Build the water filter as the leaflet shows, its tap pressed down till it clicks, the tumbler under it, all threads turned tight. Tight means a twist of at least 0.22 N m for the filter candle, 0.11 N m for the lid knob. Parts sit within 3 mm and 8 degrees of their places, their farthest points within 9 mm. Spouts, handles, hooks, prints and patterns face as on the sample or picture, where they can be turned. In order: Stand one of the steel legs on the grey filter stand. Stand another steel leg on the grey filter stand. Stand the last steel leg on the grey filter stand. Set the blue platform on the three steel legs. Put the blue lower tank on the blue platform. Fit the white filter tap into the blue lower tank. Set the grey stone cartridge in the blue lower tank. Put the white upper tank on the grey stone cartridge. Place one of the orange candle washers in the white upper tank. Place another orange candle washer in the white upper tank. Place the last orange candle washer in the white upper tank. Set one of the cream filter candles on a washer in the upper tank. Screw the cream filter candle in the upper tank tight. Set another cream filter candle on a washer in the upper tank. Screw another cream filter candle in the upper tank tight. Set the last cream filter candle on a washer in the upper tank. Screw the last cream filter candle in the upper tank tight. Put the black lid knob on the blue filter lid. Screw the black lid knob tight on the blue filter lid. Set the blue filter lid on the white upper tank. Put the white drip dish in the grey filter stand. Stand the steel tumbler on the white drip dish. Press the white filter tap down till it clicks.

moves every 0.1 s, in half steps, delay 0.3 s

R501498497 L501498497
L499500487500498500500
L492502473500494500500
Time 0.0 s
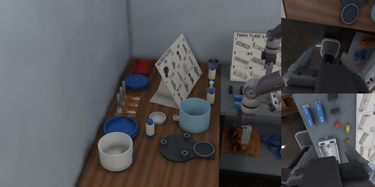C535 R665762662500600499523501597094e686661612 L601752527501600499523501597094e653659500

L483504448500490500500
L476506426500484500500
L472508414500480500500
L473508411500480500500
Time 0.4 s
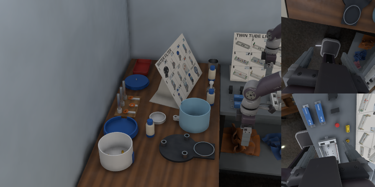C535 R665762662500600499523501597094e686661612 L600752523501600499520501598094e653659500

L477506425500484500500
L483502446498490501500
R502498499 L491500469498494501500
hold
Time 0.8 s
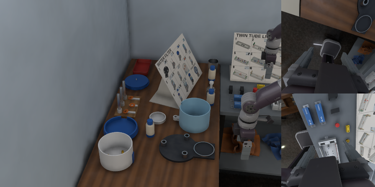C535 R665762661500600499523501597094e686661612 L594754506502600501506499600094e650660494

hold
hold
L501498497
hold
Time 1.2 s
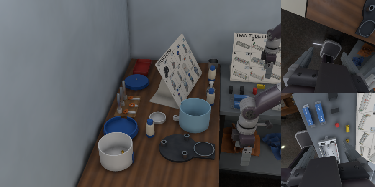C535 R665762661500600499523501597094e686661612 L592755500501600500502500600094e649660492

L502498495
hold
hold
hold
R502494499 L502494499
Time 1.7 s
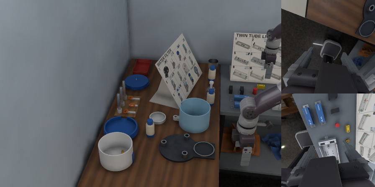C535 R665762661500600499523501597094e686661612 L592755500501600500502500600094e649660492

R502486499e500488500 L502486499e502486499
R501474497e500474500 L501474497e500474500
R501462497e500462500 L501464497e500462500
R501454497e501458497 L504454498e502458499
R502446499e502456495 L502448499e506454499
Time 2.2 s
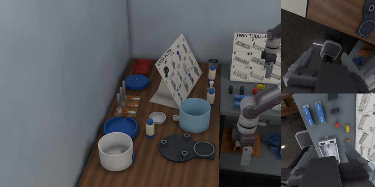C535 R665761662500600499523501597094e686660612 L592753500501600500502500600094e649659492

R502448499e503456497 L501450497e504458500
R502454499e502458499 L501456497e502458499
R501458497e500460500 L502458499e502458499
R501460497e500460500 L502460499e500460500
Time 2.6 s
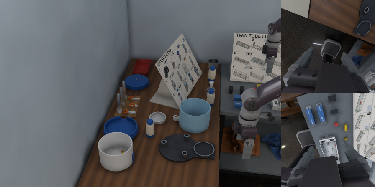C535 R665752661500600499523501597094e686651612 L592744500501600500502500600094e650650492

R501460497e500460500 L501460497e500460500
R502460499e501460502 L501460497e500460500
R502460499e500460500 L501460497e500460500
R504458498e500460500 L502460499e502460499
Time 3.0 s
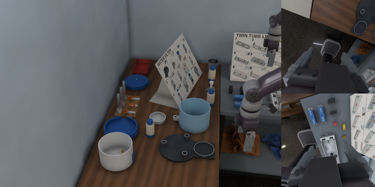C535 R665742661500600499523501597094e686642611 L592735500501600500502500600094e650641492

R501458497e500460500 L502460499e502460499
R501458497e500458500 L501458497e502458499
R501458497e500458500 L501458497e500458500
R504458498e500458500 L501458497e500458500
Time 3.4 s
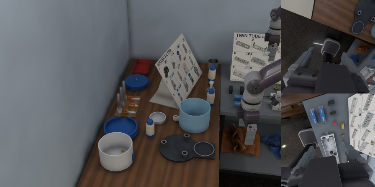C535 R665734662500600499523501597094e686634611 L592726500501600500502500600094e650633492

R502458499e500460500 L502460499e500458500
R501462497e499460503 L502462499e500458500
R501472497e496464506 L502474499e496464500
R502486499 L501486497e497480499
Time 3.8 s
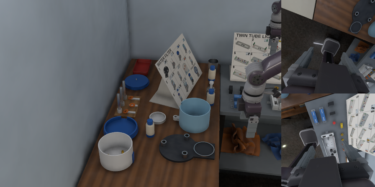C535 R665725662500600499523501597094e686625612 L592717500501600500502500600094e650624492

Le500494500
hold
hold
hold
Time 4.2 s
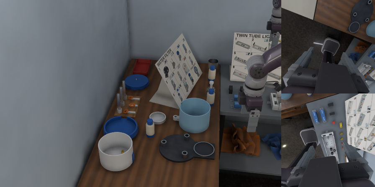C535 R665719662500600499523501597094e686618613 L592712500501600500503500600094e649617492

B501500501
B506497505
B514491512
L498500501 B524485520
R494502505 B533481528
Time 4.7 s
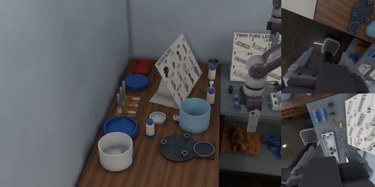C535 R665719662500600499523501597094e686618613 L592711500501600500502500600094e649617492

B541477534
L493500503500500500500 B547473540
B553470544
B556468547
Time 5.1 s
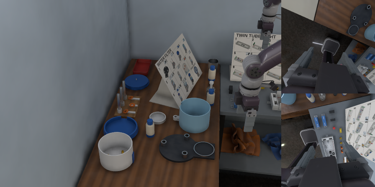C535 R651719666500600499517501598094e673618619 L587711501501600500497500600094e643617496

B558467549
L499500498 B558468549
B556469547
B553470544
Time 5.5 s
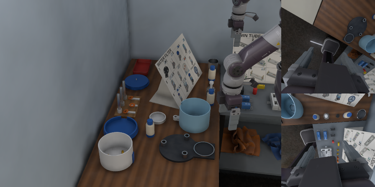C535 R608719676500600499503501600094e634618634 L570711503501600500482500598094e625617508

B547473540
L507498497 B541477535
B533481528
B524486520
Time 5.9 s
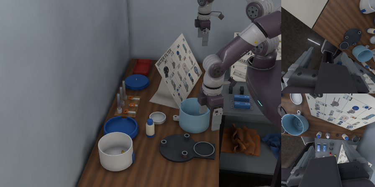C535 R572719680501600499490501600094e608618640 L555712503501600500470500595094e612617514

B515491513
hold
hold
R503498497500500500460 B500500500
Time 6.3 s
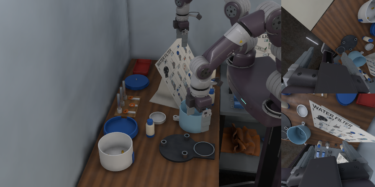C535 R546719679501600499482501598094e587617642 L545712502501600500462500592094e602617517

R485506491501500502460
R460518485501500502460
R438532473503502503500
R420538463505504506500
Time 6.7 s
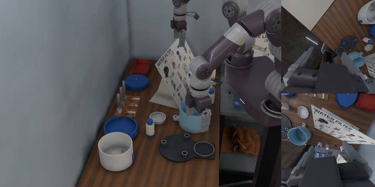C535 R545719678501600499481501598080e584618643 L546711501501600500461500592094e601617518

R413542458503504507500
R412542456501506508500
R410544455502508510500
R408544456502508510500
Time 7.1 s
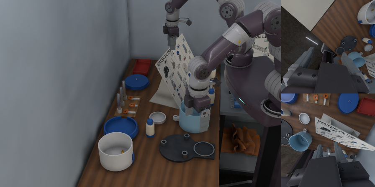C535 R532726673499600502482498598040e575621643 L544712501501600500461500592094e600617518

R411544457500510511500
R408544456499510512500
R410544455499512512500
R408544456499514512500
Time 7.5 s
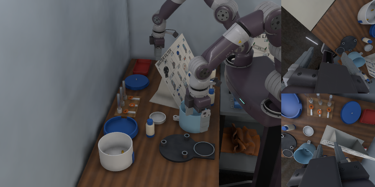C535 R512735664494600503487496599040e562630641 L545711501501600500461500592094e600617518

R408542456499514512500
R408542456499516512500
R408544456496516511500
R411544457496516511500
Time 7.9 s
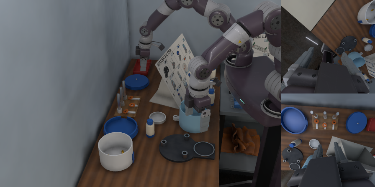C535 R492746655488599504497496600040e549642637 L545711501501600500461500592094e600617518

R420548463496514511500
R434550470495512509500
R460548483499508507500
R482540495500504504500
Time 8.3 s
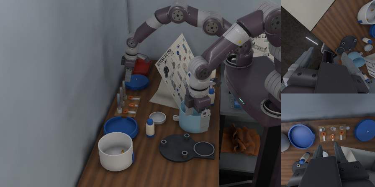C535 R472756645483598504509498600040e538658633 L545711501501600500461500592094e601617518

R496520500
hold
hold
hold
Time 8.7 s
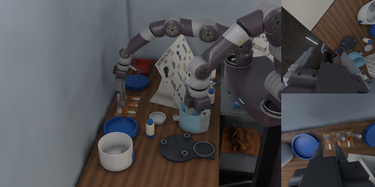C535 R463767641480598503515500599040e532673630 L545711501501600500461500592094e601617518

hold
hold
hold
R504496500
hold
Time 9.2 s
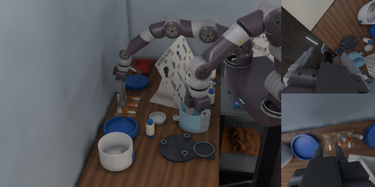C535 R462768641479598503515500599040e532673631 L545711501501600500461500592094e601617518

R504496498
hold
hold
R500510500
R497526499
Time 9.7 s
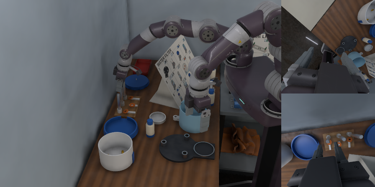C535 R463767641479598503515500599040e532673631 L545711501501600500461500592094e601617518

R497536499
R495538498
R495538498
R496536500
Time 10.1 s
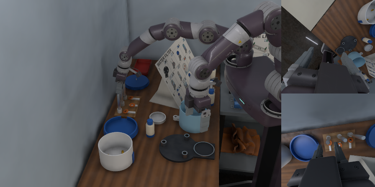C535 R462771641479598503515500599040e532676631 L545711501501600500461500592094e601617518

R496530502
R496524502
R498512501
R502502499
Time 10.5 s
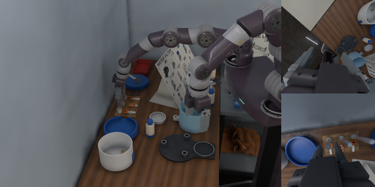C535 R460780641480598503515500599040e531685631 L545711501501600500461500592094e601617518

hold
R504498498500498500460
hold
hold
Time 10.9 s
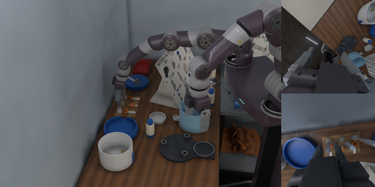C535 R460783641479598503515500599040e531690631 L545711501501600500461500592094e601617518

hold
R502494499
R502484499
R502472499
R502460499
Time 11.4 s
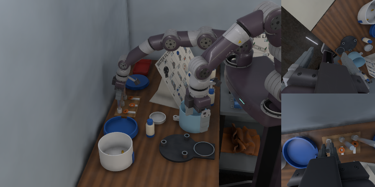C535 R460783641480598503514500599015e531690631 L545711501501600500461500592094e601617518

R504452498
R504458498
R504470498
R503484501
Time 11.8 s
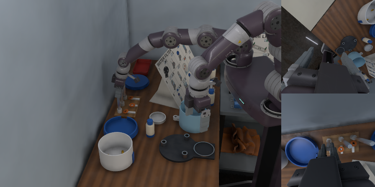C535 R460778641479598503514500599016e531685631 L545711501501600500461500592094e601617518

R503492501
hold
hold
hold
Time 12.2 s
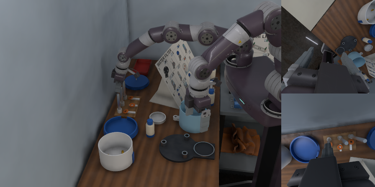C535 R460771641479598503514500599000e531680631 L545711501501600500461500592094e601617518

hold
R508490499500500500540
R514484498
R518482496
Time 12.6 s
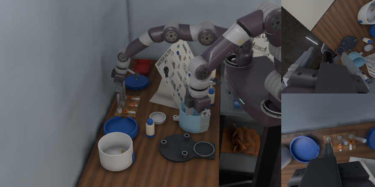C535 R460771641480598503514500599000e531680631 L545711501501600500461500592094e601617518

R518484496
hold
hold
hold
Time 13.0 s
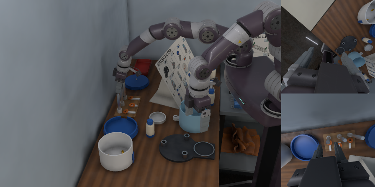C535 R462769641479598503514500599040e532675631 L545711501501600500461500592094e601617518

hold
hold
hold
R500508500
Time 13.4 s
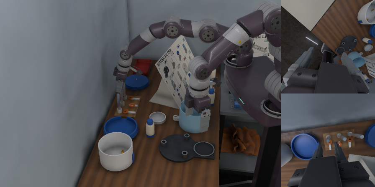C535 R463768641480598503514500599040e532673630 L545711501501600500461500592094e601617518

R496522502
R494534501501502502500
R492538501
R492538501
R494534501
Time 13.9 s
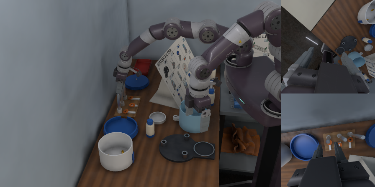C535 R463771641480598503514500599040e532676631 L545711501501600500461500592094e601617518

R496530500
R497524499
R500512500
hold
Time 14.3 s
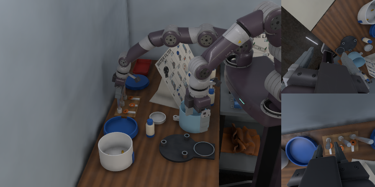C535 R460780641479598503515500599040e531688631 L545711501501600500461500592094e601617518

hold
R502498499498500501460
hold
R502498499500500500500
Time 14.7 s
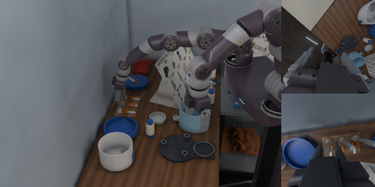C535 R460783642479598503515500599040e531690631 L545711501501600500461500592094e601617518

hold
R502494499
R502484499
R503472501
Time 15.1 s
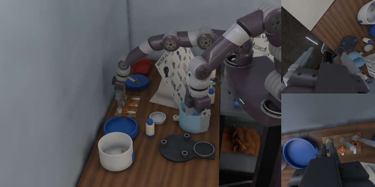C535 R460783641479598503515500599015e531691631 L545711501501600500461500592094e601617518

R504460500
R504452498
R504458498
R504468498
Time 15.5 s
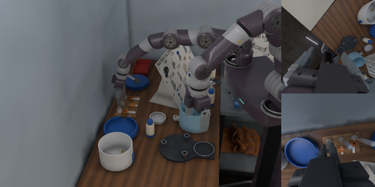C535 R460779642479598503515500599015e531688631 L545711501501600500461500592094e601617518

R502482499
hold
hold
R517496490500498500500
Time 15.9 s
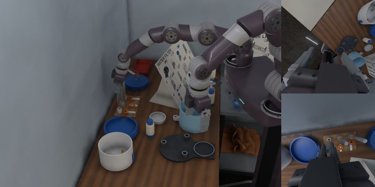C535 R460772642479598503515500599015e531680631 L545711501501600500461500592094e601617518

R536496477500496500500
R557494461500494500500
R574494450500492500500
R583492441500490500500
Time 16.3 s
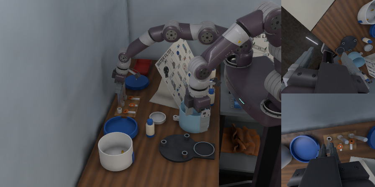C535 R463772639479598503514500599015e532675630 L545711501501600500461500592094e601617518

R589494439499488498500
R589494439499488498500
R587494439499488498500
R589496439499486498500
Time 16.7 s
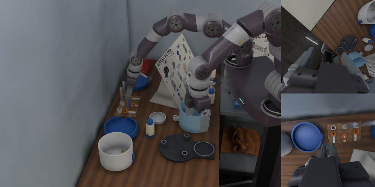C535 R477771629478597502508500600015e535663625 L545711501501600500461500592094e601617518

R590496436499484498500
R590494436500482500500
R587494439500482500500
R579496445499482498500e532482464 Le497498499
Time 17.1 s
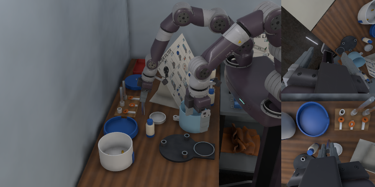C535 R496770616478598499498500600015e541653618 L545711501501600500461500592094e600617518

R569496449499482498500e531488466
R569496448499482498500e533490466 Le500500500
R579496441499478498500
R587496435500474500500
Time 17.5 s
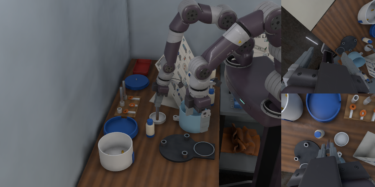C535 R514769605478598497485500599015e548647610 L545711501501600500461500592094e600617518

R589496434498472501500
R590496436497468499500
R586500438499466498500
R569508449499472498500
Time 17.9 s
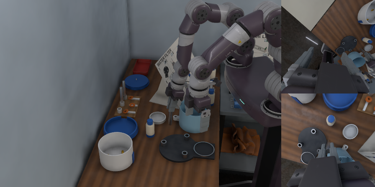C535 R531768593479597494468499595015e555644602 L545711501501600500461500592094e600617518

R540522471499484498500
R515528489
R504518498
hold
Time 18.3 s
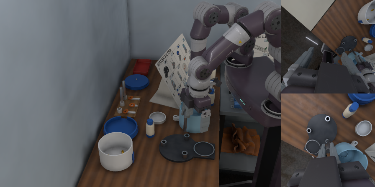C535 R547769581481598489449500586015e563643591 L545711501501600501461500592094e600617518

hold
hold
hold
R504502500
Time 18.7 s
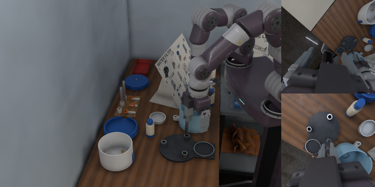C535 R547772581482598489448500586015e561647589 L545712501501600501461500592094e600617518

R508506503501500502500
R508508503
R505510502
R503510501
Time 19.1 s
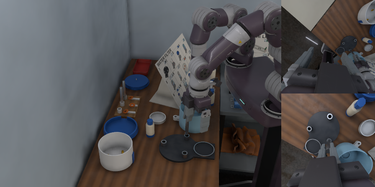C535 R548773581481598489448500586015e561647589 L545712501501600501461500592094e600617518

R503510501
R503510501
R503510501
R503512501
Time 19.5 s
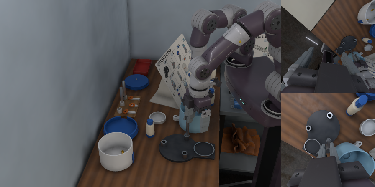C535 R548775581481598489448499586015e561649588 L545711501501600501461500592094e600617518

R501514502
R501514502
R503516501
R503518501
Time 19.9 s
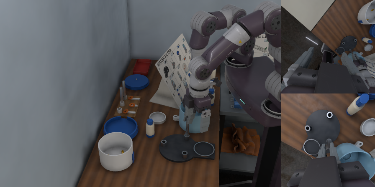C535 R548777581480597489449499586015e560651587 L545711501501600501461500592094e600617518

R503518501
R503516501
R503516501
R503518501
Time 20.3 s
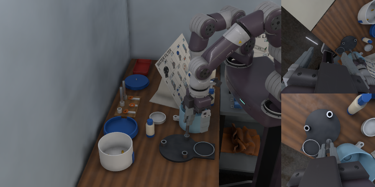C535 R548779581480597489448499586015e559653586 L545712501501600501461500592094e600617518

R503514501
R503512501
hold
hold
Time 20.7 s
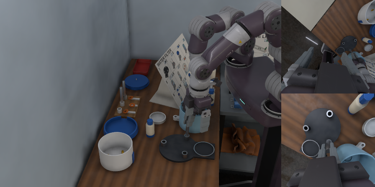C535 R548781581480597489448499586015e558656586 L545711501501600501461500592094e600617518

R503506501
R502500499500500500521
R502498499
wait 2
R503494503
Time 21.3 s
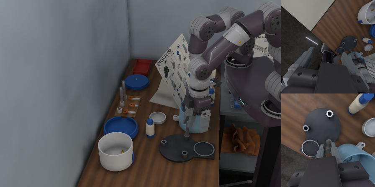C535 R548781581480597490449499586036e558655586 L545712501501600501461500592094e600617518

R506480504
R509462505500500500504
R509448509498502501500
R501444517498506501500
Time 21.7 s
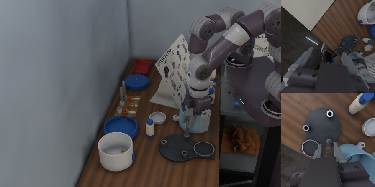C535 R549780581480597489448499586036e558655586 L545711501501600501461500592094e600617518

R475454537498518501500
R445466558497530503500
R425474573497536503500
R417478579498538505500
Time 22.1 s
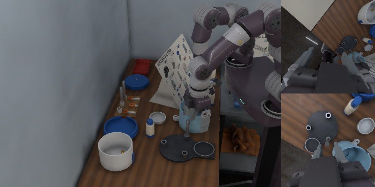C535 R547769585479597489454500589040e563643593 L545711501501600501461500592094e600617518

R416480581498536505500
R414484582501534506500
R414488582501532506500
R414492582501528506500
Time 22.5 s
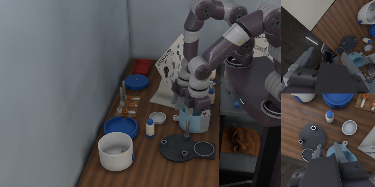C535 R533764598474596492476501597040e559640604 L545712501501600501461500592094e600617518

R414494582501524508500
R414496582501522508500
R415498584501522506500
R414496587502520505500
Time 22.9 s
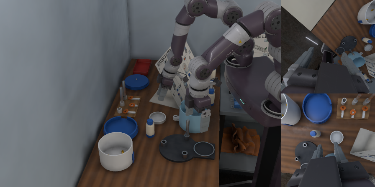C535 R514762615470595498497501600040e555641616 L545711501501600501461500592094e600617518

R414496587503518507500
R414496587501516508500
R416496586501514508500
R415496584501512508500
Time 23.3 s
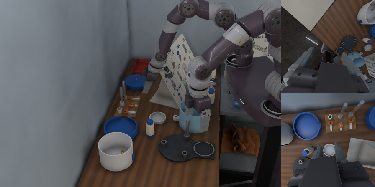C535 R493762634466594505514500599040e547647627 L545711501501600501461500592094e600617518

R422506574501510506500
R432516563502510505500
R454528540
R477534517502502504500
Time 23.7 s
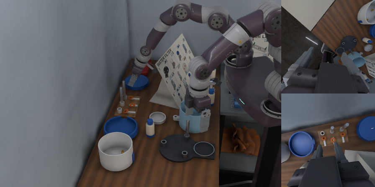C535 R477762649463592508522501598040e543654633 L545711501501600501461500592094e600617518

R491522504
hold
hold
hold
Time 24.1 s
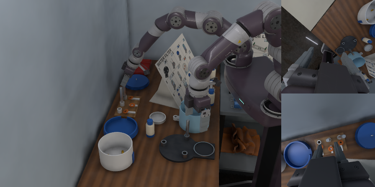C535 R468769656461592510525500597040e538665638 L545711501501600500461500592094e600617518

R494516501
R486534504
R484544503
R482544504
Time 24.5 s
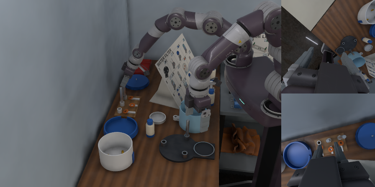C535 R468769656461591510525500597040e538666638 L545711501501600500461500592094e600617518

R485538505
R488530503
R494516501
R500504500
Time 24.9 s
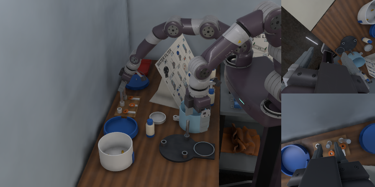C535 R464779657461592510525500597040e535676639 L545711501501600500461500592094e600617518

hold
R504498498501500502460
hold
R502496499
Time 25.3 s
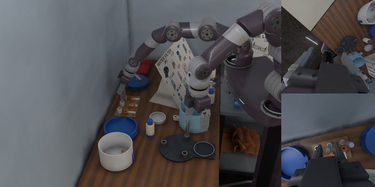C535 R462783658461592510525500597040e534682639 L545711501501600500461500592094e601617518

hold
R500494500
R502484499
R502472499
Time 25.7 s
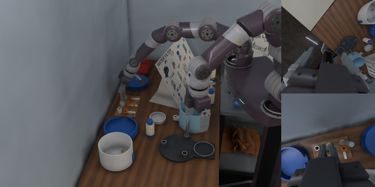C535 R462783658460591510525500597015e534682639 L545711501501600500461500592094e600617518

R504460498
R504454498
R502458499
R502470499
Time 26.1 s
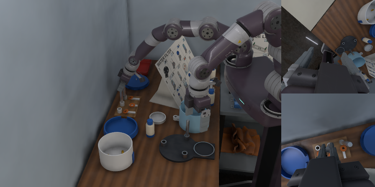C535 R462779658460591510525500597015e535680639 L545711501501600500461500592094e600617518

R502482499
hold
hold
hold
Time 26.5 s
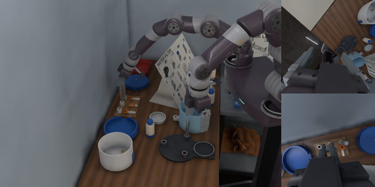C535 R462772658460591510525500597015e536673638 L545711501501600500461500592094e600617518

R520494491
R539492480500498500500
R564488467500496500500
R583486456499496498500
R591486448499494498500
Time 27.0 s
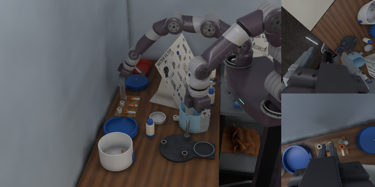C535 R464771657460591510525500597015e536671638 L545711501501600500461500592094e600617518

R592488441499492498500e522444475 Le496502500
R591490433500490500500e517448470 Le497502499
R584492428499486498500
R578494419499482498500
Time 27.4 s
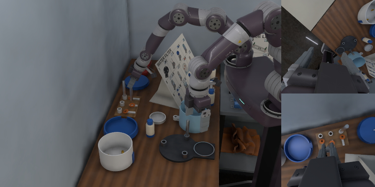C535 R479769649460591509522500598015e541659634 L545711501501600500461500592094e600617518

R573496413499480498500
R568498406500478500500
R562498402500476500500
R554498399497472499500
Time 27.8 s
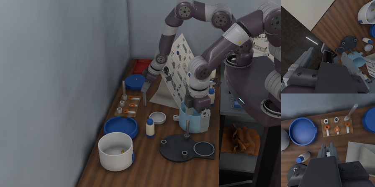C535 R497767634459591505512500599015e546649627 L545712501501600500461500592094e600617518

R546500396497468499500
R538500393500468500500
R531500388500466500500
R521500385497466499500
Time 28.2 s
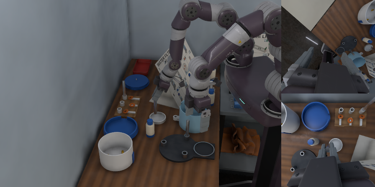C535 R511766613459591498495499600015e549646615 L545711501501600500461500592094e600617518

R515500386497466499500
R510500390498468501500
R509504402498472501500
R506518436500482500500
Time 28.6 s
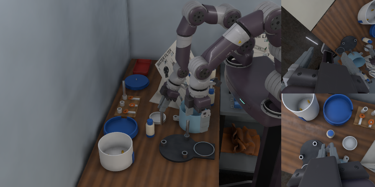C535 R517767590461591489471499596015e552646601 L545711501501600500461500592094e600617518

R503530472
R501522493
hold
hold
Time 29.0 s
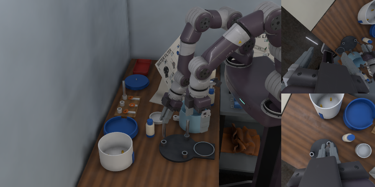C535 R519770570463591482453499588015e554650588 L545712501501600501461500592094e600617518

hold
hold
R499502503498500501500
R499506503
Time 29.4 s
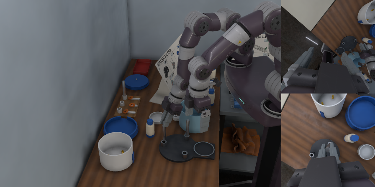C535 R519772570463591482453499588015e554651588 L545712501501600501461500592094e600617518

R500508504498500501500
R502510504
R501510502
R503510501
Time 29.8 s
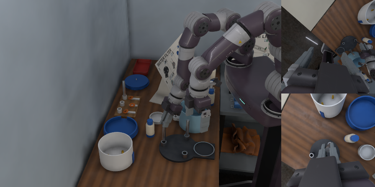C535 R518773570463591481453500588015e553653588 L545712501501600501461500592094e600617518

R503508501
R503508501
R503512501
R503514501
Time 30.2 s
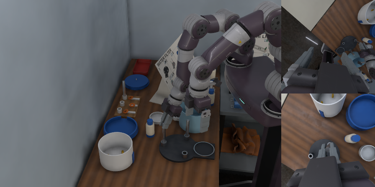C535 R518775570463591481453500588015e552654588 L545711501501600501461500592094e600617518

R503516501
R503518501
R503520501
R503520501
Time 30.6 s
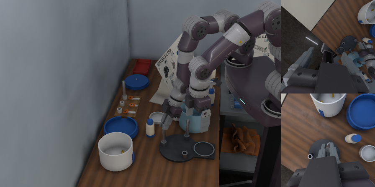C535 R518776570463591481453500588015e551656588 L545711501501600501461500592094e600617518

R503520501
R503520501
R503520501
R503516501
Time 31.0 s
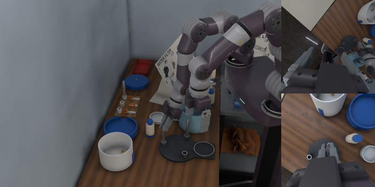C535 R518779570463591481453500588015e550658587 L545712501501600501461500592094e600617518

hold
R503512501
hold
hold
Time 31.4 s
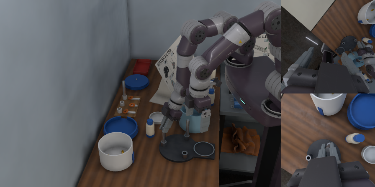C535 R518781570463591481453500588015e550660587 L545711501501600501461500592094e600617518

R503504501
R502500499500500500521
R502498499
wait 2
R505496502
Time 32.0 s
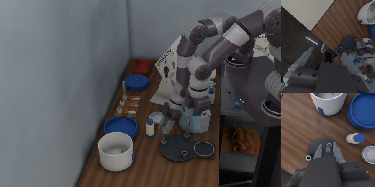C535 R518781570463591481453499588036e550660587 L544712501501600501461500592094e600617518

R509482505
R515464509500500500504
R517452514
R511446519500504500500
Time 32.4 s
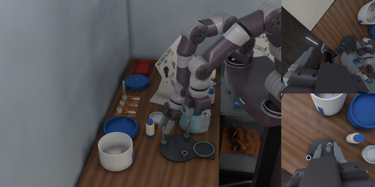C535 R519780570463591481453499588036e550660587 L545711501501600501461500592094e600617518

R482448532500512500500
R449452547500518500500
R428456559500522500500
R417458563500522500500
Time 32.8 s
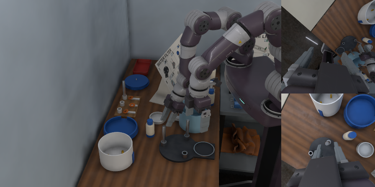C535 R521770574462591481455500589040e554650590 L545711501501600501461500592094e600617518

R415458569500524500500
R420464575500524500500
R425470582500524500500
R431476590502524499500
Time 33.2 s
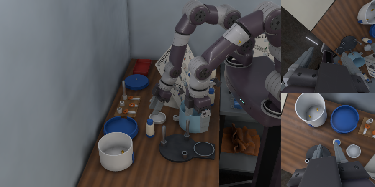C535 R502760588460591488472500596040e552643602 L545712501501600501461500592094e600617518

R435484599500524500500
R440492606500524500500
R444496610500524500500
R452498613501524502500
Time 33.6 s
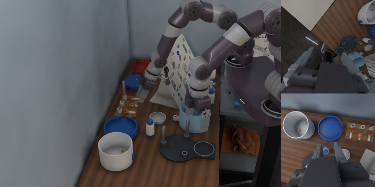C535 R487755605459591496489500599040e548643612 L545711501501600501461500592094e600617518

R463504613501524502500
R472508613501524502500
R480512616500524500500
R489516617500524500500
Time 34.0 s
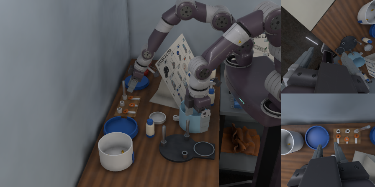C535 R477755625459591502505500600040e545647621 L545711501501600501461500592094e600617518

R498520617501522502500
R502522613503522501500
R503528604502520499500
R500536588500516500500
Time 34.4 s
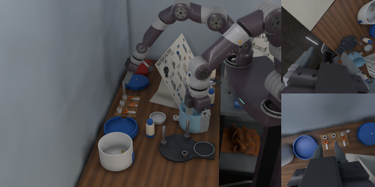C535 R473758650460591508522501598040e542653633 L545711501501600501461500592094e600617518

R496540554501510502500
R492538521
R495524504
hold
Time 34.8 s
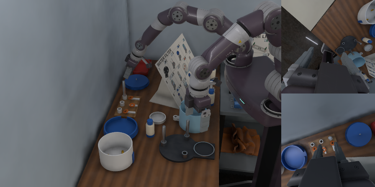C535 R472765670462591513534501594040e541661644 L545711501501600501461500592094e600617518

hold
hold
R490498502
R479498507
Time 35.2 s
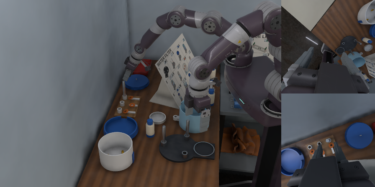C535 R471769672461591514535501594040e540667646 L545711501501600500461500592094e600617518

R475498509
R479498507500502500500
R490498502
hold
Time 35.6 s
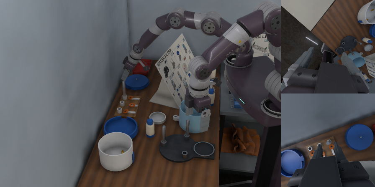C535 R468769673462591514535501594040e539669646 L545711501501600500461500592094e600617518

hold
hold
R495516502
R489534505
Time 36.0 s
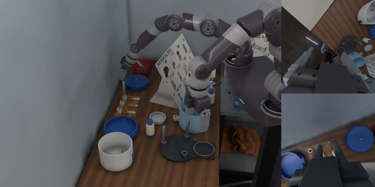C535 R466769674462591514536501593040e538672646 L545711501501600500461500592094e601617518

R485544507
R484542507
R486538504
R488532503
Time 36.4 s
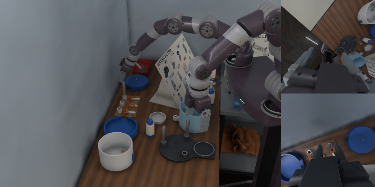C535 R464775674462591514536501593040e537676647 L545711501501600500461500592094e600617518

R495516502
hold
hold
R503498497502500499460
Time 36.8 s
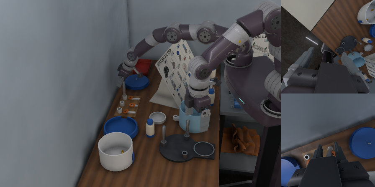C535 R461783675462592514536501593040e536688647 L545711501501600500461500592094e601617518

hold
R502498499
hold
R502496499
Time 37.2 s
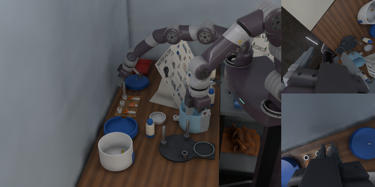C535 R461783676462591515536500593019e536690647 L545711501501600500461500592094e601617518

R502484499
R502470499
R502458499
R504454498
R504458498
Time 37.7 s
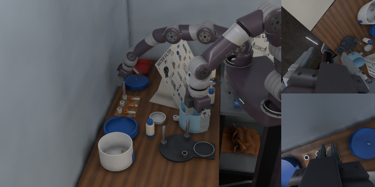C535 R460781676462591515536500593019e536689647 L545711501501600500461500592094e600617518

R504468498
R502482499
R502492499
hold
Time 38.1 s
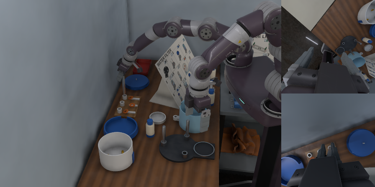C535 R460773676462591515536500593019e536681647 L545711501501600500461500592094e601617518

hold
R517488488500498500500
R535480476
R556468460499496498500
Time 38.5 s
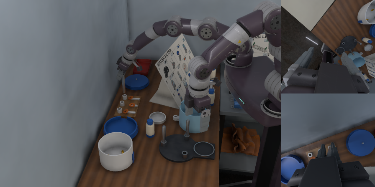C535 R460772676462591515536500593019e536680647 L545711501501600500461500592094e600617518

R572458446
R581454440498494496500
R582454437498492496500
R583458435498492496500
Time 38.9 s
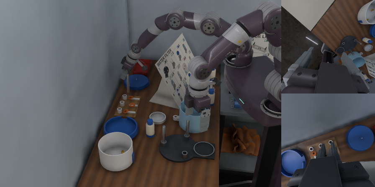C535 R471766668462591514534500594019e540664643 L545711501501600500461500592094e601617518

R581462431498492496500
R578466426498490496500
R577470422498488496500
R577476417498484496500e529448461 Le500502500
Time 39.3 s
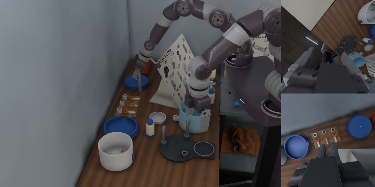C535 R486758656462592512529500596019e546650639 L545711501501600500461500592094e600617518

R573480413498482496500
R568486406498478496500
R566492403498476496500
R564496399500474496500
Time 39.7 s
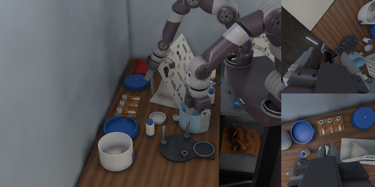C535 R503752640463593507519500598019e555637631 L545711501501600500461500592094e600617518

R563498400500472496500
R559502397498468496500
R556506396499466498500
R553508393499464498500
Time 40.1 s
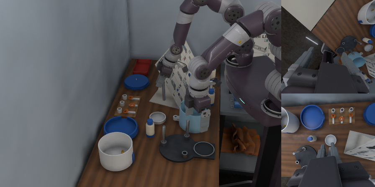C535 R516750620464593502502499600019e561631621 L545711501501600500461500592094e600617518

R550512390498462496500
R543516391498460496500
R539522391498460496500
R534526390498462496500
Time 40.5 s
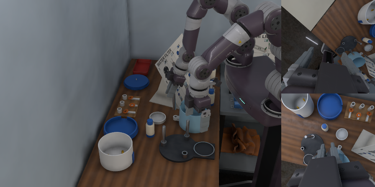C535 R528752599466594493477499597019e564630609 L545711501501600500461500592094e600617518

R530528390499464498500
R528530391499466498500
R526530392501466497500
R524532397499470498500
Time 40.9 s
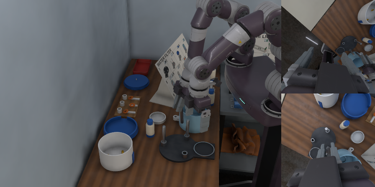C535 R535757576472595485451499587019e566634595 L545711501501600500461500592094e600617518

R522534407499474498500
R515536441499484498500
R506536475
R502522495498498501500
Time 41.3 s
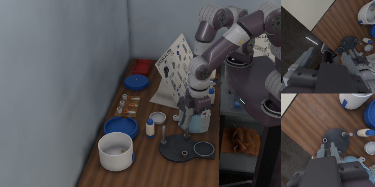C535 R540764554477595480432499574019e567641580 L545712501501600500461500592094e600617518

R503506501
hold
hold
hold
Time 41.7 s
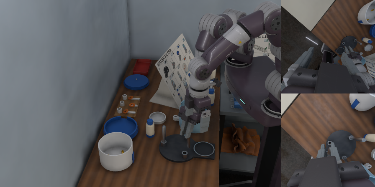C535 R541770549478595479429499570019e566648574 L545712501501600501461500592094e600617518

R497502499499500503500
R495506498495500504500
R494508496494500505500
R494506496494500507500
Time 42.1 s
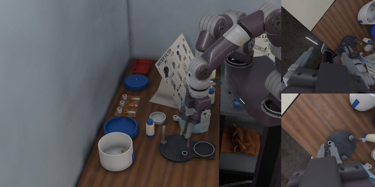C535 R541770548478595479429499570019e567648574 L545712501501600501461500592094e600617518

R494506496494500507500
R497506497494500505500
R497506497495500504500
R497506497496500506500
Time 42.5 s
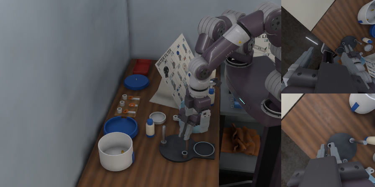C535 R540772547474593475429499570019e566650573 L545712501501600501461500592094e600617518

R497508499
R501508502
R501508502
R503510501
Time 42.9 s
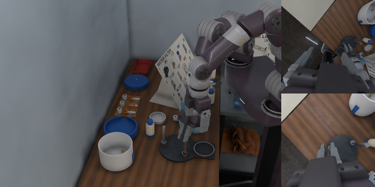C535 R538774546470591472429499570019e565653572 L545712501501600501461500592094e600617518

R503510503
R503512503
R503514503
R503516503
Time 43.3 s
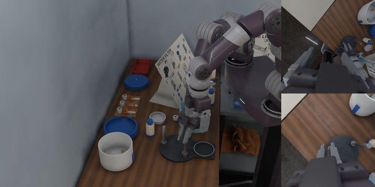C535 R538776546470591472429498570019e564655572 L545711501501600501461500592094e600617518

R503518503
R503520503
R502520504
R502520504
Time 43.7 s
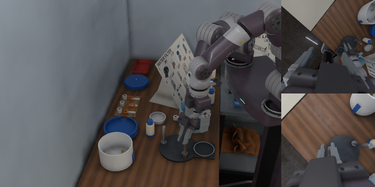C535 R538778546470591472429498570019e564656571 L545712501501600501461500592094e600617518

R503520503
R503520503
R503518503
hold
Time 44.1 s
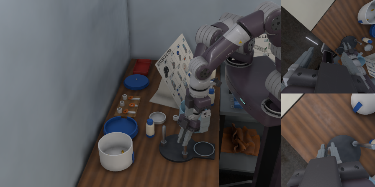C535 R538780546470591472429499570019e563659570 L545712501501600501461500592094e600617518

hold
R503504503
R503500501500500500517
R502498499
hold
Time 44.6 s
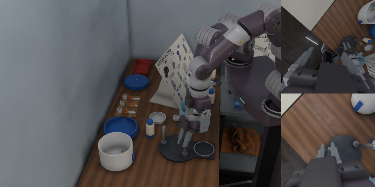C535 R538781546470591472429498570019e563660570 L545712501501600501461500592094e600617518

hold
R502494504
R506480508
R512466512
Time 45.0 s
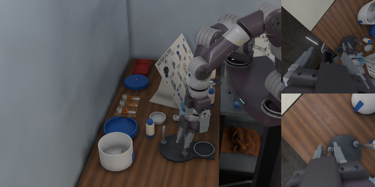C535 R538781546470591472429498570036e563660570 L545712501501600501461500592094e600617518

R514452518
R510446522502498499500
R488442532506496499500
R463444545513494499500
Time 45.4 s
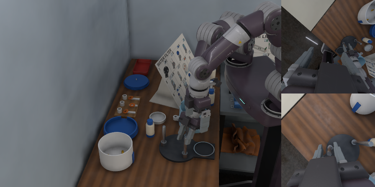C535 R540775548470591472429498570036e565653572 L545712501501600501461500592094e600617518

R438460558518492496500
R421476568520492496500
R414490573520490496500
R413498576520488496500
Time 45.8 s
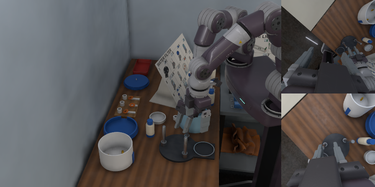C535 R535764555472593476426495567036e566645579 L545711501501600501461500592094e600617518

R412500577519488494500
R408498578516486493500
R410496578514484492500
R414502578515482489500
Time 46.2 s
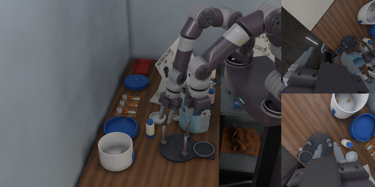C535 R515763571478597489420489559036e554644591 L545712501501600501461500592094e600617518

R416516572515478489500
R423534567512474488500
R439562554510468487500
R453584543508466488500
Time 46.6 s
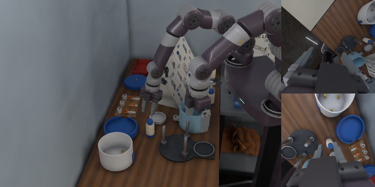C535 R498763585486599495413490548036e547648598 L545711501501600501461500592094e601617518

R469592529507470490500
R480588520503478492500
R491570510501488497500
R498550505
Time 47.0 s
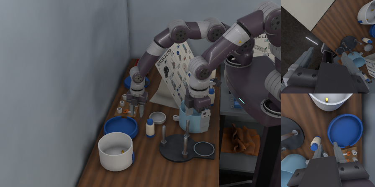C535 R486778595497600499404498526036e536666604 L545712501501600501461500592094e601617518

R501526502501498502500
hold
R502500499
hold
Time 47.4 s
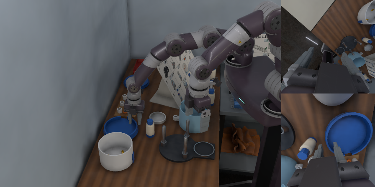C535 R484792597500600500402500518036e532683605 L545711501501600501461500592094e601617518

R503502501
R504512500
R508524499499500498500
R508534499
R506538499
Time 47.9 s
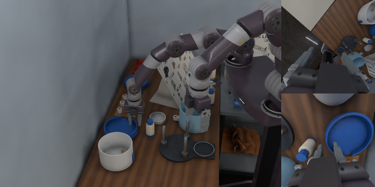C535 R484792597500600500402500518036e532685605 L545711501501600501461500592094e601617518

R504534500
R503528501
R503516501
hold
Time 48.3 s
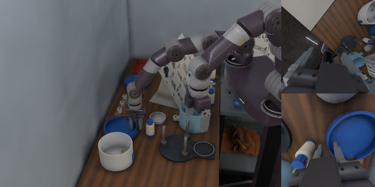C535 R485799597501600500402501518036e532691605 L545711501501600501461500592094e601617518

hold
R502498499500500500464
hold
hold
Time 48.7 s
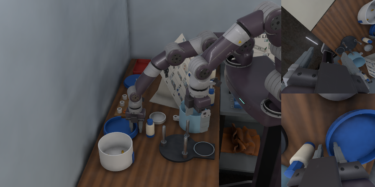C535 R485803597501600500402501518036e532695605 L545711501501600501461500592094e601617518

hold
R503496501
R503486501
R503474501
R500464500
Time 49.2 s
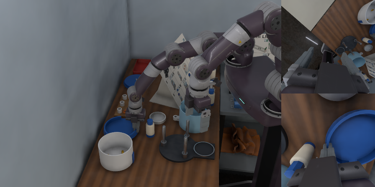C535 R485804597501600500402501518004e532695605 L545711501501600501461500592094e601617518

R500456500
R500460500
R503470501
R503484501
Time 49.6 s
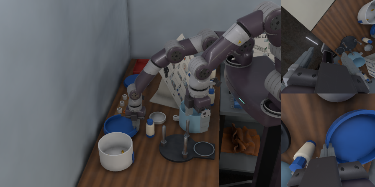C535 R485798597501600500402501518004e532689605 L545711501501600501461500592094e601617518

hold
hold
hold
hold
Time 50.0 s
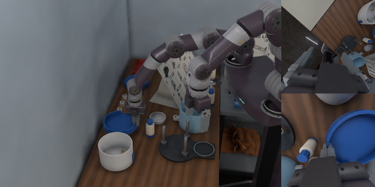C535 R485793597501600500402501518004e532685605 L545711501501600501461500592094e601617518

R502478499501514502500
R502456499501530502500
R506434495501546502500
R515422489501558502500
R525422478500564500500
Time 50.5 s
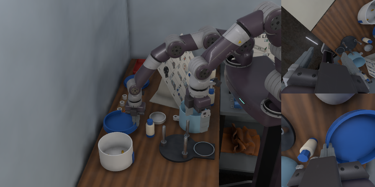C535 R485792597501600500402501522004e532684605 L545712501501600501461500592094e601617518

R534430469500564500500
R543442459500560500500
R552452450500558500500
R562464442500554500500
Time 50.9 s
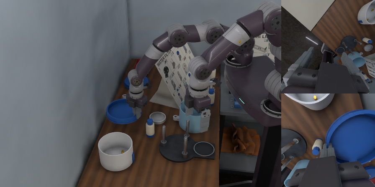C535 R489776593500600500423500564004e536666602 L545711501501600501461500592094e601617518

R569470434500552500500
R574476430500552500500
R574478430498550501500
R576478429498548501500
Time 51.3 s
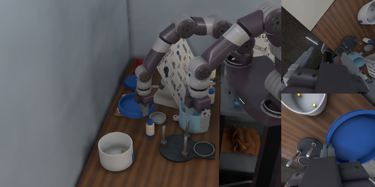C535 R498767584500600501453499588004e542657597 L545711501501600500461500592094e601617518

R574478430500546500500
R573482432500544500500
R565492440500540500500
R544512461500526500500
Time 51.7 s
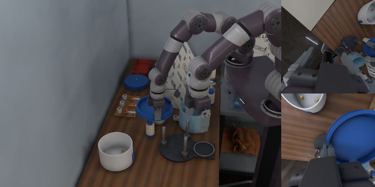C535 R513763569499600500489499599004e551649588 L545712501501600501461500592094e601617518

R519530485
R505524498499502498500
hold
hold
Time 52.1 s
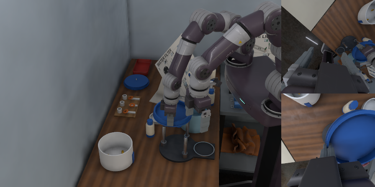C535 R526762557499600501518499598004e558646580 L545711501501600501461500592094e600617518

hold
hold
hold
R502500504
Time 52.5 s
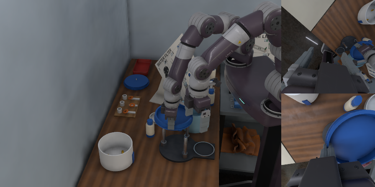C535 R526765557500600500519500598004e557649579 L545712501501600501461500592094e601617518

hold
R502498504502500499500
hold
hold
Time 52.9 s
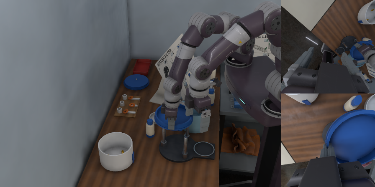C535 R527765557500600501518500598004e557649579 L545712501501600501461500592094e600617518

R509500490
R518502477
R525504467
R528504464
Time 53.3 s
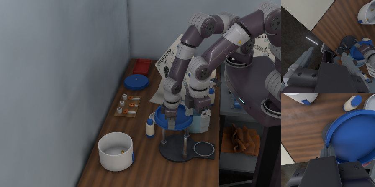C535 R527765557500600501518499598004e557649579 L545712501501600501461500592094e601617518

R523506468501500497500
R514508478
R507506490
hold
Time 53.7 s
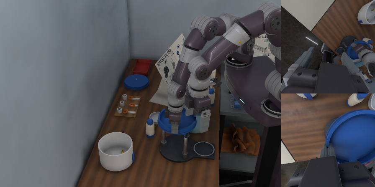C535 R531767550500600501519499598004e559650574 L545712501501600501461500592094e601617518

R503498503
hold
hold
hold
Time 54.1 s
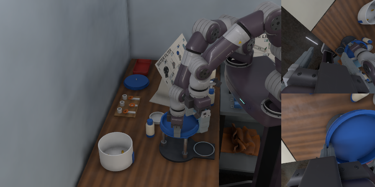C535 R533768547501600501519498598004e560652572 L545712501501600501461500592094e600617518

hold
R501500502
R501504502
R502508504
R502508504
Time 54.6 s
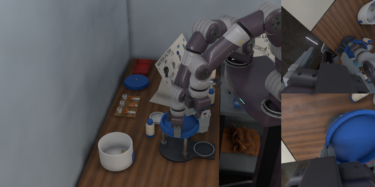C535 R533768547501600501519498598004e560652572 L545712501501600501461500592094e600617518

R501508502
R503510501
R503512501
R502514504
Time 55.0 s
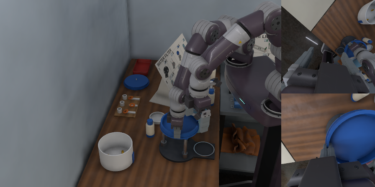C535 R533770547501600502519498598004e560653572 L545711501501600501461500592094e600617518

R501498502500500500500
hold
hold
hold
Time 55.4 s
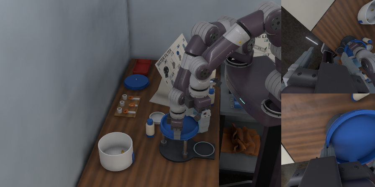C535 R533772547502600502518498598004e559655571 L545712501501600501461500592094e600617518

hold
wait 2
R502498504501502502500
R498502505501504502500
R499506507
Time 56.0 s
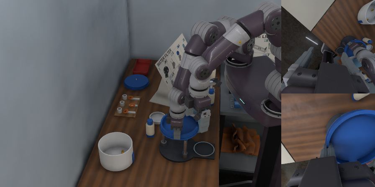C535 R533771547502600501518498598004e559655572 L545712501501600501461500592094e601617518

R498508505
R500512504
hold
hold
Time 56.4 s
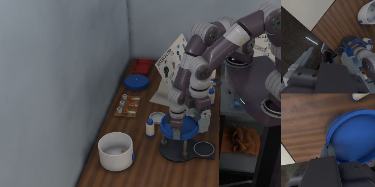C535 R532772547502600502520498598004e559655572 L545711501501600501461500592094e600617518

hold
hold
hold
R502502504499500503519
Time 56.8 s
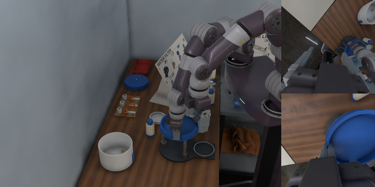C535 R532773547502600502520498598004e558656571 L545712501501600501461500592094e600617518

R502498504
hold
R501494502
R503480501
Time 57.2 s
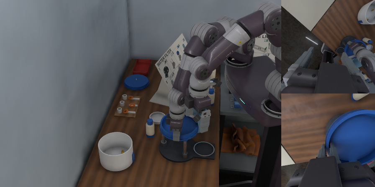C535 R532773548501600501520498598023e558656571 L545712501501600501461500592094e600617518

R503464503500500500511
R505452506
R506444513500502500500
R510440537500510500500
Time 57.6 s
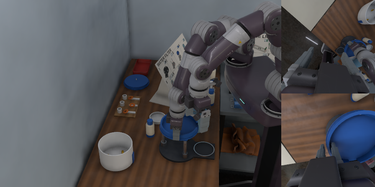C535 R532770548501600501520499598034e559654572 L545712501501600501461500592094e600617518

R518444564500518500500
R525464585500522500500
R527486600500526500500
R527498604500530500500
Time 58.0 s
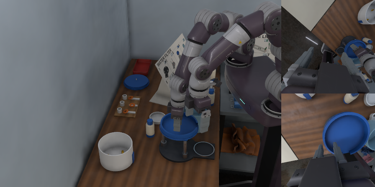C535 R534757555500600501527499596034e564641580 L545712501501600501461500592094e600617518

R529500605500532500500
R529502605501534502500
R529504605503536501500
R528522597502538499500
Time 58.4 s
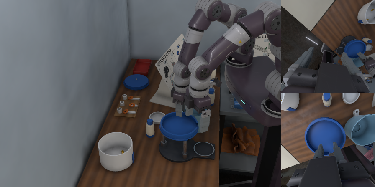C535 R539755573500600500544500590034e565635588 L545711501501600501461500592094e600617518

R523544586500538500500
R516562565501530502500
R510572542501518502500e471562518 Le500498500
R506562519500510500500e489560509 Le500496500
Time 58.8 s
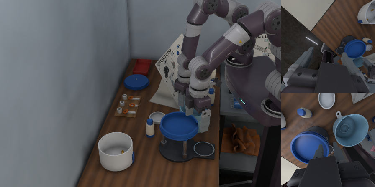C535 R545758595500600500567501575034e564633600 L545711501501600501461500592094e600617518

R503542507e502544505 Le500496500
R503520501e504522500
Re502508499
hold
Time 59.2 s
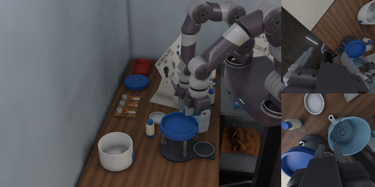C535 R546772602499600500575501566034e557644604 L545712501501600501461500592094e600617518

hold
R503512501e504516500 Le500498500
R507526501
R507534501499498498500
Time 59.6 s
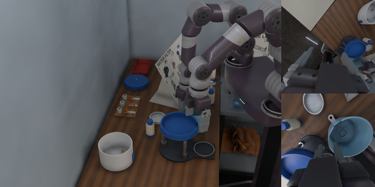C535 R547774602499600500575501566034e557647605 L545711501501600501461500592094e600616518

R504536500e492536497 Le500498500
R503532501500500500500e502534499 Le499498503
R503526501e503528501 Le496500502
hold
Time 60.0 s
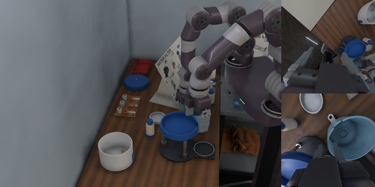C535 R547780602500600500575500566034e556652604 L545711501501600501461500592094e600616518

R503502501500500500500
hold
R503500501500500500466
hold
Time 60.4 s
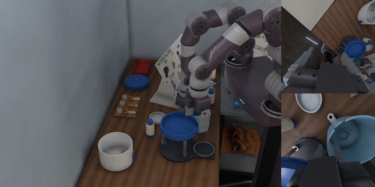C535 R548784602500600500575500566034e556658604 L545711501501600501461500592094e600616518

hold
hold
R500496500
R500486500
R503476501
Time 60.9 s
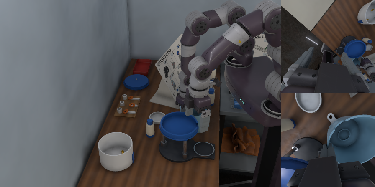C535 R548785602500600500575500566005e556658604 L545712501501600501461500592094e600616518

R503466501e502468499 Le502500499
R502458499e497462499 Le500502500
R503462501e499466498 Le501502502
R503472501e504476500
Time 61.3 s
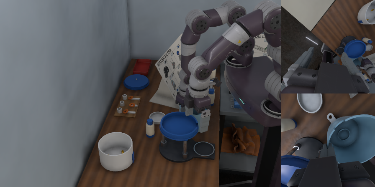C535 R548782602500600500575500566005e557655604 L545712501501600501461500592094e600616518

R503484501e502488499 Le497500499
hold
hold
hold
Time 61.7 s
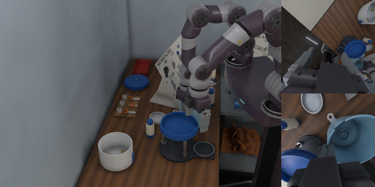C535 R548775602500600500575500566005e557648604 L545711501501600501461500592094e600616518

R500486500502488499500
R502474499502472499500e521482504
R501460497502454499500e529470507
R504448498501440497500e535460509
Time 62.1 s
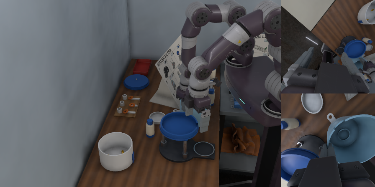C535 R548775602500600500575500566005e556648604 L545711501501600501461500592094e600616518

R504442498499432498500
R503442497500430500500
R503442497502430499500
R503440497502428499500
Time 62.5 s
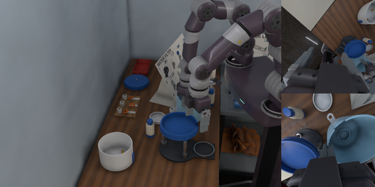C535 R548767602500600500550500587005e563641606 L545711501501600501461500592094e600616518

R501442497501428497500
R502442499502428499500
R502442499502428499500
R503440497502430499500
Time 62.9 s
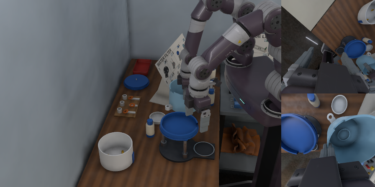C535 R548754601500600500498500600005e571631608 L545712501501600501461500592094e600616518

R504440498502430499500
R501442497502428499500
R501446493503426501500
R503452488501424502500
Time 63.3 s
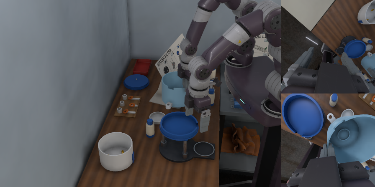C535 R548742600501600500446501584005e580624610 L545711501501600501461500592094e600616518

R504462479500420500500e516480497 Le500502500
R503474468501416502500
R505486456501414502500
R504494450501412502500
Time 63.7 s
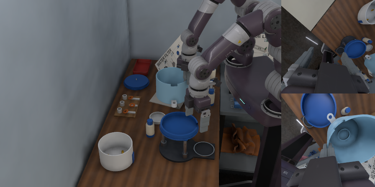C535 R548731598501600500409501542005e589618612 L545712501501600501461500592094e600616518

R505506452501412502500
R504520459501416502500
R502538471501424502500
R503550481498438501500
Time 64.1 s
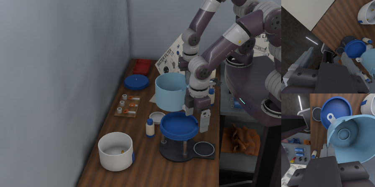C535 R549728588501600500405501470005e588617608 L545712501501600500461500592094e600616518

R503550492498464501500
R502542499499486503500
R500524500
hold
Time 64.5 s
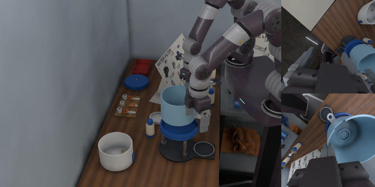C535 R549735583502600501430502428005e583621603 L545712501501600501461500592094e600616518

R503498501
hold
hold
R501502502
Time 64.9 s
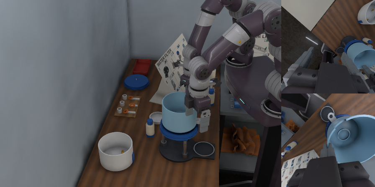C535 R549741582501600501435501424004e579624600 L545712501501600501461500592094e600616518

R503508501496500502500
R503508501
R503508501
R503508501499500503500
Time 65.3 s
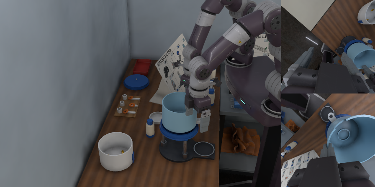C535 R549742582501600501435501424004e579624600 L545712501501600501461500592094e600616518

R503508501
R503508501
R502508499
R500508500
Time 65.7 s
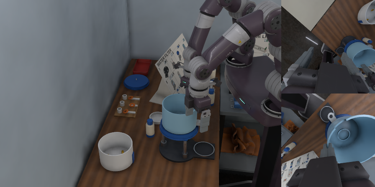C535 R549744583500600500435500424004e578625600 L545712501501600501461500592094e600616518

R501508502
R503510501
R503510501
R503508501
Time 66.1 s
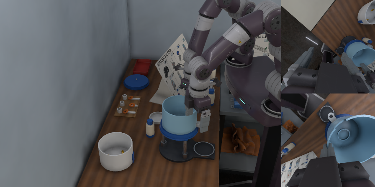C535 R549747582500600500435500424004e576627599 L545712501501600501461500592094e600616518

R503504501
hold
hold
R502500499
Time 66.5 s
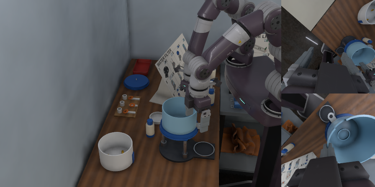C535 R549749583500600500435500424004e575628598 L545711501501600501461500592094e600616518

R504498498499500503500
hold
R502500499500500500520
R503500501500500500500
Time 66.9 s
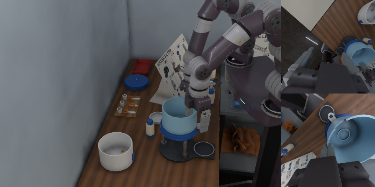C535 R549749582500600500435500424004e575628598 L545712501501600501461500592094e600616518

hold
hold
R503494501
R503480501
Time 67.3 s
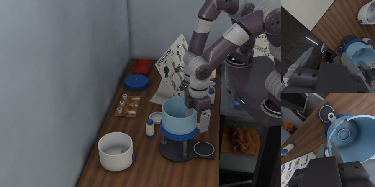C535 R550749582500600500435500424024e575628598 L545712501501600501461500592094e600616518

R502464504500500500518
R503456512500504500500
R505458526500512500500
R509480555498528501500
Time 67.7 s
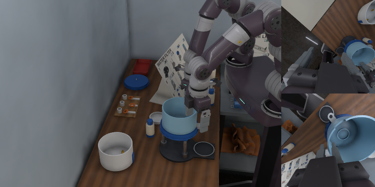C535 R550746582499600500435499424024e576627598 L545712501501600501461500592094e600616518

R513502584497542499500
R514512601497552499500
R514516605498558501500
R517516606500564500500
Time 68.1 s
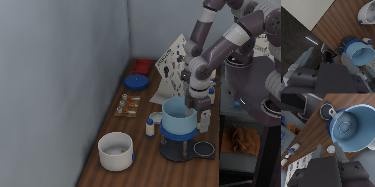C535 R551740591499600498424498435042e582622605 L545712501501600501461500592094e600616518

R517516606500568500500
R517516606500568500500
R516516609501570502500
R516516609501570502500
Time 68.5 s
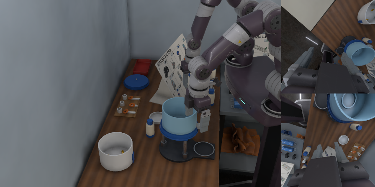C535 R554744615498600496402497480042e582622618 L545711501501600501461500592094e600616518

R518516608501570502500
R518516608501566502500
R519516607500564500500
R520516603500558500500
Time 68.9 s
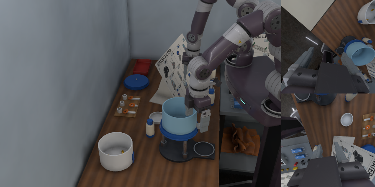C535 R556747635495600496403497525042e582623627 L545711501501600501461500592094e600616518

R517514597503552501500
R514512575503540501500
R509508551502526499500
R507504525502512499500
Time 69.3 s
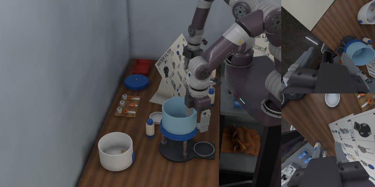C535 R560750659493600497427496568042e583628643 L545711501501600501461500592094e600616518

R503500507
hold
hold
hold
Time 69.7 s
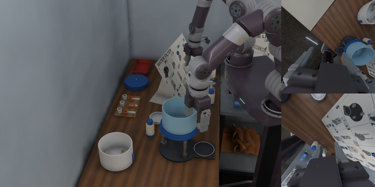C535 R561751666492600498435496576042e583629648 L545711501501600500461500592094e600616518

hold
B504499495
B514494482
B527488464
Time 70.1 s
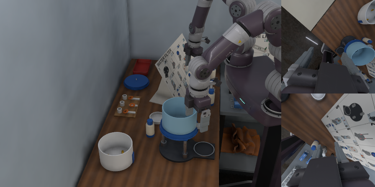C535 R561751666492600499435496576042e583629647 L545711501501600500461500592094e600616518

B538483449
B543480441
B543480441
B537483450
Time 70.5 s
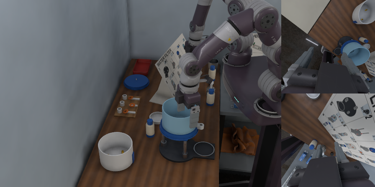C535 R561751672492600500441495581042e581629651 L533711509500600501468499595094e591616521

B526488464
B512495484
R512494492
hold
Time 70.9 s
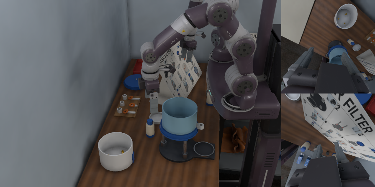C535 R556752689493600500455497589042e575629664 L502712533502600500483500599094e563616534

hold
hold
hold
hold
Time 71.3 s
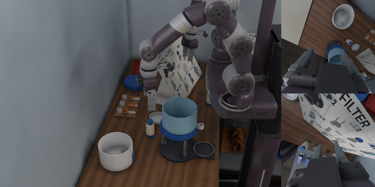C535 R559751689492600501456496590042e575629666 L503711534501600500485500599094e560616537

hold
hold
hold
hold
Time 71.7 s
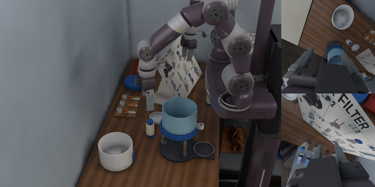C535 R557751690493600501456496590042e575629667 L501712535501600500485500599094e559616537

R500508500e500510500 L500508500e500510500
R500522500e500524500 L500522500e500524500
R502532499e500534500 L502532499e500534500
R502530499e502532499 L504530498e500532500
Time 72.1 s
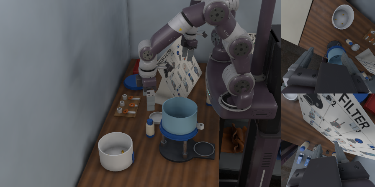C535 R558751690492600501456496590042e575629667 L501712535501600500485500599094e559616537

R501518497e502520499 L503518497e500520500
L501506497
hold
hold
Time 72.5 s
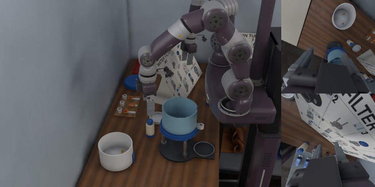C535 R558758690492600501456496590042e575635667 L501718535501600500485500599094e559622537

hold
R516502512500506500500
R534506527500514500500 L502498499
R552510547500524500500
R562514564500528500500
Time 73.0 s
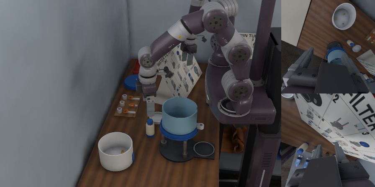C535 R558758690492600501457496590042e575636667 L501719535501600500485500599094e559623537

R562518575500528500500
R557520580501524497500
R548522584501518497500
R539522583502514499500
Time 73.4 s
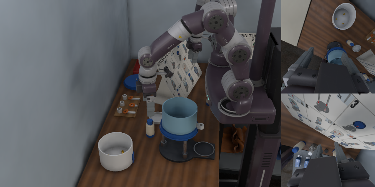C535 R568761702492600501473497596042e580639673 L501718535501600500485500599094e559623537

R532520586502510499500
R526520587502508499500
R521522587
R520522590502504499500
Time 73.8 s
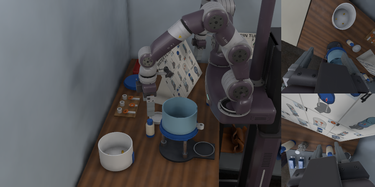C535 R578766720492600502485497599042e586646684 L501718535501600500485500599094e559623537

R520522590502504499500
R519522588
R516524585502502499500
R509526579
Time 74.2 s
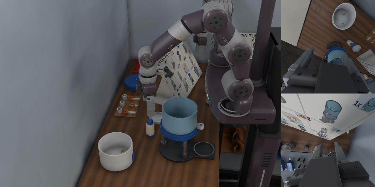C535 R582771739493600502489497599042e589656695 L501718535501600500485500599094e559623537

R496528565
R482530548
R468532532
R463532521
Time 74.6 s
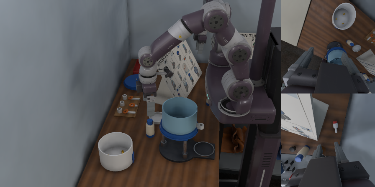C535 R585777757493600502490497599042e591670704 L501718535501600500485500599094e559623537

R459532516
R460534513
R465534511
R473536508
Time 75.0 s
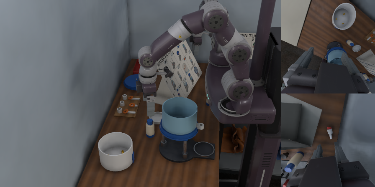C535 R577785764493600502490497599042e586685709 L501718535501600500485500599094e559623537

R482534504
R489530500
R496514500
R499504498
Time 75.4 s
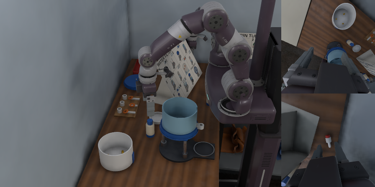C535 R571793766493600502490497599042e583692710 L501718535501600500485500599094e559623537

R502498499
hold
hold
hold
R500498496
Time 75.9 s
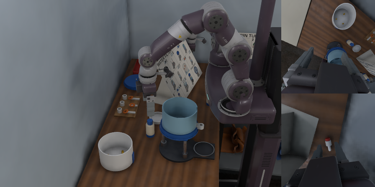C535 R570796767493600503490497599042e582697710 L501718535501600500485500599094e559623537

R500496496
hold
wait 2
R501514497502502499500
R499530498501500497500
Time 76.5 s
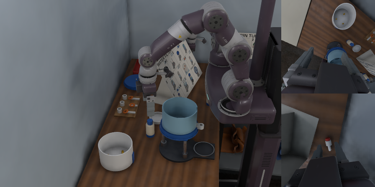C535 R570796766493600503490497599042e582697710 L501718535501600500485500599094e559623537

R497540499
R498542501
R498538501
R500528500
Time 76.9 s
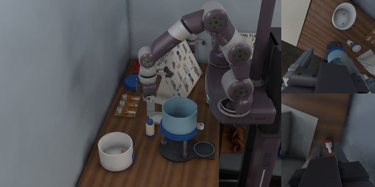C535 R570800766494600503490497599042e582700710 L501718535501600500485500599094e559623537

R501516497
hold
hold
R501498497500500500460
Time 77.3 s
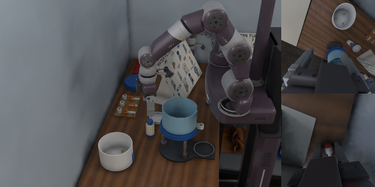C535 R569808767494600503490497599042e581711709 L501718535501600500485500599094e559623537

R501498497500500500460
R499498498500500500469
hold
R501496497
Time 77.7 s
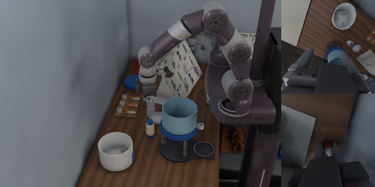C535 R569808767495600503490497599022e581711709 L501718535501600500485500599094e559623537

R501486497
R502474499
R501464497
R503458497
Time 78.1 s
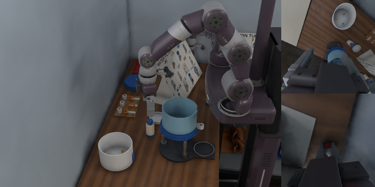C535 R569808767495600503490497599022e581711709 L501718535501600500485500599094e559623537

R501462497
R501472497
R501484497
hold
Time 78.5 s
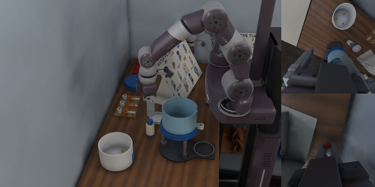C535 R569801767494600503490496599022e581703709 L501718535501600500485500599094e559623537

hold
hold
R511482495
R523464492
R531450486
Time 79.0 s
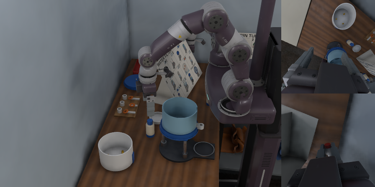C535 R569798767495600503490497599022e581700710 L501718535501600500485500599094e559623537

R535442485
R536440482500502500500
R534440478
R530440469498504501500
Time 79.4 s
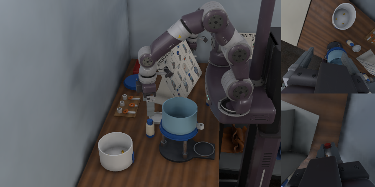C535 R573792765494600503490496599022e583691709 L501718535501600500485500599094e559623537

R523440459499508503500
R515438441499514503500
R507436422500518504500
R497440409499520507500
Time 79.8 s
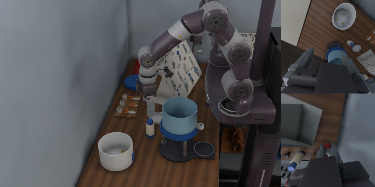C535 R580780761494600504492495600022e587676706 L501718535501600500485500599094e559623537

R487446403497520508500
R478458401496518506500
R470468399497516508500
R465474397497514508500
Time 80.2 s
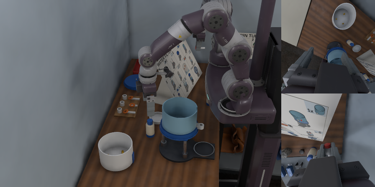C535 R581767746491599506505494600022e589657696 L501718535501600500485500599094e559623537

R462478396497510508500
R461480397497508508500
R461480397497508508500
R461480399497506508500
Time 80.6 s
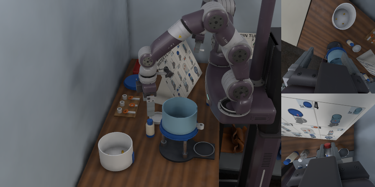C535 R575759725487599507517495598022e588644683 L501718535501600500485500599094e559623537

R463482407494502507500
R472486427496500506500
R480490450496498506500
R490496474
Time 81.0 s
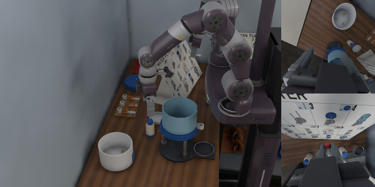C535 R567755703483598507524497597022e585636668 L501718535501600500485500599094e559623537

R499498492498500501500
hold
hold
hold
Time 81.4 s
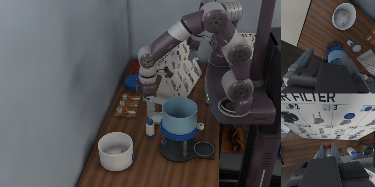C535 R563753692480598505523500597022e584634660 L501718534501600500485500599094e559623537

hold
R502494499 L502494499
R502482499e498482505 L502482499e500484500
R502470499e498468505 L502470499e500470500
R500466500e497466503 L502468499e497466499
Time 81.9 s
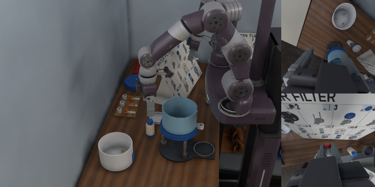C535 R563753692480598505523500597022e584634660 L501718535501600500485500599094e559623537

R499476498e498478501 L502478499e498476501
L501490497
R502498499
hold
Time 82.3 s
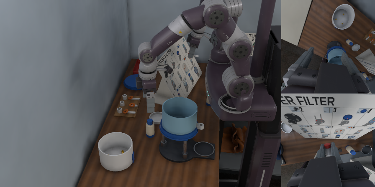C535 R563747692480598505523500597022e584627661 L501712535501600500485500599094e559617537

hold
hold
B496500499
B488501497
B477503495
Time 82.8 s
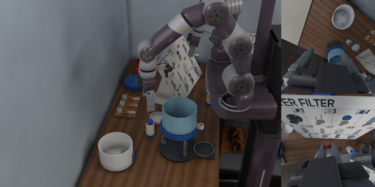C535 R563747692480598505523500597022e584627661 L501712535501600500485500599094e559617537

B467504493
B457505491
B449506490
B443507489
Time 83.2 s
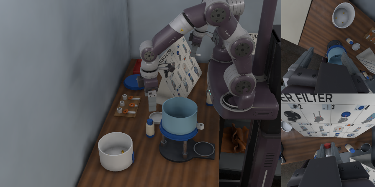C535 R568747692480598505524500597022e590627660 L505713535501600500486500599094e564617536

B439508487
B435509486
B433509486
B433508486
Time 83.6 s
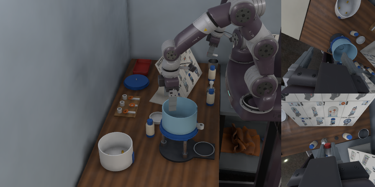C535 R593747689480598506527500596022e613627657 L526712534501600500489500599094e583617534

B434508486
B438508487
B442508488
B450506489
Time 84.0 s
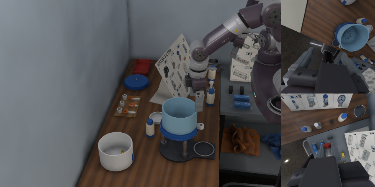C535 R630747683480598507532500595022e652627649 L555712531501600500493500600094e616617528

B457505490
B466504493
B476503495
B486502497
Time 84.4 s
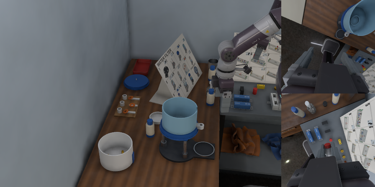C535 R658746677480598508535500594022e677627643 L578712528501600500497500600094e636617523

hold
hold
hold
hold
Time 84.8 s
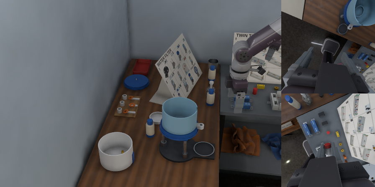C535 R668747675480598508536500593022e684627641 L586712527500600500498500600094e642617522

hold
hold
hold
hold
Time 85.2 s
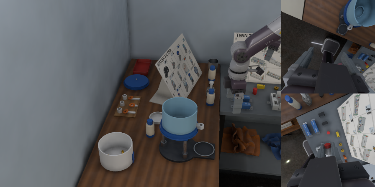C535 R667747675481598508536500593022e684627641 L585712528501600500498500600094e642617522

hold
hold
Re502502495
Re502508486 Le502502499
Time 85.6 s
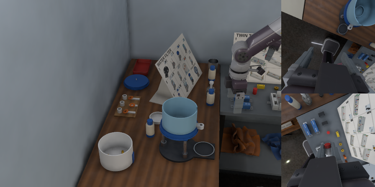C535 R667747675481598508536500593022e684627641 L585712527501600500498500600094e642617522

R498498496502496495500 L496500502501500502460
R492498492509486485500e482494495 L490502507501502502460
R485500491513480481500 L483504510500504504460
R483500492513478479500 L479504512500504504466
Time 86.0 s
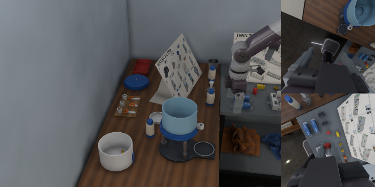C535 R667747675481598508536499593022e684628640 L585712528501600500498500600094e642617522

R460498483516478491500 L462510523501506508500
R429498473521478508500 L439514540502510514500
R429496468521482513500 L436516539503510516500
R443492471515486515500e502512455 L453512527505508515500
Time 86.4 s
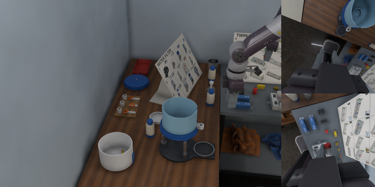C535 R665747674492599514523488597022e678625642 L582713529499600500500500600019e640618523

R454492477510490517500e498504477 L464508523505506515500
R458494479507492516500e493502485 L469504523502506514500
R461498480508492514500e485502496 L469504523501504513500
R458498479510490517500e479504498 L463508525502504514500
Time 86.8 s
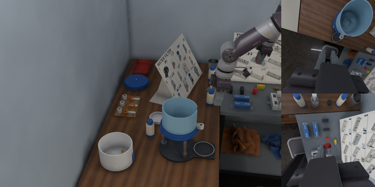C535 R650747668482595527510475596022e675627632 L568717538488599503508498600020e633622526

R434498466513488534500e468512506 L440514538506508524500
R409494449516486550500e446526517 L420518551508510533500
R399490436515482557500e430542514 L410520558508510532500
R401488430512478556500 L411518560505510522500
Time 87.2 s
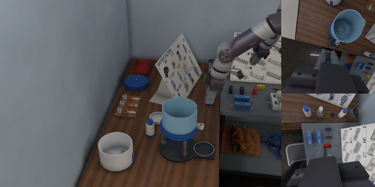C535 R642746665471590531508470595022e673627631 L562718543479598504511498599020e630624528

R407490425511476554500 L412520559503508512500
R415488422509474551500 L414520558501508508500
R421488417503474545500 L415522560502508510500
R424490413498474540500 L418524556503508512500
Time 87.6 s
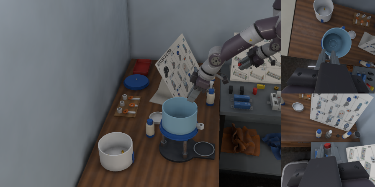C535 R622745652436569534509463593022e659635632 L543723554461592511519497598020e621632533

R430492411495474537500 L434536545503506512500
R432492408491474535500 L455548531505504511500
R436494406488476532500 L478548514
R442498403485476531500 L495538502
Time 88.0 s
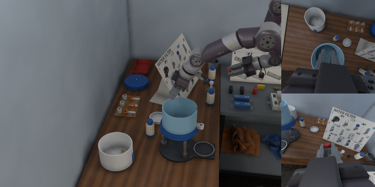C535 R601742632410540519503464593022e646652622 L522729568456589514525497597020e607650541

R449504400485476524500 L502522499
R455508400483476516500 L504506498
R459512398482478513500
R463516398480478509500
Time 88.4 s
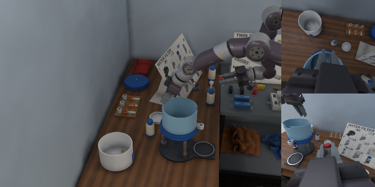C535 R587742612402519499494473596022e640664611 L518739571453587516526496596020e604657542

R468520398480478509500
R470520397482478508500
R469520400481480511500
R464518409481482511500
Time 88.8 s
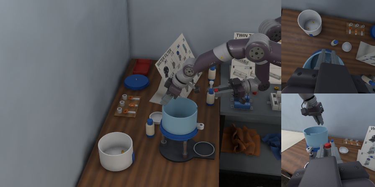C535 R579745592402509483481485597022e637671602 L518739571453587516526496596020e604657542

R454514431486488508500
R447510454494494505500
R451508474
R461504487
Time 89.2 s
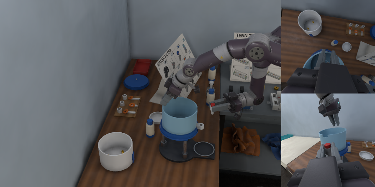C535 R572749570405498468468497595022e635682592 L518739571453587516526496596020e604657542

R479500496
R493498503
hold
hold
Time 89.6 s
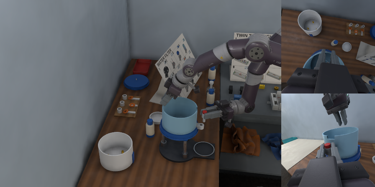C535 R561752562407494464464500593022e632688589 L518739571453587516526496596020e604657542

hold
hold
R502500504 L503498501
L503498503
hold
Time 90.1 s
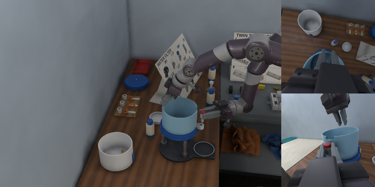C535 R560752562406495465465500594022e632688589 L518739571453587516526496596020e604657542

hold
R503498501
hold
R503500501 L503498501
R500504500 L502502499
R499508498 L502504499
R499510498501500497500 L502506499
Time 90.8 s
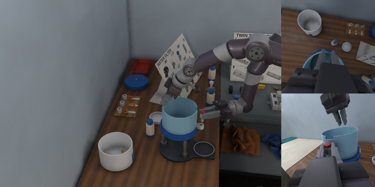C535 R560752563406495465465499594022e631688589 L518739572453587516526496596020e604657542

R499510498 L502506499
R501510497 L502504499
R502510499 L502502499
R502508499 L502500499499500503500
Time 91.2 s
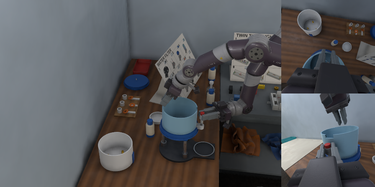C535 R559754563406495465465499594022e631690589 L518740571453587516526496596020e603658542

R503510501 L502500499
R503498501 L503498501500500500500
hold
hold
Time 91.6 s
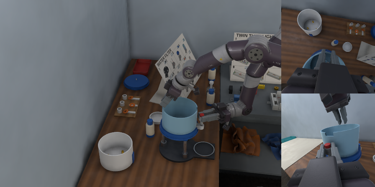C535 R559755562406495465465499594022e631692589 L518741571453587516526496596020e603658542

hold
hold
hold
hold
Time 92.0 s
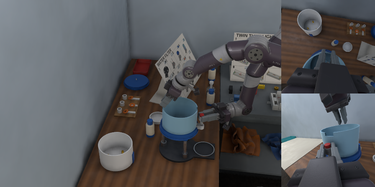C535 R559755562406496465465499594022e631691589 L518742571453587516526496596020e603658542

R502496499
R503494497
L502500499
R504498498499500503500
R502504499 L504500498
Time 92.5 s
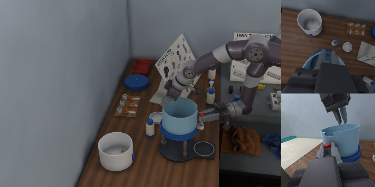C535 R559755562406496465465499594022e631691589 L518742571453587516526496596020e603658542

R502508499
R503510501
R503510501 L503500501
R503510501
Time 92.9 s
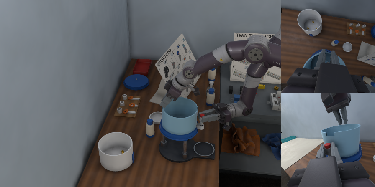C535 R559756561406495465465499594022e631692588 L518742571453587516526496596020e603658542

R503508501
R503508501 L502500499
R503510501
R503510501 L504500498500498500500
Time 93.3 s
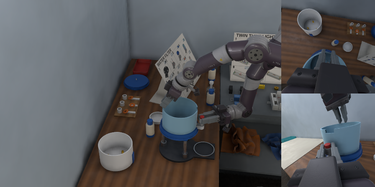C535 R559758561406495465465499594022e631695588 L518742571453587516526496596020e603658542

R503510501
hold
hold
L503498501
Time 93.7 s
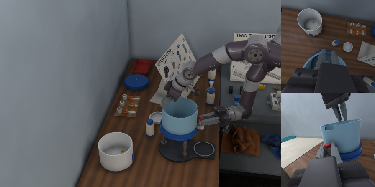C535 R559761561406495465465499594022e631697588 L518743571453587516526496597020e603659542

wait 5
R504498498
hold
hold
hold
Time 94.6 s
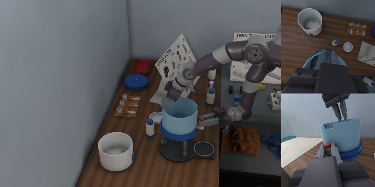C535 R559761562406495465465499594022e631698588 L518743571453587516526496597020e603659542

L503500501
L503506501
L502510499
R503498501 L504514498
L504516500
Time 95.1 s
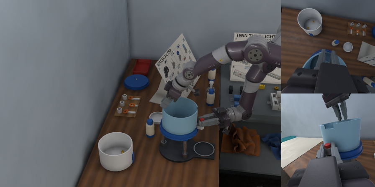C535 R559761561406495465465499594022e631698588 L518743571453587516526496597020e603659542

L504518500
hold
hold
R501504502 L504520500
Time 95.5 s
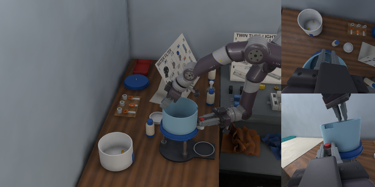C535 R560761561406495465465499594022e631698588 L518743571451586516526497597020e603659542

R501510502
R501514502
R501516502501500497500
R501520502
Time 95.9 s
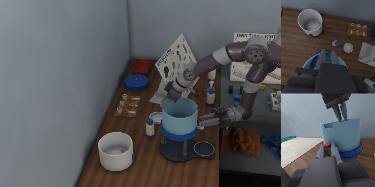C535 R560762561406494465465499594022e631699588 L518744571451586516526497597019e603660542

R501524502 L504522500
R501524502
hold
L502524499
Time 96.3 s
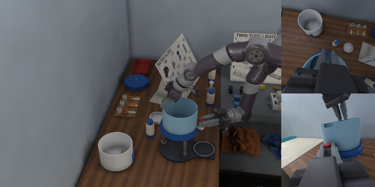C535 R559762561407493465465499594022e631701588 L518744571451586516526497597020e602660542

hold
hold
R502518504
R502512504
R502508504
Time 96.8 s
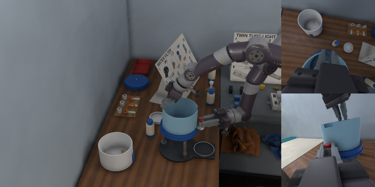C535 R559762561407492465465499594022e631701588 L518744571450585516526497597020e602660542

R501504502502500495510
R503502501502500495509
hold
hold
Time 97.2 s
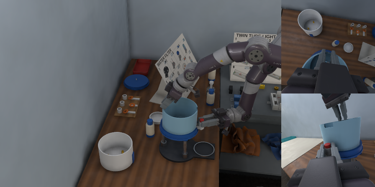C535 R559762561407494465465500594022e631700588 L518744571451586516526497597019e603660542

R503500501 L505518502
R517500508 L505504502
R533500514 L504486500
R548500518 L503470501
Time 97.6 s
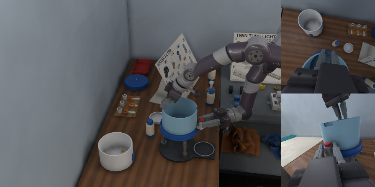C535 R560763561406496465465499594031e631699588 L517744571451586515526497597020e603660542

R556500523500502500515 L503460501
R552502538501504493500 L506472499
R541504558506510484500
R525508585509516472500 L503500501
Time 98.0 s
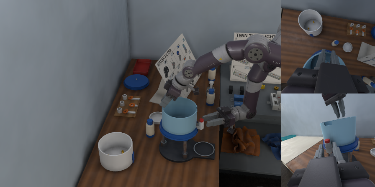C535 R567763565406497465465500594031e632698589 L517740571453587516525497597020e603658542

R513510608512522462500
R512510620511528456500
R514510621508530455500
R516508620506530454500
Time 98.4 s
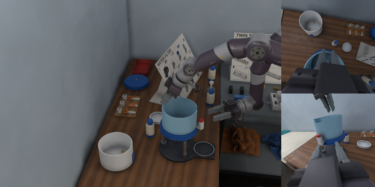C535 R575764579405514474473500596046e633690594 L518738570453587516526496597020e604656542

R518508619505530452500
R519508621502532451500
R520506618500532452500
R523506619496532451500
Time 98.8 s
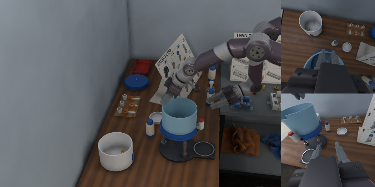C535 R578767605411546494493500600046e633673606 L518738571453587516526496597020e604656542

R524504617492532453500
R525502616490532454500
R525502616490532452500
R526502613486530454500
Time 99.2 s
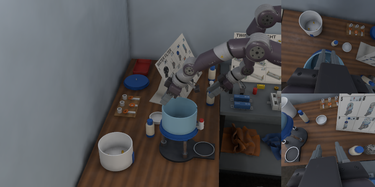C535 R582768629433574510516500599046e634659619 L518738571453587516526496597020e604656542

R526500611484530455500
R526498613484530455500
R528500612479528459500
R528508601479524463500
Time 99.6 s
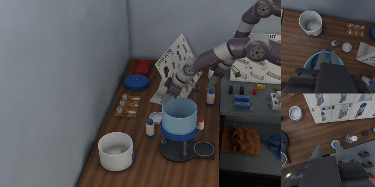C535 R588770656469594513540500592046e634652636 L518738571453587516526496597020e604656542

R521518582484520468500
R513530549491512480500
R506534517
R502520499
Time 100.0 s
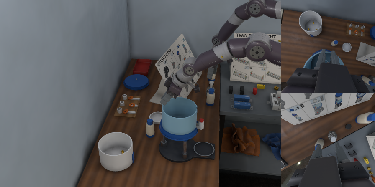C535 R592771675495600502554501584046e633658647 L518738571453587516526496597020e604656542

R501504497
hold
R502498499
hold
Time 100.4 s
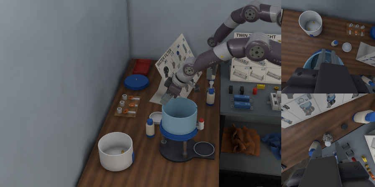C535 R593777679501600500557500582046e631666653 L518738571453587516526496597020e604656542

hold
R501498497
R500498496 L502498495
hold
hold
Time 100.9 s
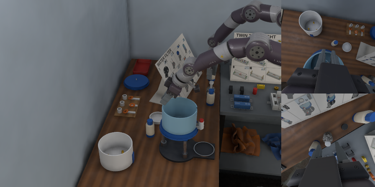C535 R593777679501600500557500582046e631666653 L518738571453587516526497597020e604656542

hold
R505514496
R508530492497500499500
R506538493
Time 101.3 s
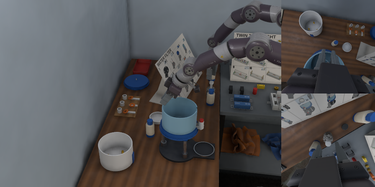C535 R593777679501600500557499582046e631666652 L518738571453587516526496597020e604656542

R505540496
R503538497
R504530498
R504516498
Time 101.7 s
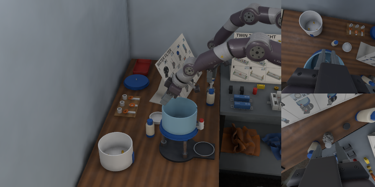C535 R594783678501600499557500582046e630671653 L518738571453587516526496597020e604656542

hold
hold
R501496497500500500460
R501496497500500500460
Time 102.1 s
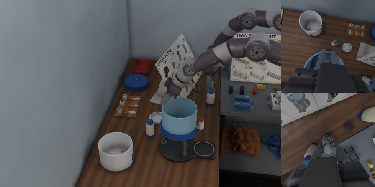C535 R594790678501600499557500582046e629676654 L518738571453587516526496597020e604656542

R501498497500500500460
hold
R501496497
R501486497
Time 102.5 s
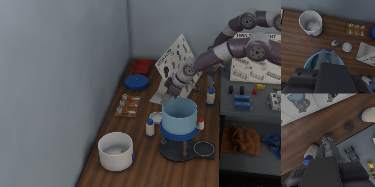C535 R594789678501600499557500582023e629676654 L518738571453587516526496597020e604656542

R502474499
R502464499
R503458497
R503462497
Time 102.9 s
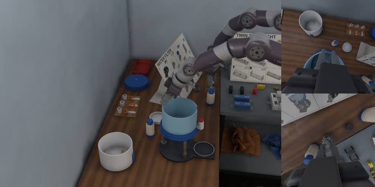C535 R594788678501600499557500582023e629676654 L518738571453587516526497597020e604656542

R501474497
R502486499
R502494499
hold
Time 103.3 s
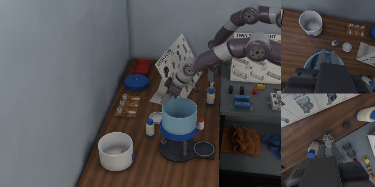C535 R594780678501600499557500582016e630669653 L518738571453587516526496597020e604656542

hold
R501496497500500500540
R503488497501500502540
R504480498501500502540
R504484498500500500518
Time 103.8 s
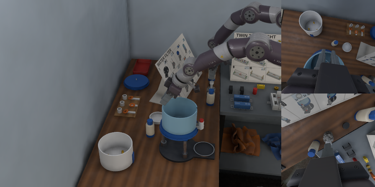C535 R594779678501600499557500582000e630668653 L518738571453587516526497597020e604656542

hold
hold
hold
hold
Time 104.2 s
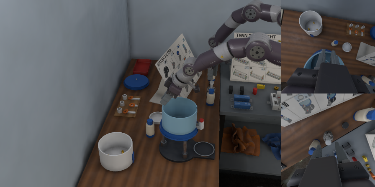C535 R594777678501600499557501582045e631666653 L518738571453587516526496597020e604656542

R504514498
R504530498
R504540498
R502540499
R502536499
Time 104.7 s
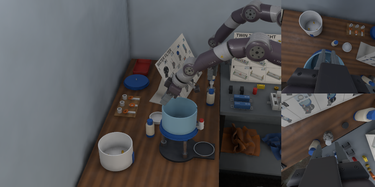C535 R594778678501600499557500582045e631667653 L518738571453587516526496597020e604656542

R502530499
R503516497
hold
R501496497503500501500
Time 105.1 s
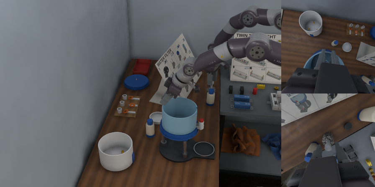C535 R594787678501600499557500582045e629674654 L518738571453587516526497597020e604656542

R502498499503500501460
R502498499500500500460
R501498497500500500463
hold
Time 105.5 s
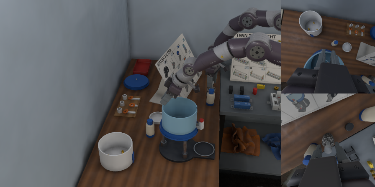C535 R595789678501600499557500582045e629676654 L518738571453587516526497597020e604656542

R501496497
R502486499
R502474499
R503464497
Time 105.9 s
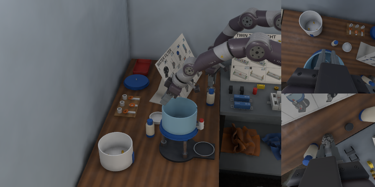C535 R595789678501600500557500582023e629676654 L518738571453587516526497597020e604656542

R503456497
R501460497
R501470497
R501484497
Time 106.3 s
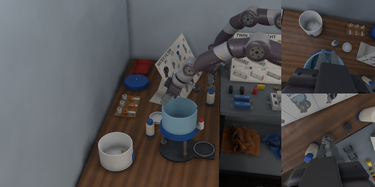C535 R595785678501600500557500582023e630672653 L518738571453587516526497597020e604656542

hold
hold
hold
R503476497
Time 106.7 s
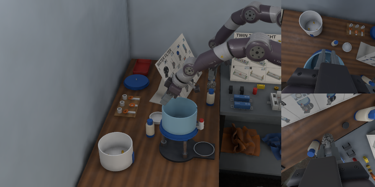C535 R595779678501600500557500582023e631667653 L518738571453587516526496597020e604656542

R505454491
R513432470500496500500
R519422445500492500500
R526424425500488500500
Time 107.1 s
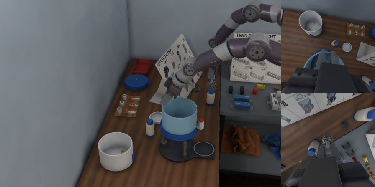C535 R595776678501600500557500582023e631666652 L518738571453587516526497597020e604656542

R532434409499484498500
R534442404499482498500
R532442405499480498500
R535442406497478499500
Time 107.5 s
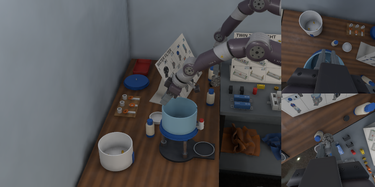C535 R600760663500600500549500587023e637647641 L518738571453587516525497597020e604656542

R534440404497478499500
R534440404499476498500
R534442404499474498500
R534442404499470498500
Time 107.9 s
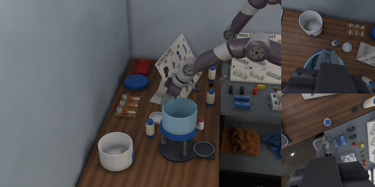C535 R606749645500600500537500593023e643637631 L518738571453587516526496597020e604656542

R533440407499468498500
R533440407497468499500
R534442404497466499500
R533442407499466498500
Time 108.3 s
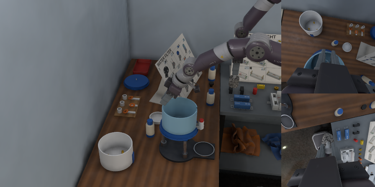C535 R612737625501600501518498598023e654626619 L518738570453587516525496597020e604656542

R532448414499468498500e540472476 Le498504501
R524458432497474499500e526476484 Le500506500
R516472453497480499500
R507486477
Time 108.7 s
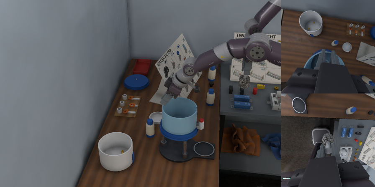C535 R619725606501600502493498600023e667619610 L518738570453587516526496597020e604656542

R504494494
R502496499500498500500
hold
hold
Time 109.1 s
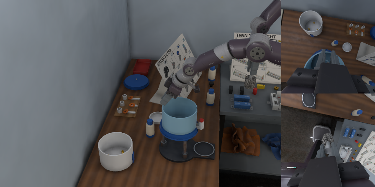C535 R622720598501600501482499598023e672615608 L518738570453587516526496597020e604657542

B505500504
B514500510
R498500501 B524500517
B534501524
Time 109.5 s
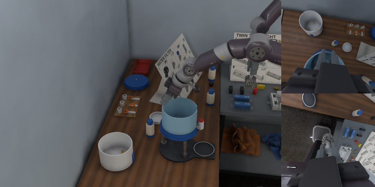C535 R622720598501600501481499598023e672615608 L518738570453587516525496597020e604657542

B542501530
B549501535
B554501539
B558502542
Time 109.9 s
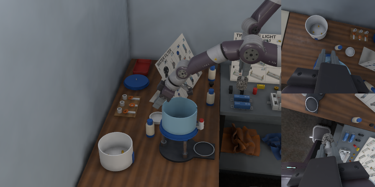C535 R609720595501600501475499597023e660615608 L507738562451586513520497598020e596657539

B560502544
B561502544
B559502542
B557502541
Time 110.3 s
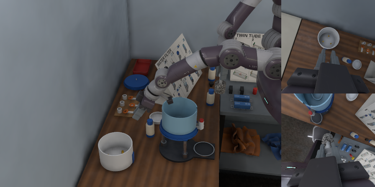C535 R581720588501600501463499593023e632615607 L484738543450587507508497600020e576657531

B552502538
B546502533
B538501527
B530500522
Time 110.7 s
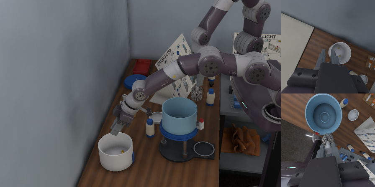C535 R553720577501600501452499588023e602615602 L462738519450587501495496600020e556657519

B520500515
B510500507
hold
hold
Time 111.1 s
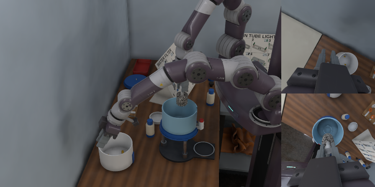C535 R537720567501600501445499584023e582615597 L451738503450587497487496599020e544656510

hold
hold
hold
hold
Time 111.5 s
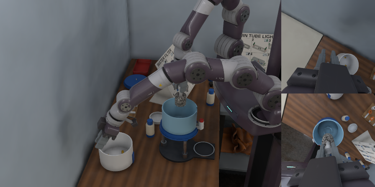C535 R537720567500600501445499583023e579615596 L451738502450587496487496599020e542656508

hold
hold
R503514503
R502536505500498500500e474508485
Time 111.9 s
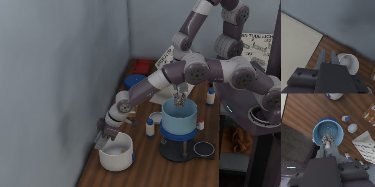C535 R536720567501600501445499583023e578615595 L450738502450587496487496599020e541657508

R502558504e461514476
R501572502e453524468
R502578499e450534467
R504574500e450538467
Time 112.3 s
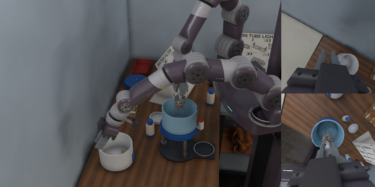C535 R536725568501600501444499583023e576616594 L451738502450587496487496599020e541657508

R503562501e456532471
R503546501
R502522499
R503506501
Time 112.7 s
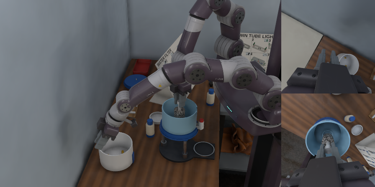C535 R536742568501600502444499583023e566623587 L451738502450587496487496599020e542657508

hold
hold
hold
hold
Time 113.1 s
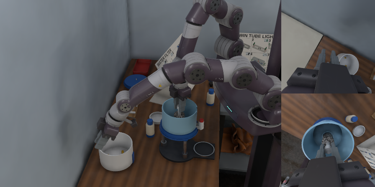C535 R536747568501600501444499583023e561626584 L451738502450587496487496599020e542657508

R502500499
R502504499
R504508500498500501500
R503508501
R503508501
R503510501
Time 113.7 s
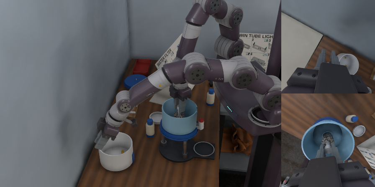C535 R536748568501600501444499583023e561627583 L451738502450587496487496599020e542657508

R503510501
R502508499
R502508499
R503508501
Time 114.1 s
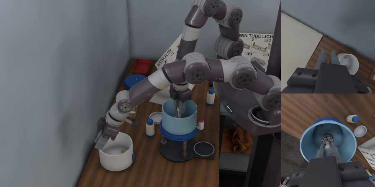C535 R537750568500600501444500583023e559628583 L451738502450587496487496599020e542657508

R503506501
hold
R501504502
hold
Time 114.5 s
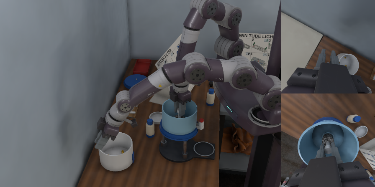C535 R537752568500600501444499583023e558630581 L451738502450587496487496599020e542657508

hold
R503500501
R503498501500500500517
hold
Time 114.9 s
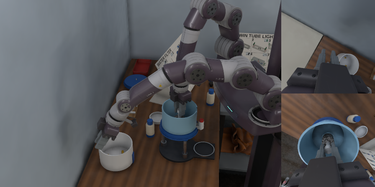C535 R537752567500600501444500583023e558630582 L451738502450587496487496599020e541657508

hold
hold
R503494501
R502480499
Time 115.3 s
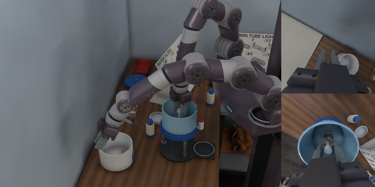C535 R537752568500600501444500583040e558630582 L451738502450587496487496599020e541657508

R502464499
R503450501
R500444500500498500495 L503498501
R480450494500494500500
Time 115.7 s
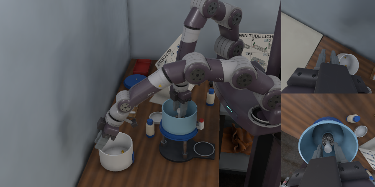C535 R537750567500600501444500583040e559629582 L451738502450587496487496599020e542657508

R457462486500488500500
R429480475500480500500
R409498468502472499500
R401514465501468502500
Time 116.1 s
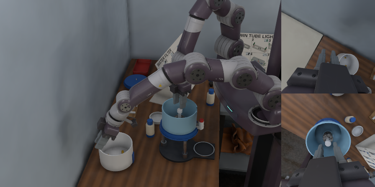C535 R535740567500600500442500582035e565623587 L451738502450587496487496599020e541657508

R401526465499468503500
R407534467499466503500
R409542468499464503500
R415554472499464503500
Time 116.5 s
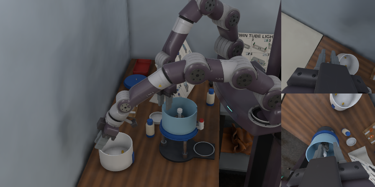C535 R517739560501600501428500569035e555628583 L451738502450587496487496599020e541657508

R421566474499464503500
R428576475499464503500
R437582476499464503500
R448582482499470503500
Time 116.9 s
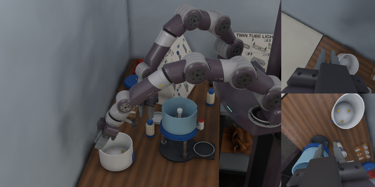C535 R497748553501600500413501548035e540642577 L451738502450587496487496599020e542656508

R461576487499476503500
R482562493499486503500
R495546498
R502524499
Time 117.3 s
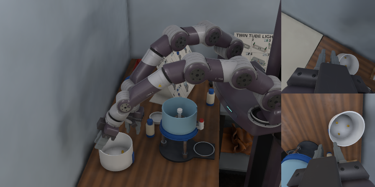C535 R481767548501600500403501523035e527666572 L451738502450587496487496599020e542656508

R503508501
hold
hold
hold
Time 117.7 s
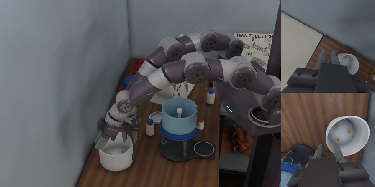C535 R479775547501600500402501519035e526672571 L451738502450587496487496599020e542656508

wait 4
R505512502
R509526500
R509536500
R507538501
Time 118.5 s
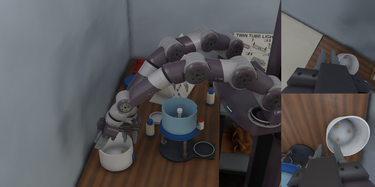C535 R480776547500600500402500519035e526672571 L451738502450587496487496599020e542656508

R503534501500498500500
R503528501
R503514501500500500500
R503502501
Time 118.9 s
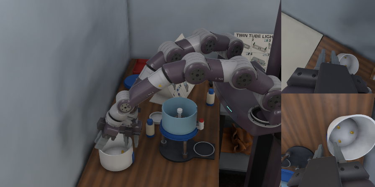C535 R481783548500600500402500519035e525677570 L451738502450587496487496599020e542656508

hold
R503498501500500500465
hold
hold
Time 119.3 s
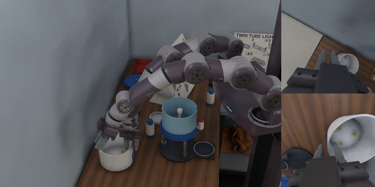C535 R481787548501600500402501518035e525680570 L451738502450587496487496599020e542656508

hold
R503496501
R503488501
R500476500
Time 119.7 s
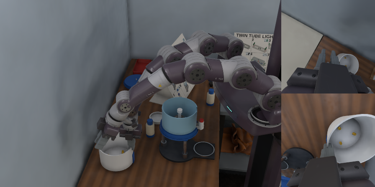C535 R481787548501600500402501518002e525680570 L451738502450587496487496599020e542656508

R500462500
R501456502
R503460501
R503468501
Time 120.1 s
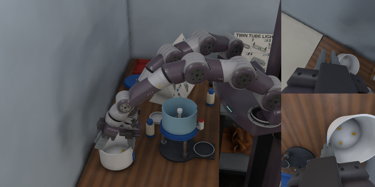C535 R481784548502600500402502518002e525679570 L451738502450587496487496599020e542656508

R500480500
hold
hold
hold
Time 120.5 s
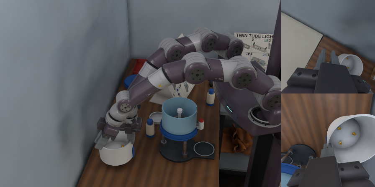C535 R481777548502600500402501518002e526672571 L451738502450587496487496599020e542656508

R510478502499502503500
R520454504499504503500
R529424507501504502500
R538404507501506502500
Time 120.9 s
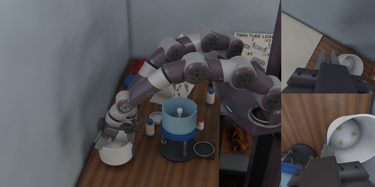C535 R481777548502600500402502518002e526672571 L451738502450587496487496599020e542656508

R541392508501508502500
R542390512500508500500
R542390510500508500500
R542392510502506499500
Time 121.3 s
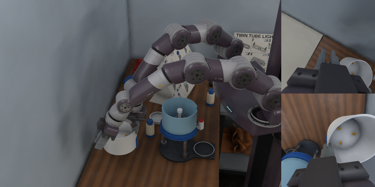C535 R487760549500600500403500523002e531657573 L451738502450587496487496599020e542656508

R544390511502506499500
R549392511500506500500
R562402512501506502500
R577414516501506502500
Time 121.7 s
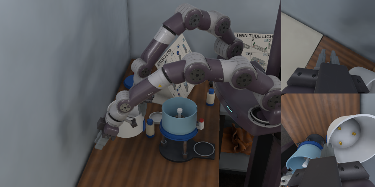C535 R496737551500600500404500528002e543639577 L451738502450587496487496599020e542656508

R592434520
R603454524
R610468525502496499500
R612476525502494499500
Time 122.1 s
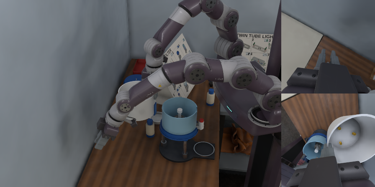C535 R510718554499600500405499533002e558624584 L451738502450587497487496599020e542656508

R614484524500492500500
R614492524500490500500
R607500524502486499500
R596510523502486499500
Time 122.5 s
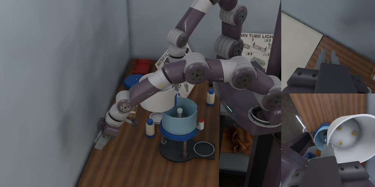C535 R536712559499600500404499529002e581614595 L451738502450587497487496599020e541657508

R563524514502490499500
R527532506
R505522502
R500506500500500500500
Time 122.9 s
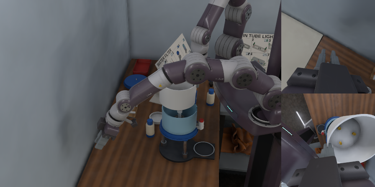C535 R554713564499600500402499521002e591612603 L451738502450587496487496599020e541657508

hold
hold
hold
hold
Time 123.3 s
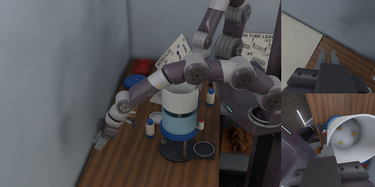C535 R555718564500600500402500520002e590613602 L450738502450587496487496599020e541657508

R502500499
R502504499
R502508499
R500510500501502502500
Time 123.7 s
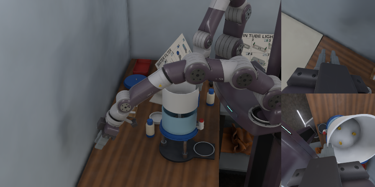C535 R556717564500600500402500520002e590613602 L451738502450587496487496599020e541657508

R501510502
R503508501e488496488 Le500504500
R502508499
R502508499
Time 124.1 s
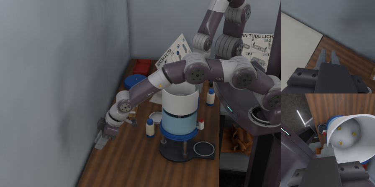C535 R555720564500600501402500521002e588614600 L451738502450587496487496599020e541657508

R501508502
R501508502
R503508501
R502506499
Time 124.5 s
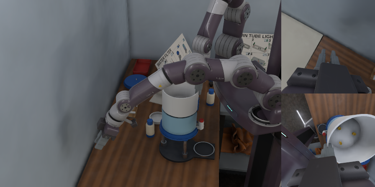C535 R555722564500600501402500521002e587613598 L451738502450587496487496599020e542657508

R503502501
hold
hold
R502500504501496502500
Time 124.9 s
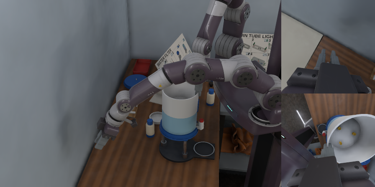C535 R555724564500600501402500521002e586613597 L451738502450587496487496599020e542657508

R502500505501494502500
R504498505
R503500503500498500522
hold
hold
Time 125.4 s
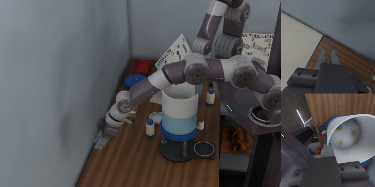C535 R555724564500600501402500519002e586613597 L451738502450587496487496599020e542657508

hold
R503496501
R503480501
R502462504501502502519
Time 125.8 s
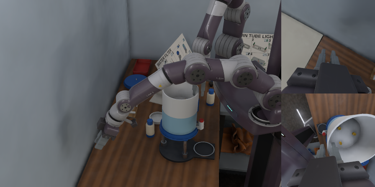C535 R556724564500600501402500518024e586613597 L451738502450587496487496599020e542657508

R493452510499508503500
R482450519498516501500
R458458538500534500500
R434470558500550500500
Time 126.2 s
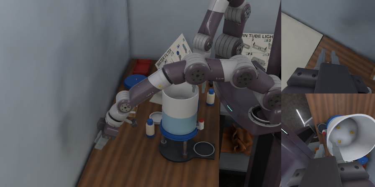C535 R555719565499600501402499519042e588612600 L451738502450587496487496599020e542657508

R420476571499558503500
R417478574499558503500
R418482576500556504500
R418484576502554504500
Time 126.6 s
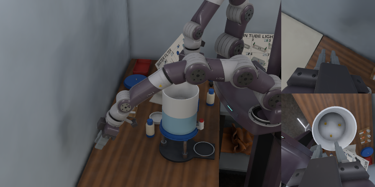C535 R545711574499600499411500546043e592611604 L451738502450587496487496599020e542657508

R418488576502550504500
R418492576502546504500
R416498577500542504500
R415502575500538504500
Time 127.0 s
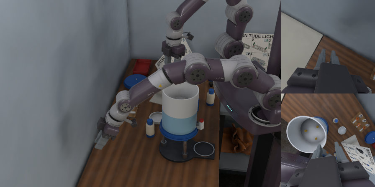C535 R526707589498600498436500577043e586611604 L451738502450587496487496599020e542657508

R417512574502534505500
R423524572502532505500
R426542566501530506500
R431560561500528504500
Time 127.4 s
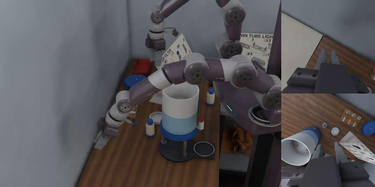C535 R508707605496600499462500593043e572613605 L451738502450587496487496599020e542657508

R442578552502524504500
R452590544502520505500
R461598535501516506500
R466602531501514506500
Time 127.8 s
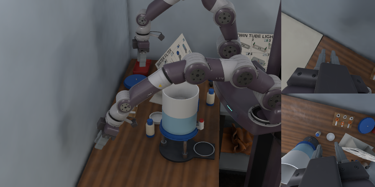C535 R492717619494600499483499599043e556620611 L451738502450587496487496599020e542657508

R467602528501514506500
R468602527500514504500
R470604526500514504500
R468604527500514504500
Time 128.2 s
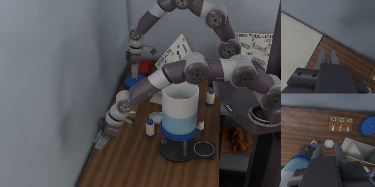C535 R482741627491600501496499600043e538636617 L451738502450587496487496599020e542657508

R468604527500514504500
R470602526501514506500
R470602526501514506500
R470602526500512504500
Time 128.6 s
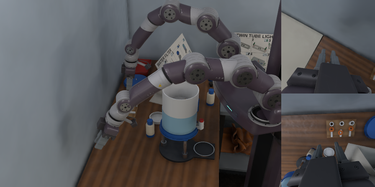C535 R476761633490599501505500600043e529649621 L451738502450587496487496599020e542657508

R475598522500510504500
R481590517500508504500
R491570509502506504500
R500548500
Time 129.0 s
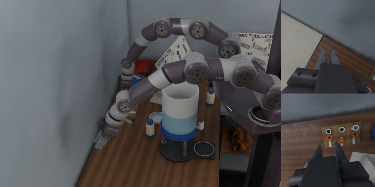C535 R469782639488599502515500599043e522670625 L451738502450587496487496599020e542657508

R503524497
Re486500504 Le497506499
hold
hold
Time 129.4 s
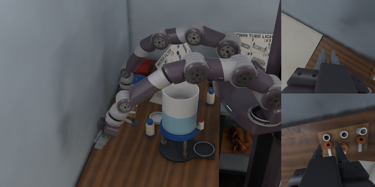C535 R467796641486599503518500598043e519686627 L451738502450587496487497599020e542657508

hold
hold
R502498499
R504504498498500495500
R507512497497500484500
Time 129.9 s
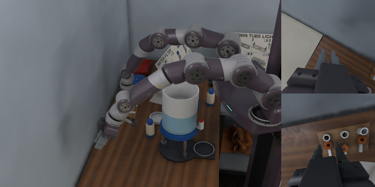C535 R467797640486599503518500598043e518685627 L451738502450587496487497599020e542657508

R509524496497500479500
R509532496497500484500
R507530497499500492500
R504518498
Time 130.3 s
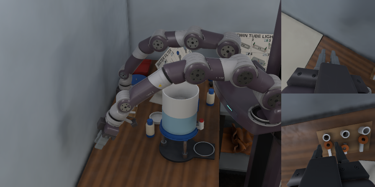C535 R468799640494600501518500598043e517688627 L451738502450587496487497599020e542657508

R504508498500500500500
R504504498
R502502499
hold
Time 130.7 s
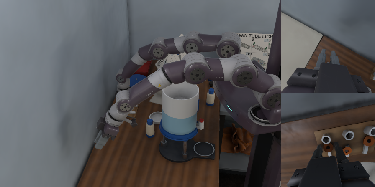C535 R468805640500600500518500598043e518699627 L451738502450587496487497599020e542657508

hold
R504498498500500500487
hold
hold
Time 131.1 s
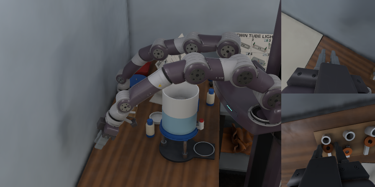C535 R468805640500600500518500598043e518700627 L451738502450587496487497599020e542657508

hold
R503494497
R503480497
R502462499
R502456499
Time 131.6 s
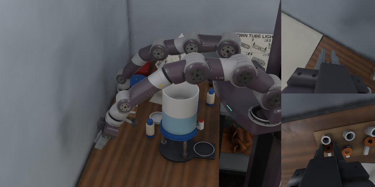C535 R468805640500600500518500598033e518700627 L451738502450587496487497599020e542657508

R504460498
R504476498
hold
hold
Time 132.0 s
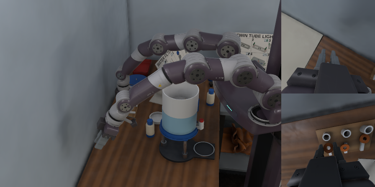C535 R468799640500600500518500598033e517693627 L451738502450587496487497599020e542657508

hold
hold
R504496498
R503494497
R503496497
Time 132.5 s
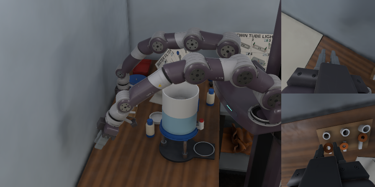C535 R468797640500600500518500598033e517691627 L451738502450587496487497599020e542657508

hold
hold
hold
R508478494500494500500
R514454487499490503500
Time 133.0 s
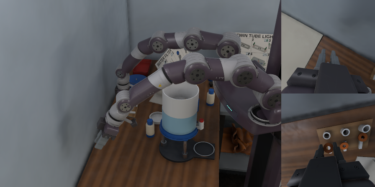C535 R468797640500600500518500598033e517690627 L451738502450587496487497599020e542657508

R517426479499484503500
R523406472498478501500
R526394469496474502500
R527390468496472502500
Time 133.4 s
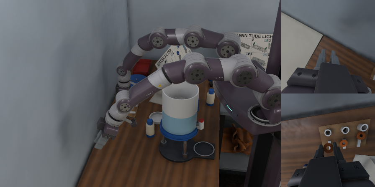C535 R470791638499600499513501599033e517684626 L450738502450587496487497599020e542657508

R528390470496472500500
R528392470496474500500
R527388468496474502500
R529388467496472502500
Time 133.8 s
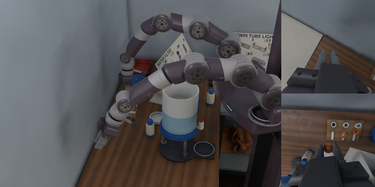C535 R475769632497600497494503600033e521661623 L451738502450587496487497599020e542657508

R529390467496472502500
R527390468496472502500
R527390468498472501500
R531390466498472501500
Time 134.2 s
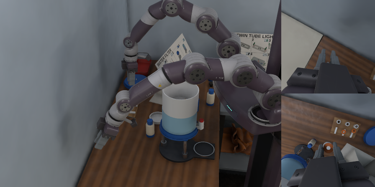C535 R481745625496600494474505596033e531642619 L451738502450587496487497599020e542657508

R537398460496468502500
R543404450495464504500
R554420439495460504500
R564438428496458502500
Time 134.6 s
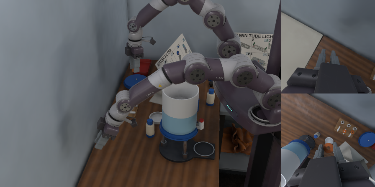C535 R486723619495600492454506589033e544627615 L451738502450587496487497599020e542657508

R571460418496454502500
R575478414497452503500
R578492410497450503500
R578498410495448502500
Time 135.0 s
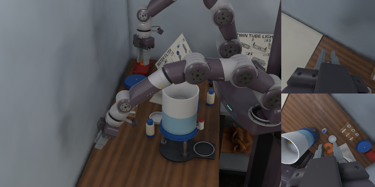C535 R498708605495599488430506571033e559616609 L451738502450587496487497599020e542657508

R579504412495446502500
R577508413495444502500
R579514412495440502500
R577520413495440502500
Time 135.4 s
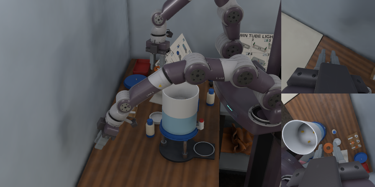C535 R514707586498599484409504541033e572612604 L451738502450587496487496599020e542657508

R574528416495440502500
R571538423495444502500
R553552441494458501500
R536564462496472500500
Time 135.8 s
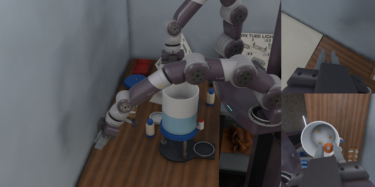C535 R530711568503598482400502498033e579611600 L451738502450587496487496599020e542657508

R520574480496484500500
R509576491
R503566497498498501500
R502548499e463522477
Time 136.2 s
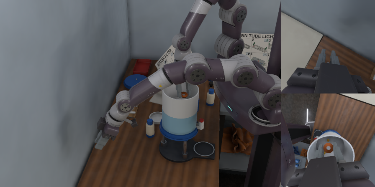C535 R540723557507598481404501471033e575613594 L451738502450587496487496599020e542657508

R503524501e476512486
hold
R503500501
hold
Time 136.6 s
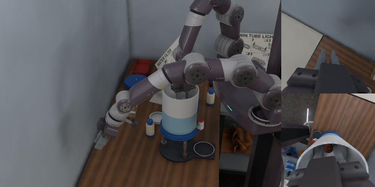C535 R540736557508598480405501469033e566619588 L451738502450587496487496599020e542657508

hold
R502502499497500499500
R504506498496500500500
R504510500496500500500
R503510501
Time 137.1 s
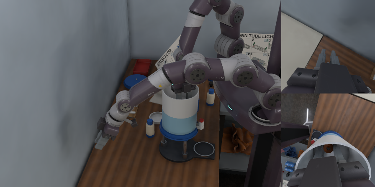C535 R541736557507598480405501469033e565619587 L451738502450587496487496599020e542657508

R503510501
R502510499
R502510499
R503510501
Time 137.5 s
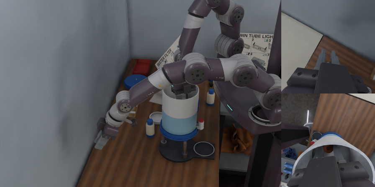C535 R541738557508597478405501469033e564621587 L451738502450587496487496599020e542657508

R503510501
R503510501
R503506501
hold
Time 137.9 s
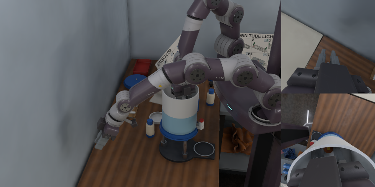C535 R541741556508597478405501469033e563622586 L451738502450587496487496599020e542657508

hold
R502500499
R504500498500500500507
hold
R504496500
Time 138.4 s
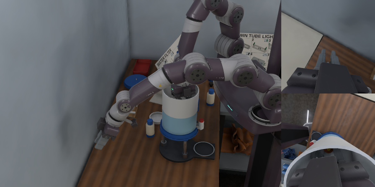C535 R541742557508597478405501469033e562623586 L451738502450587496487496599020e542657508

R503480501
R503462501
R503448501
R503440501
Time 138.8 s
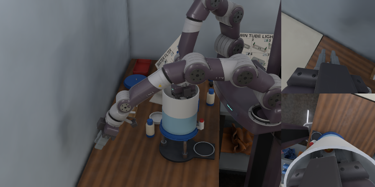C535 R541742557508597478405501469040e562623586 L451738502450587496487496599020e542657508

R503436501
R503436501
R501438506502506499500
R495440513501516497503
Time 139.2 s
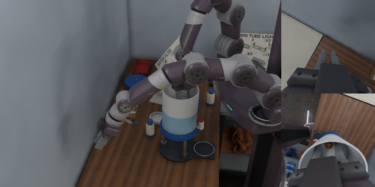C535 R541732556508597477405500469040e568617590 L451738502450587496487496599020e542657508

R483440530502536495500
R472444545503554492500
R470458551503558492500
R471472548501554493500
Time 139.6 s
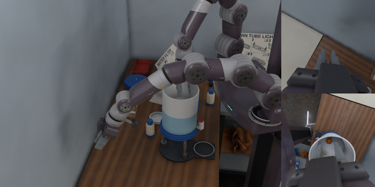C535 R540718558507597477403501474041e577612596 L451738502450587496487496599020e541657508

R471476544501554493500
R473476543504554494500
R472478545504552494500
R472482545501552493500
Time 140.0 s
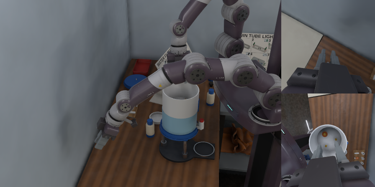C535 R534709567503597476401506514043e583609601 L451738502450587496487496599020e541657508

R472484545501554493500
R472484545501554493500
R470484546499552494500
R471488548499552494500
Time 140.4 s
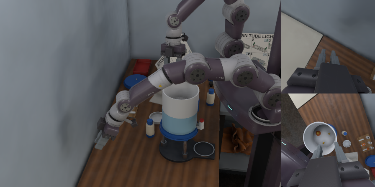C535 R528704577499597477415511551043e584609603 L451738502450587496487496599020e541657508

R471490548500552496500
R470490551501554493500
R458492567499570492500
R446494585498588490500
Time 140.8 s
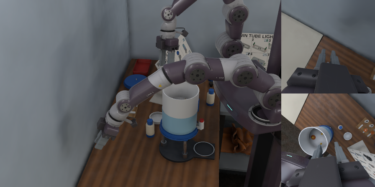C535 R521701587496597478442515580043e583609605 L451738502450587496487496599020e541657508

R442502596497596488500
R440512597497596488500
R445526588496592491500
R450540579496590491500
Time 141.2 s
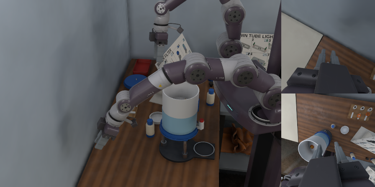C535 R512700601491598481490519598043e577609607 L451738502450587496487496599020e542657508

R457556570494588492500
R463572560494584492500
R470586551494580492500
R475596542495576494500
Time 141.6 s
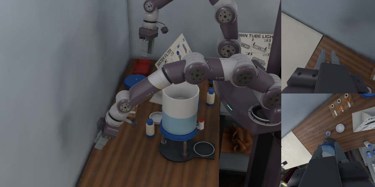C535 R499705620488598484557520580043e565614614 L451738502450587496487496599020e542657508

R479602536495574494500
R480606533493572494500
R480606533494570496500
R480606533494572496500
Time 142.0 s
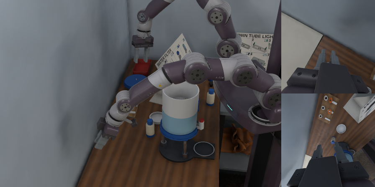C535 R492723632487598487593516532043e551622621 L451738502450587496487496599020e542657508

R480604533494572496500
R480604533494570496500
R482604532494570496500
R482604532494572496500
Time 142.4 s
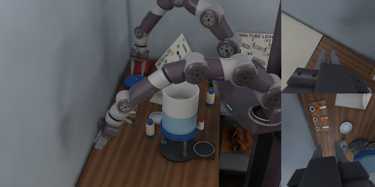C535 R487746639486598489597511479043e538636628 L451738502450587496487496599020e542657508

R480604533495570498500
R482604532495568498500
R484598527495560498500
R488588518496546500500
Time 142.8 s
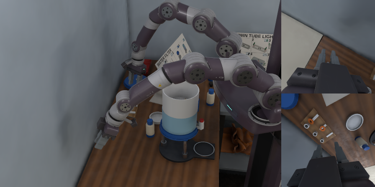C535 R483768647486599492573505432043e528655635 L451738502450587496487496599020e542657508

R495570509499526503500
R501550502
R504526498
hold
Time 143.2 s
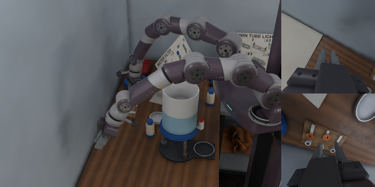C535 R479790653486599493538499407043e523675639 L451738502450587496487497599020e542657508

hold
R502498499500500500500
hold
hold
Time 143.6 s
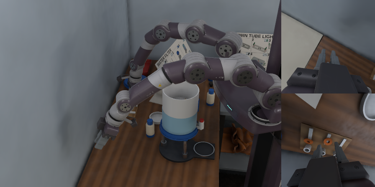C535 R478797653485599494534500406043e523682640 L451738502450587496487496599020e542657508

R503512497
R504526498
R504532498
R502526499
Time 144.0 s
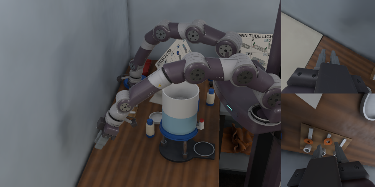C535 R478797653485599494534500406043e523682640 L451738502450587496487497599020e542657508

R502516499
R502506499
R504504498
R504504498
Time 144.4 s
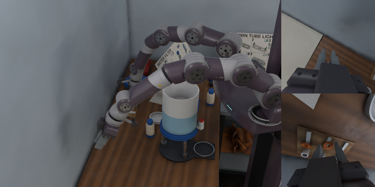C535 R479803653485599494534500406043e523688640 L451738502450587496487497599020e542657508

hold
hold
R501496497502500499488
hold
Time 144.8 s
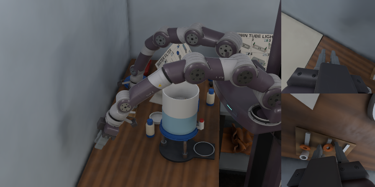C535 R479805653485599494534500406043e523690640 L451738502450587496487496599020e542657508

hold
hold
R502494499
R502480499
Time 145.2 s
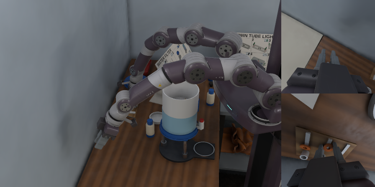C535 R478805653485599495534500406032e522690639 L451738502450587496487497599020e542657508

R502464499
R504458498
R504460498
R504474498
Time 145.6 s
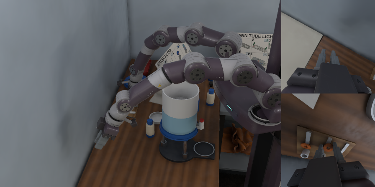C535 R478803653485599495534500406032e522688639 L451738502450587496487497599020e542657508

hold
hold
hold
R505478502500496500500
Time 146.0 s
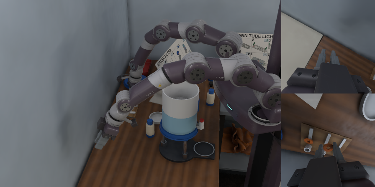C535 R479796653485599495534500406032e523681639 L451738502450587496487496599020e542657508

R511452504503492501500
R516422506504486500500
R520402506506480499500
R521390508506478499500
R522386510506478499500
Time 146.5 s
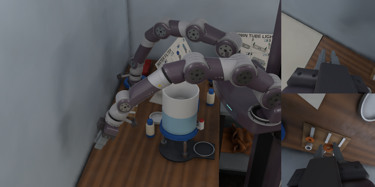C535 R479792654485599495536501407032e524677640 L450738502450587496487497599020e542657508

R522384510505478498500
R522384510507478497500
R523384512507478497500
R525384511505478498500
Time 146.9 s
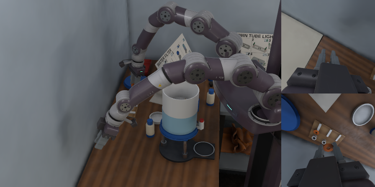C535 R483769656485599498550506414032e529656638 L451738502450587496487497599020e542657508

R524384509505478498500
R525384506507478497500
R528386499507474497500
R535390485506468495500
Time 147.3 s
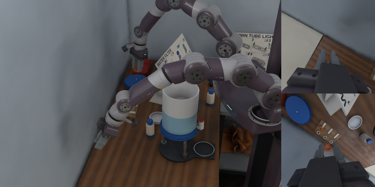C535 R487745659486599500564509424032e539638635 L451738502450587496487497599020e542657508

R544402465506462495500
R553414446509458496500
R557434426509454496500
R560456410506450495500
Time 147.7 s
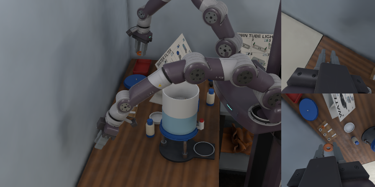C535 R494719658487599503580512441032e555621627 L451738502450587496487497599020e542657508

R560476403506448495500
R558490400505448496500
R557496398505446496500
R559498397505442496500
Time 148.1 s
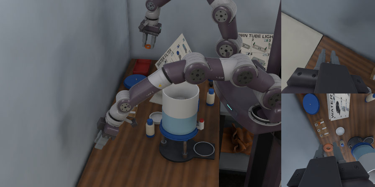C535 R504707644488599505594513469032e566614618 L451738502450587496487496599020e542657508

R559498397505438498500
R560498394505434498500
R558498395504432498500e552492488
R558500395504428498500e544494496
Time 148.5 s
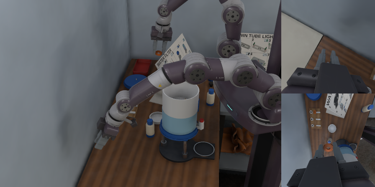C535 R516706623488599506599512509032e580609608 L451738502450587496487496599020e541657508

R556500396504424498500e538496503
R555502397505420498500e527500506
R542506394505418498500e499500503
R519516395504422498500e467500486
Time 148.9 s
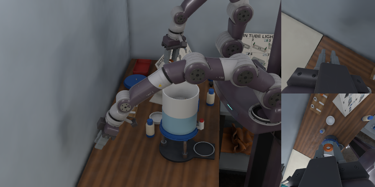C535 R529706601486599504582509556032e593608606 L451738502450587496487496599020e541657508

R478532411504440500500e431504458
R445548435504462500500e409512442
R446562458503478501500e412520445
R466572478501488502500e425524455
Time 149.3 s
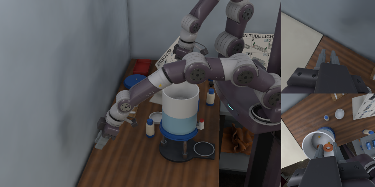C535 R537708579485599501537505593032e593608605 L451738502450587496487496599020e541657508

R487578490e435528461
R499578498e441530465
R504566498e450530472
R501548497e464524479
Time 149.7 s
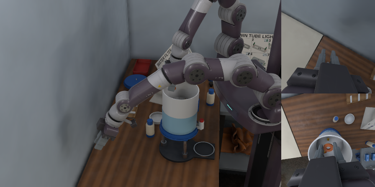C535 R526723569484599502518501598032e572613591 L450738502450587496487496599020e541656508

R501526497498500501500e478516490
Re492506497
hold
hold
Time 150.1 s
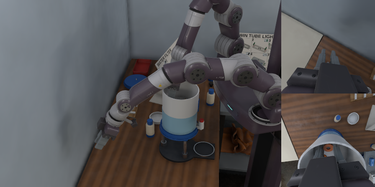C535 R526735569484599501518501598032e565617587 L451738502450587496487496599020e541657508

hold
hold
R501500502
R499500503
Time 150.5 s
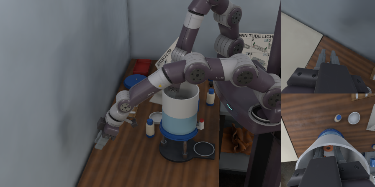C535 R526736569484599501518502598032e564618587 L451738502450587496487496599020e542657508

hold
hold
hold
R503502501
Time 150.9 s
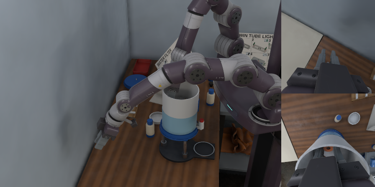C535 R526736569484599501518502598032e564618587 L451738502450587496487496599020e541657508

R503506501498500496500
R503510501496498495500
R503510501
R503510501500500500500
R503510501
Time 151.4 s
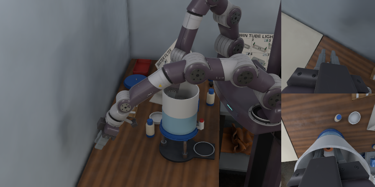C535 R526737569486599500517503598032e563618586 L451738502450587496487496599020e541657508

R504510500
R502510499
R502510499
R503512501
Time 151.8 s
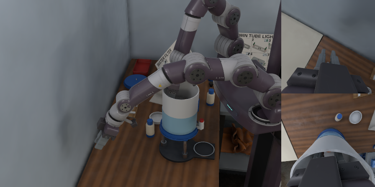C535 R526740569486599499517503598032e561620586 L451738502450587496487496599020e541657508

R503510501
hold
hold
hold
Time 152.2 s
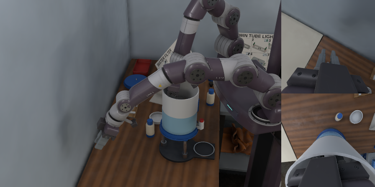C535 R526742569486599499517503598032e559621585 L451738502450587496487496599020e541657508

R501500502500500500508
hold
R503496501
R503480501
R503462501
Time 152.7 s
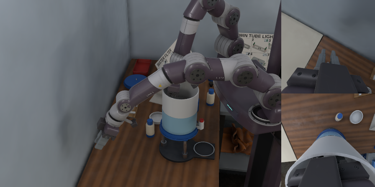C535 R526742569486599499517503599040e559622584 L451738502450587496487496599020e541657508

R503448501
R504440498
R504438500
R503438501
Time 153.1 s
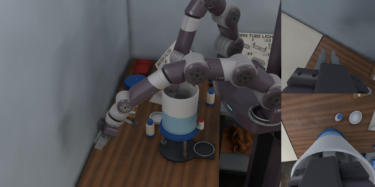C535 R526738569486599499517503599040e562619586 L451738502450587496487496599020e541657508

R501438502
R501436502500500500503
R503432501500498500500
R500432509502496499500
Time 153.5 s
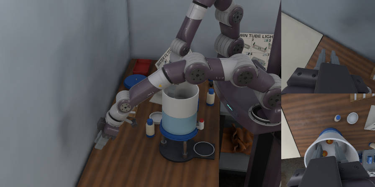C535 R526725569486599499517503598040e571613592 L451738502450587496487496599020e541657508

R483448540502506499500
R464472575502516499500
R454488597502522499500
R452498603502526499500
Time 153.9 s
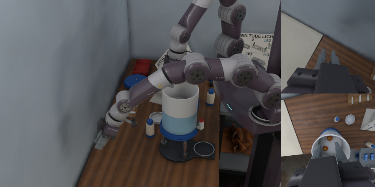C535 R525710571486599499516503599043e581609599 L451738502450587496487496599020e541657508

R452500603502526499500
R453500602503524501500
R454500604503520501500
R454500604504518500500
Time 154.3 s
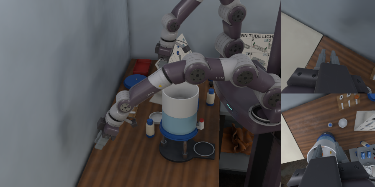C535 R517707588487599501530503595043e579609602 L451738502450587496487496599020e541657508

R452500604504518500500
R452500603503516501500
R452500603503514501500
R452500603503512501500
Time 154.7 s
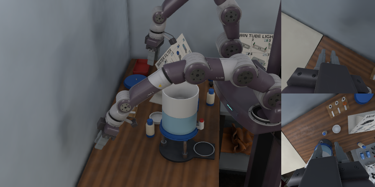C535 R506707610488599503544503590043e571611606 L451738502450587496487496599020e542657508

R455500601503508501500
R453500602503506501500
R453504600503504501500
R454510599
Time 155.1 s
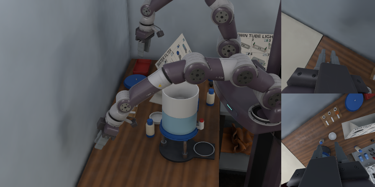C535 R495707631489599504553503585043e560615614 L451738502450587496487496599020e542657508

R455526597504500500500
R457542591504496500500
R463564578503492501500
R470582561503488503500
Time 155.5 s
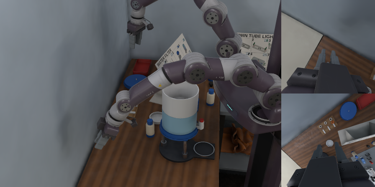C535 R485708652489599504555502583043e550623625 L451738502450587496487496599020e542657508

R481596541503486503500
R489604525503484501500
R497610512503484501500
R500612504503484503500
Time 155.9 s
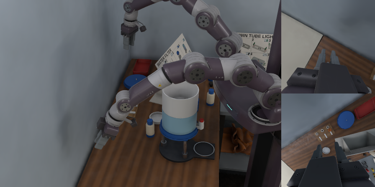C535 R476721669489599505550501586043e539637636 L451738502450587496487497599020e542657508

R502614499502484504500
R503612497501484502500
R503612497503484501500
R504614498503484501500
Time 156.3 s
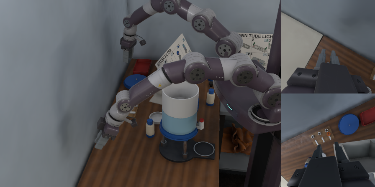C535 R474744673488599504540501592043e533650641 L451738502450587496487496599020e542657508

R504612498501484502500
R501610497501484502500
R503604497503486503500
R504594498503490503500
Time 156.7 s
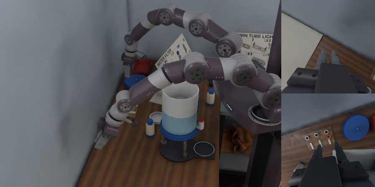C535 R474768673488599503529501596043e528665644 L451738502450587496487496599020e542657508

R504574498501494502500
R505552496
R505528496
hold
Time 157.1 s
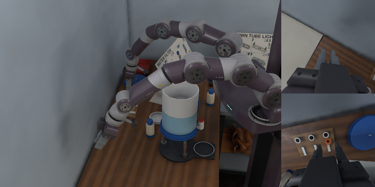C535 R474790673487599502519500598043e525684646 L451738502450587496487497599020e542656508

hold
hold
hold
hold
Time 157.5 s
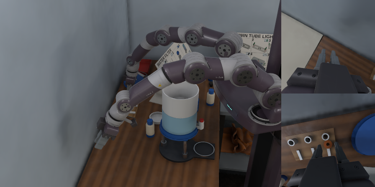C535 R474797673486599502518500598043e525691646 L451738502450587496487497599020e542656508

hold
R504496498
hold
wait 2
R503514497499500494500
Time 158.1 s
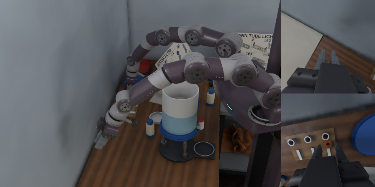C535 R474797672486599502518500598043e525691646 L451738502450587496487497599020e542657508

R502528495499500487500
R502534495500500489500
R501528497
R504518498
R504506498
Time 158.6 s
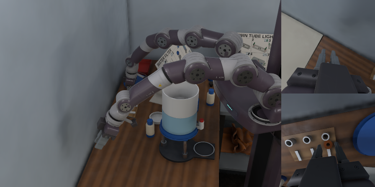C535 R475800672491600501518500598043e525697645 L451738502450587496487497599020e542657508

R504502498
R501502497
hold
R504500498
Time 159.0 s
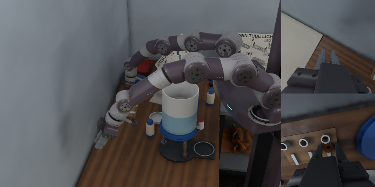C535 R474805672493600502518500598043e526704644 L451738502450587496487497599020e542656508

hold
R504498498500500500487
hold
hold
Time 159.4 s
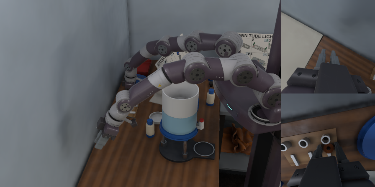C535 R474806672493600502518500598043e526705644 L451738502450587496487497599020e542657508

hold
R504486498
R504470498
R504458498
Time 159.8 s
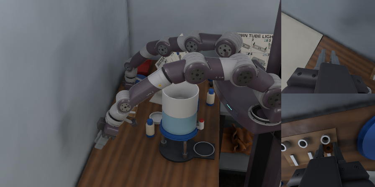C535 R474806672493600502518500598032e526705644 L451738502450587496487497599020e542657508

R504456498
R503466497
R501482497
hold
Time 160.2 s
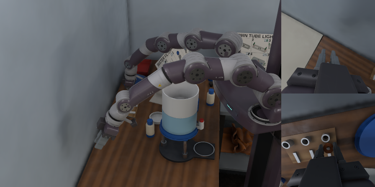C535 R474801672493600502518500598033e525699645 L451738502450587496487497599020e542657508

hold
R504498498
R506492493499506498500
R510482483497516499500
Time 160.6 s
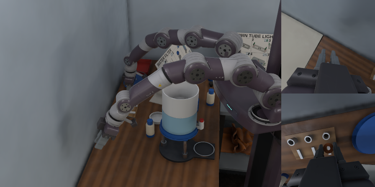C535 R474797672493600502518500598033e525694645 L451738502450587496487497599020e542657508

R517470468497530497500
R523458453496542495500
R527450442496552495500
R528444439498556495500
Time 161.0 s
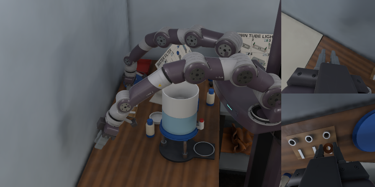C535 R475796670494600501523500597033e524692644 L451738502450587496487497599020e542657508

R530444439497556493500
R529442437497558493500
R529442437499556492500
R529444437499554492500
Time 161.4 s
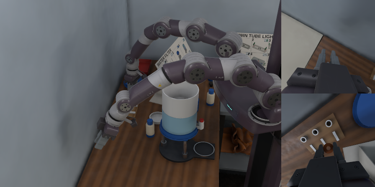C535 R480786659497600501556501583033e523676639 L451738502450587496487497599020e542657508

R529444437501556493500
R530444439501556493500
R530444439503554492500
R529444437503554492500
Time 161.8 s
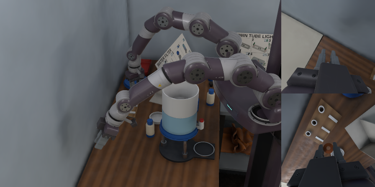C535 R486774646502600500585498553033e524661631 L451738502450587496487497599020e542657508

R529444437504552494500
R529442437506552493500
R530442439508552494500
R530444439508550494500
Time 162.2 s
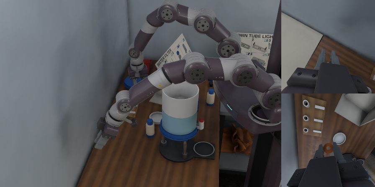C535 R492763633508600501599492515033e528649622 L451738502450587496487497599020e542657508

R528444439509550496500
R528444439509550496500
R528444439509548496500
R529442437512548497500
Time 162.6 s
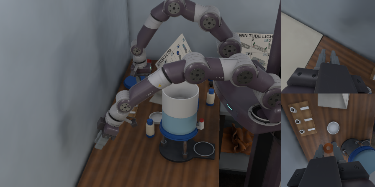C535 R498749619513599504595489471033e535636611 L451738502450587496487497599020e542657508

R528444439512546497500
R527446442513544499500
R523456453511538500500
R518466466508528499500
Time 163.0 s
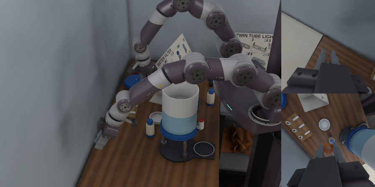C535 R503739608516598507581491443033e540630605 L451738502450587496487497599020e542657508

R511480480505516498500
R505490491502506499500
hold
hold
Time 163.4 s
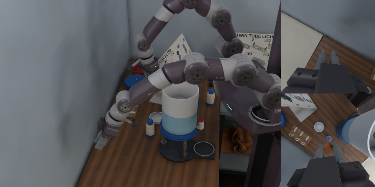C535 R508730598519598511562496422033e546625599 L451738502450587496487496599020e542657508

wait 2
R502498499
R502492499e496494500 L502490499e497496499
R502480499e496480500 L502478499e497484499
R502466499e496468500 L503464501e497470499
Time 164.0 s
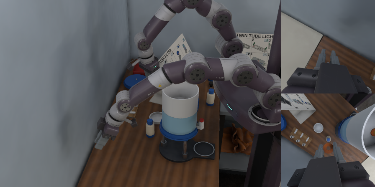C535 R508729597520597511560497420033e547625598 L451738502450587496487496599020e542657508

R503454501e497458499 L504454500e498460501
R504444500e502452499 L504444500e500454500
R504444500e502452499 L504444498e500454500
R502448499e500456500 L502448499e497456499
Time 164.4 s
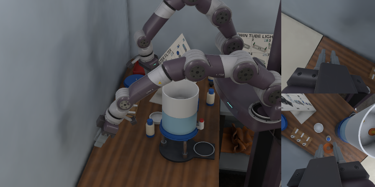C535 R508725597520597511560497420033e547621598 L451734502450587496487496599020e542652508

R502454499e497460499 L502454499e497460499
R502458499e497460499 L503458501e498464501
R503460501e496460500 L503458501e498464501
R503458501e496460500 L503456501e497462499
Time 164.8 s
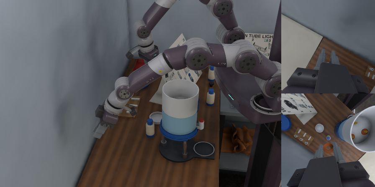C535 R508713597520597511560497420033e547610598 L451722502450587496487496599020e542642508

R503454501e497458499 L504454498e497460499
R502454499e497458499 L504454498e497460499
R502456499e497460499 L503456501e497460499
R504462498e495462498 L503462501e496464500
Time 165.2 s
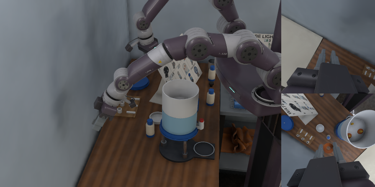C535 R508704597520597511560497420033e547601598 L451713502450587496487496599020e542633508

R504474500e490468498 L502474499e496474500
R503488501 L502486499
hold
hold
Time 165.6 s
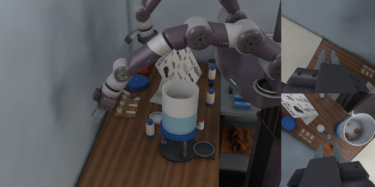C535 R508695597520597511560497420033e547592598 L451704502450587496487496599020e542623508

L504496500
hold
hold
B492503500
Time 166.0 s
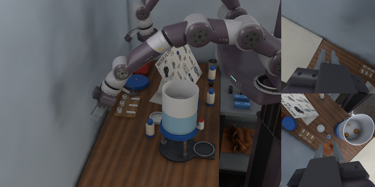C535 R508694597520597511560497420033e546590598 L450703502450587496487496599020e541622508

B479509500
B465515500
B457519500
B455519500
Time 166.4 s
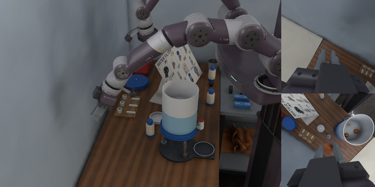C535 R508694597520597511560497420033e548589598 L451704502450587496487497599020e543621508

B462516500
B475510500
hold
hold
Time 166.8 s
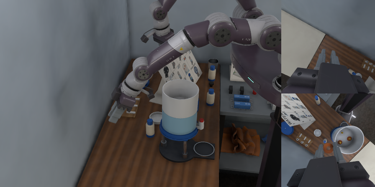C535 R528693593519597511560497420033e566589594 L471702498450586496487496599020e562620504

hold
hold
hold
hold
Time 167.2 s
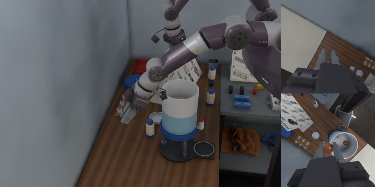C535 R534694591520597511560497420033e572590593 L477703497450587497487496599020e567622503

hold
hold
hold
hold
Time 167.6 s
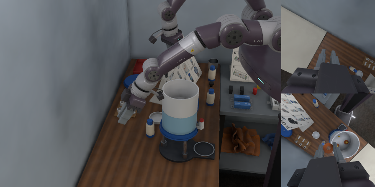C535 R535693592519597511560497420033e572589593 L477702497450586496487496599020e568621503

R511510486500494500500
R529520467500488500500
R542534446501480502500
R545552434500474500500
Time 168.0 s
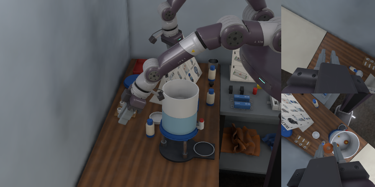C535 R533694592520597511560497420033e572590593 L476703497450587496487496599020e567622503

R535574441498476501500
R523590459498484501500
R513592479498490501500
R506586495
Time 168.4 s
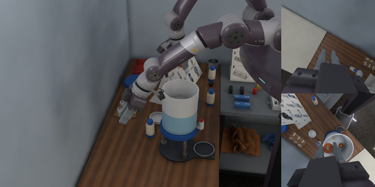C535 R540702582518597514571497430033e572592586 L477703497450587496487496599020e567621503

R504582500
R504578500
R502564499
R500548500
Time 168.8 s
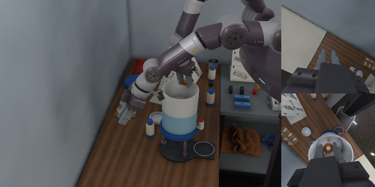C535 R543721576517597516577497436033e564603579 L476703497450587496487496599020e567621503

R501524502
hold
R503498501500500500500
hold
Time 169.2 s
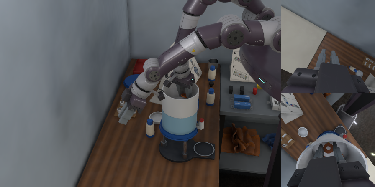C535 R544735576517597515577497436033e558614576 L477703497450587496487496599020e567621503

hold
R503500501
R503502503501500497500
R506504504502502495500
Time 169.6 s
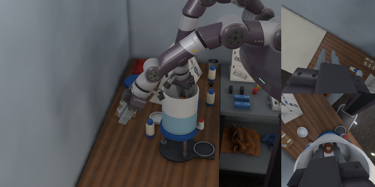C535 R544736576517597515577497436033e557615576 L477703497450587496487496599020e567621503

R505508502
R503510501499500498500
R503510501
R503510501
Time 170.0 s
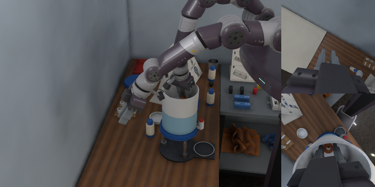C535 R544738576519597516576495435033e557617576 L476703497450587496487496599020e567621503

R503510501
R500510500
R500508500
R502508499
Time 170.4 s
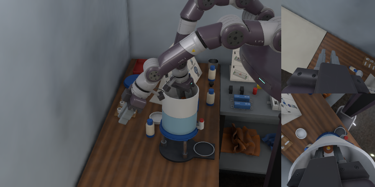C535 R544740576520597516576495435033e556618576 L476703497450587496487496599020e567621503

hold
R503498501
hold
hold
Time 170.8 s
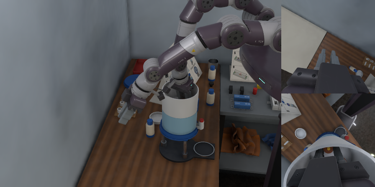C535 R544742576520597516576495435032e555620576 L476703497450587496487496599020e567621503

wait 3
R503498501500500500507
hold
hold
R502486499
R502466499
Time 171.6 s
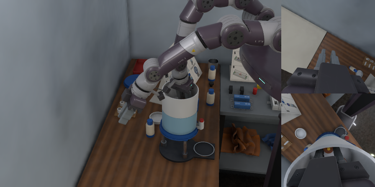C535 R544742576520597516576495435039e555620576 L476703497450587496487496599020e567621503

R503450501
R504440500
R504436500
R503436501
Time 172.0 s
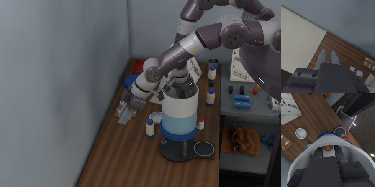C535 R544737576520597515576495435039e557615577 L476703497450587496487496599020e567621503

R503436501500498500500
R502436499499494498510
R503432501498484496500
R502424499494472496500
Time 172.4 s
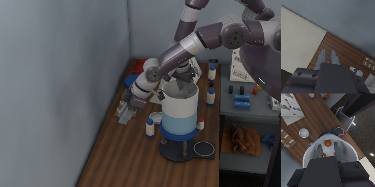C535 R544725576519597515576495435039e562607578 L477703497450587496487496599020e567621503

R495424502489458496500
R484428509487446495500
R462448519486442493500
R436474529487446495500
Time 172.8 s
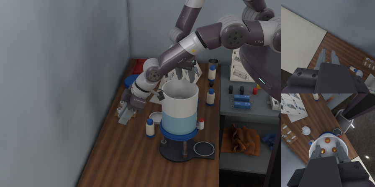C535 R544710576519597515583492445049e569596581 L476703497450587496487496599020e567621503

R420492536487448495500
R414498538486448498500
R416504537487448499500
R421510535487444501500
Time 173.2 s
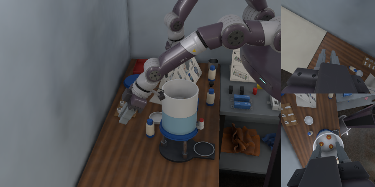C535 R536699580517598512598485484049e571592586 L477703497450587496487496599020e567621503

R431518531489440500500
R440528527490440502500
R451542522490438502500
R460552518490436502500
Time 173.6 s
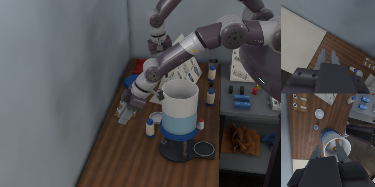C535 R517700587515599507595483525049e562599592 L476703497450587496487496599020e567621503

R471564513490432502500
R480574509491432504500
R489586505491430504500
R496594502494430505500
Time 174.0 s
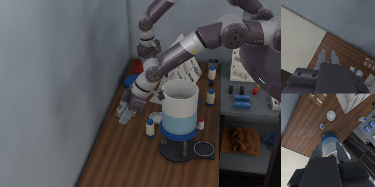C535 R506709592512599505574487567049e554609594 L476703497450587496487496599020e567621503

R499598498494428505500
R501598497494428505500
R502596499494430505500
R502596499495430504500
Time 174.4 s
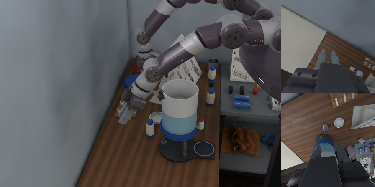C535 R502729594508600503524495597049e546624595 L476703497450587496487496599020e567621503

R504598498496430506500
R503598497496430506500
R504596498498434505500
R502590499498446505500
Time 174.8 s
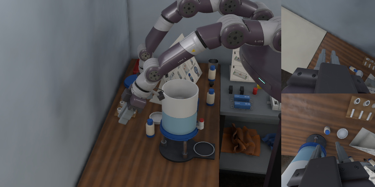C535 R502750594505600502472500596049e543639596 L476703497450587496487496599020e567621503

R504578498498466505500
R504558498500486504500
R504532498
R504512500
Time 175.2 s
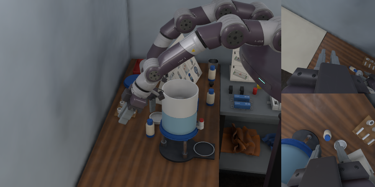C535 R502767594502600501436501577049e541653596 L476703497450587496487496599020e567621503

hold
R502498499500500500500
hold
hold
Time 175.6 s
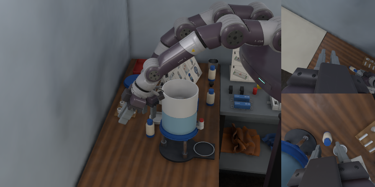C535 R502776594500600500431500573049e542661596 L476703497450587496487496599020e567621503

R506514499
R511530500499498498500
R511540500
R506540499
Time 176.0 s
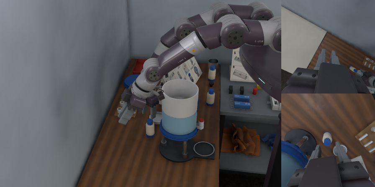C535 R502776594500600500431500572049e542661596 L476703497450587496487496599020e567621503

R504536500
R503528501
R503516501
R502504499
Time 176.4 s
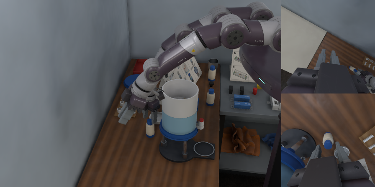C535 R503784594502600500430501572049e543670596 L476703497450587496487496599020e567621503

hold
R504496498500500500460
R502496499500500500460
R502498499500500500460
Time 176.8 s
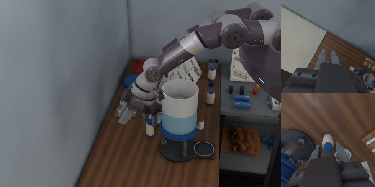C535 R503789594501600500430501572049e544675596 L476703497450587496487496599020e567621503

hold
R503496501
R503486501
R502474499
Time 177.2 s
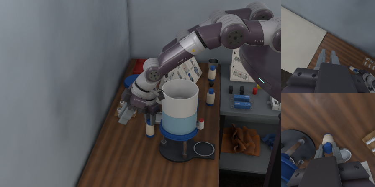C535 R503788594502600500430501572029e544675596 L476703497450587496487496599020e567621503

R504464498
R504458498
R502460499
R504472500500500500500
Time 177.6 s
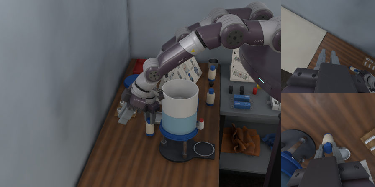C535 R503785594501600500430501572029e544672596 L476703497450587496487496599020e567621503

R503484501
hold
hold
hold
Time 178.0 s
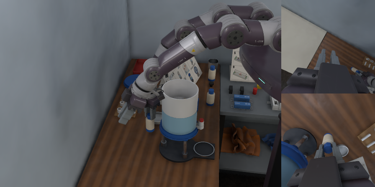C535 R503779594501600500430501572029e542663596 L476703497450587496487496599020e567621503

R500480491500488500500
R499458483500474500500
R497434473500458500500
R493414466500444500500
R491402460500438500500
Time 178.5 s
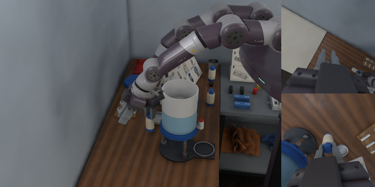C535 R503777593501600500428501569029e542662596 L476703497450587496487496599020e567621503

R492398458502434499500
R493398459502434499500
R493398459500434500500
R498398461500432500500
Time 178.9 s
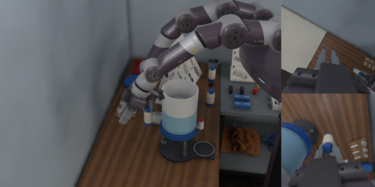C535 R501760586501600500407500537029e542646591 L476703497450587496487496599020e567621503

R503396463500432500500
R507394466501434497500
R511394466501434497500
R519394470500434500500
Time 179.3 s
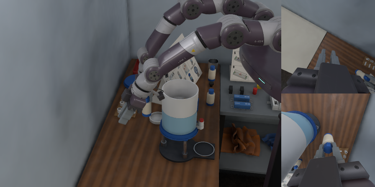C535 R499739578500600501401500488029e546629586 L476703497450587496487496599020e567621503

R523394472500434500500
R528396474502434499500
R534400478502432499500
R554416489501430497500
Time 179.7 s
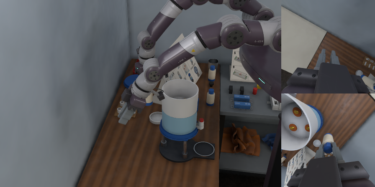C535 R501717571500600501418500442029e553613583 L476703497450587496487496599020e567621503

R574440500501430497500
R584478513501436497500
R585512519500446500500
R561542514500464500500
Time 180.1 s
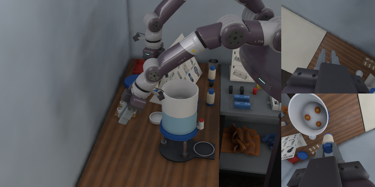C535 R509697566500600501457501410029e564599583 L476703497450587496487496599020e567621503

R533562509501482497500
R512574503501494497500
R503574501500498500500
R502560499
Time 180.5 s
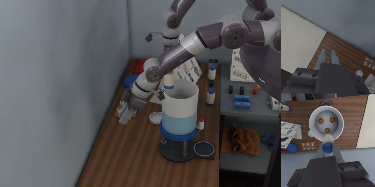C535 R525698569499600501495501400029e573592585 L477703497450587496487496599020e567621503

R504542500
R504518500
hold
hold
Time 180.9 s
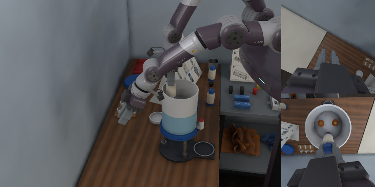C535 R526715570500600502498502400029e565601582 L476703497450587496487496599020e567621503

hold
hold
hold
R503498503
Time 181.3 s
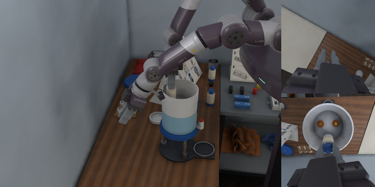C535 R527716570500600502498502400029e565601582 L477703497450587496487496599020e567621503

R503498503
hold
hold
hold
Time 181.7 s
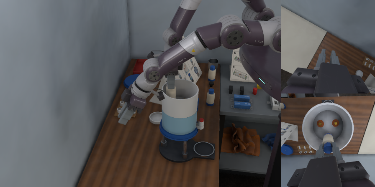C535 R526716570500600502498502400029e565601582 L476703497450587496487496599020e567621503

R500502500
R500506500
R502508499
R502510499
R502510499
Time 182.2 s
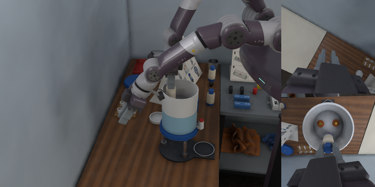C535 R526717570500600502498502400029e565602582 L476703497450587496487496599020e567621503

R503508501
R503508501
R503508501e488504497 Le497506499
hold
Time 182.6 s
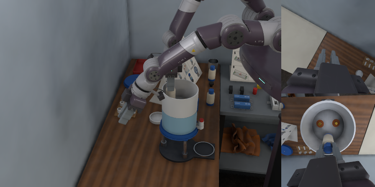C535 R526719570500600502498502400029e563604581 L476703497450587496487496599020e567621503

hold
hold
hold
R503502501500528500500
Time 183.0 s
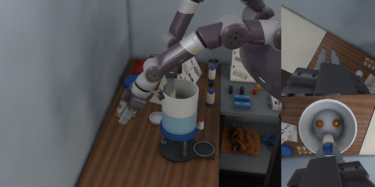C535 R526721570500600502498502400029e562604581 L476703497450587496487496599020e567621503

R503504501500560500500
R503506501498588501500
R503508501498606501500
R503508501500616500500
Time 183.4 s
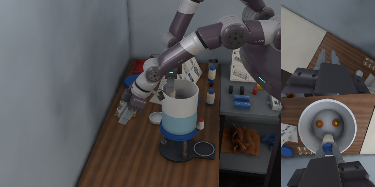C535 R526721570500600502490502400029e562604581 L476703497450587496487496599020e567621503

R503508501500616500500
R503508501500616500500
R503508501500616500500
R503508501500618500500
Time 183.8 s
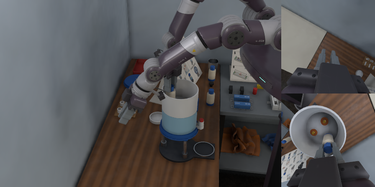C535 R526721570501600502426502433029e562604581 L477703497450587496487496599020e567622503

R503506501500618500500
R503506501500614500500
R503506501500616500500
R503506501500616500500
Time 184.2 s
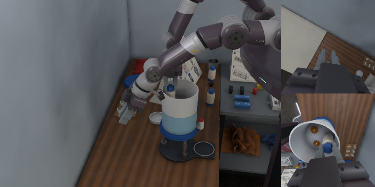C535 R526721570502600501401502513029e561605581 L477703497450587496487496599020e567622503

R503506501500616500500
R503506501500616500500
R503506503500618500500
R503506503500618500500
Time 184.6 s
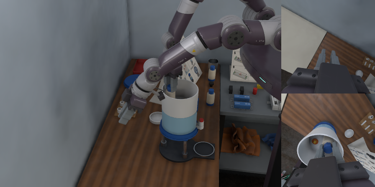C535 R526721570502600500454501589029e561605582 L477703497450587496487496599020e567622503

R503506501500616500500
R503506501500616500500
R503506501500616500500
R503506501500616500500
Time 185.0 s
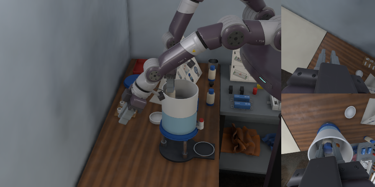C535 R526721570502600499528500596029e562605582 L477703497450587496487496599020e567622503

R503506501500616500500
R503506501500616500500
R503506503501616502500
R503506503501616502500
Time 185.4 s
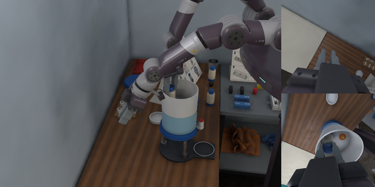C535 R526721570500600499591500542029e562604582 L477703497450587496487496599020e567622503

R503504501500612500500
R503502501500598500500
R504500500501576502500
R504500500501542502500
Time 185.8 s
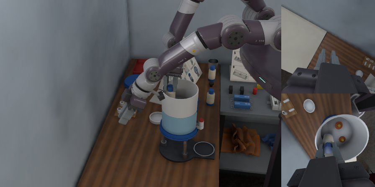C535 R526721570500600500591500458029e562604582 L477703497450587496487496599020e567622503

R503500501500516500500
hold
hold
R503500501500500500510
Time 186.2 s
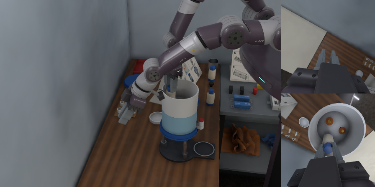C535 R526721570500600500555501416029e562604581 L476703497450587496487496599020e567621503

R503498501500496500506
R503496501500472500500
R503494501499444498500
R504496500501420497500
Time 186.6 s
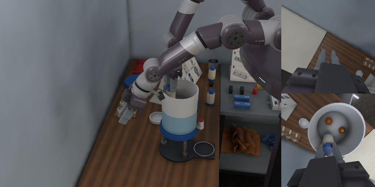C535 R526721570500600500554500416039e562604581 L476703497450587496487496599020e567621503

R503498501502402499500
R503498501500392500500
R503498501500390500500
R503498501500392500500
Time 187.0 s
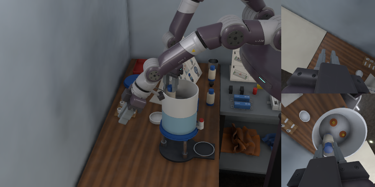C535 R526720570501600500581500441035e562604582 L476703497450587496487496599020e567621503

R502498499500392500500
R502498499500392500500
R503498501500392500500
R503498501500390500500
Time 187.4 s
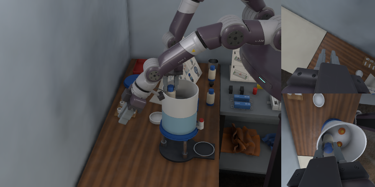C535 R526720570501600500596499529035e562604582 L476703497450587496487496599020e567621503

R503498501500390500500
R502498499500392500500
R502498499500392500500
R504500500500392500500
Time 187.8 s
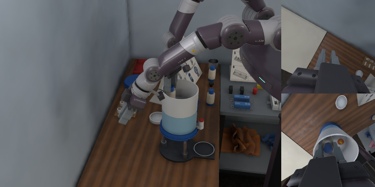C535 R526720570500600500553500585035e562604582 L476703497450587496487496599020e567621503

R503500501502392499500
R503498501502390499500
R502498499500390500500
R503498501500390500500
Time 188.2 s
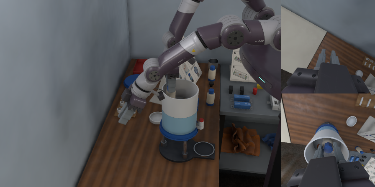C535 R526720570501600500475500597035e562604582 L476703497450587496487496599020e567621503

R503498501500392500500
R503498501500392500500
R502498499500390500500
R502498499500392500500
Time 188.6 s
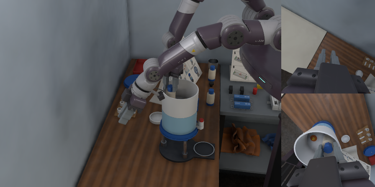C535 R526720570501600500412501548035e562604582 L476703497450587496487496599020e567621503

R503498501500392500500
R503498501500390500500
R503498501498392501500
R502498499498392501500
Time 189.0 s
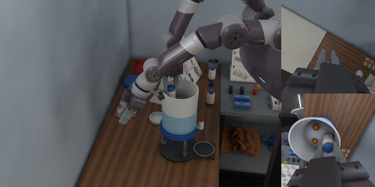C535 R526720570501600500405501469035e562604582 L476703497450587496487496599020e567621503

R503498501501394502465
R503498501501408502500
R502498499500430500500
R503498501500460500500
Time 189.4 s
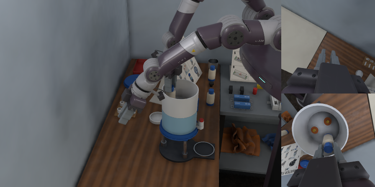C535 R526720570501600500466500406035e563604582 L476703497450587496487496599020e567621503

R503500501500492500500
R503500501500526500500
R503502501500556500500
R503504501500582500500
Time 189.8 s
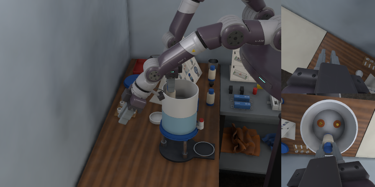C535 R526720570500600500508500400029e563604582 L476703497450587496487496599020e567621503

R503504501500600500500
R503506501500608500500
R503506501498610501500
R503506501498612501500
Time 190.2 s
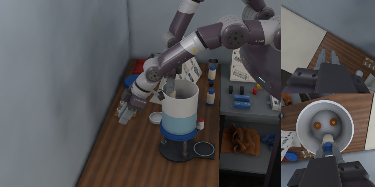C535 R526720570501600501472501404029e563604582 L477703497450587496487496599020e567621503

R502506499500612500500
R502506499500610500500
R503504501498610501500
R503504501498612501500
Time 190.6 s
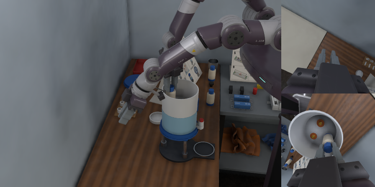C535 R526720570501600500407501464029e562605582 L477703497450587496487496599020e567622503

R502504499500612500500
R502504499500612500500
R503504501501610502500
R503504501501612502500
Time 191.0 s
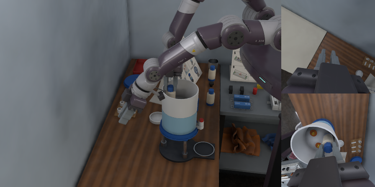C535 R526721570501600500406501534029e562605582 L477703497450587496487496599020e567622503

R503504501500610500500
R501504502500610500500
R503504501500612500500
R503504501501612502500
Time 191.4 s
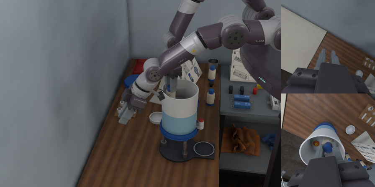C535 R526721570501600500461500592029e562605582 L477703497450587496487496599020e567622503

R501504502500610500500
R501504502500610500500
R503504501500610500500
R503504501500612500500
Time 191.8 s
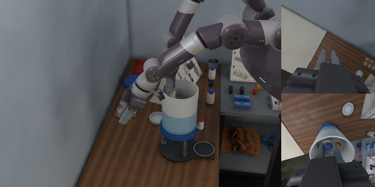C535 R526721570501600500540500591029e563605582 L477703497450587496487496599020e567622503

R503504501500612500500
R503504501500612500500
R503504501500612500500
R503504501500610500500
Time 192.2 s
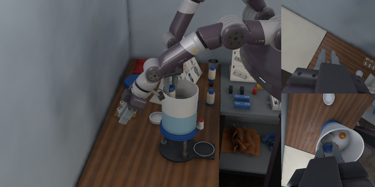C535 R526721570501600500594499533029e563605582 L477703497450587496487496599020e567622503

R503502501500606500500
R503500501500594500500
R503498501500574500500
R503498501500542500500
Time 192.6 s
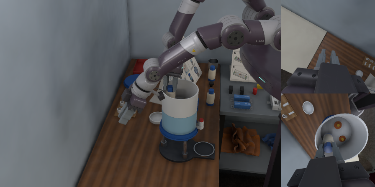C535 R526721570501600500589499454029e563605582 L477703497450587496487496599020e567622503

hold
hold
R503498501500500500510
R503498501500496500506
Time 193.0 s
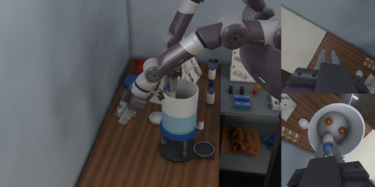C535 R526721570501600500553500415029e563605582 L476703497450587496487496599020e567621503

R503498501500472500500
R503498501500444500500
R502498499500418500500
R502498499500400500500
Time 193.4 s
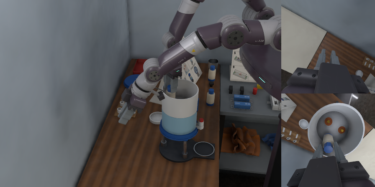C535 R526721570501600500553500415037e563605582 L476703497450587496487496599020e567621503

R503500501500394500500
R503500501500392500500
R503498501500392500500
R503498501500392500500
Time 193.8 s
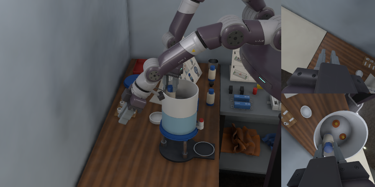C535 R526721570501600500590499457035e563605582 L476703497450587496487496599020e567621503

R503498501500390500500
R502498499500390500500
R502498499500390500500
R503498501500392500500
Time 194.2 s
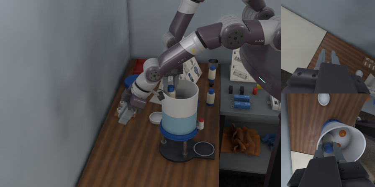C535 R526721570501600500593499536035e563605582 L476703497450587496487496599020e567621503

R503498501500392500500
R503500501500392500500
R503500501500392500500
R503498501500390500500
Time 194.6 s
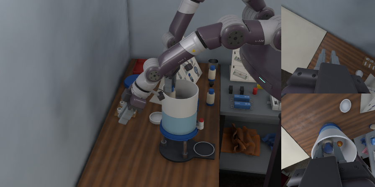C535 R526721570501600500537500593035e563605582 L476703497450587496487496599020e567621503

R502498499500390500500
R502498499500390500500
R503498501501392502500
R503498501501392502500
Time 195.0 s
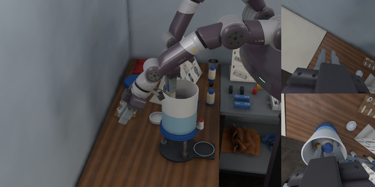C535 R526721570501600500458501591035e563605582 L476703497450587496487496599020e567621503

R504498500500392500500
R502498499500392500500
R502498499500392500500
R503498501500390500500
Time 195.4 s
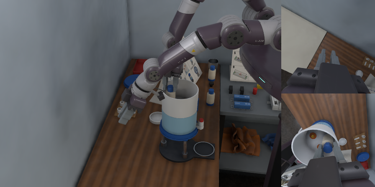C535 R526721570501600500405501531035e563605582 L476703497450587496487496599020e567621503

R503498501501390502500
R503498501501392502500
R502498499500392500500
R502498499500394500465
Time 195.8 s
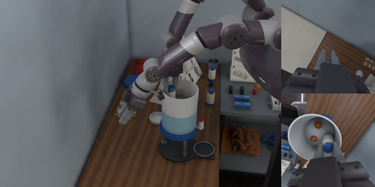C535 R526721570501600500413501451035e563605582 L476703497450587496487496599020e567621503

R503498501500410500500
R503498501500430500500
R503498501500460500500
R503500501500492500500
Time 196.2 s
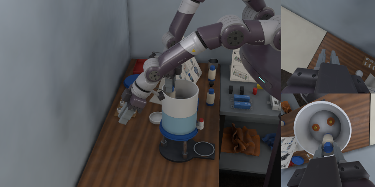C535 R526721570501600500475501403033e563605582 L476703497450587496487496599020e567621503

R503500501500526500500
R503502501500556500500
R503504501500582500500
R503504501500600500500
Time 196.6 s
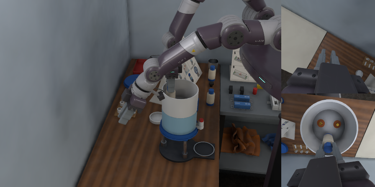C535 R526721570501600500507500400029e563605582 L476703497450587496487496599020e567621503

R503506501500608500500
R502506499500610500500
R502506499500610500500
R503506501500612500500
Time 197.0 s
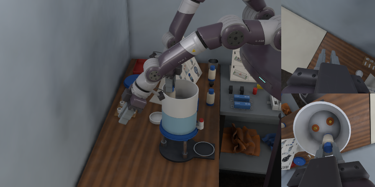C535 R526721570501600500453501412029e563605582 L477703497450587496487496599020e567621503

R503506501500610500500
R502506499500612500500
R502506499500610500500
R503506501500610500500
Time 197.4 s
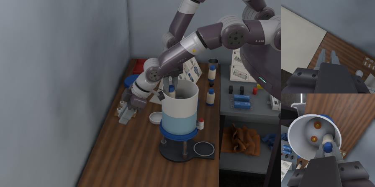C535 R526721570501600500403501474029e563605582 L477703497450587496487496599020e567622503

R503506501500610500500
R503504501500610500500
R501504502500612500500
R501506502500610500500
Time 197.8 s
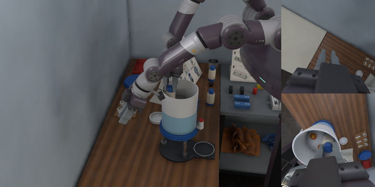C535 R526721570501600500416501554029e563605582 L477703497450587496487496599020e567622503

R501506502501610502500
R503504501501610502500
R501504502500610500500
R501504502500612500500
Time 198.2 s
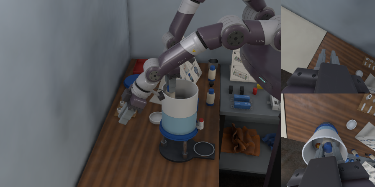C535 R526721570501600500481500598029e563605582 L477703497450587496487496599020e567622503

R503504501500610500500
R503504501500612500500
R503504501500610500500
R503504501500610500500
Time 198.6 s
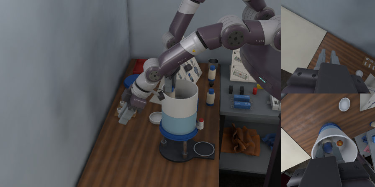C535 R526721570501600500559499581029e563605582 L477703497450587496487496599020e567622503

R503504501500612500500
R503504501500610500500
R503504501500610500500
R503502501500608500500
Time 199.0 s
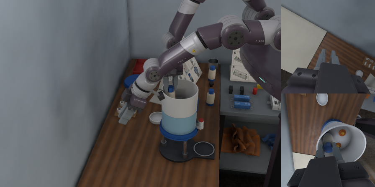C535 R526721570501600500599499512029e563605582 L477703497450587496487496599020e567622503

R503500501500594500500
R503500501500572500500
R503498501500540500500
R503498501500514500500
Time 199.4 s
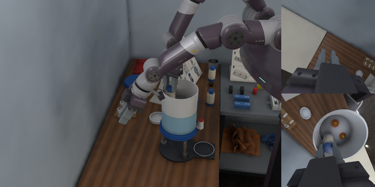C535 R526721570501600500577499436029e563606582 L477703497450587496487496599020e567622503

hold
hold
R503498501500500500510
R503498501500496500506
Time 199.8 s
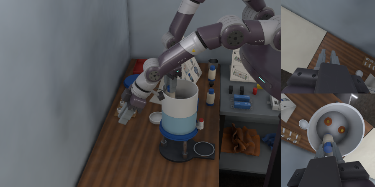C535 R526721570501600500551500414029e563605582 L476703497450587496487496599020e567621503

R503498501500474500500
R503498501500448500500
R502498499500424500500
R502498499500408500500
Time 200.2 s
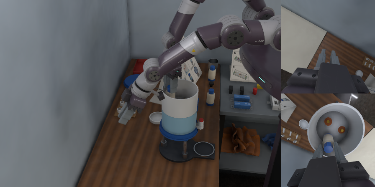C535 R526721570501600500552500415035e563605582 L476703497450587496487496599020e567621503

R503498501500402500500
R503498501500400500500
R503500501500400500500
R504500500500398500500
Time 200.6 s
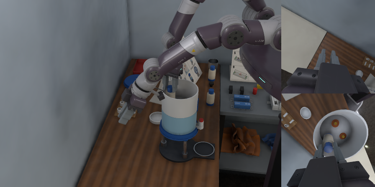C535 R526721570501600500588499452035e563605582 L476703497450587496487496599020e567621503

R504498500500398500500
R502498499500398500500
R502498499500400500500
R503498501500400500500
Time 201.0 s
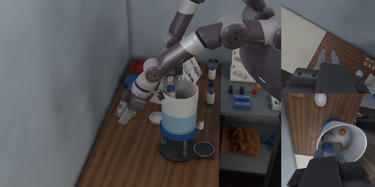C535 R526721570501600501597499525035e563605582 L476703497450587496487496599020e567621503

R503498501500400500500
R503498501500404500465
R503498501500416500500
R503498501500436500500
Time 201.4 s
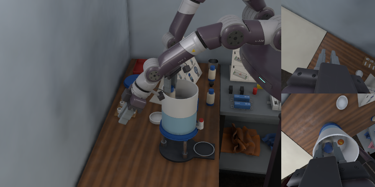C535 R526721570501600500552499585035e563605582 L476703497450587496487496599020e567621503

R502498499500462500500
R502500499500494500500
R503500501500546500500
R503502501500590500500
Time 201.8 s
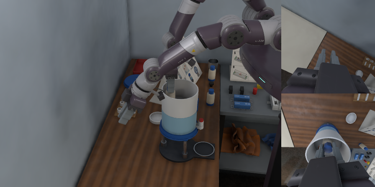C535 R526721570500600500493500600029e563605582 L476703497450587496487496599020e567621503

R503504501500608500500
R503506501500610500500
R503506501500612500500
R503506501500612500500
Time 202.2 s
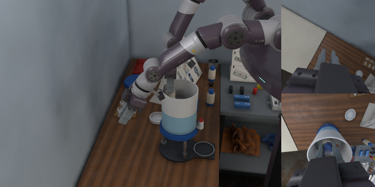C535 R526721570501600500521500598029e563605582 L477703497450587496487496599020e567621503

R503506501500614500500
R503506501500606500500
R503506501500566500500
hold
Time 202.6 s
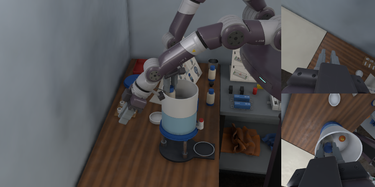C535 R526721570501600501586499551029e563606582 L477703497450587496487496599020e567622503

hold
hold
R503506501500514500500
R503506501500526500500
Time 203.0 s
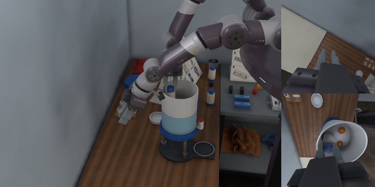C535 R526721570501600501600499503029e563606582 L477703497450587496487496599020e567622503

R503508501500530500500
R503508501500532500500
R503508501500532500500
R503508501500530500500
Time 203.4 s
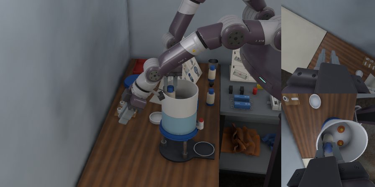C535 R526721570501600501600499493029e563606582 L477703497450587496487496599020e567622503

R503508501500532500500
R503508501500532500500
R503508501500532500500
R503508501500532500500
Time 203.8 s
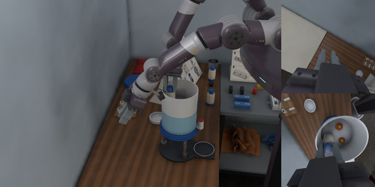C535 R526721570501600500595499470029e563606582 L477703497450587496487496599020e567622503

R503508501500530500500
R503508501500530500500
R503508501501532502500
R503508501501532502500
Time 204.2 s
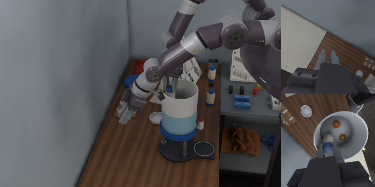C535 R526721570501600500585499448029e563606582 L477703497450587496487496599020e567622503

R503508501500532500500
R503508501500532500500
R503508501500526500500
R503498501500496500500
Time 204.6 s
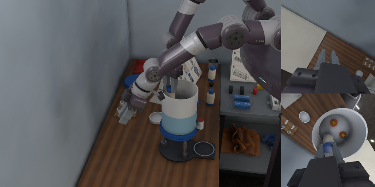C535 R526721570501600500572500430029e563606582 L477703497450587496487496599020e567622503

hold
R500498500
hold
hold
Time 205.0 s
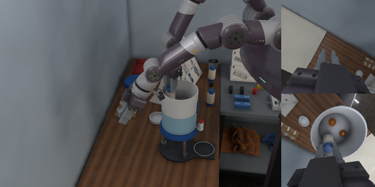C535 R526721570501600500564500423029e563606582 L477703497450587496487496599020e567622503

R503498501500500500510
R503498501500500500506
hold
hold
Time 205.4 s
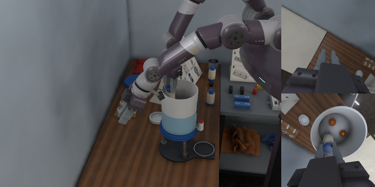C535 R526721570501600500565500424029e563606582 L476703497450587496487496599020e567621503

R502496499
R504480498
R505462502500498500515
R511454510500492500500
R518456520500486500500
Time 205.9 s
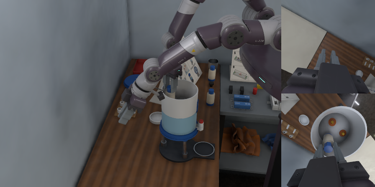C535 R526719569501600500565500424035e564605582 L476703497450587496487496599020e567621503

R532472543500470500500
R546490563500456500500
R551500571500452500500
R552504573502450499500
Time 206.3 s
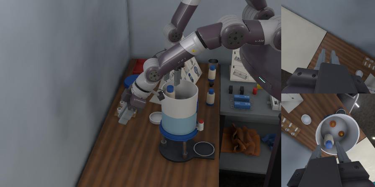C535 R528712573500600500572500430050e568599584 L476703497450587496487496599020e567621503

R554510572502450499500
R552516569502452499500
R552524567502452499500
R549534566502452499500
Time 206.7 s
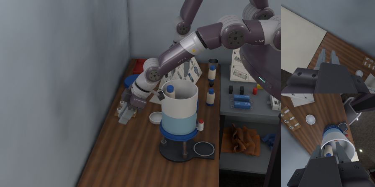C535 R539712588500600500592500461050e573594592 L477703497450587496487496599020e567621503

R546544563502454499500
R545550561500456500500
R544554559500458500500
R547556560502458499500
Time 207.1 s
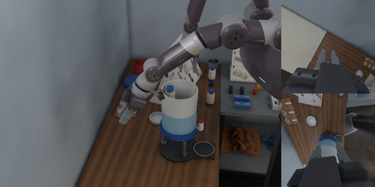C535 R549718602500600500600500495050e574594600 L477703497450587496487496599020e567622503

R546556558503458501500
R546556558501460502500
R543556557500462500500e505554561 Le498502501
R542554560502462499500e505554566
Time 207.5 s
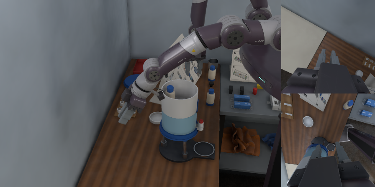C535 R558730615501600500596499527050e570602611 L476703497450587496487496599020e567622503

R543552562503464501500
R545554561503466501500
R546554558502466499500
R547552560502466499500
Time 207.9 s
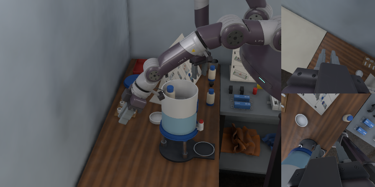C535 R568742627501600499585500553050e569613625 L476703497450587496487496599020e567621503

R547552560503466501500
R548552559503466501500
R547552560502466499500
R547552560502466499500
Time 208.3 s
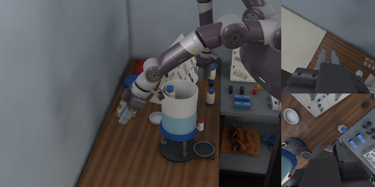C535 R577753640500600499569501573050e573625641 L476703497450587496487496599020e567621503

R542554554504468500500
R535558544504472500500
R520554524502482499500
R508544508
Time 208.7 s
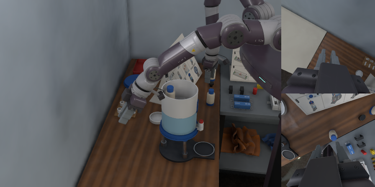C535 R586765653500600499548501588050e583636655 L476703497450587496487496599020e567621503

R504524498
hold
hold
R502498499
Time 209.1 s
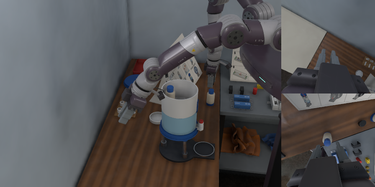C535 R589776657500600499538501592050e588649660 L476703497450587496487497599020e567621503

R502502499
R505514496
R505526491
R505534491500500500500
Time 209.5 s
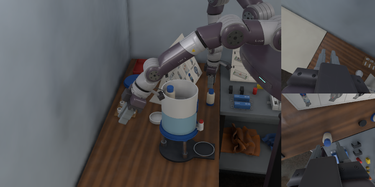C535 R589776657500600500538500592050e588649660 L477703497450587496487496599020e567621503

R505538496
R504534498
R504526498500500500500
R503514497
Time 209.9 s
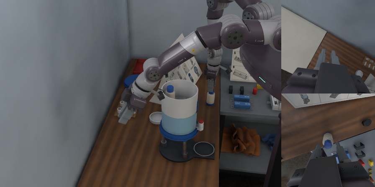C535 R590784656501600499538500592050e588656660 L476703497450587496487496599020e567621503

R501504497
hold
R502498499500500500460
R504498498500500500460
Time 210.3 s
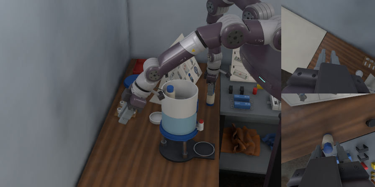C535 R590788656501600499538500592050e588660660 L476703497450587496487497599020e567621503

R504498498500500500471
hold
R502496499
R502486499
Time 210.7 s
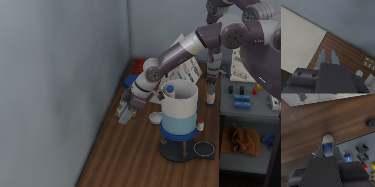C535 R590788656501600499538500592029e588660660 L476703497450587496487497599020e567621503

R502476499
R501464497
R501458497
R502464499
R504474498
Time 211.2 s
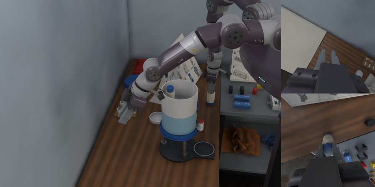C535 R590785656501600499538500592029e588658660 L476703497450587496487497599020e567621503

R504484498
hold
hold
R496480491500488500500
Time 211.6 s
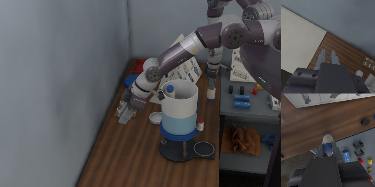C535 R590778656501600499538500592029e588651660 L476703497450587496487497599020e567621503

R491460480500476500500
R485436467500460500500
R483418457498446501500
R481408452495436498500
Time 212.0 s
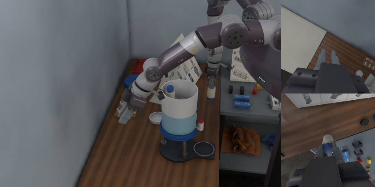C535 R590776656501600499535501594029e588649660 L476703497450587496487497599020e567621503

R479404448489432496500
R481402447486432493500
R483402448483430490500
R483404448480430489500
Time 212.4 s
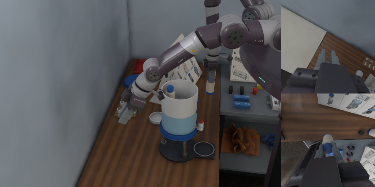C535 R586760647502600499498501600029e582633652 L476703497450587496487497599020e567621503

R483404448481428491500e479418444 Le500504500
R479408444482424493500
R475410439485418496500
R472416433487416499500
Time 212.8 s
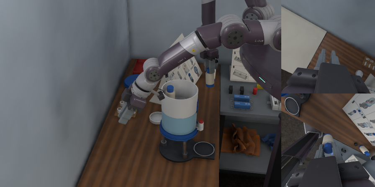C535 R581739636511599490449514585029e578612640 L476703497450587496487497599020e567621503

R469420431487414501500
R467426425488410503500
R463430422486408504500
R462436420486410502500
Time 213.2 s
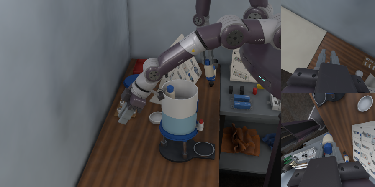C535 R576720624521597489411524539029e577596623 L476703497450587496487497599020e567622503

R459440418487412501500
R455444415488412503500
R455450413487414506500
R453458409487418510500
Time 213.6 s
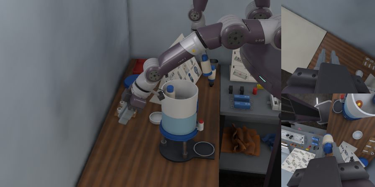C535 R568705608524597497406523473029e582586606 L477703497450587496487496599020e567622503

R451466404487420515500
R447478401486422517500
R447488401486426517500
R448504403488430516500
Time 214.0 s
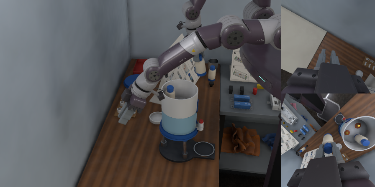C535 R558695589520598504441515421029e586582595 L476703497450587496487496599020e567622503

R454522411489440516500
R464544433491456510500
R477560458494472507500
R488570479497486503500
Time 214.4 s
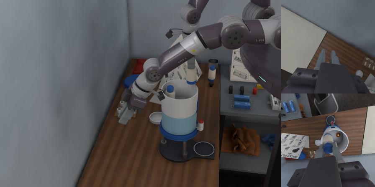C535 R546693569506600503491503400029e585583586 L477703497450587496487496599020e567622503

R497572493499494503500
R500562500
R500546500
R502524499
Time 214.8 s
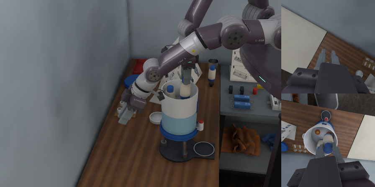C535 R541705558501600500515500401029e577591578 L476703497450587496487496599020e567621503

R503506501
hold
hold
hold
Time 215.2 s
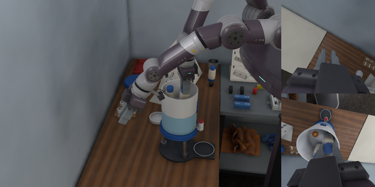C535 R540716558500600500515500401029e572598575 L476703497450587496487496599020e567621503

R499502498
R497506497
R497506497
R497506497
R499508498
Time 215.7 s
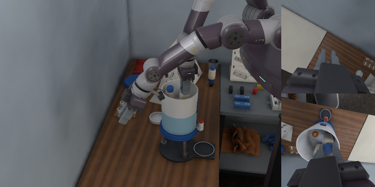C535 R540716558500600500515500401029e572598575 L477703497450587496487496599020e567621503

R502508499
R503508501
R503508501
R503508501
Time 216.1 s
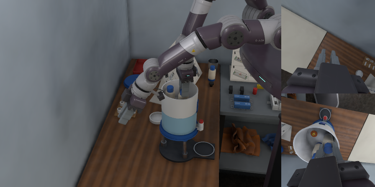C535 R539719557500600500515500401029e570601574 L476703497450587496487496599020e567621503

hold
hold
R503502501500530500500
R503504501500562500500
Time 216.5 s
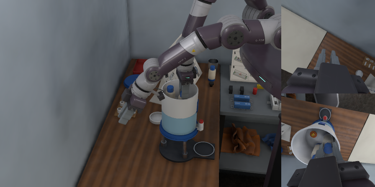C535 R539720557501600500515499401029e569602574 L476703497450587496487496599020e567621503

R503506501500588500500
R503508501500606500500
R503508501500614500500
R503508503500616500500
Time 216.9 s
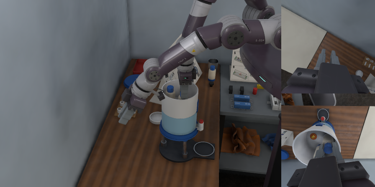C535 R539720557500600500493500400029e569602573 L477703497450587496487496599020e567621503

R503508503500618500500
R503508503500618500500
R503508503500618500500
R503508503500616500500
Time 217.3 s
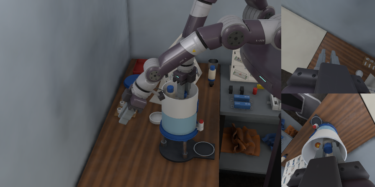C535 R539721557500600500423500437029e569602573 L477703497450587496487496599020e567622503

R503508503500618500500
R505508502500616500500
R505508502500618500500
R505508502500618500500
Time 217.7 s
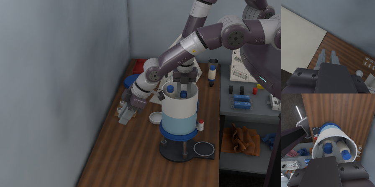C535 R539721557500600501404500529029e569602573 L477703497450587496487496599020e567622503

R505506502500618500500
R505506502500618500500
R504506500500618500500
R504506500500618500500
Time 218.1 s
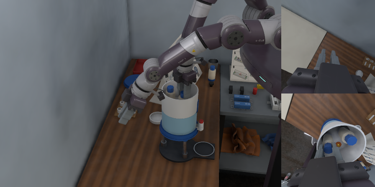C535 R539721557501600501451499587029e569602573 L477703497450587496487496599020e567622503

R504506500500618500500
R504506500500616500500
R503506501500616500500
R503506501500618500500
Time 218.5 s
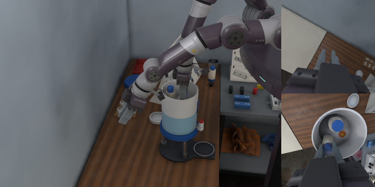C535 R539721557502600501545498589029e569603573 L477703497450587496487496599020e567622503

R503506501500618500500
R503506501500618500500
R503506501500616500500
R503504501500614500500
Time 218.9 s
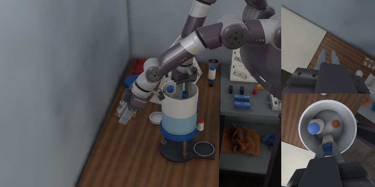C535 R539721557502600500594498533029e569603573 L477703497450587496487496599020e567622503

R503502501500598500500
R503502501500576500500
R501500502498544501500
hold
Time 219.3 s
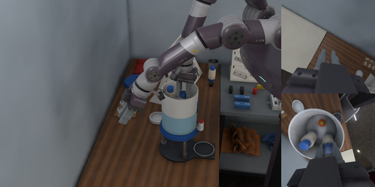C535 R539721557501600500582499442029e569602573 L477703497450587496487496599020e567622503

hold
hold
R503500501500500500510
R502498499500496500506
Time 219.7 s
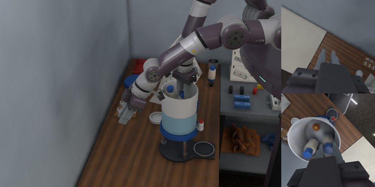C535 R539721557501600499564499423029e569602574 L477703497450587496487496599020e567622503

R502496499500472500500
R503496501501446502500
R503496501501420502500
R503498501500400500500
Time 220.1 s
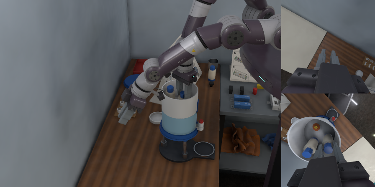C535 R539721557501600500567499425035e569602573 L476703497450587496487496599020e567621503

R503498501500392500500
R503498501500390500500
R503498501500390500500
R503500501500392500500
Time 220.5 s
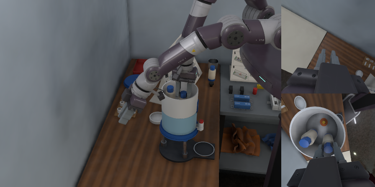C535 R539720557501600500598499480035e569602573 L477703497450587496487496599020e567621503

R503500501500392500500
R503498501500392500500
R503498501500392500500
R503498501500390500500
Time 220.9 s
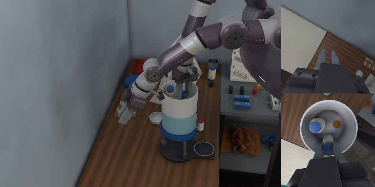C535 R539721557501600500582499558035e569602573 L476703497450587496487496599020e567621503

R502498499500390500500
R502498499500392500500
R503500501500390500500
R503500501500390500500
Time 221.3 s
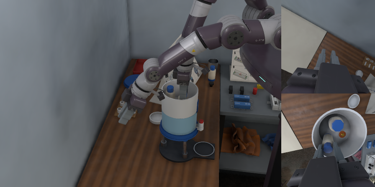C535 R539720557501600500513500599035e569602573 L476703497450587496487496599020e567621503

R501498502500392500500
R501498502500392500500
R503498501500392500500
R503498501500390500500
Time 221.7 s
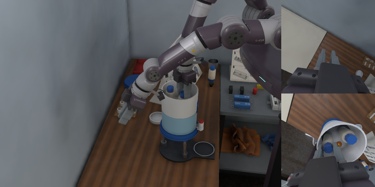C535 R539721557501600500437500577035e569602573 L476703497450587496487496599020e567621503

R503498501500390500500
R503498501498390501500
R503498501498392501500
R503498501501392502500
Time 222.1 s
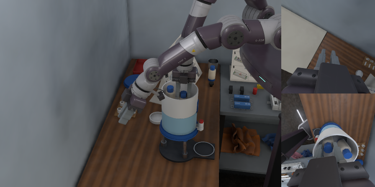C535 R539720557501600500400501506035e569602573 L476703497450587496487496599020e567621503

R503498501501392502500
R502500499500392500500
R502500499500392500500
R503498501500392500465
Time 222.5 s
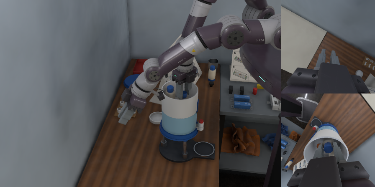C535 R539720557501600500427501432035e569602574 L476703497450587496487496599020e567621503

R503498501500408500500
R503498501500430500500
R503498501500462500500
R503498501500492500500
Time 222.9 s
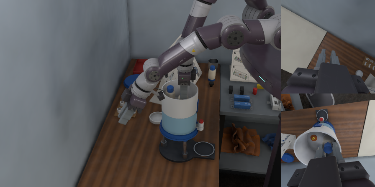C535 R539721557501600501498501400029e569602573 L476703497450587496487496599020e567621503

R503500501500526500500
R503502501500554500500
R503502501500582500500
R503504501500602500500
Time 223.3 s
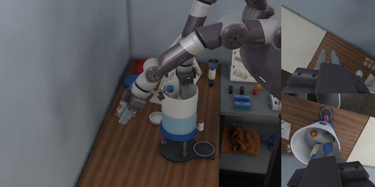C535 R539720557501600501518500402029e569602573 L476703497450587496487496599020e567621503

R503504501500608500500
R503504501500610500500
R501504502500612500500
R503504501500612500500
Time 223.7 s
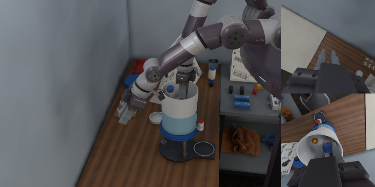C535 R539721557501600501456501410029e569602573 L477703497450587496487496599020e567621503

R503504501500610500500
R503504501500610500500
R503504501500612500500
R503504501500612500500
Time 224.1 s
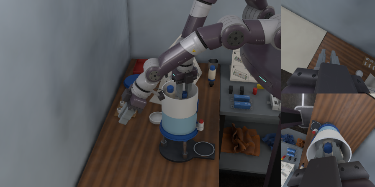C535 R539721557501600500404501470029e569602573 L477703497450587496487496599020e567622503

R503504501500612500500
R503504501500610500500
R503504501500610500500
R503504501500612500500
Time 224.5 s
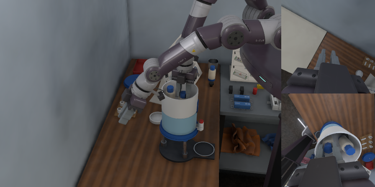C535 R539721557501600500413501550029e569602573 L477703497450587496487496599020e567622503

R503504501500612500500
R503504501500610500500
R503504501500610500500
R503504501500610500500
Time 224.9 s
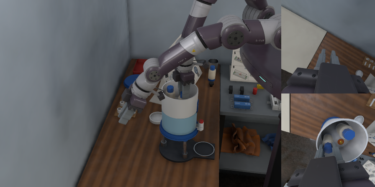C535 R539721557501600500478500598029e569603573 L477703497450587496487496599020e567622503

R503504501500612500500
R503504501500612500500
R503504501500610500500
R503504501500610500500
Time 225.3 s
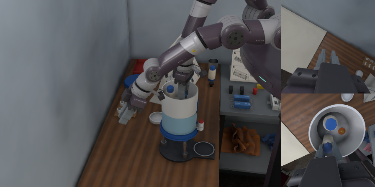C535 R539721557501600500564499577029e569603573 L477703497450587496487496599020e567622503

R503504501500612500500
R503504501500610500500
R503502501500610500500
R503502501500608500500
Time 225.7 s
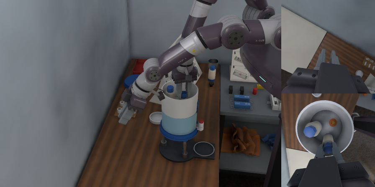C535 R539721557501600500599499515029e569603573 L477703497450587496487496599020e567622503

R503500501500592500500
R503498501500570500500
R503498501500540500500
R503498501500514500500
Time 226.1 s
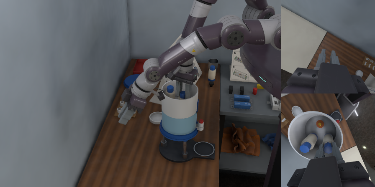C535 R539721557501600501580500440029e569603573 L477703497450587496487496599020e567622503

hold
hold
R503498501500500500510
R503498501500496500506
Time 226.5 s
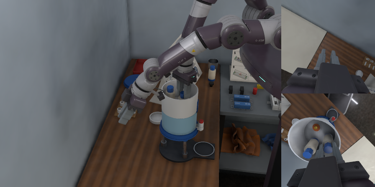C535 R539721557501600500563500422029e569602573 L476703497450587496487496599020e567621503

R503498501500472500500
R503500501500444500500
R502500499500418500500
R502498499500400500500
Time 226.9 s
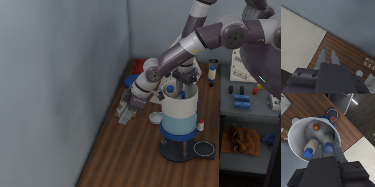C535 R539721557501600500565500424034e569602573 L476703497450587496487496599020e567621503

R503498501500392500500
R503498501500390500500
R503498501500390500500
R503498501500390500500
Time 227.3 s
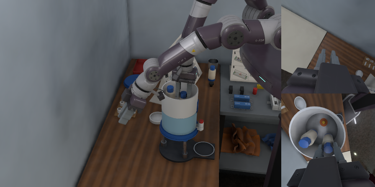C535 R539721557501600501598499479035e569603573 L476703497450587496487496599020e567621503

R503498501499390498500
R503498501499390498500
R503500501500392500500
R503500501498390501500
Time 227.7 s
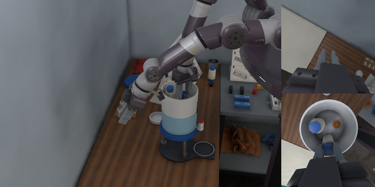C535 R539721557501600501581499558035e570602573 L476703497450587496487496599020e567621503

R503498501500390500500
R503498501500390500500
R502498499500390500500
R503498501500390500500
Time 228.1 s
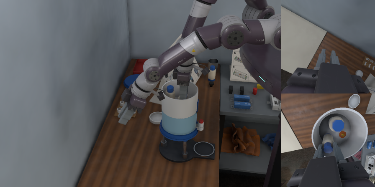C535 R539721557501600500513500599035e569603573 L476703497450587496487496599020e567621503

R503498501500390500500
R503498501500392500500
R503500501500390500500
R503500501500388500500
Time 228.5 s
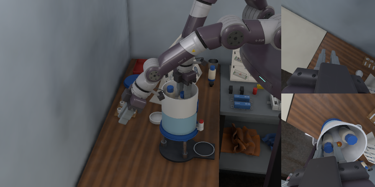C535 R539721557501600500436500577035e569602573 L476703497450587496487496599020e567621503

R503498501500390500500
R501498502498390501500
R500498500498390501500
R503498501501392502500
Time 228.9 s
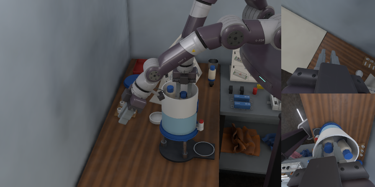C535 R539721557501600501400501495035e569603573 L476703497450587496487496599020e567621503

R503498501501390502500
R503498501500390500500
R503498501500390500500
R503498501500394500465
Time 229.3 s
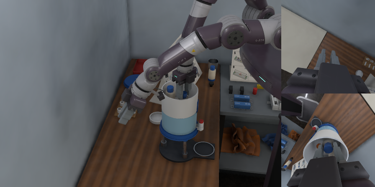C535 R539721557501600500429501430035e569603573 L476703497450587496487496599020e567621503

R503500501500408500500
R503500501500430500500
R503500501500462500500
R503500501500490500500
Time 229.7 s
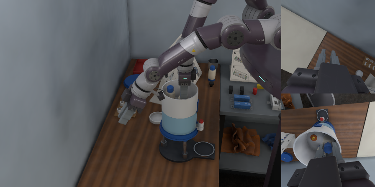C535 R539721557501600501501501400029e569602573 L476703497450587496487496599020e567621503

R503500501500526500500
R503502501500556500500
R503504501500582500500
R503506501500600500500
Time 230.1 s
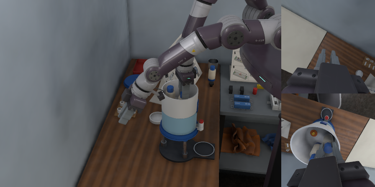C535 R539721557501600501522500402029e569602573 L476703497450587496487496599020e567621503

R503506501500608500500
R503506501500612500500
R503506501500610500500
R503506501500610500500
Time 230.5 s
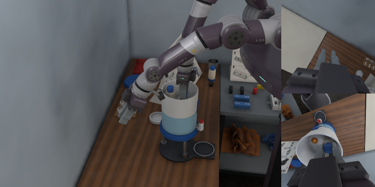C535 R539721557501600501460501408029e569603573 L477703497450587496487496599020e567621503

R503506501500612500500
R503506501500612500500
R503506501500612500500
R503506501500610500500
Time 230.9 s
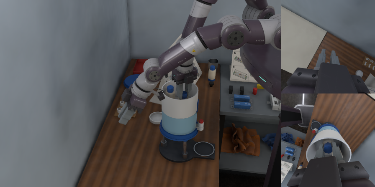C535 R539721557501600501406501467029e569603573 L477703497450587496487496599020e567622503

R503506501500612500500
R503506501500612500500
R503506501500610500500
R503506501500610500500
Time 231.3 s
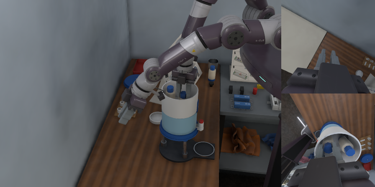C535 R539721557501600501412501547029e569603573 L477703497450587496487496599020e567622503

R503506501500610500500
R503506501500612500500
R503506501500612500500
R503506501500612500500
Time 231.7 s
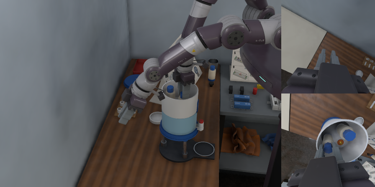C535 R539721557501600500474500596029e569603573 L477703497450587496487496599020e567622503

R503506501500612500500
R503506501500612500500
R504506500500612500500
R503506501500610500500
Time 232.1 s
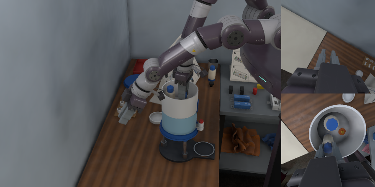C535 R539721557501600500561499579029e569603573 L477703497450587496487496599020e567622503

R503506501500610500500
R503504501500610500500
R503504501500612500500
R503502501500610500500
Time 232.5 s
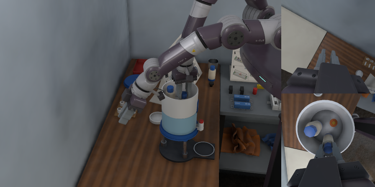C535 R539721557501600500598499519029e569603573 L477703497450587496487496599020e567622503

R503500501500592500500
R503500501500572500500
R502500499500542500500
hold
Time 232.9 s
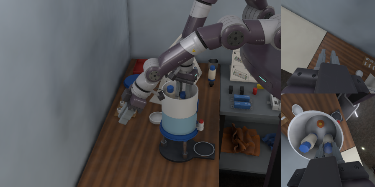C535 R539721557501600500582500443029e569603573 L477703497450587496487496599020e567622503

hold
hold
R503498501500500500510
R503498501500496500506
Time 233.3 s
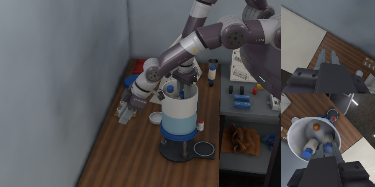C535 R539721557501600500565500424029e569603573 L477703497450587496487496599020e567621503

R503498501500474500500
R503498501500448500500
R503498501500424500500
R503500501500406500500
R503500501500398500500
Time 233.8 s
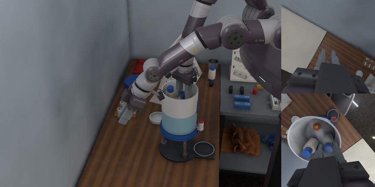C535 R539721557501600500571500430035e569603573 L476703497450587496487496599020e567621503

R503498501500396500500
R502498499500396500500
R502498499500396500500
R503498501500396500500
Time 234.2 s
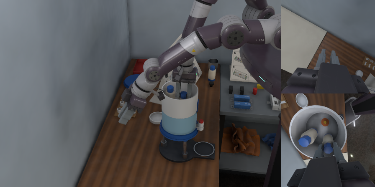C535 R539721557501600501599499488035e569603573 L477703497450587496487496599020e567621503

R503498501500396500500
R503500501500398500500
R503500501500396500500
R503498501500396500500
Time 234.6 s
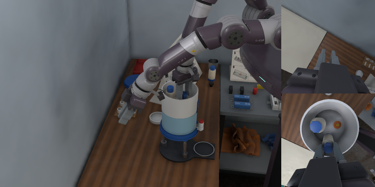C535 R539721557501600501579499562035e570603573 L476703497450587496487496599020e567621503

R503498501500400500465
R503498501500412500500
R503498501500432500500
R503500501500462500500
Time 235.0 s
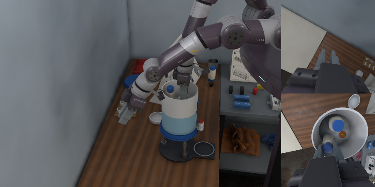C535 R539721557500600500504500600035e570603573 L476703497450587496487496599020e567621503

R503500501500496500500
R503502501500546500500
R503502501500592500500
R503504501500612500500
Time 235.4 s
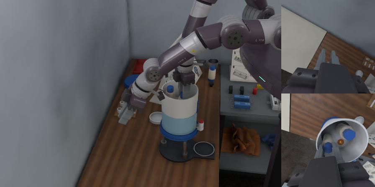C535 R539721557501600500464500593029e570603574 L476703497450587496487496599020e567621503

R501506502499616498500
R501506502499618498500
R503506501500620500500
R503506501500618500500
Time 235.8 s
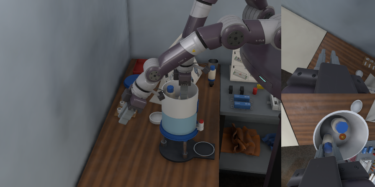C535 R539721557500600500519500598029e569603573 L477703497450587496487496599020e567621503

R503506501499610498500
R503506501500568500500
R503506503500526500500
hold
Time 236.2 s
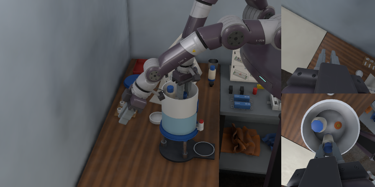C535 R539721557501600501592499540029e569603573 L477703497450587496487496599020e567622503

hold
R503506501500514500500
R503508501500526500500
R503508503500532500500
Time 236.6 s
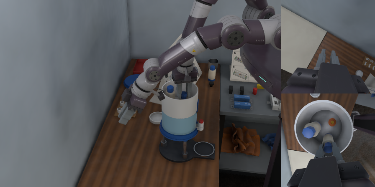C535 R539721557501600501598499521029e569603573 L477703497450587496487496599020e567622503

R503508503498532501500
R503508501500532500500
R503508501500532500500
R503508503498532501500
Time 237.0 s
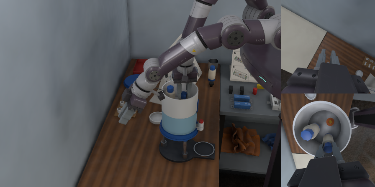C535 R539721557501600501600499506029e569603573 L477703497450587496487496599020e567622503

R503508503500534500500
R503508501500534500500
R503508503500532500500
R503508503500532500500
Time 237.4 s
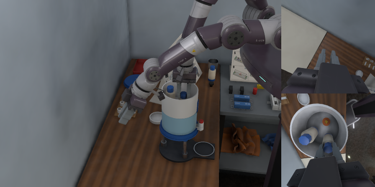C535 R539721557501600500598499482029e569603573 L477703497450587496487496599020e567622503

R503508503500532500500
R503508501500532500500
R503508503500532500500
R503508503500534500500
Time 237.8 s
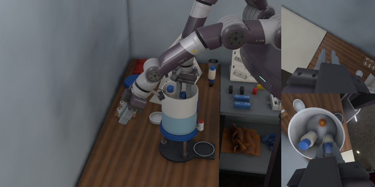C535 R539721557501600501591500459029e569603573 L477703497450587496487496599020e567622503

R503508503500534500500
R505508502500526500500
R505508502500518500500
R503498501500494500500
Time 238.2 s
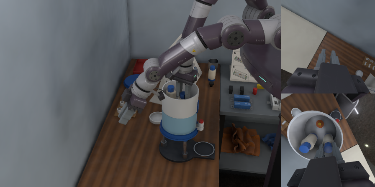C535 R539721557501600501580500440029e569603573 L477703497450587496487496599020e567622503

hold
hold
hold
hold
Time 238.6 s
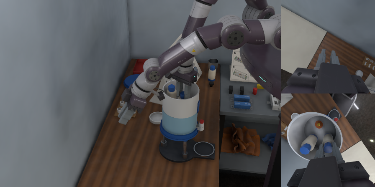C535 R539721557500600500575500434029e569603573 L476703497450587496487496599020e567622503

R503498501500500500510
R503498501500500500506
hold
hold
R500488500 L503492501
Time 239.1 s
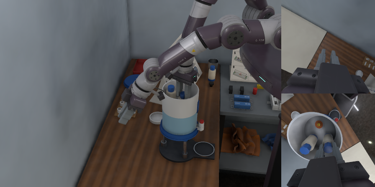C535 R539721557501600500576500435030e569603573 L476703497450587496487496599020e567621503

R501470502 L503480501
R506456508500498500515 L503464501
R512454523500492500500 L504450500
R522464549500484500500 L504446500
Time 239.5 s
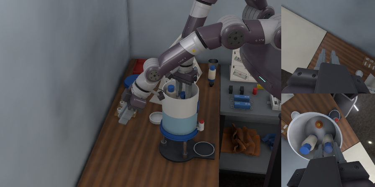C535 R539720557501600500576500435035e570602574 L476703497450587496487496599020e568621503

R533482579500476500500 L503458503
R539496601502472499500 L502474504
R543500610502472499500
R543502610502474499500
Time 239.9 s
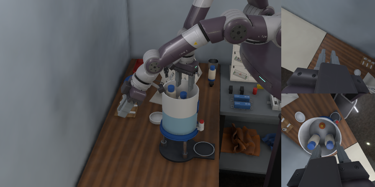C535 R541712562500600500580500440050e575595579 L477694496450587496487496599020e569616503

R542506608502476499500
R544512609502480499500
R544516608503484501500
R544522608503486501500
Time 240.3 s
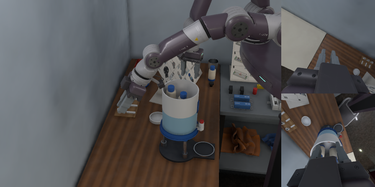C535 R549711585500600500590500457050e578590591 L476691497450587496487496599020e570615503

R543528606502488499500
R543534606502490499500
R542540604504490498500
R543546601504490498500
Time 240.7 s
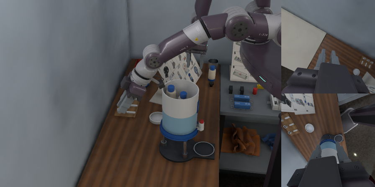C535 R558715607500600499595500470050e579591605 L477691497450587496487496599020e570615503

R542548599503488501500
R539548601503486501500
R539546601500484500500
R539544601500482500500
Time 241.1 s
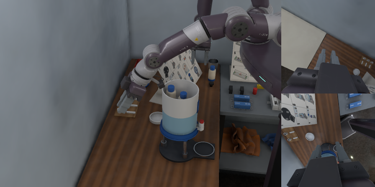C535 R567724629501600499597499477050e577597624 L476691497450587496487496599020e570615503

R537544602503478501500
R537544602504476500500
R539544601502472499500
R539544603502470499500e537550578
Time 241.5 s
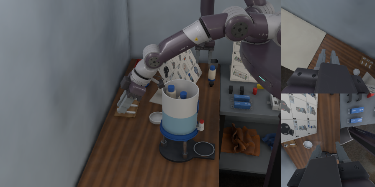C535 R575735650500600499599500489050e579608646 L476691497450587496487496599020e570615503

R539544603502468499500e544554559
R536542605503464501500
R539542603503462501500
R544544599502460499500
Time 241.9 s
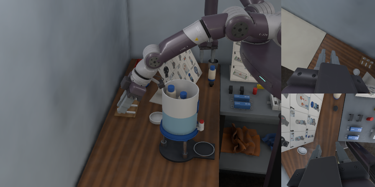C535 R583745670500600499600500509050e587618664 L477691497450587496487496599020e570615503

R544544599502458499500
R542544599502456499500
R542544599504454498500
R539546592504456498500
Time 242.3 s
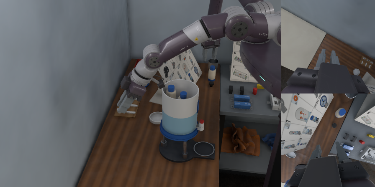C535 R591755692500600499593500536050e597630673 L477691497450587496487496599020e570615503

R534550581503462501500
R526552558503472501500
R514550527
R505536506504496498500 L503498497
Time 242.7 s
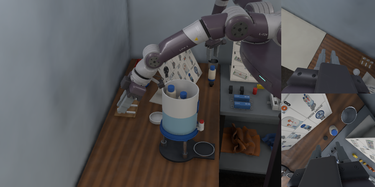C535 R599765713500600499576500565050e605647679 L476691497450587496487497599020e570615503

R502516499
hold
hold
hold
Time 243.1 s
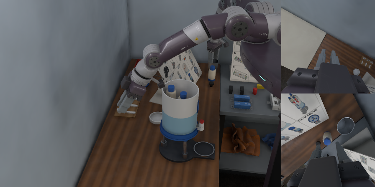C535 R602775721500600499567500574050e608663678 L477690497450587496487497599020e570615503

hold
hold
R501500497
hold
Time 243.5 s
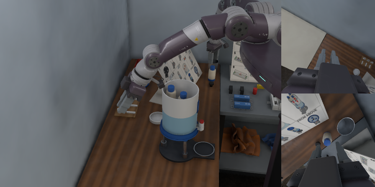C535 R602776721500600500567500574050e608663678 L476691497450587496487497599020e570615503

hold
hold
R504512494498500501500 Le503508501
R504530489
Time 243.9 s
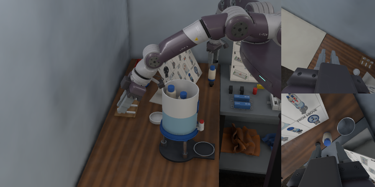C535 R602776721500600500567500574050e608663678 L476691497450587496487497599020e570615503

R502540490
R501538497
R503538497
R504530498
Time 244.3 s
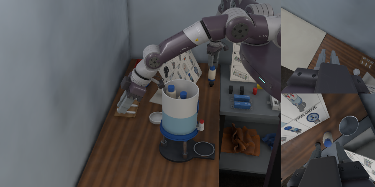C535 R602780720500600499567500574050e608667678 L476691497450587496487497599020e570616503

R503516497
hold
hold
R502498499500498500460
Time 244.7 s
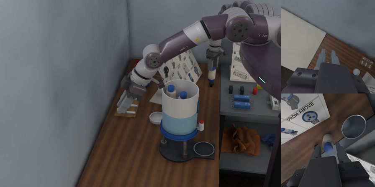C535 R602788720500600499567501574050e609677676 L476691497450587496487497599020e570616503

R502498499500498500460
R501498497500500500471
hold
R501496497
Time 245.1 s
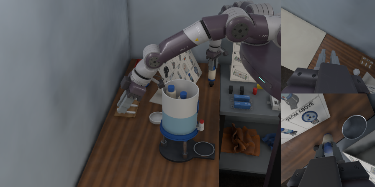C535 R602788720500600499567500575029e609678675 L476691497450587496487497599020e570616503

R502486499
R502474499
R504462498
R503458497
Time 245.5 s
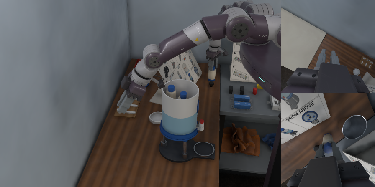C535 R602788720500600499567500574029e609678675 L476691497450587496487497599020e570616503

R504460498
R503472497
R501484497
hold
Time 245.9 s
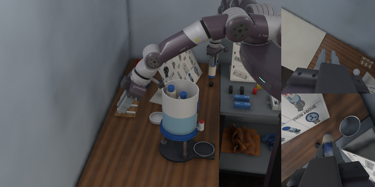C535 R602781720500600500567500574029e608669677 L476691497450587496487497599020e570616503

hold
hold
R489482505500492500500
R472462510500482500500
R454442519500472500500
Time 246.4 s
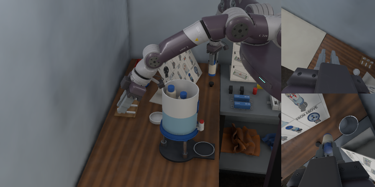C535 R602778720500600499567501574029e608665678 L476691497450587496487497599020e570616503

R438428523501464502500
R427418524501458502500
R427416517500456500500
R425414505500452500500
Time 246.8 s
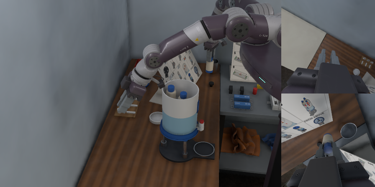C535 R596772722500600499557500582029e605661678 L477690497450587496487497599020e570616503

R425416490498450501500
R426420467498448501500
R431426448500446500500
R437436427501448502500
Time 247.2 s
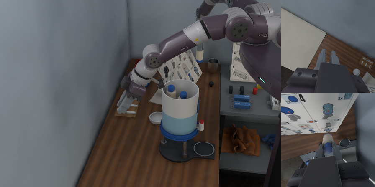C535 R580754726500600500527500596029e595650677 L476691497450587496487497599020e570616503

R446444413498448501500
R455452404498450501500
R460458400498450501500
R462464396498450501500
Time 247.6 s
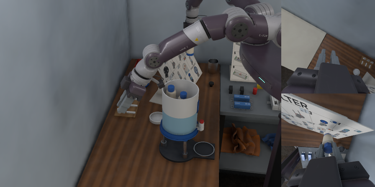C535 R564739717500600500488500599029e586633671 L476691497450587496487497599020e570616503

R462464394497450499500
R462462394497448499500
R462462394498446501500
R460464395498446501500
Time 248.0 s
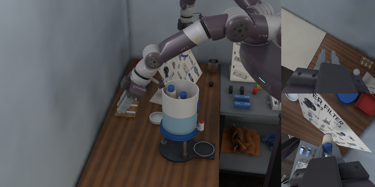C535 R554730696500600500452500587029e579617660 L476691497450587496487497599020e570616503

R462464394498446501500
R462462396498444501500
R462462394498442501500
R462464394498440501500
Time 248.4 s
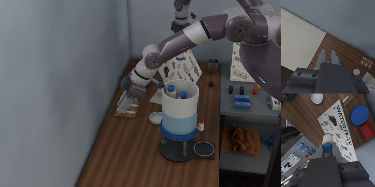C535 R545722674500600500421500562029e573606646 L476691497450587496487497599020e570616503

R462462394500440500500
R462462394500440500500
R462462394498440501500
R462462396498440501500
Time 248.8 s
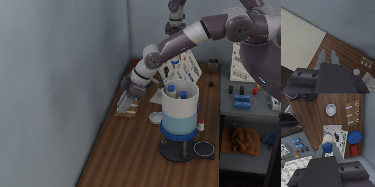C535 R537714652500600500403500523029e570599631 L476691497450587496487497599020e570616503

R462464396498440501500
R460462395498440501500
R460462395498440501500
R462464396498442501500
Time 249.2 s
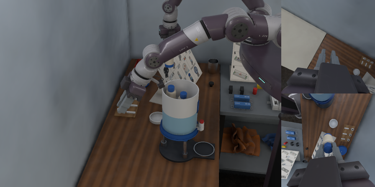C535 R528706630500600500402500478029e569593617 L476691497450587496487497599020e570616503

R466464395498442501500
R487464392498438501500
R513468396498436501500
R550478410498438501500
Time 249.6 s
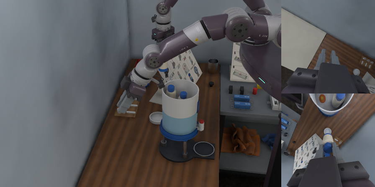C535 R519699608500600500422500438029e568591604 L476691497450587496487497599020e570616503

R581488427498442501500
R597502443499448498500
R600518455499452498500
R580542469499464498500
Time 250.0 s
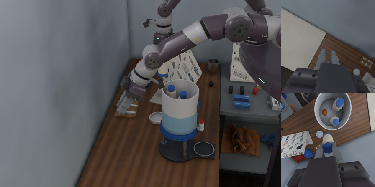C535 R521693586500600500459500409029e573588594 L476691497450587496487496599020e570615503

R552562479499476498500
R526574489499488498500
R512576497
R504566500500498500500e451536483 Le500504500
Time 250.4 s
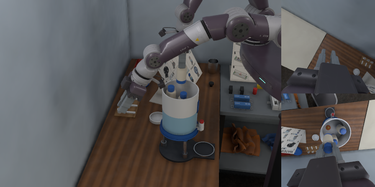C535 R540696576500600500492500400029e581584589 L477690497450587496487496599020e570616503

R505548502
R505524502
hold
hold
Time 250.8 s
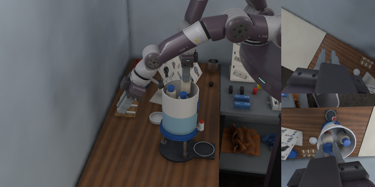C535 R543712575501600500498500400029e572592585 L476691497450587496487496599020e570616503

R502498499
hold
R504502498
R507504497
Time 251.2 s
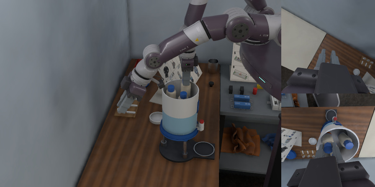C535 R543716575501600500498500400029e569594584 L477690497450587496487496599020e570616503

R510506498498500501500
R510506498
R506508499
R504508500
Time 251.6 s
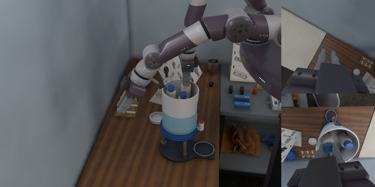C535 R544717575501600500498500400029e569594583 L476691497450587496487496599020e570616503

R503510501
R502510499
R502508499
hold
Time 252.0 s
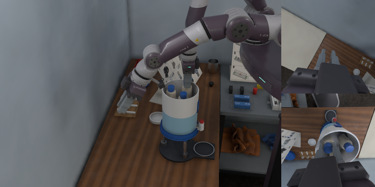C535 R545719574501600499498499400029e568596583 L477691497450587496487496599020e570616503

hold
hold
R502502499501530502500
R503504501501562502500
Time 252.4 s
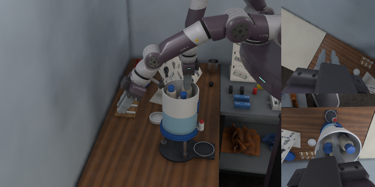C535 R545720574501600499498499400029e567597583 L477691497450587496487496599020e570616503

R503506501500588500500
R503506501500606500500
R504506500500616500500
R504506500500618500500
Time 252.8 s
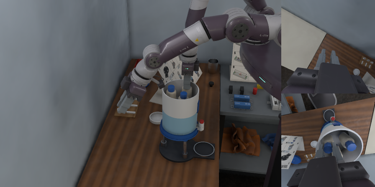C535 R545720574500600499476499403029e567597582 L477691497450587496487496599020e570616503

R504506500500618500500
R504506500500618500500
R506506499500618500500
R506506499500616500500
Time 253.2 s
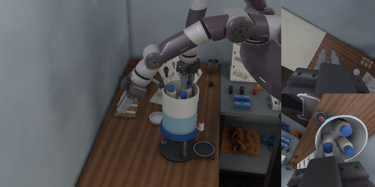C535 R545720574500600500412500452029e567597582 L477691497450587496487496599020e570616503

R506506499498618501500
R505506498498618501500
R505506498500618500500
R505506498500618500500
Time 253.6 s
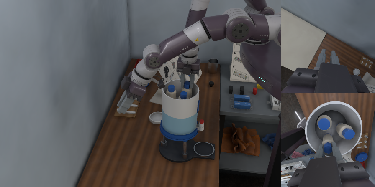C535 R545720574500600501407499536029e568597582 L477691497450587496487496599020e570616503

R505506498500618500500
R505506496500618500500
R503506497500618500500
R503506497500616500500
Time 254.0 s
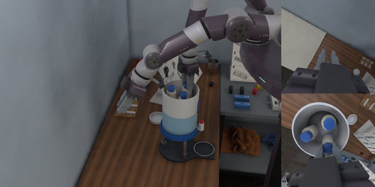C535 R545720574501600502468499595029e568597582 L477691497450587496487496599020e570616503

R501506497500618500500
R502506499498620501500
R502506499498618501500
R501506497500616500500
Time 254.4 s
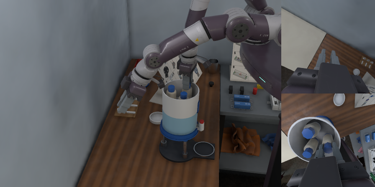C535 R545720574502600501552498585029e568598582 L477690497450587496487496599020e570616503

R500506500500618500500
R500506500498618501500
R500504500500618500500
R500504500500616500500
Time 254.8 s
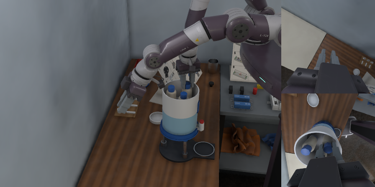C535 R545721574502600500599498514029e568598582 L477691497450587496487496599020e570616503

R501502502498598501500
R501500502498578501500
R501500502500544500500
R502500499500516500500
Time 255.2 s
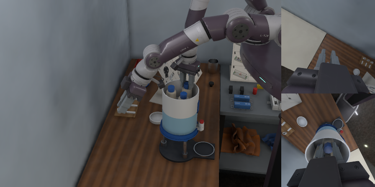C535 R545721574501600499575499434029e568598582 L477691497450587496487496599020e570616503

hold
hold
R502500499500500500510
R502498499500496500506
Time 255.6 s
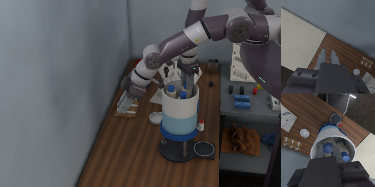C535 R545721574501600499547499412029e568598583 L477690497450587496487496599020e570616503

R502496499501472502500
R503494501503446501500
R504496500502418499500
R504498500500400500500
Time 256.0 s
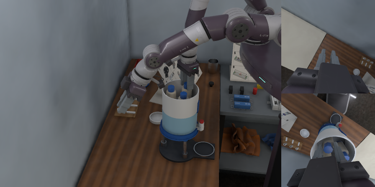C535 R545721574501600499548499412035e568598582 L476691497450587496487496599020e570616503

R503500501500392500500
R503500501500392500500
R502498499500390500500
R502498499500390500500
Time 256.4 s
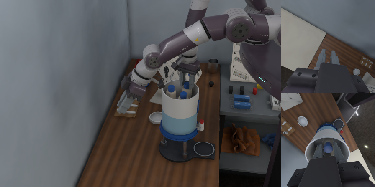C535 R545720574501600500588500452035e568597582 L477690497450587496487496599020e570616503

R503498501500390500500
R503498501500390500500
R503498501500390500500
R503498501500392500500
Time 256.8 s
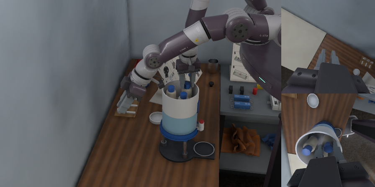C535 R545720574501600500595499531035e568597582 L476691497450587496487496599020e570616503

R502500499500390500500
R502500499500390500500
R503498501500390500500
R503498501500390500500
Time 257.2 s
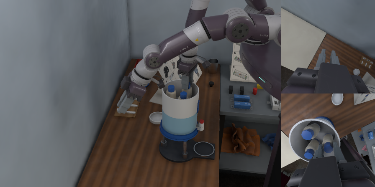C535 R545720574500600500541500591035e569597582 L477691497450587496487496599020e570616503

R503498501500390500500
R503498501500390500500
R503498501500390500500
R502500499501390502500
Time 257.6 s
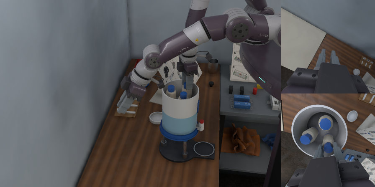C535 R545720574501600500461500592035e569597582 L476691497450587496487496599020e570616503

R502500499501390502500
R503498501500390500500
R503498501500390500500
R503498501500392500500
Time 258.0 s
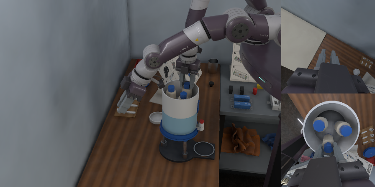C535 R545720574501600500406501534035e569597582 L476691497450587496487496599020e570616503

R502498499501392502500
R502498499501392502500
R503498501500390500500
R503498501500392500465
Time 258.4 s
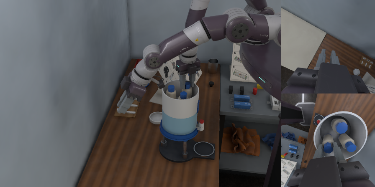C535 R545720574501600500411501454035e569598583 L476691497450587496487496599020e570616503

R503498501500408500500
R502498499500430500500
R502500499500460500500
R502500499500492500500
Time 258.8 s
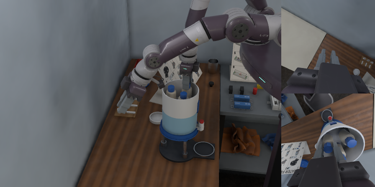C535 R545720574501600500473501404035e569598582 L476691497450587496487496599020e570616503

R502500499500526500500
R502502499500556500500
R502504499500582500500
R502506499500600500500
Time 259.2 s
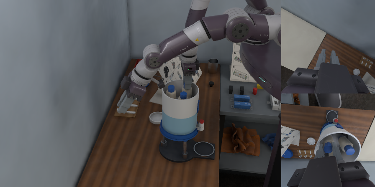C535 R545720574501600500505500400029e569598582 L477690497450587496487496599020e570616503

R502506499500610500500
R502506499500612500500
R501506502500610500500
R503506501500612500500
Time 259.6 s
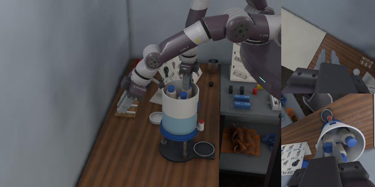C535 R545720574501600500442501418029e569598582 L477690497450587496487496599020e570616503

R502506499500612500500
R502506499500612500500
R503506501498612501500
R503506501498612501500
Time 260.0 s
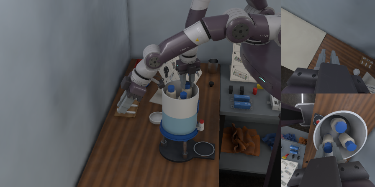C535 R545720574501600500403501476029e569598582 L477691497450587496487496599020e570616503

R502506499500612500500
R502506499500610500500
R503506501498610501500e489502496 Le500504500
R503506501500612500500
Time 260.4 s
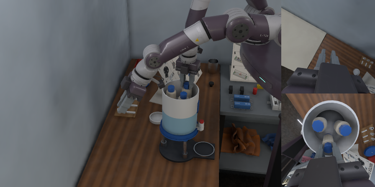C535 R545720574501600500417500555029e569598583 L477691497450587496487496599020e570616503

R502504499500612500500
R503506501500610500500
R503506501498612501500
R503506501500612500500
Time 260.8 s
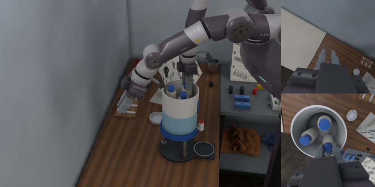C535 R545720574501600501494500600029e568598582 L477690497450587496487496599020e570616503

R502504499500610500500
R504506498500610500500
R502506499500612500500
R502506499498612501500
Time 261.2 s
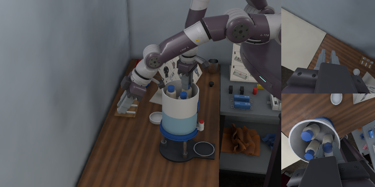C535 R545720574501600500561499579029e568598582 L477690497450587496487496599020e570616503

R502504499500612500500
R502504499500610500500
R502504499500610500500
R502502499500608500500
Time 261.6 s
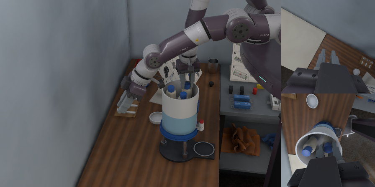C535 R545720574501600500600499509029e568598582 L477690497450587496487496599020e570616503

R502500499500592500500
R502500499500572500500
R502500499500542500500
R502498499500516500500
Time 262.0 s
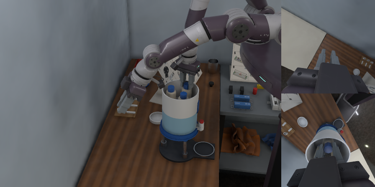C535 R545720574501600500575499434029e568598582 L477691497450587496487496599020e570616503

hold
hold
R502498499500500500510
R504498498500496500506
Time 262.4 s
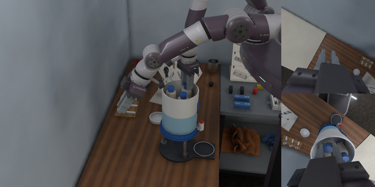C535 R545720574501600500549500413029e568598582 L476691497450587496487496599020e570616503

R504498498500472500500
R502498499500444500500
R503498501498418501500
R503498501498400501500
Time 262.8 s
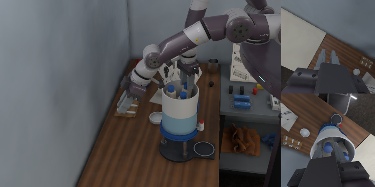C535 R545720574501600500550500413037e568598582 L476691497450587496487496599020e571616503

R503500501500392500500
R503500501501390502500
R503498501500390500500
R502498499500390500500
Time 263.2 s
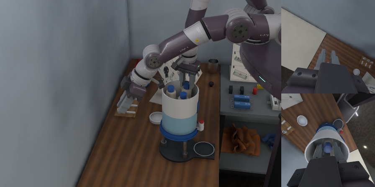C535 R545720574501600500589499454035e568598582 L476691497450587496487496599020e571616503

R502498499500390500500
R503498501500390500500
R503498501500390500500
R503500501500390500500
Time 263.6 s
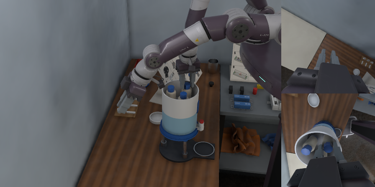C535 R545720574501600500594499534035e569598582 L476691497450587496487496599020e571616503

R503500501500390500500
R503498501500390500500
R502498499500390500500
R502498499500390500500
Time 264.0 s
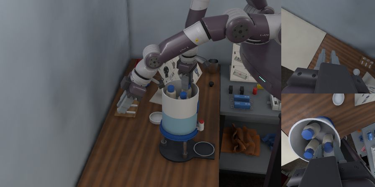C535 R545720574501600500538500592035e569598582 L476691497450587496487496599020e571616503

R504498500500390500500
R503498501500390500500
R503500501501390502500
R503500501501390502500
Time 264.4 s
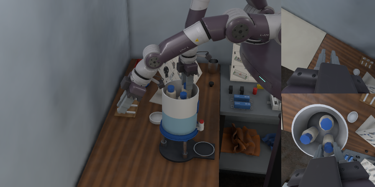C535 R545720574501600500459500591035e569598582 L476691497450587496487496599020e571616503

R503498501500388500500
R502498499500390500500
R502498499500390500500
R503498501500390500500
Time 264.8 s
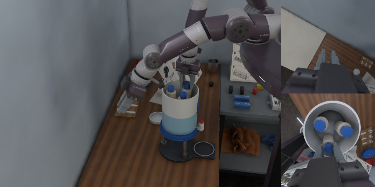C535 R545720574500600500405500531035e569598582 L476691497450587496487496599020e571616503

R503498501500390500500
R503500501501390502500
R502500499501388502500
R502498499500394500465
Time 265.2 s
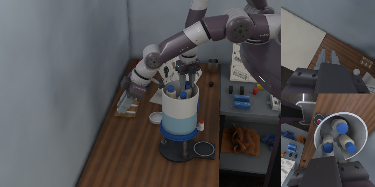C535 R545720574501600500413501451035e569598582 L476691497450587496487496599020e571616503

R503498501500410500500
R503498501500430500500
R502498499500458500500
R502498499500490500500
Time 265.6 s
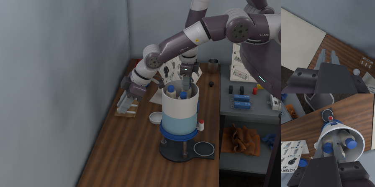C535 R545720574501600500477501403029e569598582 L477691497450587496487496599020e571616503

R502500499500526500500
R502500499500556500500
R502502499500582500500
R502504499500600500500
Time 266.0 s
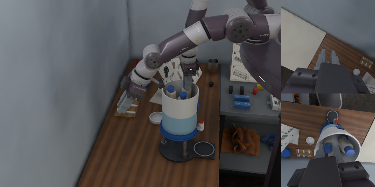C535 R545720574501600500509500400029e569598582 L476691497450587496487496599020e571616503

R502504499500608500500
R503504501500610500500
R503504501500610500500
R503504501500610500500
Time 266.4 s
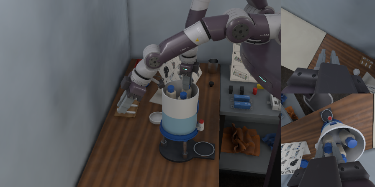C535 R545721574501600500454501411029e569598582 L477690497450587496487496599020e570616503

R503504501500610500500
R503504501500610500500
R504504500500610500500
R504504500500610500500
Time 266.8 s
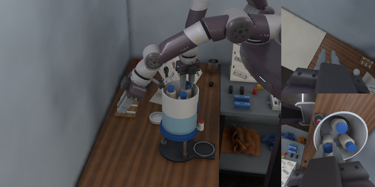C535 R545721574501600500404501473029e569598582 L477691497450587496487496599020e570616503

R504504500498610501500
R504504500498610501500
R504504500500610500500
R504504500500610500500
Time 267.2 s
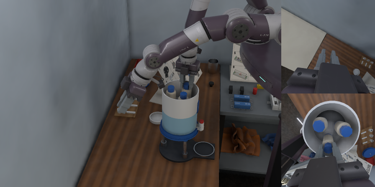C535 R544721574501600501414500552029e569598582 L476691497450587496487496599020e570616503

R504504500500610500500
R504504500500610500500
R506504499498610501500
R506504499498610501500
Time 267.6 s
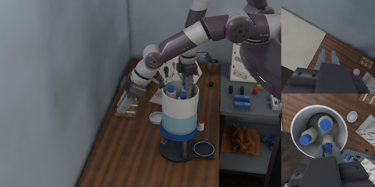C535 R544721574501600501480500598029e569598582 L477691497450587496487496599020e570616503

R504504500498610501500
R504504498498610501500
R504504498498610501500
R504504498498610501500
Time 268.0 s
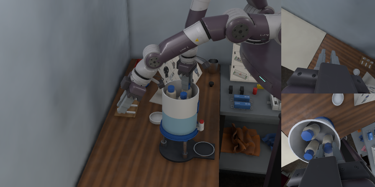C535 R544721574501600501558499582029e569598582 L476691497450587496487496599020e570616503

R504504498498610501500
R504504498498610501500
R504502498498610501500
R501500497500608500500
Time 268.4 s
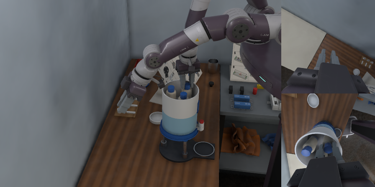C535 R545721574501600501599499513029e569599582 L477690497450587496487496599020e570616503

R501498497500592500500
R502498499500570500500
R502498499498540501500
hold
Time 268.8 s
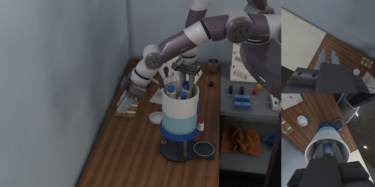C535 R545721574501600500578499437029e569599582 L477691497450587496487496599020e570616503

Re490494493
R504498498500500500500
hold
hold
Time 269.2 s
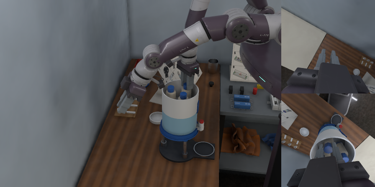C535 R545721574501600500552500415029e569598583 L477691497450587496487496599020e571616503

hold
hold
R502498499500500500510
R502498499500496500506
R502498499500474500500
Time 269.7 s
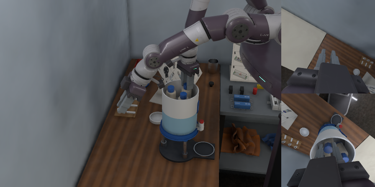C535 R545721574501600500552500415029e568598582 L476691497450587496487496599020e571616503

R502498499500448500500
R502498499500424500500
R503498501500406500500
R503498501500398500500
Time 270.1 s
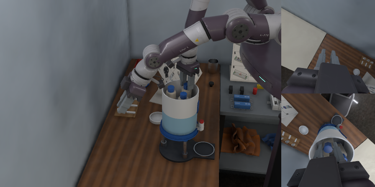C535 R545721574501600500563500423035e568598582 L476691497450587496487496599020e571616503

R503498501500396500500
R503500501500396500500
R503500501500396500500
R502498499500398500500
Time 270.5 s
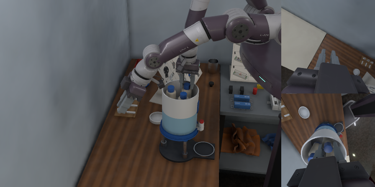C535 R545721574501600501598499481035e568598582 L476691497450587496487496599020e571616503

R502498499500396500500
R503498501500396500500
R504498500500396500500
R504498500500396500500
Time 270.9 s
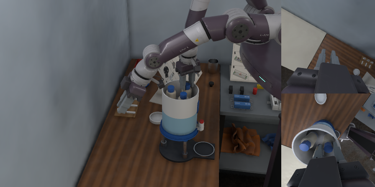C535 R544721574501600501583499556035e569598582 L476691497450587496487496599020e571616503

R503500501500400500465
R503500501500414500500
R503498501500434500500
R502498499500464500500
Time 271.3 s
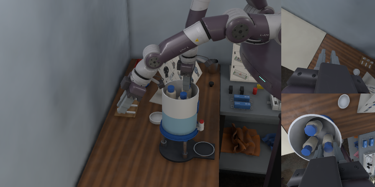C535 R545721574500600500520500598035e569598582 L477691497450587496487496599020e571616503

R502498499500494500500
R502500499500546500500
R502502499500592500500
R502504499500612500500
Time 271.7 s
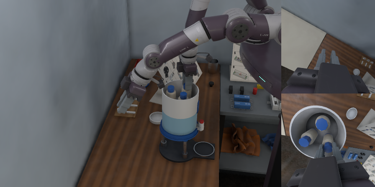C535 R545721574500600500480500598029e569598582 L476691497450587496487496599020e571616503

R502506499500616500500
R502506499500616500500
R502506499500616500500
R503506501498616501500
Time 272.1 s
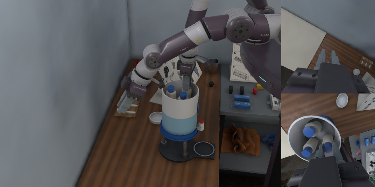C535 R545721574500600501545499589029e568598582 L477690497450587496487496599020e570616503

R503506501498608501500
R502506499498568501500
hold
R504506500498504501500
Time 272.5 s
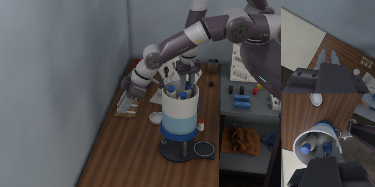C535 R545721574501600501597499525029e569598582 L477691497450587496487496599020e570616503

hold
R503506501498502501500
R503506501500512500500
R504506498500524500500
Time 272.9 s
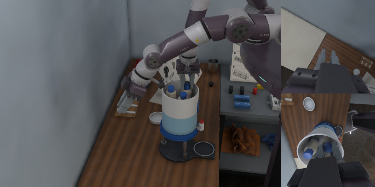C535 R545721574501600501600499504029e568598582 L477691497450587496487496599020e570616503

R504508500498530501500
R503508501498530501500
R503508501500530500500
R504508498500532500500
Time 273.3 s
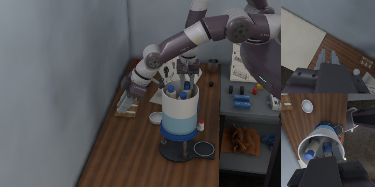C535 R545721574501600501600499492029e568598582 L477691497450587496487496599020e570616503

R504508500500532500500
R503508501500530500500
R504508500500530500500
R504508500500530500500
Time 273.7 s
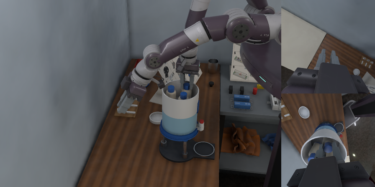C535 R544721574501600501595499469029e568599582 L477691497450587496487496599020e570616503

R504508500500530500500
R504508500500530500500
R504508500500532500500
R504508500500532500500
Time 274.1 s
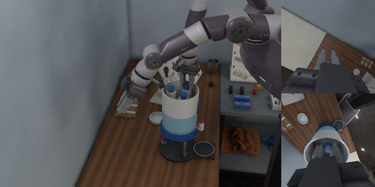C535 R544721574501600501586500449029e568599582 L477691497450587496487496599020e570616503

R502498499500498500500
hold
hold
hold
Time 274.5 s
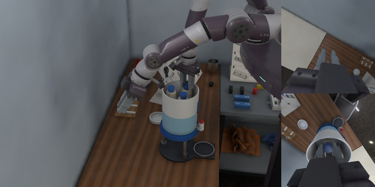C535 R545721574501600501575500434029e569599582 L477691497450587496487496599020e570616503

hold
R503496501500498500500
R501494502
R501494502500494500500
R499494503500492500500
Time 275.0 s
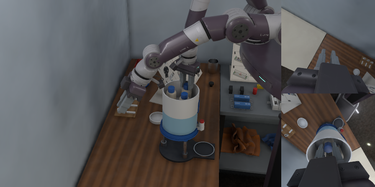C535 R544721574501600500579500438029e569598582 L476691497450587496487496599020e571616503

R500494504499490503500
R498494505499490503500
R499494503498490501500
R499494503500492500500
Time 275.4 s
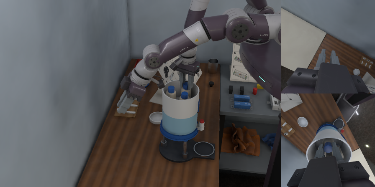C535 R544721574501600501581499442029e569598582 L476691497450587496487496599020e571616503

hold
hold
R504496500499506503500
R506496499499512503500
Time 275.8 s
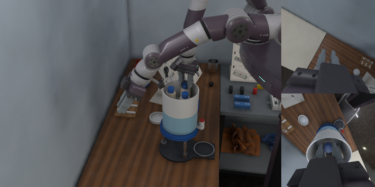C535 R543721575501600501585499448029e568598583 L476691497450587496487496599020e571616503

R505500498
R502502499
R503502501
hold
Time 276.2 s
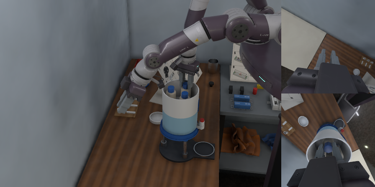C535 R544721575501600501582500443029e568598583 L476691497450587496487496599020e571616503

hold
R503498501
R503494501500498500500
R501492502
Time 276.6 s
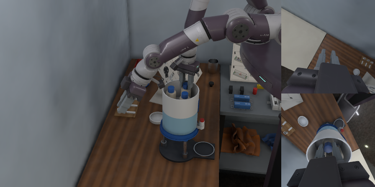C535 R544721575501600500582500443029e568599583 L477691497450587496487496599020e570616503

hold
R501494502
R502494504
hold
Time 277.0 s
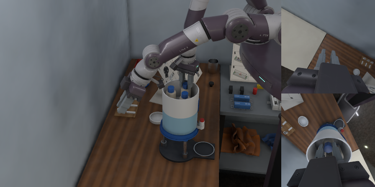C535 R544721575501600501583499444029e568598583 L476691497450587496487496599020e571616503

R503496501499500503500
R502500499
R502502499
hold
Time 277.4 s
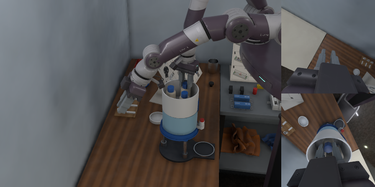C535 R543721575501600500583499444029e568598583 L476691497450587496487496599020e571616503

hold
hold
R503498501500498500500
R503494501
R503494501500498500500
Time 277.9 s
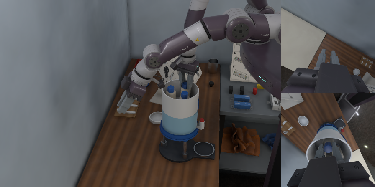C535 R543721575500600500583500444029e568599583 L477691497450587496487496599020e570616503

R503494501500496500500
R501494502498494501500
hold
R500494500501496502500
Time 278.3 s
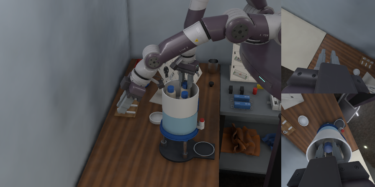C535 R543721575501600500584500445029e568598584 L476691497450587496487496599020e571616503

R500494500501494502500
hold
R503494501498500501500
R504494500498506501500
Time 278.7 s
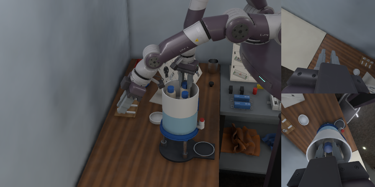C535 R543721575501600500586500448029e568598584 L476691497450587496487496599020e571616503

R506494499499512503500
R505498498
R503502497
R502502499500500500500
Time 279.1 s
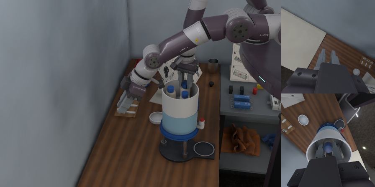C535 R543721576501600500584499446029e568598584 L476691497450587496487496599020e571616503

hold
hold
R503500501
R503498501500498500510
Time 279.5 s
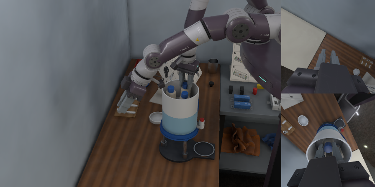C535 R544721575500600500583500445029e568599584 L477690497450587496487496599020e571616503

R503498501500498500506
hold
hold
R504494500
R503478501
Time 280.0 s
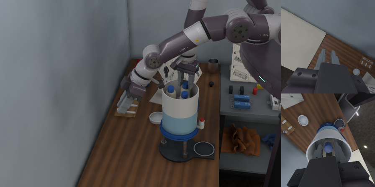C535 R543721575500600500584500445039e568598584 L476691497450587496487496599020e570616503

R503462503500500500519
R508454514500496500500
R516456532500490500500
R528476562500482500500
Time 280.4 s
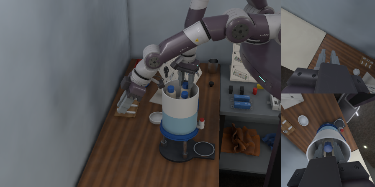C535 R544719575500600500584500445035e569597584 L476691497450587496487496599020e571616503

R539500588501476502500
R544526599503474501500
R541544598502472499500
R540554594502474499500
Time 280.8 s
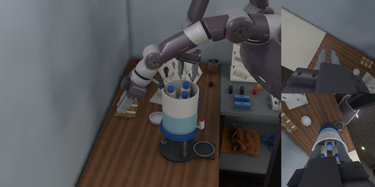C535 R547711583500600499588500452054e575590590 L477691497450587496487496599020e571616503

R541558591503476501500
R543560591503478501500
R543562592502480499500
R543562592500482500500
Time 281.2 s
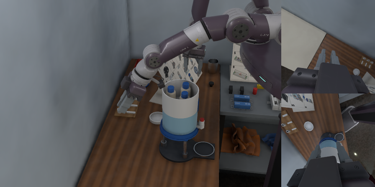C535 R555719603500600499595500470054e572594603 L477691497450587496487496599020e570616503

R540560594501482502500
R539558592503480501500
R541558591504480500500
R540558589504480498500
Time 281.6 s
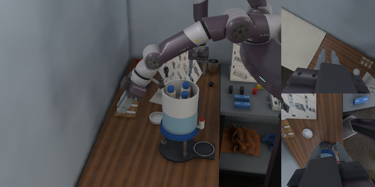C535 R564733622500600499599500485054e568605621 L476691497450587496487496599020e571616503

R540558589502478499500
R540560589503476501500
R540560589503474501500
R542558589502470499500
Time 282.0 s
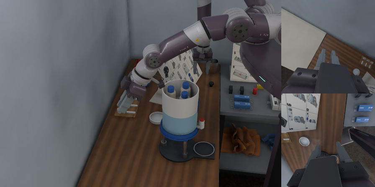C535 R572746642500600499600500500054e574618641 L477690497450587496487496599020e570616503

R542558589502466499500
R541558591504464500500
R540558594504462500500
R538558595502460499500
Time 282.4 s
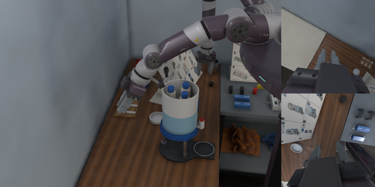C535 R580759660500600499598501520054e583632657 L476691497450587496487497599020e570616503

R538560595502458499500
R540560594502456499500e574608436 Le498500501
R540558594500456500500
R538562586499452503500
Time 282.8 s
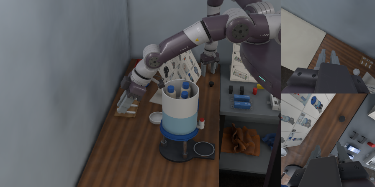C535 R588772679500600500588501547054e591645672 L477691497450587496487496599020e570616503

R537568573498450505500
R524562544500468504500e533610470 Le499498503
R509550516
R501528502
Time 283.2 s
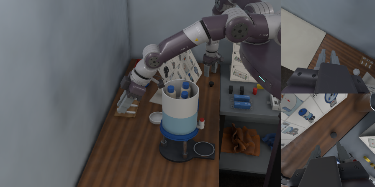C535 R595784698501600500573499569054e602663669 L476691497450587496487497599020e570616503

hold
hold
R504498498502500499500
hold
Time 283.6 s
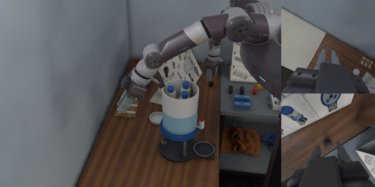C535 R598795704499600499562501578054e606680665 L476691497450587496487497599020e570616503

R502498499
hold
R501500497
R504512494
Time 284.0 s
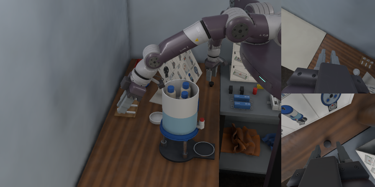C535 R598795703500600500562500578054e606680665 L477691497450587496487496599020e570616503

R504526489498500501500
R504534489
R503538492
R504536494500500500500
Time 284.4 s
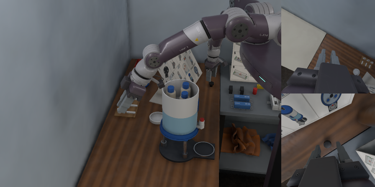C535 R598796703500600500562500578054e606681665 L476691497450587496487497599020e570616503

R503528497
R502514499
hold
R502498499
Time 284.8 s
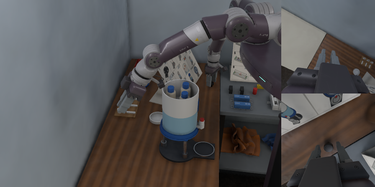C535 R598805702500600499562501578054e607691662 L477691497450587496487497599020e570616503

R502498499500500500460
R502498499500500500460
R502498499500500500461
hold
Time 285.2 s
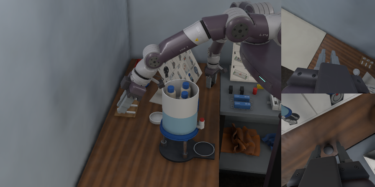C535 R598807702500600499562501578054e607694661 L476691497450587496487497599020e570616503

R501494497
R501480497
R502464499
R504458498
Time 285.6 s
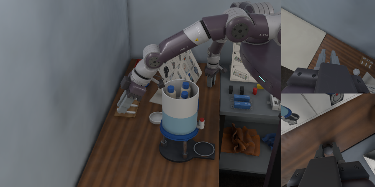C535 R598807702500600499562501578030e607694661 L476691497450587496487497599020e570616503

R504460498
R503474497
R501490497500500500500
hold
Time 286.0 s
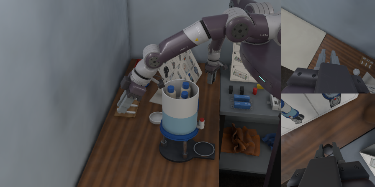C535 R599799702500600499562501578030e606684664 L476691497450587496487497599020e570616503

hold
R495480498500486500500
R486458498500470500500
R470432496500450500500
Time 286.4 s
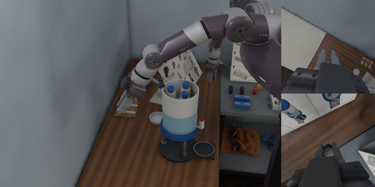C535 R598798702500600499562501578030e606682664 L476691497450587496487497599020e570616503

R457416493500434500500
R446408491500424500500
R437408491498418501500
R431414492498416501500
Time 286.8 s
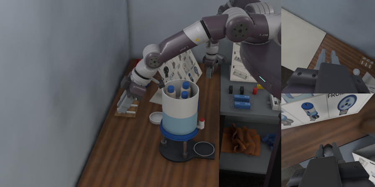C535 R593788701500600500538500592030e604673665 L477690497450587496487497599020e570616503

R423416490498414501500
R418422488500412500500
R414428490500414500500e453458477
R412430489499414498500e456466476
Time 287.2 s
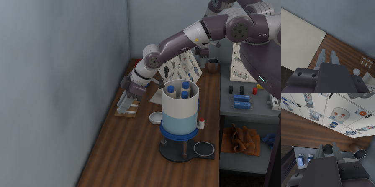C535 R579769700500600500479500598030e595655664 L476691497450587496487497599020e570616503

R412430489498416501500
R414432488498418501500
R413430491500418500500
R412430489500418500500
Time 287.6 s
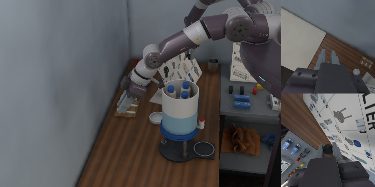C535 R561754698501600500424500565030e585644659 L476690497450587496487497599020e570616503

R414432488500420500500
R412444489500420500500e454486490 Le498504501
R414458490501426502500e451492498 Le498506501
R431476492501442502500e458502499 Le498506501
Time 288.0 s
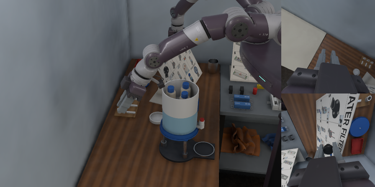C535 R541739696501600500400501509030e576638655 L476691497450587496487497599020e570616503

R453488493501462502500e471512498
R478496495501480502500e485510500 Le498506501
hold
hold
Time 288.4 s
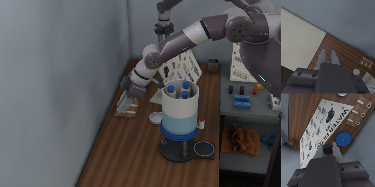C535 R523732694500600501409501458030e565636653 L476691497450587496487497599020e570616503

hold
hold
hold
B503497500
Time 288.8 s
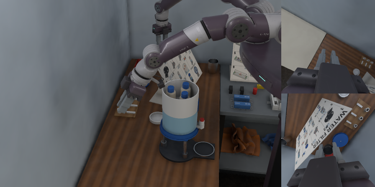C535 R522732694500600501410500456030e565636653 L477690497450587496487497599020e571616503

B510490500
R500498500 B521480500
B530470500
B538463500
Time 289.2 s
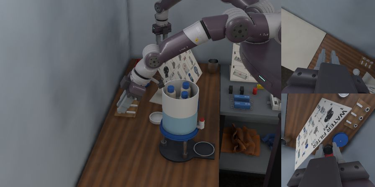C535 R522732694500600501410500456030e564637653 L476690497450587496487496599020e570616504

B541460500
R499502503497500499500 B542459500
B538463500
B532469500
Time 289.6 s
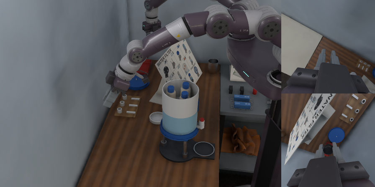C535 R505732705500600501410500456030e550637662 L460690508450587496487496599020e556617513

B522478500
B511489500
hold
hold
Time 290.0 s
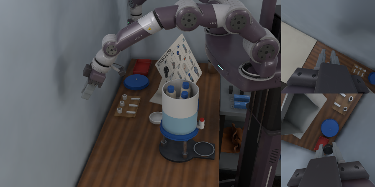C535 R485733718500600500410500456030e529636676 L439691521450587496487497599020e535616526

hold
hold
hold
hold
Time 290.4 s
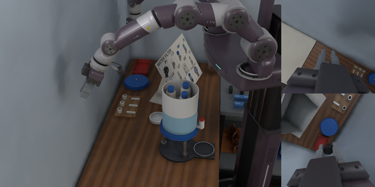C535 R486731717500600500410500456030e528636677 L440690520450586496487496599020e534615527

hold
hold
R506494495
R505500496 L505502498
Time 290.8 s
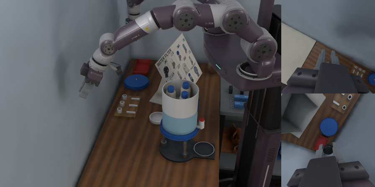C535 R485733718500600500410500456030e528637677 L439691522450587496487497599020e533616527

R502512499e498520501 L502512499e496520502
R500526500e498532501 L500526500e496532502
R502538499e498542501 L502538499e498542501
R502546499e498550501 L502546499e496548502
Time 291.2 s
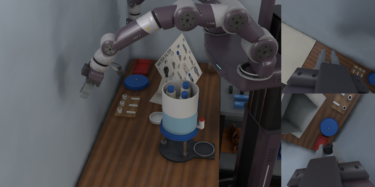C535 R485733717500600500410500456030e528637677 L440691521450587496487496599020e533616527

R504548498e498554501 L505550498e496550500
R503544497e498550501 L505546498e496548502
R503542497e498546501 L504542498e498546501
R504536498e500542500 L502536499e498544501
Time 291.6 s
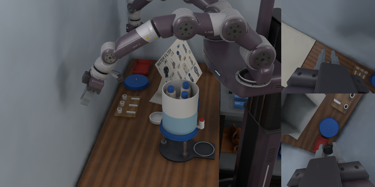C535 R485742718500600500410500456030e528645677 L439701521450587496487497599020e533624527

R504538498e500546500 L504540498e498544501
R504538498e500546500 L503540497e498544501
R503538497e498544501 L503538497e498544501
R502536499e498544501 L504538498e498544501
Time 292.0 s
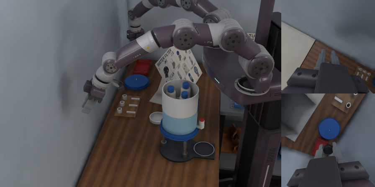C535 R485753718500600500410500456030e528657677 L439711521450587496487497599020e533636527

R502536499e498544501 L504538498e498544501
R504538498e498544501 L504538498e498544501
R503536497e500542500 L504536498e498542501
R503528497e499536498 L504530498e498538501
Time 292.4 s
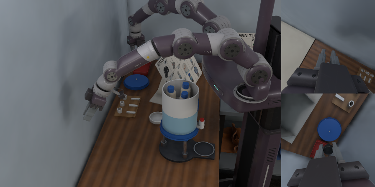C535 R485762718500600500410500456030e528666677 L439720521450587496487497599020e533645527

R502516499e500526500 L502518499e500530500
hold
L504498498
hold
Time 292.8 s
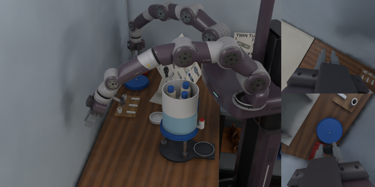C535 R485768718500600500410500456030e528672677 L439727521450587496487497599020e533651527

hold
hold
R500514496
R499532492500498500500e491524504 Le498506501
R497556488e485542505
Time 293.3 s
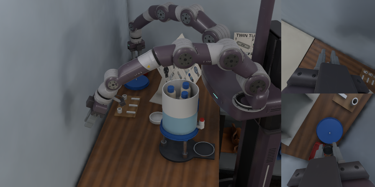C535 R485768718500600500410500456030e528673677 L439727521450587496487497599020e533653527

R494572487500498500500
R495580489500498500500
R496574491500498500500
R499558494
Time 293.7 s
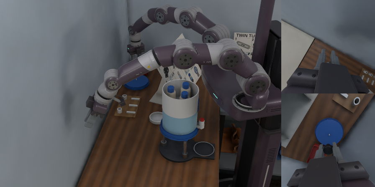C535 R484776717500600500411500455030e526678677 L439727521450587496487497599020e534653527

R500538496
R501518497
R504504498
hold
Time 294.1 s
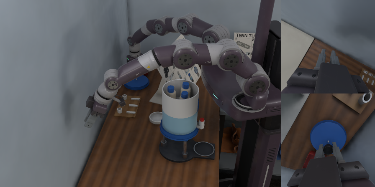C535 R483791715501600499411501454030e525693677 L439727521450587496487497599020e534653527

hold
hold
hold
hold
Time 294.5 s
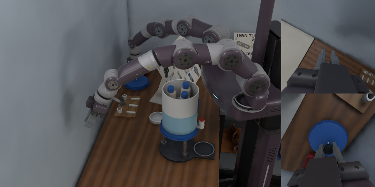C535 R483794715501600499411500454030e525696677 L439727521450587496487497599020e534653527

R503496497
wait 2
R502496499
hold
R504500498
R504504498
R502508499
R502508499
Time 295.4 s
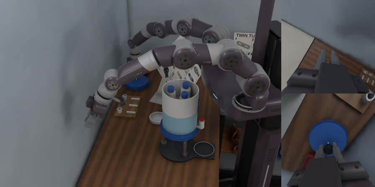C535 R483794715501600499411500454030e525696677 L439727521450587496487497599020e534653527

R502508499
R504508498
R503510497
R501508497
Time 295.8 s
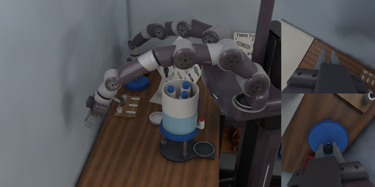C535 R483796715501600499411501454030e525698677 L439727521450587496487497599020e534653527

R503508497
hold
hold
R504498498500504500500
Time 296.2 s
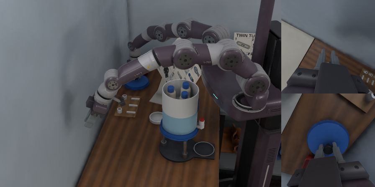C535 R483799715501600499411501454030e525702676 L439727521450587496487497599020e534653527

R504498498500528500500
R504500498500558500500
R503502497500588500500
R503504497500606500500
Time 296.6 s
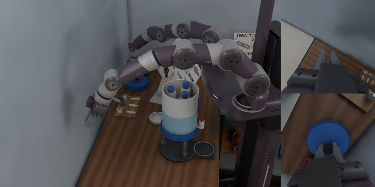C535 R483799715501600499410500457030e525702677 L439727521450587496487497599020e534653527

R503504497500614500500
R503504497500616500500e496502502 Le498502501
R503504497500616500500
R503504497500618500500
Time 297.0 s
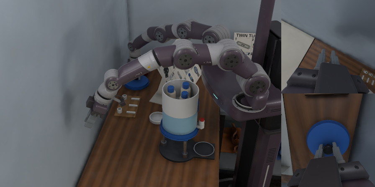C535 R483799715501600499403501524030e525703677 L439727521450587496487496599020e534653527

R502504495499616498500
R502504495499616498500
R503504497500618500500
R503504497500618500500
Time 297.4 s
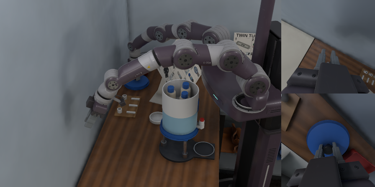C535 R483799715501600499446501584030e525702677 L439727521450587496487497599020e534653527

R503504497498616501500
R503504497498616501500
R503504497500616500500
R503504497500616500500
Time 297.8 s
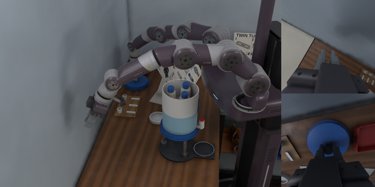C535 R483799715501600499530501595030e525703677 L439727521450587496487497599020e533653527

R503504497498616501500
R503504497500616500500
R503502497500616500500
R504502498500614500500
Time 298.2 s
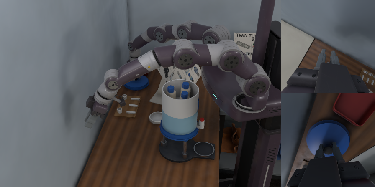C535 R483799715500600499592500538030e525703677 L440727521450587496487496599020e533653527

R504500498500598500500
R504498498500574500500
R502498499500542500500
hold
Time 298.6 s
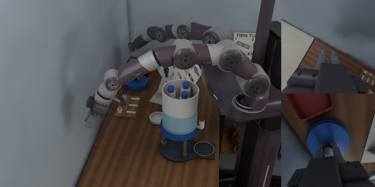C535 R483799715500600499589500455030e525702677 L439727521450587496487497599020e533653527

R503498497500502500500
hold
hold
R504498498500500500510
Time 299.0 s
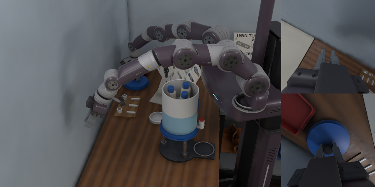C535 R483799715500600499568499427030e525702677 L439727521450587496487497599020e534653527

R502496499500496500509
R501496497500472500500
R501494497500444500500
R503494497500420500500
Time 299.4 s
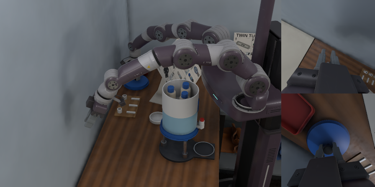C535 R483799715500600499568499427038e525702677 L439727521450587496487497599020e534653527

R503496497500402500500
R503498497500394500500
R502496499500392500500
R502496499500392500500
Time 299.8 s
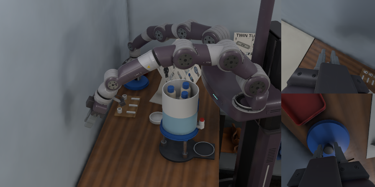C535 R483799715500600499590499457039e525702677 L439727521450587496487497599020e534653527

R504498498500392500500
R504498498501392502500
R504496498501392502500
R503496497500392500500
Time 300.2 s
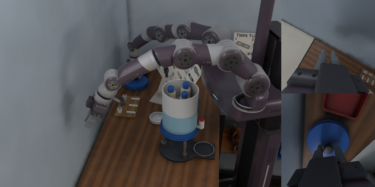C535 R483799715501600499594500535039e525702677 L439727521450587496487497599020e534653527

R503496497500392500500
R504496498500392500500
R502496499500392500500
R502498499501392502500
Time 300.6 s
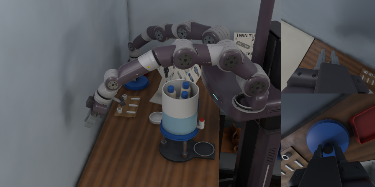C535 R483799715500600499539501592039e525702677 L439727521450587496487497599020e534653527

R503498497501392502500
R504496498500392500500
R504496498500392500500
R504498498501392502500
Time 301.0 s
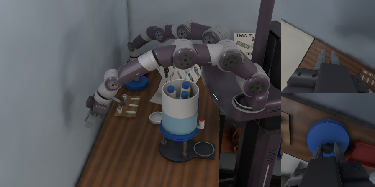C535 R482799715500600499461501592039e525702677 L439727521450587496487497599020e534653527

R501498497501392502500
R501496497500392500500
R504496498500396500461
R504496498501412502500
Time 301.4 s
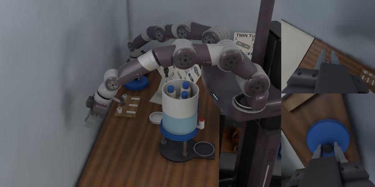C535 R483799715500600499406501534039e525702677 L439727521450587496487497599020e534653527

R504498498501432502500
R502498499501462502500
R501498497500490500500
R501500497500524500500
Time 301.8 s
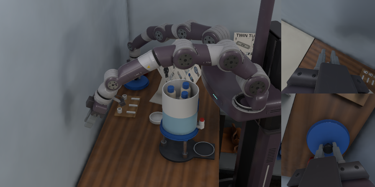C535 R483799715501600499408500461030e525702677 L439727521450587496487497599020e534653527

R504500498501554502500
R504502498501582502500
R503502497500600500500
R503504497500608500500
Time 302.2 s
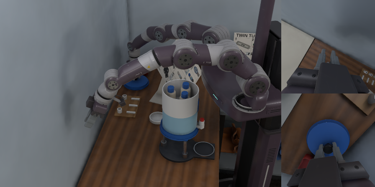C535 R483799715501600499412500452030e525702677 L439727521450587496487497599020e534653527

R503504497500610500500
R503504497500608500500
R501504497500610500500
R501504497500610500500
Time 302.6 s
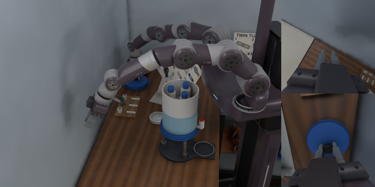C535 R483799715501600499402501519030e525702677 L440727521450587496487496599020e534653527

R503504497500610500500
R503504497500608500500
R504504498500608500500
R504504498500608500500
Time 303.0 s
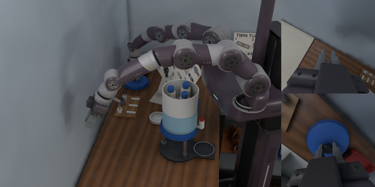C535 R483799715501600499447501585030e525703677 L440727521450587496487496599020e533653527

R504504498500610500500
R504504498500610500500
R504504498500608500500
R504504498500610500500
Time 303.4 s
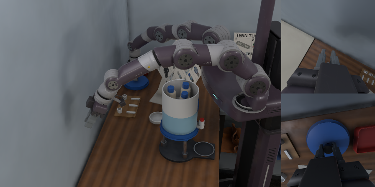C535 R483799715501600499534501594030e525703677 L439727521450587496487496599020e533653527

R504504498500610500500
R504504498500608500500
R504504498500608500500
R504502498500610500500
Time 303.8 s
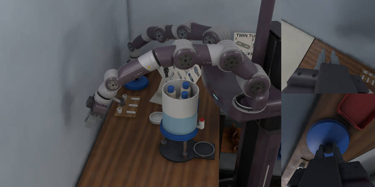C535 R483799715500600499587500548030e525703677 L439727521450587496487496599020e533653527

R504500498500608500500
R504500498500592500500
R504498498500570500500
R504498498500540500500
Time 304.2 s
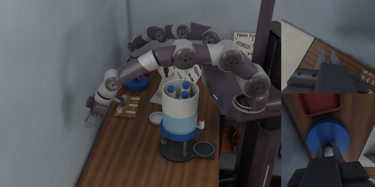C535 R482799715500600499595500470030e525702677 L439727521450587496487496599020e534653527

hold
hold
hold
R504498498500500500510
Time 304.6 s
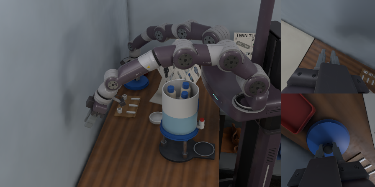C535 R483799715500600499567499426030e525702677 L439727521450587496487497599020e534653527

R502498499500496500509
R501496497500472500500
R501496497500444500500
R504496498500420500500
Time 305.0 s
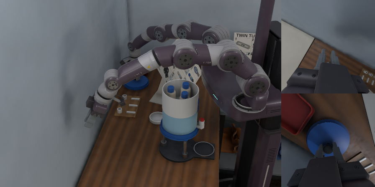C535 R483799715500600499567499426040e525702677 L439727521450587496487497599020e534653527

R504496498500402500500
R504496498500394500500
R503498497500392500500
R501498497500390500500
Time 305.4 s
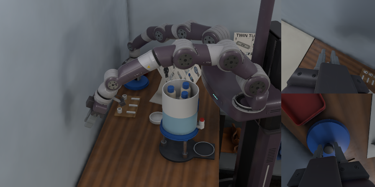C535 R482799715501600499590499456039e525702677 L439727521450587496487497599020e534653527

R501496497500392500500
R504496498501392502500
R504496498501390502500
R504496498500390500500
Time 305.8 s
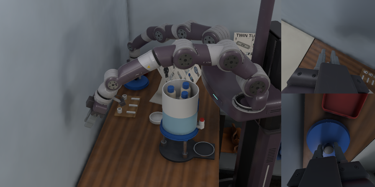C535 R482799715501600499594500534039e525703677 L439727521450587496487497599020e534653527

R504496498500392500500
R503498497500394500500
R503498497500392500500
R504498498500392500500
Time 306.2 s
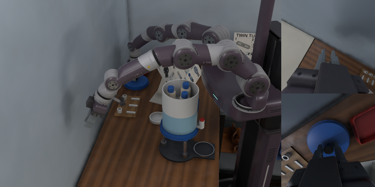C535 R482799715500600499539501592039e525702677 L439727521450587496487497599020e534653527

R502496499500392500500
R502496499501392502500
R502496499501390502500
R504496498500390500500
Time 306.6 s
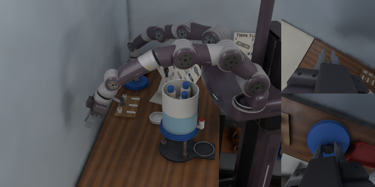C535 R482799715501600499461501592039e525703677 L439727521450587496487497599020e534653527

R503498497500392500500
R503498497501394502500
R504496498501394502461
R502496499501410502500
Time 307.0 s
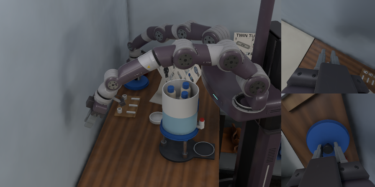C535 R482799715501600499406501534039e525703677 L439727521450587496487497599020e534653527

R504498498500430500500
R503498497500460500500
R501498497500492500500
R501500497500526500500
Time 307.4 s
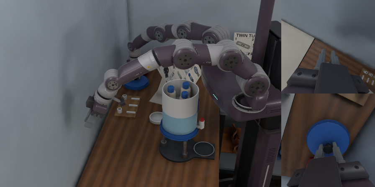C535 R482799715500600499408500460030e525702677 L439727521450587496487497599020e534653527

R504500498500554500500
R504502498500582500500
R504504498500600500500
R504504498500610500500
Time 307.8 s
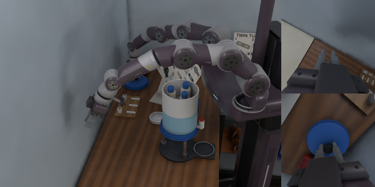C535 R482799715501600499412500452030e525703677 L439727521450587496487497599020e534653527

R504504498500612500500 L502498499
R504504498500610500500
R504504498500610500500
R504504498499610498500
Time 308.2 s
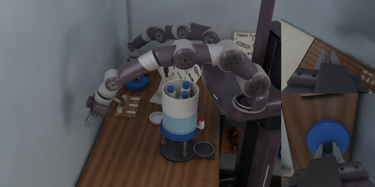C535 R482799715500600499402500519030e525703677 L440727521450587496487496599020e534653527

R504504498499610498500
R503504497500610500500
R505504496500610500500
R505504496500610500500
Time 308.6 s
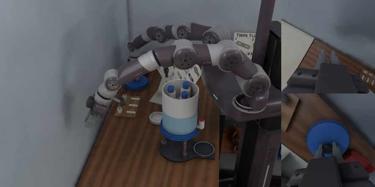C535 R482799715500600499446501584030e525703677 L439727521450587496487496599020e533653527

R505504496499610498500
R505504496498610501500
R505504496500612500500
R505504496500610500500
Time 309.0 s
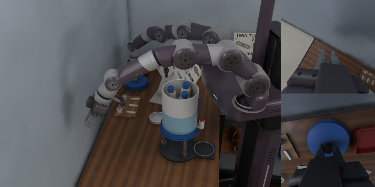C535 R482799715500600500524500597030e525703677 L439727521450587496487497599020e533653527

R505504496498610501500
R505504496498610501500
R505504496498610501500
R503502497498610501500
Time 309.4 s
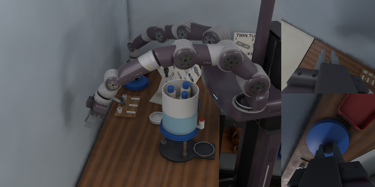C535 R482799715500600500587500549030e525703677 L439727521450587496487497599020e533653527

R503502497498608501500
R504500498500592500500
R504498498500570500500
R503498497500542500500
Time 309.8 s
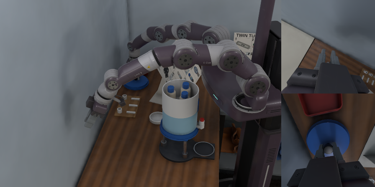C535 R482799715500600499592499461030e525703677 L439727521450587496487497599020e534653527

hold
hold
hold
R504498498500500500510
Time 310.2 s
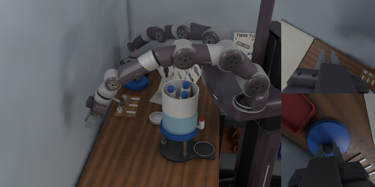C535 R482799715501600499568499427030e525703677 L439727521450587496487497599020e534653527

R504498498500496500509
R502496499500472500500
R501496497500444500500
R501496497500420500500
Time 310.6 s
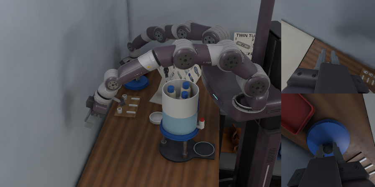C535 R482800715501600499568499426039e525703677 L439727521450587496487497599020e534653527

R504496498500402500500
R504496498499394503500
R504498498499392503500
R504498498500392500500
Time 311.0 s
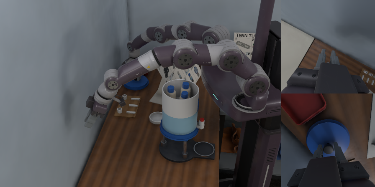C535 R482799715501600499590499457039e525703677 L439727521450587496487497599020e534653527

R503496497502392499500
R501496497500392500500
R504496498500392500500
R504498498500392500500
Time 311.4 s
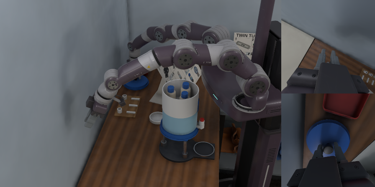C535 R482800715500600499594500535039e525703677 L439727521450587496487497599020e534653527

R503498497500392500500
R503496497501392502500
R504496498501392502500
R502496499500392500500
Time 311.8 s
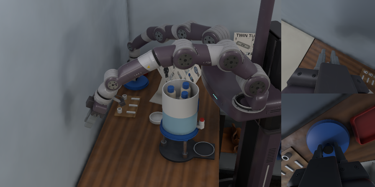C535 R482799715501600499539501592039e525703677 L439727521450587496487497599020e534653527

R504498498500392500500
R502498499500392500500
R504498498500392500500
R503496497501392502500
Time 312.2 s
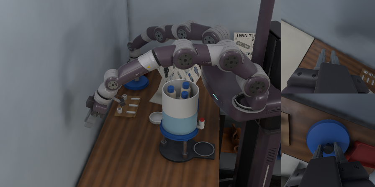C535 R482799715501600499460501592039e525703677 L439727521450587496487497599020e534653527

R503496497501392502500
R503496497501392502500
R502496499500396500461
R502496499500410500500
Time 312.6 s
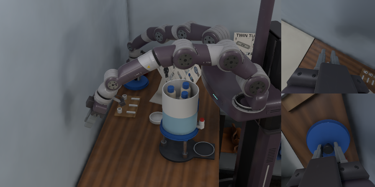C535 R482799715501600499406501534039e525703677 L439727521450587496487497599020e534653527

R504498498501430502500
R504498498501462502500
R504498498500492500500
R501500497500526500500
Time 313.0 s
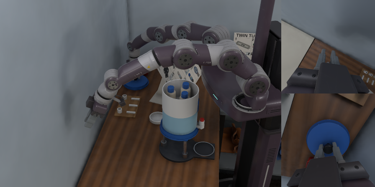C535 R482799715501600499409500459030e525703677 L439727521450587496487497599020e534653527

R501500497500554500500
R504502498500582500500
R504504498500600500500
R504504498500608500500
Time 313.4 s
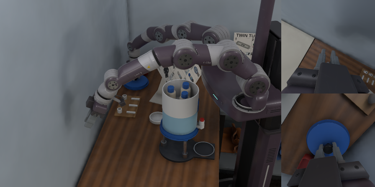C535 R482799715501600499413500451030e525703677 L439727521450587496487497599020e534653527

R503504497500610500500
R503504497500610500500
R503504497500610500500
R503504497500612500500
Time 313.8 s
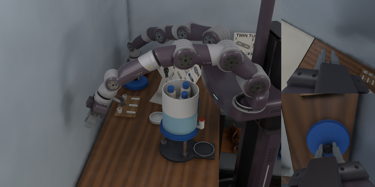C535 R482799715500600499404501527030e525704677 L439727521450587496487496599020e534653527

R504504498500612500500
R504504498500610500500
R503504497500610500500
R503504497500610500500
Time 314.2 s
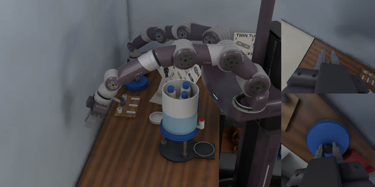C535 R482799715500600499446501584030e525704677 L439727521450587496487497599020e533653527

R503504497500610500500
R503504497500610500500
R503504497500610500500
R503504497500610500500
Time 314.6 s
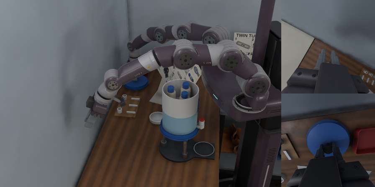C535 R482799715500600499523500597030e525704677 L439727521450587496487497599020e533653527

R503504497498610501500
R503504497498610501500
R503504497500612500500
R503502497500610500500
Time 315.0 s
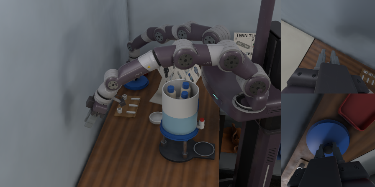C535 R482799715500600499591500541030e525704677 L439727521450587496487496599020e533653527

R503502497500608500500
R503500497500592500500
R503498497500572500500
R503498497500542500500
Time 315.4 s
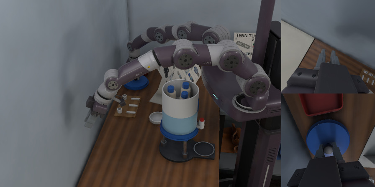C535 R482799715501600499596499472030e525704677 L439727521450587496487497599020e533653527

hold
hold
R504498498
R504498498500500500510
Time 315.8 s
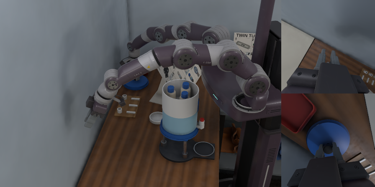C535 R482799715501600499569499427030e525703677 L439727521450587496487497599020e534653527

hold
R501498497500496500500
R501496497500472500500
R504496498500444500500
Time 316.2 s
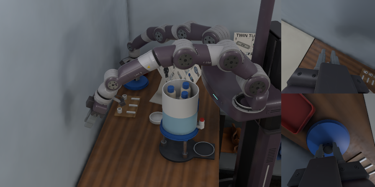C535 R482800715501600499568499427040e525703677 L439727521450587496487497599020e534653527

R504496498500418500500
R504498498500398500500
R503498497499390503500
R503496497499390503500
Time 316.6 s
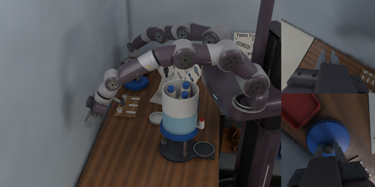C535 R482800715501600499582499443040e525704677 L439727521450587496487497599020e534653527

R502496499500390500500
R504496498502390499500
R504498498500388500500
R503496497500388500500
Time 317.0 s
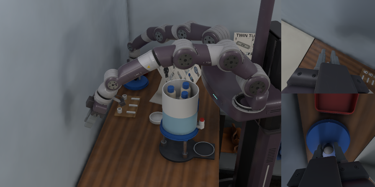C535 R482800715500600499598500518040e525703677 L439727521450587496487497599020e534653527

R503498497500390500500
R502496499501392502460
R504496498501410502500
R504496498500430500500
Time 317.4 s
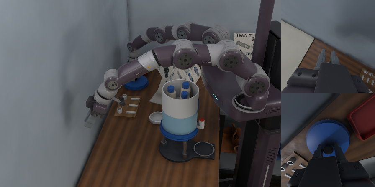C535 R482800715501600499553501585040e525704677 L439727521450587496487497599020e534653527

R503496497500460500500
R501496497500494500500
R502498499500540500500
R504502498500580500500
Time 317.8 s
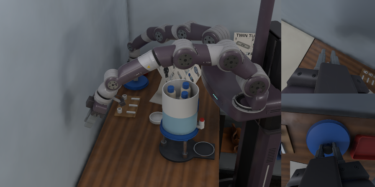C535 R482800715500600499487501599030e525704677 L439727521450587496487497599020e534653527

R504502498500598500500
R505504496500600500500
R505506496500600500500
R505506496500594500500
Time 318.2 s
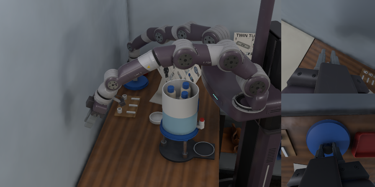C535 R482800715500600499512501599030e525705677 L439727521450587496487497599020e534653527

R505506496500560500500
R505506496499522498500
hold
hold
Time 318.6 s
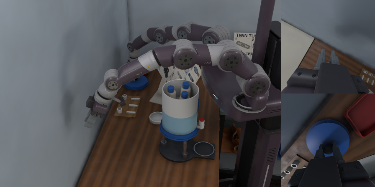C535 R482800715500600499575501566030e525705677 L439727521450587496487496599020e533653527

R505506496500514500500
R505508496500528500500
R505510496500532500500
R505512496500532500500
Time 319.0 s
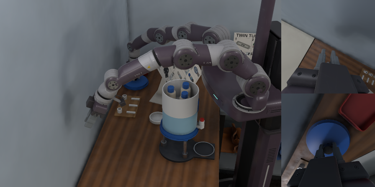C535 R482800715500600499581500559030e525705677 L439727521450587496487496599020e533653527

R505512496500532500500
R505512496499532498500
R505512496499532498500
R505512496500532500500
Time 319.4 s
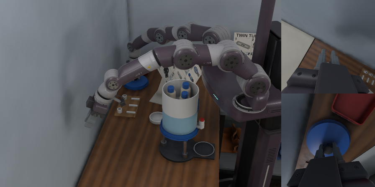C535 R482800715500600499593500537030e525705677 L440727521450587496487496599020e533653527

R505512496500532500500
R505512496499534498500
R505512496497534499500
R505512496498532501500
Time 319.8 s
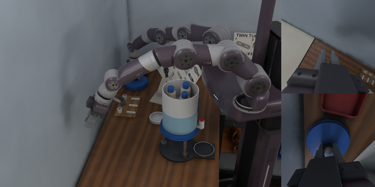C535 R482800715500600500599500517030e525706677 L440727521450587496487496599020e533654527

R505512496500524500500
R505512496500516500500
R505512496500514500500
R505512496500514500500
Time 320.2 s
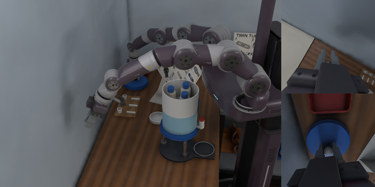C535 R482800715500600499600500491030e525706677 L440727521450587496487496599020e533654527

R505512496498512501500
R505512496497512499500
R506512495499512498500
R502498499501496502500
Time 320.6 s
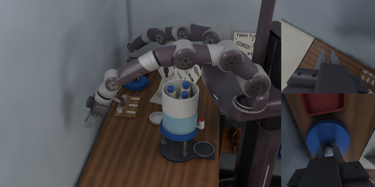C535 R482800716500600500598500483030e525705677 L440727521450587496487496599020e533654527

hold
hold
R504498498500500500500
hold
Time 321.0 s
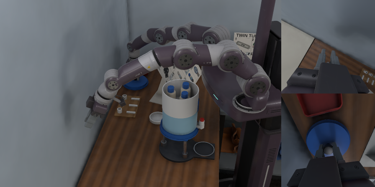C535 R482800715500600499598500479030e525705677 L439727521450587496487496599020e533654527

R504492498
R503476497
R501460497
R501452497
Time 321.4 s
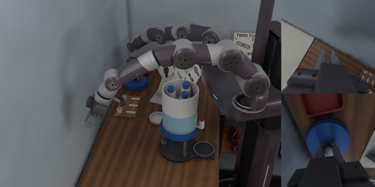C535 R481800716500600499598500480030e525705677 L439727521450587496487497599020e534653527

R504460498
R504478498
hold
hold
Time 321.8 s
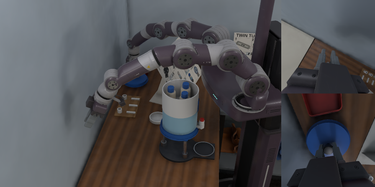C535 R481794716500600500598500480030e524696677 L439727521450587496487497599020e534653527

hold
hold
R504476489500496500500
R505456478500494500500
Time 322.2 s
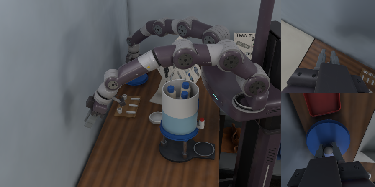C535 R481792716500600499598500480030e524694678 L439727521450587496487497599020e534653527

R508430464500490500500
R510412454500484500500
R511400447500482500500
R510396445497482499500
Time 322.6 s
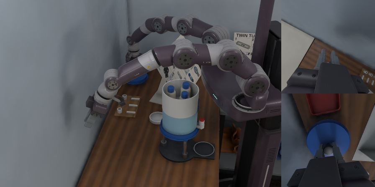C535 R481787714500600500598500483030e523688677 L439727521450587496487497599020e534653527

R511396447497482499500
R511396447499482498500
R510398445499482498500
R511398440499480498500
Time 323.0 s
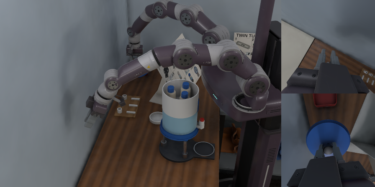C535 R483768704499600500600501495030e524664671 L439727521450587496487497599020e534653527

R513402435497478499500
R512408429497476499500
R513412422499474498500
R515420417499472498500
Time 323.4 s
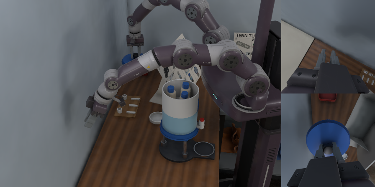C535 R485746692499600500600501509030e530644661 L439727521450587496487497599020e534653527

R517428409499470498500
R516434403497468499500
R517442400497468499500
R517448396497466499500
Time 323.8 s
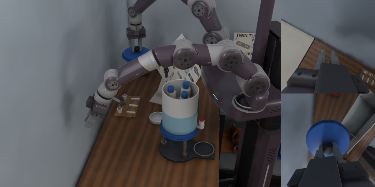C535 R487728676500600500596500527030e537629649 L439727521450587496487497599020e534653527

R518456393500462500500
R517464392500458500500
R518470389497458499500
R517478387497456499500
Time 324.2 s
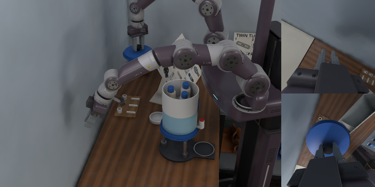C535 R490716656500600500587500550030e546620637 L439727521450587496487497599020e534653527

R518486389497456499500
R519492395497458499500
R514494419497466499500
R510498445499476498500
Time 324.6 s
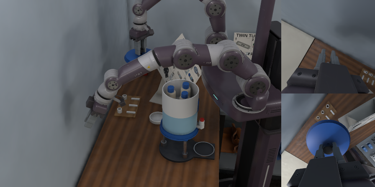C535 R494710632500600500567500574030e553615627 L439727521450587496487497599020e533653527

R507498471
R505498491498496501500
hold
R503498501
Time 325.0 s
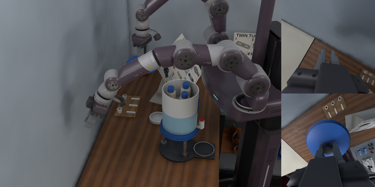C535 R496709615500600500547500588030e555614622 L439727521450587496487496599020e533653527

hold
hold
R502498499
hold
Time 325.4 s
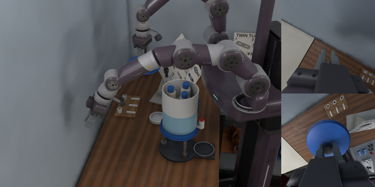C535 R497709614500600499545501589030e555614621 L439727521450587496487496599020e534653527

hold
R502494499 L503494501
R502482499e495482498 L502480499e497486499
R503464501e493464499 L502464499e497466499
R503452501e496454500 L504452500e497456499
R503446501e500454500 L504448500e500456500
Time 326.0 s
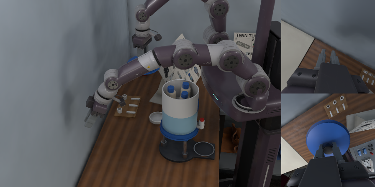C535 R496708614500600499545501589030e555614621 L439726521450587496487496599020e534653527

R504446498e500454500 L502444499e500454500
R504456498e495456498 L504454498e497458499
R502468499e491464500 L504470500e497468499
hold
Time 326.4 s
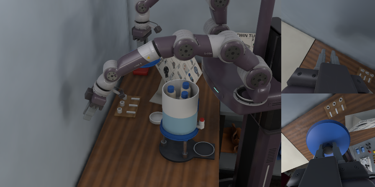C535 R496698614500600499545501589030e555605621 L439716521450587496487496599020e534644527

hold
hold
L502494499
hold
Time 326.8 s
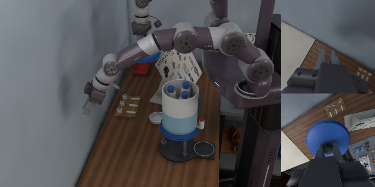C535 R496693614500600499545500589030e555598621 L440711521450587496487496599020e534637527

B499501500
B494508500
B484520500
B475531500
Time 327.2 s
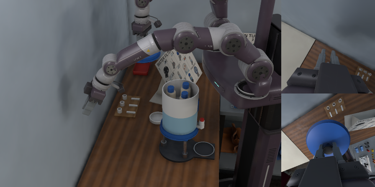C535 R496693614500600499545501589030e555598621 L439711521450587496487496599020e534637527

B469539500
B467541500
B470537500
B477529500
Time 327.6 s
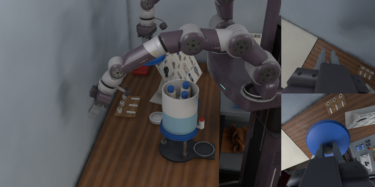C535 R505693607501600499545501589030e563598615 L448711514450587496487497599020e541637521

B487517500
hold
hold
hold
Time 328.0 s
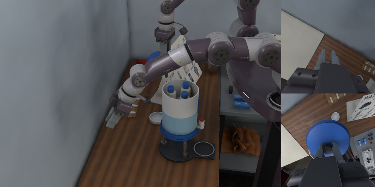C535 R522692592500600500545500589030e578598602 L465710499450586497487496599020e556637508

hold
hold
hold
hold
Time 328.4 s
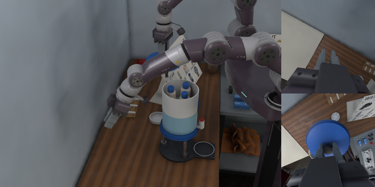C535 R519693594501600499545501589030e579598601 L462711501451587496487497599020e558638507

hold
hold
hold
hold
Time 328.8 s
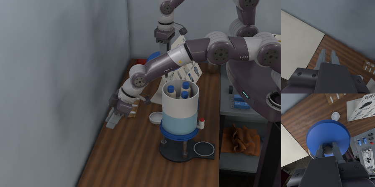C535 R521693593500600499545501589030e579598601 L464711500450587496487496599020e558637507

hold
R509502481500494500500
R511508460500486500500
R515512434500478500500
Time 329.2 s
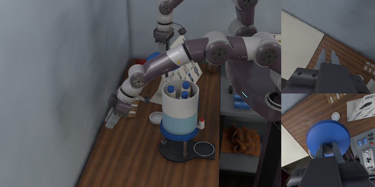C535 R520693594500600499545501589030e579598601 L464711501450587496487497599020e558637507

R521518414500472500500
R524526411499470498500
R521532420497474499500
R514534452498484501500
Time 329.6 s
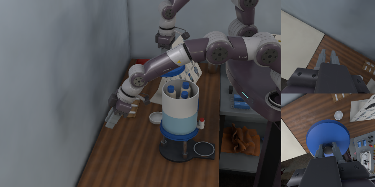C535 R523695583500600500534500594030e579598598 L464711501450587496487497599020e558637507

R507534482498494501500
R504522498
hold
hold
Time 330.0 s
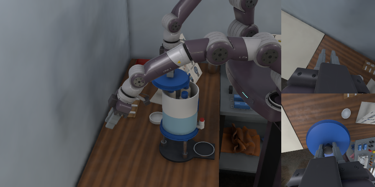C535 R526702570501600500519500598030e576601591 L464711500450587496487496599020e558637507

hold
hold
hold
R516502497
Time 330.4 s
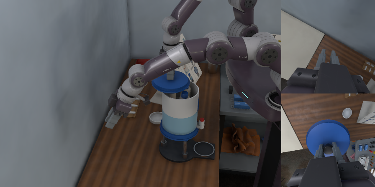C535 R526705570501600499519500598030e575602591 L464711501450587496487496599020e558637507

R532504494
R544506491
R548508490499500498500
R539512494
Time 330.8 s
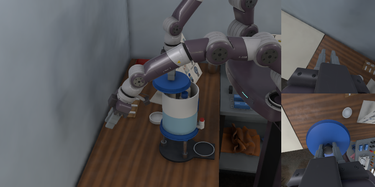C535 R528705569501600500519500598030e575602591 L464711500450587496487496599020e558637507

R523514497
R511510500
hold
R502498499500498500500
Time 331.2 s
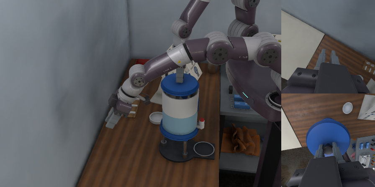C535 R536708568501600499519500598030e580601590 L464711500450587496487496599020e558637507

hold
hold
R503498501
R503502501
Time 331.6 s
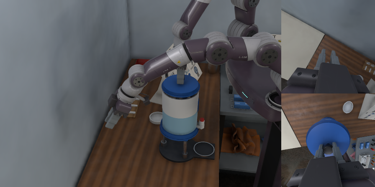C535 R537709567502600499518500598030e579601590 L464711500450587496487496599020e558637507

R503504501
R502506499
R502508499
R503510501
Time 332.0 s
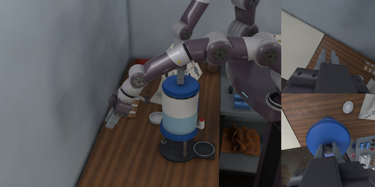C535 R537709568501600499518500598030e579601590 L464711500450587496487496599020e558637507

R503510501
R503510501
R503508501
hold
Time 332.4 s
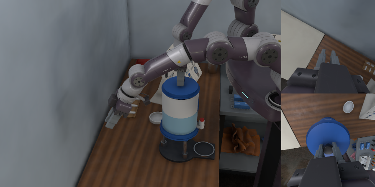C535 R537711567502600500518500598030e578602589 L464711500450587496487496599020e558637507

hold
R503504501
hold
hold
R503502501
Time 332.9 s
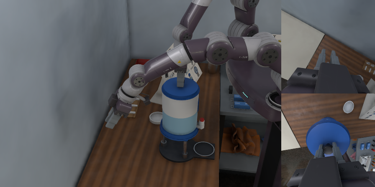C535 R537712567501600500518500598030e577602589 L464711500450587496487496599020e558637507

R503500501500500500514
R503498501
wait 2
R503496501
R503480501
R501462502500500500540
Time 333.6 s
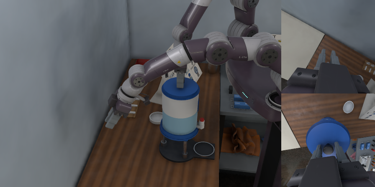C535 R537712568501600500518500598044e577602589 L464711500450587496487496599020e558637507

R499454513499502503540
R492454530497506503533
R479472560497514508500
R465496588499518512500
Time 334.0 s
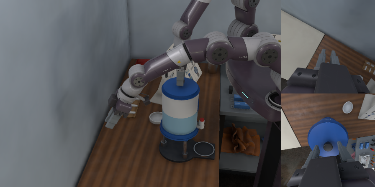C535 R536707568501600500518500598077e579601590 L464711500450587496487496599020e558637507

R459518599499520513500
R459532599500520515500
R464546595502518514500
R466558592505514515500
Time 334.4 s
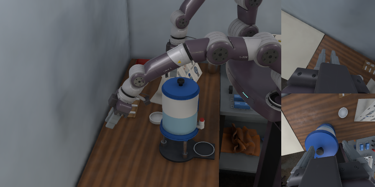C535 R530703582494600497528504596094e583598597 L464711500450587496487496599020e558637507

R469570582506510517500
R472582569506504517500
R478594554507500516500
R483602540507496516500
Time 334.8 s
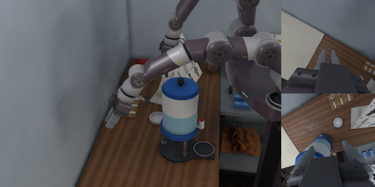C535 R522714602484599499539508592094e576602603 L464711501450587496487496599020e558637507

R488606532507492516500e422576522
R490604531507492515500e426584524
R492606532509492516500e430594525
R493608527509492516500
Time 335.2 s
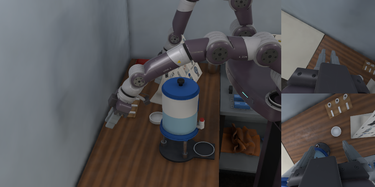C535 R517735612473596502537508592094e562613608 L464711501450587496487496599020e558637507

R491606528509492516500
R491606528509492516500
R492606526511492515500
R492606526510490513500
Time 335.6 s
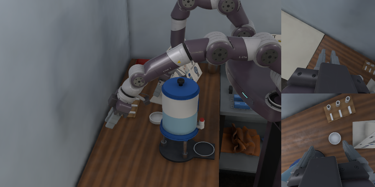C535 R514758619463593506531506595094e547633613 L464711501450587496487496599020e558637507

R495600522509492511500
R497592517509494509500
R499572507
R503550501
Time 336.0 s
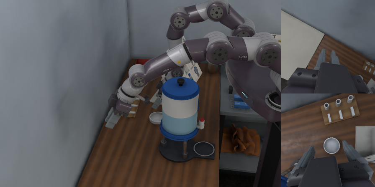C535 R512781625454589509524502597094e540657618 L464711501450587496487496599020e558637507

R504524498
hold
hold
hold
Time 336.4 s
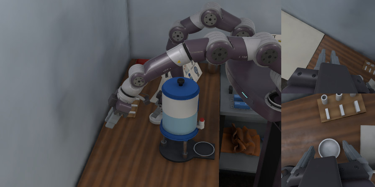C535 R511795626451587511522500598094e539676620 L464711501450587496487497599020e558637507

hold
R507510497
R509522496
R507530497
R505532498
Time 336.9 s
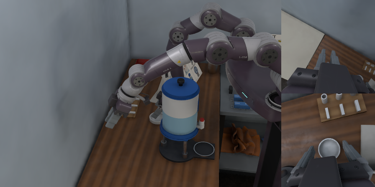C535 R511796626451587511522500598094e539676620 L464711501450587496487497599020e558637507

R505528498
R504522498
R502510499
hold
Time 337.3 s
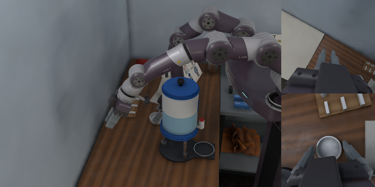C535 R512803626452587511522500598094e539682620 L464711501450587496487497599020e558637507

hold
R502498499499500498460
R502498499499500498460
R502498499500500500460
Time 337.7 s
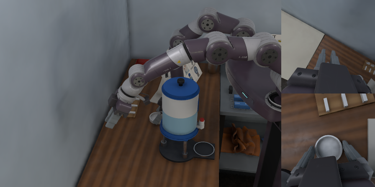C535 R512805626451587511522500598094e540685620 L464711501450587496487497599020e558637507

R502498499501500502490
R502488499500500500490
R502472499500500500490
R502460499
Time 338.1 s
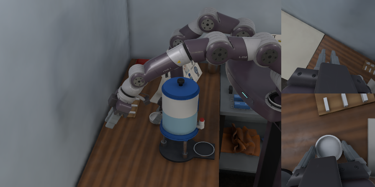C535 R512805626452587510522500598088e540685620 L464711501450587496487497599020e558637507

R502458499
R502468499
R502484499
hold
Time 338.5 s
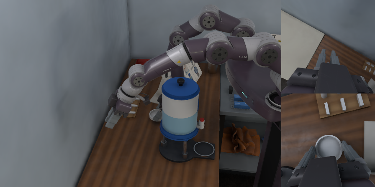C535 R512799626452587510522500598088e539680620 L464711501450587496487497599020e558637507

hold
R502478499
R502454499
R502424499
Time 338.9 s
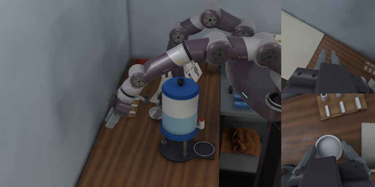C535 R512796626452587510522500598088e539676620 L464711501450587496487497599020e558637507

R504404498
R502396499
R502400499
R502420499
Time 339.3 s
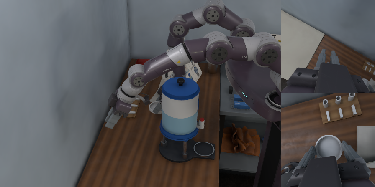C535 R512784626452587510522500598088e540667620 L464711501450587496487497599020e558637507

R499444498
R499472498
hold
hold
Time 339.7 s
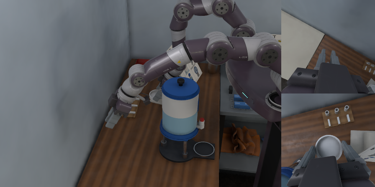C535 R513766625452587510522500598088e544647619 L464711501450587496487496599020e558637507

B499500499
B492500492
B480499480
B466498465
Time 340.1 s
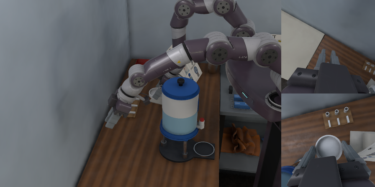C535 R512764625452587510522500598088e545644618 L464711501450587496487497599020e558637507

B455498453
B445498443
B440498438
B439498436
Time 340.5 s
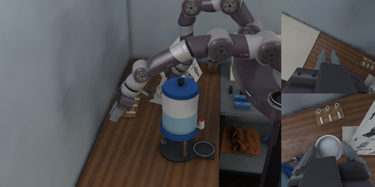C535 R527764636453587514529500596088e556644625 L469711515450587500494496600020e563636513

B442499439
B448499446
B457499455
B469499467
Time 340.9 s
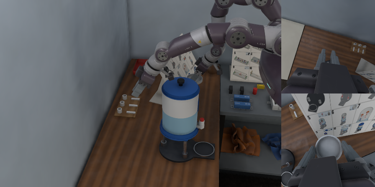C535 R575764662456587523548501587088e603644646 L493710556451587510515497599020e584637535

B483499482
hold
hold
hold
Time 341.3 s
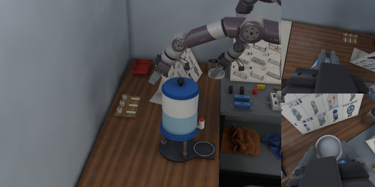C535 R599763670459587528557501582088e623644651 L507710572452586515525497597020e594638542

hold
hold
hold
hold
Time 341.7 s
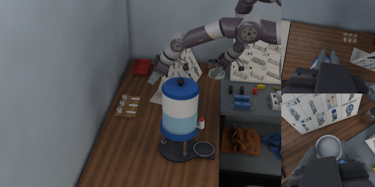C535 R597764670460587528557500582088e625644651 L505712573453587515525496597020e595638543

hold
hold
R497502479500494500500
R496506456500488500500
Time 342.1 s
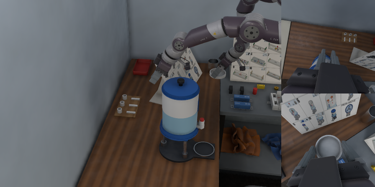C535 R599764670459587528557501582088e625644651 L506711573452587515525497597020e596637543

R488514429500482500500
R483520407500474500500
R480522395498470501500
R478522392498468501500
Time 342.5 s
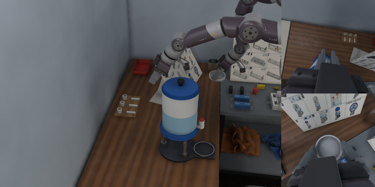C535 R597765664458587525552500585088e624645649 L506711573453587515525497597020e596637543

R479524389498466501500
R482524385498464501500
R481522388498464501500
R482522390498466501500
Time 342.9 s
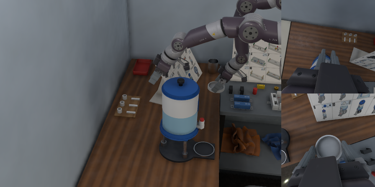C535 R592770642454587516533500595088e617650636 L506711573453587515525497597020e596637543

R482524390498466501500
R481524388498466501500
R482522390498468501500
R482522390497468499500
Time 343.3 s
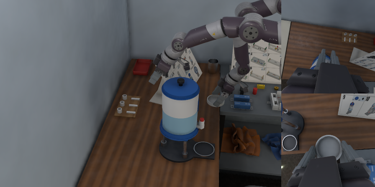C535 R588776619451587504508500600088e612655619 L506711573453587515525496597020e596637543

R482522390497470499500
R482522390498470501500
R484522391498472501500
R482522392498474501500
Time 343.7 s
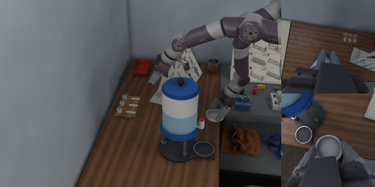C535 R583781595452587492484501599088e611661602 L506711572453587515525496597020e596637543

R480524395499476498500
R475526404499480498500
R464532435498486501500
R453536468498492501500
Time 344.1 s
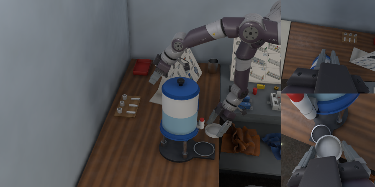C535 R579787572454587482465501594088e613667587 L506711572453587515525496597020e596637543

R455534492 L503498503
R465524505
R483510506
hold
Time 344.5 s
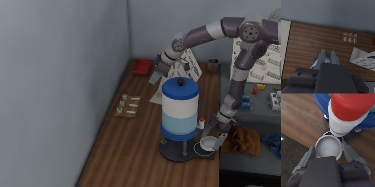C535 R570796560457588478457501590088e613678582 L506711572453587515525496597020e596637543

R501498502
hold
hold
R499502503
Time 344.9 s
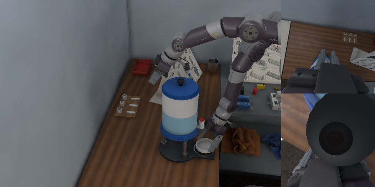C535 R567797561457587478457502590088e612681583 L506711572453587515525496597020e596637543

R497506503
R498508505
R502508504
R503510501501498502500
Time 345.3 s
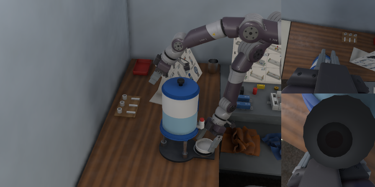C535 R567798561457587478457501590088e612681583 L506711572453587515525496597020e596637543

R503510501
R503510501500500500500
R503508501
R503506501
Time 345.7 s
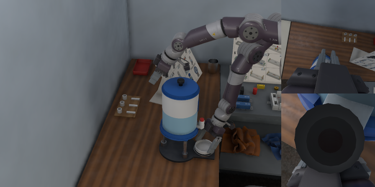C535 R566800561456587478456501590088e612684584 L506711572453587515525496597020e596637543

hold
R502500499
hold
hold
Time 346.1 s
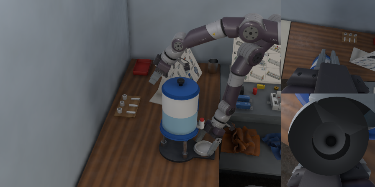C535 R566802561456587478456501590088e612686584 L506711572453587515525496597020e596637543

R500500500
R500500500500500500510
hold
hold
hold
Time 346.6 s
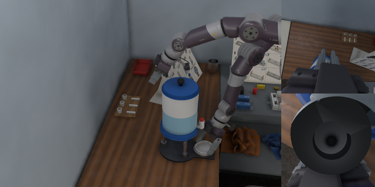C535 R566802561456587478456501590088e612686584 L506711572453587515525496597020e596637543

R503498501
R517494508
R533490516500500500494
R545486526
R545486541500504500500
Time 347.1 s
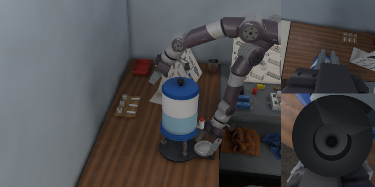C535 R566802562456587479457500590094e612686584 L506711572453587515525496597020e596637543

R536486567499512503500
R527486591497520503500
R525484605497524503500
R524484612500528504500
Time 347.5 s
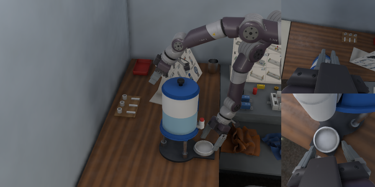C535 R574800567456587479458500591088e613681585 L506711572453587516525496597020e596637543

R523486615500530504500
R524486612500532504500
R525484614502534504500
R525484616502536504500
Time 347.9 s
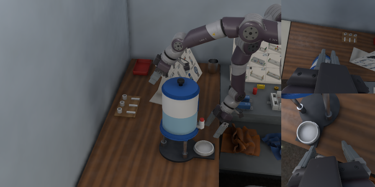C535 R580796588450586485473501596088e611677597 L506711573453587515525496597020e596637543

R525484616502536505500
R524484617502538505500
R525484616502538504500
R526484618502538505500
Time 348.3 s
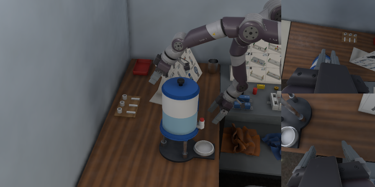C535 R585793612446584497497501600088e610675613 L506711573453587515525496597020e596637543

R528484617504538505500
R526482618503538503500
R527482615503538503500
R528484617504536505500
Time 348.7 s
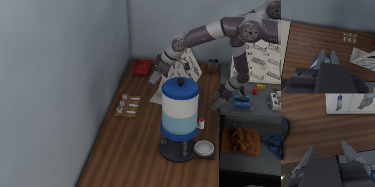C535 R590790637445582513524501597088e613674631 L506711573453587515525496597020e596637543

R527484615504534505500
R529482614503534503500
R529480614503532503500
R529480614503532503500
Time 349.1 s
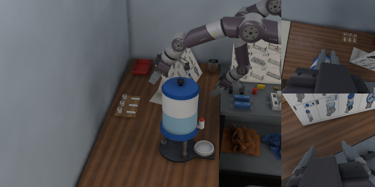C535 R596786664448580530551501586088e622671652 L506711573453587515525496597020e596637543

R529482614505530502500
R529482614505528502500
R530482611505526502500
R529480614505524502500
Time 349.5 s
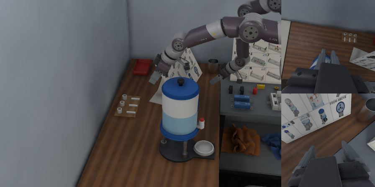C535 R601783685454579541568501574088e628668661 L506711573453587515525496597020e596637543

R528480612505522502500
R529482610503520503500
R524488603503518501500
R518500590504514500500
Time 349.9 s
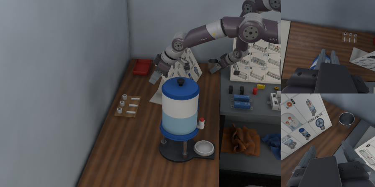C535 R608780713462576553581500558088e638667673 L506711573453587515525496597020e596637543

R507514560504510500500
R499524531
R496516511
R498504501
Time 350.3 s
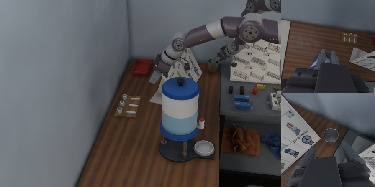C535 R612779732467575558587500549088e642670678 L506711573452587515525497597020e596637543

hold
hold
hold
hold
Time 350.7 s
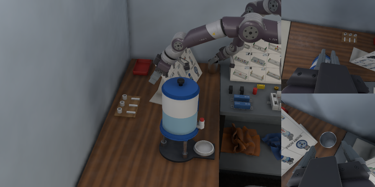C535 R611783736468574559588500548088e642675679 L506711573453587515525497597020e596637543

R498510505498500501500
R495522513
R493530518
R489530520
R489528520
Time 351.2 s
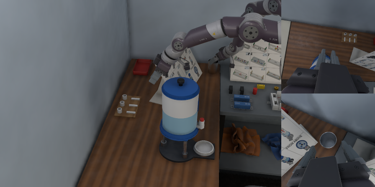C535 R611784737468575559588500548088e642677679 L506711573453587515525497597020e596637543

R489526520
R492524517500500500500
R493520514
R497508508
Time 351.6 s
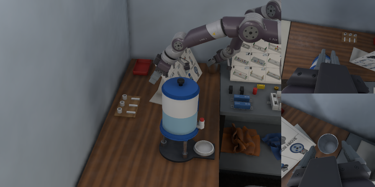C535 R608791741468575558588500548088e642686679 L506711573452587515525497597020e596637543

hold
hold
R501496497500500500460
R501498497500500500460
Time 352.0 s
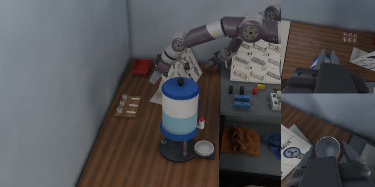C535 R607796745468575558588500548088e643693679 L506711573453587515525497597020e596637543

R501498497500500500460
R501498497500500500490
R501490497500498500490
R501476497500498500490
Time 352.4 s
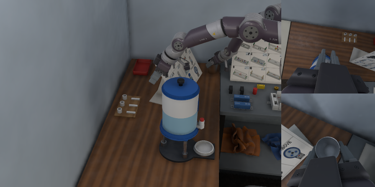C535 R606796745468575558588500547068e643693679 L506711573453587515525497597020e596637543

R502462499500500500500
R504462498
R502470499
hold
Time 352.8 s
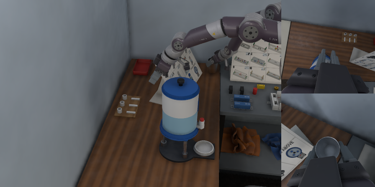C535 R606793745468575558588500548068e643691679 L506711573453587515525497597020e596637543

hold
R501496497
hold
hold
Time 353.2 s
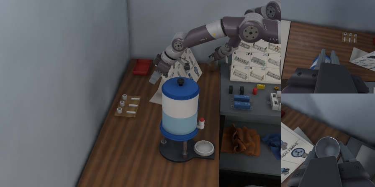C535 R607789745468575558588500548068e642685680 L506711573453587515525497597020e596637543

hold
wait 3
R499476492 L513492485
R492452486500498500500 L529484472500498500500
R485424481500496500500 L548474455500496500500
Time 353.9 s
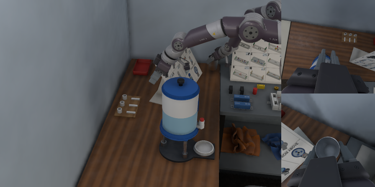C535 R606788745468575558588500548068e642685680 L506711573453587515525497597020e596637543

R480404476500496500500 L562468442500494500500
R479390472500494500500 L571470433500494500500
R475388469500494500500 L576478429499492498500
R474388470500494500500 L577490428497492499500
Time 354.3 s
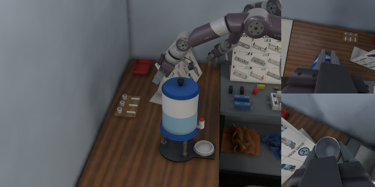C535 R604780743467575557587500549068e641675679 L511708568452587515524497597020e601630540

R473388473500494500500 L577500426497490499500
R474390472500494500500 L575510427499490498500
R474388472500494500500 L576520429499490498500
R475388469500494500500 L570530431499490498500
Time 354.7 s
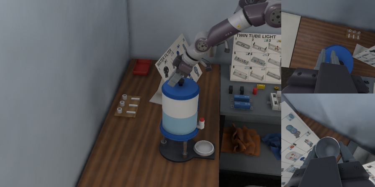C535 R599756737465575556585500553068e639653674 L527703554451586512518497598020e614618533

R476388465500494500500 L564534438499488498500
R473394453498492501500 L549528452
R472402442498490501500 L532518468497494499500
R474412426500488500500 L518510481
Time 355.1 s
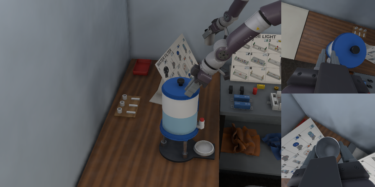C535 R594733731463575555583500556068e640634666 L542707539450586508511497599020e624613527

R476426412500486500500
R478444401500482500500
R479460389500480500500
R483478383498480501500
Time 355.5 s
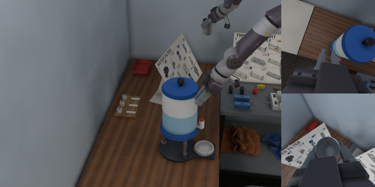C535 R588711717458575552578500562068e644614651 L550712532450587505506498600020e627612525

R486490381497478499500
R486496379499476498500
R486498379500474500500
R486498379498472501500
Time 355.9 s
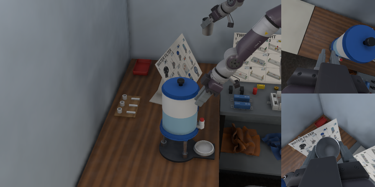C535 R584704697452575547570500571068e646608641 L550712532450587504506498600020e627612525

R487498377498472501500
R488498376498472501500
R488498376498470501500
R488498376497468499500
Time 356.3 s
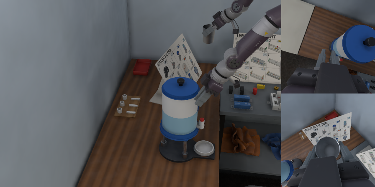C535 R581704672445575537556500583068e649605630 L550712532450587504506498600020e627612525

R488498376497466499500
R488498376498466501500
R488496376498466501500
R489496373498466501500
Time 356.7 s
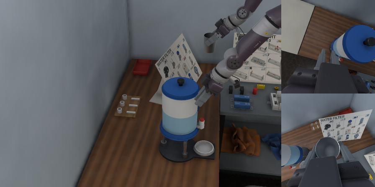C535 R578704646439575525538500593068e651603622 L550712532450587504506498600020e627612525

R491498372498466501500
R492504374498466501500
R495512375498466501500
R500526382498468501500
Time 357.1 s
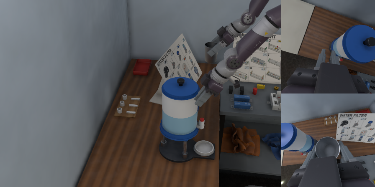C535 R576704621435575510515500599068e652602615 L550712532450587504506498600020e627612525

R504542386500470500490
R508560400498474501490
R514576413498478501490
R518588428498480501500
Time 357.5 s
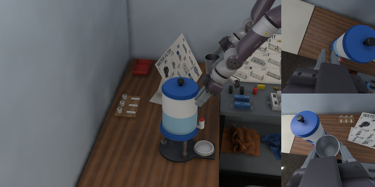C535 R574707595434575494491500600065e648605607 L550712532450587504506498600020e627612525

R520598443498484501500
R524604456497488499500
R528606464499488498500
R527606466500490500500
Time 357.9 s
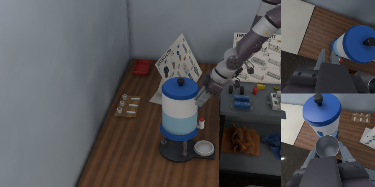C535 R576723577436575484476500597065e637616597 L550712532450587504506498600020e627612525

R527608466498490501500 L503498501
R527608468498490501500
R526608469500490500500
R521606469500490500500
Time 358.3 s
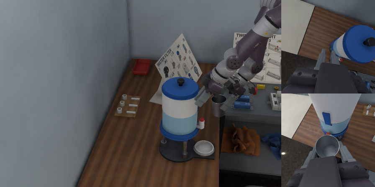C535 R580746568437575479468500595065e628634586 L550712532450587504506498600020e627612525

R514604472500490500500
R488586483500492500500
R458564495
R437536506499498498500
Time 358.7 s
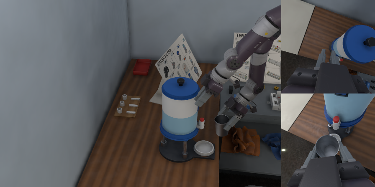C535 R584769561439575474461500592065e624657578 L550712532450587504506498600020e627612525

R430516514
R438504514498498501500
R455500511
R477498508501500502500
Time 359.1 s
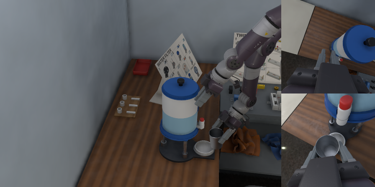C535 R577784559440575472458501591065e619672580 L550712532450587505506498600020e627612525

R493498503
hold
hold
hold
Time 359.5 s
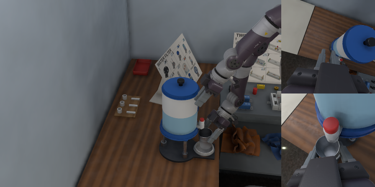C535 R566785561440575471457501590065e615674584 L550712532450587505506498600020e627612525

hold
R503498503 L502498504
R504498505 L502498505
R502498504 L504496505
hold
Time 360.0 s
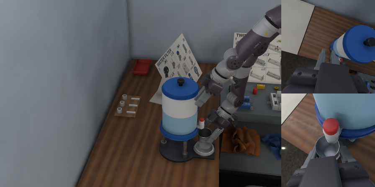C535 R566785561440575471457501590065e615675584 L550712532450587505506498600020e627612525

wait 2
R503500501
R501504502498500501500
R501508502497500503500
R502510504497500503500
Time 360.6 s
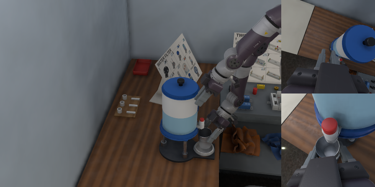C535 R566785561440575471457501590065e615675584 L550712532450587505506498600020e627612525

R501508502497500503500
R501508502497500503500
R501508502497500503500
R501508502497500503500
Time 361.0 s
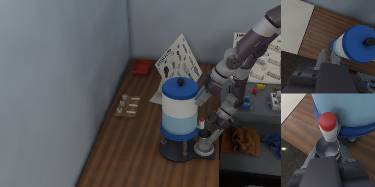C535 R566787561439573470457501590065e615677585 L550712532450587505506498600020e627612525

R501508502497500503500
R502508504
R503508501
R503510501
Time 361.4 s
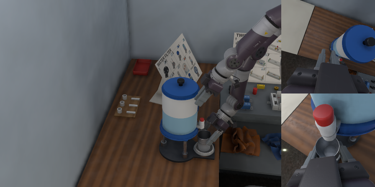C535 R565790561437571469457502590065e615681586 L550712532450587505506498600020e627612525

R503508501
hold
hold
hold
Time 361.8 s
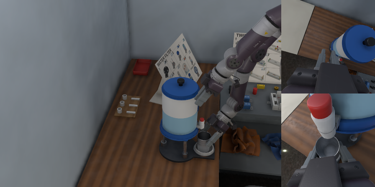C535 R565792561436570468457502590065e615683586 L550712532450587505506498600020e627612525

R501502502
R503496501500500500500
R505494502
R508494503 L503498501
R510496502
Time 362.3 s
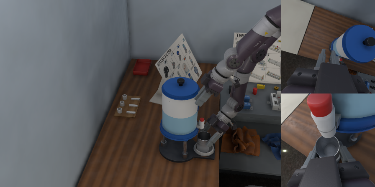C535 R565792561436570468457502590064e615683586 L550712532450587505506498600020e627612525

R509498500
hold
R503502501
R501502502
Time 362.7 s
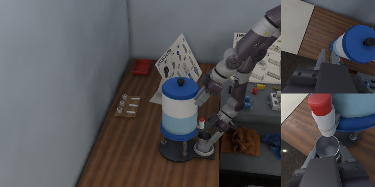C535 R566791562436570468457502590064e615683586 L550712532450587505506498600020e627612525

R501500502
hold
hold
R501500502500500500524 L503498501500500500540
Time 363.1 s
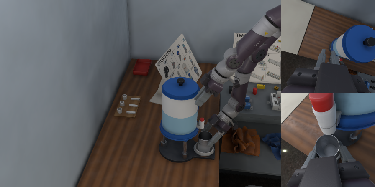C535 R567792562436570468457502590064e615683586 L550712532450587505506498600020e627612525

L503498501500500500540
R501498502 L503498501500500500540
L503498503500500500534
hold
R505498502
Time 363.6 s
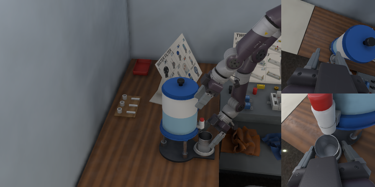C535 R567792562436570468457502590088e615683586 L550712532450587505506498600060e627612525

R517494508
R531490515
R542488521
R551486526
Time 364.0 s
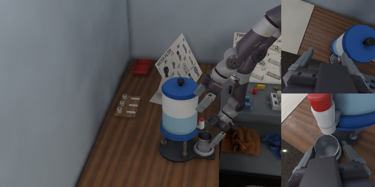C535 R567792562436570468457502590088e615683586 L550712532451587505506498600094e627612525

R554484528
R554480528500500500506
R550474528
R547466527
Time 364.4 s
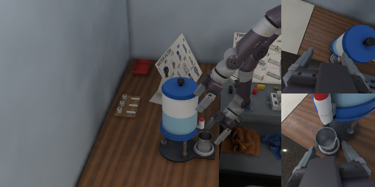C535 R575789566436570468457502590088e617680587 L550712532451587505506498600094e627612525

R543456527
R536450526
R527458521
R520470515
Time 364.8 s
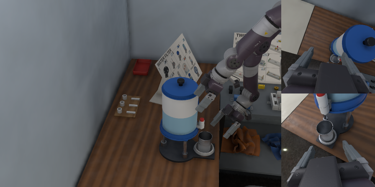C535 R587782573436570468457502590094e619672589 L550712532451587505506498600094e627612525

R510484509
R503494503
hold
hold
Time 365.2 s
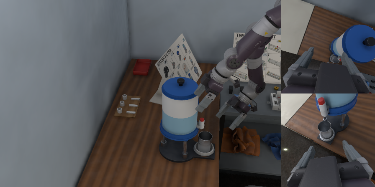C535 R592775576436570468457502590094e619666591 L550712533451587505506498600094e627612525

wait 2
R493488494500504500460
R482478488500508500460
R467466480502512499460
R455452472503518501483 L502498499
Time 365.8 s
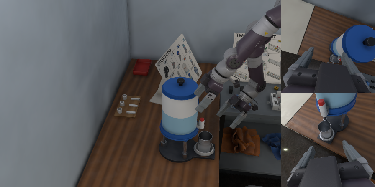C535 R592774576436570468457502590094e620666591 L550712532450587505506498600094e627612525

R449444468502524504500
R446442467501526506500
R444444468500526509500
R448452473498524510500
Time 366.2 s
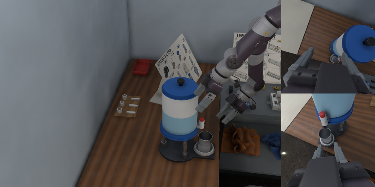C535 R585767572433570475466501594038e621658586 L550712532451587505506498600094e627612525

R460478483499516507500
R473502493
R488506499
R499500503498500501500
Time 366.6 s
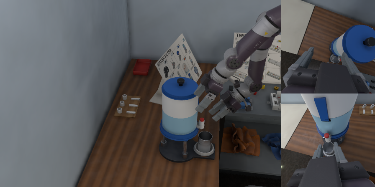C535 R573756566426566488484500599038e625650579 L550712532451587505506498600094e627612525

hold
hold
R494506501
R483514501
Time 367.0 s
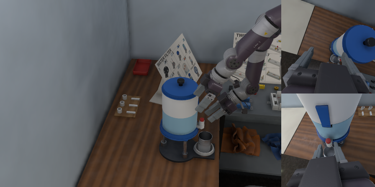C535 R569757564425565490487500599038e624651578 L550712532451587505506498600094e627612525

R478518499
R480518500
R483518501
R485514500501500502500
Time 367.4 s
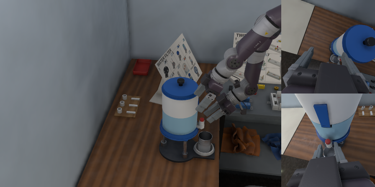C535 R567758564425565490487500599038e623653578 L550712532450587505506498600094e627612525

R491506500
hold
R503498501
hold
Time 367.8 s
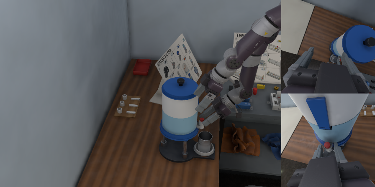C535 R562763564425565490487500599038e620658578 L550712532450587505506498600094e627612525

R503498501500500500497
hold
R501498502500500500497
hold
R503498501498500501497
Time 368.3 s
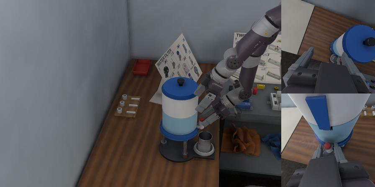C535 R562763564425565490487500599035e620658578 L550712532451587505506498600094e627612525

hold
R503498501500500500497
hold
R503498501500500500497
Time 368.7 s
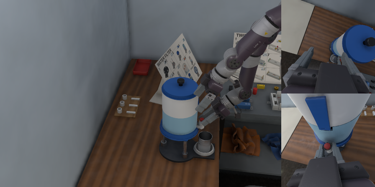C535 R562763564424565490487500599029e620658579 L550712532451587505506498600094e627612525

hold
R503498501500500500497
hold
hold
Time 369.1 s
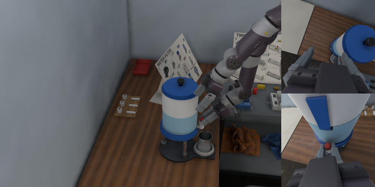C535 R562763564425565490487500599023e620658578 L550712532451587505506498600094e627612525

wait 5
R500498500
hold
R499498498
hold
hold
hold
R500498496
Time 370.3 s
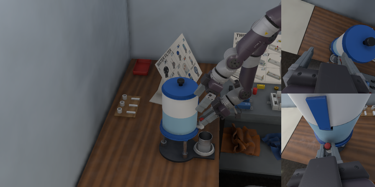C535 R562763564425565490487500599022e620658578 L550712532450587505506498600094e627612525

R499498494
hold
hold
hold
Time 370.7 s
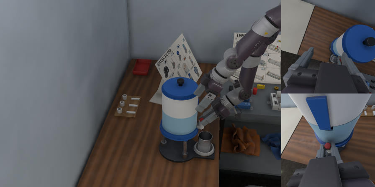C535 R561763563425565490487500599022e620658578 L550712532451587505506498600094e627612525

R502498499500498500515 L512494492
R504496500 L521490484
R514488502 L527486477
R528478505 L531484475
R536470506 L530484474e530492489
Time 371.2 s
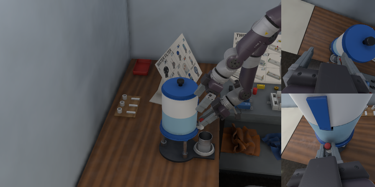C535 R561763563425565490487500599037e620658578 L551712532451587505506498600094e628612525

R538468507498500501540 L530486474e526490489
R544466506500500500540 L527488477
R547466507500500500527 L520490482
R543470507 L513494490
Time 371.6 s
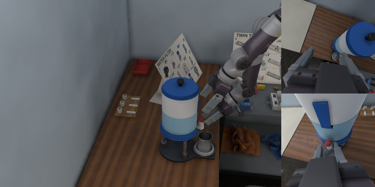C535 R566759563425565490486500599037e622654578 L556709526450587505506498600094e634610523

R534476507
R520486504
hold
hold
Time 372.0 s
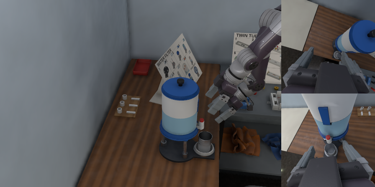C535 R575752564425565489486500599094e627646577 L560707522450587505506498600094e639609521

hold
hold
hold
hold
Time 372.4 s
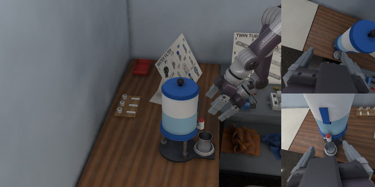C535 R577750565425565489486500599094e629644577 L560707522451587505506498600094e639609521

hold
hold
hold
hold
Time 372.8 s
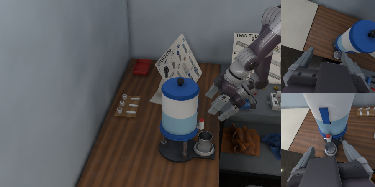C535 R577750565425565489486500599094e629644577 L560707522451587505506498600094e639609521

hold
hold
hold
hold
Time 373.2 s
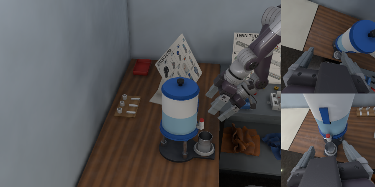C535 R577750565425565489486500599094e629644577 L560707522451587505506498600094e639609521

done
